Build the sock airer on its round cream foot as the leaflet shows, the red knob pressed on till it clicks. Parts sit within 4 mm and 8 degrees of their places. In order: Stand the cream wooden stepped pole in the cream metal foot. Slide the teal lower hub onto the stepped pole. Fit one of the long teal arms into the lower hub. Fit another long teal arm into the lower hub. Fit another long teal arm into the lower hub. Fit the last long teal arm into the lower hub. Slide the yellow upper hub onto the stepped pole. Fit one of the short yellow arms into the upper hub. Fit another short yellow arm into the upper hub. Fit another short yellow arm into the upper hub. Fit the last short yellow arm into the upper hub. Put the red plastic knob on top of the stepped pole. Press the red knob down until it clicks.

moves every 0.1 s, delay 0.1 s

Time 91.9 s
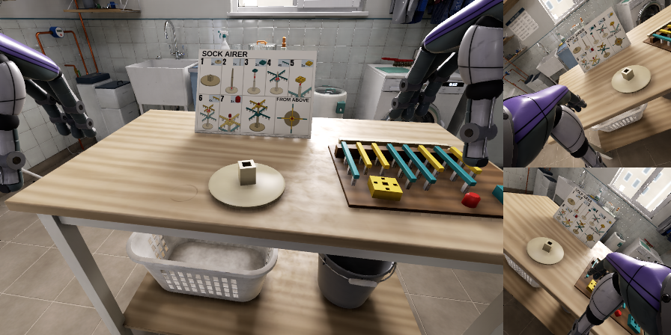C531 R548524310500600500499500600096t515488623i521606624m504606625r487607622e611509260 L446530311500600500501500400096t515512623i521394624m504394625r487393622e385515256 E499531

hold
R500498500 L500498500
R500494500e499500505 L500494500e501500504
R500488499e498498507 L500488499e502498507
R500484499e497493507 L500484500e503494506
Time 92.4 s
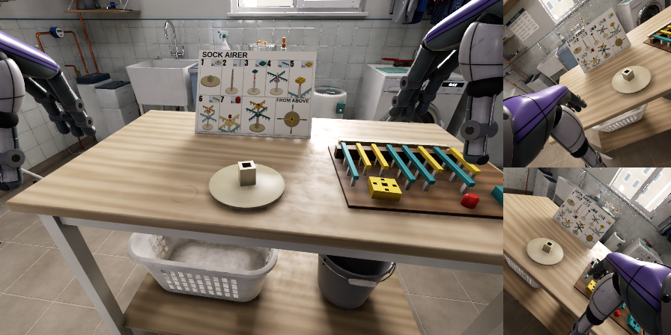C531 R548524311500600500499500600096t515488623i521606624m504606625r487607622e611511262 L446530311500600500501500400096t515512623i521394624m504394625r487393622e385517258 E499531

R500479500e496489506 L500479500e504490506
R500475500501500500500e495487507 L500475499501500500500e505488507
R500476500e496485505 L500476499e504486506
R500476500e497482503 L500476500e503483503
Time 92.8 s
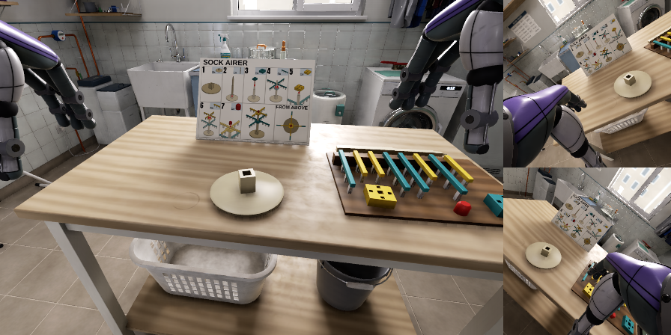C531 R548521312500600501499499600096t515488623i521606624m504606625r487607622e609513266 L445528312500600501501501400096t515512623i521394624m504394625r487393622e387520262 E499531

R500476500e497480502 L500476500e503480503
R500476499e497480501 L500476500e503480502
R500478499e498481500 L500478500e503481501
R500477500e498481500 L500477500e503481501
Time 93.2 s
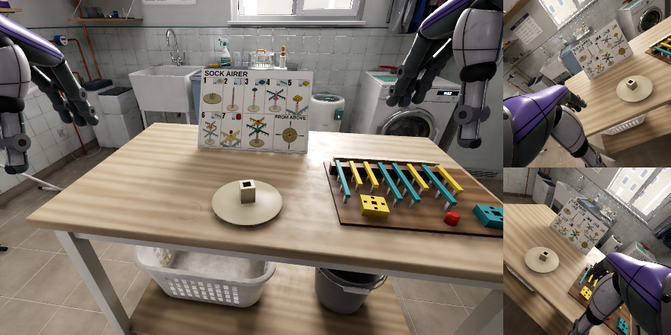C531 R548521314500600501499499600096t515488623i521606624m504606625r487607622e608516269 L445527314500600501501501400096t515512623i521394624m504394625r487393622e388522265 E499531

R500476500e497479500 L500476499e503480501
R500476499e498479498 L500476499e502479500
R500481499e499482498 L500480500501500500500e502482499
R500480499501500500500e499481497 L500480500e502482498
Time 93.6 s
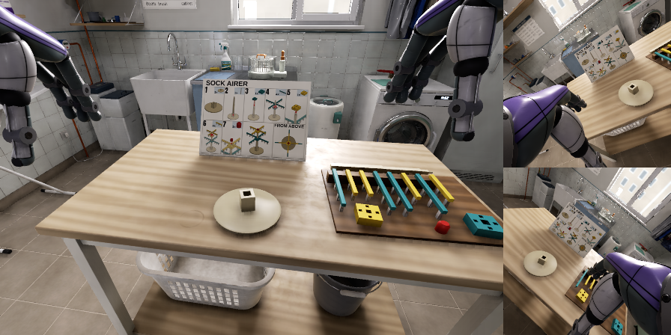C531 R548520316500600501499499600096t515488623i521606624m504606625r487607622e607516271 L445527317500600501501501400096t515512623i521394624m504394625r487393622e389523267 E499531

R499478500e499479497 L500479500e502481498
R500477500e498478496 L500477499e503479497
R500476500e498476495 L500476499e503477496
R500479499e499478494 L500479500e503479495
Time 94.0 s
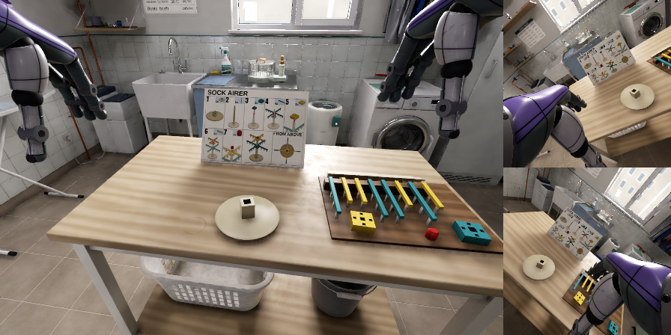C531 R548521320500600502499498600096t515488623i521606624m504606625r487607622e606518274 L445528321500600502501502400096t515512623i521394624m504394625r487393622e390526270 E499531

R500479500e498478494 L500479500e504480496
R500480500e498479493 L500479500e504480495
R500484500e498482493 L500483500e504483495
R500485501500500500500e497483493 L500485501e505486495
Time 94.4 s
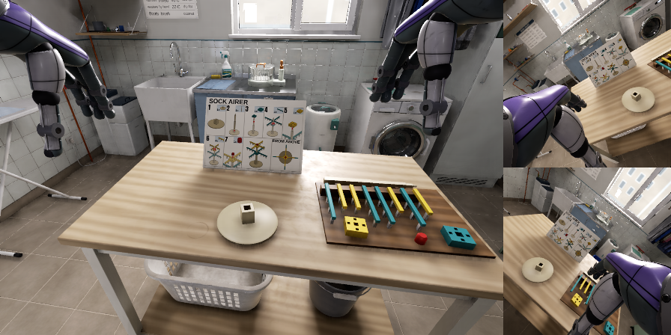C531 R548523326500600502499498600096t515488623i521606624m504606625r487607622e605519277 L445529326500600501501501400096t515512623i521394624m504394625r487393622e391527274 E499531

R500490502499500500500e498485491 L500490502499500500500e505488493
R500498503 L500498503e504495496
R500502503499500500500 L500503502499500500500e503502500
R500504502 L500505501
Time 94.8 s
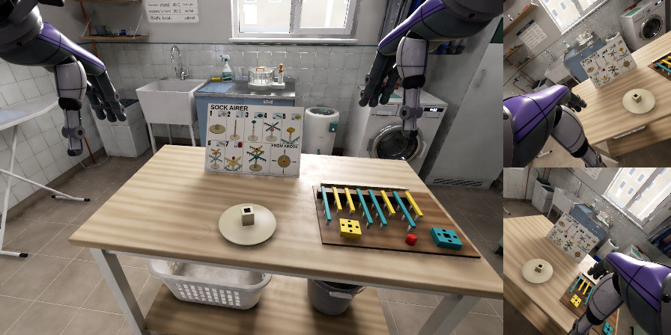C531 R548528333500600500499500600096t515488623i521606624m504606625r487607622e604521280 L445534333500600500501500400096t515512623i521394624m504394625r487393622e393530278 E499531

hold
hold
hold
B502499501
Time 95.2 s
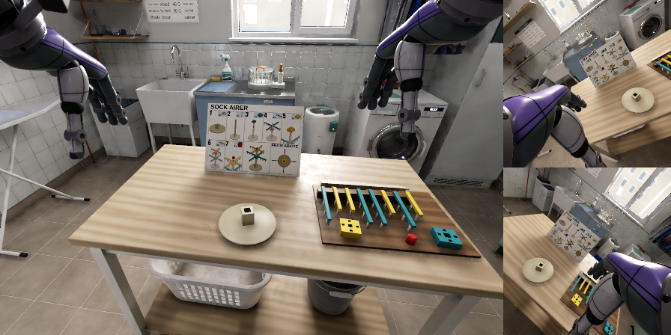C531 R548528333500600500499500600096t515488623i521606624m504606625r487607622e604521280 L445534333500600500501500400096t515512623i521394624m504394625r487393622e393531278 E499531

B508495502
B516490505
B526484508
L503500504 B535478511
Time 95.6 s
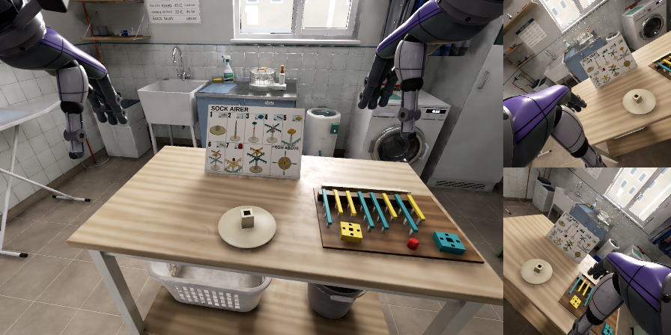C531 R548527333500600500499500600096t515488623i521606624m504606625r487607622e604521279 L445534333501600500501500400096t515512623i521394624m504394625r487393622e393531278 E499531

B544473513
B550470515
B555467517
B557465518
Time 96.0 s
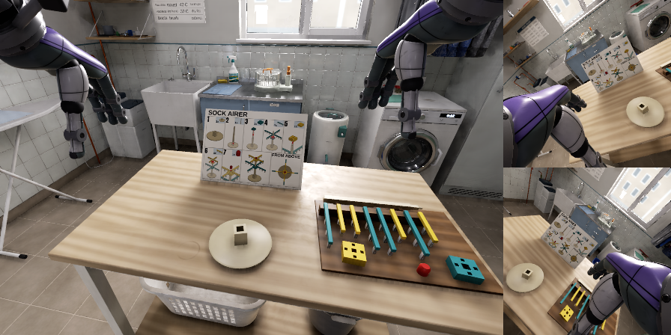C531 R548528333500600500499500600096t515488623i521606624m504606625r487607622e604521280 L445534333500600500501500400096t515512623i521394624m504394625r487393622e393531278 E499531

B559464518
B560464518
B557466517
B554468517
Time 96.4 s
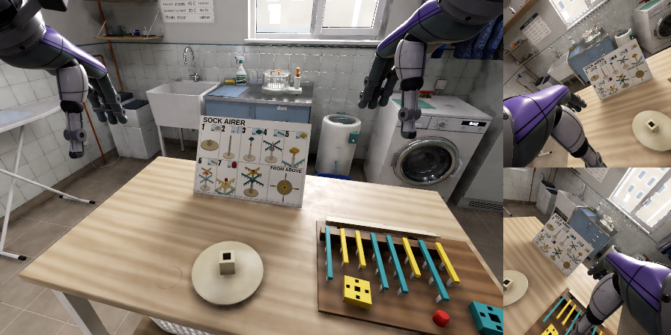C532 R548528333500600500499500600096t515488623i521606624m504606625r487607622e604521280 L445534333500600500501500400096t515512623i521394624m504394625r487393622e393531278 E499531

B548471515
B542474513
B534479510
B526484508
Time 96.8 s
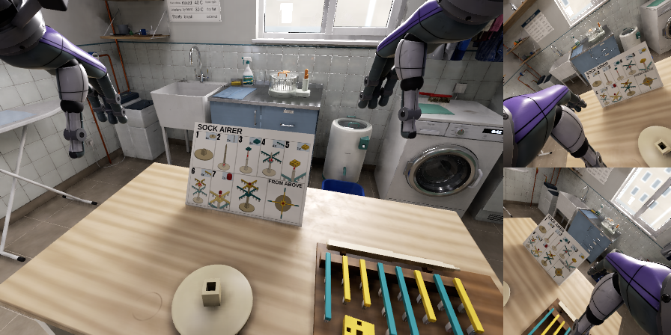C532 R548528333500600500499500600096t515488623i521606624m504606625r487607622e604521279 L445534333500600500501500400096t515512623i521394624m504394625r487393622e393531278 E499532

B517490505
B508495503
hold
hold
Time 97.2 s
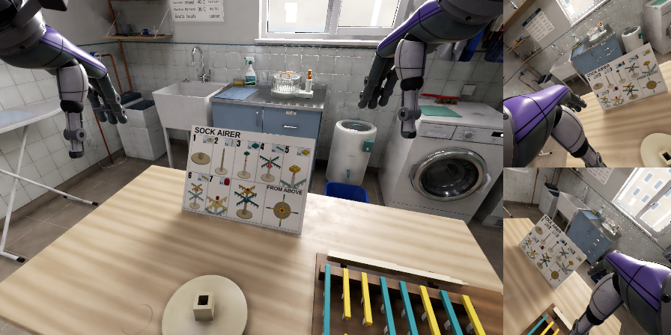C532 R548528333500600500499500600096t515488623i521606624m504606625r487607622e604521279 L445534333500600500501500400096t515512623i521394624m504394625r487393622e393531278 E499532

hold
hold
hold
hold
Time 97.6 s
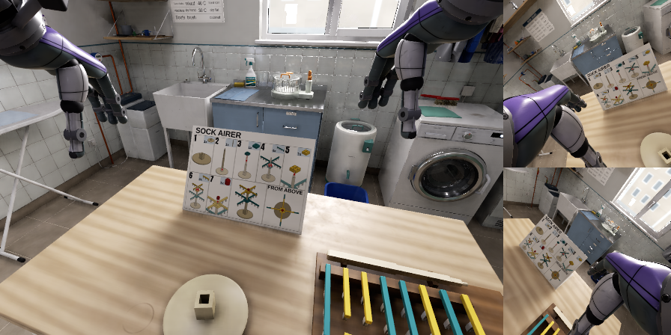C531 R548528333500600500499500600096t515488623i521606624m504606625r487607622e604521280 L445534333500600500501500400096t515512623i521394624m504394625r487393622e393531278 E499531

hold
E499501
E488516
E470540
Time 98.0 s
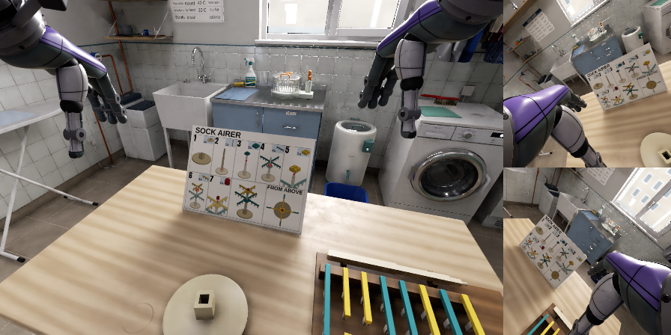C532 R547527333500600500498500600096t515488623i521606624m504606625r487607622e604521280 L445534333500600500502500400096t515512623i521394624m504394625r487393622e393531278 E499532

E453562
E450566
R500500500 L500500500 E463548
hold
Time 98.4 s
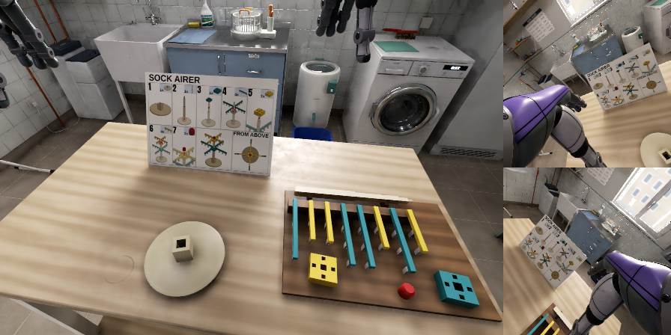C545 R529523342500600500481500598096t515488623i521606624m504606625r487607622e594516300 L428529324500600500519500402096t515512623i521394624m504394625r487393622e386526261 E489545

hold
hold
hold
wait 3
R498501499499500501500
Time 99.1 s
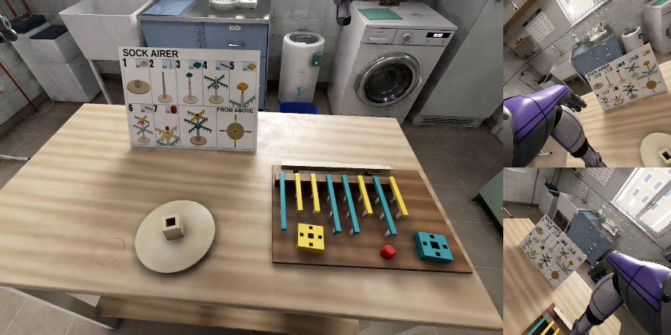C548 R524522344500600500477500597096t515488623i521606624m504606625r487607622e590515304 L424528321500600500523500403096t515512623i521394624m504394625r487393622e385525256 E486548

R494503498497500504500
R489505496495500509500
R483507494492501513500e504506499
R476509490488501518500e504507499
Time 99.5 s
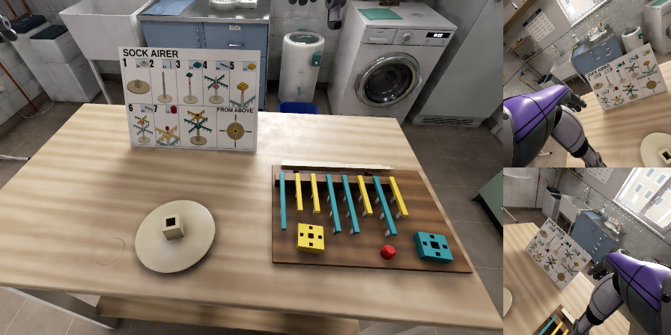C548 R520523342491599495477503597096t515488623i521606624m504606625r487607622e590516305 L424528321500600500523500403096t515512623i521394624m504394625r487393622e385525256 E486548

R472507486483503523500e504509499
R468505483478504527500e504512499
R465500480473506531500e504514499
R465493479467509533500e506515498
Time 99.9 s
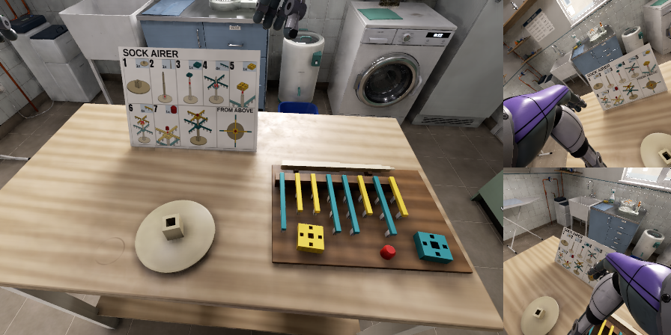C548 R504525334452581467477525594096t515488623i521606624m504606625r487607622e592521304 L424528321500600500523500403096t515512623i521394624m504394625r487393622e385525256 E486548

R467484480460512535500e507517497
R471475484454514537500e507518496
R476466491446516538500e508519495
R485460503440516537500e508519494
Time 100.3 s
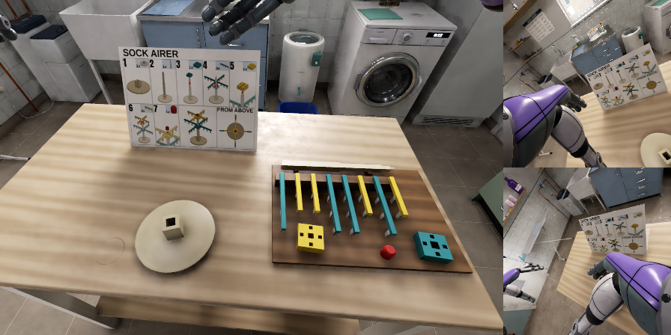C548 R491515326419526448472561574096t515488623i521606624m504606625r487607622e594526303 L424528321500600500523500403096t515512623i521394624m504394625r487393622e385525256 E486548

R495457518433517537500e508520493
R507459534426517537500e509520492
R519469550423515536500e510520491
R529483563420514536500
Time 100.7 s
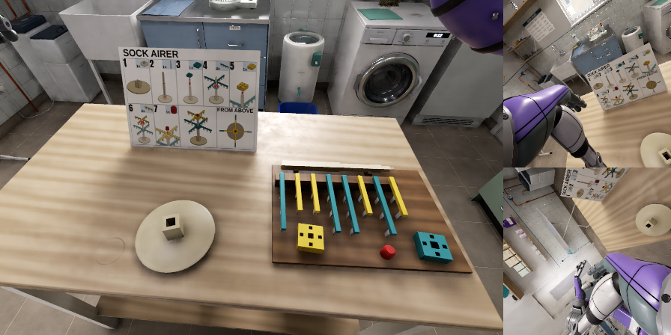C548 R490495337419443487442581509096t515488623i521606624m504606625r487607622e597534301 L424528321500600500523500403096t515512623i521394624m504394625r487393622e385525256 E486548

R538500573417513537500
R544522575417512538500
R548544572418512539500
R549562563421513540500
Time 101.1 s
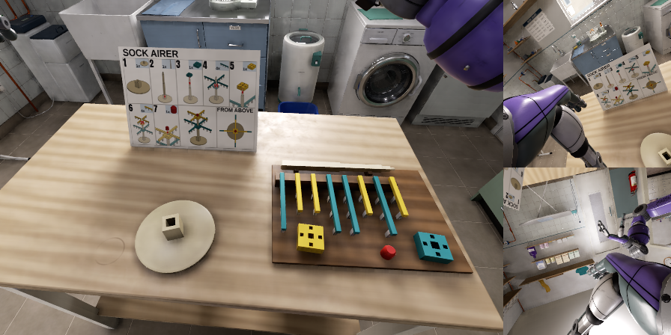C548 R508498370459448575409512460096t515488623i521606624m504606625r487607622e601541297 L424528321500600500523500403096t515512623i521394624m504394625r487393622e385525256 E486548

R549578553422514541500
R545586536428516539500
R543590521432518537500e509508487
R542590507436520536500e510506486
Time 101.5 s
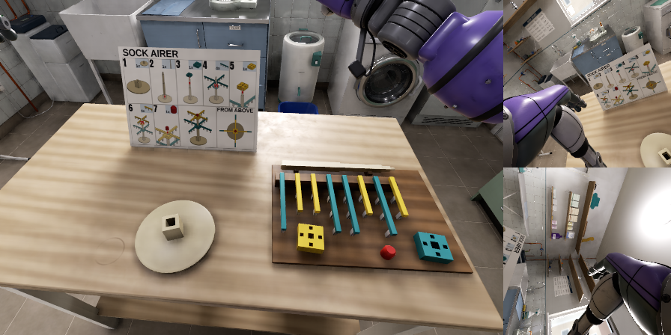C548 R528534390485535592424437512096t515488623i521606624m504606625r487607622e604547291 L424528321500600500523500403096t515512623i521394624m504394625r487393622e385525256 E486548

R538581494445522531500e509505487
R534575485450522527500e508505487
R529564479456521523500
R525554476461520519500
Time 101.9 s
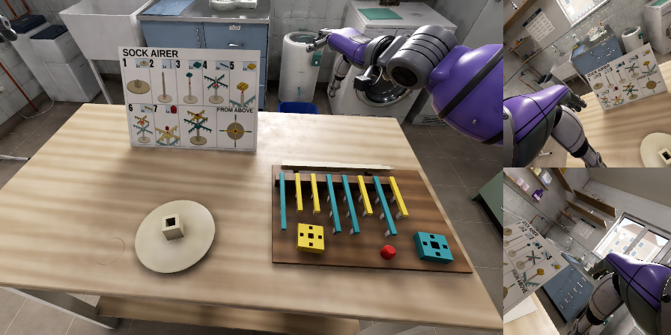C548 R543569385478585548467447578096t515488623i521606624m504606625r487607622e608549286 L424528321500600500523500403096t515512623i521394624m504394625r487393622e385525257 E486548

R520547475466518516500
R515536476472516513500
R511527480477513509500
R508519484483509506500e502503496
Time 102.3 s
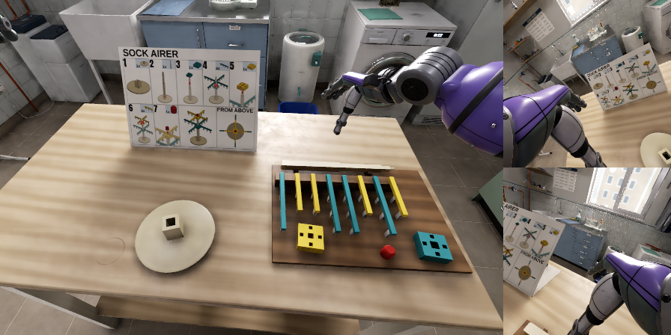C548 R551588374465593513498486599096t515488623i521606624m504606625r487607622e611549282 L424528322500600500523500403096t515512623i521394624m504394625r487393622e385525256 E486548

R505512489489506504500
R503506494494503502500
hold
R500500500
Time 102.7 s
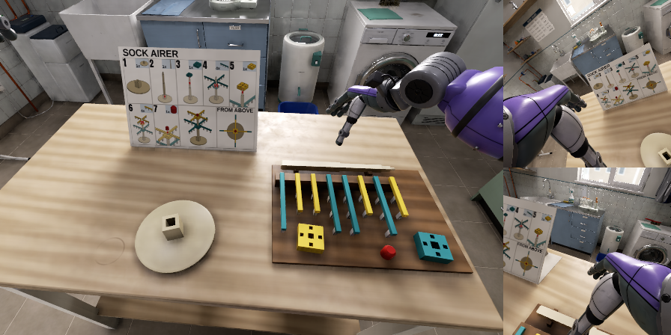C548 R553592369461592502506500600096t515488623i521606624m504606625r487607622e612550280 L424528321500600500523500403096t515512623i521394624m504394625r487393622e385525256 E486548

hold
hold
R500512500t500505501i500495501m500495500r500495500 L488508493501502497500e489504478
R500525500t500510501i500490501m500489500r500489500 L474516486503505494500
R499534499t500511501i500488501m500488500r500488500 L464523480504509490500
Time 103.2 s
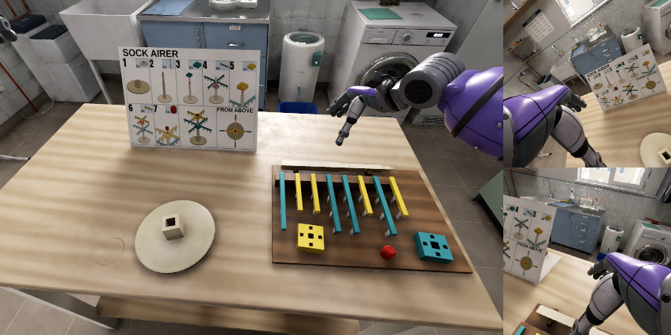C548 R552594369461592502506500600096t515489623i521604625m504605625r488606622e611550280 L422529321502600501522500402096t515512623i521394624m504394625r487393622e383525253 E486548

R499537500501500500500t500513500i500488500m500488500r500488500 L460527478505511487500
R500534500t500512500i500489500m500488500r500488500 L460529477505512486500
R500531500t500512500i500489500m500488500r500488500 L461529477505512486500
R500525500t500513500i500489500m500488500r500488500 L461528476504511485500
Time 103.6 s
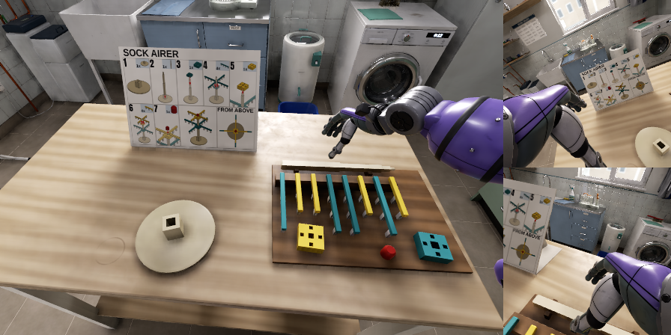C548 R552610369461592503506500600066t515507624i521587626m504587625r488587622e609557280 L405542311521598505505504400096t515512623i521394624m504394625r487393622e375531218 E486548

R500519500t500512500i500488500m500488500r500488500 L461527476503511485500
R500510500t500510500i500490500m500490500r500493500 L460526477503511486500
R500504500500500499500t500502500i500495500m500495500r500495500 L461526478503510486500
Rt500502500i500497500m500497500r500497500 L465524480502509487500
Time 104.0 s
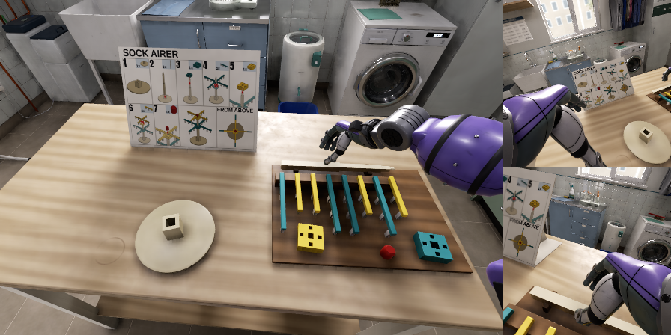C548 R552617369461592503506500600038t515520624i521573626m504573625r488575622e608559280 L390553301542591505491510401096t515512623i521394624m504394625r487393622e377526203 E486548

Ri500498500m500499500 L471521483501509489500
Rt500509498i500494499m500497499 L478518487500507493500
Rt500501500i500499500m500499500 L484515491500504496500
Rt500500501i500501500 L492509495
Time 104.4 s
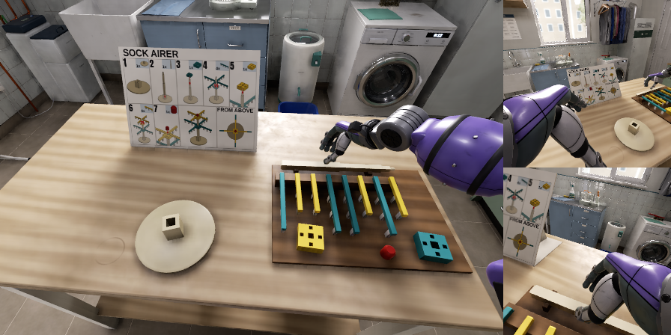C548 R552617369461592503506500600030t515524624i521568625m504571625r488572622e608559280 L379561295555584501482513403096t515512623i521394624m504394625r487393622e376528204 E486548

Rt500497501
hold
L500500500
R500502500
R502509499
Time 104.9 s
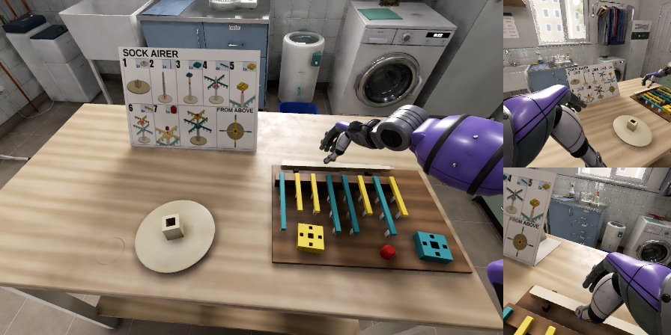C548 R552617369461592503506500600034t515522625i521571625m504571625r488572622e608559280 L377562294555584501482513403096t515512623i521394624m504394625r487393622e376528205 E486548

R503517498500500501500
R503520498
R501519499
R500515500
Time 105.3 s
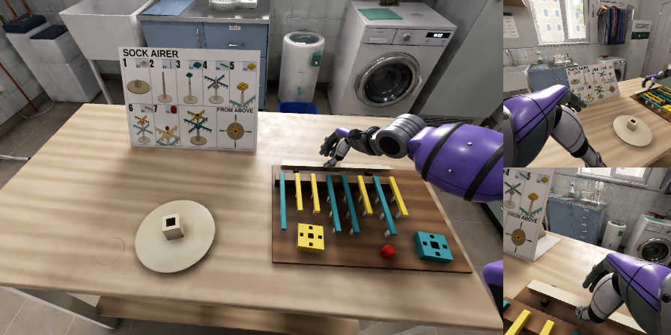C548 R553623369461592503506500600034t515522625i521571625m504571625r488572622e607562279 L377562294555584501482513403096t515512623i521394624m504394625r487393622e376528205 E486548

R500512500
R500507500
hold
hold
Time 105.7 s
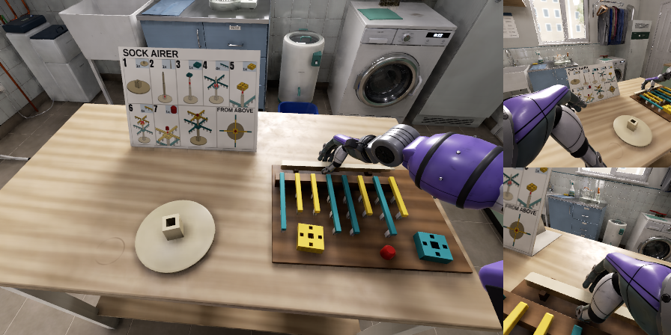C548 R553627369461592503506500600034t515522625i521571625m504571625r488572622e606564279 L377562294555584501482513403096t515512623i521394624m504394625r487393622e376528205 E486548

hold
Rt500506500i500495500m500495500r500495500
R500500499499500499500
Rt500506500i500495500m500495500r500495500
R500499500t500505500i500495500m500495500r500495500
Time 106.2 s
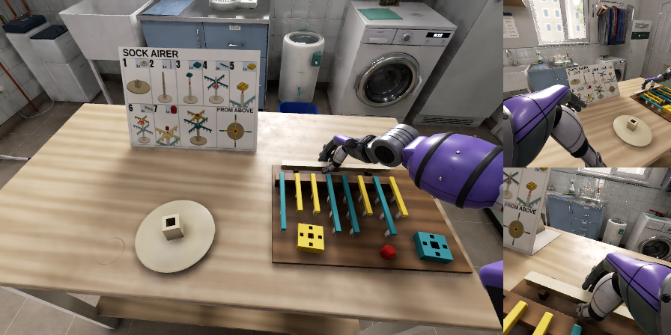C548 R553627368461592502506500600024t515528625i521566625m504566625r488567622e606564280 L377562294555584501482513403096t515512623i521394624m504394625r487393622e376528205 E486548

Rt500505500i500495500m500495500r500495500
Rt500504500i500495500m500495500r500495500
Rt500501500i500499500m500499500r500494500
Rt501510497i500495498m500498499r500494500
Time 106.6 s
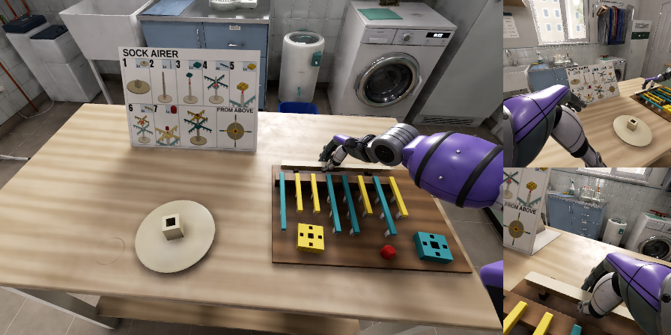C548 R553627368461592502506500600018t515530625i521562626m504562626r488562622e606564280 L377562294555584501482513403096t515512623i521394624m504394625r487393622e376528205 E486548

Rt502520493i500490496m500495497r500497499
Rt503527489i499486495m500493497r500495498
Rr501494498
Rt502525490i499486495m500493497r501495498
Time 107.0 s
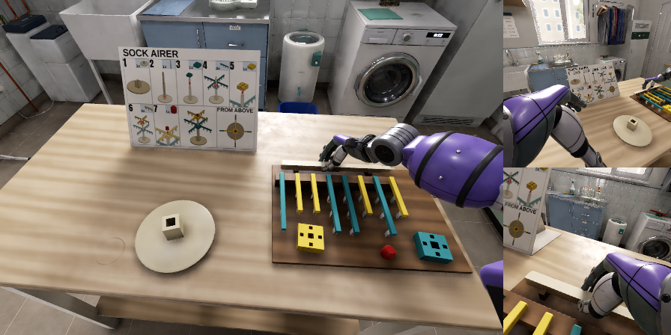C548 R553627368461592502506500600015t516532624i521562625m504562625r487561622e606564280 L377562294555584501482513403096t515512623i521394624m504394625r487393622e376528205 E486548

Rt502524491i500485495
Rm501492497
hold
R500496500
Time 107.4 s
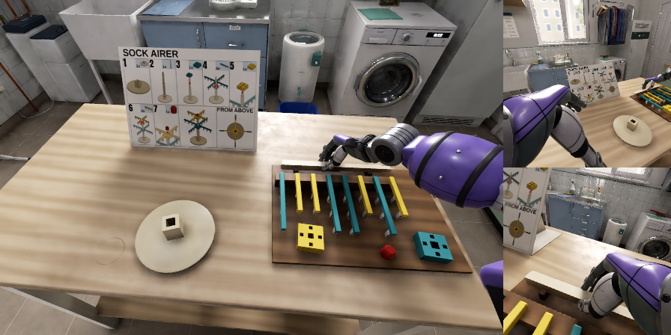C548 R553627368461592502506500600015t516532624i522561625m504562625r488561622e606564280 L377562294555584501482513403096t515512623i521394624m504394625r487393622e376528205 E486548

R500490500
R500484500
R498481499
R488478496500497498500
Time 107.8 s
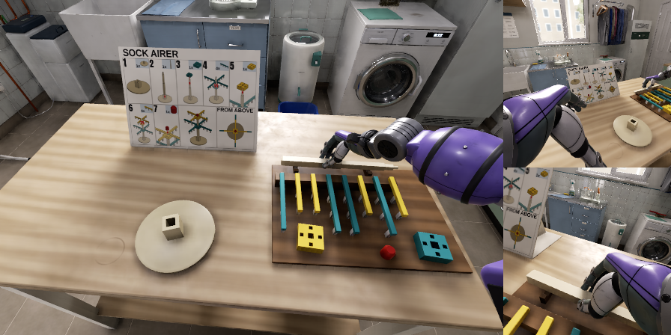C548 R553623368461592502506500600014t517532624i522562625m504561625r488560622e607562279 L377562294555584501482513403096t515512623i521394624m504394625r487393622e376528205 E486548

R478476493500493495500
R473477492500489491500
R473480492500486489500
R474482493500485488500
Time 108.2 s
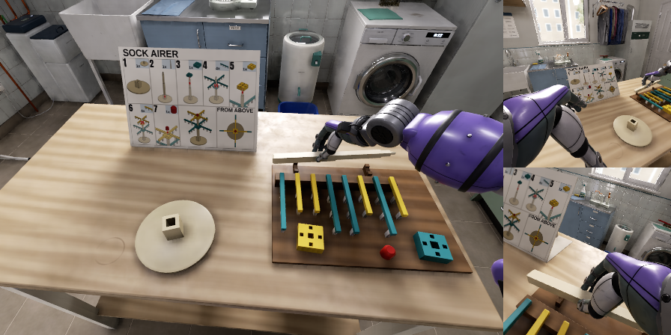C548 R545613366470595498494500600014t517532624i522562625m504561625r488560622e607560282 L377562294555584501482513403096t515512623i521394624m504394625r487393622e376528205 E486548

R474483493501485488500t500524490m500493497
R473482492502484488500
R474484492502485488500e488496517
R474484492503485488500
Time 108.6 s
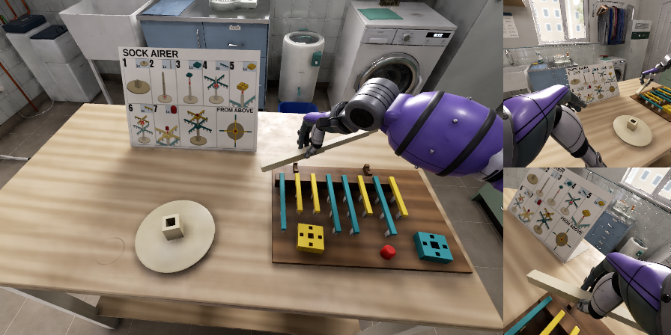C548 R533605362491599496470501595014t517532624i522562625m504561625r488560622e601559290 L377562294555584501482513403096t515512623i521394624m504394625r487393622e376528205 E486548

R473484491504485488500
R473485491504484489500
R473486490505484489500t499524491
R473487489506485489500
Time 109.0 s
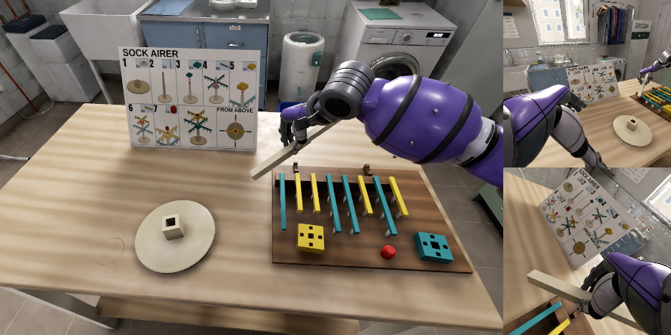C548 R524600359506600500452502588014t517532624i522562625m504561625r488560622e596559295 L377562294555584501482513403096t515512623i521394624m504394625r487393622e376528204 E486548

R473487489506485490500
R473488489506485490500
R472489488507485490500
R472491487508484491500
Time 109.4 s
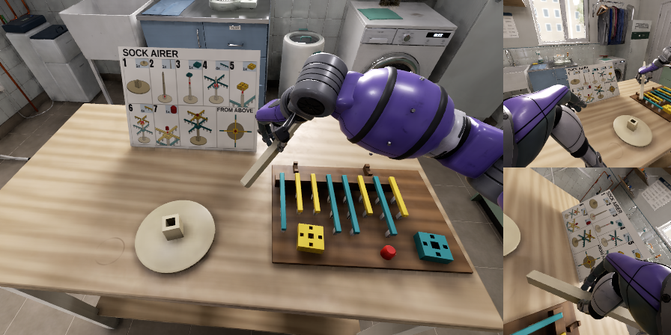C548 R513595355520597513435504576015t516532624i522561625m504561625r488560622e589559301 L377562294555584501482513403096t515512623i521394624m504394625r487393622e376528204 E486548

R472491487509484492500
R474492486509485492500
R474493485509485492500
R474494485509485493500
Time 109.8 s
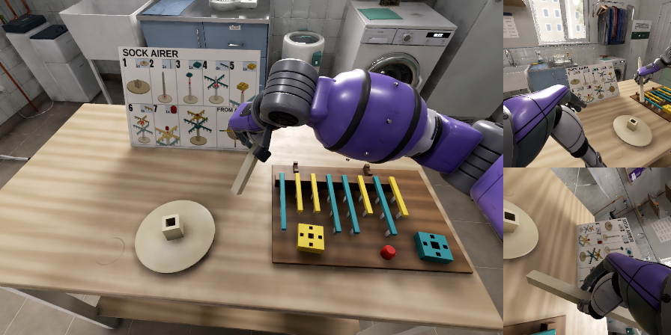C548 R502591349527591530419504559015t516532624i522561625m504561625r488560622e581559305 L377562294555584501482513403096t515512623i521394624m504394625r487393622e376528204 E486548

R473494484510485494500e484498508
R473496483511485494500
R474496483511484494500
R475498483511484495500
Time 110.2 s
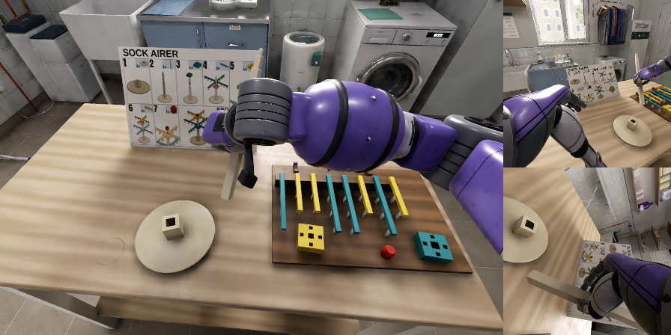C548 R491588344527583550409505541015t516532624i522561625m504561625r488560622e575559308 L377562294555584501482513403096t515512623i521394624m504394625r487393622e376528204 E486548

R476498483511485496500
R475499482512485497500
R476499482512485497500
R477500482512485498500
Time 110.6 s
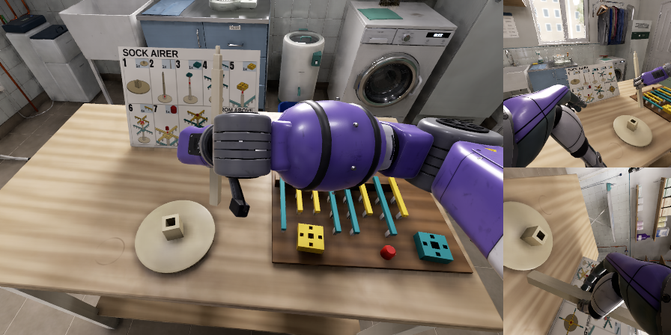C548 R479587336517570570402506518015t516532624i522561625m504561625r488560622e567561310 L377562294555584501482513403096t515512623i521394624m504394625r487393622e376528204 E486548

R476500481512484499500
R477501481512484499500e491503501
R478502481512485500500t498524491e492503500
R478502482512485501500
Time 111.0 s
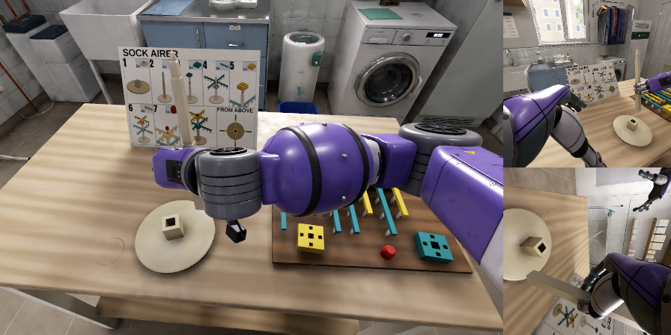C548 R469587330503557582400506499015t516532624i522561625m504561625r488560622e564562310 L377562294555584501482513403096t515512623i521394624m504394625r487393622e376528204 E486548

R479503483511485501500
R480504482510487501500
R481504483509489502500
R482504485506492501500
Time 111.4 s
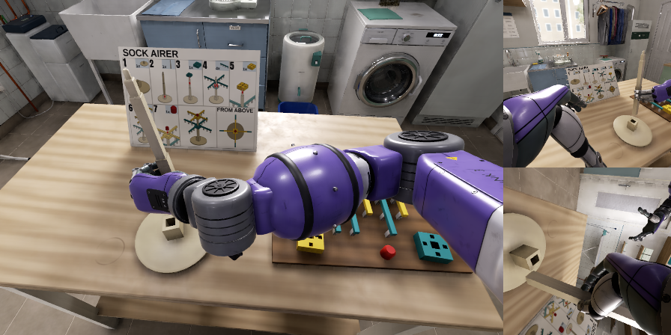C548 R460588323485544589402506480015t516532624i522561625m504561625r488560622e561565310 L377562294555584501482513403096t515512623i521394624m504394625r487393622e376528204 E486548

R483505486504495501500
R489503491
R496501496500499500500
hold
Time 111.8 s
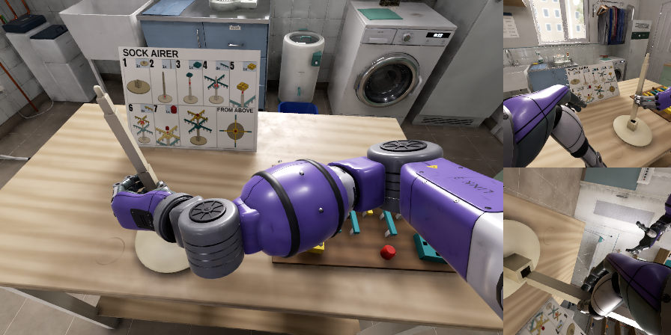C548 R454589318479539590404506474015t516532624i522561625m504561625r488560622e556569309 L377562294555584501482513403096t515512623i521394624m504394625r487393622e376528205 E486548

hold
hold
hold
R501501500500499501500
R502503499499498502500
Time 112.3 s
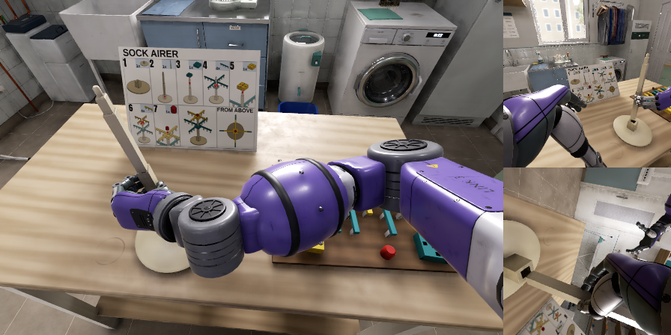C548 R454589318478539589404506474015t516532624i522561625m504561625r488560622e556568309 L377562294555584501482513403096t515512623i521394624m504394625r487393622e376528205 E486548

R502505498498498503500
R502504498499498503500
hold
hold
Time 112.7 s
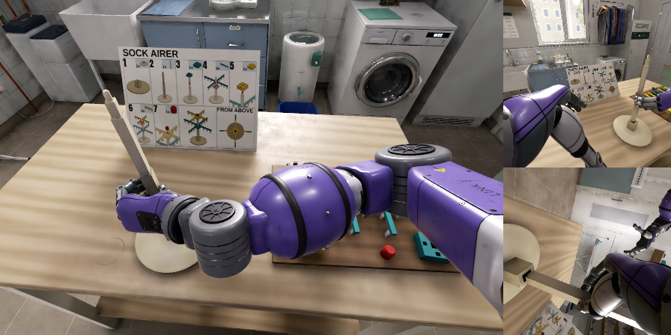C548 R455591317474540588404502471015t516532624i522561625m504561625r488560622e560570307 L377562294555584501482513403096t515512623i521394624m504394625r487393622e376528205 E486548

R500500500
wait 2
R500501500499500500500
R500503500
R500505500
R500506500
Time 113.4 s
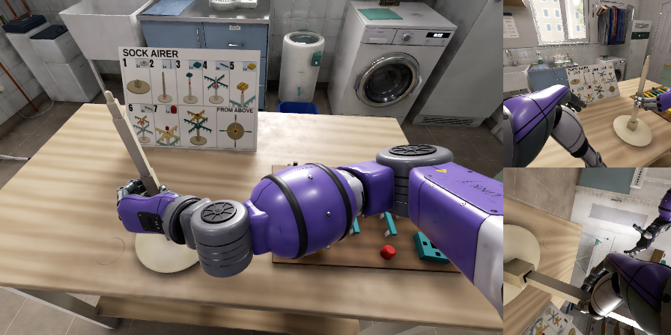C548 R455591317474540588404502471015t516532624i522561625m504561625r488560622e560570307 L377562294555584501482513403096t515512623i521394624m504394625r487393622e376528205 E486548

R500506500
R500506500e501499500
R500506500e501499501
R500505500e501501500
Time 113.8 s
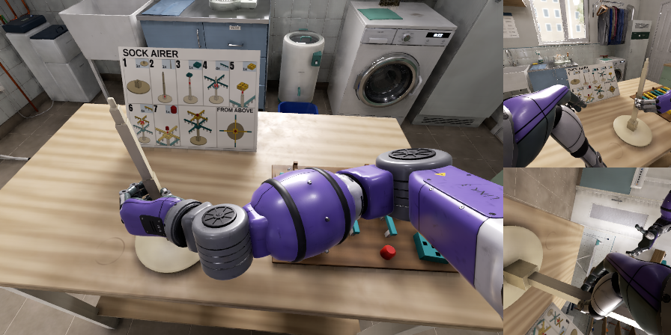C548 R455594317474540588404502471015t516532624i522561625m504561625r488560622e560571307 L377562294555584501482513403096t515512623i521394624m504394625r487393622e376528205 E486548

R500506499
R500505499
R500506500
R500506500
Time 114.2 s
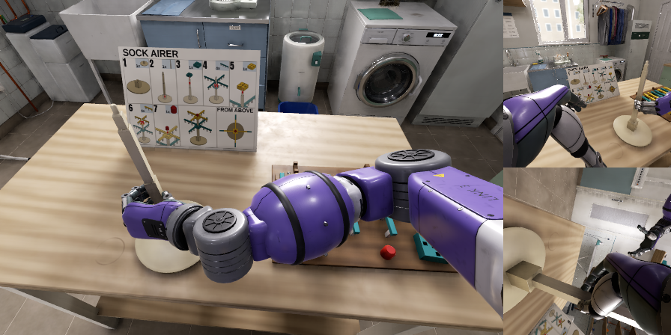C548 R455596317474540588404502471015t515532624i522561625m504561625r488560622e560572306 L377562294555584501482513403096t515512623i521394624m504394625r487393622e376528204 E486548

R500506500
R500506500
R500506500
R500505500
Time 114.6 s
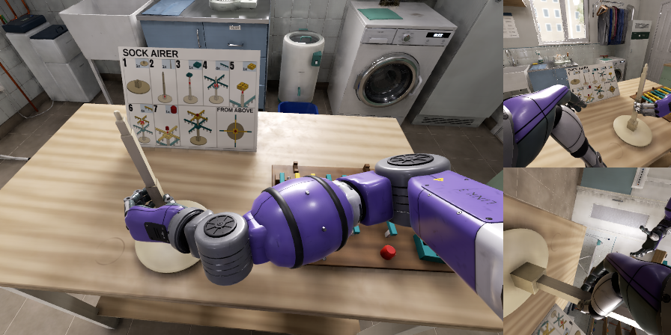C548 R455599317474540588404502471015t515532624i522561625m504561625r488560622e561573305 L377562294555584501482513403096t515512623i521394624m504394625r487393622e376528204 E486548

R500505500i498485494m500494497r500495498
R500506500
R500506500
R500506500500499500500
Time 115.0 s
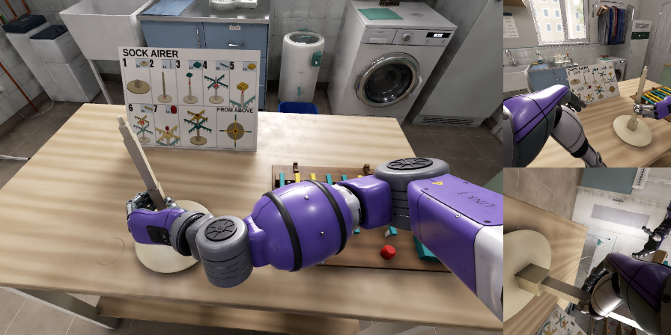C548 R455601317474540588404502471015t515531624i520561625m504561625r487560621e561574304 L377562294555584501482513403096t515512623i521394624m504394625r487393622e376528204 E486548

R500505500
R500506500
R500505500
hold
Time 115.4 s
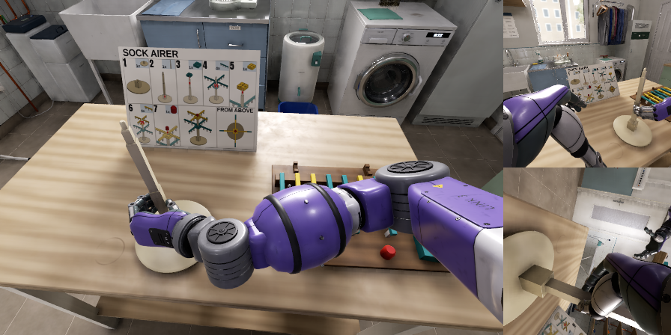C548 R455604317474540588405502470015t515531624i520561625m504561625r487560621e561575303 L377562294555584501482513403096t515512623i521394624m504394625r487393622e376528204 E486548

R500500500
hold
hold
Rt501524492i501486495m501494498r501495498
hold
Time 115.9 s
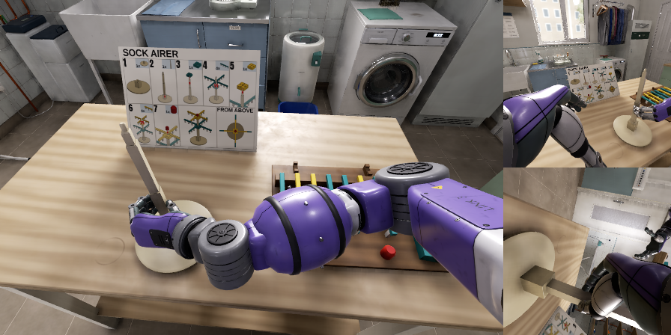C548 R455604317474540588405502470015t514531624i519561625m504561625r487560621e561575303 L377562294555584501482513403096t515512623i521394624m504394625r487393622e376528205 E486548

hold
Rt500516495i499491497m500496499r500497499
Rt500504499i499498500m500499500r500499500
Rt500499500i500501500m500501500r500501500
Rt500499500i500501500m500502500r500501500
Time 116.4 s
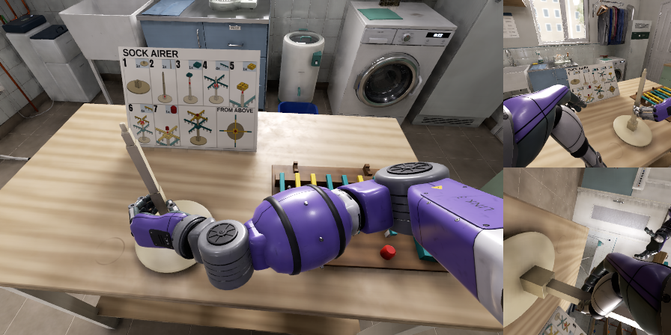C548 R455604317474540588405502470016t514530625i520562626m504561625r487561622e561575303 L377562294555584501482513403096t515512623i521394624m504394625r487393622e376528205 E486548

Rt500499499i500502499m500502499r500502500
R500500500t500498500i500502500m500503500r500503500
R502498496t500493500i500507500m500507500r500508500
R503495491t500489500i500512500m500512500r500511500
R504493485t501485500i501516500m500516500r500512500
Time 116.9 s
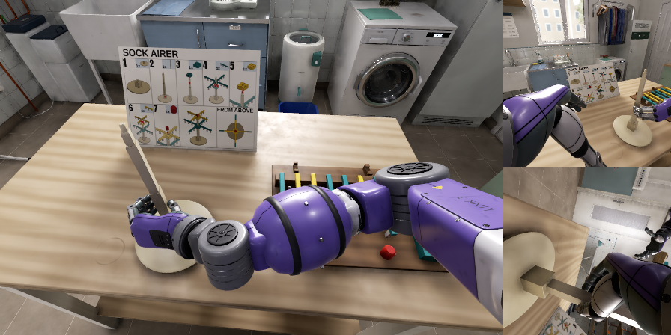C548 R455603316474540588405502470028t514525625i520567625m504568625r487567622e562576303 L377562294555584501482513403096t515512623i521394624m504394625r487393622e376528204 E486548

R507493482t501484500i501517500m500517500r500514500
R515499482499501500500t501483500i501517500m500517500r500516500
R525507486498501499500t500488500r500516500
R535516498494502498500i500506500
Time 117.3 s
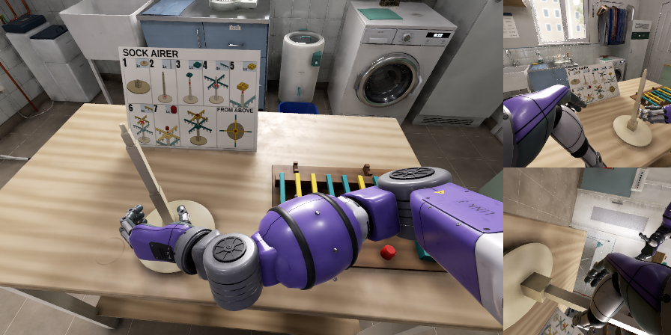C548 R460602309474541587404502471068t515505625i521589625m504589625r487586622e566577300 L377562294555584501482513403096t515512623i521394624m504394625r487393622e376528204 E486548

R541522510489504497500e540486494
R544522518485505496500e541478497
R545520521483505496500e541473497
R547516521482506496500e541470495
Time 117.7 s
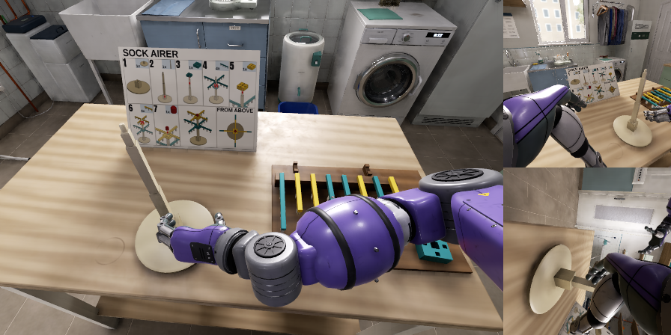C548 R475610312480554582403502475076t515501625i521592625m504592625r487593622e579573298 L377562294555584501482513403096t515512623i521394624m504394625r487393622e376528205 E486548

R548511521483506496500e538466493
R550508519482506496500e537462490
R551506518482506496500
R552502515482506497500
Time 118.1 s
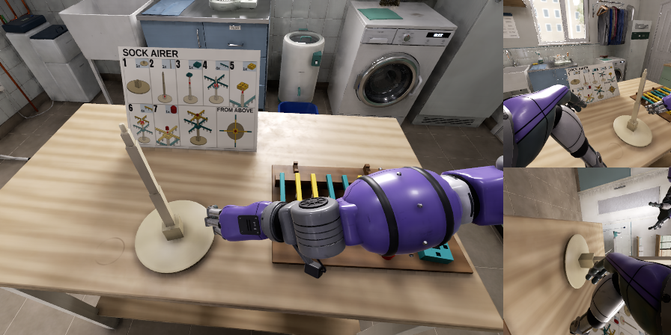C548 R496616319489574567402502482076t515501625i521592625m504592625r487593622e596559295 L377562294555584501482513403096t515512623i521394624m504394625r487393622e376528204 E486548

R554500513482506497500
R552497510482506497500
R552496508482505498500
R551495505483505498500e519471479
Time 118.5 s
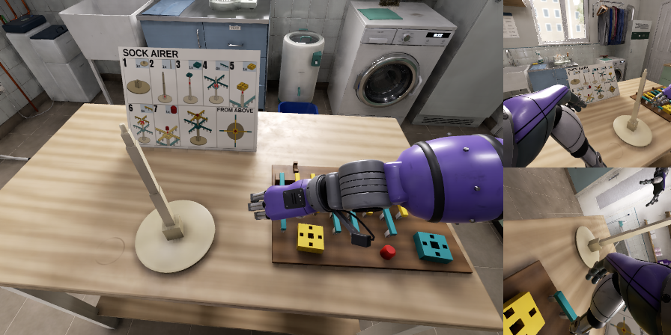C548 R518617324497589546400502490076t515501625i521592625m504592625r487593622e608543288 L377562294555584501482513403096t515512623i521394624m504394625r487393622e376528205 E486548

R550495503483506499500
R551495501483506499500
R552496498482505499500
R553496496481504499500
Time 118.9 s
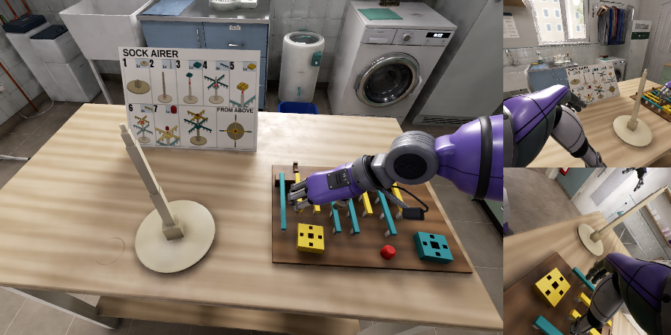C548 R540615325501597524400501499076t515501625i521592625m504592625r487593622e616534277 L377562294555583501482513403096t515512623i521394624m504394625r487393622e376528205 E486548

R555496495481505500500
R554498492481505501500
R555499490481505501500
R554501489481505501500
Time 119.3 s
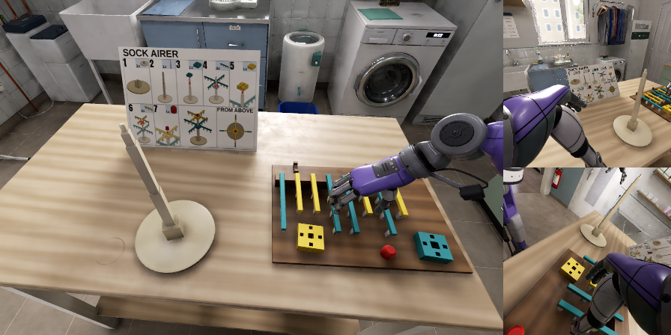C548 R562613322500600498400500506076t515501625i521592625m504592625r487593622e620533268 L377562294555584501482513403096t515512623i521394624m504394625r487393622e376528205 E486548

R553503489481505501500
R552506487482505501500
R551508486482504501500
R546509486484503502500
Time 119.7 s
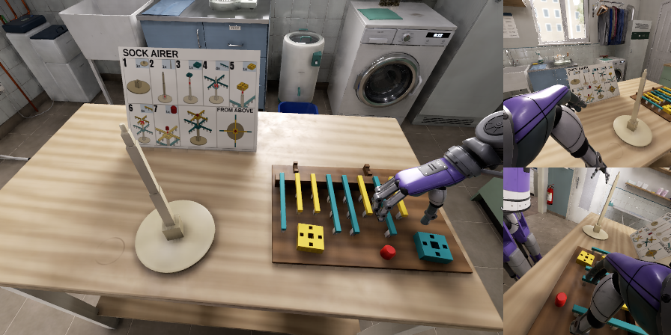C548 R587614315495595470401500516076t515501625i521592625m504592625r487593622e621534267 L377562294555584501482513403096t515512623i521394624m504394625r487393622e376528204 E486548

R539510488488503501500
R531511489492502500500
R523511491
R514509495498500500500
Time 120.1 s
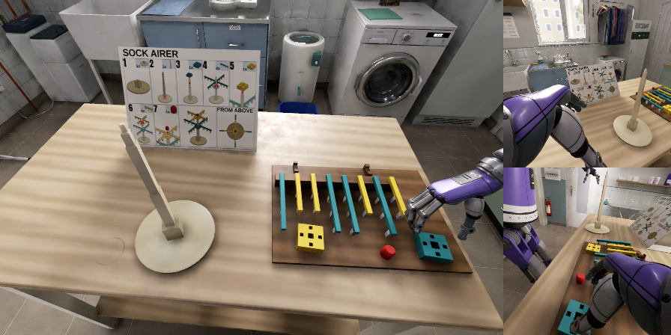C548 R602618309491589456402500520076t515501625i521592625m504592625r487593622e619536270 L377562294555584501482513403096t515512623i521394624m504394625r487393622e376528204 E486548

R506504498
hold
hold
R498509501
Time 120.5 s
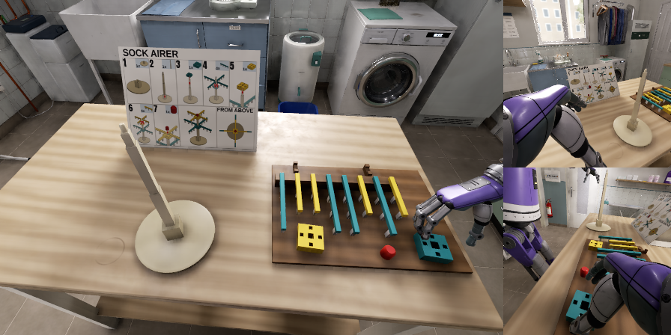C548 R605619308491589455402500520076t515501625i521592625m504592625r487593622e619537271 L377562294555584501482513403096t515512623i521394624m504394625r487393622e376528204 E486548

R497517501501500499500
R498520501
R499518500
R500515500
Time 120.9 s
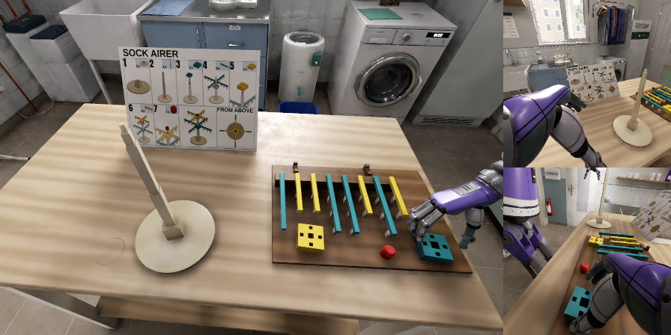C548 R604625309492589456402501520076t515501625i521592625m504592625r487593622e617539274 L377562294555584501482513403096t515512623i521394624m504394625r487393622e376528205 E486548

R500513500
R500507500
hold
hold
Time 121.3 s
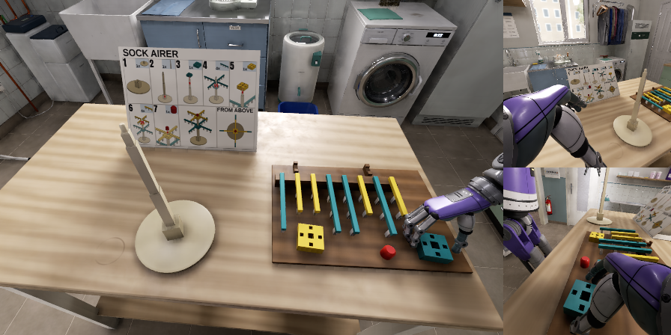C548 R604630309492589456402501520076t515501625i521592625m504592625r487593622e616541277 L377562294555584501482513403096t515512623i521394624m504394625r487393622e376528205 E486548

hold
Rt500504500i500495500m500495500r500495500
R500500500499500501500
Rt500504500i500495500m500495500
Rt500504500i500495500m500495500r500495500
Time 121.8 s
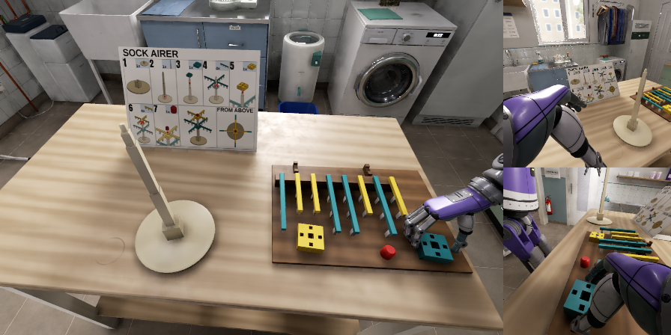C548 R604630309491589455402500520070t515504625i521588625m504588625r487589622e616541277 L377562294555584501482513403096t515512623i521394624m504394625r487393622e376528205 E486548

Rt500504500i500495500m500495500r500495500
Rt500504500i500495500m500495500r500495500
Rt500504500i500495500m500495500r500495500
Rt500504500i500495500m500495500r500495500
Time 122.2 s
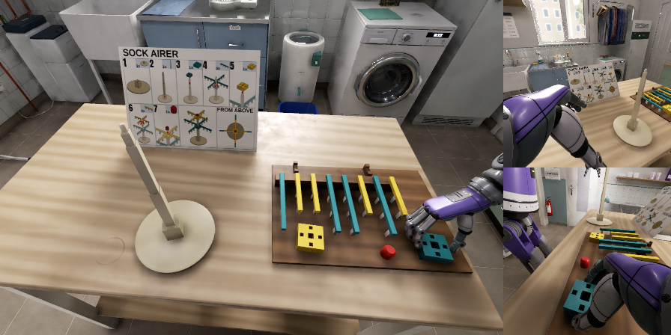C548 R604630309491589455402500520060t515508625i521583625m504583625r487584622e616541277 L377562294555584501482513403096t515512623i521394624m504394625r487393622e376528205 E486548

Rt500504500i500495500m500495500r500495500
Ri500498500m499500500r500494500
Rt500512499i500495499m500499499r500496500
Rt501521498i500491499m500497499r500498500
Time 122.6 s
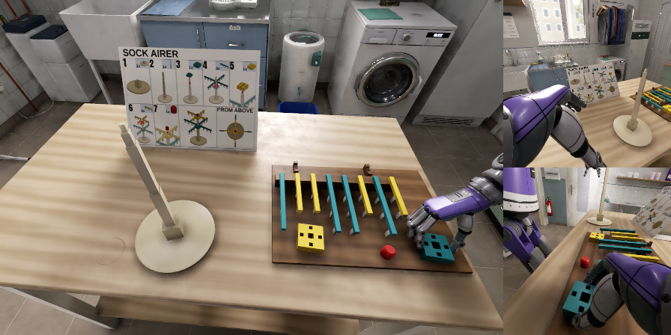C548 R604630309491589455402500520056t515509625i521579626m504580625r487578622e616541277 L377562294555584501482513403096t515512623i521394624m504394625r487393622e376528205 E486548

Rt501522497i500490499m500495499r500498499
Rt500522497i500488498m500493499r500497499
R500499500
R500494500r500497500
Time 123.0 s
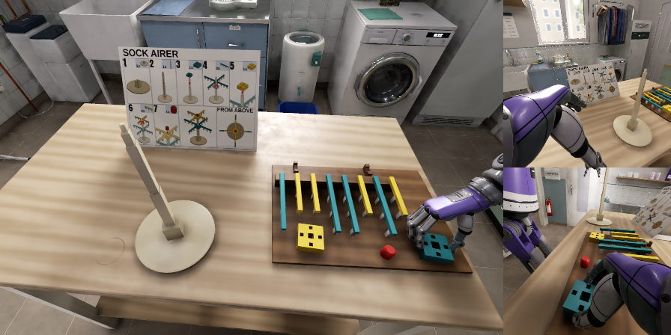C548 R604630309491589455402500520053t516511624i521579625m504579625r487579622e616541277 L377562294555584501482513403096t515512623i521394624m504394625r487393622e376528205 E486548

R499486500
R491477496
R481470493
R469466492
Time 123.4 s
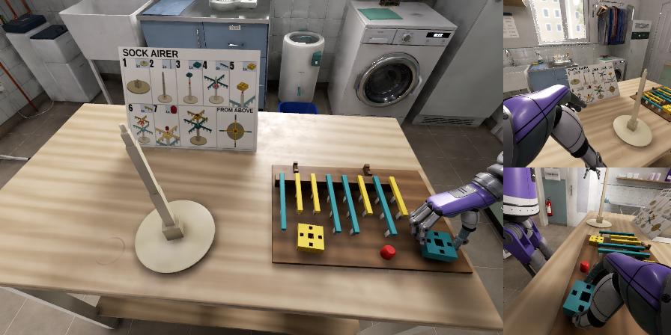C548 R602625308491589455402500520053t516511624i521579625m504579625r487579622e618538273 L377562294555584501482513403096t515512623i521394624m504394625r487393622e376528204 E486548

R460465493
R455466496
R454467499
R452466501
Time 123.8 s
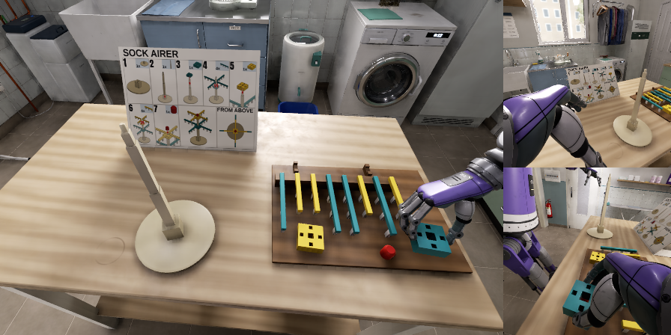C548 R585609306492589455402501519053t516511624i521579625m504579625r487579622e622533262 L377562294555584501482513403096t515512623i521394624m504394625r487393622e376528205 E486548

R453467502
R453467503
R453467504
R453467505
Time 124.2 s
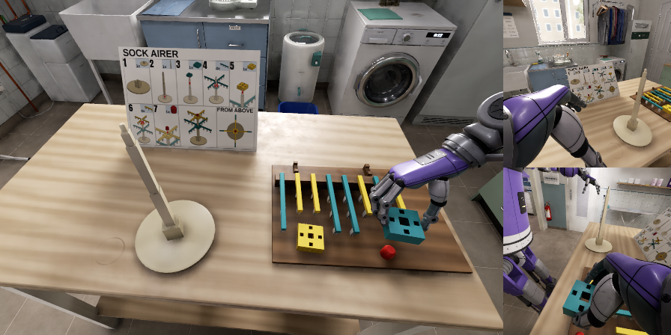C548 R567597306492589455402501519053t516511624i521579625m504579625r487579622e622532262 L377562294555584501482513403096t515512623i521394624m504394625r487393622e376528205 E486548

R454469506
R453468507t499521497r501497499
R452469508
R452469508500498501500e485493532
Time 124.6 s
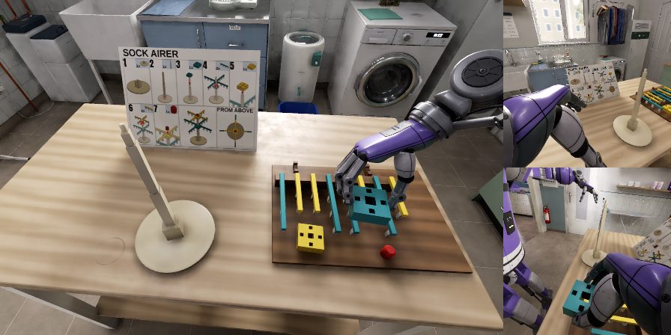C548 R548583309492589455402501519053t515511624i521579625m504579625r487579622e619532270 L377562294555584501482513403096t515512623i521394624m504394625r487393622e376528205 E486548

R453470508500497501500e480490536
R452469508500494501500e475489540
R451471508500492501500e468490543
R451471509500490501500e464488542
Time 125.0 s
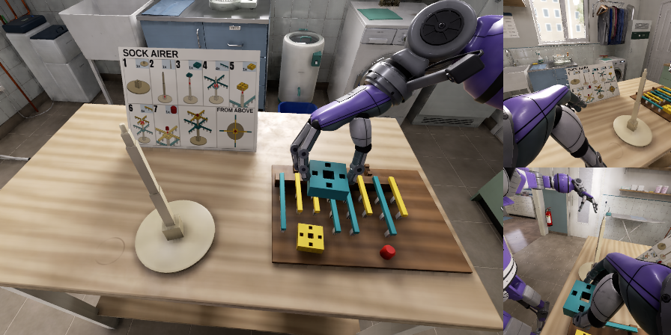C548 R527570312493589455401500515053t515511624i521579625m504579625r488579621e611528286 L377562294555584501482513403096t515512623i521394624m504394625r487393622e376528205 E486548

R451472509500490501500e460486539
R450474508500490501500
R449473508500490501500
R449475508500490501500
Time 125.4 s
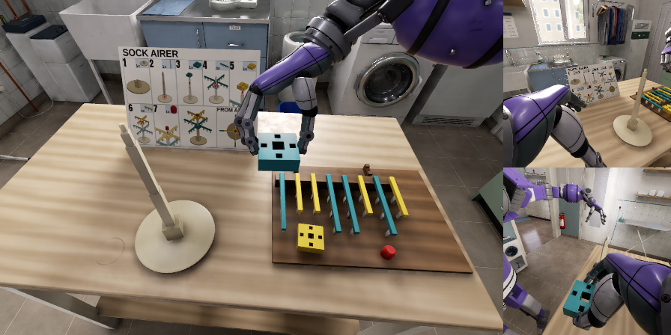C548 R507558316499589454400499500053t515511624i521579625m504579625r488579621e594523303 L377562294555584501482513403096t515512623i521394624m504394625r487393622e376528204 E486548

R448475508500490501500e444486526
R448478507500490501500e441486521
R447481506500490500500e438488516
R446484505501491501500e436491511
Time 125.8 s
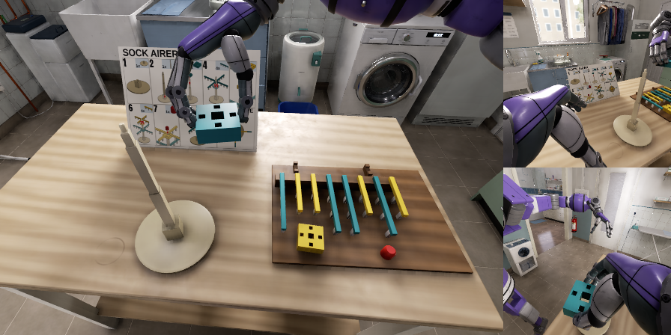C548 R485548320506589454401498485053t515511624i521579625m504579625r488579621e571517315 L377562294555584501482513403096t515512623i521394624m504394625r487393622e376528204 E486548

R446487504500492501500e436493506
R452493502500494501500e444496501
R459500499
R469505497501499500500
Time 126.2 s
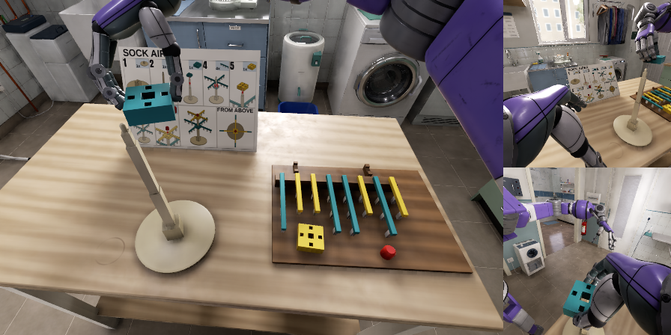C548 R462543321511588455404498472053t515511624i521579625m504579625r488579621e540514317 L377562294555584501482513403096t515512623i521394624m504394625r487393622e376528204 E486548

R477509496
R488507498
hold
hold
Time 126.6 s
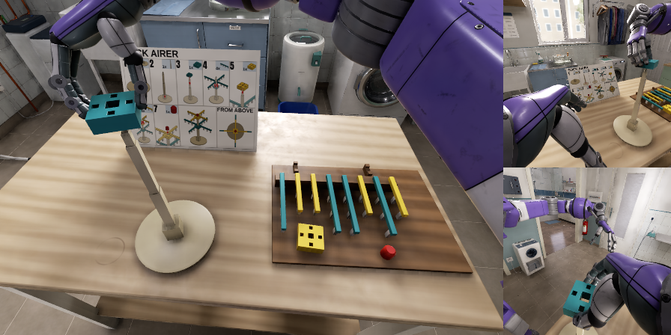C548 R453545320512589455404498472053t515511624i521579625m504579625r488579621e534516317 L377562294555584501482513403096t515512623i521394624m504394625r487393622e376528204 E486548

hold
R500500500
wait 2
Rt501522497i499488499m501493499r500497500
R500502500
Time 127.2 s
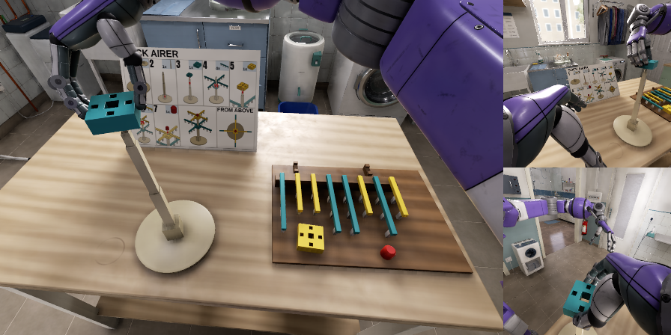C548 R453545320511589455404498472053t515511624i521579625m504579625r488579621e534516317 L377562294555584501482513403096t515512623i521394624m504394625r487393622e376528204 E486548

R500512500500501500500
R501522499500502499500
R501525499500502498500e506509502
R501520500e504505501
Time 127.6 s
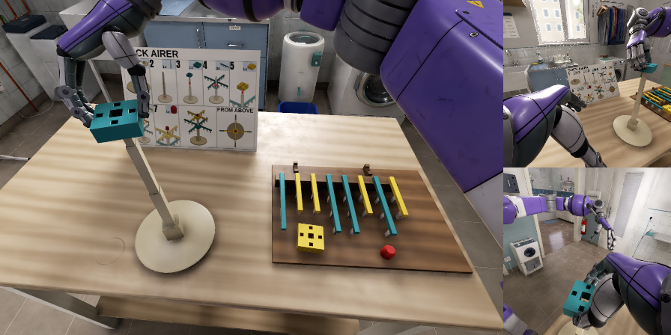C548 R453550320511589455404499473053t515511624i521579626m505579625r488579622e535518318 L377562294555584501482513403096t515512623i521394624m504394625r487393622e376528205 E486548

R500512500500501499500
R500504499
hold
R500500500
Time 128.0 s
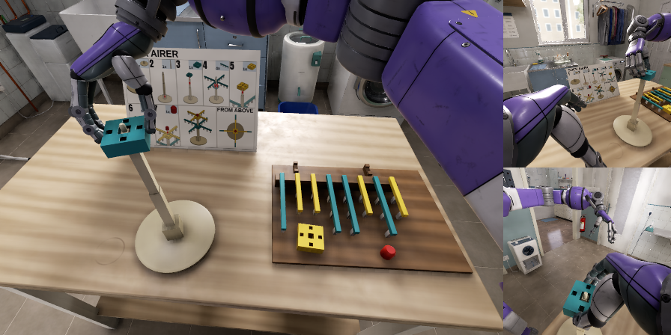C548 R454556320512588455403500475053t515511624i521579626m505579625r488579622e536520318 L377562294555584501482513403096t515512623i521394624m504394625r487393622e376528204 E486548

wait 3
R500501500
R500502500500500501500
R500503500
R500504500
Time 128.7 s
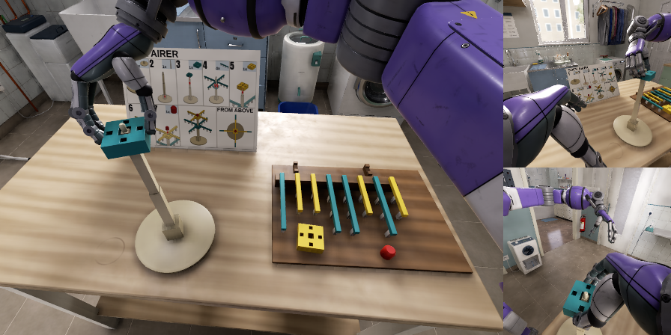C548 R454556320511589455403499475053t515511624i521579626m505579625r488579622e536520318 L377562294555584501482513403096t515512623i521394624m504394625r487393622e376528205 E486548

R500505500
R500505500
R500505500
R500505500
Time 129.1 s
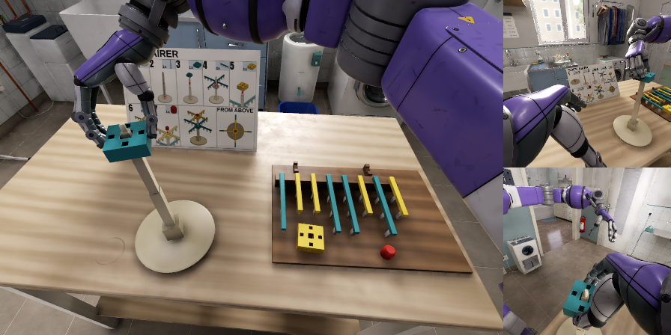C548 R453558320511589455403499475053t515511624i521579626m505579625r488579622e537521318 L377562294555584501482513403096t515512623i521394624m504394625r487393622e376528205 E486548

R500504500
hold
hold
hold
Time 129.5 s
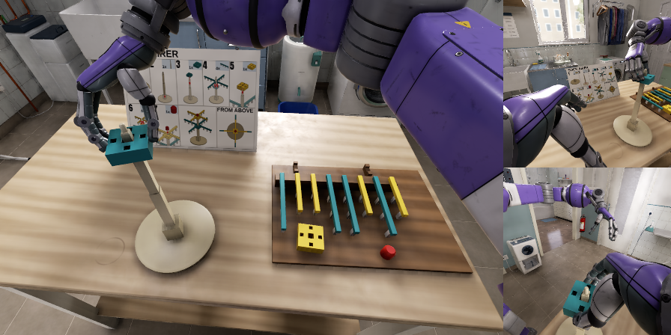C548 R453560320511589455403499475053t515511624i521579626m505579625r488579622e537522318 L377562294555584501482513403096t515512623i521394624m504394625r487393622e376528204 E486548

R500510500
R500521500
R500529501
R500532500
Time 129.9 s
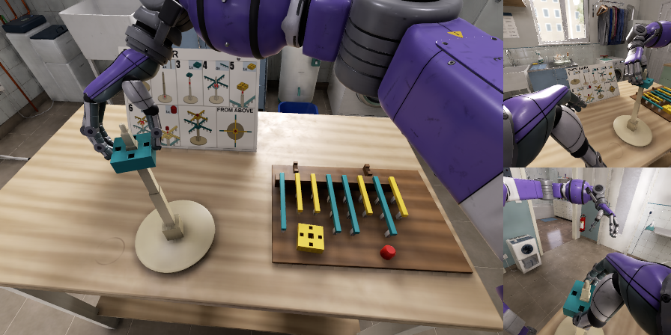C548 R453565320511589455403499475053t515511624i521579626m505579625r488579622e537525319 L377562294555584501482513403096t515512623i521394624m504394625r487393622e376528205 E486548

R500533500e500515500
R500531500e499513500
R500527500e499513500
R500523500e499512500
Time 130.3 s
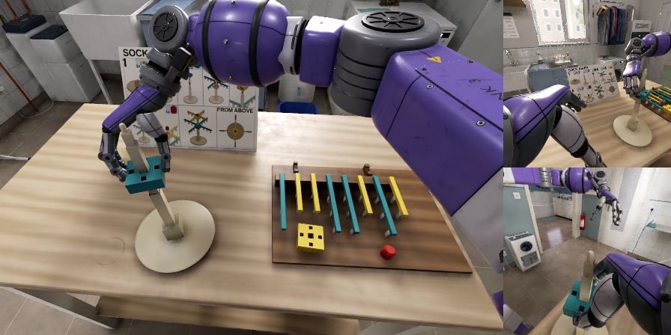C548 R453579320511589455403499475053t515511624i521579626m505579625r488579622e537532319 L377562294555584501482513403096t515512623i521394624m504394625r487393622e376528204 E486548

R500518500
R500514500
R500508500
hold
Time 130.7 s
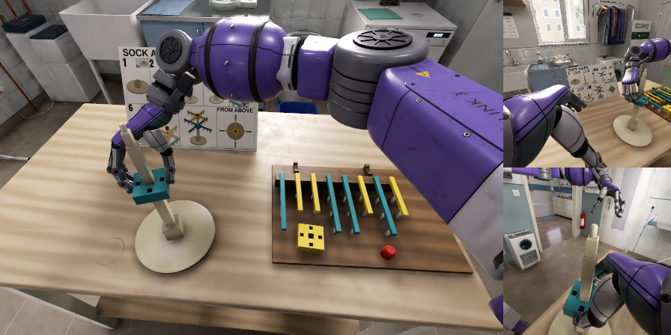C548 R454586320511589455403499475053t515511624i521579626m505579625r488579622e536536318 L377562294555584501482513403096t515512623i521394624m504394625r487393622e376527204 E486548

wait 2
Rt501511499i500494499m500497499r500499500
R500501500t499500500i500499500m500499500r500499500
R500500500t500499500i500501500m500501500r500501500
Rt500499500i500502500m500502500r500502500
R500499500t500499500i500503500m500503500r500503500
R500498500t500498500i500503500m500503500r500503500
Rt500493500i500509500m500509500r500509500
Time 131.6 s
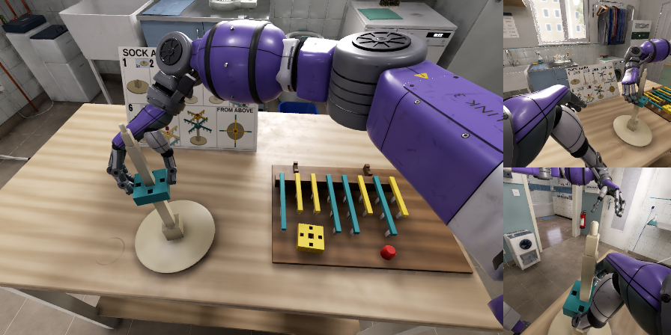C548 R453586320511589455403499475059t515508624i521582626m505582625r488582622e536536318 L377562294555584501482513403096t515512623i521394624m504394625r487393622e376528204 E486548

Rt500491500i500511500m500511500r500512500
Rt500494500
hold
R500499500t500503500i500498500m499496500r500497500
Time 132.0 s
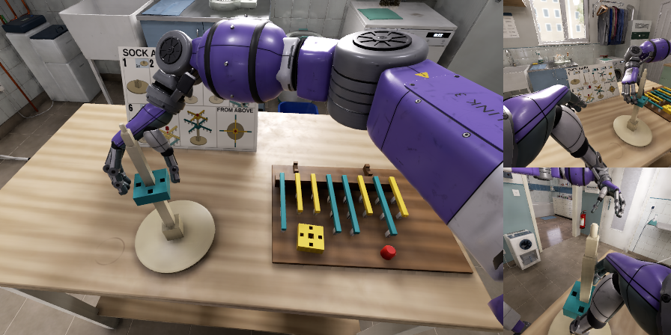C548 R453586320511589455403499475077t515501625i521592626m505592625r488593622e536536318 L377562294555584501482513403096t515512623i521394624m504394625r487393622e376528204 E486548

R500495502t500509500i500492500m499490500r500490500
R499490505t500512500i500489500m500488500r500488500
R498485508t500511500i500489500m500488500r500488500
R498482511t500510500i500489500m500488500r500488500
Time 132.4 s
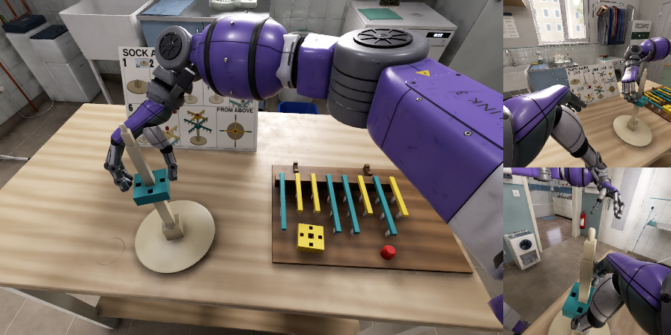C548 R453584321511589455403499475062t515508625i521585626m504584625r488585622e536535318 L377562294555584501482513403096t515512623i521394624m504394625r487393622e376527204 E486548

R500484519502501500500t500510500i500488500m500488500r500488500
R505488528504502501500t500509500i500487500m500488500r500488500
R517502532507504502500t500510500i500494500m500495500r500495500e511494502
R529516532510506502500t500509500i500494500m500496500r500495500
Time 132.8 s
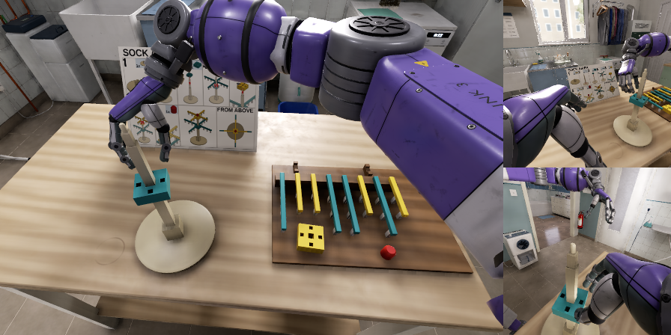C548 R454577329510590457403499476035t515520625i521571626m504569625r488570622e533532318 L377562294555584501482513403096t515512623i521394624m504394625r487393622e376528204 E486548

R540523527512508502500t500504499i500495499
R545525519513507502500t500501500i500497500
R547523511512507501500t500503499i500497499e558501497
R550523507512507501500t500510498i500495499m500498499e559499492
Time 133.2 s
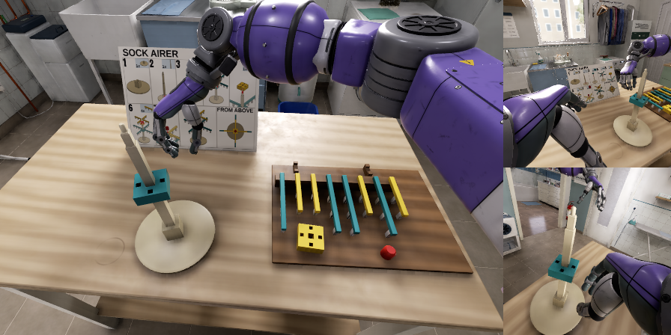C548 R468585340504596472401500485022t515527624i521564625m504565625r488565622e550533319 L377562294555584501482513403096t515512623i521394624m504394625r487393622e376528204 E486548

R550522504512507501500t500501500i500499500m500499500e558499488
R550522502512507501500i500503501e555501484
R550523501512507500500m500501500e550502481
R550522502512507500500i500502500m500501500e547502478
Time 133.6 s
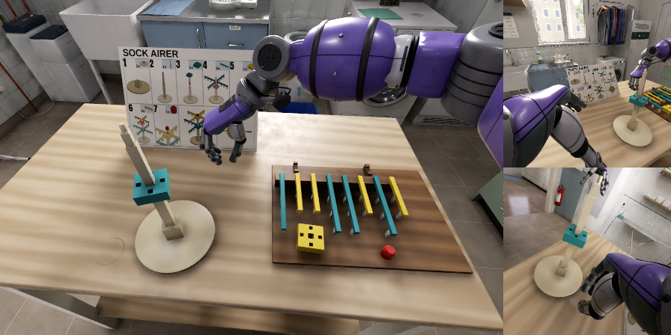C548 R489595343501599489400500496018t515531624i521563625m504564625r488565622e574533314 L377562294555583501482513403096t515512623i521394624m504394625r487393622e376528204 E486548

R548525502510506500500e540504478
R545526504508505499500
R539523506505503499500
R532522505
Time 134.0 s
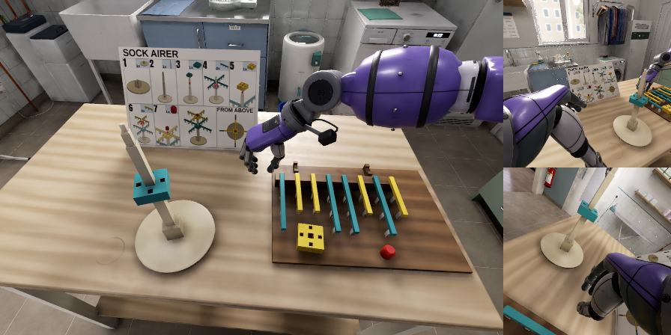C548 R511607345501600505400501506021t515529624i521565625m504565625r488565622e593536304 L377562294555584501482513403096t515512623i521394624m504394625r487393622e376528205 E486548

R525519506
R518516505
R509509503
R503504501
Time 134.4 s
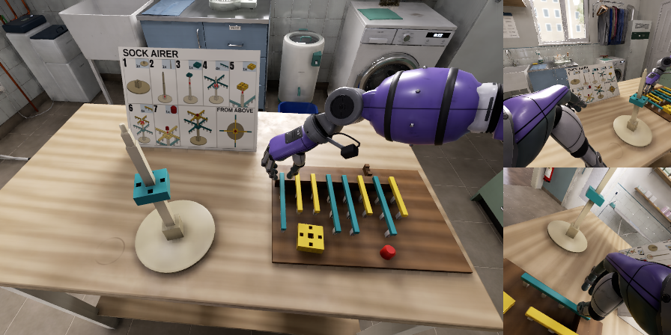C548 R521614347501600505400501506021t515529624i521565625m504565625r488565622e596539301 L377562294555584501482513403096t515512623i521394624m504394625r487393622e376528205 E486548

R500500500
hold
R500501500
R499508500
R498515499501500500500
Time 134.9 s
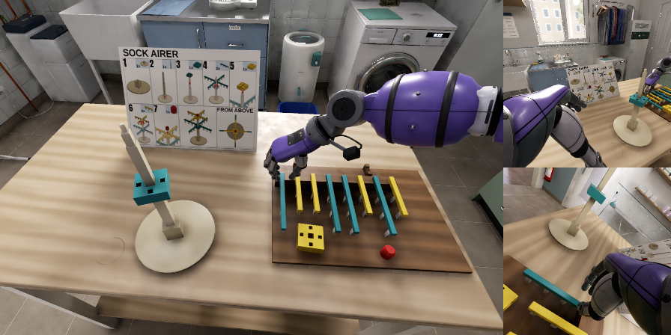C548 R521615347501600506400501506021t515529624i521565625m504565625r488565622e597539301 L377562294555584501482513403096t515512623i521394624m504394625r487393622e376528205 E486548

R499517499
R500515499
R500513500
R500512500e497503502
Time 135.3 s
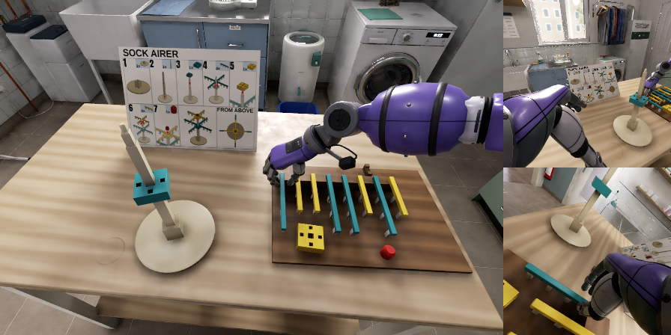C548 R521622347501600506400501506021t515529624i521565625m504565625r488565622e595543302 L377562294555584501482513403096t515512623i521394624m504394625r487393622e376528205 E486548

R500507500
hold
hold
hold
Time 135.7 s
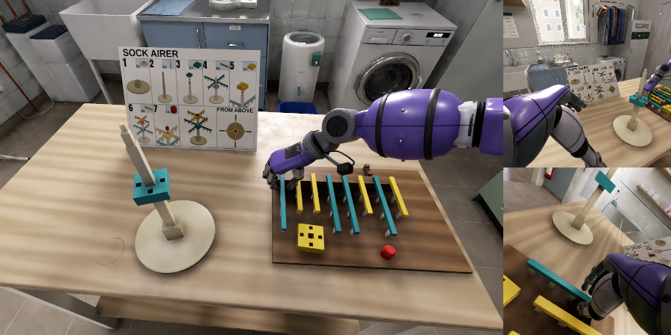C548 R521624347501600506400501506021t515529624i521565625m504565625r488565622e594543302 L377562294555584501482513403096t515512623i521394624m504394625r487393622e376528205 E486548

R500502500t500503500i500498500m500498500r500497500
R500503501499501500500t500505500i500495500m500495500r500494500
hold
Rt500504500i500495500m500495500r500494500
Rt500504500i500495500m500495500r500494500
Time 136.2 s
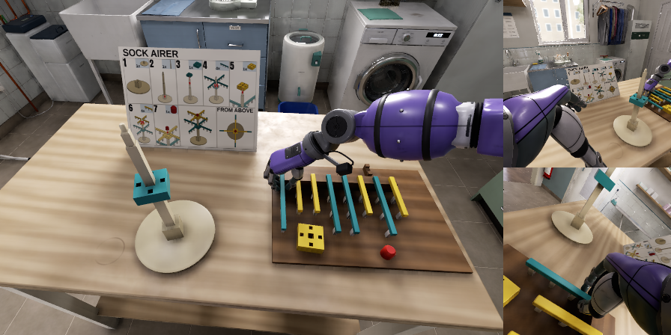C548 R521625347501600506400501507013t515533624i521561625m504561625r488560622e594544302 L377562294555584501482513403096t515512623i521394624m504394625r487393622e376528204 E486548

Rt500502500i500495500m500495500r500499500
Ri500499500m500500499r500498499
Rt501509497i500497498m500499499r500497499
Rt501516494i499493497m500497498r500497499
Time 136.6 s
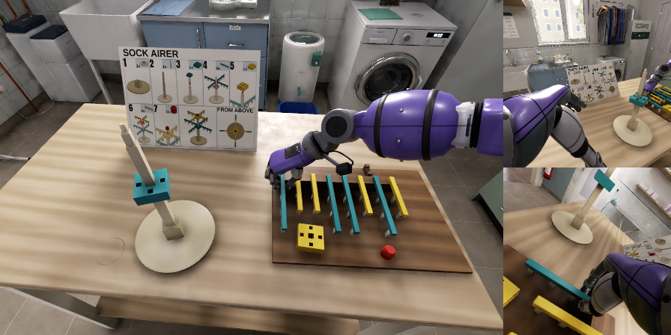C548 R521625347501600506400501507010t515533625i521558626m504558625r487558622e594544302 L377562294555584501482513403096t515512623i521394624m504394625r487393622e376528204 E486548

Rt502519493i499490496m500495498r501496499
hold
Ri500489496m501494498r501495498
hold
R501495499
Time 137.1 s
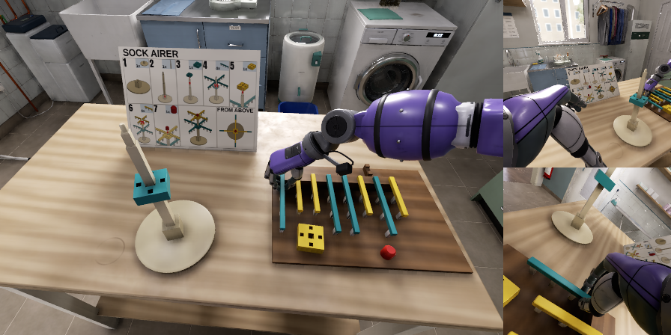C548 R521625347501600506400501507007t515536624i521558625m504558625r488557622e594544302 L377562294555584501482513403096t515512623i521394624m504394625r487393622e376528204 E486548

R501488499r500496498
R500481498
R498476500
R491475508
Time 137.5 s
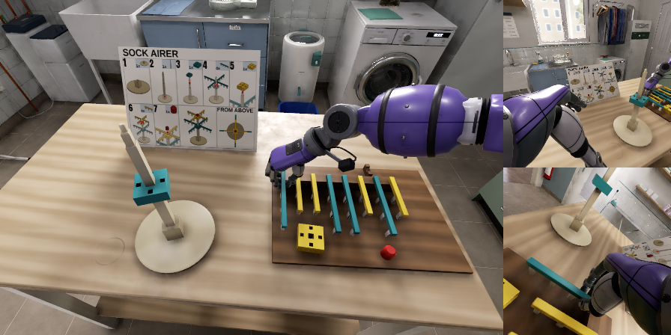C548 R521620347501600506400501507007t516535624i522557625m504557625r487557622e595542301 L377562294555584501482513403096t515512623i521394624m504394625r487393622e376528204 E486548

R482475519500502500500
R471475523499508500500t500518494m500496498r501499500e478487517
R462472522499513500500e474481519
R456471518500516501500e471478519
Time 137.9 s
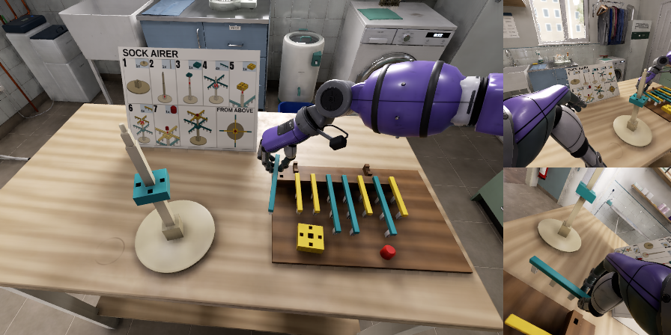C548 R514610353501600505401501511007t516535624i522557625m504557625r487556621e591538305 L377562294555584501482513403096t515512623i521394624m504394625r487393622e376528204 E486548

R454473512499518501500
R452471508499519501500
R452473504499518500500
R451474500500518501500
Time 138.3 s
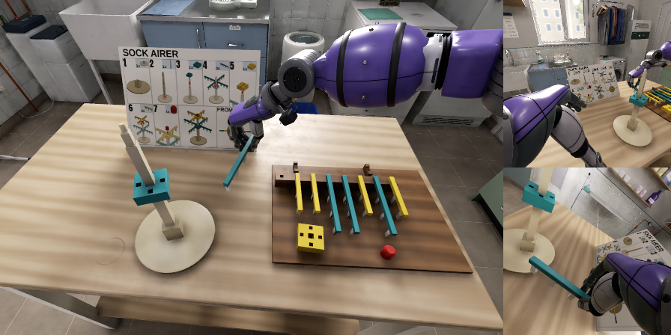C548 R492597359502600503408500539007t516535624i522557625m504557625r488557622e574526314 L377562294555584501482513403096t515512623i521394624m504394625r487393622e376528204 E486548

R452475496500519501500
R451474492499519501500e458477507
R452476489499518501500e457479504
R452477485500518501500e456481502
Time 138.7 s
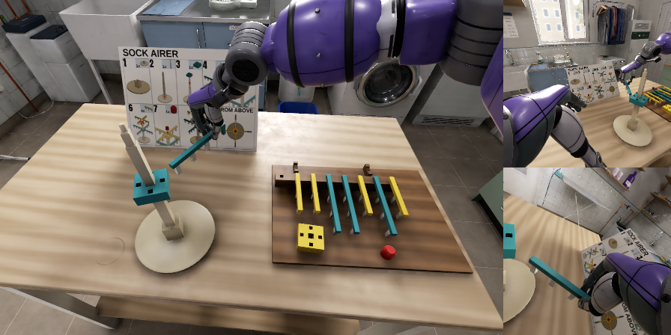C548 R472586357502600501421500561007t516535624i522557625m504557625r488557622e557517318 L377562294555584501481513403096t515512623i521394624m504394625r487393622e376528204 E486548

R453478481500519501500e455483499
R455480476499519501500e455485496
R456478472500519502500e454484492
R461482467500518501500e455485489
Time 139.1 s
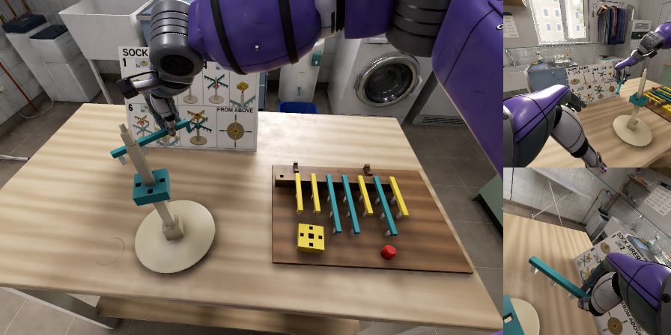C548 R455578350501600501438500578007t516535624i522557625m504557625r488557622e542512317 L377562294555584501481513403096t515512623i521394624m504394625r487393622e376527204 E486548

R464485462500518501500e456486487
R473490458499517501500e463488486
R481495454499515501500e469496489
R491498457500509501500e482507496
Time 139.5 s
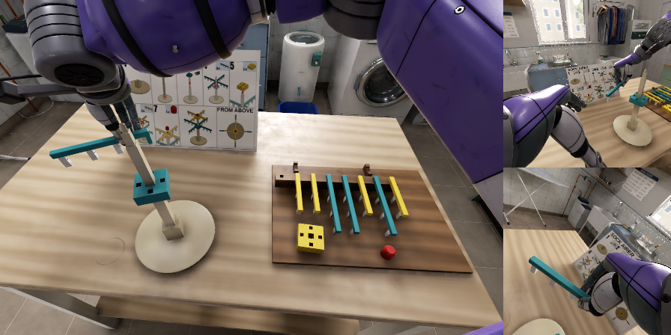C548 R439572332499600500463500593007t516535624i522557625m504557625r488556622e522506311 L377562294555584501482513403096t515512623i521394624m504394625r487393622e376528205 E486548

R499507462500504500500e492518503
R504510471e498521505
R506512481e501521506
R504509490e501514504
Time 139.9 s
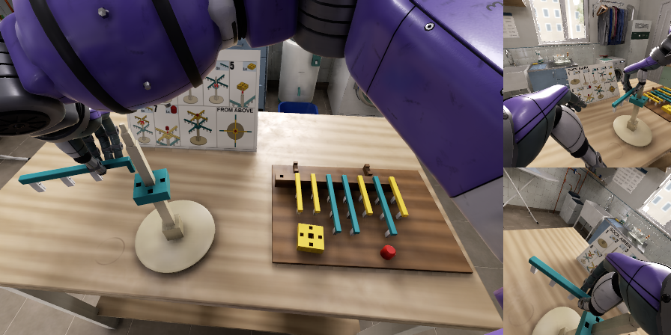C548 R438573318498600500468499595007t516535624i522557625m504557625r488556622e520511312 L377562294555584501482513403096t515512623i521394624m504394625r487393622e376528205 E486548

hold
hold
hold
hold
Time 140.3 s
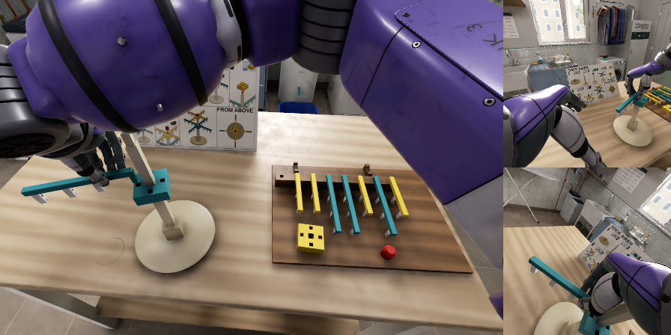C548 R439575316499600500468499595007t516535624i522557625m504557625r488556622e520515313 L377562294555584501482513403096t515512623i521394624m504394625r487393622e376527204 E486548

hold
R500502500501501500500e500506501
R501503500502501501500e500510502
R501504500e500511502
R500504500501500500500t499517493r500498499e500511502
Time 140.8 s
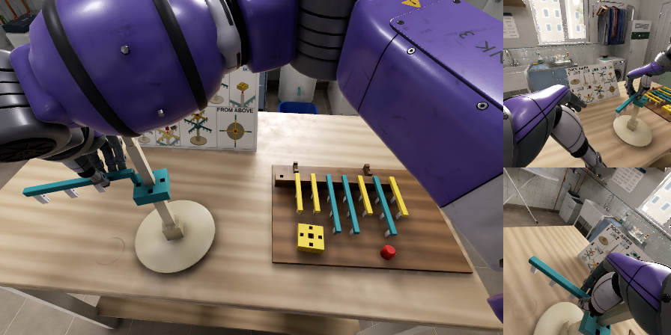C548 R439576316498600502469498595007t516535624i522557625m504557625r488556622e520517313 L377562294555584501482513403096t515512623i521394624m504394625r487393622e376528204 E486548

R500505500e499512501
R500507500e500512501
R500506501e501512501
R500506500e500511501
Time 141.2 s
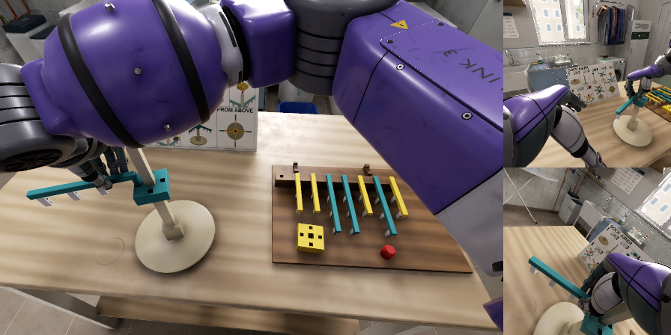C548 R439578316498600503469497595007t516535624i522557625m504557625r488556622e520522314 L377562294555584501482513403096t515512623i521394624m504394625r487393622e376528205 E486548

R500506500
R500506500
R500506500
R500506500
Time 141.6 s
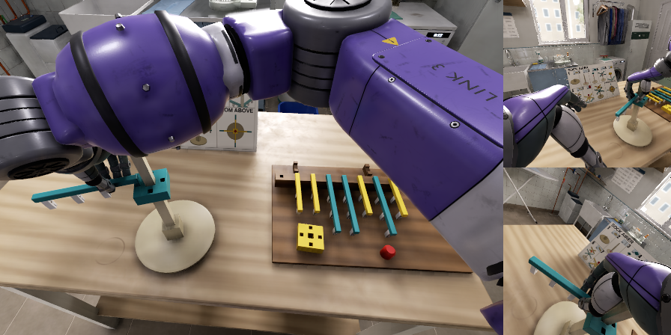C548 R439581316498600502469497595007t516535624i522557625m504557625r488556622e520525314 L377562294555584501482513403096t515512623i521394624m504394625r487393622e376528205 E486548

R500506500
R500504500
hold
hold
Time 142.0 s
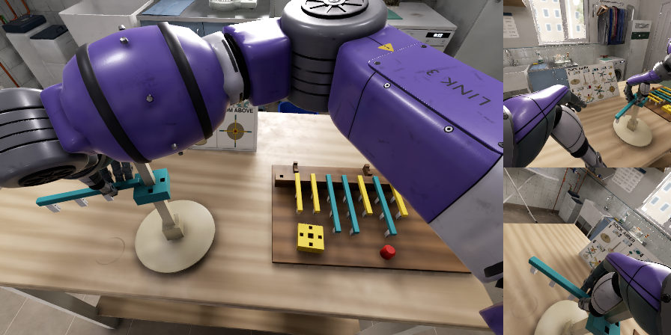C548 R439583316498600502469497595007t516535624i522557625m504557625r488556622e520526314 L377562294555584501482513403096t515512623i521394624m504394625r487393622e376528205 E486548

R500501500t499513496i499492497m500497498r500499500
Rt500504499i500497499m500499500
Rt500499500i500501500m500501500r500501500
Rt500499500i500501500m500501500
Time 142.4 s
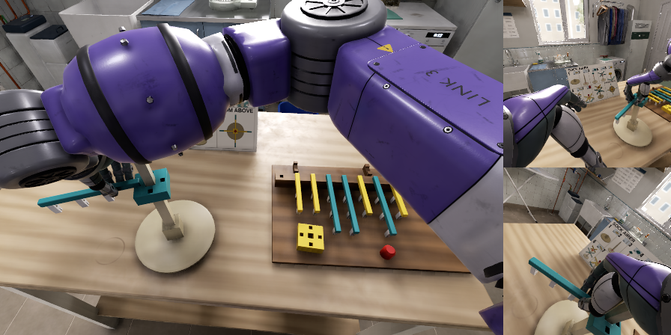C548 R439584316498600502469497595009t516534624i522558625m504558625r488556622e520527314 L377562294555584501482513403096t515512623i521394624m504394625r487393622e376528205 E486548

Rt500499500i500502500m500502500r500503500
R500498500t500498500i500502500m500503500r500503500
R500494500t500495500i500505500m500506500r500507500
R501489500t499496500r500506500
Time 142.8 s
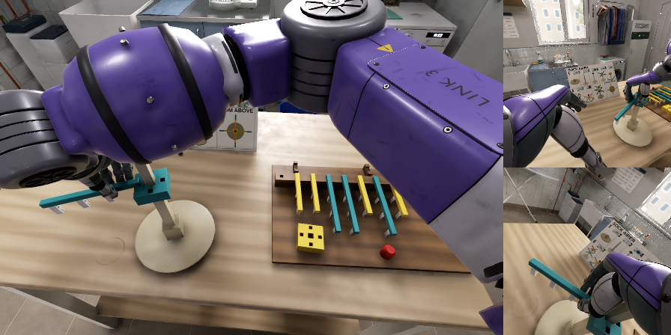C548 R439583316498600502469497595013t516532624i522561626m504560625r488560622e520526314 L377562294555584501482513403096t515512623i521394624m504394625r487393622e376528205 E486548

R501483499
R500479501500501500500
R499477513500503500500
R498477526500505500500i499500500e502486500
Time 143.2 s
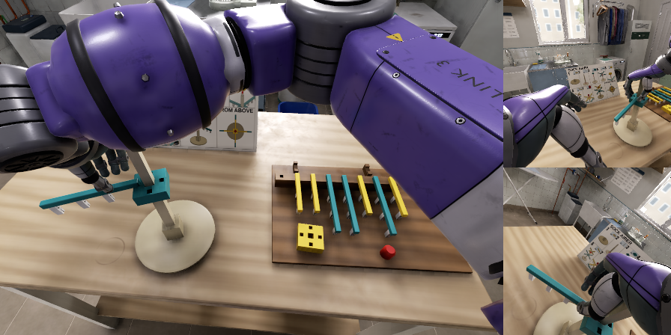C548 R439576317498600503470497595021t515529624i522564626m504565625r488565622e520522314 L377562294555584501482513403096t515512623i521394624m504394625r487393622e376528205 E486548

R503482538500510500500e503489500
R511488543500516500500e505495501
R521496542500519501500e510499503
R529504537500519501500
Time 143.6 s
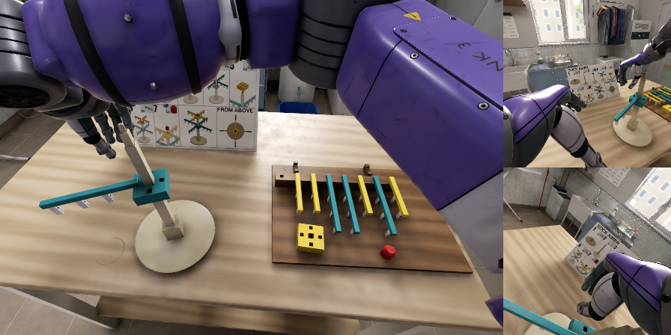C548 R442569332498600502487497599021t515529624i521564626m504565625r488565622e523519315 L377562294555584501482513403096t515512623i521394624m504394625r487393622e376528205 E486548

R535510530500519501500
R538513524500519500500
R542515519500520500500
R543516515500519500500e525506505
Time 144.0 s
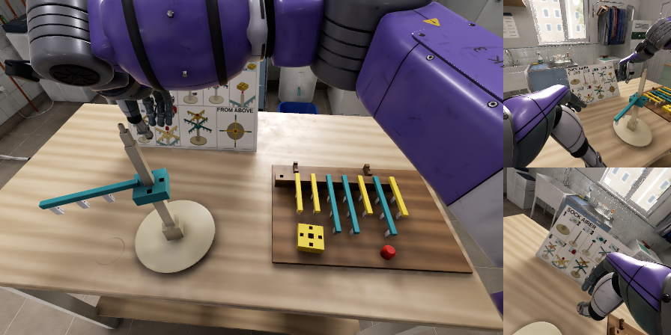C548 R457573344498600503515498599021t515529624i521564626m504565625r488565622e532523317 L377562294555584501482513403096t515512623i521394624m504394625r487393622e376528204 E486548

R544517512500519500500e526506505
R545517510500519500500e526508504
R544518507500519500500e526511503
R544516506500519500500e525508501
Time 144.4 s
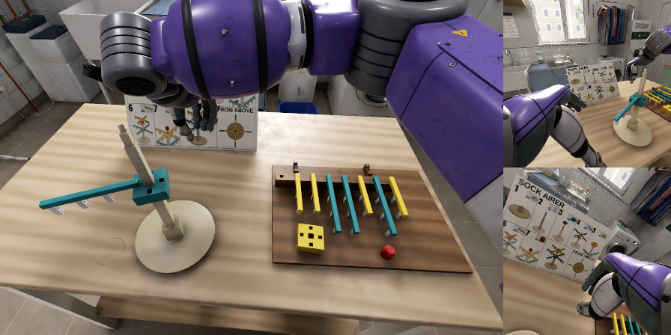C548 R474579349498600503539498592021t515529624i521564626m504565625r488565622e540525319 L377562294555584501482513403096t515512623i521394624m504394625r487393622e376528204 E486548

R544518505500519500500e524500500
R546518504500519500500e526499500
R544517503500519500500e524498499
R545517502500519500500e524498498
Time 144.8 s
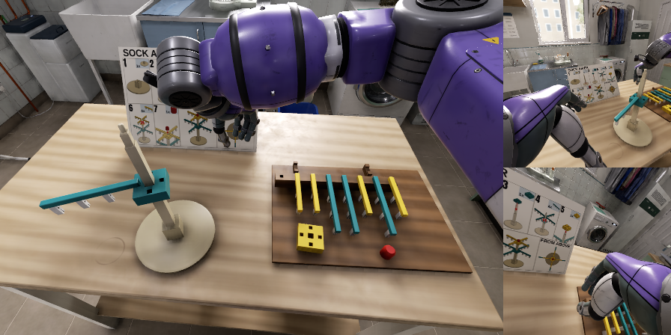C548 R492587351498600504563498578021t515529624i521564626m504565625r488565622e551527319 L377562294555584501482513403096t515512623i521394624m504394625r487393622e376528205 E486548

R545515502500519500500e526501497
R545517500499519500500e527508496
R546518500500520500500e527510495
R546517499500520500500e528509493
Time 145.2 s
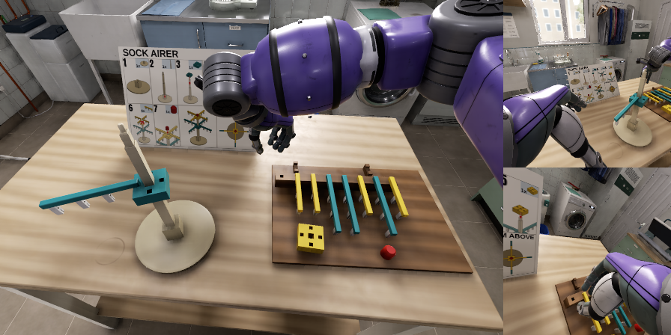C548 R511594351498600504582499558021t515529624i521564626m504565625r488565622e562528318 L377562294555584501482513403096t515512623i521394624m504394625r487393622e376528204 E486548

R545517498500519500500e527510493
R546517498500519500500e528509491
R546517498500519500500e527509490
R545516498501519500500e525508489
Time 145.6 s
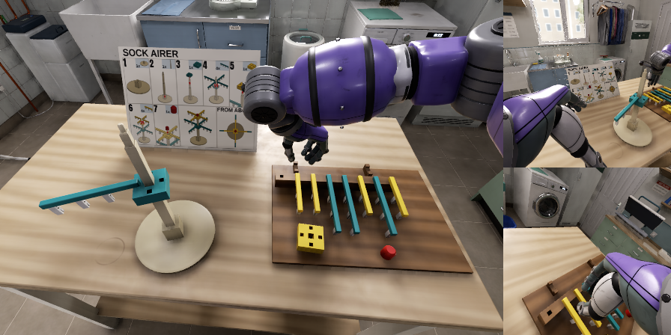C548 R531601350499600505595499532021t515529624i521564626m504565625r488565622e574532315 L377562294555584501482513403096t515512623i521394624m504394625r487393622e376528204 E486548

R544517497501519500500e524508489
R542516497500518500500e522507489
R540515497500515500500e521506489
R537514497500512500500e519505488
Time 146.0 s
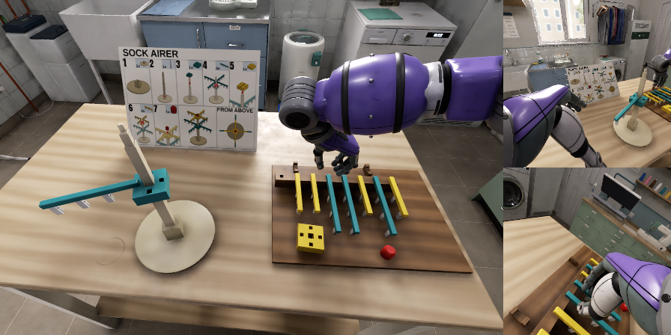C548 R549608349500600506600500506021t515529624i521564626m504565625r488565622e584535310 L377562294555584501482513403096t515512623i521394624m504394625r487393622e376528204 E486548

R529513497500507500500e515504490
R522511498
R512508499
hold
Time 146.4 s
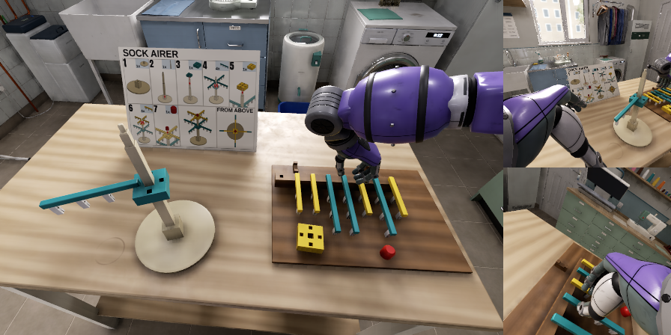C548 R562614348501600506600500494021t515529624i521564626m504565625r488565622e591537306 L377562294555584501482513403096t515512623i521394624m504394625r487393622e376528205 E486548

R500500500
hold
R500501500
R499508500
R498515499
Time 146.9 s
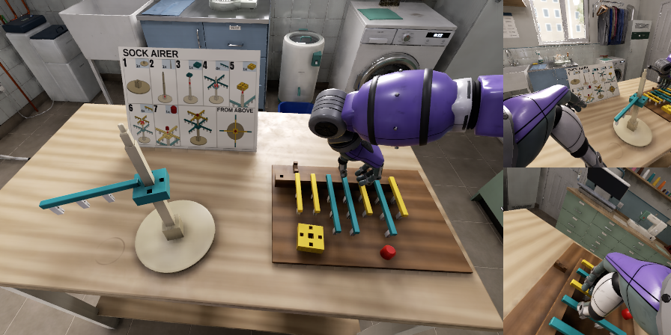C548 R563614348501600506600500494021t515529624i521564626m504565625r488565622e591537305 L377562294555584501482513403096t515512623i521394624m504394625r487393622e376528205 E486548

R499517499
R500515500
R500513500
R500512500
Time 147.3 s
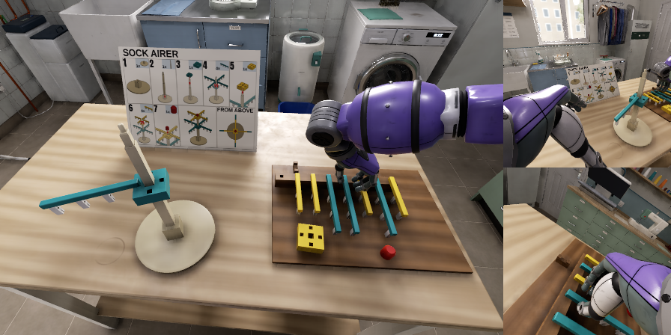C548 R563621348501600506600500494021t515529624i521564626m504565625r488565622e590540306 L377562294555584501482513403096t515512623i521394624m504394625r487393622e376528205 E486548

R500507500
hold
hold
R501501500t500503500i500497500m500498500r500497500
R502503500t500505500i500494500m500496500r500495500
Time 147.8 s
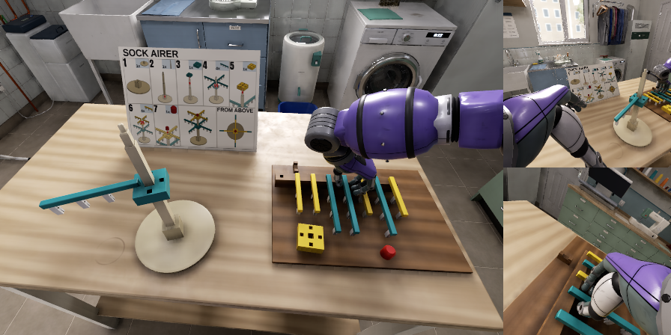C548 R563624348501600506600500494021t515529624i521564626m504565625r488565622e589542306 L377562294555584501482513403096t515512623i521394624m504394625r487393622e376528205 E486548

Rm500496500r500495500
Rt500504500i500494500m500496501r500495500
R501500500t500499500i500494500m500496501r500495500
Ri500494500m500495500r500495500
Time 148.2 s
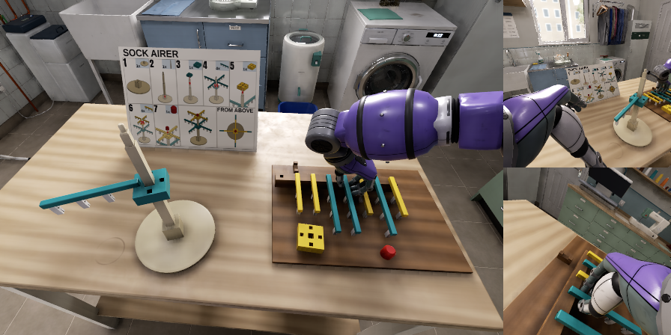C548 R564625348501600506600500494011t515533624i521558626m504559626r488559622e589542306 L377562294555584501482513403096t515512623i521394624m504394625r487393622e376528205 E486548

Ri500499500m500494500r500494500
Ri500501499m500494500r500494500
Rt500505499i500495498m500499499r500494500
Rt500513497i500491498m500499498r500498499
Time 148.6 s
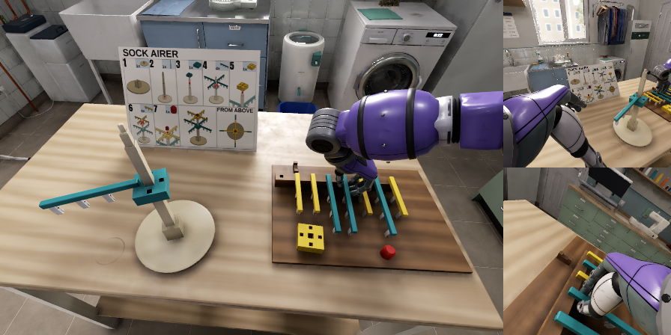C548 R564624348501600506600500494010t515530625i521556626m504554626r488552622e589542306 L377562294555584501482513403096t515512623i521394624m504394625r487393622e376528205 E486548

Rt501520494i499488496m500498497r500497499
Rt501521493i499488496m500496498
Rt501521493i499487495m500495498r501496498
R501500500500495500500r501496498
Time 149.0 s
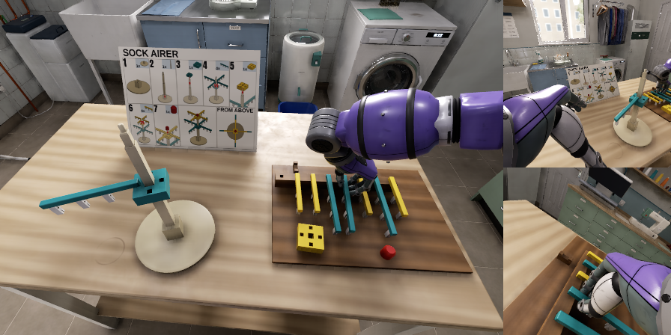C548 R564624348501600506600500494007t516532625i521554626m504554625r487552622e589542306 L377562294555584501482513403096t515512623i521394624m504394625r487393622e376528205 E486548

R502500500500491500500m500496499
R502499500500493500500r500497499
R501497500
R500493500
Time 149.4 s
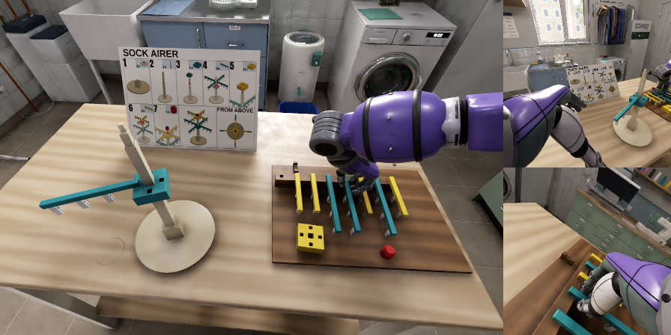C548 R564624348500600506600500503007t516531625i522554626m503553625r487552622e591541305 L377562294555584501482513403096t515512623i521394624m504394625r487393622e376528205 E486548

R500488499
R500483499e504490499
R500481499e504489499
R500487499
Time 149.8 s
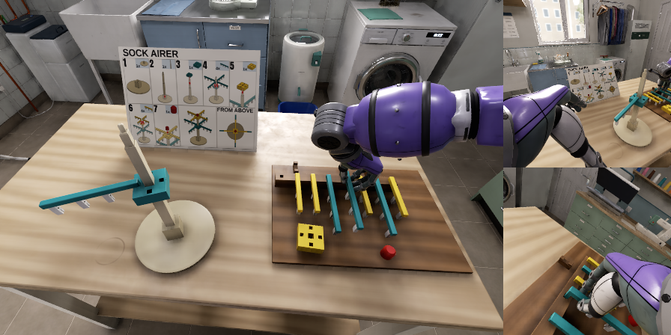C548 R564618348500600506600500503007t516532625i522554626m503553625r487552622e592539304 L377562294555584501482513403096t515512623i521394624m504394625r487393622e376528204 E486548

Ri498487495m501497498r501496498
hold
hold
R490489495500496500500
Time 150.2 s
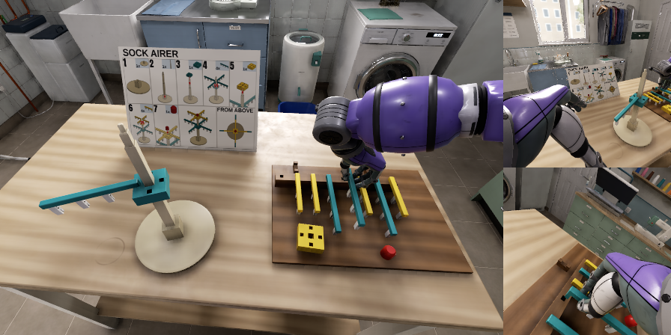C548 R564616347500600506600500503007t516532625i520554626m504553625r487551622e593537304 L377562294555584501482513403096t515512623i521394624m504394625r487393622e376528204 E486548

R479479490500492500500
R472475489500487500500
R471479489499483499500
R471481490499481499500t500520493i500485494m500498499r501497499e493489505
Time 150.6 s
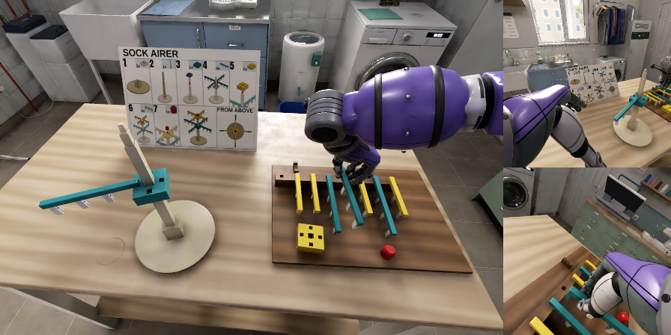C548 R556608344499600506599499517007t516532625i520554626m504553625r487551622e593535304 L377562294555584501482513403096t515512623i521394624m504394625r487393622e376528205 E486548

R470482491499481500500e491489506
R469483491499481500500e490490507
R468485490498481500500
R467485491499480500500
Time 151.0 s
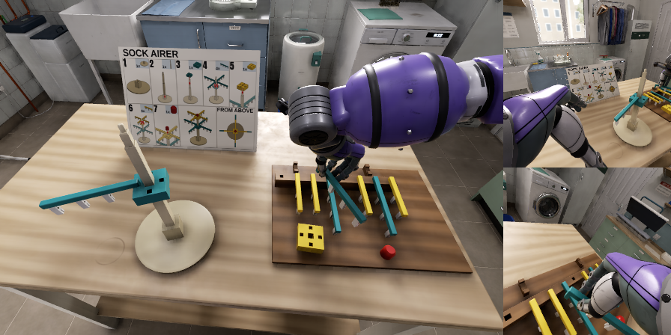C548 R543601340499600505590499544007t516531625i523553626m504554625r488552623e589531307 L377562294555584501482513403096t515512623i521394624m504394625r487393622e376528205 E486548

R467485492499480500500
R467486492499481499500
R467486492499481500500e483490508
R467487493499481500500e483489507
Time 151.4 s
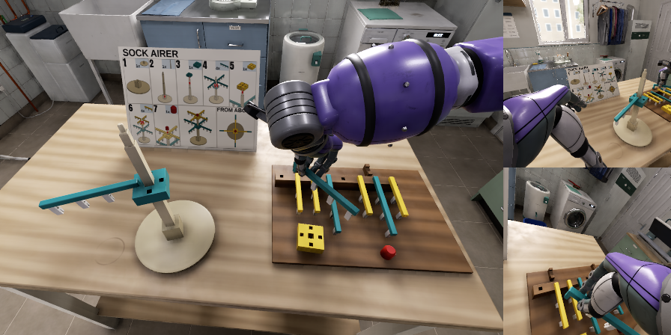C548 R527594336498600503572499570007t516531625i523553626m504554625r488552623e582527311 L377562294555584501482513403096t515512623i521394624m504394625r487393622e376528204 E486548

R466488493499481500500e482490507
R465488493500481500500
R466489493500481499500
R466488493500480499500
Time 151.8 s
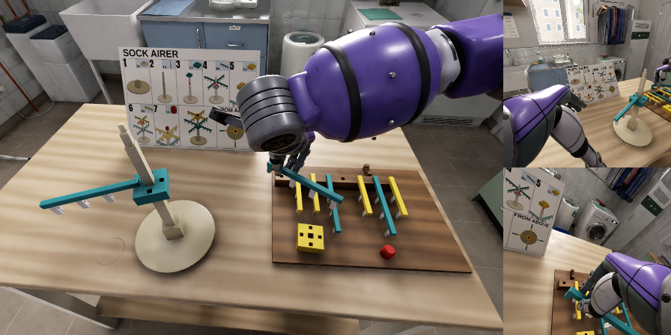C548 R515590333499600502553499585007t516531625i523553626m504554625r488552623e576524314 L377562294555584501482513403096t515512623i521394624m504394625r487393622e376528205 E486548

R465488493499480500500
R466489494499481500500e482490505
R465490494500481500500e481490504
R466490494500481500500e481492503
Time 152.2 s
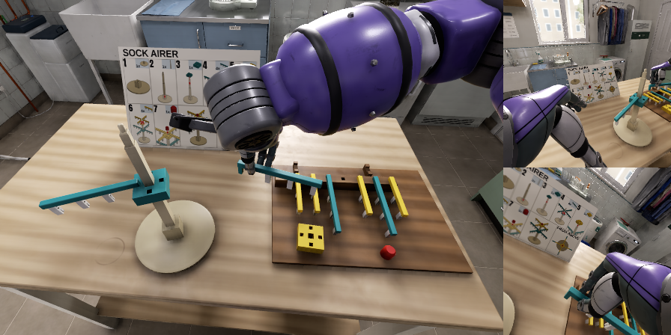C548 R500585330500600501526499597007t516531625i523553626m504554625r488552623e567521316 L377562294555584501482513403096t515512623i521394624m504394625r487393622e376527204 E486548

R466489494500481500500i497485494m500499500r501495497e482492502
R466491494499481499500
R465489494500481500500
R465490494500481500500m500498499r500497498
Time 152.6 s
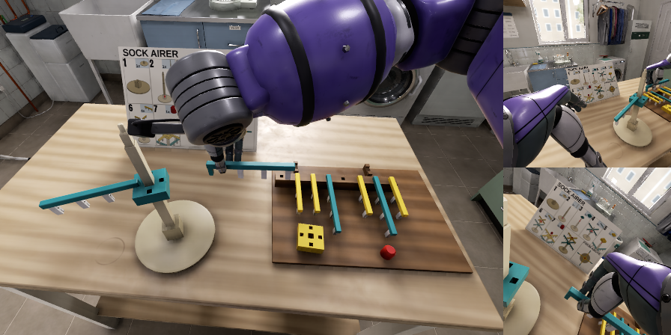C548 R485581328500600500498500600007t516531625i522553626m504554625r488551622e559518317 L377562294555584501482513403096t515512623i521394624m504394625r487393622e376528204 E486548

R467491494500482500500
R469491494500484500500e483494500
R471492494500486500500e483493500
R475494494500491500500
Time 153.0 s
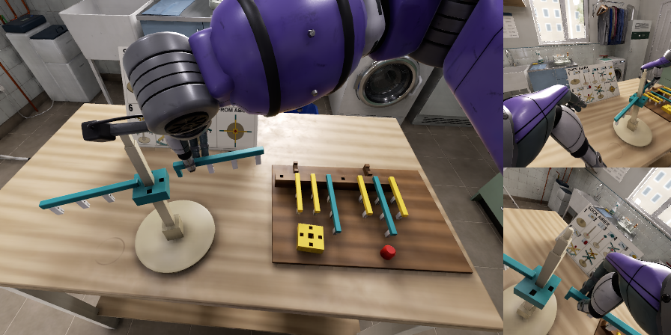C548 R471577326501600501474500597007t515532625i521553626m504554625r487552622e552516318 L377562294555584501482513403096t515512623i521394624m504394625r487393622e376528204 E486548

R479495494500494500500
R487496496
hold
hold
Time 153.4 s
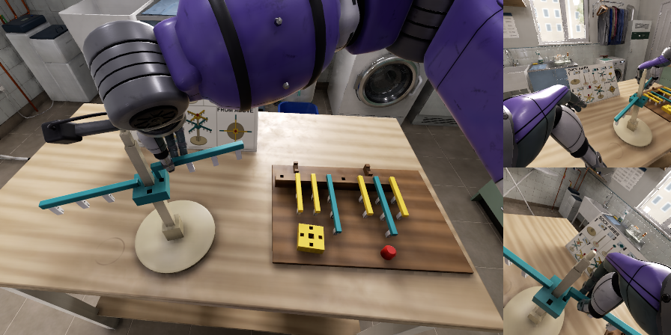C548 R464575324501600501466500594007t515532625i521553626m504554625r487552622e545514318 L377562294555584501482513403096t515512623i521394624m504394625r487393622e376527204 E486548

hold
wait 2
R500501500
R501501500501501501500
R501501500501501502500
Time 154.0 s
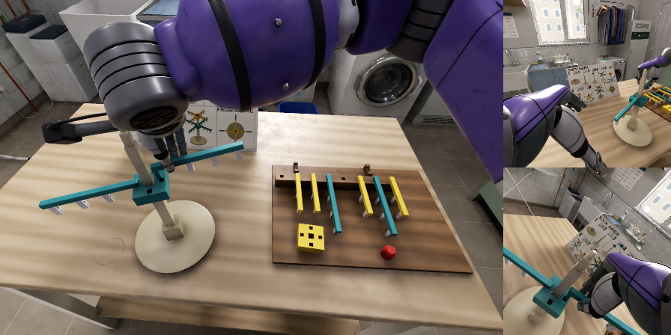C548 R464575324501600501467500594007t515532625i521553626m504554625r487552622e545514318 L377562294555584501482513403096t515512623i521394624m504394625r487393622e376527204 E486548

R501501500i498484493m500499500r501497499
R501502500501501501500
R501502500501501501500
R500501500501501502500
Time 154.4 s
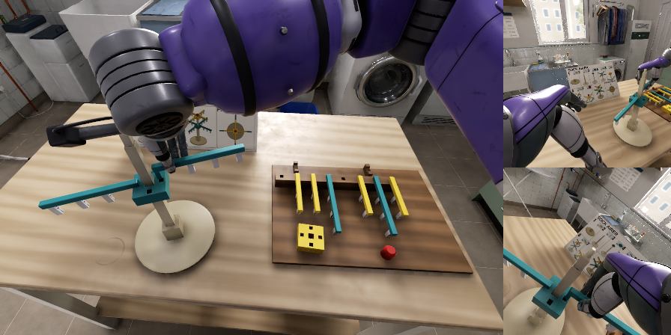C548 R465576324499600502468497595007t515532625i519553626m504554626r488552622e546515318 L377562294555584501482513403096t515512623i521394624m504394625r487393622e376527204 E486548

R500501500
R501502499
R501503499500501501500
R500504500
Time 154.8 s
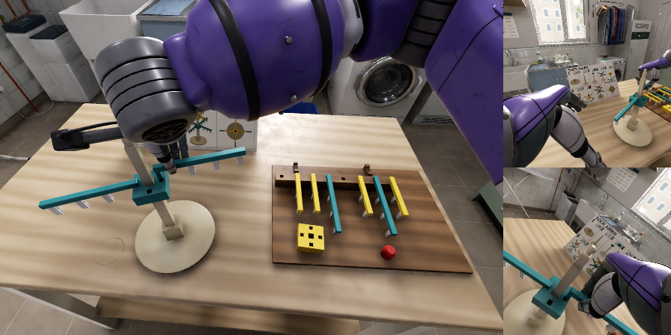C548 R465576323497600503469496595007t514532625i519553626m504554626r488552622e546516318 L377562294555584501482513403096t515512623i521394624m504394625r487393622e376527204 E486548

R500505500
R500506500
R500506500
R500505500
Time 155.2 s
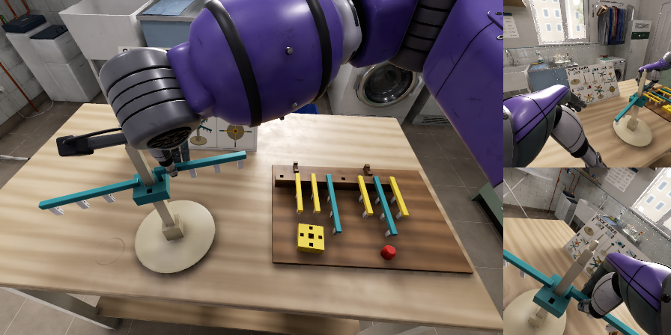C548 R465579323496600503470496595007t514532625i519553626m504554626r488552622e546518318 L377562294555584501482513403096t515512623i521394624m504394625r487393622e376527204 E486548

R501505500
R501505500
R500506500
R500506500
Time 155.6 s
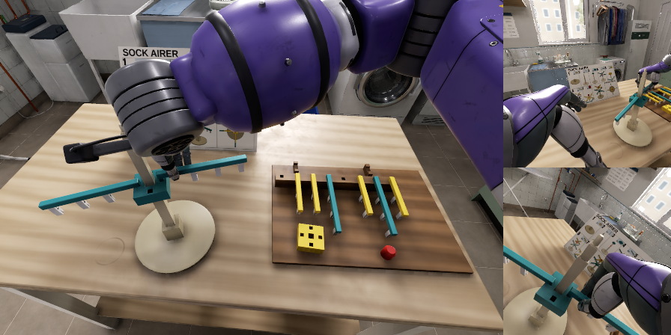C548 R465581323496600503470496595007t514532625i519553626m504554626r488552622e546519319 L377562294555584501482513403096t515512623i521394624m504394625r487393622e376527204 E486548

R500506500
hold
R500501500501500500500
hold
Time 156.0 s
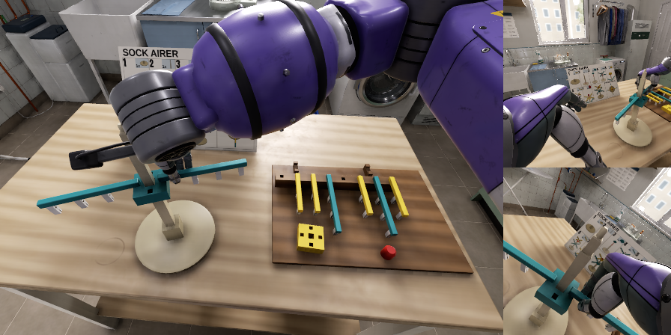C548 R465583323496600503470496595007t514532625i519553626m504554626r488552622e546520319 L377562294555584501482513403096t515512623i521394624m504394625r487393622e376527204 E486548

hold
R500501500t501515495i501488495r500498499
Rt500505499i501496499m500499500r500499500
Rt500499500i500501500m500501500r500501500
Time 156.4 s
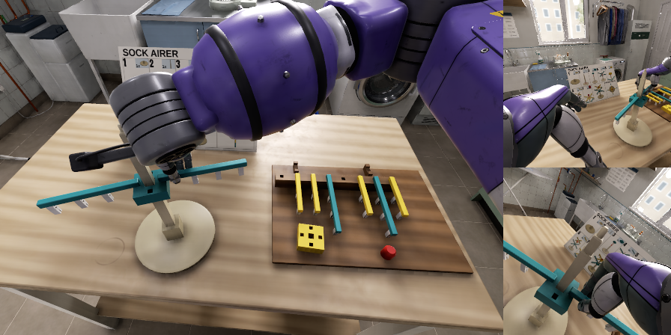C548 R465583323496600504470495595007t514531625i519553626m504554626r488552622e546520319 L377562294555584501482513403096t515512623i521394624m504394625r487393622e376527204 E486548

Rt500499500i499501500m500502500r500501500
Rt500499500i499502500m500503500r500502500
R500499500t500498500i499502500m500503500r500503500
R500495500t500495500i499508500m500507500r500507500e501493499
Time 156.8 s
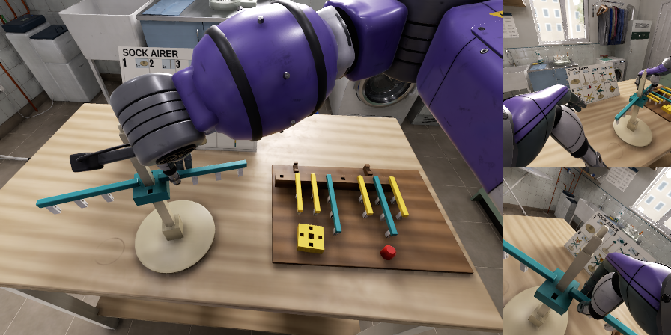C548 R465583323496600504470495595011t514529625i519555626m504556626r488554622e546520319 L377562294555584501482513403096t515512623i521394624m504394625r487393622e376527204 E486548

R501489500i501510499m500508499r500511499
R501483499t501499499i502508499
R503481499t501502500m500503500
R515483502500503500500t501504500i501501500
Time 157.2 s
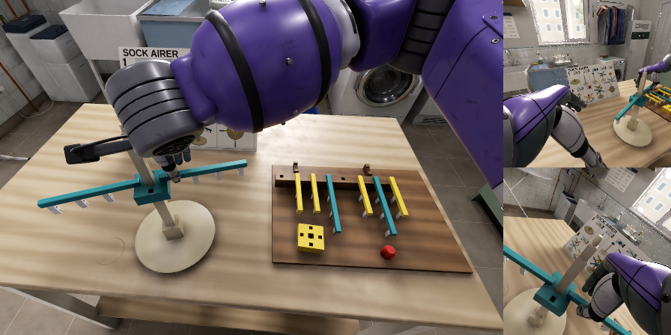C548 R465579323496600504470495595024t514525625i519564625m504564625r488564621e546517318 L377562294555584501482513403096t515512623i521394624m504394625r487393622e376528204 E486548

R530490504499506500500
R539495507499512500500e530495497
R541498507499516500500e527495496
R540500508500518500500e524498496
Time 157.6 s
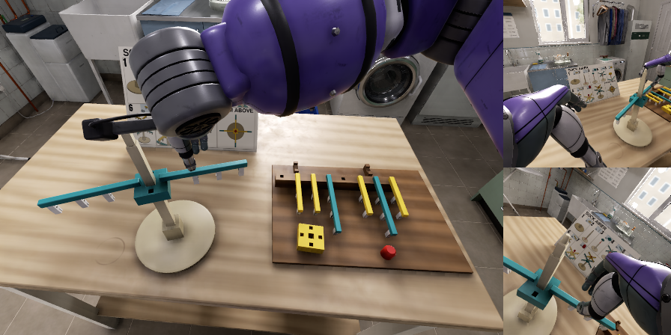C548 R476574325496600504478496598021t515529625i520565625m504565625r488566621e556515317 L377562294555584501482513403096t515512623i521394624m504394625r487393622e376528204 E486548

R539502509500519500500e524502496
R539504510499519500500e523502495
R539506510499519500500
R538509510499519499500
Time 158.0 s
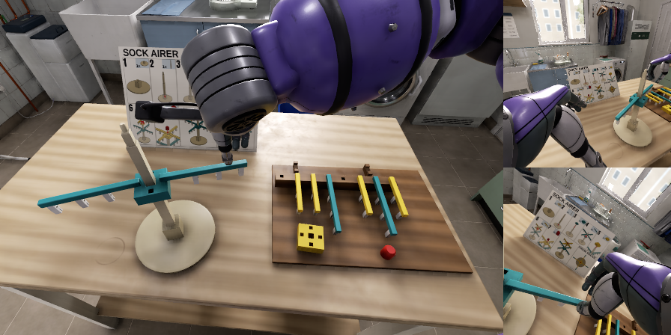C548 R492575328496600504505496600021t515529625i520565625m504565625r488566621e566515315 L377562294555584501482513403096t515512623i521394624m504394625r487393622e376528205 E486548

R537510511500519499500
R536511511500519500500
R537513511500519500500
R536514511500519500500e519507493
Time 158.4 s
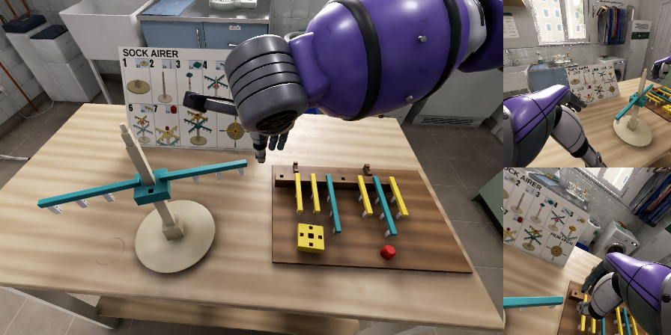C548 R508579333497600504532497595021t515529625i520565625m504565625r488566621e576518313 L377562294555584501482513403096t515512623i521394624m504394625r487393622e376528204 E486548

R536515510500519500500e518507493
R536516510500519500500e518508492
R536517510499518500500
R535516510500518500500
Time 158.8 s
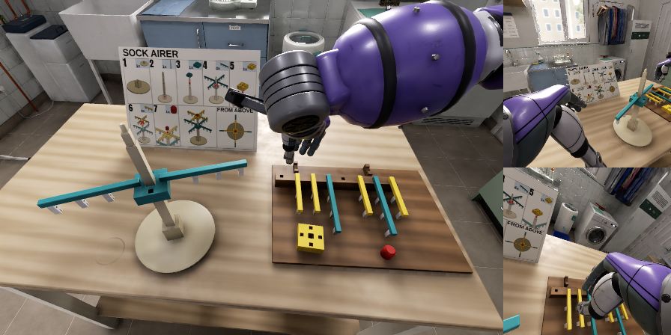C548 R524585337498600504557498582021t515529625i520565625m504565625r488566621e584522310 L377562294555584501482513403096t515512623i521394624m504394625r487393622e376528205 E486548

R536519509500519500500
R535518508500519500500
R534517507500519501500
R535517507500519501500e514506491
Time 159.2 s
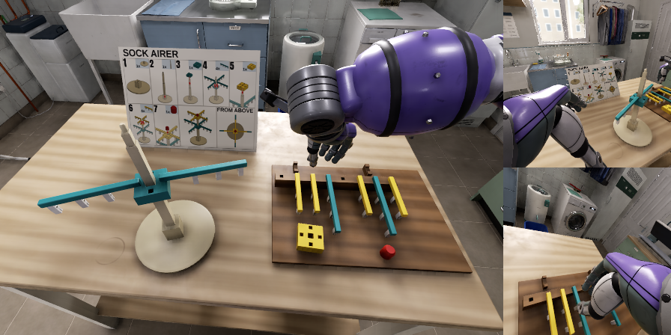C548 R539592341498600504577498564021t515529625i520565625m504565625r488566621e591527306 L377562294555584501482513403096t515512623i521394624m504394625r487393622e376528205 E486548

R535517507500519500500e512505492
R535517507500518500500e511507492
R536518506501519500500e511508491
R536517505501518500500e510507491
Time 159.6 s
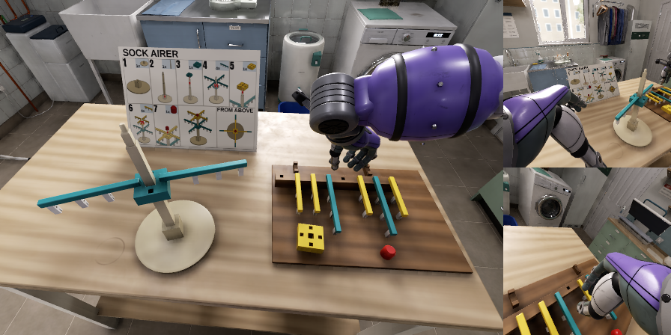C548 R555600344499600505593500537021t515529625i520565625m504565625r488566621e597531301 L377562294555584501482513403096t515512623i521394624m504394625r487393622e376528204 E486548

R536516505500518500500e509506492
R534516504500518500500e508506493
R534516504500518500500e508506493
R532515503501515500500e507505493
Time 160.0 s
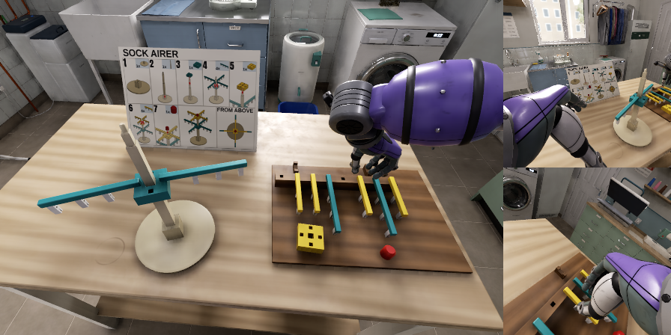C548 R569607346500600505599500514021t515529625i520565625m504565625r488566621e600533299 L377562294555584501482513403096t515512623i521394624m504394625r487393622e376528205 E486548

R530514503501512500500
R526512502500508500500
R521510502500505500500
R513507500
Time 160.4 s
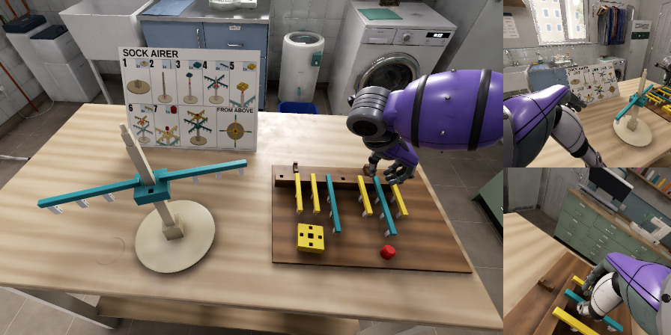C548 R581613347500600506600500496021t515529625i520565625m504565625r488566621e603535296 L377562294555584501482513403096t515512623i521394624m504394625r487393622e376528205 E486548

hold
hold
hold
hold
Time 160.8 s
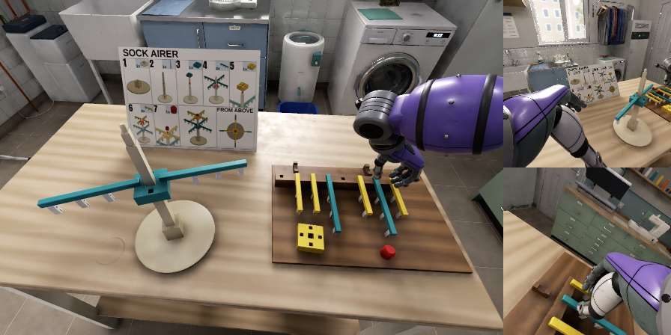C548 R584614347500600506600500494021t515529625i520565625m504565625r488566621e604535295 L377562294555584501482513403096t515512623i521394624m504394625r487393622e376528205 E486548

R499507501
R498515501
R498517500
R499515500
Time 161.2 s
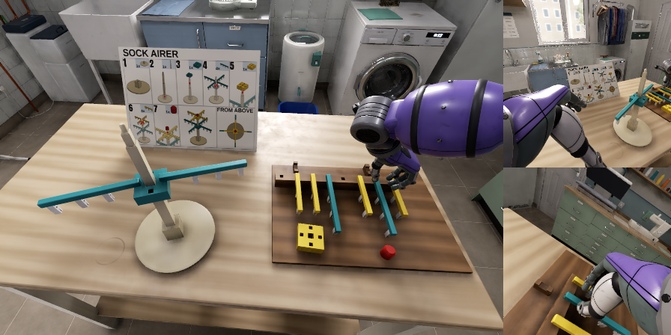C548 R584618347500600506600500494021t515529625i520565625m504565625r488566621e603537296 L377562294555584501482513403096t515512623i521394624m504394625r487393622e376528205 E486548

R500513500
R501512500
R501507500
hold
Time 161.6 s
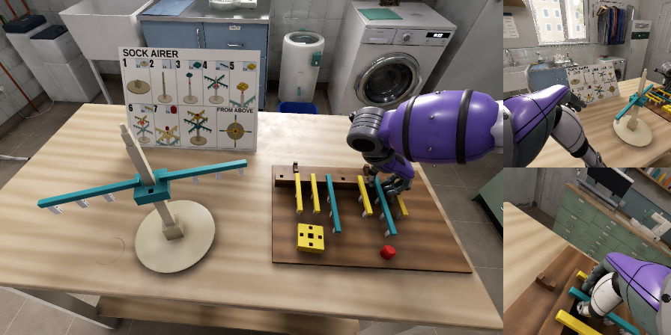C548 R584624347500600506600500494021t515529625i520565625m504565625r488566621e601539297 L377562294555584501482513403096t515512623i521394624m504394625r487393622e376528205 E486548

hold
R501502499t500504500i501497500m500497500r500498500
R502503499t500506500i501495500m500495500r500496500
Ri500495500m500495500r500496500
Rt500505500i500495500m500495500r500496500
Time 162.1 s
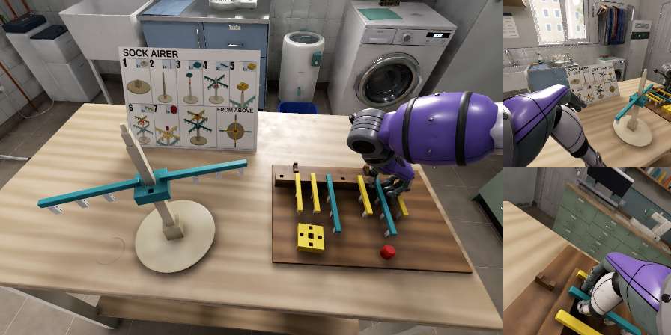C548 R584624347500600506600500494013t515533625i521562626m504560625r488563621e601540297 L377562294555584501482513403096t515512623i521394624m504394625r487393622e376528205 E486548

Rt500500499i500495500m500495500r500496500
Ri500494500m500499500r500496500
Ri500494500r500496500
Rt500507499i500498499m500498499r500493500
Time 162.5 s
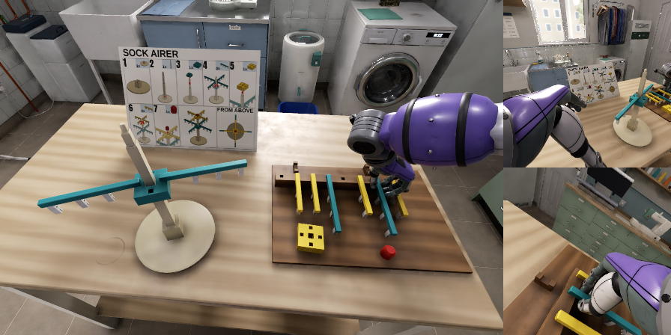C548 R585625347500600506600500494010t515532625i521557626m504557626r488559621e601540297 L377562294555584501482513403096t515512623i521394624m504394625r487393622e376528205 E486548

Rt501515496i499495497m500496498
Rt502521494i499492496m500494498r500498499
Rt502521493i499491496r500497499
hold
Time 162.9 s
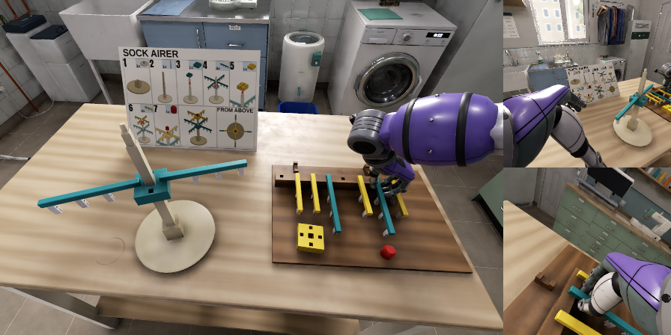C548 R584624347500600506600500494008t515534625i521556625m504556625r487555622e601540297 L377562294555584501482513403096t515512623i521394624m504394625r487393622e376528205 E486548

Rm501495498r501497499
R501495499r501496498
R501488499t501520493
R501481499e505490496
R499477499500499500500e505488496
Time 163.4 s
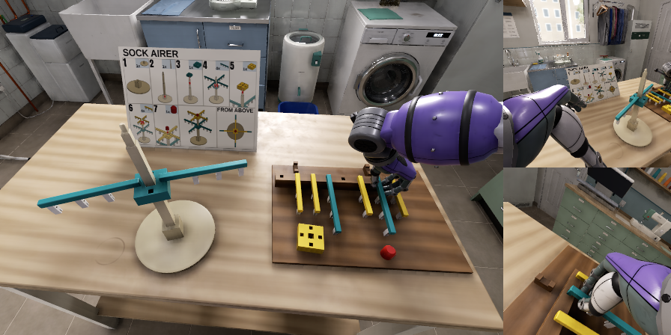C548 R585621347500600506600500494007t515534625i521556625m504556625r487555622e603538296 L377562294555584501482513403096t515512623i521394624m504394625r487393622e376528204 E486548

R491472501500496500500
R483471504500492500500
R478472507500486500500
R477478506499482500500
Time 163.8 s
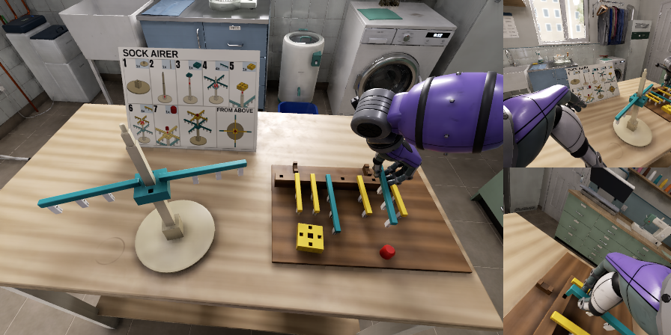C548 R580610348500600506600500503007t516535624i521557625m504556625r488554621e603533295 L377562294555584501482513403096t515512623i521394624m504394625r487393622e376528205 E486548

R477481506499480500500
R478484506500480500500
R479485505500481500500
R478485505500480500500e498492502
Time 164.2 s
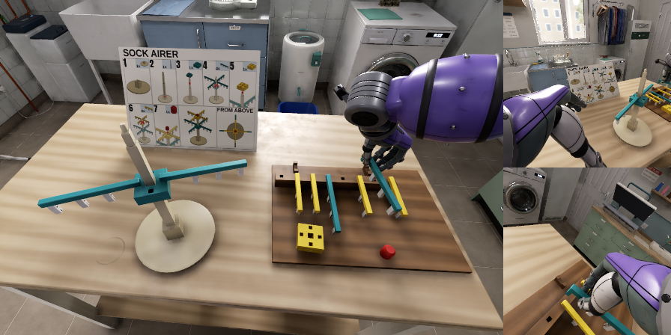C548 R572603350498600505596500527007t516535624i521557625m504556625r488554621e603532296 L377562294555584501482513403096t515512623i521394624m504394625r487393622e376528205 E486548

R477486505500480500500t499518493i500489496r500498499e498491502
R476487505500480500500
R477487504499480500500
R477487504499480500500
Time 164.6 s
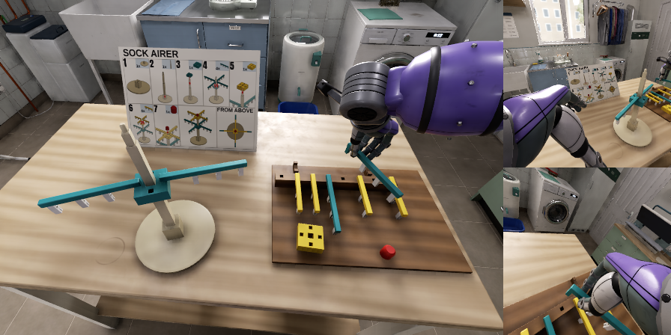C548 R562597352497600505584500554007t516535624i521557625m504556625r487554621e603528296 L377562294555584501482513403096t515512623i521394624m504394625r487393622e376528205 E486548

R476488504500480501500
R475488504500480501500
R475489503500481500500
R475489503500480500500
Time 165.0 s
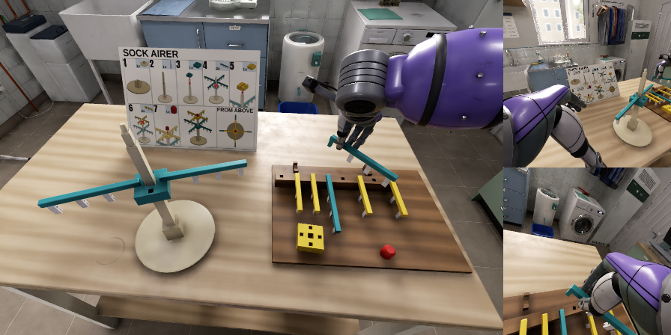C548 R551591354496600503562500578007t516535624i521557625m504556625r487554621e601526297 L377562294555584501482513403096t515512623i521394624m504394625r487393622e376528205 E486548

R475489503500480500500e497493503
R475489503500480500500e496492503
R475490502500480500500e496494503
R475491502500481500500e496495503
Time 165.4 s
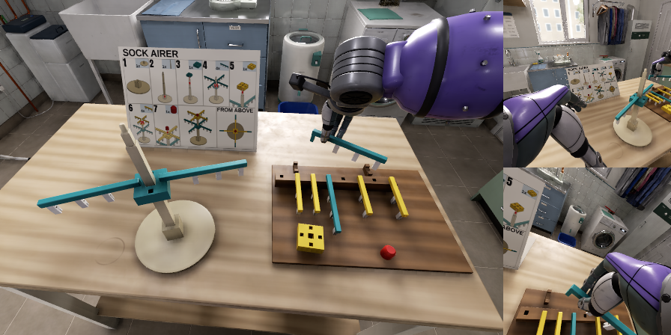C548 R540586355496600502537500593007t516535624i521557625m504556625r487554621e600524299 L377562294555584501482513403096t515512623i521394624m504394625r487393622e376528205 E486548

R474493501500480500500e495496504
R474491502500480500500
R474491501500480500500
R474492500500480501500t498518493m500495497r501497499
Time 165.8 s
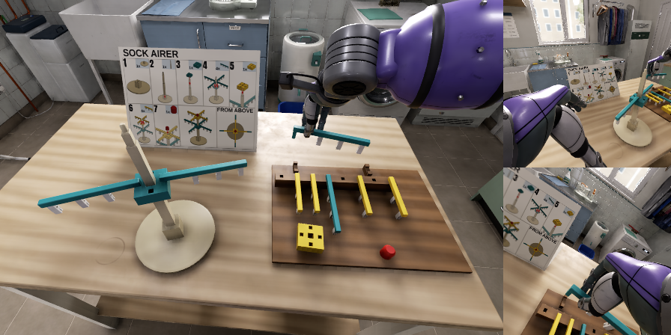C548 R529583356497600500509500600007t516535624i521557625m504556625r487554621e597522301 L377562294555584501482513403096t515512623i521394624m504394625r487393622e376528205 E486548

R474493500500481501500
R473493500500480500500
R473493500500480500500
R474494499500480500500
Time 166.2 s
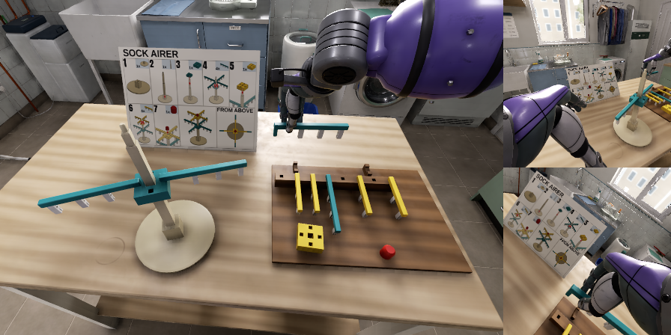C548 R519580356496600499483500599007t516535624i521557625m504556625r488554622e595521303 L377562294555584501482513403096t515512623i521394624m504394625r487393622e376528205 E486548

R474494498500480500500e489494507
R474494498500480500500e489493507
R473494497500481500500
R474496497500481500500
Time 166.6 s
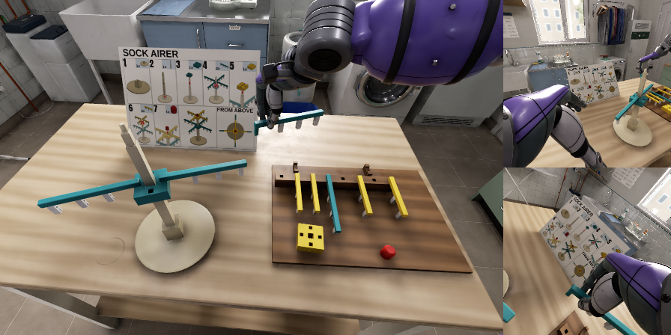C548 R507577355498600498452501588007t516535624i521557625m504556625r488554622e589519306 L377562294555584501482513403096t515512623i521394624m504394625r487393622e376528205 E486548

R474496496500480500500
R473496495500480501500
R473496495500480501500
R474497495500480500500
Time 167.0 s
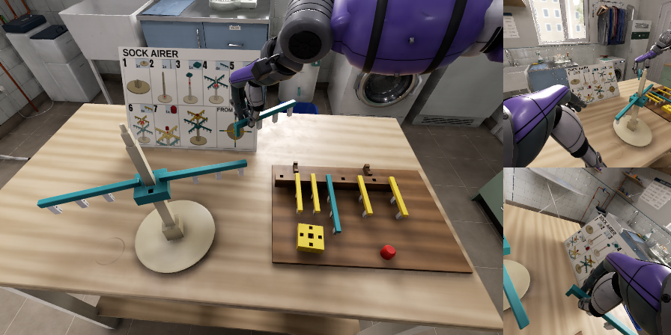C548 R497576353498600498432500573007t516535624i521557625m504556625r488554622e584519309 L377562294555584501482513403096t515512623i521394624m504394625r487393622e376528204 E486548

R473497494500480500500
R474498493500481500500e479500509
R474498492501480500500
R474498492501480500500
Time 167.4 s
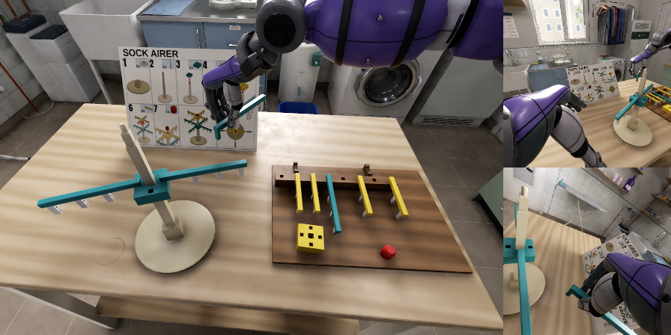C548 R486575351499600497414501551007t516535624i521557625m504556625r488554622e576520313 L377562294555584501482513403096t515512623i521394624m504394625r487393622e376528204 E486548

R475499491500481500500t497518494r500496498
R475499490500480500500
R474499489501480500500
R475500489500480500500
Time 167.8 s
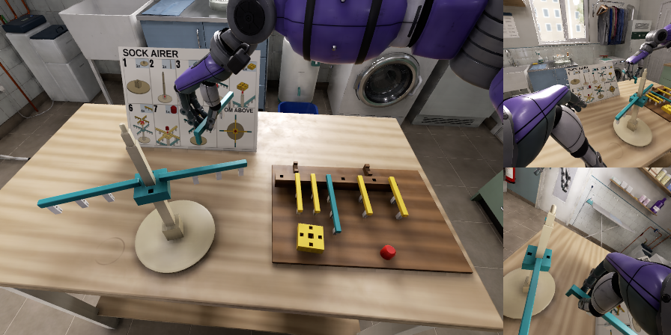C548 R475574347500600497403501524007t515534624i521557625m504556625r487554621e567522316 L377562294555584501482513403096t515512623i521394624m504394625r487393622e376528205 E486548

R476500488500480500500
R476500487500480501500e473506504
R476500486501480501500
R477501485501481500500
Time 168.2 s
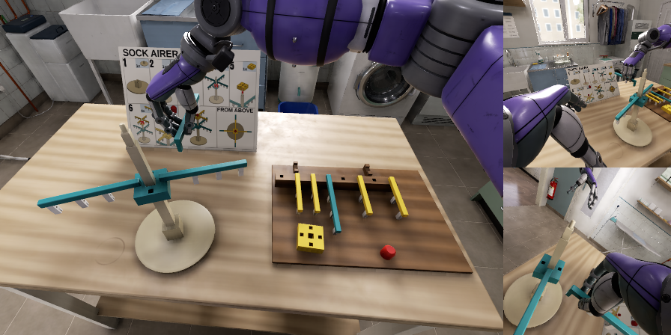C548 R465574342500600498400500495007t515534625i521557625m504556625r487554621e556526319 L377562294555584501482513403096t515512623i521394624m504394625r487393622e376528205 E486548

R478502483500483500500
R479502482500486500500
R480503481500490500500
R483504483500494500500
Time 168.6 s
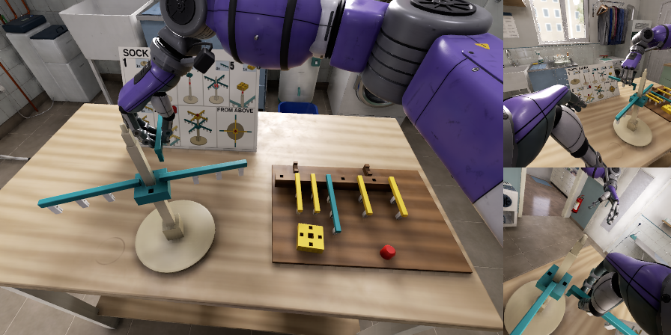C548 R455575336501600498405500470007t515534625i521557625m504556625r487554621e545528319 L377562294555584501482513403096t515512623i521394624m504394625r487393622e376528205 E486548

R490503490
R497501496
hold
hold
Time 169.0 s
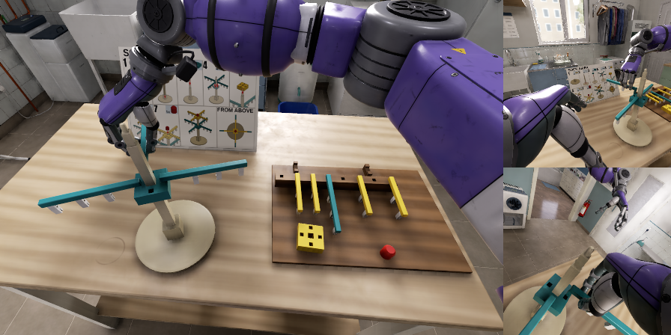C548 R450576331501600498406500465007t515534625i521557625m504556625r487554621e541529319 L377562294555584501482513403096t515512623i521394624m504394625r487393622e376528205 E486548

hold
hold
R500501501
R500503501501500499500
R500505501
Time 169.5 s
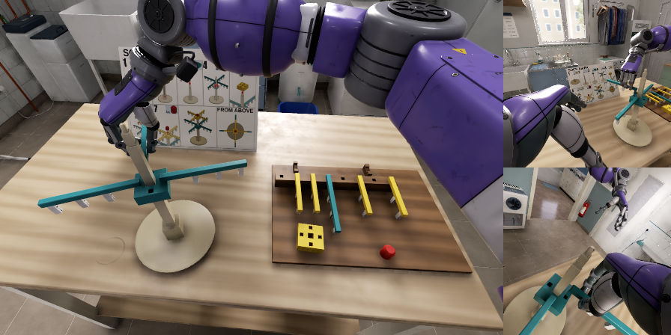C548 R451576331501600499406501465007t515534625i521557625m504556625r487554621e541529319 L377562294555584501482513403096t515512623i521394624m504394625r487393622e376528205 E486548

R500505501501500500500
R500506500m500496499e501499501
R500505500
R500505500
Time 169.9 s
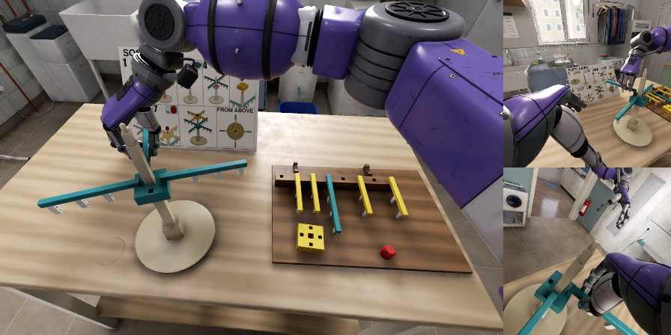C548 R451578331501600499406501465007t515534625i521557625m504556625r487554621e541529319 L377562294555584501482513403096t515512623i521394624m504394625r487393622e376528204 E486548

R500505500
R500506500
R500505500
R500505500
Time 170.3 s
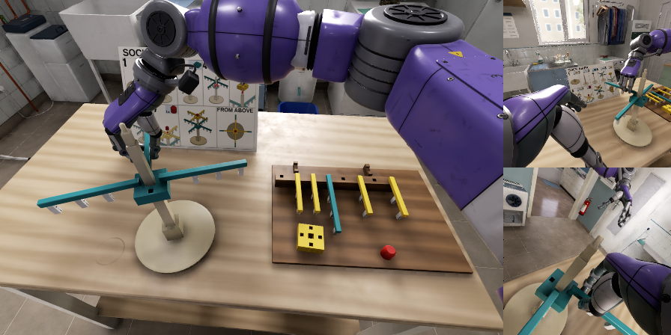C548 R451580331501600499406501465007t515534625i521557625m504556625r487554621e541530319 L377562294555584501482513403096t515512623i521394624m504394625r487393622e376527204 E486548

R500505500
R500505500
R500505500
R500504500
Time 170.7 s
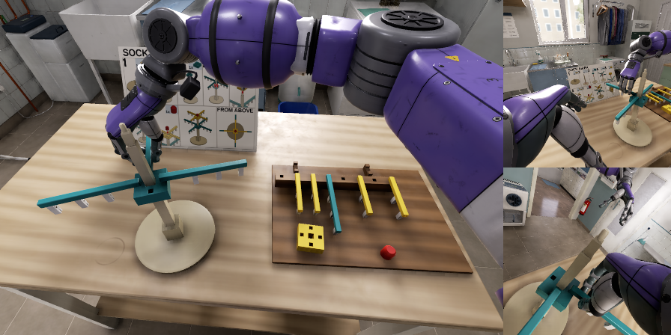C548 R451582331501600499406501465007t515534625i521557625m504556625r487554621e541531319 L377562294555584501482513403096t515512623i521394624m504394625r487393622e376528204 E486548

hold
hold
R500501500t498514495i499492497m501497498r501497499
R500502500t499505498i500497499m500499499r500499500
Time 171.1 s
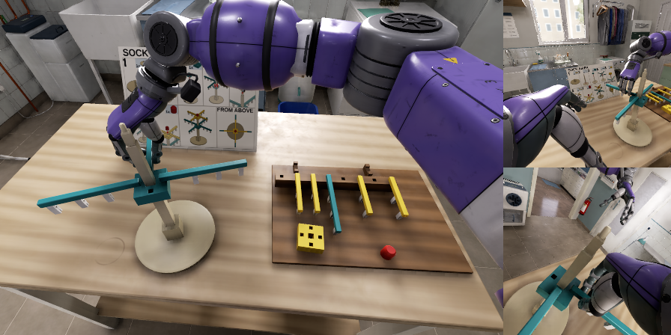C548 R451583331501600499406501465007t515534625i521557625m504556625r487554621e541532319 L377562294555584501482513403096t515512623i521394624m504394625r487393622e376528204 E486548

Rt500499500i500501500m500501500r500501500
R500500500t500499500i500502500m500501500r500501500
Rt500499500i500502500m500502500r500502500
R500498500t500498500i500502500m500503500r500503500
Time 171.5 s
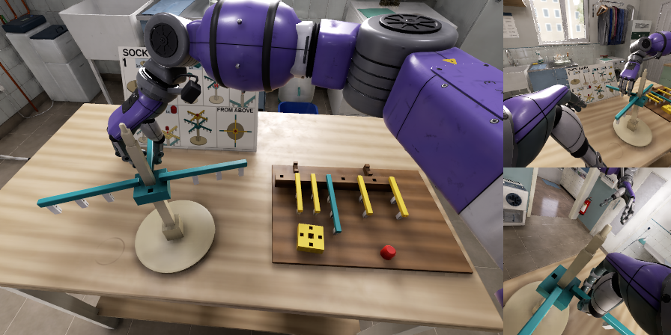C548 R451583331501600499406501465011t515532625i521559625m504557625r487556622e541532319 L377562294555584501482513403096t515512623i521394624m504394625r487393622e376528204 E486548

R500494500t500495500i500505500m500507500r500507500
R500489500t500496500i500505500r500508500
R500483500t500498500i500504500
R502481502
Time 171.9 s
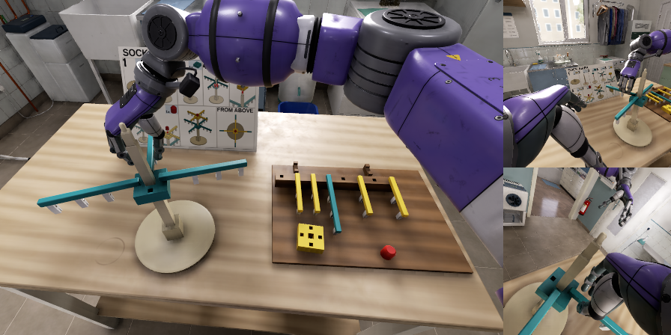C548 R451580331501600500406501465021t515528625i521563625m504564625r487563622e541531319 L377562294555584501482513403096t515512623i521394624m504394625r487393622e376528204 E486548

R513485508500501500500t500501500
R526492516500503500500r500501500e523494501
R540500521501506500500e536497500
R547506522501508500500e544501497
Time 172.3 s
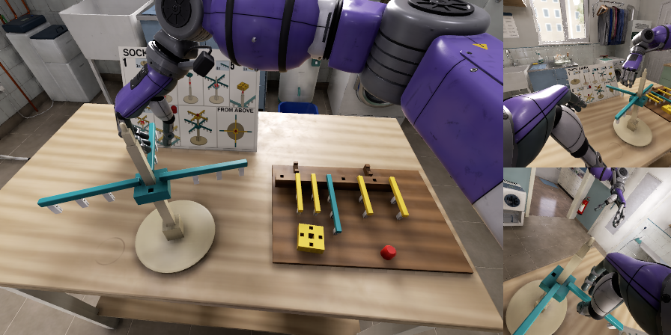C548 R458575335501600500405501468021t515529625i521564625m504564625r487565622e546528319 L377562294555583501482513403096t515512623i521394624m504394625r487393622e376527204 E486548

R550511518501510501500e548504494
R550514513501510501500e549505491
R551518507502510500500
R552520504502510500500
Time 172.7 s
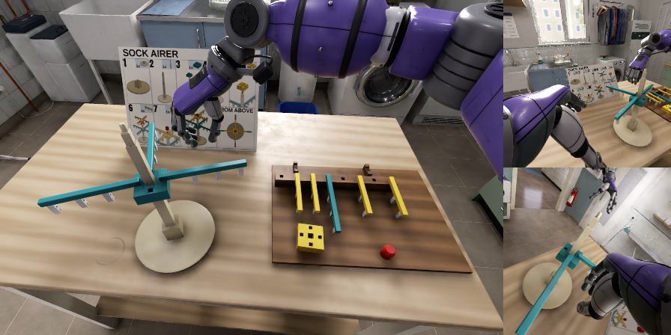C548 R479580343500600502402500482021t515529625i521564625m504564625r487565622e565529317 L377562294555584501482513403096t515512623i521394624m504394625r487393622e376528205 E486548

R550521501501510500500
R550523500501510500500
R549524498501510500500e541505477
R549524498501509500500e538503475
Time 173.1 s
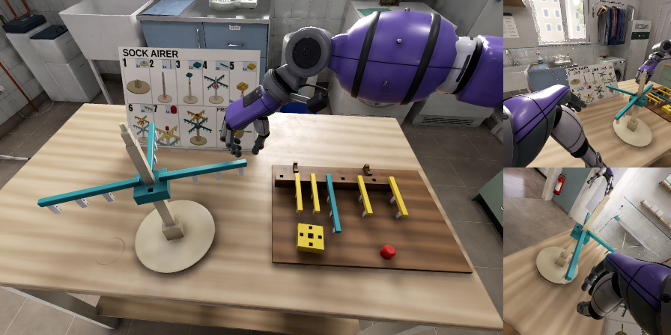C548 R501589343500600505400500497021t515529625i521564625m504564625r487565622e586533309 L377562294555583501482513403096t515512623i521394624m504394625r487393622e376528205 E486548

R548523499501506500500
R549523500501504499500
R549524501
R549523502
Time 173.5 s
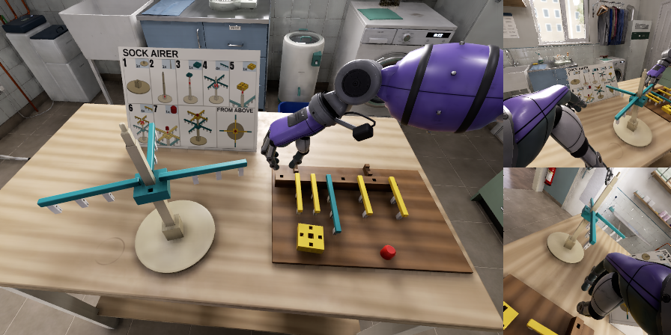C548 R521599342501600506400501505021t515529625i521564625m504564625r487565622e601536298 L377562294555584501482513403096t515512623i521394624m504394625r487393622e376528204 E486548

R548523503
R547522504
R542520505
R536517505
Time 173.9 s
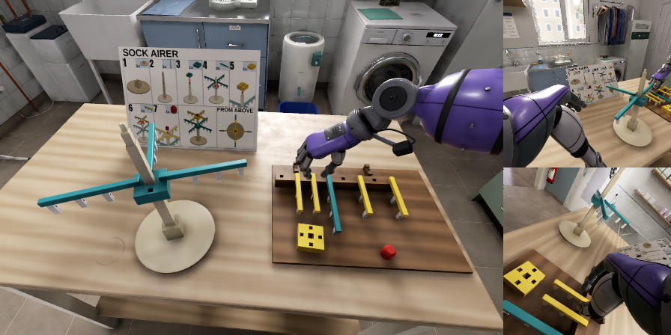C548 R541609343501600506400501505021t515529625i521564625m504564625r487565622e609538289 L377562294555584501482513403096t515512623i521394624m504394625r487393622e376528204 E486548

R528514504
R521512504e502499497
R511507502
R504501501
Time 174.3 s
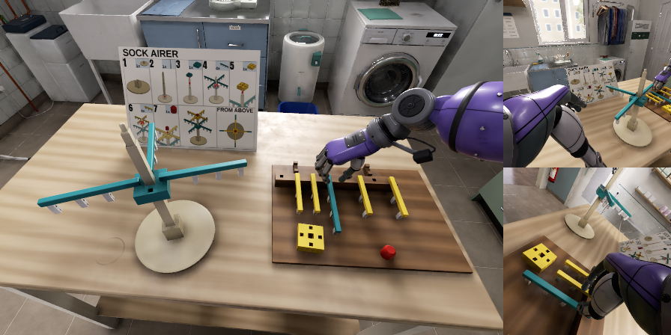C548 R552614345501600506400501505021t515529625i521564625m504564625r487565622e611540285 L377562294555584501482513403096t515512623i521394624m504394625r487393622e376528205 E486548

hold
R500500500
R499501500
R499508500
R499515500500501500500
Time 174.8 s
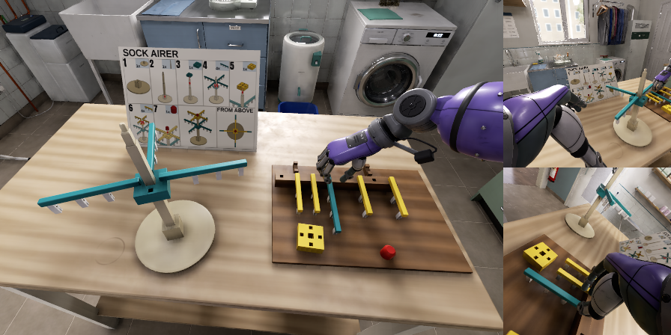C548 R553615345501600506400501505021t515529625i521564625m504564625r487565622e611539285 L377562294555584501482513403096t515512623i521394624m504394625r487393622e376528205 E486548

R499517500
R499515500
R499513500
R500511500
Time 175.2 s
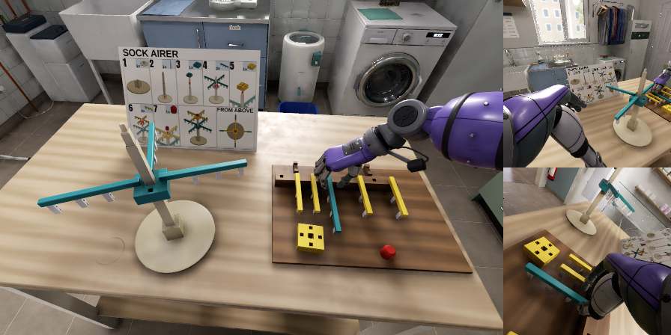C548 R552622345501600506400501506021t515529625i521564625m504564625r487565622e609542287 L377562294555584501482513403096t515512623i521394624m504394625r487393622e376528205 E486548

R500507500
hold
hold
R500501500t500504500i500497500m500498500r500497500
R500502499t500506500i500495500m500496500r500495500
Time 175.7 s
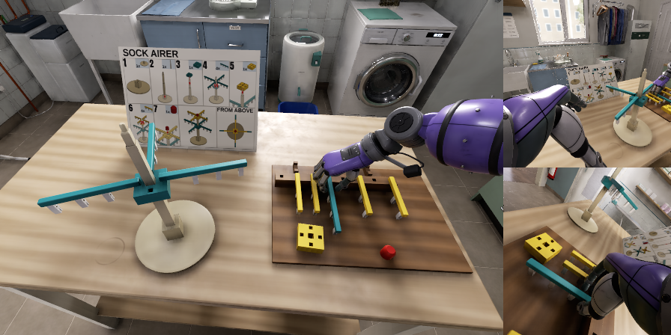C548 R552624345501600506400501506020t515529625i521564625m504564625r487565622e609543287 L377562294555584501482513403096t515512623i521394624m504394625r487393622e376528205 E486548

Rt500506500i500495500m500496500r500495500
Rt500506500i500495500m500496500r500495500
Rt500505500i500495500m500495500r500495500
Rt500500499i500499499m500495500r500495500
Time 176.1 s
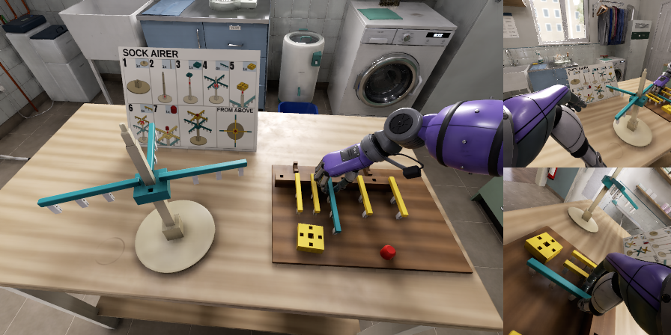C548 R552625345501600506400501506010t515535625i521560626m504560625r487560622e609543287 L377562294555584501482513403096t515512623i521394624m504394625r487393622e376528205 E486548

Rt500506498i499497499m500500499r500498499
Rt501514495i499494498m500499499r501498499
Rt502521493i499491497m501498498r501497499
Rt502521492i500489496m501496498r501497499
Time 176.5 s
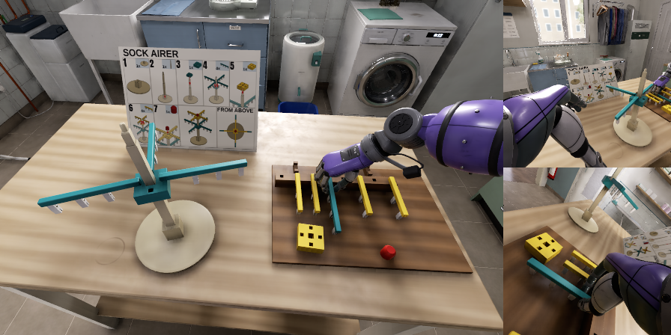C548 R552625345501600506400501506008t515536624i521558626m504559625r487558622e609543287 L377562294555584501482513403096t515512623i521394624m504394625r487393622e376528205 E486548

Rt502519493m500495498
Rm500495498r500496498
R500499500
R500495500
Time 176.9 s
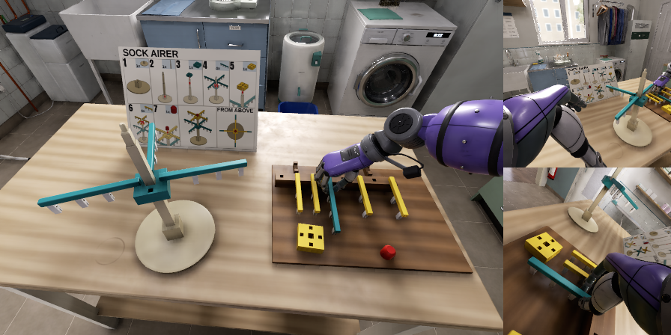C548 R552625345501600506400501506007t515536624i522558626m504559625r488558622e609543287 L377562294555584501482513403096t515512623i521394624m504394625r487393622e376528205 E486548

R500488499
R500481499
R499476498
R492473492499499500500
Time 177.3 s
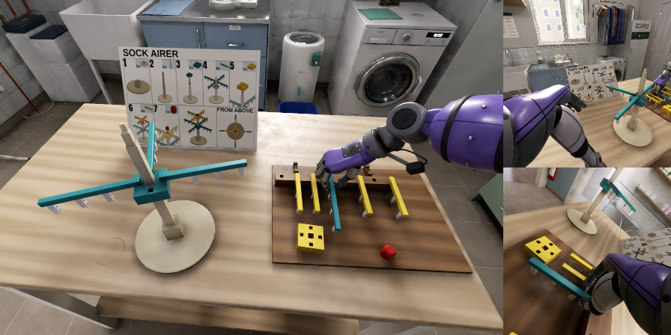C548 R552620345501600506400501506007t516536624i522558626m504558625r487558621e610542286 L377562294555584501482513403096t515512623i521394624m504394625r487393622e376528205 E486548

R482470485499497501500t501519493r500498499
R473469478498494501500
R467468473497492500500
R463469471497491500500e497490506
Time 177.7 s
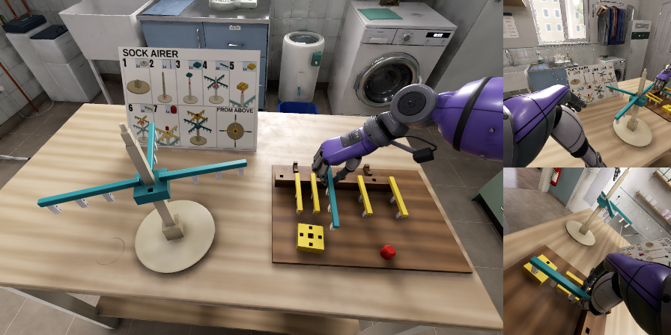C548 R544606338500600504400500500007t516536624i522558626m504558625r487557621e612537284 L377562294555584501482513403096t515512623i521394624m504394625r487393622e376528205 E486548

R461471471497490500500
R461473472497490501500
R458474471497490501500
R458476472497491500500
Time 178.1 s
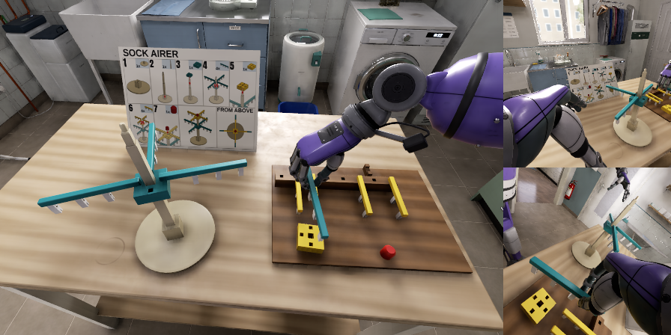C548 R527594325500600501401500486007t516536624i522558626m504558625r487557621e608534289 L377562294555584501482513403096t515512623i521394624m504394625r487393622e376528205 E486548

R456476473497491500500e478493525
R455477475497490500500e473492528
R454479476497491500500e469492529
R452481478498493500500e465493529
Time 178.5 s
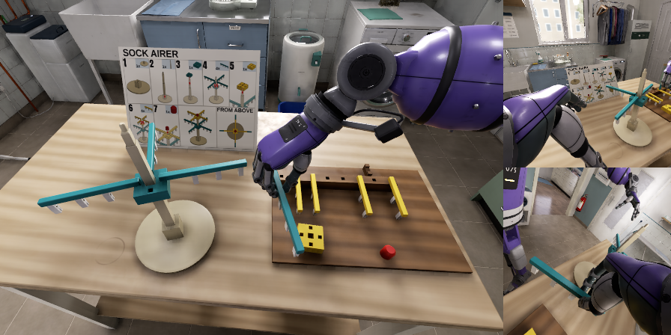C548 R509584314501600497404500472007t516536624i522558626m504558625r487557621e597532301 L377562294555584501482513403096t515512623i521394624m504394625r487393622e376528205 E486548

R451482479e462492528
R449483482499498501500e458490526
R448485485t500519493r501499500
R447488490
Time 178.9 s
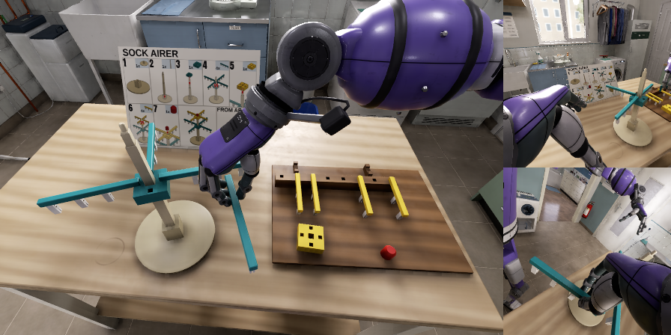C548 R490578306501600495405499468007t516536624i522558626m504558625r487557621e585528310 L377562294555584501481513403096t515512623i521394624m504394625r487393622e376527204 E486548

R447492492
R451494497e453493513
R459497502
R467502505
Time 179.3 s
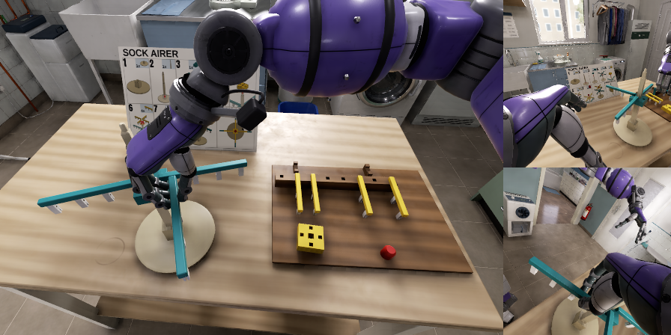C548 R469574303501600495406499467007t516536624i522558626m504558625r488558622e564525317 L377562294555584501482513403096t515512623i521394624m504394625r487393622e376528204 E486548

R477505506
R488503504
R496501502
hold
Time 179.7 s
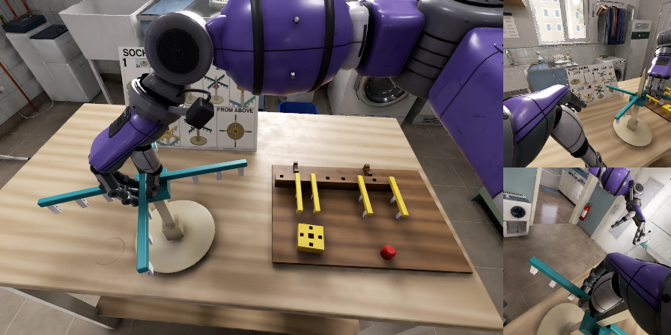C548 R458575305501600495405499467007t516536624i522558626m504558625r488558622e554526319 L377562294555584501482513403096t515512623i521394624m504394625r487393622e376528204 E486548

hold
hold
R500500500500501500500
R501501500500501499500
R501502500501502499500
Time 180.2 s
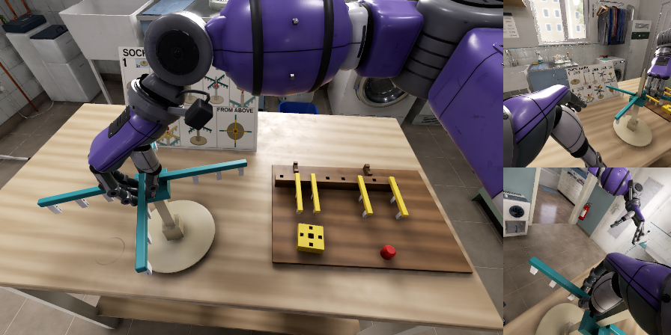C548 R458575305500600495405499468007t516536624i522558626m504558625r488558622e554526319 L377562294555584501482513403096t515512623i521394624m504394625r487393622e376528204 E486548

R501503499
R500504499500501499500
R500506500
R500506500
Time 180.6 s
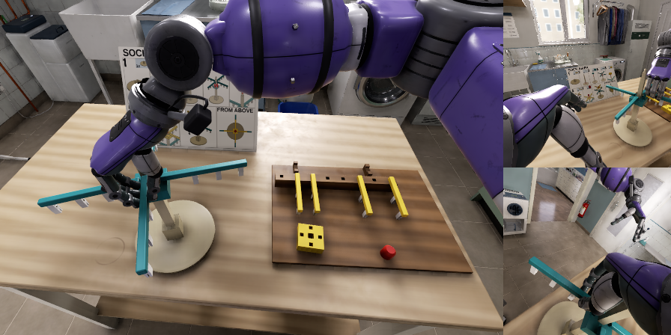C548 R458577305502600496405500470007t516536624i522558626m504558625r488558622e554526319 L377562294555584501482513403096t515512623i521394624m504394625r487393622e376528205 E486548

R500506500
R500506499
R500506499
R500506500
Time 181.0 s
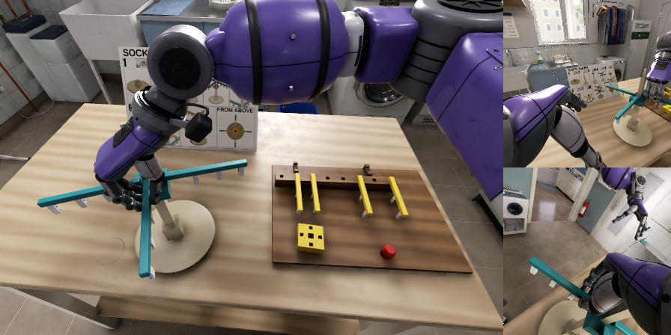C548 R458579305502600496405500470007t516536624i522558626m504558625r488558622e554527319 L377562294555584501482513403096t515512623i521394624m504394625r487393622e376528204 E486548

R500506500
R500506500
R500505499
R500504500
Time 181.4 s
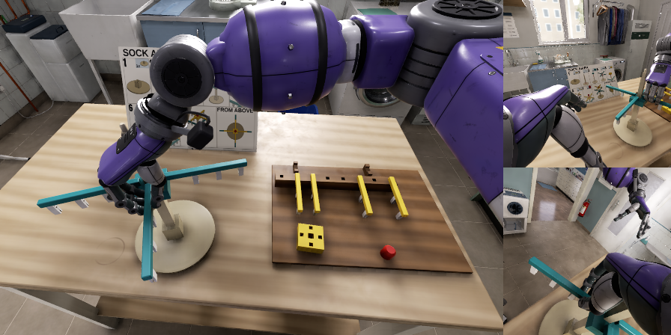C548 R458582305502600495405500470007t516536624i522558626m504558625r488558622e553529319 L377562294555584501482513403096t515512623i521394624m504394625r487393622e376528204 E486548

hold
R500501500
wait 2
Rt500509497i499494498m500498499
R500501500t499500500i500499500m500499500r500499500
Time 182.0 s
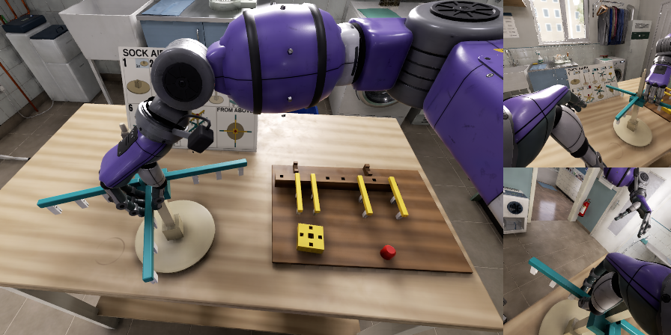C548 R458583305502600496405500470007t516536624i522558626m504558625r488558622e553529319 L377562294555584501482513403096t515512623i521394624m504394625r487393622e376528205 E486548

Rt500499500i500501500m500501500r500501500
Rt500499500i500502500m500502500r500502500
R500499500t500499500i500502500m500503500r500503500
R500498500t500498500i500503500m500503500r500504500
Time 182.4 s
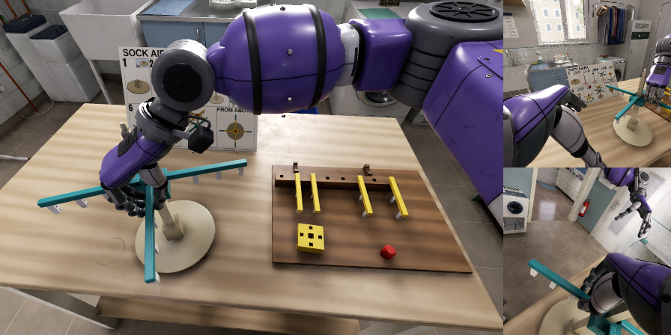C548 R458583305502600496405500470011t516534625i522560626m504560625r488559622e553530319 L377562294555584501482513403096t515512623i521394624m504394625r487393622e376528205 E486548

R500494500t500492499i500507499m500508500r500509500e501493500
R500489500t500487499i500512499m500513500r500513500
R500483501t500483500i499516500m500517501r500514500
R502481500t499482500i499517500m500518500r500513500
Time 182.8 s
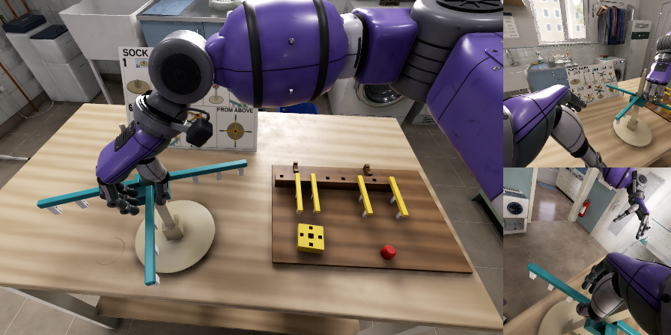C548 R458579305502600496405500470031t516524624i522570625m504571625r488570622e553527319 L377562294555584501482513403096t515512623i521394624m504394625r487393622e376528204 E486548

R516485497t499482500i499517500m500518500r500515500
R532491493t500485500i500514500m500513500r500516500
R545501494500502500500m500507500e545499491
R552509498499504500500e552503487
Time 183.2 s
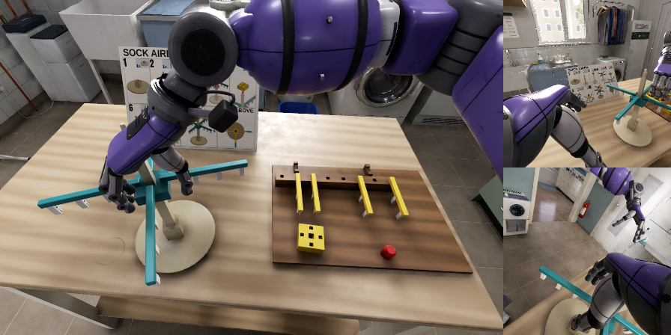C548 R467574303501600496405500470072t515504624i521590625m504591626r488590622e560525318 L377562294555583501482513403096t515512623i521394624m504394625r487393622e376528204 E486548

R552517503498507499500t500499500e554508483
R551524507497510499500e552513479
R548528510497511499500e548514475
R547532512497512499500e545515473
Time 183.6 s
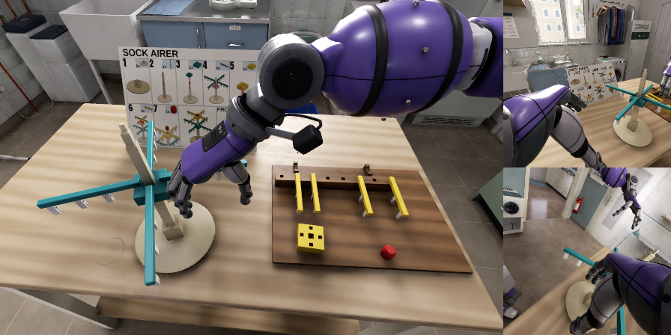C548 R491584305501600492401500484076t515501624i521592625m504592625r488593622e588529308 L377562294555583501482513403096t515512623i521394624m504394625r487393622e376528204 E486548

R545534513498512499500e539514472
R543535512498512500500e535513471
R542535511498511500500
R543537510498512499500
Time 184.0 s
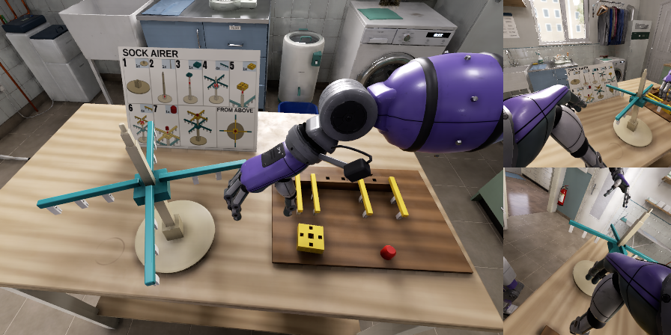C548 R508596309499599490400499499076t515501624i521592625m504592625r488593622e600534299 L377562294555584501482513403096t515512623i521394624m504394625r487393622e376527204 E486548

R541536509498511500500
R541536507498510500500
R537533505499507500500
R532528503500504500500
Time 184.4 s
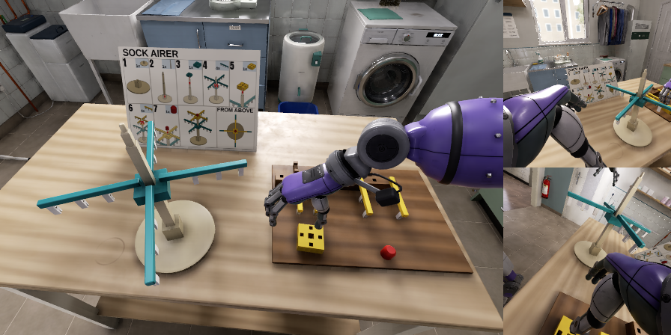C548 R525611312498599487401499514076t515501624i521592625m504592625r488593622e610538286 L377562294555584501482513403096t515512623i521394624m504394625r487393622e376527204 E486548

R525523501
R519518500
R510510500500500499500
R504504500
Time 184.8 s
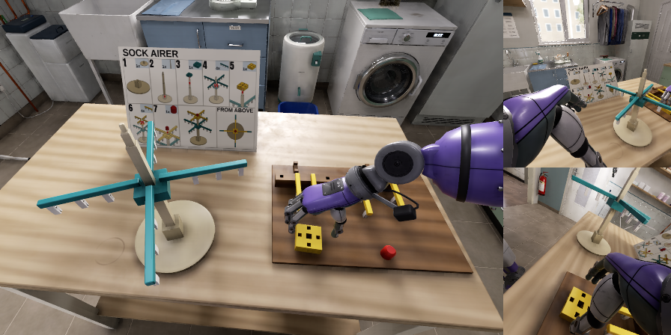C548 R535620313497599487401499517076t515501624i521592625m504592625r488593622e614539280 L377562294555584501482513403096t515512623i521394624m504394625r487393622e376527204 E486548

hold
hold
R491493499500498500500
R481488498500497500500
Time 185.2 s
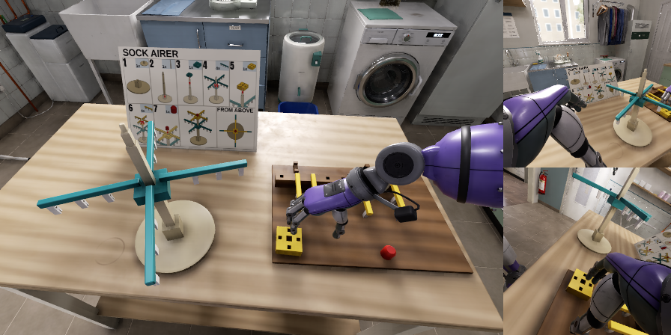C548 R534620313498599487401500516076t515501624i521592625m504592625r488593622e614539281 L377562294555584501482513403096t515512623i521394624m504394625r487393622e376528204 E486548

R475492498500497500500
R475501498499497500500e486502520
R479507498499497500500
R484508498
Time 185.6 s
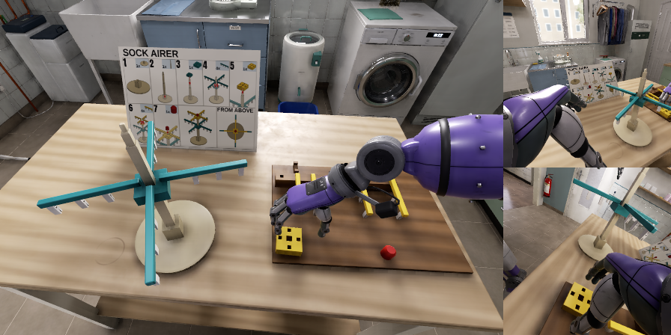C548 R525618312499599486401500512076t515501624i521592625m504592625r488593622e610540286 L377562294555584501482513403096t515512623i521394624m504394625r487393622e376527204 E486548

R492506498
hold
hold
R500500500
R500502500
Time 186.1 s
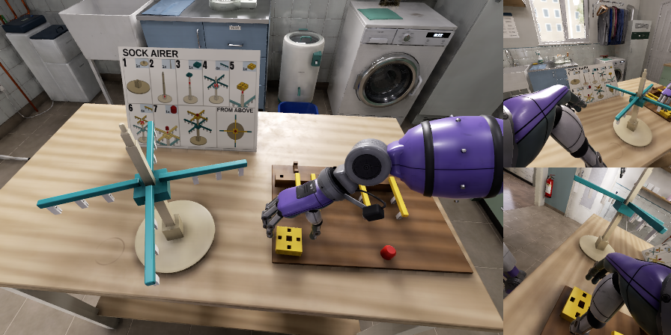C548 R522620311499599486401500511076t515501624i521592625m504592625r488593622e607541290 L377562294555584501482513403096t515512623i521394624m504394625r487393622e376527204 E486548

R499509500501501500500
R499517500
R500519500
R500517501
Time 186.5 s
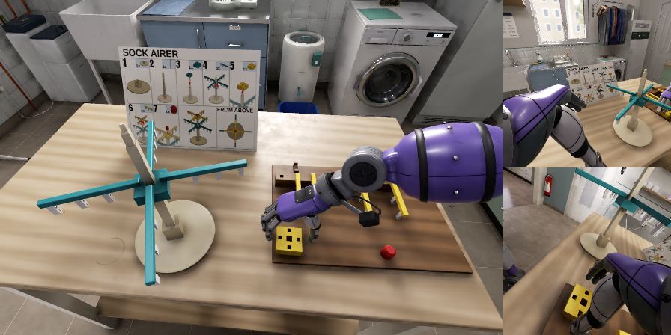C548 R522625311499599486401500512076t515501624i521592625m504592625r488593622e606543290 L377562294555584501482513403096t515512623i521394624m504394625r487393622e376527204 E486548

R500515500
R500512500
R501507500
hold
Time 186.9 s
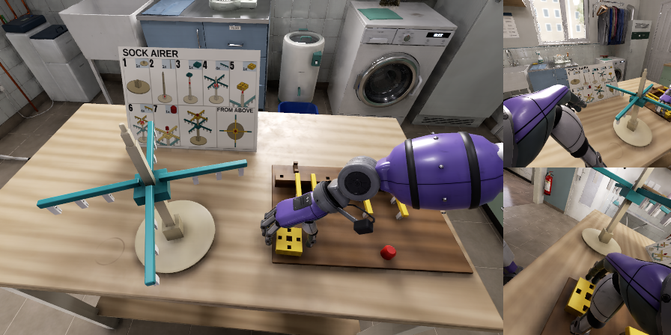C548 R522631312499599486401500512076t515501624i521592625m504592625r488593622e605546292 L377562294555584501482513403096t515512623i521394624m504394625r487393622e376527204 E486548

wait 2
Rt500505500i500495500m500495500r500496500
R499499500
R499499500500501500500i500495500m500495500r500495500
Rt500504500i500495500m500495500r500495500
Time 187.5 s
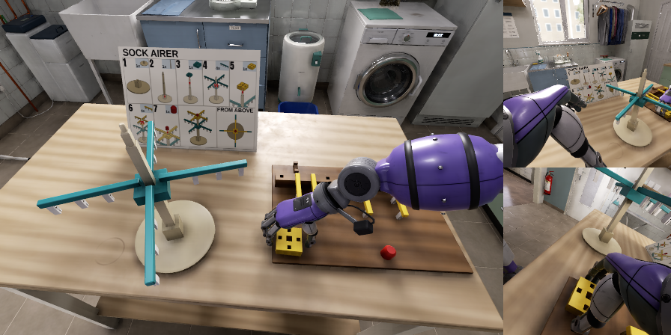C548 R522631312499599486401500512068t515505624i521588625m504588625r488589622e605546292 L377562294555584501482513403096t515512623i521394624m504394625r487393622e376527204 E486548

Rt500504500i500495500m500495500r500495500
Rt500504500i500495500m500495500r500495500
Rt500504500i500495500m500495500r500495500
Rt500504500i500495500m500495500r500495500
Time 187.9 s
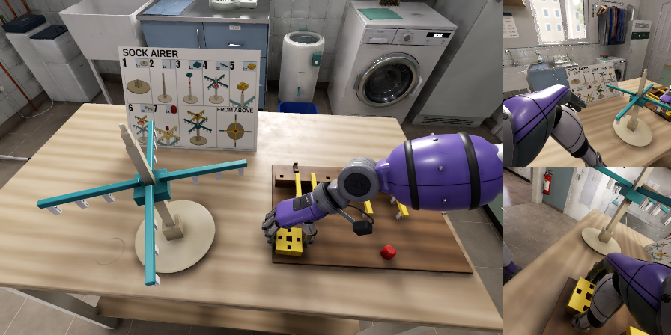C548 R522631312498599486401500512059t515509624i521583625m504583625r488584622e605546292 L377562294555584501482513403096t515512623i521394624m504394625r487393622e376527204 E486548

Rt500499500i500495500m500495500r500495500
Rt500505500i500498500m500499500r500495500
Rt500514499i500495499m500499499
Rt501523497i500492499m500497499r500498500
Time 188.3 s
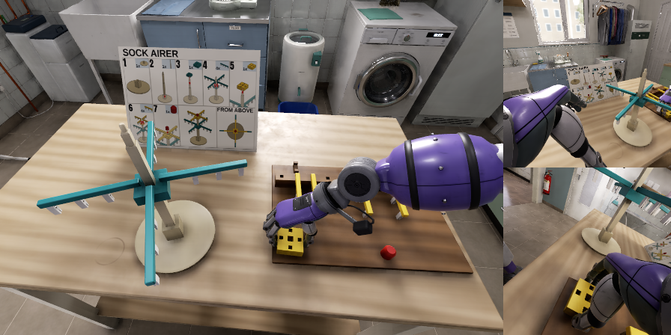C548 R522631312498599486401500512056t515508625i521579626m504579626r488578622e605546292 L377562294555584501482513403096t515512623i521394624m504394625r487393622e376527204 E486548

Rt501522497i500491499m500496499
Rt500523497i500488499m500493499r500497499
R500499500t500522497i500487498
R500493500
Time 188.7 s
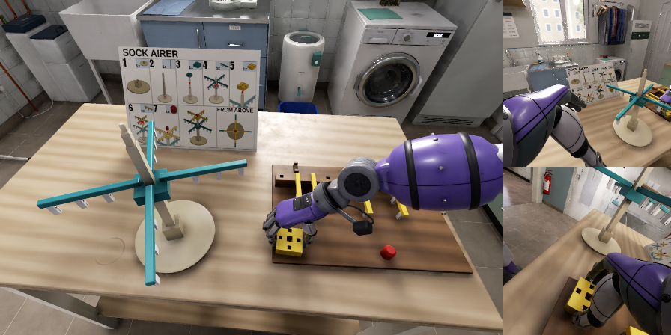C548 R522631312498599486401500512053t516512624i521579626m504580625r488579622e605546292 L377562294555584501482513403096t515512623i521394624m504394625r487393622e376527204 E486548

R499485500
R492476500
R484468499
R478459499e495485508
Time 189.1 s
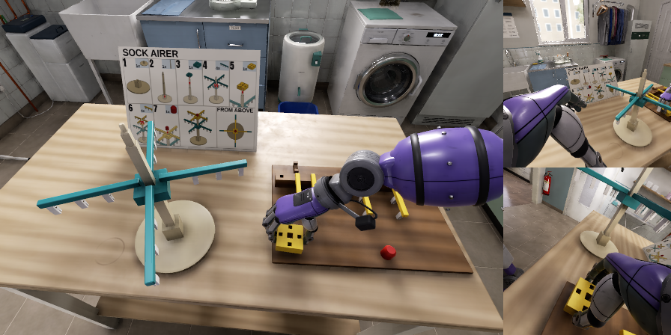C548 R520625312498599487401500513053t516511624i521579625m504579625r488579622e605544291 L377562294555584501482513403096t515512623i521394624m504394625r487393622e376527204 E486548

R474452498500499500500e493483511
R473450498500497500500e490483513
R474452497499494500500t499522497e488486515
R474448499500492501500e484482517
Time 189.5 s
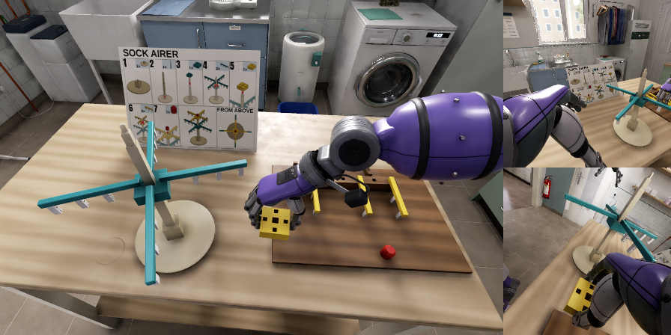C548 R510607311499599487401500511053t516511624i521579625m504579625r488579622e603538295 L377563294555584501482513403096t515512623i521394624m504394625r487393622e376528205 E486548

R474450498500491500500
R473450499500492500500
R473451499499492500500
R472451499499491500500
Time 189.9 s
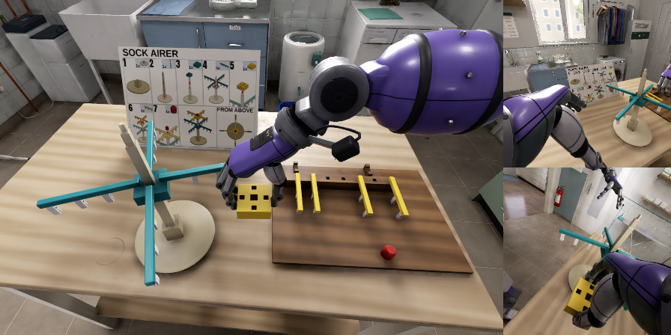C548 R499585310500599487400500499053t515511624i521579625m504579625r488579622e595530303 L377562293555584501482513403096t515512623i521394624m504394625r487393622e376527204 E486548

R471451500500491500500e470478517
R469451501500492501500e467476516
R469454502500492501500e465478514
R467457503499492500500e460480514
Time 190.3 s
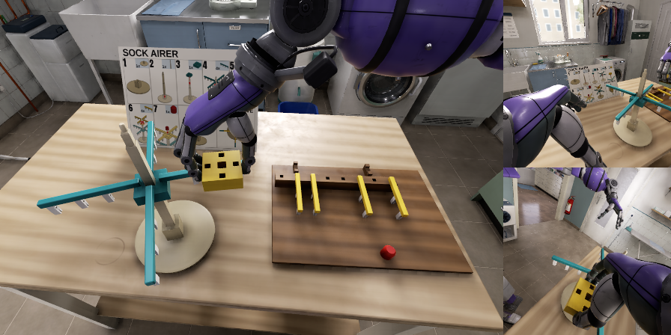C548 R487564310501599487401500486053t515511624i521579625m504579625r488579622e583521310 L377562294555584501482513403096t515512623i521394624m504394625r487393622e376528204 E486548

R463457504500492500500e456480512
R459463506500493500500e452482510
R457471509e452484507
R459485511500498500500e455492505
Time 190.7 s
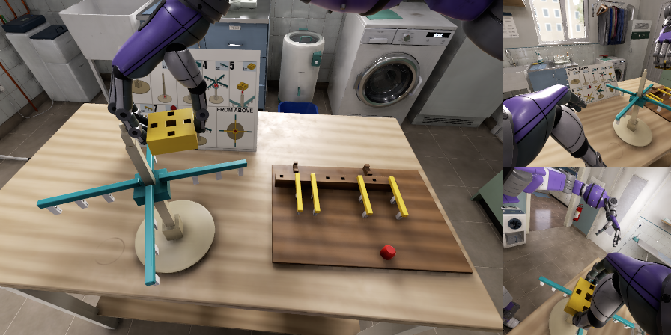C548 R470545313503599486403500474053t515511624i521579625m504579625r488579622e559511316 L377562294555584501482513403096t515512623i521394624m504394625r487393622e376528205 E486548

R463496511e461497503
R472505510
R480511509
R490509506
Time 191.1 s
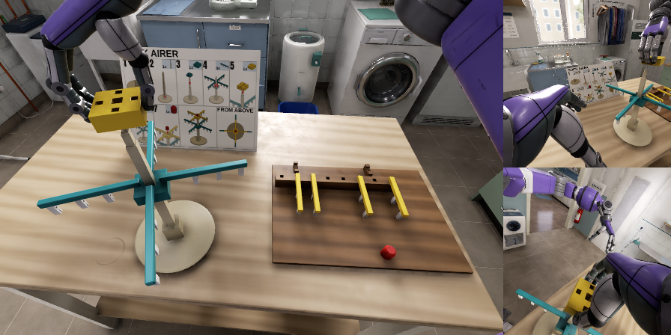C548 R457543317504599486404500473053t515511624i521579625m504579625r488579622e548511317 L377562294555584501482513403096t515512623i521394624m504394625r487393622e376527204 E486548

R497504502
hold
hold
hold
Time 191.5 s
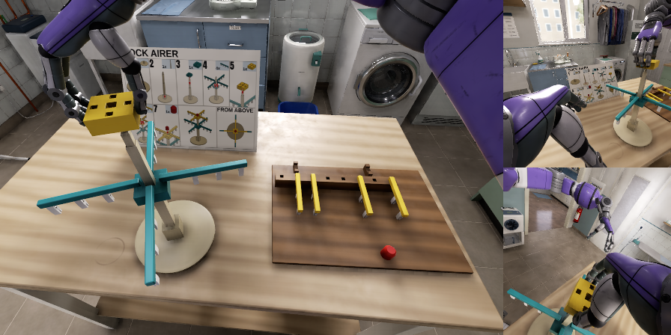C548 R454546318504599486404500473053t515511624i521579625m504579625r488579622e545512317 L377562294555584501482513403096t515512623i521394624m504394625r487393622e376527204 E486548

hold
R500504500
R500508501
R500511501
R499510501500499500500
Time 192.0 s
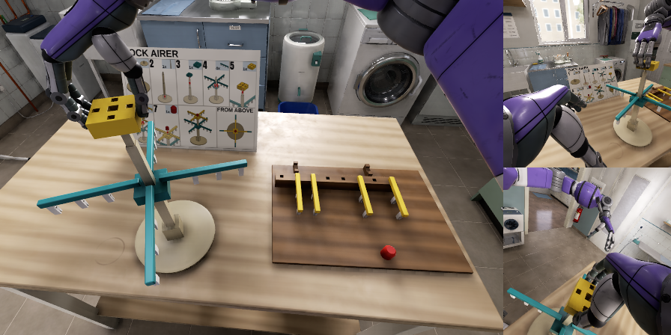C548 R454547318504599486404500473053t515511624i521579625m504579625r488579622e545513317 L377562294555584501482513403096t515512623i521394624m504394625r487393622e376527204 E486548

hold
R500502500
hold
hold
hold
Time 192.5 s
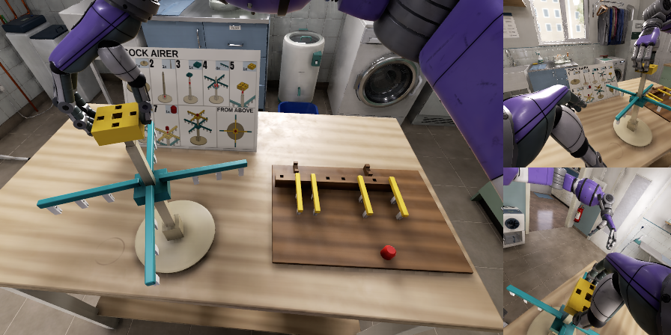C548 R454550318504599486404500472053t515511624i521579625m504579625r488579622e545515318 L377562294555584501482513403096t515512623i521394624m504394625r487393622e376527204 E486548

R500501500
R500503500500500499500
R500504500
R500505500
R500506500
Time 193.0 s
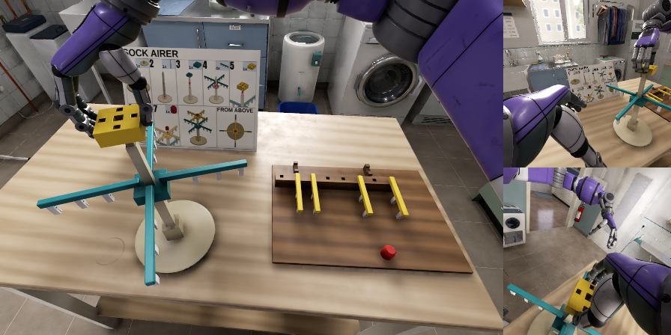C548 R454551318505599486404501472053t515511624i521579625m504579625r488579622e545515318 L377562294555584501482513403096t515512623i521394624m504394625r487393622e376527204 E486548

R500506500
R500505500
R500505500
R500506500
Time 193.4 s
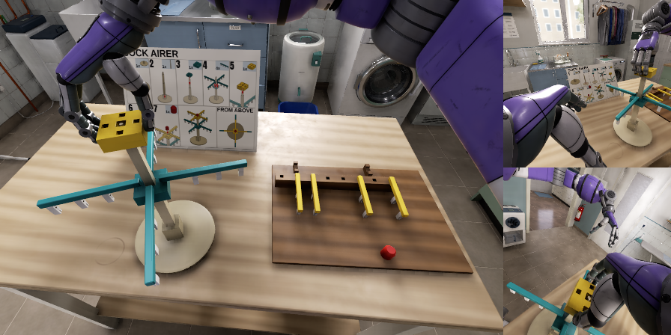C548 R454554318505599486404501472053t515511624i521579625m504579625r488579622e545516318 L377562294555584501482513403096t515512623i521394624m504394625r487393622e376527204 E486548

R500506500
R500506500
R500506500
R500504500
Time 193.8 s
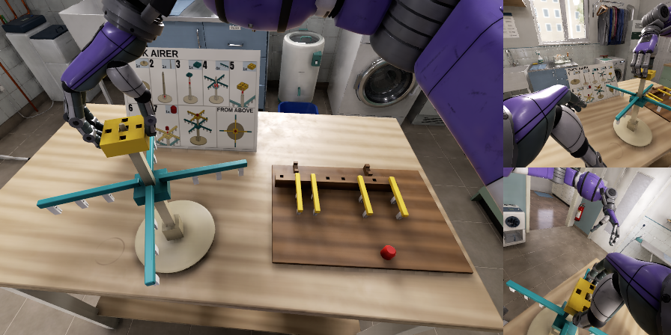C548 R454556318504599486404501472053t515511624i521579625m504579625r488579622e545518318 L377562294555584501482513403096t515512623i521394624m504394625r487393622e376527204 E486548

R500502500
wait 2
Rt499511499i499494499m500497499r500499500
R500502500t500501500i500500501m500499500r500500501
Rt500499500i500501500m500501500r500501500
R500501500t500499500i500502500m500502500r500502500
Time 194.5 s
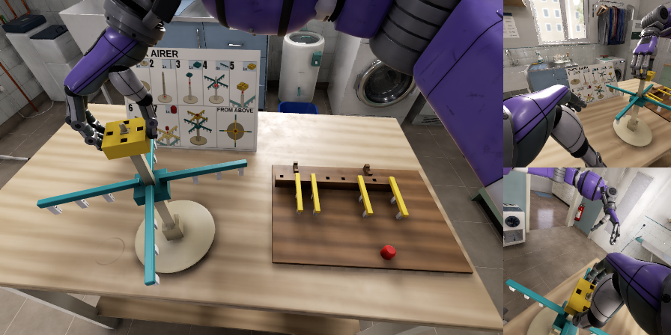C548 R454557318504599486404500472054t515510624i521579625m504579625r488579622e546519318 L377562294555584501482513403096t515512623i521394624m504394625r487393622e376528204 E486548

R500499500t500499500i500502500m500503500r500503499
R500498500t500498500i500503500m500503500r500503500e500495499
Rt500493500i500508500m500508500r500509500
Rt500491500i500511500m500511500r500511500
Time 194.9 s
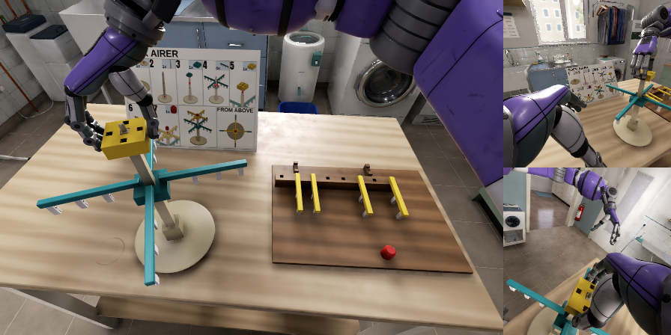C548 R454557318505599486404501472059t515508624i521582626m504582625r487582621e546518318 L377562294555584501482513403096t515512623i521394624m504394625r487393622e376527204 E486548

Rt500493500r500509500
Rt500497500
R500498500t500503500i500498500m500496500r500496500
R500494501t500509500i500491500m500490500r500490500
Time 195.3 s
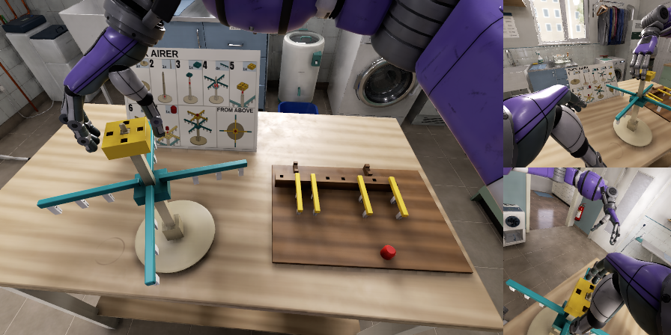C548 R454557318505599486404501472078t515500624i521593626m504593625r487593622e546518318 L377562294555584501482513403096t515512623i521394624m504394625r487393622e376528204 E486548

R499489501t500512500i500489500m500488500r500488500
R499484502t500511500i500490500m500488500r500488500
R501480504t500510500i500489500m500488500r500488500
R511477508t500510500i500488500m500488500r500488500
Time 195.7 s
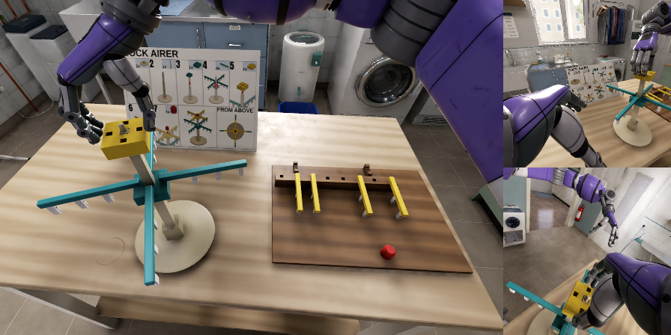C548 R454552319504599486404501472052t515513625i521581626m504579625r487579622e545515318 L377562294555584501482513403096t515512623i521394624m504394625r487393622e376528204 E486548

R523478511t500510500i500488500m500488500r500489500
R537488516t500510500i500494500m500495500r500495500e529496498
R547499519t500509500i500494500m500496500r500496500e537502498
R549511521t500504499i500495499m500497499e540509497
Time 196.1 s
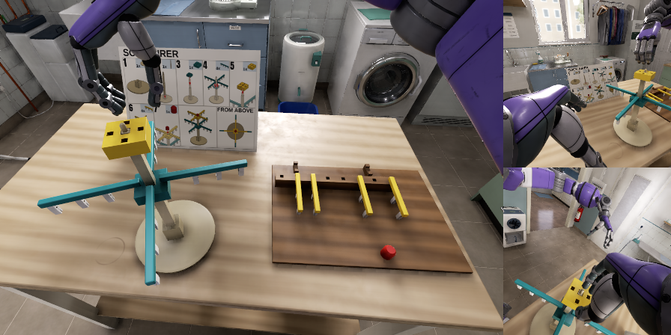C548 R463545324504599487404500472030t515523625i521568626m504567625r487567622e551513317 L377562294555583501482513403096t515512623i521394624m504394625r487393622e376528205 E486548

R546522520501501500500t500501500i500497500m500498500
R542530519502504500500t500503499i500497499
R540536517504507500500t500509498i500495499m500498500
R538541515505509501500t500501500i500499500m500499500
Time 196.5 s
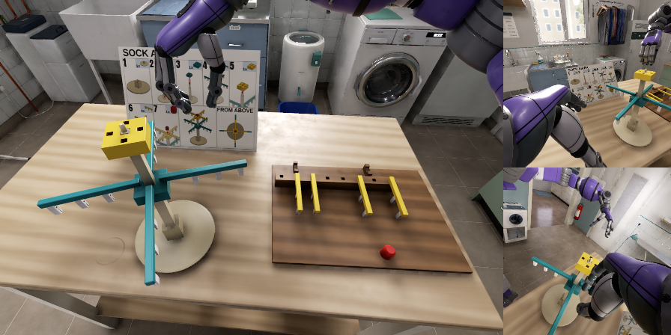C548 R482553332503599488403500475022t515528624i521564625m504565625r487565622e568519316 L377562294555584501482513403096t515512623i521394624m504394625r487393622e376528205 E486548

R535542514506510501500i500502501m500501500e538517486
R533543513506510501500e534515485
R532544512506510500500i500502500m500501500e532515484
R532545512506510500500e529517483
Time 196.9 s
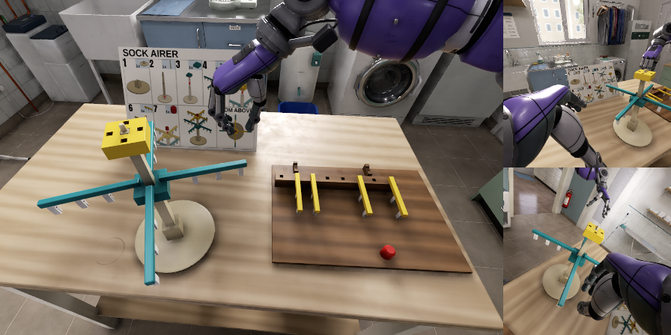C548 R497570338501600496401500489020t515529624i521564626m504565625r487565622e584527310 L377562294555584501482513403096t515512623i521394624m504394625r487393622e376528205 E486548

R532545511506509500500e526516483
R532544510505508500500e523515483
R532544510504507500500e520515484
R533542510e516515485
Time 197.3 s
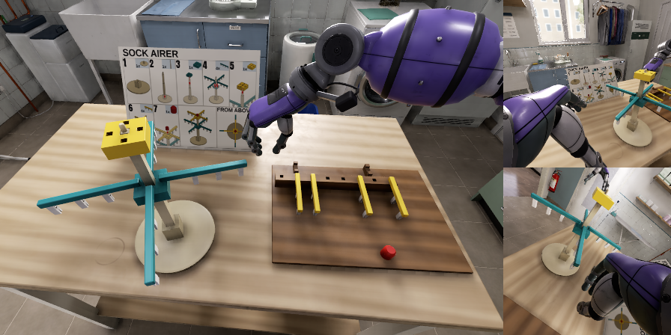C548 R510589343501600503400501502021t515529624i521565625m504565625r487565622e595533303 L377562294555584501482513403096t515512623i521394624m504394625r487393622e376528204 E486548

R533541509501502500500e512514487
R531537508
R528531507
R522523506
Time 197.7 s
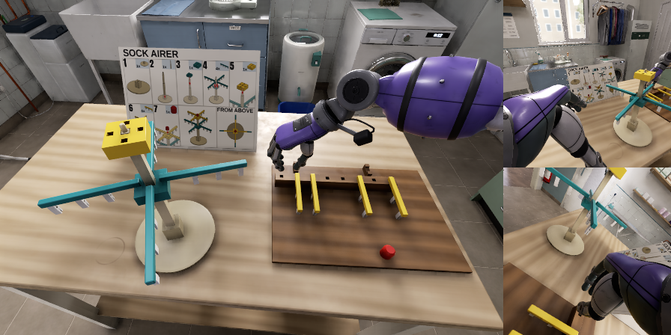C548 R524607347501600506400500506021t515529624i521565625m504565625r487565622e600540298 L377562294555584501482513403096t515512623i521394624m504394625r487393622e376528205 E486548

R518518504
R510510502
hold
hold
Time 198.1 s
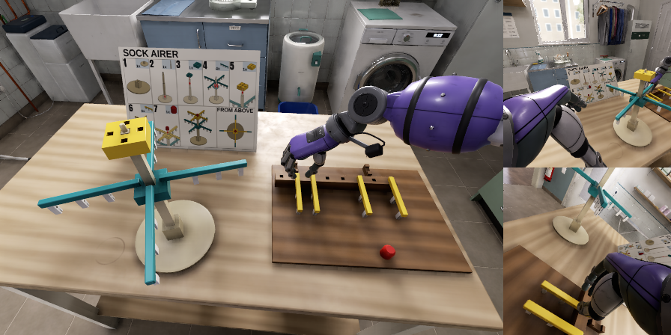C548 R532614349501600506400500506021t515529624i521565625m504565625r487565622e602543295 L377562294555584501482513403096t515512623i521394624m504394625r487393622e376528205 E486548

R499500500
hold
hold
R499508500500499500500
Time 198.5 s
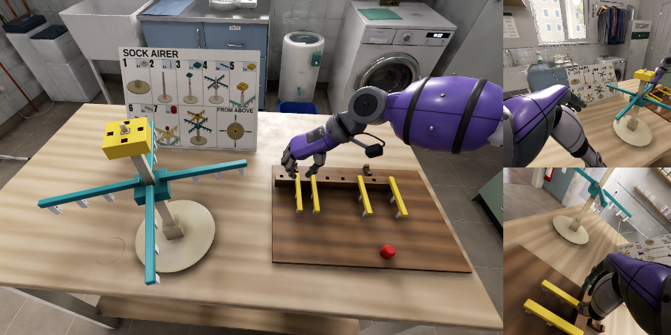C548 R532614349501600506400500506021t515529624i521565625m504565625r487565622e602543296 L377562294555584501482513403096t515512623i521394624m504394625r487393622e376528205 E486548

R499516500
R499519500
R500515500
R500513499
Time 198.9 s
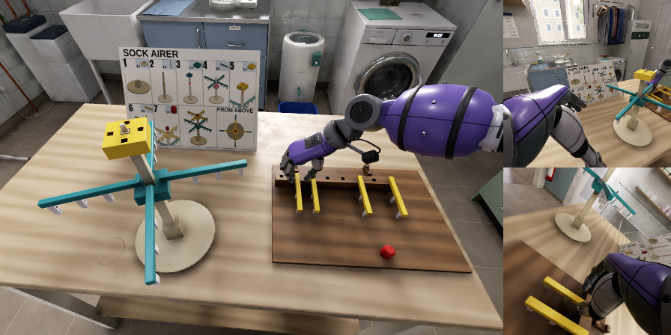C548 R531619349501600506400501505021t515529624i521565625m504565625r487565622e600545296 L377562294555584501482513403096t515512623i521394624m504394625r487393622e376528205 E486548

R500511500
R500507500
hold
hold
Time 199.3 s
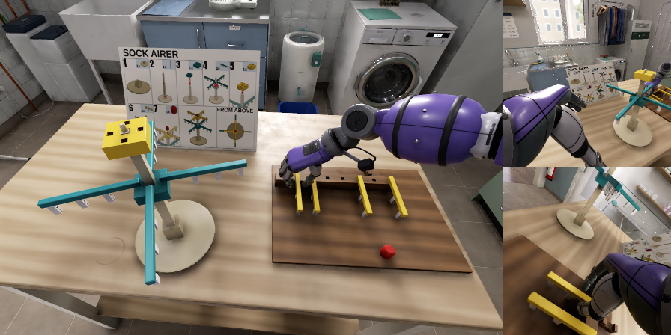C548 R531624349501600506400500505021t515529624i521565625m504565625r487565622e599547297 L377562294555584501482513403096t515512623i521394624m504394625r487393622e376528205 E486548

R500500500
Rt500502500i500498500m500497500r500497500
R500502500t500505500i500495500m500495500r500495500
Rm500495500r500494500
R500502500t500504500i500495500m500495500r500494500
Rt500504500i500495500m500495500r500494500
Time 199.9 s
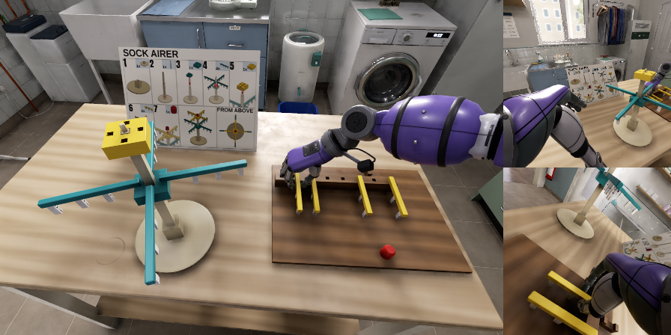C548 R531625349501600506400500505011t515533624i521560625m504559625r487559622e599548297 L377562294555584501482513403096t515512623i521394624m504394625r487393622e376528205 E486548

Rt500504500i500495500m500495500r500494500
Rt500502499i500499499m500499499r500498499
Rt501509497i500496498m500498498r500497499
Rt501516494i500493497m501497498r501496498
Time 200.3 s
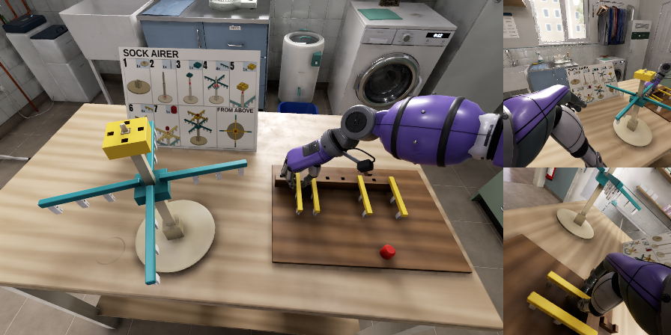C548 R531625349501600506400500505010t515533625i521558625m504558625r487557622e599548297 L377562294555584501482513403096t515512623i521394624m504394625r487393622e376528205 E486548

Rt501517494i499491497m501496498r501497499
Ri499491497m501495498r501496499
Rm500495498
Rr500496498
R501499500
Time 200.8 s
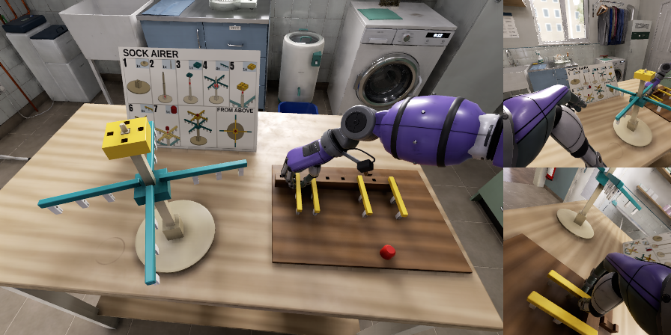C548 R531625349501600506400500505007t515535624i521557625m504557625r487557622e599548297 L377562294555584501482513403096t515512623i521394624m504394625r487393622e376528205 E486548

R501495499
R501488499e504491500
R500481499
R499476498
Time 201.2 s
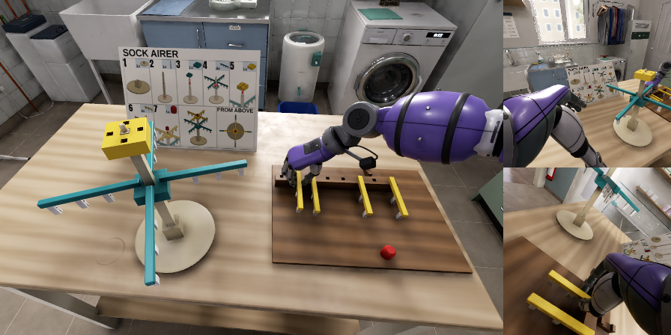C548 R531621348501600506400500505007t515535624i521557625m504557625r487557622e600546296 L377562294555584501482513403096t515512623i521394624m504394625r487393622e376527204 E486548

R495469496
R490463494500501500500r501499500
R484457492500504500500
R480453490500508500500
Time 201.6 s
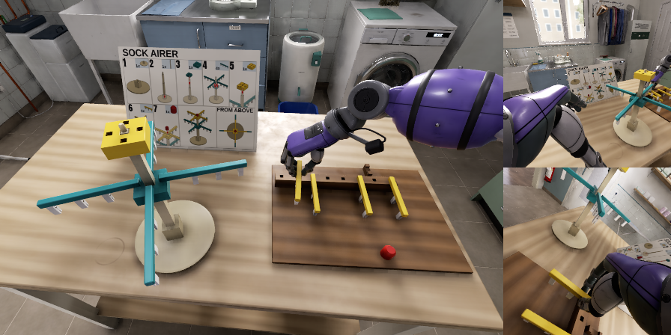C548 R528605346501600506400500508007t516535624i521558625m504557625r488556622e603539295 L377562294555584501482513403096t515512623i521394624m504394625r487393622e376527204 E486548

R478451489499512500500e502479500
R476451489499514500500e500478502
R474451489498515501500
R473452488498516501500
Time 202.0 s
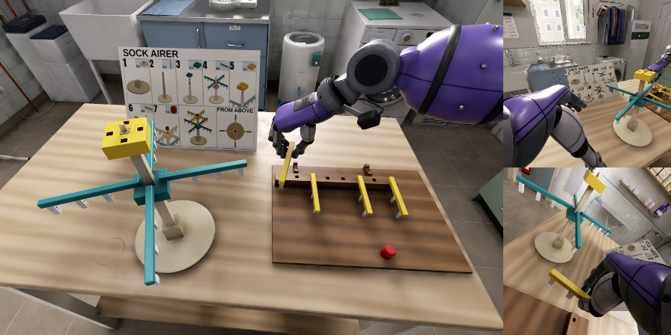C548 R519587342502600505403501524007t516535624i521558625m504557625r488556622e604533295 L377562294555584501482513403096t515512623i521394624m504394625r487393622e376528204 E486548

R472454488499516501500
R470454488499516500500
R468456487498515500500e479476516
R466457487499516501500e474474517
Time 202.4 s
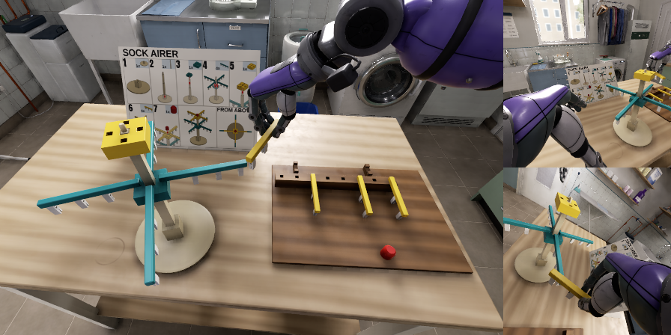C548 R507568337502600503411501545007t516535624i521558625m504557625r488556622e599525299 L377562294555584501482513403096t515512623i521394624m504394625r487393622e376528205 E486548

R465460487499516501500e470472517
R463462486499516501500
R461464486499516501500
R458466486500516501500
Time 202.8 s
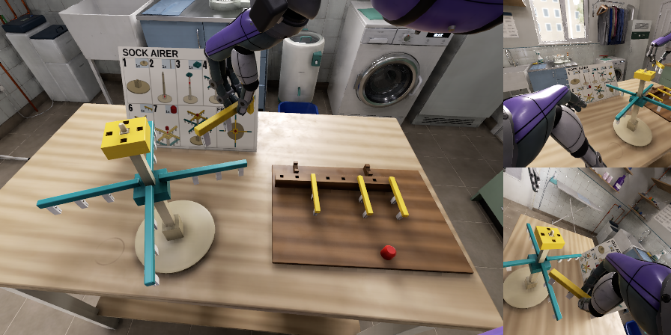C548 R492551331502600501424500565007t516535624i521558625m504557625r488556622e587513306 L377562293555584501482513403096t515512623i521394624m504394625r487393622e376527204 E486548

R456471486500515501500
R453474484499515501500e445469506
R450481484499516501500e441470502
R449489484500516501500e441475498
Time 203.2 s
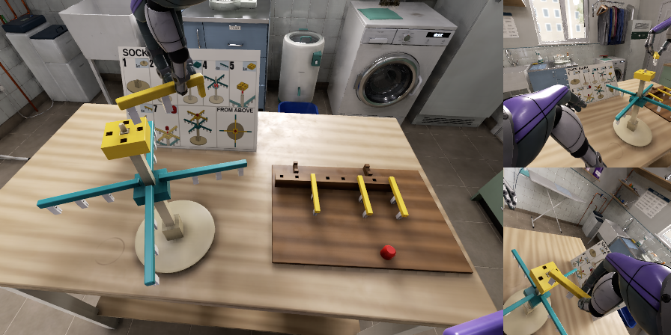C548 R473539325501600500440500580007t516535624i521558625m504557625r488556622e566501311 L377562294555584501481513403096t515512623i521394624m504394625r487393622e376528204 E486548

R449498485500515501500
R451503486500514501500
R457512488500512501500
R465515491501509501500
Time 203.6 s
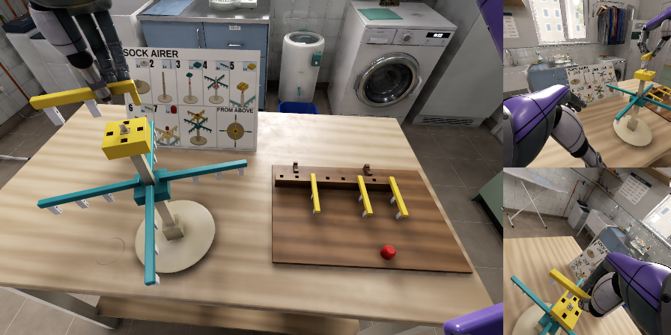C548 R452539319500600499459501591007t516535624i521558625m504557625r488556622e540493310 L377562294555584501482513403096t515512623i521394624m504394625r487393622e376528205 E486548

R474517493501505501500
R483516495500502501500
R492510498500501501500
hold
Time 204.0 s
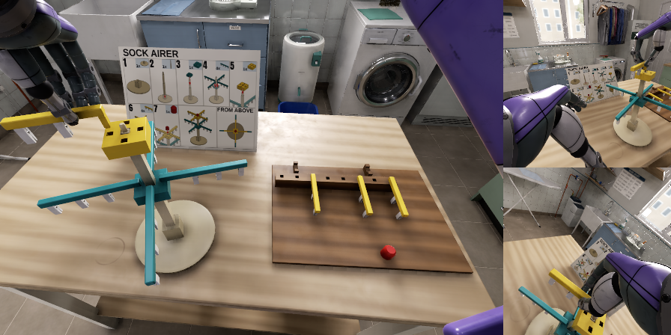C548 R442545316499600500466500594007t516535624i521558625m504557625r488556622e525496308 L377562294555584501482513403096t515512623i521394624m504394625r487393622e376528204 E486548

R500500500
Re500496498
hold
hold
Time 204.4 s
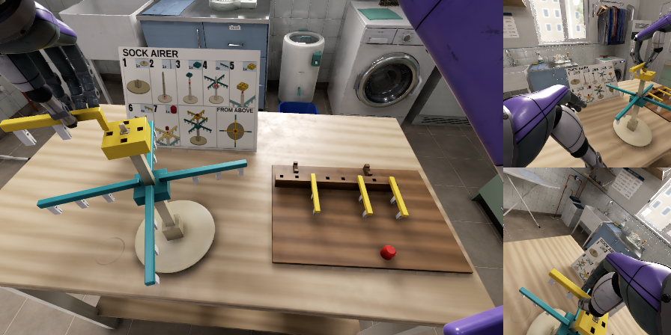C548 R442545316499600500466499594007t516535624i521558625m504557625r488556622e526495308 L377562294555584501482513403096t515512623i521394624m504394625r487393622e376528204 E486548

Rt499515495i500490496m500497499r500498499
hold
R500500500
R500501500
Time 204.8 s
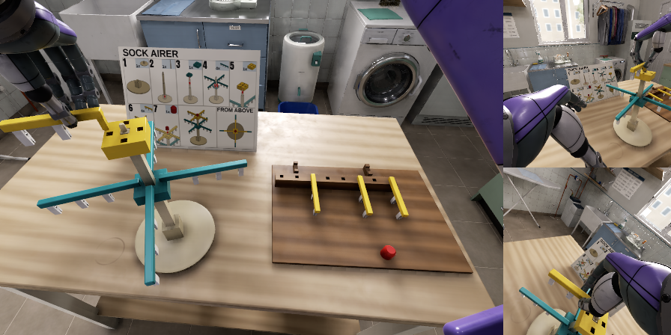C548 R442545316499600500466499594007t516535624i521557625m504557625r488556622e526495308 L377562294555584501482513403096t515512623i521394624m504394625r487393622e376528204 E486548

R500502500501500500500
R500503500502500500500
R500502499502500500500
R500503499
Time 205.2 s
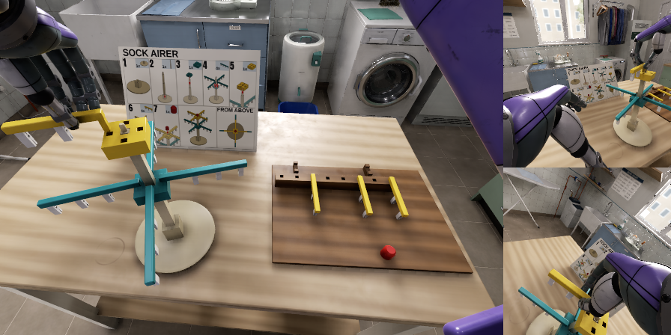C548 R442546316499600502466498594007t516535624i521557625m504557625r488556622e525495308 L377562294555584501482513403096t515512623i521394624m504394625r487393622e376528204 E486548

R500504499501500500500
R500505500
R500505500
R500506500
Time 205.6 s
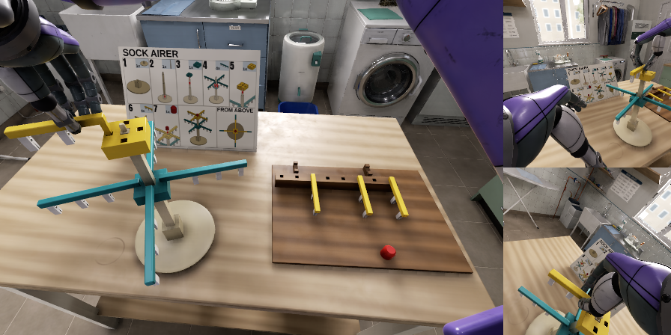C548 R442548316499600503466497594007t516535624i521557625m504557625r488556622e525495308 L377562294555584501482513403096t515512623i521394624m504394625r487393622e376528204 E486548

R500506500
R500505500
R500505500
R500506500
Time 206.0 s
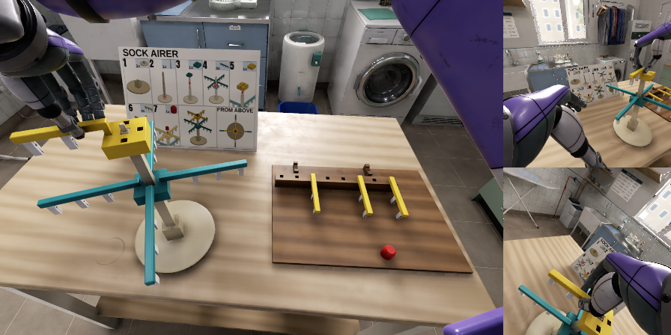C548 R442550316499600503466497594007t516535624i521557625m504557625r488556622e525497308 L377562294555584501482513403096t515512623i521394624m504394625r487393622e376528204 E486548

R500506500
R500505500
R500505500
hold
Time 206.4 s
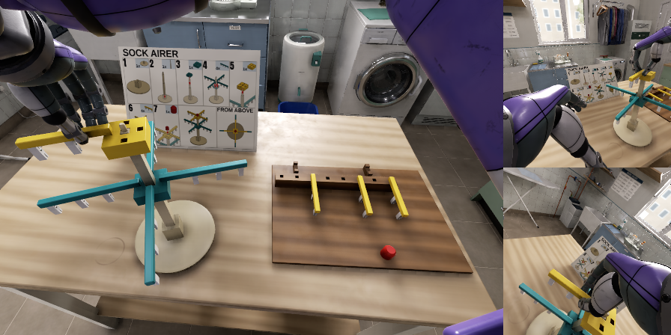C548 R442553316499600503466497594007t516535624i521557625m504557625r488556622e525498309 L377562294555584501482513403096t515512623i521394624m504394625r487393622e376528204 E486548

hold
hold
Rt500508497i500495498m500498499r500499500
R500501500t500501500i500499500m500499500r500499500
Rt500499500i500501500m500501500r500501500
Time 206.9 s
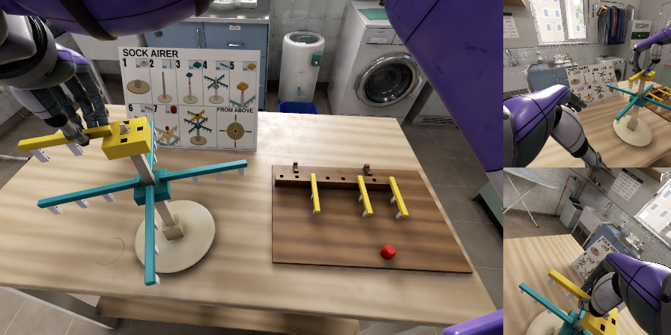C548 R442553316499600503466497594008t516535624i522558625m504557625r488556622e525498309 L377562294555584501482513403096t515512623i521394624m504394625r487393622e376528204 E486548

Rt500499500i500502500m500502500r500502500
R500500500t500498500i500502500m500503500r500503500
R500498500t500497500i500503500m500503500r500503500
R500494500t499496500i500504500m500506500r500507500
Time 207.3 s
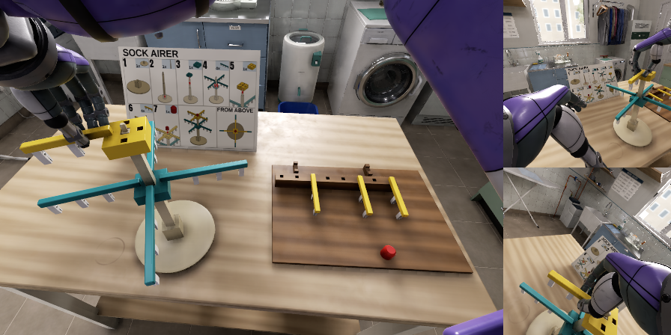C548 R442553316499600503466497594014t516532624i522561625m504560625r488559622e525498309 L377562294555584501482513403096t515512623i521394624m504394625r487393622e376528204 E486548

R500489500
R500483500r500505500
R503480500
R516484505500502500500
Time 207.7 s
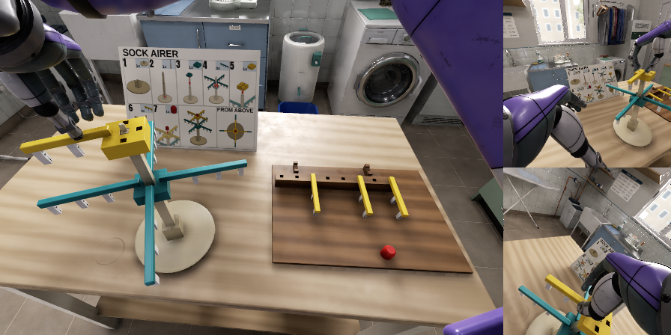C548 R442548316499600503466497594020t515529624i522564625m504565625r488565622e525496308 L377562294555584501482513403096t515512623i521394624m504394625r487393622e376528204 E486548

R531491510500505500500e527492503
R542497513500511500500i499501500e533493504
R547502514500516500500e534494503
R546508513499519500500
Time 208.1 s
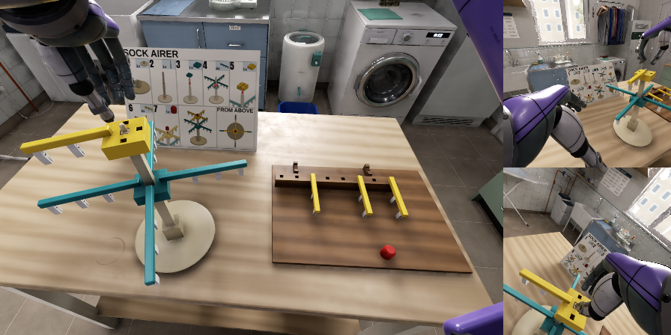C548 R455545320498600503476496597021t515529624i521564625m504565625r488565622e535493309 L377562294555584501482513403096t515512623i521394624m504394625r487393622e376528204 E486548

R546510513499520500500
R545514512499520500500
R544517511500520500500
R543521511500520500500e524506502
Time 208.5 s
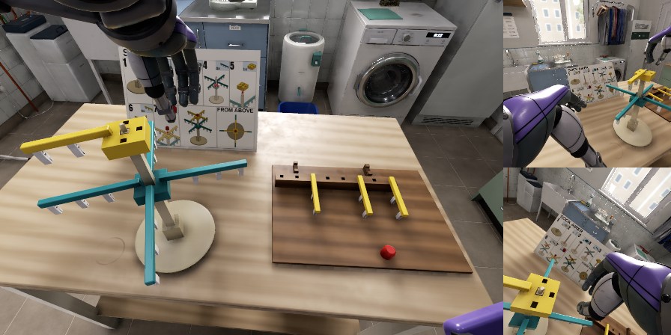C548 R477551326498600503508497600021t515529624i521565625m504565625r488565622e550495311 L377562294555584501482513403096t515512623i521394624m504394625r487393622e376528204 E486548

R542523510500519500500
R541523510500519500500
R542526510500520500500
R540526509500520500500
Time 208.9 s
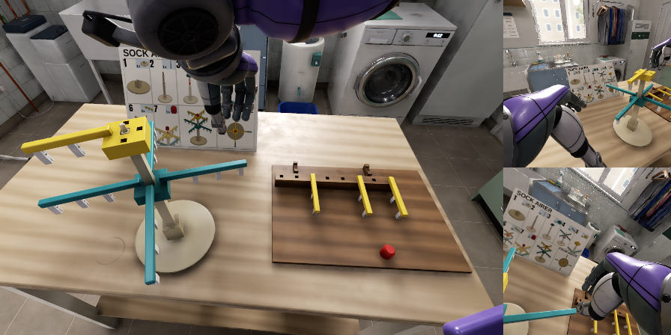C548 R495561330498600504536497593021t515529624i521565625m504565625r488565622e560500312 L377563294555584501482513403096t515512623i521394624m504394625r487393622e376528205 E486548

R539526508500519500500e519513501
R539527508500519500500e519513500
R538528508500519500500e519515500
R538528508500519500500e519517500
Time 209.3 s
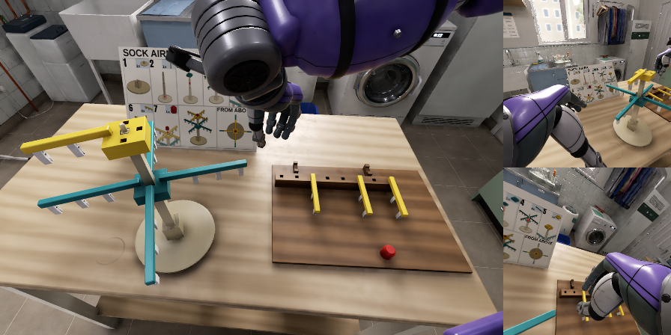C548 R511572334498600504561498579021t515529624i521565625m504565625r488565622e569506312 L377562294555584501482513403096t515512623i521394624m504394625r487393622e376528205 E486548

R538528509500519500500e520517499
R539528509500520500500
R538526509500519500500
R540528508500520500500
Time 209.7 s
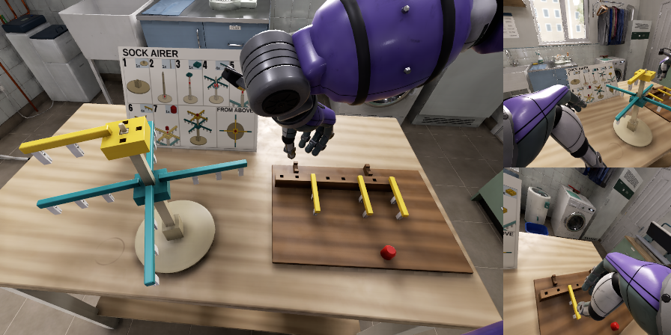C548 R527584337499600504580498559021t515529624i521565625m504565625r488565622e578513311 L377562294555584501482513403096t515512623i521394624m504394625r487393622e376527204 E486548

R540528508501520500500
R539527509501519500500e518514493
R539527509500519500500e516513493
R539526510501519500500e516513493
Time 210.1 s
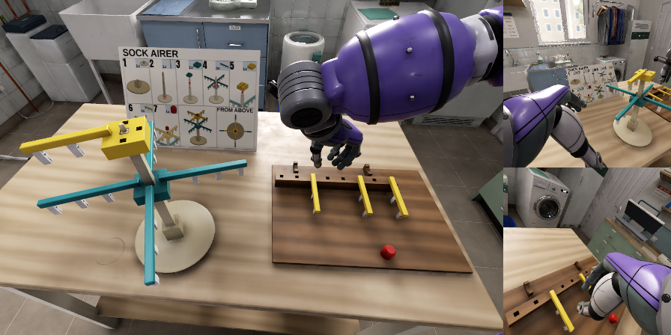C548 R544595341500600505594499534021t515529624i521565625m504565625r488565622e586520308 L377562294555584501482513403096t515512623i521394624m504394625r487393622e376528205 E486548

R539527509501519500500e515515493
R539524509501519500500e513513493
R538523509501518500500
R536523509500515500500
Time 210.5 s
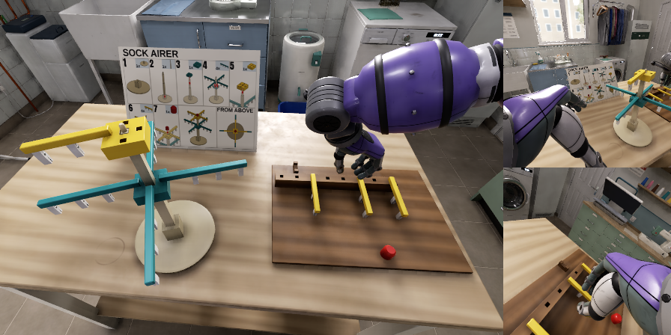C548 R561606344501600505600499507021t515529624i521565625m504565625r488565622e592526305 L377562294555584501482513403096t515512623i521394624m504394625r487393622e376528204 E486548

R532520508501512500500
R527516507501508500500
R522513506
R513507503500501500500
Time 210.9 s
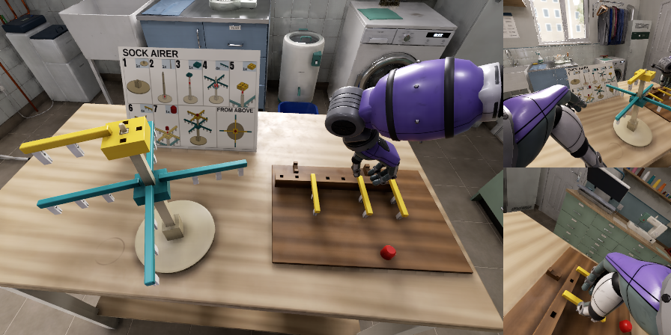C548 R573613347501600506600499494021t515529624i521565625m504565625r488565622e595530303 L377562294555584501482513403096t515512623i521394624m504394625r487393622e376528204 E486548

hold
R500500500
hold
R499502500
R499508500
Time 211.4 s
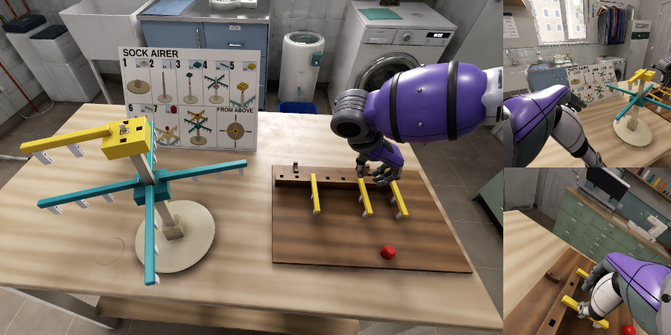C548 R574614348501600506600499494021t515529624i521565625m504565625r488565622e596530302 L377562294555584501482513403096t515512623i521394624m504394625r487393622e376528204 E486548

R498515499
R498518499
R499516500e497512501
R501513500e499512500
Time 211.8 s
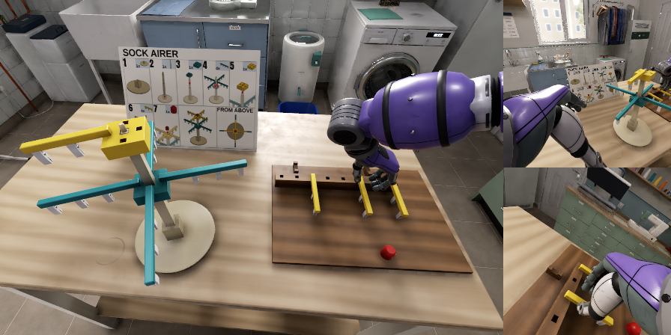C548 R573619347501600505600499494021t515529624i521565625m504565625r488565622e594533304 L377562294555584501482513403096t515512623i521394624m504394625r487393622e376528204 E486548

R501511500e499510500
R500508500e499507500
hold
R500500500
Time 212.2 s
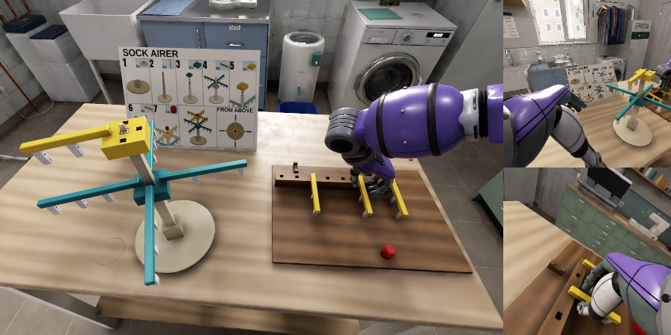C548 R573624347502600505600499494021t515529624i521565625m504565625r488565622e593537304 L377562294555584501482513403096t515512623i521394624m504394625r487393622e376528204 E486548

hold
Rt500502500i500497500m500497500r500497500
R502501499t500504500i500495500m500495500r500495500
R503502499t500504500i500495500m500495500r500495500
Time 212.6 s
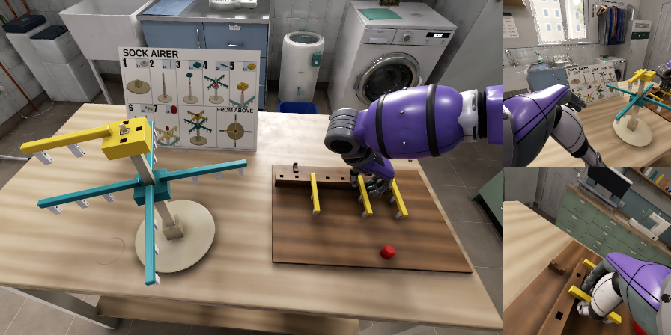C548 R573624348501600506600499494019t515530624i521563625m504564625r488564622e593537304 L377562294555584501482513403096t515512623i521394624m504394625r487393622e376528205 E486548

Rt500504500i500495500m500495500r500495500
R501500500500501500500t500504500i500495500m500495500r500495500
Rt500499500i500495500m500495500r500495500
Ri500494500m500499500r500494500
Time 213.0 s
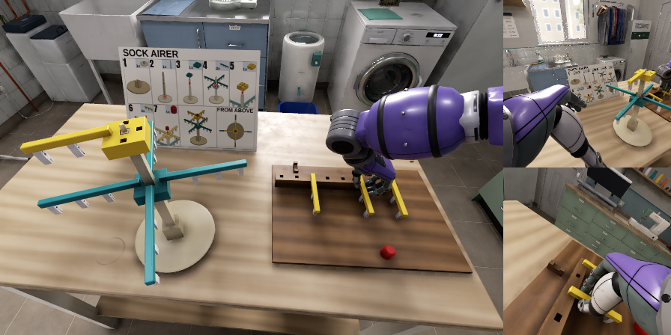C548 R574625347501600506600499494010t515533625i521557626m504558626r488558622e594537303 L377562294555584501482513403096t515512623i521394624m504394625r487393622e376528205 E486548

Rt500505499i500498499m500499499r500499499
Rt501513497i500496498m501498499r500498499
Rt501519494i500494497m501496498r500498499
Rt502519494i500491497m500495498
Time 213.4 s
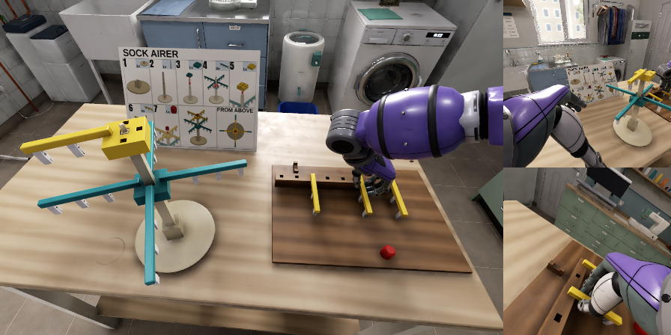C548 R574625347501600506600499493008t515533625i521556625m504556625r487556622e594537303 L377562294555584501482513403096t515512623i521394624m504394625r487393622e376528205 E486548

hold
Rt501518494i499490496m500495498r501496498
hold
R501495500i499491496
R500488499
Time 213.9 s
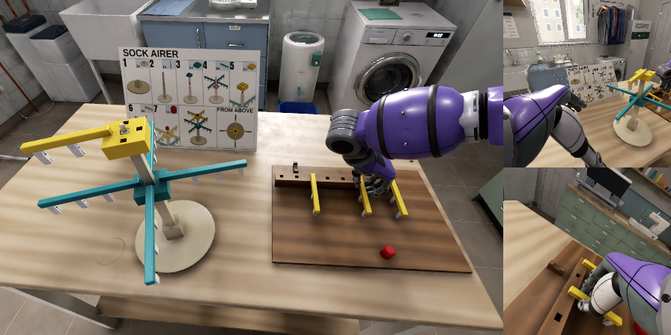C548 R574625347501600506600499494007t515533625i521555625m504555625r488555622e594537303 L377562294555584501482513403096t515512623i521394624m504394625r487393622e376528205 E486548

R500481499r500498499
R498477498500499500500
R487476497500497500500
R474476496500494500500
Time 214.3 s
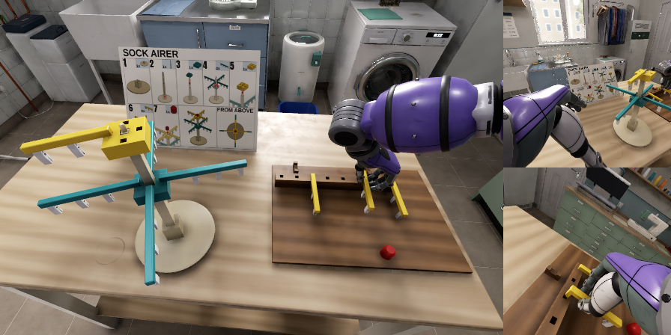C548 R574618347501600506600499494007t516534624i521556625m504555625r488555621e596535302 L377562294555584501482513403096t515512623i521394624m504394625r487393622e376528205 E486548

R467477495499488500500e491489508
R466477494499484500500e491487507
R466477493499482500500
R467476493499481500500
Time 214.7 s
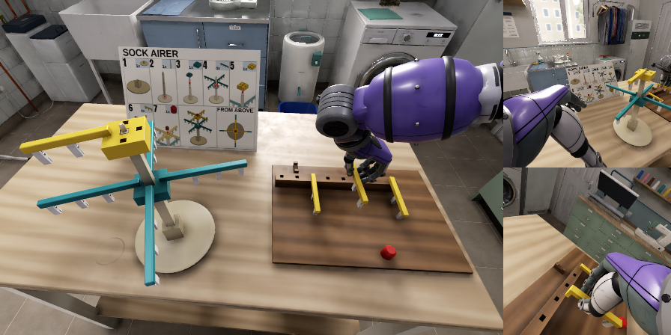C548 R562607344501600505600499510007t516534624i521556625m504555625r488555621e594530304 L377562294555584501482513403096t515512623i521394624m504394625r487393622e376528204 E486548

R467477493499480500500
R467476493499481500500
R468475492499481500500e489485506
R468475492499481500500
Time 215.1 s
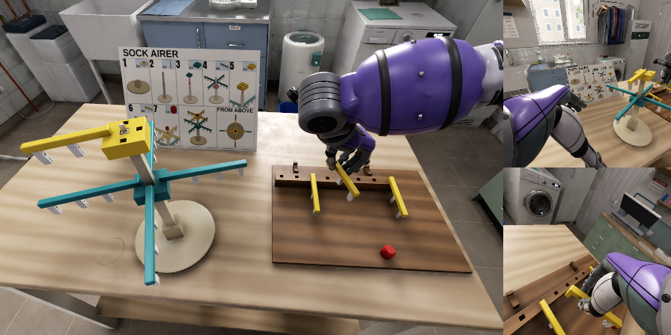C548 R546596341500600504592499540007t516534624i521556625m504555625r488555621e589524307 L377562294555584501482513403096t515512623i521394624m504394625r487393622e376528205 E486548

R468474492499481500500
R468475492499481500500
R469475492499481500500
R469475492499481500500
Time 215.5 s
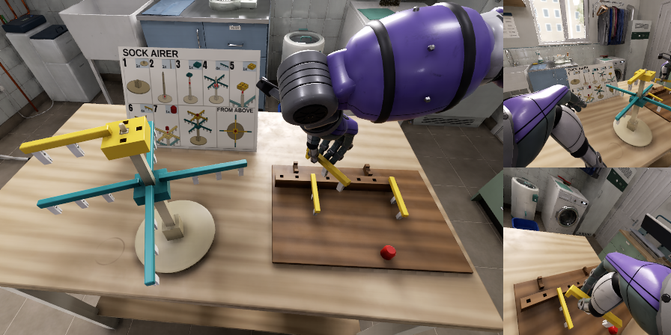C548 R532585338499600503577499564007t516534624i521556625m504555625r488555621e584518309 L377562294555584501482513403096t515512623i521394624m504394625r487393622e376528204 E486548

R469475492499482499500e485482504
R469475491499482499500e485482503
R468475491500481500500e486483502
R468475491499480500500
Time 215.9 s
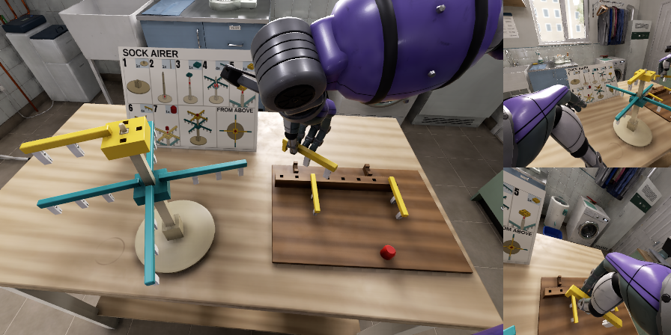C548 R519575334499600502557499582007t516534624i521556625m504555625r488555621e578511310 L377562294555584501482513403096t515512623i521394624m504394625r487393622e376528205 E486548

R469476492499481500500
R467475492499481500500
R467476492500481500500
R466477491500481500500
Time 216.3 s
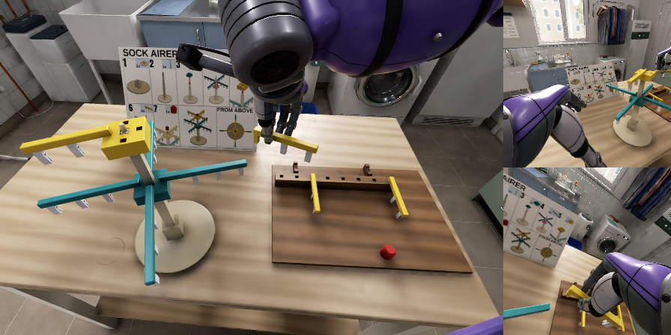C548 R507565331499600501535499594007t516534624i521556625m504555625r488555621e573507311 L377562294555584501482513403096t515512623i521394624m504394625r487393622e376528205 E486548

R466477492500481500500e483486500
R466478492499481499500e482484499
R465479492500481499500
R465480493500481500500
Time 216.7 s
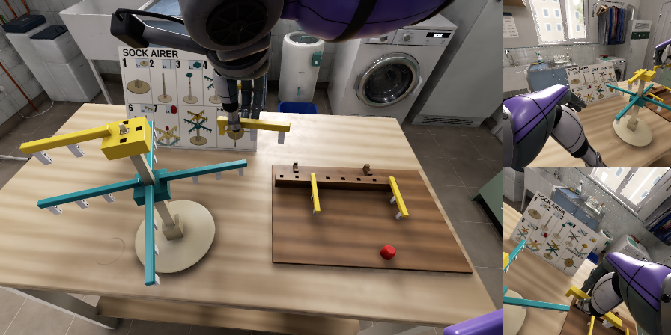C548 R493556328501600500507500600007t516534624i521556625m504555625r488555621e566501311 L377562294555584501482513403096t515512623i521394624m504394625r487393622e376528204 E486548

R465483494500482500500
R465484494500482500500
R466486494500485500500t499518494i499490496m500495497r500499500
R468489495500487500500
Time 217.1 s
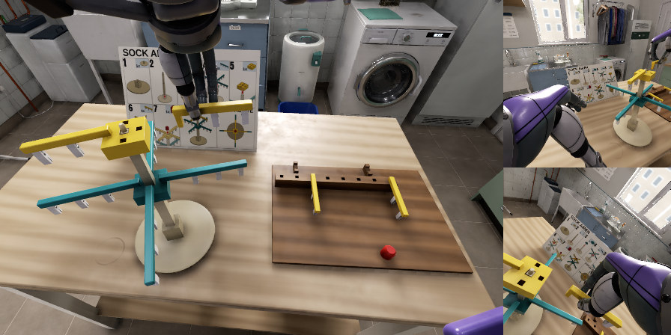C548 R476547325502600501478500597007t516534624i521556625m504555625r488555621e555497312 L377562294555584501482513403096t515512623i521394624m504394625r487393622e376528204 E486548

R472494496500491500500e480497500
R477498497e482496499
R487500498500499501500
hold
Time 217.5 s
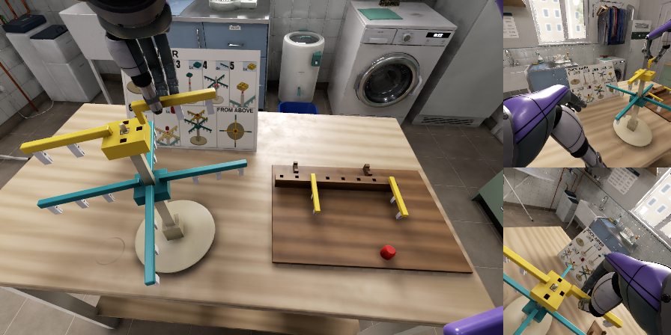C548 R465545323502600501467500595007t515534624i520556625m503556625r487555622e548496312 L377562294555584501482513403096t515512623i521394624m504394625r487393622e376528205 E486548

R500500500
hold
hold
hold
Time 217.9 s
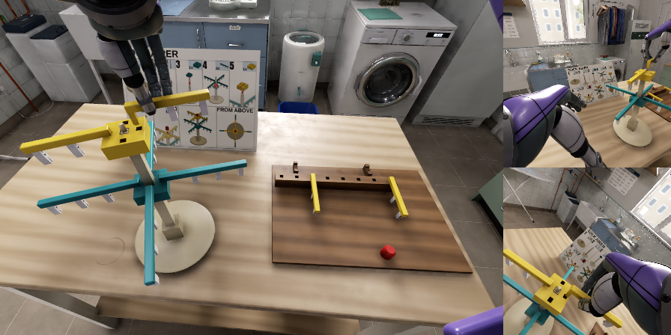C548 R465545323501600501467500595007t515534624i520556625m503556625r487555622e548496312 L377562294555584501482513403096t515512623i521394624m504394625r487393622e376528205 E486548

R500501500
R500502500501500500500
R500503500502500500500
R500504499502500500500
R500505499
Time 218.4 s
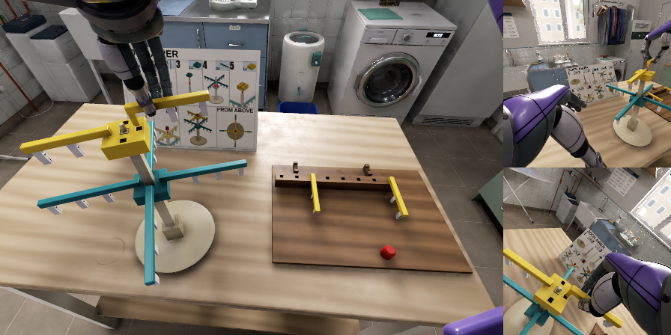C548 R465546323501600502467498595007t515534624i520556625m503556625r487555622e547497312 L377562294555584501482513403096t515512623i521394624m504394625r487393622e376528205 E486548

R500505500501500499500
R500505500
R500506500
R501506500
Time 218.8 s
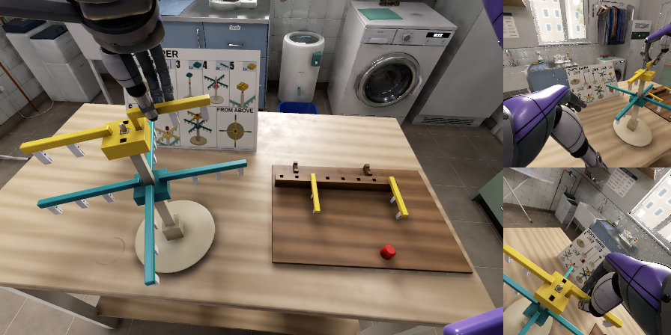C548 R465548323502600504467497594007t515534624i520556625m503556625r487555622e547497312 L377562294555584501482513403096t515512623i521394624m504394625r487393622e376528204 E486548

R501506500
R500506500
R500506500
R500506500
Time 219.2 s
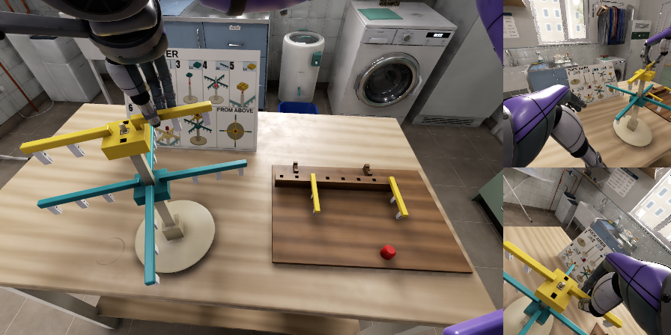C548 R465551323502600504467497594007t515534624i520556625m503556625r487555622e547499313 L377562294555584501482513403096t515512623i521394624m504394625r487393622e376528204 E486548

R500506501
R500504500
R500502500
hold
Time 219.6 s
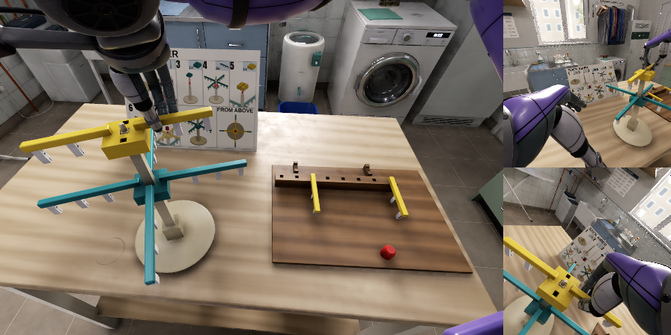C548 R465553323502600504467497595007t515534624i520556625m503556625r487555622e547500313 L377562294555584501482513403096t515512623i521394624m504394625r487393622e376528204 E486548

hold
R500501500t499509497i500495498m501497499
Rt501500500i500500501m500499500r500499500
Rt500499500i500501500m500501500r500501500
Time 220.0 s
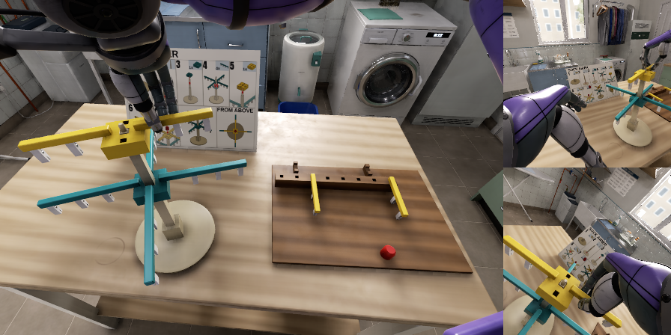C548 R465553323502600504467497594007t515534624i520556625m504556625r487555622e547500313 L377562294555584501482513403096t515512623i521394624m504394625r487393622e376528205 E486548

Rt500499500i500501500m500502500r500502500
Rt500498499i500502499m500503499r500503500
R500498500t500498500i500503500m500503500r500504500
R500494500t500495500i500507500m500506500r500509500
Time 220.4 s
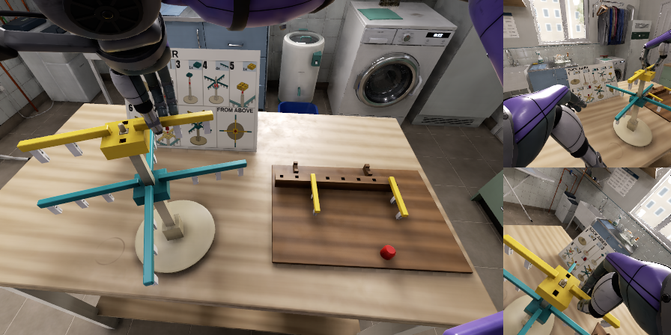C548 R465553323502600504467497594012t515531624i520559625m504558625r487558622e547500313 L377562294555584501482513403096t515512623i521394624m504394625r487393622e376528205 E486548

R500489500t500497500r500507500
R500484499t500499500i500504500m500504500
R502480501
R512484511500502501500i501500500
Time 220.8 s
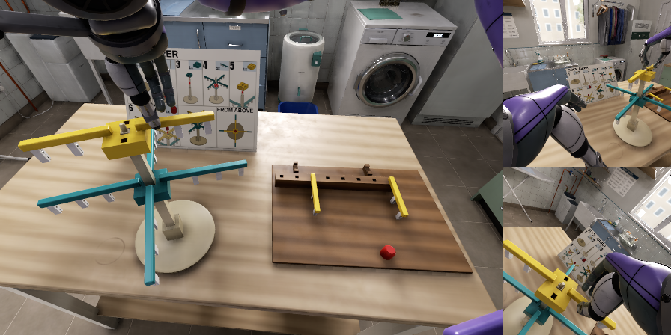C548 R465548323502600504467497594021t515528624i520565626m504564625r487565622e547497312 L377562294555584501482513403096t515512623i521394624m504394625r487393622e376528205 E486548

R523492521500505501500e523498498
R533501530499511500500
R537504532499516500500
R538507532500518501500
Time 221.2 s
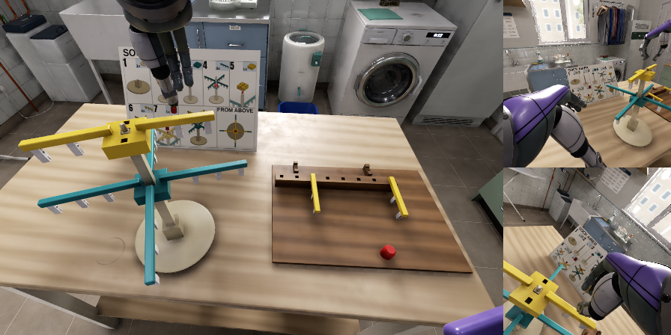C548 R474545331501600503475497597021t515529624i521565626m504564625r487565622e555497312 L377562294555584501482513403096t515512623i521394624m504394625r487393622e376528205 E486548

R539509530500519501500
R541512527500520500500e524507498
R543513524500520500500e522506497
R543515519500520501500e523507496
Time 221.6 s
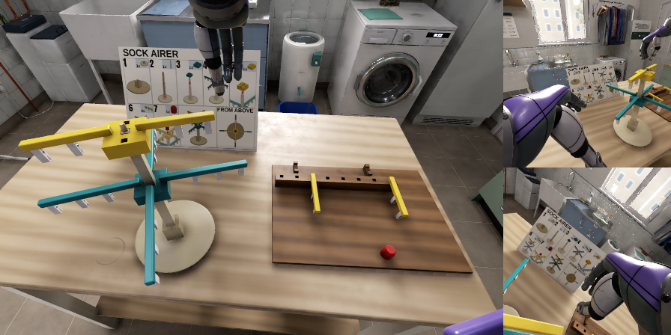C548 R492550344501600502506498600021t515529624i521565626m504564625r487565622e568502311 L377562294555584501482513403096t515512623i521394624m504394625r487393622e376528204 E486548

R543518514500519501500
R543520509501519500500
R544523506500519500500
R544524503500520500500
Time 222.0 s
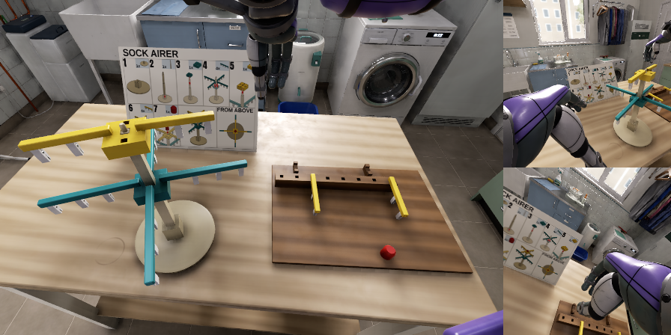C548 R511557349500600502534498594021t515529624i521565626m504564625r487565622e578507309 L377562294555584501482513403096t515512623i521394624m504394625r487393622e376528204 E486548

R543524500500519500500e521511493
R543526498500519500500e522512492
R542526498500519501500e522514491
R543527498500520501500e520516491
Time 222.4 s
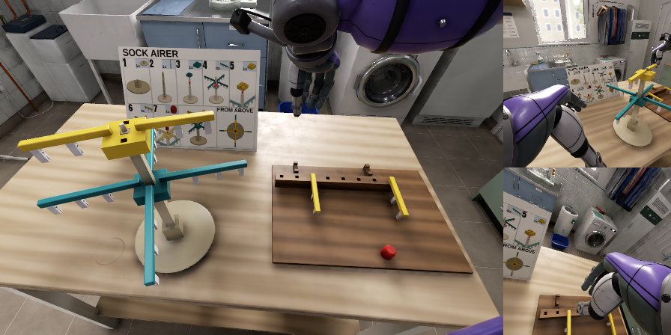C548 R527566349500600502555498583021t515529624i521565626m504564625r487565622e585511306 L377562294555584501482513403096t515512623i521394624m504394625r487393622e376527204 E486548

R542527498501520500500e520515490
R541528497501519500500e519515490
R541527497500519500500e519514489
R541527497500519500500e517515489
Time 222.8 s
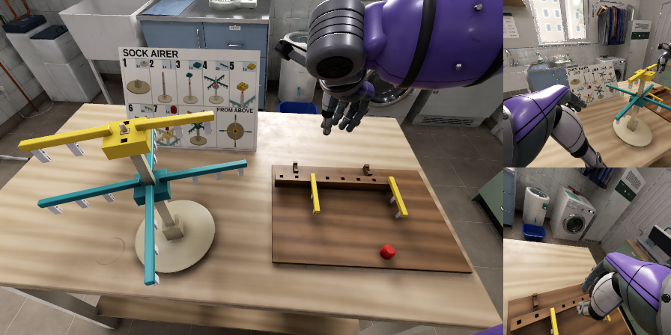C548 R547579348499600503579499561021t515529624i521565626m504564625r487565622e596519301 L377562294555584501482513403096t515512623i521394624m504394625r487393622e376528204 E486548

R541526497501519500500e516514488
R542528497501520501500e515513488
R541528498501519501500
R540528498501519500500
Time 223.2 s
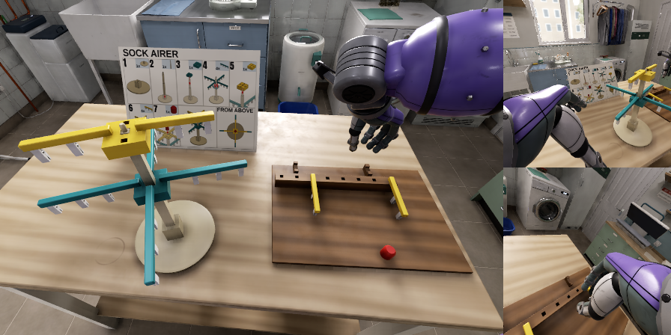C548 R562589347499600504592499540021t515529624i521565626m504564625r487565622e601523297 L377562294555584501482513403096t515512623i521394624m504394625r487393622e376528204 E486548

R541529498501519500500
R539528499501519500500
R538527499501518500500
R535526500500515500500
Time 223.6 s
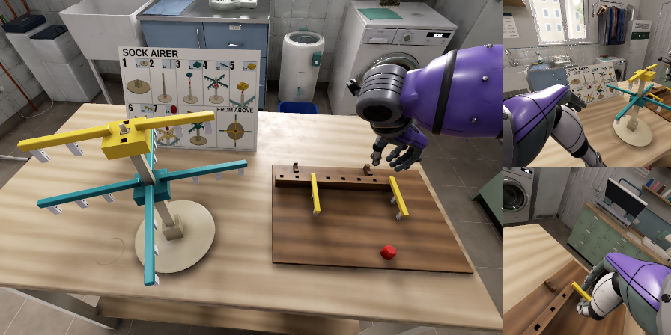C548 R579601346500600505599500513021t515529624i521565626m504564625r487565622e606529293 L377562293555584501482513403096t515512623i521394624m504394625r487393622e376527204 E486548

R531524500500512500500
R525521500501508500500e502504497
R518516500
R510510500
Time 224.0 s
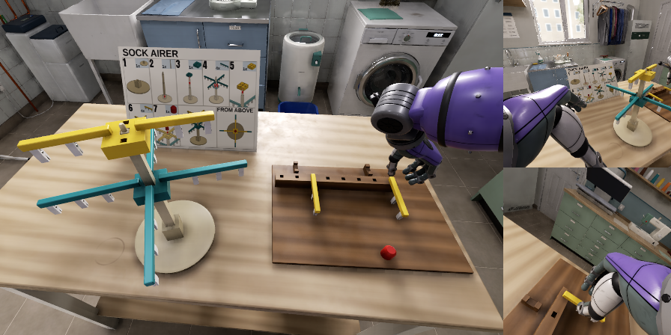C548 R593613346500600506600500494021t515529624i521565626m504564625r487565622e608532290 L377562294555584501482513403096t515512623i521394624m504394625r487393622e376527204 E486548

hold
R500500500
hold
R500501500
R499508500499501500500
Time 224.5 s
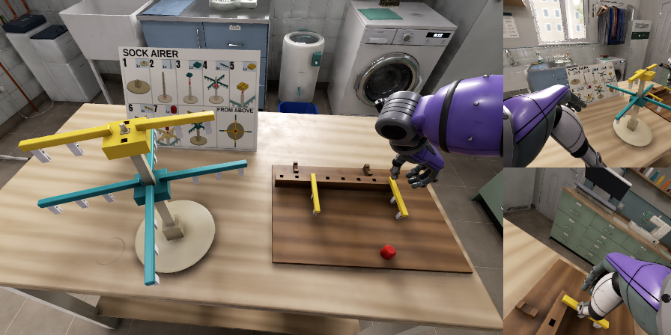C548 R595614346501600506600500494021t515529624i521565626m504564625r487565622e608533290 L377562294555584501482513403096t515512623i521394624m504394625r487393622e376528205 E486548

R498515500
R499517500
R500515500500500499500
R501513499
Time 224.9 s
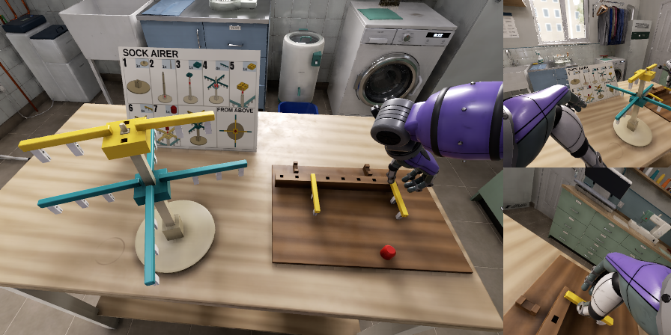C548 R594619346501600505600500494021t515529624i521565626m504564625r487565622e606534292 L377562294555584501482513403096t515512623i521394624m504394625r487393622e376528204 E486548

R500511499
R500507500
hold
hold
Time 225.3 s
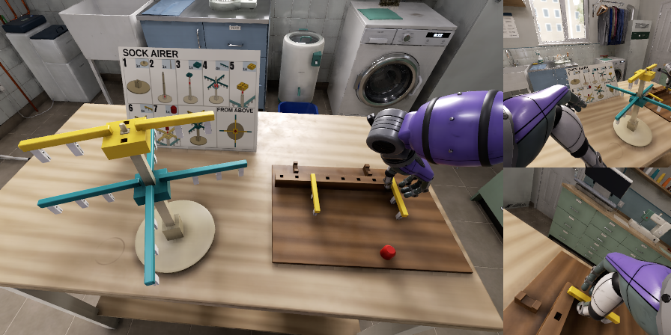C548 R595624346501600505600499493021t515529624i521565626m504564625r487565622e605536294 L377562294555584501482513403096t515512623i521394624m504394625r487393622e376528204 E486548

hold
R501501500t500505500i500494500m500496501r500494500
R502503500
Rt500505500i500494500m500495500r500494500
Rt500505500i500494500m500494500r500494500
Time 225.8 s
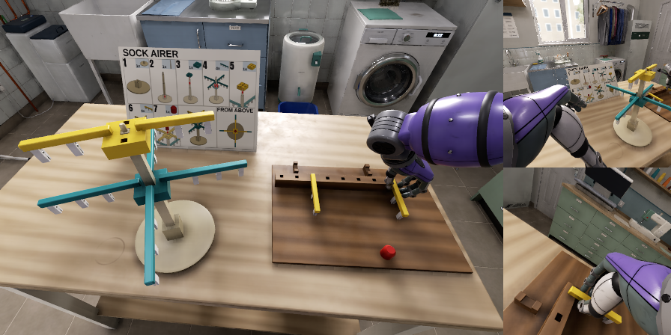C548 R595625346501600505600499493012t515533625i521559626m504560626r487559622e605537294 L377562294555584501482513403096t515512623i521394624m504394625r487393622e376528205 E486548

Rt499500500i500494500m500494500r500494500
Ri500493500m500494500r500499499
R500500500500500501500t500506498i499496498m501499499r501498499
Rt501514496i499494497m501499498r501497499
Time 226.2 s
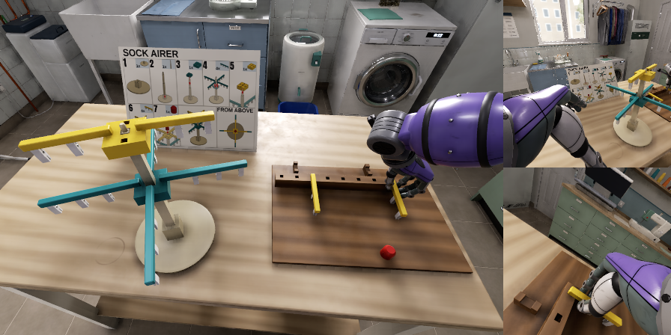C548 R595625346501600505600499493009t515531625i522555627m503555626r487556622e605537293 L377562294555584501482513403096t515512623i521394624m504394625r487393622e376528205 E486548

Rt502521494i499492496m501498498r500498499
Rt502521493i499490496m500496498r500498499
Rr500497499
Rr501497499
R501499499
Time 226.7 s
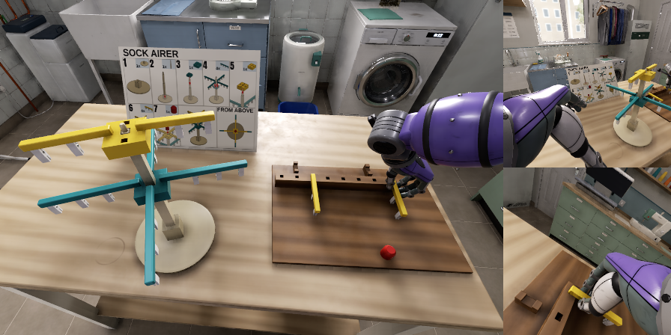C548 R595625346500600505600500494007t515534625i521556626m504556625r487556622e605537293 L377562294555584501482513403096t515512623i521394624m504394625r487393622e376528205 E486548

R501494499
R501488499
R500482499
R498477499501499500500e505490495
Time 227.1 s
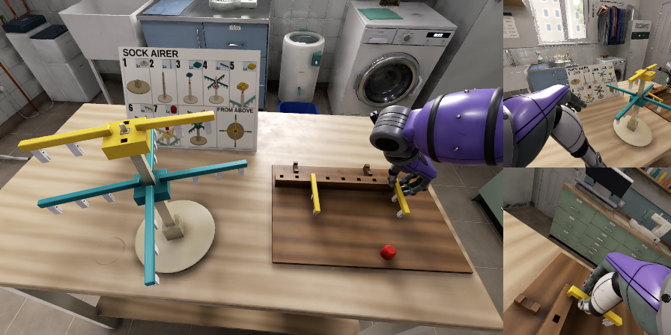C548 R595621346501600505600500494007t515534625i521556626m504556625r488556622e606536292 L377562294555584501482513403096t515512623i521394624m504394625r487393622e376528204 E486548

R489472499500496500500
R479470501500493500500
R474471502500487500500
R474474502500483500500t501518494i500488495r500498499
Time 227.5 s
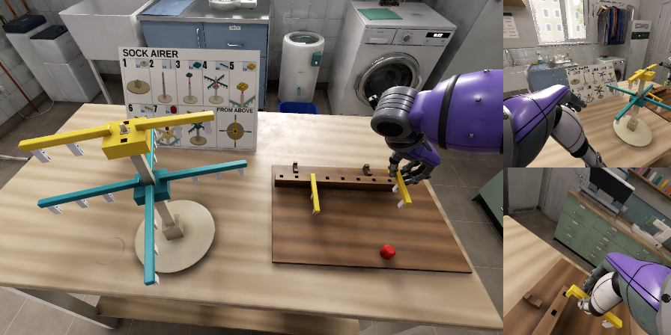C548 R588608346500600506600500505007t516535624i521557626m504556625r488555621e608531290 L377562294555584501482513403096t515512623i521394624m504394625r487393622e376528205 E486548

R476477501499481500500
R478479501499480500500
R478479501500480500500
R477479501500480500500
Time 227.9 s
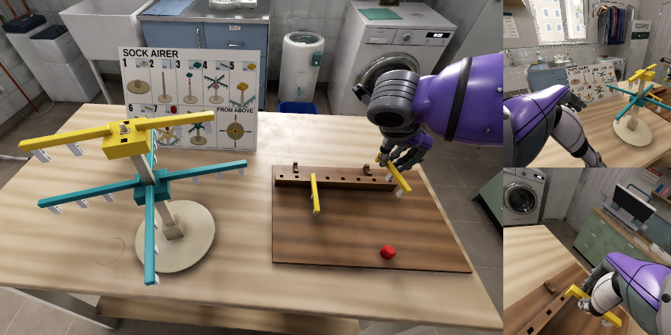C548 R578599347499600505595500533007t516534624i522556626m504556625r488555621e609528289 L377562294555584501482513403096t515512623i521394624m504394625r487393622e376528205 E486548

R477480501500480500500e501491498
R477480501500480500500
R477481501499481500500
R477481501499480500500
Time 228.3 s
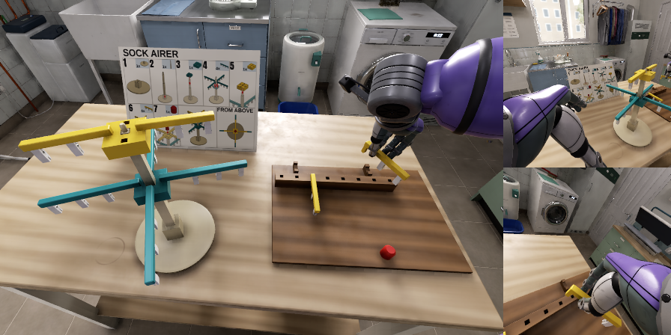C548 R570591347498600505583499555007t516534624i522556626m504556625r488555621e609526288 L377562294555584501482513403096t515512623i521394624m504394625r487393622e376528205 E486548

R476480501500480500500
R477481501500481500500
R476482501500481500500
R476482500500480500500
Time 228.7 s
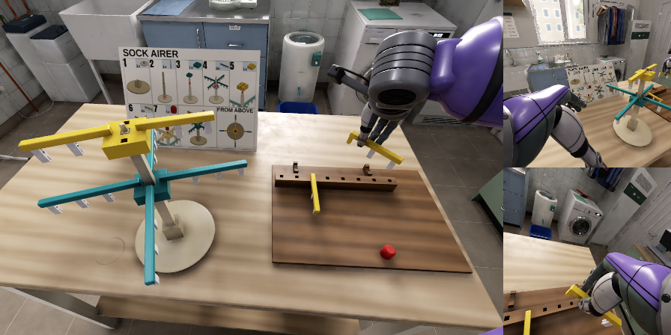C548 R558582348497600503561499579007t516534624i522556626m504556625r488555621e609523288 L377562294555584501482513403096t515512623i521394624m504394625r487393622e376528205 E486548

R475482500500480500500
R475482500500480500500
R475483500499481500500e497492503
R475483500499481501500e497490502
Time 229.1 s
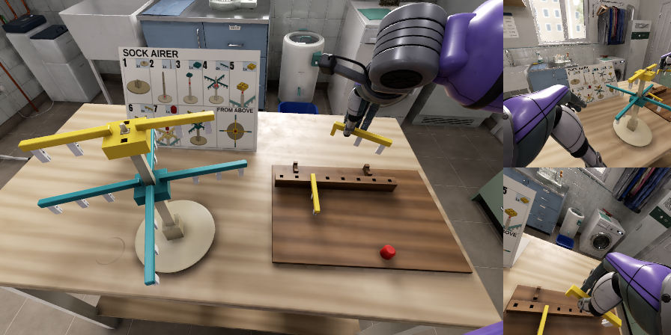C548 R548575347497600502536499593007t516534624i522556626m504556625r488555621e608521289 L377562294555584501482513403096t515512623i521394624m504394625r487393622e376528205 E486548

R475483501500480501500
R475482500500480500500
R475484499500481500500
R474483500500480500500
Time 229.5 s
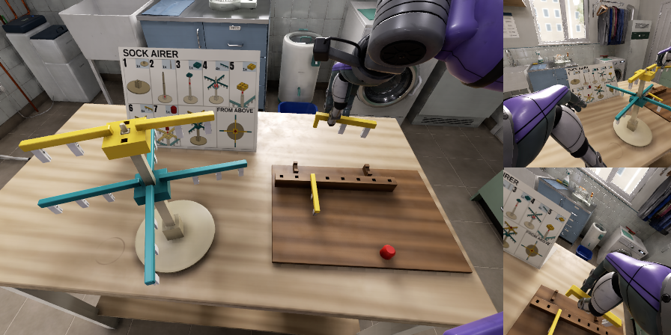C548 R538569347497600501511500599007t516534624i522556626m504556625r488555621e607518290 L377562294555584501482513403096t515512623i521394624m504394625r487393622e376528205 E486548

R474485500500480500500
R474485499500481500500
R474486499500481500500e492489506
R473486499500480500500e491490507
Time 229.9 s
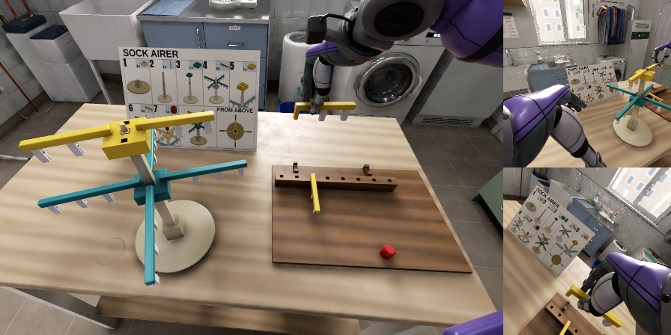C548 R526561347497600500479500598007t516534624i522556626m504556625r488555621e603514294 L377562294555584501482513403096t515512623i521394624m504394625r487393622e376528205 E486548

R474486498500481500500e490493508
R473486498500481501500e490494508
R473486498500480501500
R472487498500480500500
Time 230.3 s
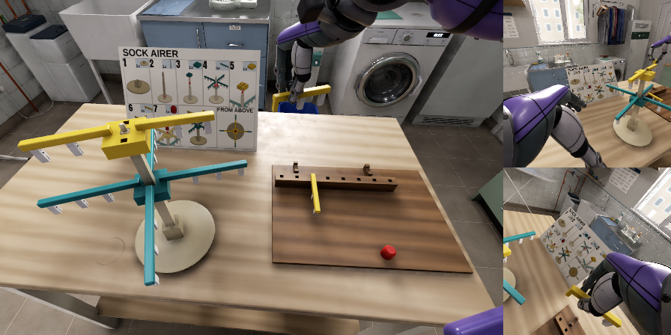C548 R516556346497600499455500589007t516534624i522556626m504556625r488555621e599511296 L377562294555584501482513403096t515512623i521394624m504394625r487393622e376528204 E486548

R472488498500481500500
R472489497500480500500
R472489496500480500500
R472490496500480500500
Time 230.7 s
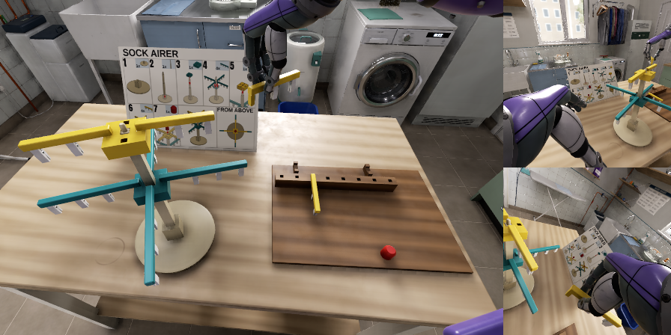C548 R504551345498600498431500572007t516534625i522556626m504556625r488555621e593509301 L377562294555584501482513403096t515512623i521394624m504394625r487393622e376528204 E486548

R471490496500481500500e480494511
R471491496500481501500
R471491496501480501500
R472494495500480500500t500518494m500497499r500497499
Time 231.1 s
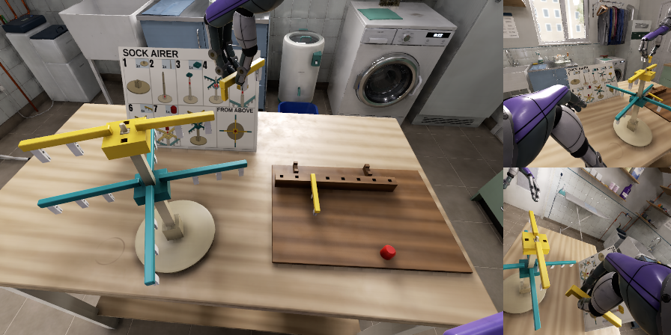C548 R492547344498600498413500550007t516534625i522556626m504556625r488555621e584507306 L377562294555584501482513403096t515512623i521394624m504394625r487393622e376528205 E486548

R471493494500480500500
R470494494500480500500
R470495493500480500500
R471496493501481501500
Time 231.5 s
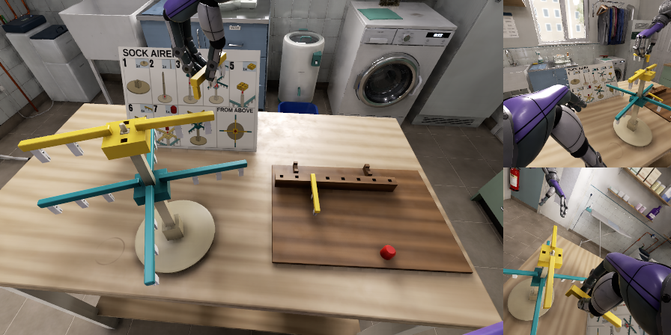C548 R479544341499600498403500522007t516534625i522556626m504556625r487555621e573509312 L377562294555584501482513403096t515512623i521394624m504394625r487393622e376528205 E486548

R471497492501481501500e469501508
R471498491500481500500
R471499490500481500500
R472501490500481500500
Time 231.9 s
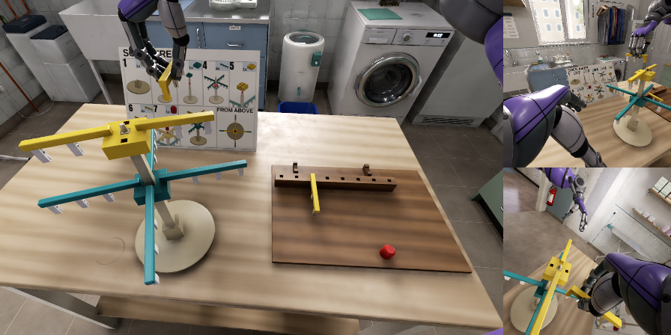C548 R467543338500600498400500494007t516534625i522556626m504556625r487555621e559510316 L377562294555584501482513403096t515512623i521394624m504394625r487393622e376528205 E486548

R471502489501483500500
R472504487501487500500
R475506487500491500500
R479507489500495500500e480502500
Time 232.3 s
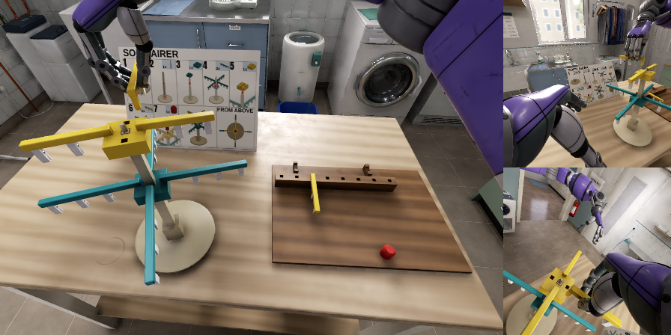C548 R454545332500600498404500471007t516534625i522556626m504556625r487555621e542513317 L377562294555584501482513403096t515512623i521394624m504394625r487393622e376528205 E486548

R488505494e491498499
hold
hold
hold
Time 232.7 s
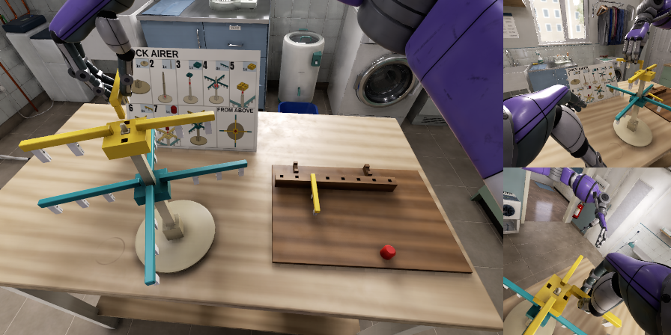C548 R451546331500600498405500469007t516534625i522556626m504556625r487555621e540512317 L377562294555584501482513403096t515512623i521394624m504394625r487393622e376528205 E486548

hold
hold
R500500500500499500500
R500501500501499501500t499518494r501496498
R499503500502499501500
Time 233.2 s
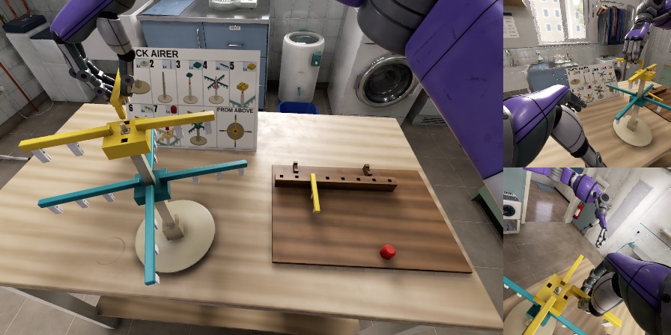C548 R451546331500600498405500469007t516534625i522556626m504556625r487555621e540513317 L377562294555584501482513403096t515512623i521394624m504394625r487393622e376528205 E486548

hold
R500503500501499500500
R500504500501499500500
R500505501501499500500
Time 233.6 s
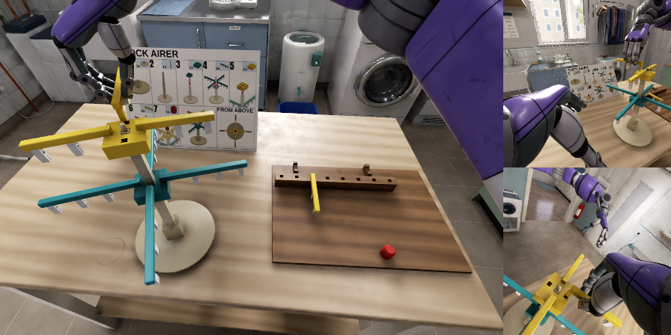C548 R451547331499600501405499467007t516534625i522556626m504556625r488555621e541513317 L377562294555584501482513403096t515512623i521394624m504394625r487393622e376528205 E486548

R500505501
R500506500
R500506499
R500506500
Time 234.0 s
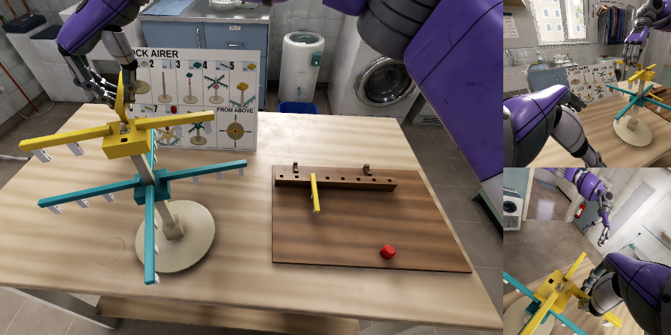C548 R451549331499600501406500467007t516534625i522556626m504556625r488555621e541514318 L377562294555584501482513403096t515512623i521394624m504394625r487393622e376528205 E486548

R500505500
R500505500
R500505500
R500506500
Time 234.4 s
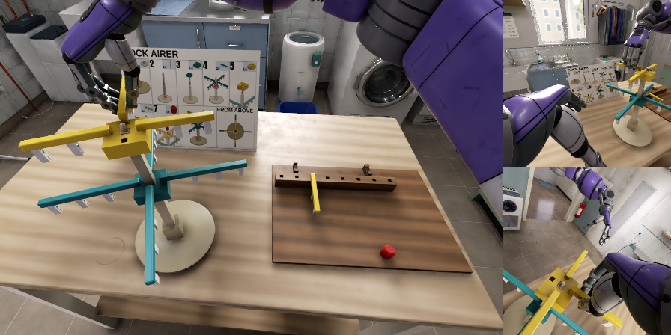C548 R451552331499600501406500467007t516534625i522556626m504556625r488555621e541516318 L377562294555584501482513403096t515512623i521394624m504394625r487393622e376528205 E486548

R500506500t500518494r500498499
R500505500
hold
hold
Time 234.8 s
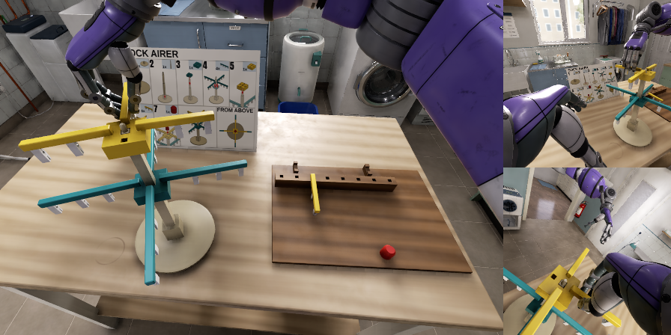C548 R451554331499600501406500467007t516534625i522556626m504556625r488555621e541517318 L377562294555584501482513403096t515512623i521394624m504394625r487393622e376528205 E486548

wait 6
Rt500516494i498490496
R500501500t500507498i499495499m500499500r500499499
Rt500499500i501500500m500501500r500501500
Ri501501500
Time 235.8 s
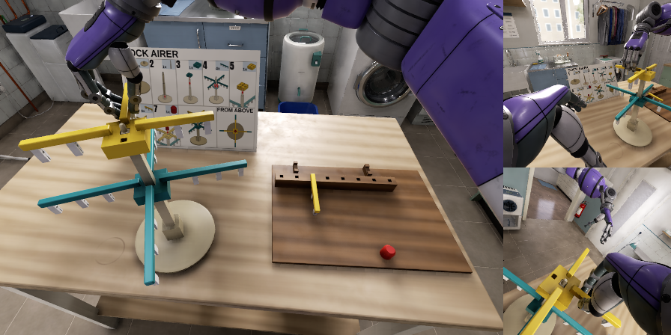C548 R450554331499600501406500467008t516534625i521557626m504557626r488555621e541517318 L377562294555584501482513403096t515512623i521394624m504394625r487393622e376528205 E486548

R500500500t500499500i501502500m500502500r500502500
R500499500t500498500i500502500m500503500r500503500
R500494500t500496500i500504500m500504500r500504500
R500488500t500495500i499506500m500506500r500507500
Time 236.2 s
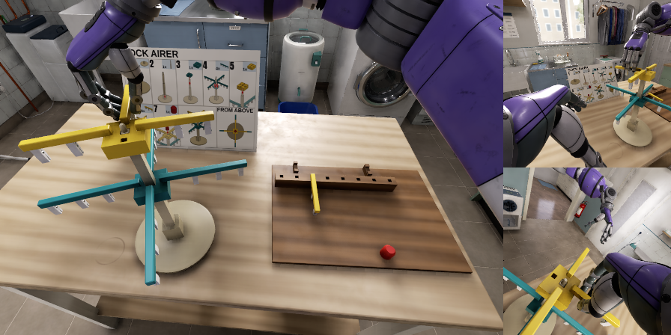C548 R451554331499600501406500467012t516532625i522559626m504559626r488557621e541517318 L377562294555584501482513403096t515512623i521394624m504394625r487393622e376528205 E486548

R500483500t500498500
R503481500r500504500
R516484503
R532491507500502501500
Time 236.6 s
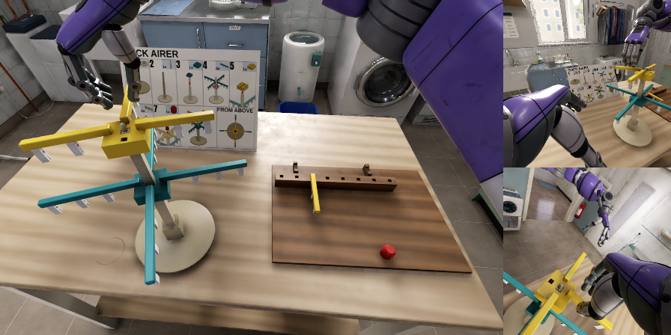C548 R451548331499600501406500467021t515528625i521565626m504564626r488564621e541514318 L377562294555584501482513403096t515512623i521394624m504394625r487393622e376528205 E486548

R545503511500504500500i500500499e544502500
R551513513501506500500e550506498
R551522513501507500500e551512495
R549528511500507500500e548516492
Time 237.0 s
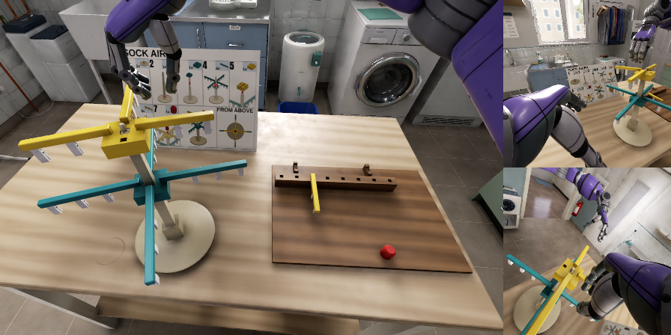C548 R468548335499600502404499472021t516528625i521564625m504565626r488565621e557515317 L377562294555584501482513403096t515512623i521394624m504394625r487393622e376528205 E486548

R545533511500507500500e544517490
R543537510500507499500
R542540510501508499500
R540538509501508500500
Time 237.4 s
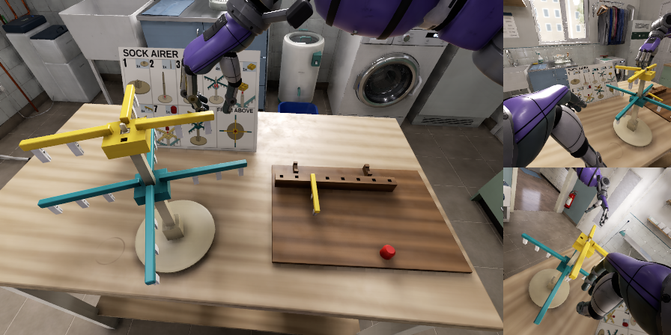C548 R487562340499600503402500482021t516528625i521565625m504565626r488565621e576523313 L377563294555583501482513403096t515512623i521394624m504394625r487393622e376528205 E486548

R540542508501507500500
R539542508501507500500
R539543508501508500500e528514481
R539541507501507500500
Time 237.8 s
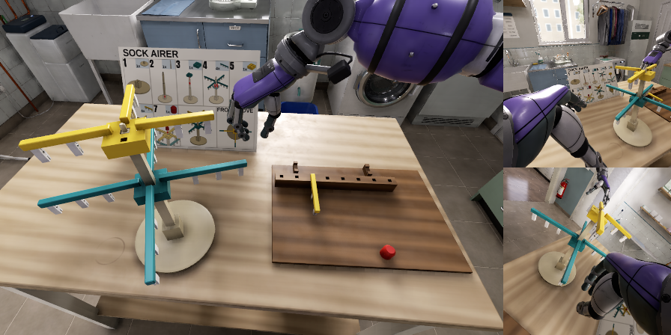C548 R504579343499600505400500494021t516528625i521565625m504565626r488565621e591531306 L377562294555584501482513403096t515512623i521394624m504394625r487393622e376528205 E486548

R539540506501507499500
R540541505500507499500
R541540506500505500500
R540536506
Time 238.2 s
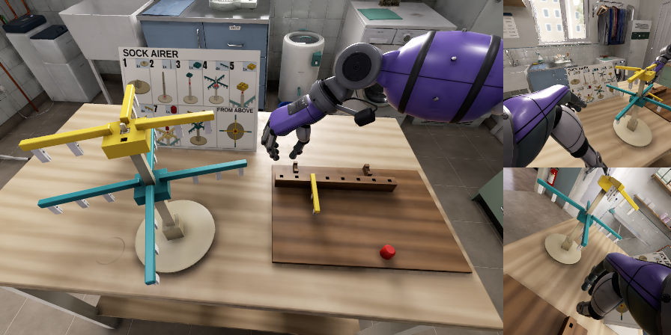C548 R521596346500600506400500504021t516528625i521565625m504565626r488565621e600537298 L377562294555584501482513403096t515512623i521394624m504394625r487393622e376528205 E486548

R537532504
R532527504
R527522503e506503493
R521517502
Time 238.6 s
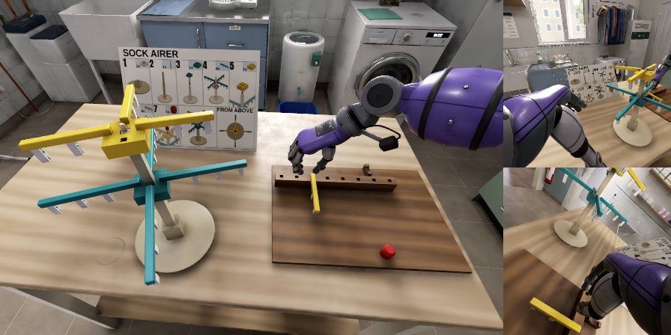C548 R538611348500600506400499506021t516528625i521565625m504565626r488565621e606541291 L377562294555584501482513403096t515512623i521394624m504394625r487393622e376528205 E486548

R511509501
hold
hold
hold
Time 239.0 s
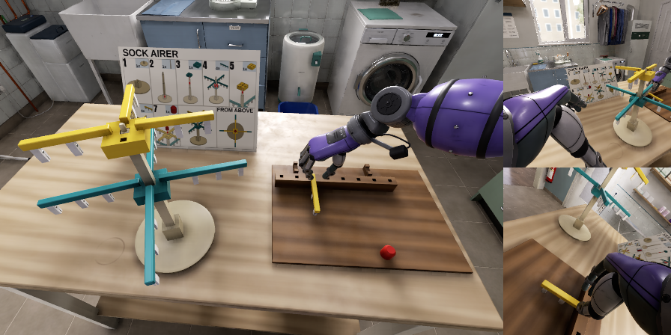C548 R542614348500600506400500506021t516528625i521565625m504565626r488565621e606542291 L377562294555584501482513403096t515512623i521394624m504394625r487393622e376528204 E486548

R499508501500501499500
R499516501
R500518500
R500516500
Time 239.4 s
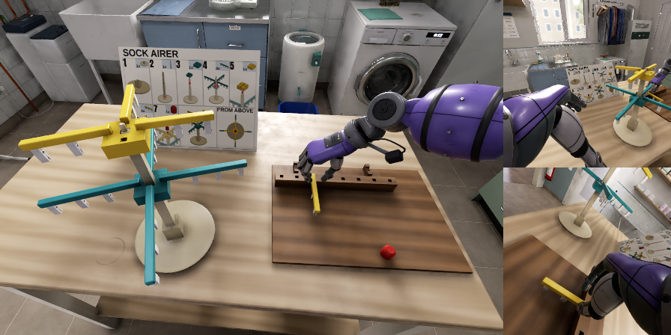C548 R542618348501600506400501507021t516528625i521565625m504565626r488565621e606543291 L377562294555584501482513403096t515512623i521394624m504394625r487393622e376528205 E486548

R500514500
R499512500
R500507500
hold
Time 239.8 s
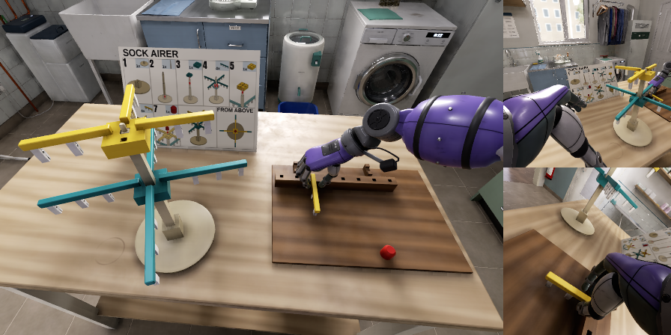C548 R542624348501600506400501507021t516528625i521565625m504565626r488565621e604545292 L377562294555584501482513403096t515512623i521394624m504394625r487393622e376528205 E486548

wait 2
R500501500t499507499i500496500m500494499r500496500
hold
R500501499t500506500i500496500m500495500r500496500
Rt500504500i500495500m500496500r500496500
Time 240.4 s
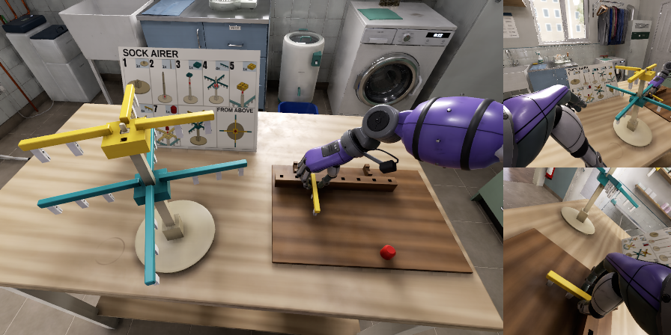C548 R542624348501600506400501507012t515534624i521561625m504560625r488561621e604546292 L377562294555584501482513403096t515512623i521394624m504394625r487393622e376528204 E486548

Rt500498500m500501500r500496500
Ri500495500r500496500
Rt501506498i500499499m501498499r500501500
Rt502513497i499496498m501495499r500499500
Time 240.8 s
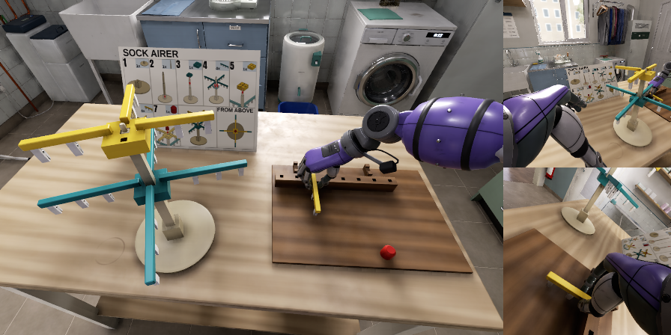C548 R542624348501600506400501507012t514533624i521558626m504560625r487558622e604546292 L377562294555584501482513403096t515512623i521394624m504394625r487393622e376528205 E486548

Rt502519494i499493496m500494498r500497499
Ri499490497m500494498
hold
Ri500490497r501496499
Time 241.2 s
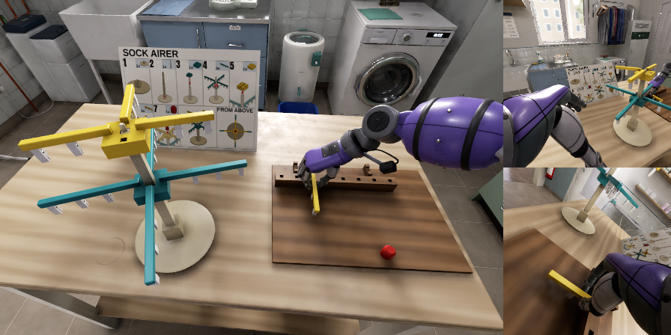C548 R542624348501600506400501506007t515536624i521558625m504558625r487558622e604546292 L377562294555584501482513403096t515512623i521394624m504394625r487393622e376528205 E486548

R500499500
R500495500
R500488499
R500481499
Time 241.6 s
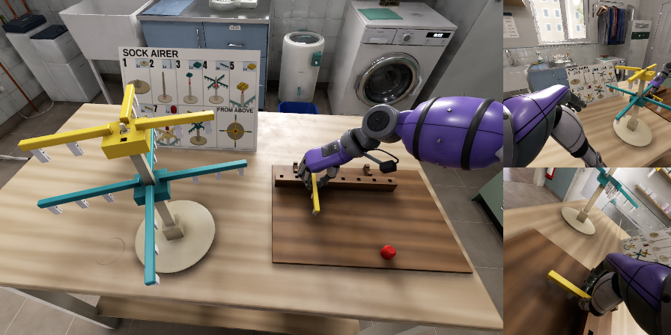C548 R542624348501600506400501506007t515536624i522558625m504558625r488558622e604546292 L377562294555584501482513403096t515512623i521394624m504394625r487393622e376528204 E486548

R500476498
R495471495
R490466491e506484496
R484459488
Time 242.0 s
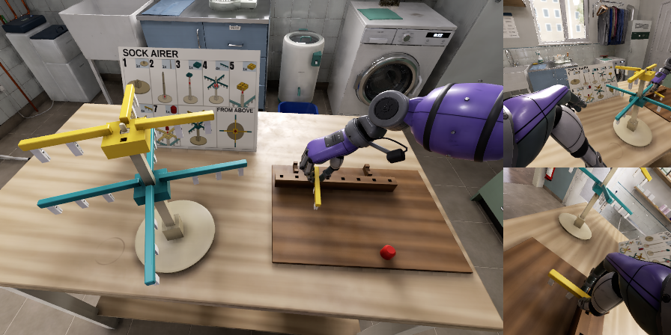C548 R541614347501600506400501507007t516536624i522558625m504558625r488557622e607542290 L377562294555584501482513403096t515512623i521394624m504394625r487393622e376528205 E486548

R481455486
R479454485500499500500t499516494
R478453485
R477453486
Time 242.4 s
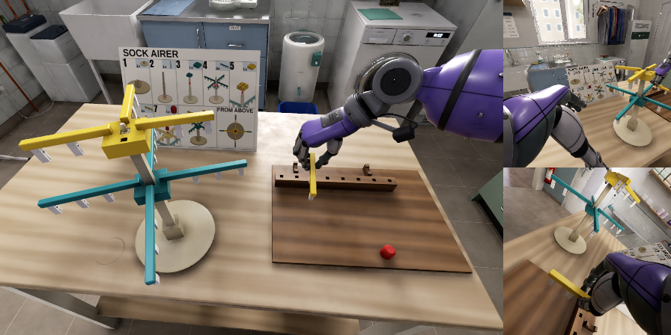C548 R534596341501600506400501506007t516536624i522558625m504558625r488557622e609536289 L377562294555584501482513403096t515512623i521394624m504394625r487393622e376528205 E486548

R477454486
R474454486499499501500e492484510
R473456486499497501500
R472456486498494500500
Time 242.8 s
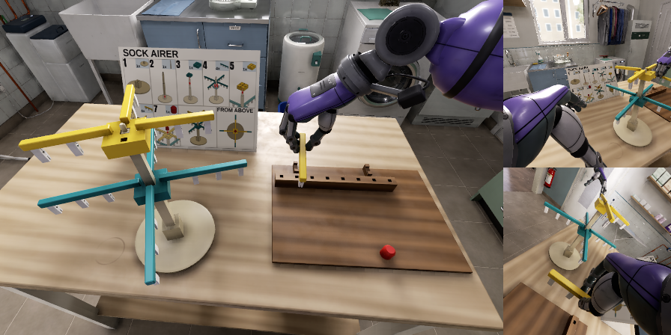C548 R522574335500600506400500505007t515536624i522558625m504558625r488557622e606528292 L377562294555584501482513403096t515512623i521394624m504394625r487393622e376528205 E486548

R470456485498493500500
R468459486498492500500
R467461486497492500500
R464464485497492500500e470480521
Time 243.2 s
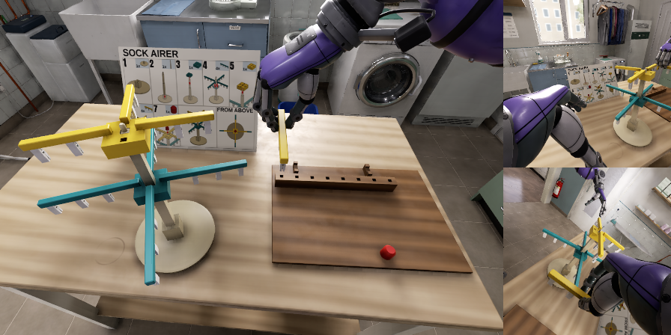C548 R511558329500600504400500496007t515536624i522558625m504558625r488557622e599524299 L377562294555584501482513403096t515512623i521394624m504394625r487393622e376528205 E486548

R461466484498492500500e467478520
R458470483498492500500e464480519
R456475483498492500500e461483518
R453482482498492500500
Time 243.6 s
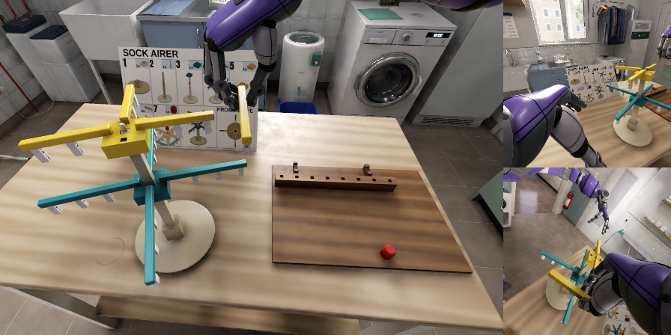C548 R493542322500600500401500483007t515536624i522558625m504558625r488557622e581513309 L377562294555584501482513403096t515512623i521394624m504394625r487393622e376528205 E486548

R451489482498492500500
R451497481498492500500
R454504482498493500500e458495509
R460509483498495500500
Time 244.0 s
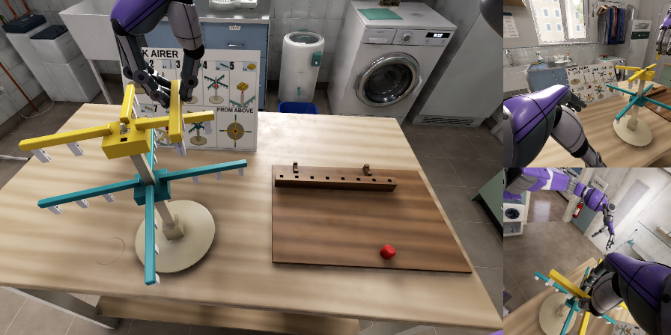C548 R475539315501600498404501473007t515536624i522558625m504558625r488557622e566511314 L377562294555584501482513403096t515512623i521394624m504394625r487393622e376528205 E486548

R466512485499496501500t498515495m500494497
R475514489
R482512492
R490508496
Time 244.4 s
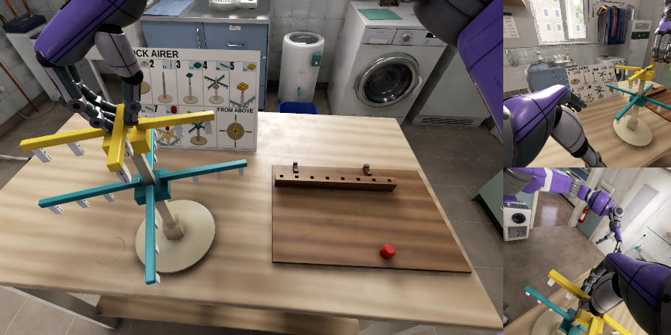C548 R460543309501600496406500467007t515535624i522558625m504557625r488557622e553511317 L377563294555584501482513403096t515512623i521394624m504394625r487393622e376528205 E486548

hold
R500500500
hold
hold
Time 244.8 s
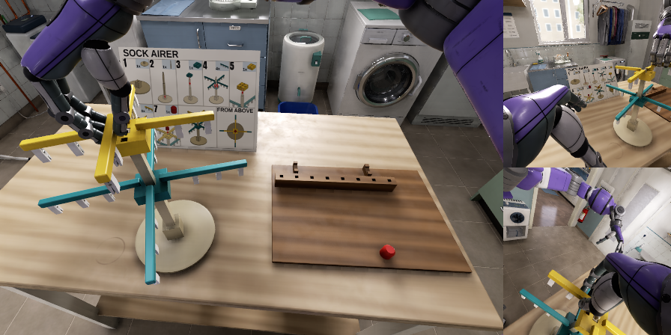C548 R457545308501600496406500467007t515535624i522558625m504557625r488557621e551512317 L377563294555584501482513403096t515512623i521394624m504394625r487393622e376528205 E486548

hold
R500501500500500499500
R500502500
R500503500500501499500
R500504500500502499500
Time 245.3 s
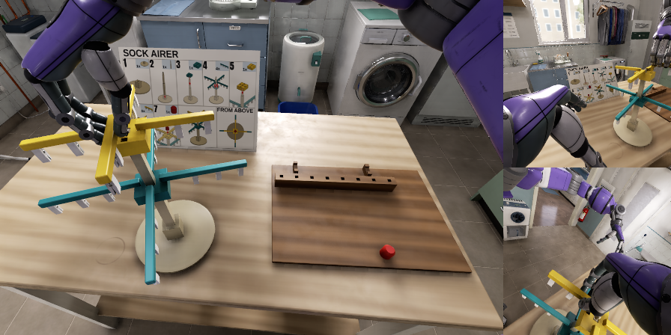C548 R457546308502600496406500467007t515535624i522558625m504557625r488557621e551512317 L377563294555584501482513403096t515512623i521394624m504394625r487393622e376528205 E486548

R500505500500501499500
R500506500
R500506500
R500505500
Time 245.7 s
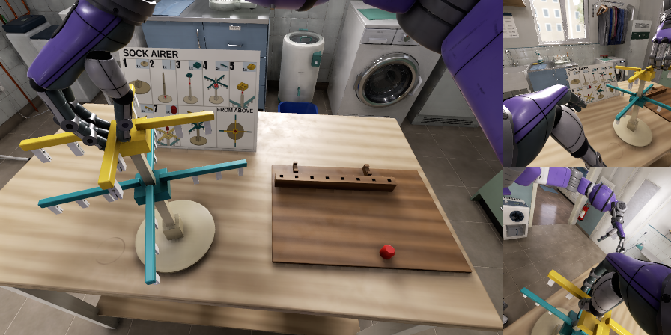C548 R457548308503600496405502468007t515535624i522558625m504557625r488557621e551513317 L377563294555584501482513403096t515512623i521394624m504394625r487393622e376528205 E486548

R500506500
R500506500
R500506499
R500506499e501499500
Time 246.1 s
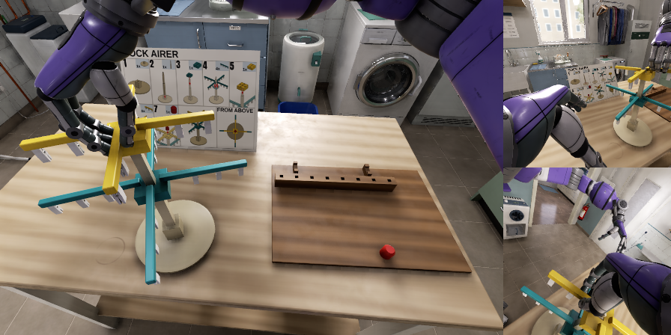C548 R457550308503600496405501468007t515535624i522558625m504557625r488557621e551514318 L377563294555584501482513403096t515512623i521394624m504394625r487393622e376528205 E486548

R500506500
R500505500
hold
hold
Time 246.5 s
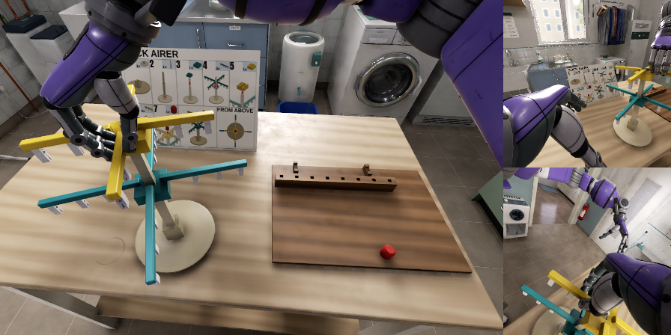C548 R457553307503600496405502468007t515535624i522558625m504557625r488557621e551514318 L377562294555584501482513403096t515512623i521394624m504394625r487393622e376528205 E486548

hold
R500501500t499508498i499496499m500497499r500499500
Rt501500500i500499500m500499500r500499500
Rt500499500i500501500m500501500r500501500
Rt500499500i500502500m500502500r500502500
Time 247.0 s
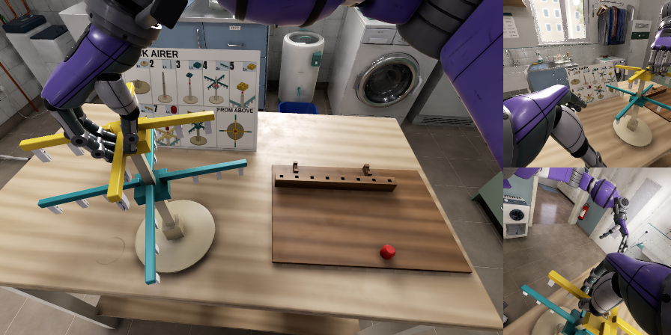C548 R457553307503600496405501468009t515534625i521558626m503557625r488557622e551514318 L377562294555584501482513403096t515512623i521394624m504394625r487393622e376528205 E486548

Rt499499500i500502500m500503500r500503500
R500499500t500498500i500503500m500503500r500504500
R500494500t500492500i500508500m500508500r500510500
R500488500t500487500i500513500m500513500r500510500
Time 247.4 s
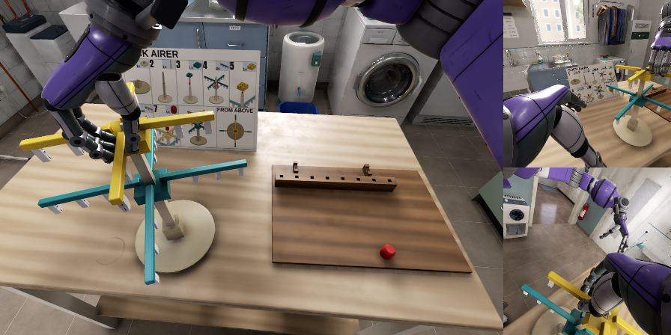C548 R457553307503600496405502468013t515532625i521561626m503560625r488559622e551514318 L377562294555584501482513403096t515512623i521394624m504394625r487393622e376528205 E486548

R499483500t500488500i500512500m500513500r500511500
R501481501r500509500
R514485501
R530493501
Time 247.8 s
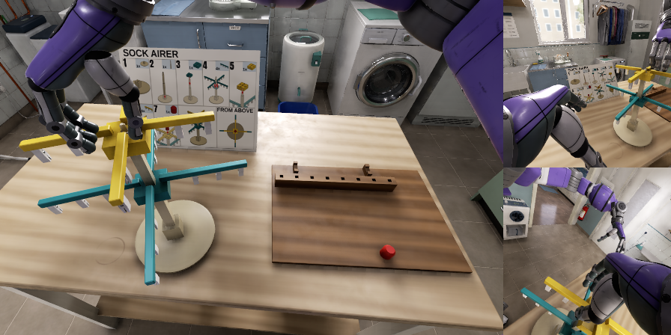C548 R458546308503600496405501468040t515519625i521574626m503575625r488574622e552511317 L377562294555584501482513403096t515512623i521394624m504394625r487393622e376528205 E486548

R544502501e542503495
R551509501e549507492
R551515500e549513490
R550519500e548516487
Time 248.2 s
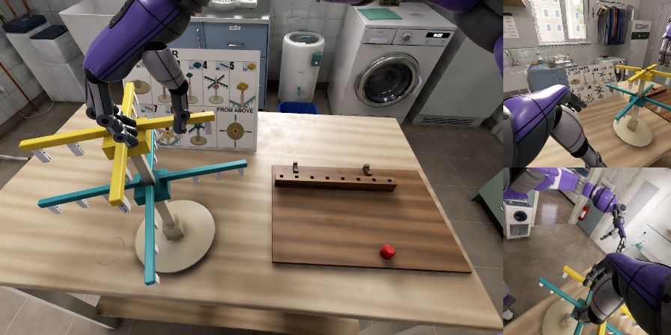C548 R474546308502600496405501469041t515519625i521575626m503575625r488575622e566513315 L377562294555584501482513403096t515512623i521394624m504394625r487393622e376528205 E486548

R549521501
R549524502
R546527501
R545530501
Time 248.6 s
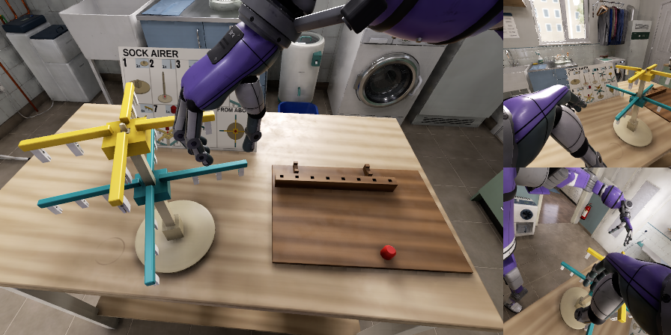C548 R495555308502600496405501469042t515519625i521575626m503575625r488575622e587520308 L377562294555583501482513403096t515512623i521394624m504394625r487393622e376528204 E486548

R544531501500501499500e537515471
R544533501500503499500e537513467
R542534500500507500500e536511463
R542536500500512500500
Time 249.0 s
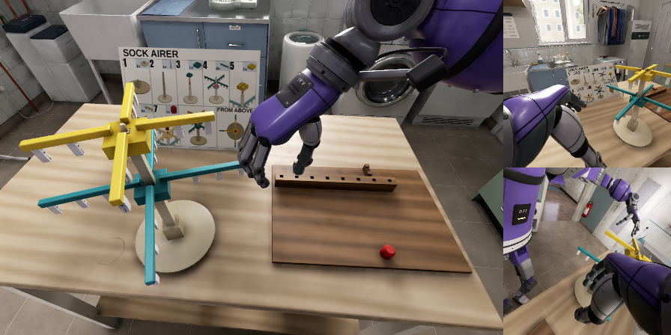C548 R516570308502600496404501471042t515519625i521575626m503575625r488575622e607529292 L377562294555584501482513403096t515512623i521394624m504394625r487393622e376528205 E486548

R542535500501514500500
R541534499501514500500
R541535499501514500500
R540535499501514500500
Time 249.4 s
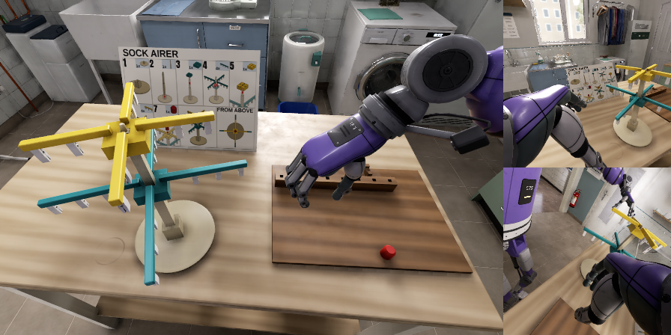C548 R531583308501600497401501489042t515519625i521575626m503575625r488575622e617531277 L377562294555584501482513403096t515512623i521394624m504394625r487393622e376528205 E486548

R541535498501515500500
R542534498501515500500
R542533498502514500500
R542534498502514500500
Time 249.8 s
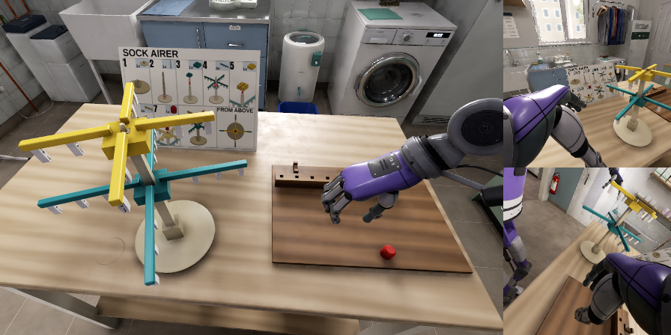C548 R550599307500600498401500513042t515519625i521575626m503575625r488575622e624530255 L377562294555584501482513403096t515512623i521394624m504394625r487393622e376528205 E486548

R542533497501512500500
R540530497500509500500e502499482
R537528497
R531524498501501499500
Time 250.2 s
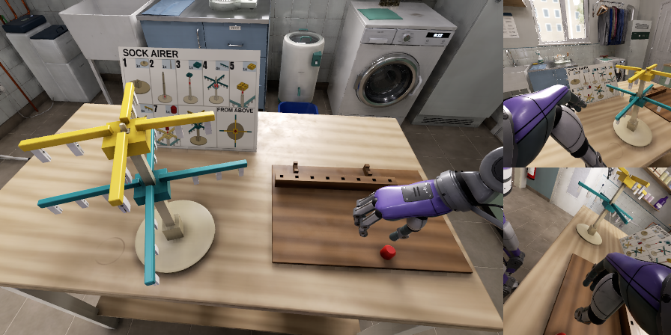C548 R568613306499600499404499528042t515519625i521575626m503575625r488576622e625529247 L377562294555584501482513403096t515512623i521394624m504394625r487393622e376528205 E486548

R525519498
R518514499
R510509499
hold
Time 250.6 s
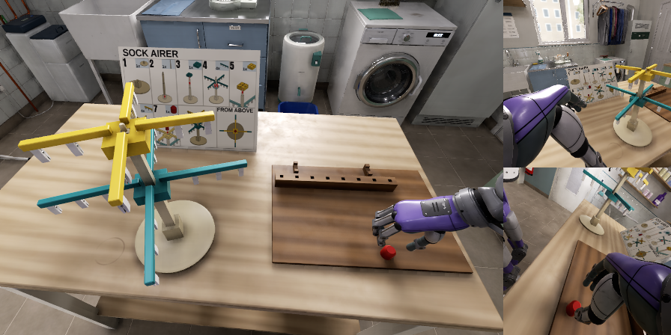C548 R577620305500600500404500528042t515519625i521575626m503575625r488576622e625529247 L377562294555584501482513403096t515512623i521394624m504394625r487393622e376528204 E486548

R500500500
hold
R500501501
R500508501500501500500
R499515501
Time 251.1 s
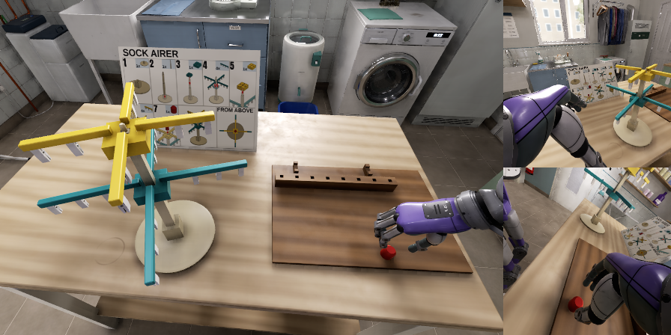C548 R578621305500600500404500528042t515519625i521575626m503575625r488576622e625529248 L377562294555584501482513403096t515512623i521394624m504394625r487393622e376528204 E486548

R499518500
R500517500
R500515499
R500511499
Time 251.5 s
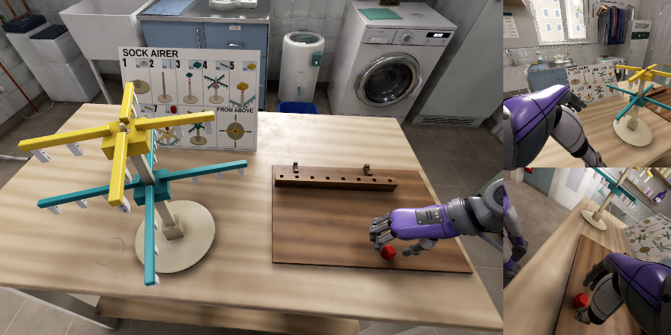C548 R577627305500600500404500529042t515519625i521575626m503575625r488576622e625531251 L377562294555584501482513403096t515512623i521394624m504394625r487393622e376528204 E486548

R500506500
hold
hold
hold
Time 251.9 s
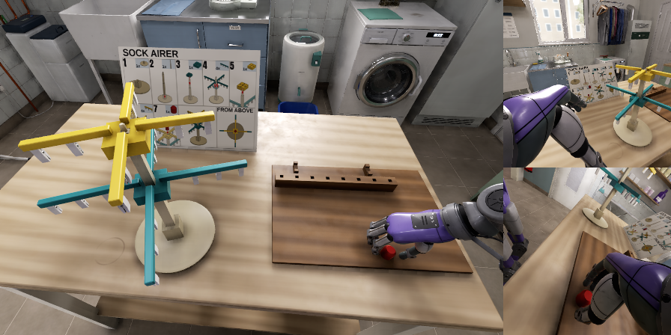C548 R577631305500600500404500529042t515519625i521575626m503575625r488576622e624532253 L377562294555584501482513403096t515512623i521394624m504394625r487393622e376528204 E486548

R501500500t500507500i500494500m501495500r500495500
hold
Rt500507500i500494500m500495500r500495500
Rt500506500i500494500m500495500r500495500
Rt500505500i500494500m500495500r500495500
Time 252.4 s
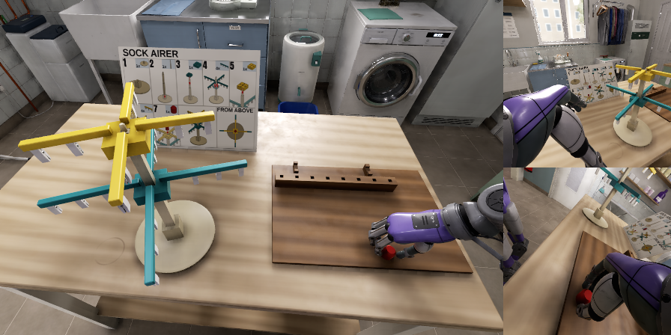C548 R578631305500600500404500529027t515527625i521567626m504569625r488569622e624532253 L377562294555584501482513403096t515512623i521394624m504394625r487393622e376528204 E486548

Rt500505500i500494500m500495500r500495500
Rt500503499i500498499m500495500r500495500
Rt500500499m500495500r500495500
Rt500502499i499497499m500500499r500494500
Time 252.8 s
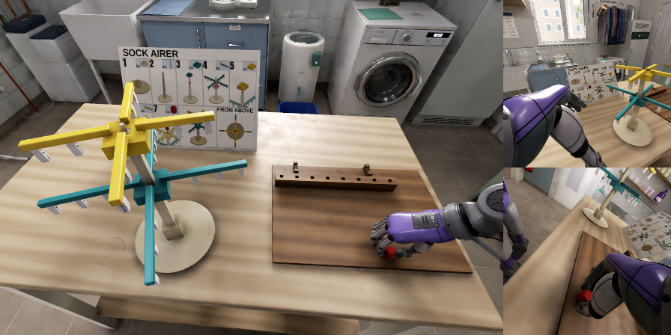C548 R578631305500600500404500529021t515529625i522565626m504564625r488564622e624532253 L377562294555584501482513403096t515512623i521394624m504394625r487393622e376528204 E486548

Rt501513497i499492499m500499499r500495500
Rt502524493i499487497m500496498
Rt503527491i499485495m500493498
Ri499483494
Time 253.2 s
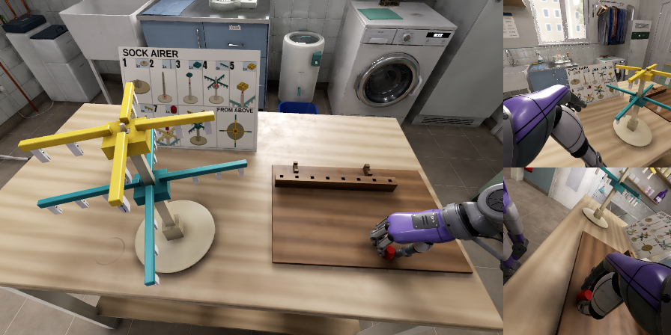C548 R578631305500600500404500529018t514531624i521564626m504564625r488558622e624532253 L377562294555584501482513403096t515512623i521394624m504394625r487393622e376528204 E486548

Ri499482494m501492497
Rt503525491
Rt503526490
R500499500t504527489i499482493
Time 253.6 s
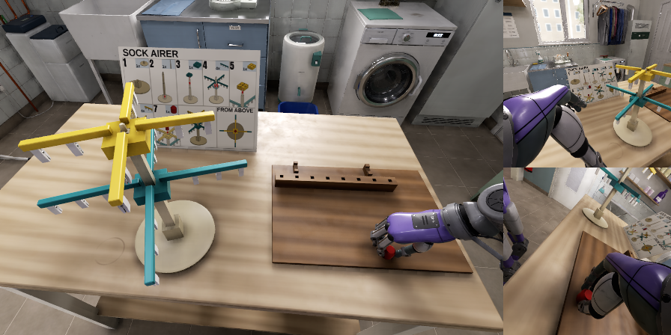C548 R578631305500600500404500529018t514531624i521564626m504564625r488558622e624532253 L377562294555584501482513403096t515512623i521394624m504394625r487393622e376528204 E486548

R500494500i499481493m500491497
R498487501
R489480508
R478476516
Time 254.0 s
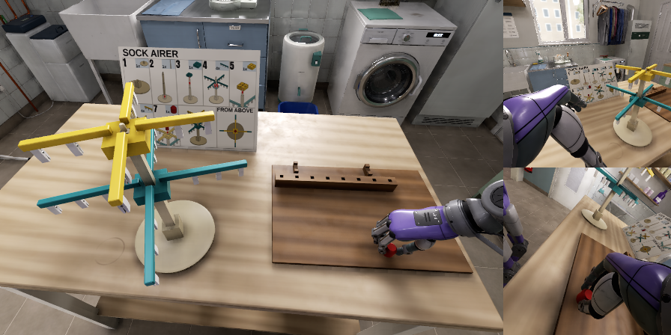C548 R577627305500600500404500529017t515532624i521564626m504564625r488558622e624531252 L377562294555584501482513403096t515512623i521394624m504394625r487393622e376528204 E486548

R469473522
R463469526
R461467526
R461466525500500501500
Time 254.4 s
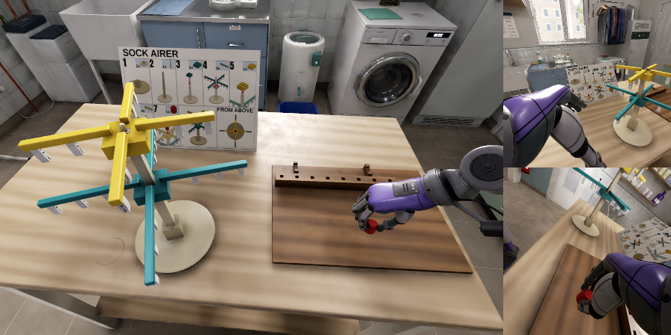C548 R562613316500600500404500529017t515532624i521564626m504564625r488558622e623531259 L377562294555584501482513403096t515512623i521394624m504394625r487393622e376528204 E486548

R461465524
R461464523500501501500
R461464521500502500500t502519494i499485495m501493497
R460464519500503500500t502518494e487497531
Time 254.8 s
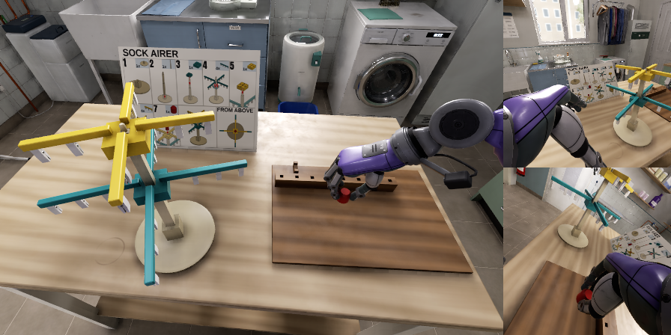C548 R547600325500600500404500529017t515532624i521564626m504564625r488558622e621533267 L377562294555584501482513403096t515512623i521394624m504394625r487393622e376528204 E486548

R461464518500503500500
R461464517500503501500
R459465515500504501500
R459463514501504500500t502520493
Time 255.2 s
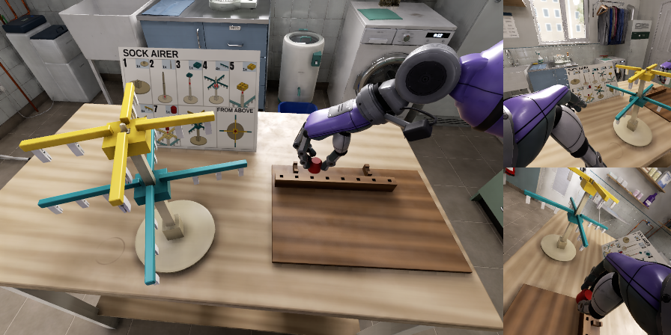C548 R528583334499600500406500534018t515531624i521564626m504564625r488558622e612531285 L377563294555584501482513403096t515512623i521394624m504394625r487393622e376528205 E486548

R458463512501503500500
R457464510500503500500t502521493
R457465508500503500500t502522492i499484494e469482530
R456463506500504501500e467479528
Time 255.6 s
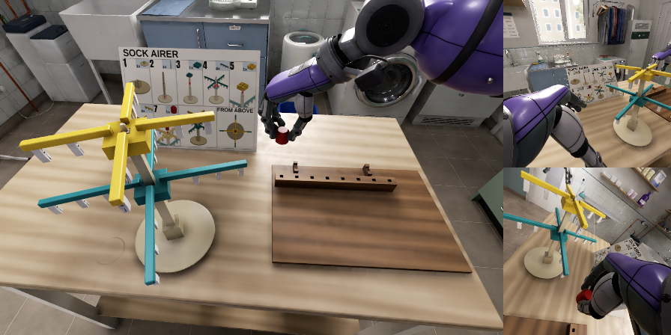C548 R513570338500600500408500538018t515531624i521564626m504564625r488558622e604527295 L377562294555584501482513403096t515512623i521394624m504394625r487393622e376528205 E486548

R455465503500504501500t502523492m500493497e465479525
R454468500500503500500e463479523
R453468497501503500500
R453472493501503500500
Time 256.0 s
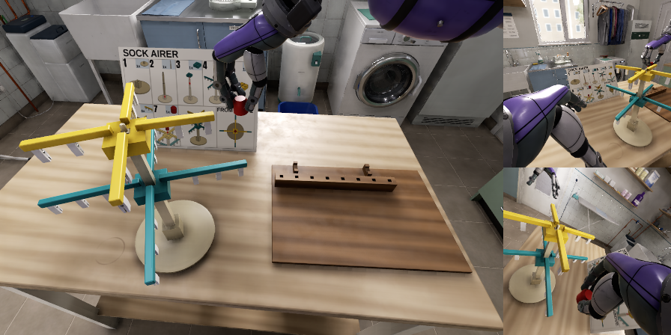C548 R493555339500600500410500543017t515531624i522563626m504564625r488558622e588518306 L377562294555584501482513403096t515512623i521394624m504394625r487393622e376528205 E486548

R451474488501503501500t503524491i498483494m501492497
R451478484500503500500
R452484479i499483494e457480508
R455490475e460481504
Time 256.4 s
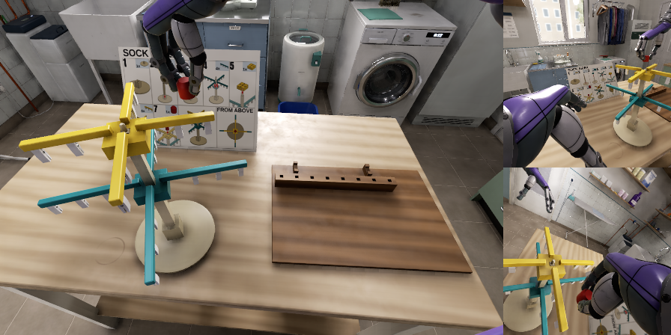C548 R473545333500600500412500547018t515531624i521564626m504564625r488558622e570510313 L377562294555584501482513403096t515512623i521394624m504394625r487393622e376528205 E486548

R460497473
R468502474501500501500
R477507478
R484508483
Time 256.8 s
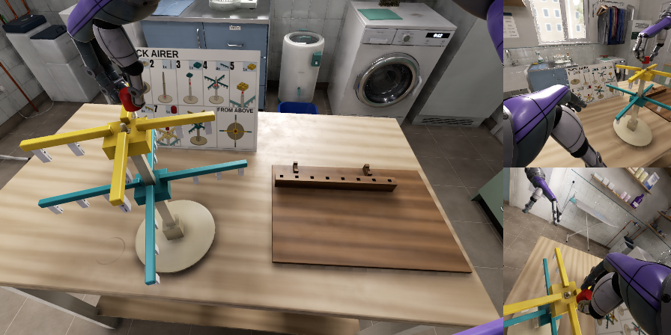C548 R457544323500600500412500547017t515531624i522563626m504564625r488558622e555504315 L377563294555584501482513403096t515512623i521394624m504394625r487393622e376528205 E486548

R492506491
R497503497
hold
hold
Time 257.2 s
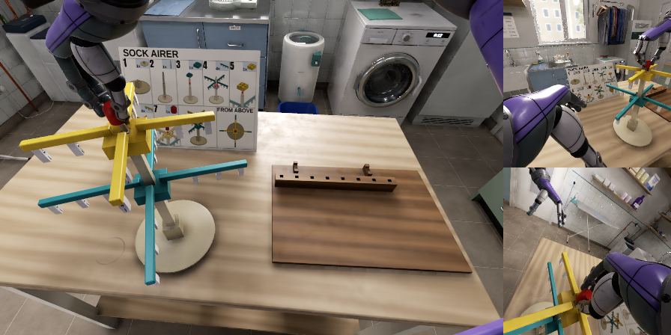C548 R454546319500600501412499547017t515531624i522563626m504564625r488558622e551504315 L377562294555584501482513403096t515512623i521394624m504394625r487393622e376528205 E486548

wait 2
R501501500499500501500
R501502499499500502500
R501502499
R501503499500500501500
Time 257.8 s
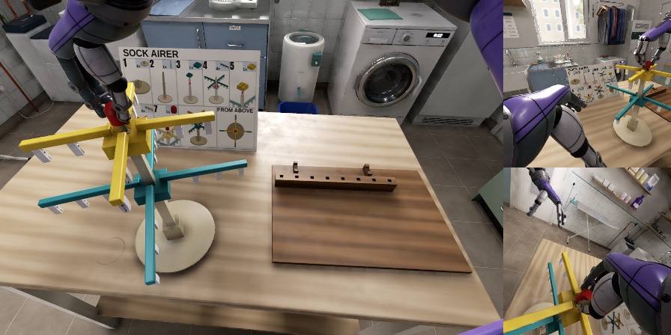C548 R454547319498600500412498547017t515531624i522563626m504564625r488558622e552505315 L377562294555584501482513403096t515512623i521394624m504394625r487393622e376528205 E486548

R501504500500500501500
R500505500
R500506500
R500505500
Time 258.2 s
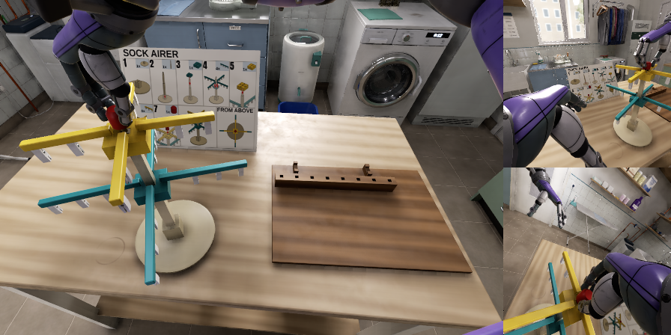C548 R454548319497600500412497547017t515531624i522563626m504564625r488558622e553506315 L377562294555584501482513403096t515512623i521394624m504394625r487393622e376528205 E486548

hold
hold
hold
R500500500t502513496i499491497m500496498
R500501500t500499500i500499500m500499500
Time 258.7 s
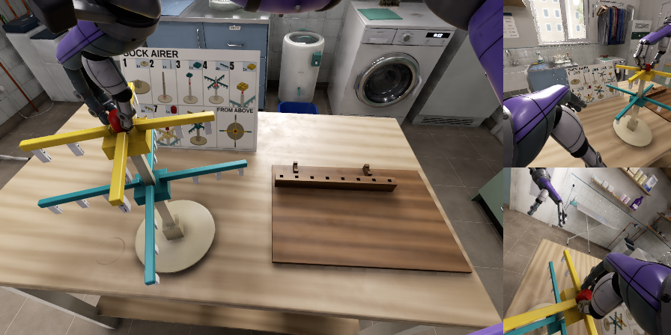C548 R454549319497600500412497547017t515531624i522563626m504564625r488558622e553506316 L377562294555584501482513403096t515512623i521394624m504394625r487393622e376528205 E486548

Ri500501500m500501500r500501500
R500500500t500499500i500502500m500502500r500502500
Rt500499500i500502500m500503500r500503500
R500499500t500498500i500503500m500503500r500504500
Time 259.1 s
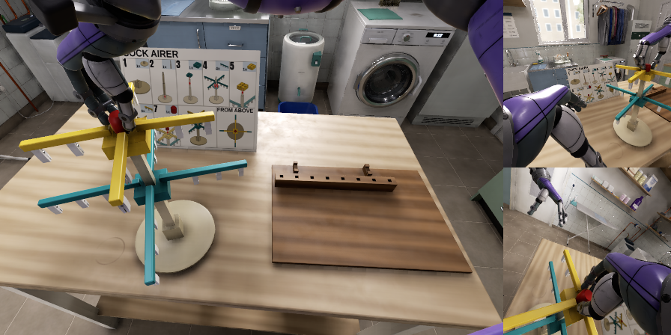C548 R454550319497600500412497547023t515529625i522566626m504566625r488560622e553507316 L377562294555584501482513403096t515512623i521394624m504394625r487393622e376528205 E486548

Rt500494500i500505500m500506500r500510500
R500498500i499504500m500504500r500510500
R500491500m500502500
R500485500t500499500i499500499
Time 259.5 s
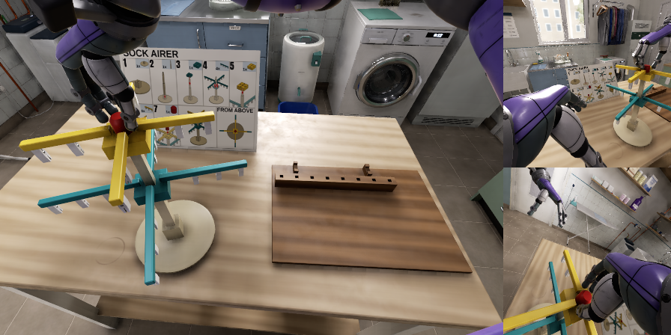C548 R454548319497600500412497547033t515523625i522570626m504571625r488570622e553506315 L377562294555584501482513403096t515512623i521394624m504394625r487393622e376528205 E486548

R500489500m500499500
R500496500
hold
hold
R499500501t500504500i500498500m500497500r500497500
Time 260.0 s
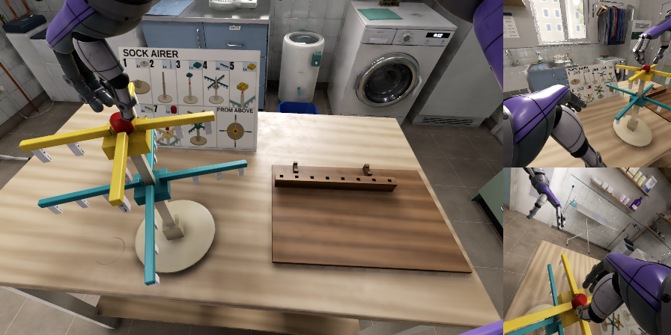C548 R454545319497600500412497547032t515523625i521570625m504570625r488571622e553505315 L377562294555584501482513403096t515512623i521394624m504394625r487393622e376528205 E486548

R498500502t500506500i500496500m500495500r500495500
Rm500495500r500495500
Rt500505500i500496500m500495500r500495500
Rt500505500i500496500m500495500r500495500
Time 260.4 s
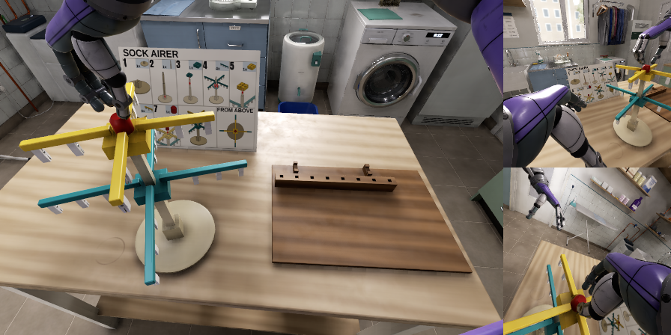C548 R454545320497600500412497547021t515529625i521566625m504564625r488565622e552505315 L377562294555584501482513403096t515512623i521394624m504394625r487393622e376528205 E486548

Ri500496500m500495500r500495500
Rt500505500i500496500m500495500r500495500
Rt500505500i500496500m500495500r500495500
Rt500505500i500496500m500495500r500495500
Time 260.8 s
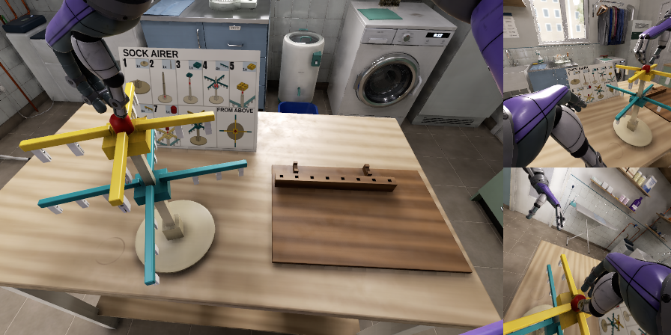C548 R454545320497600500412497547010t515535625i521561625m504558625r488559622e552505315 L377562294555584501482513403096t515512623i521394624m504394625r487393622e376528205 E486548

Rt500505500i500496500m500495500r500495500
Rt500505500i500496500m500495500r500495500
Rt500505500i500496500m500495500r500495500
Ri500495500
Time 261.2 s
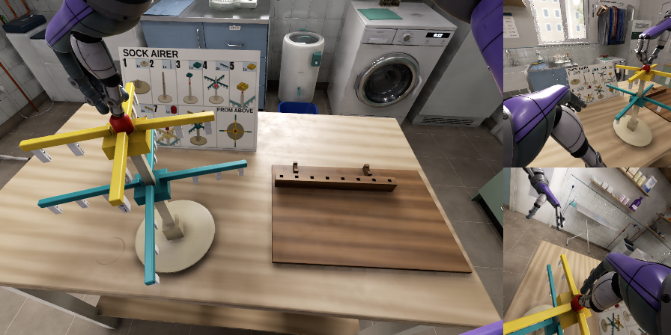C548 R454545320497600500412497547000t515541625i521556625m504552626r488553622e552505315 L377562294555584501482513403096t515512623i521394624m504394625r487393622e376528205 E486548

R501502500i500495500
R501504499t500502499i500499500
R501505499t501507498i500497499m500498499
R500504500t501512495i499495497m501497498
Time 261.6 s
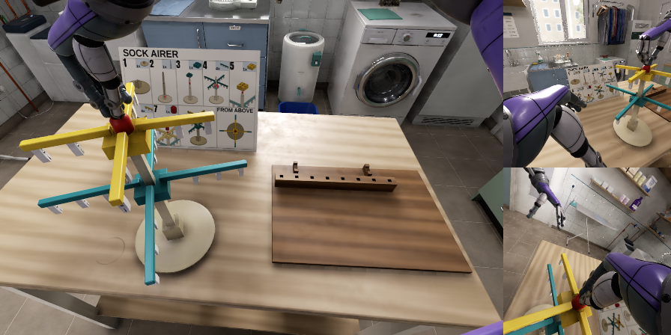C548 R454546319497600500412497547000t515542625i521553626m504550625r488551622e552505315 L377562294555584501482513403096t515512623i521394624m504394625r487393622e376528205 E486548

R500506500t501509497i499497498r500496500e500499500
R500507501m500497499
R501509501
R500510501499500499500
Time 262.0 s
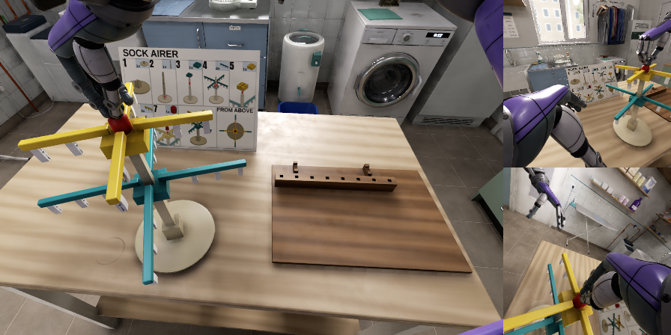C548 R454546319496600500412496547000t515544624i520553625m504549624r488547622e552505315 L377562294555584501482513403096t515512623i521394624m504394625r487393622e376528205 E486548

hold
hold
R501510500
hold
R501509501
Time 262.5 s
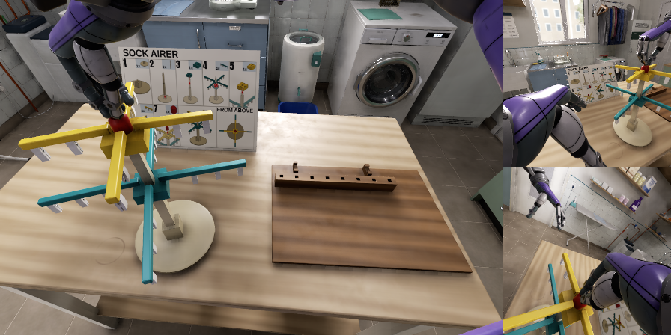C548 R454546319496600500412497547000t514543624i520553625m504549624r488547622e552505315 L377562294555584501482513403096t515512623i521394624m504394625r487393622e376528205 E486548

R503497501t501500500i501503501m500505502r499507501
R506482502t501483502i501517502m500520503r499518502
R521474504t500468501i500523501m500530502r499533501
R539478505t500469500i500525500m500530500r499531499
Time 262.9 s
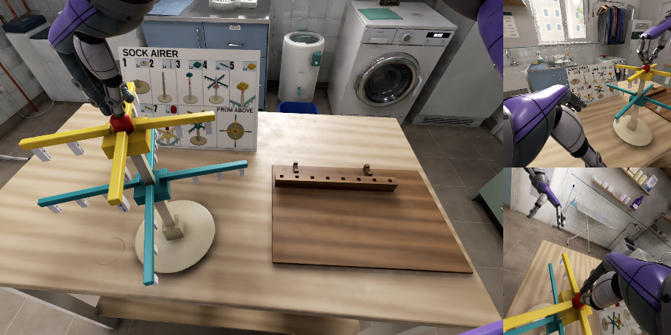C548 R456542319497600499412498547012t515535625i521563626m504561627r487559623e556503314 L377562294555584501482513403096t515512623i521394624m504394625r487393622e376527204 E486548

R551488506i500517499m500518498r501519498e548500490
R554495508r501508498
R553500508
R552502508
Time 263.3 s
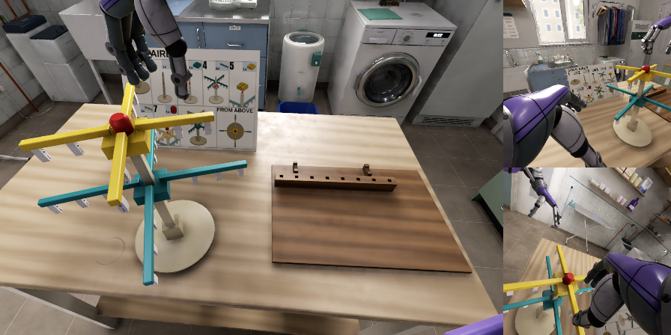C548 R477537322496600500412497547059t515510625i521584625m503584625r487584622e576506309 L377562294555584501482513403096t515512623i521394624m504394625r487393622e376528205 E486548

R548500507
R541500505
R533501504
R526500504e520504487
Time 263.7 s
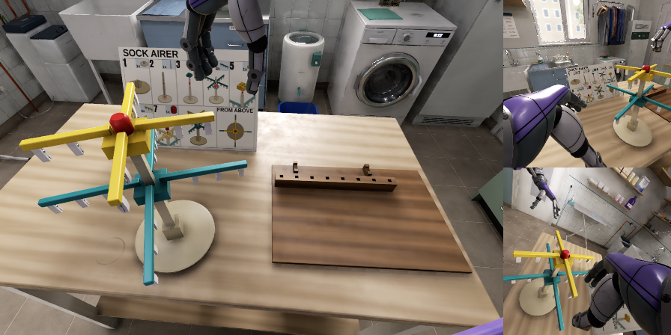C548 R494538325496600500412497547060t515510625i521585625m503585625r487585621e589510304 L377562294555584501482513403096t515512623i521394624m504394625r487393622e376528205 E486548

R515500503
R506500501
hold
hold
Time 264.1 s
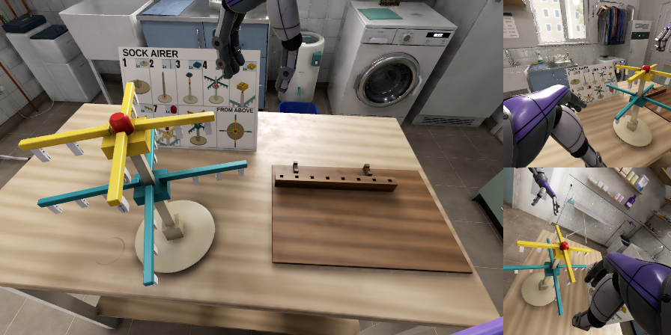C548 R502537325497600499412497547060t515510625i521585625m503585625r487585621e595511300 L377562294555584501482513403096t515512623i521394624m504394625r487393622e376528204 E486548

hold
hold
hold
hold
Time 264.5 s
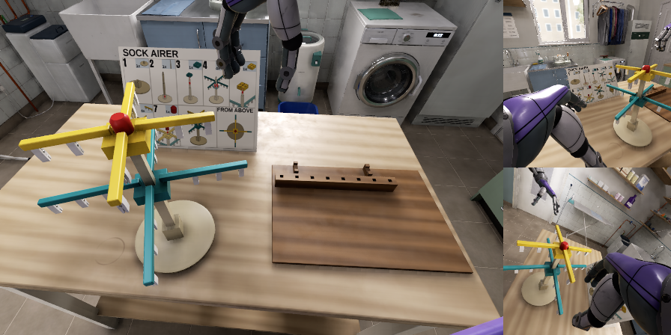C548 R502537325497600499412498547060t515510625i521585625m503585625r487585621e595511300 L377562294555584501482513403096t515512623i521394624m504394625r487393622e376528204 E486548

hold
hold
hold
hold
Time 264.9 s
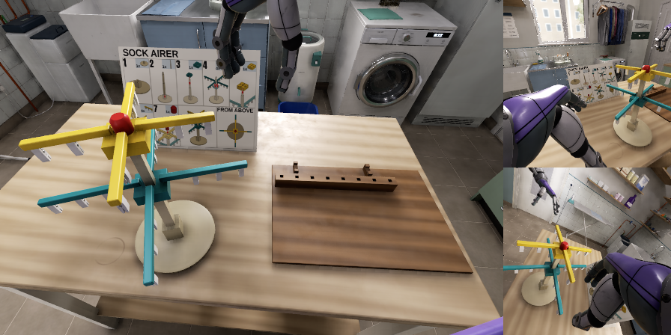C548 R502537325497600499412498547060t515510625i521585625m503585625r487585621e595511300 L377562294555584501482513403096t515512623i521394624m504394625r487393622e376528204 E486548

done
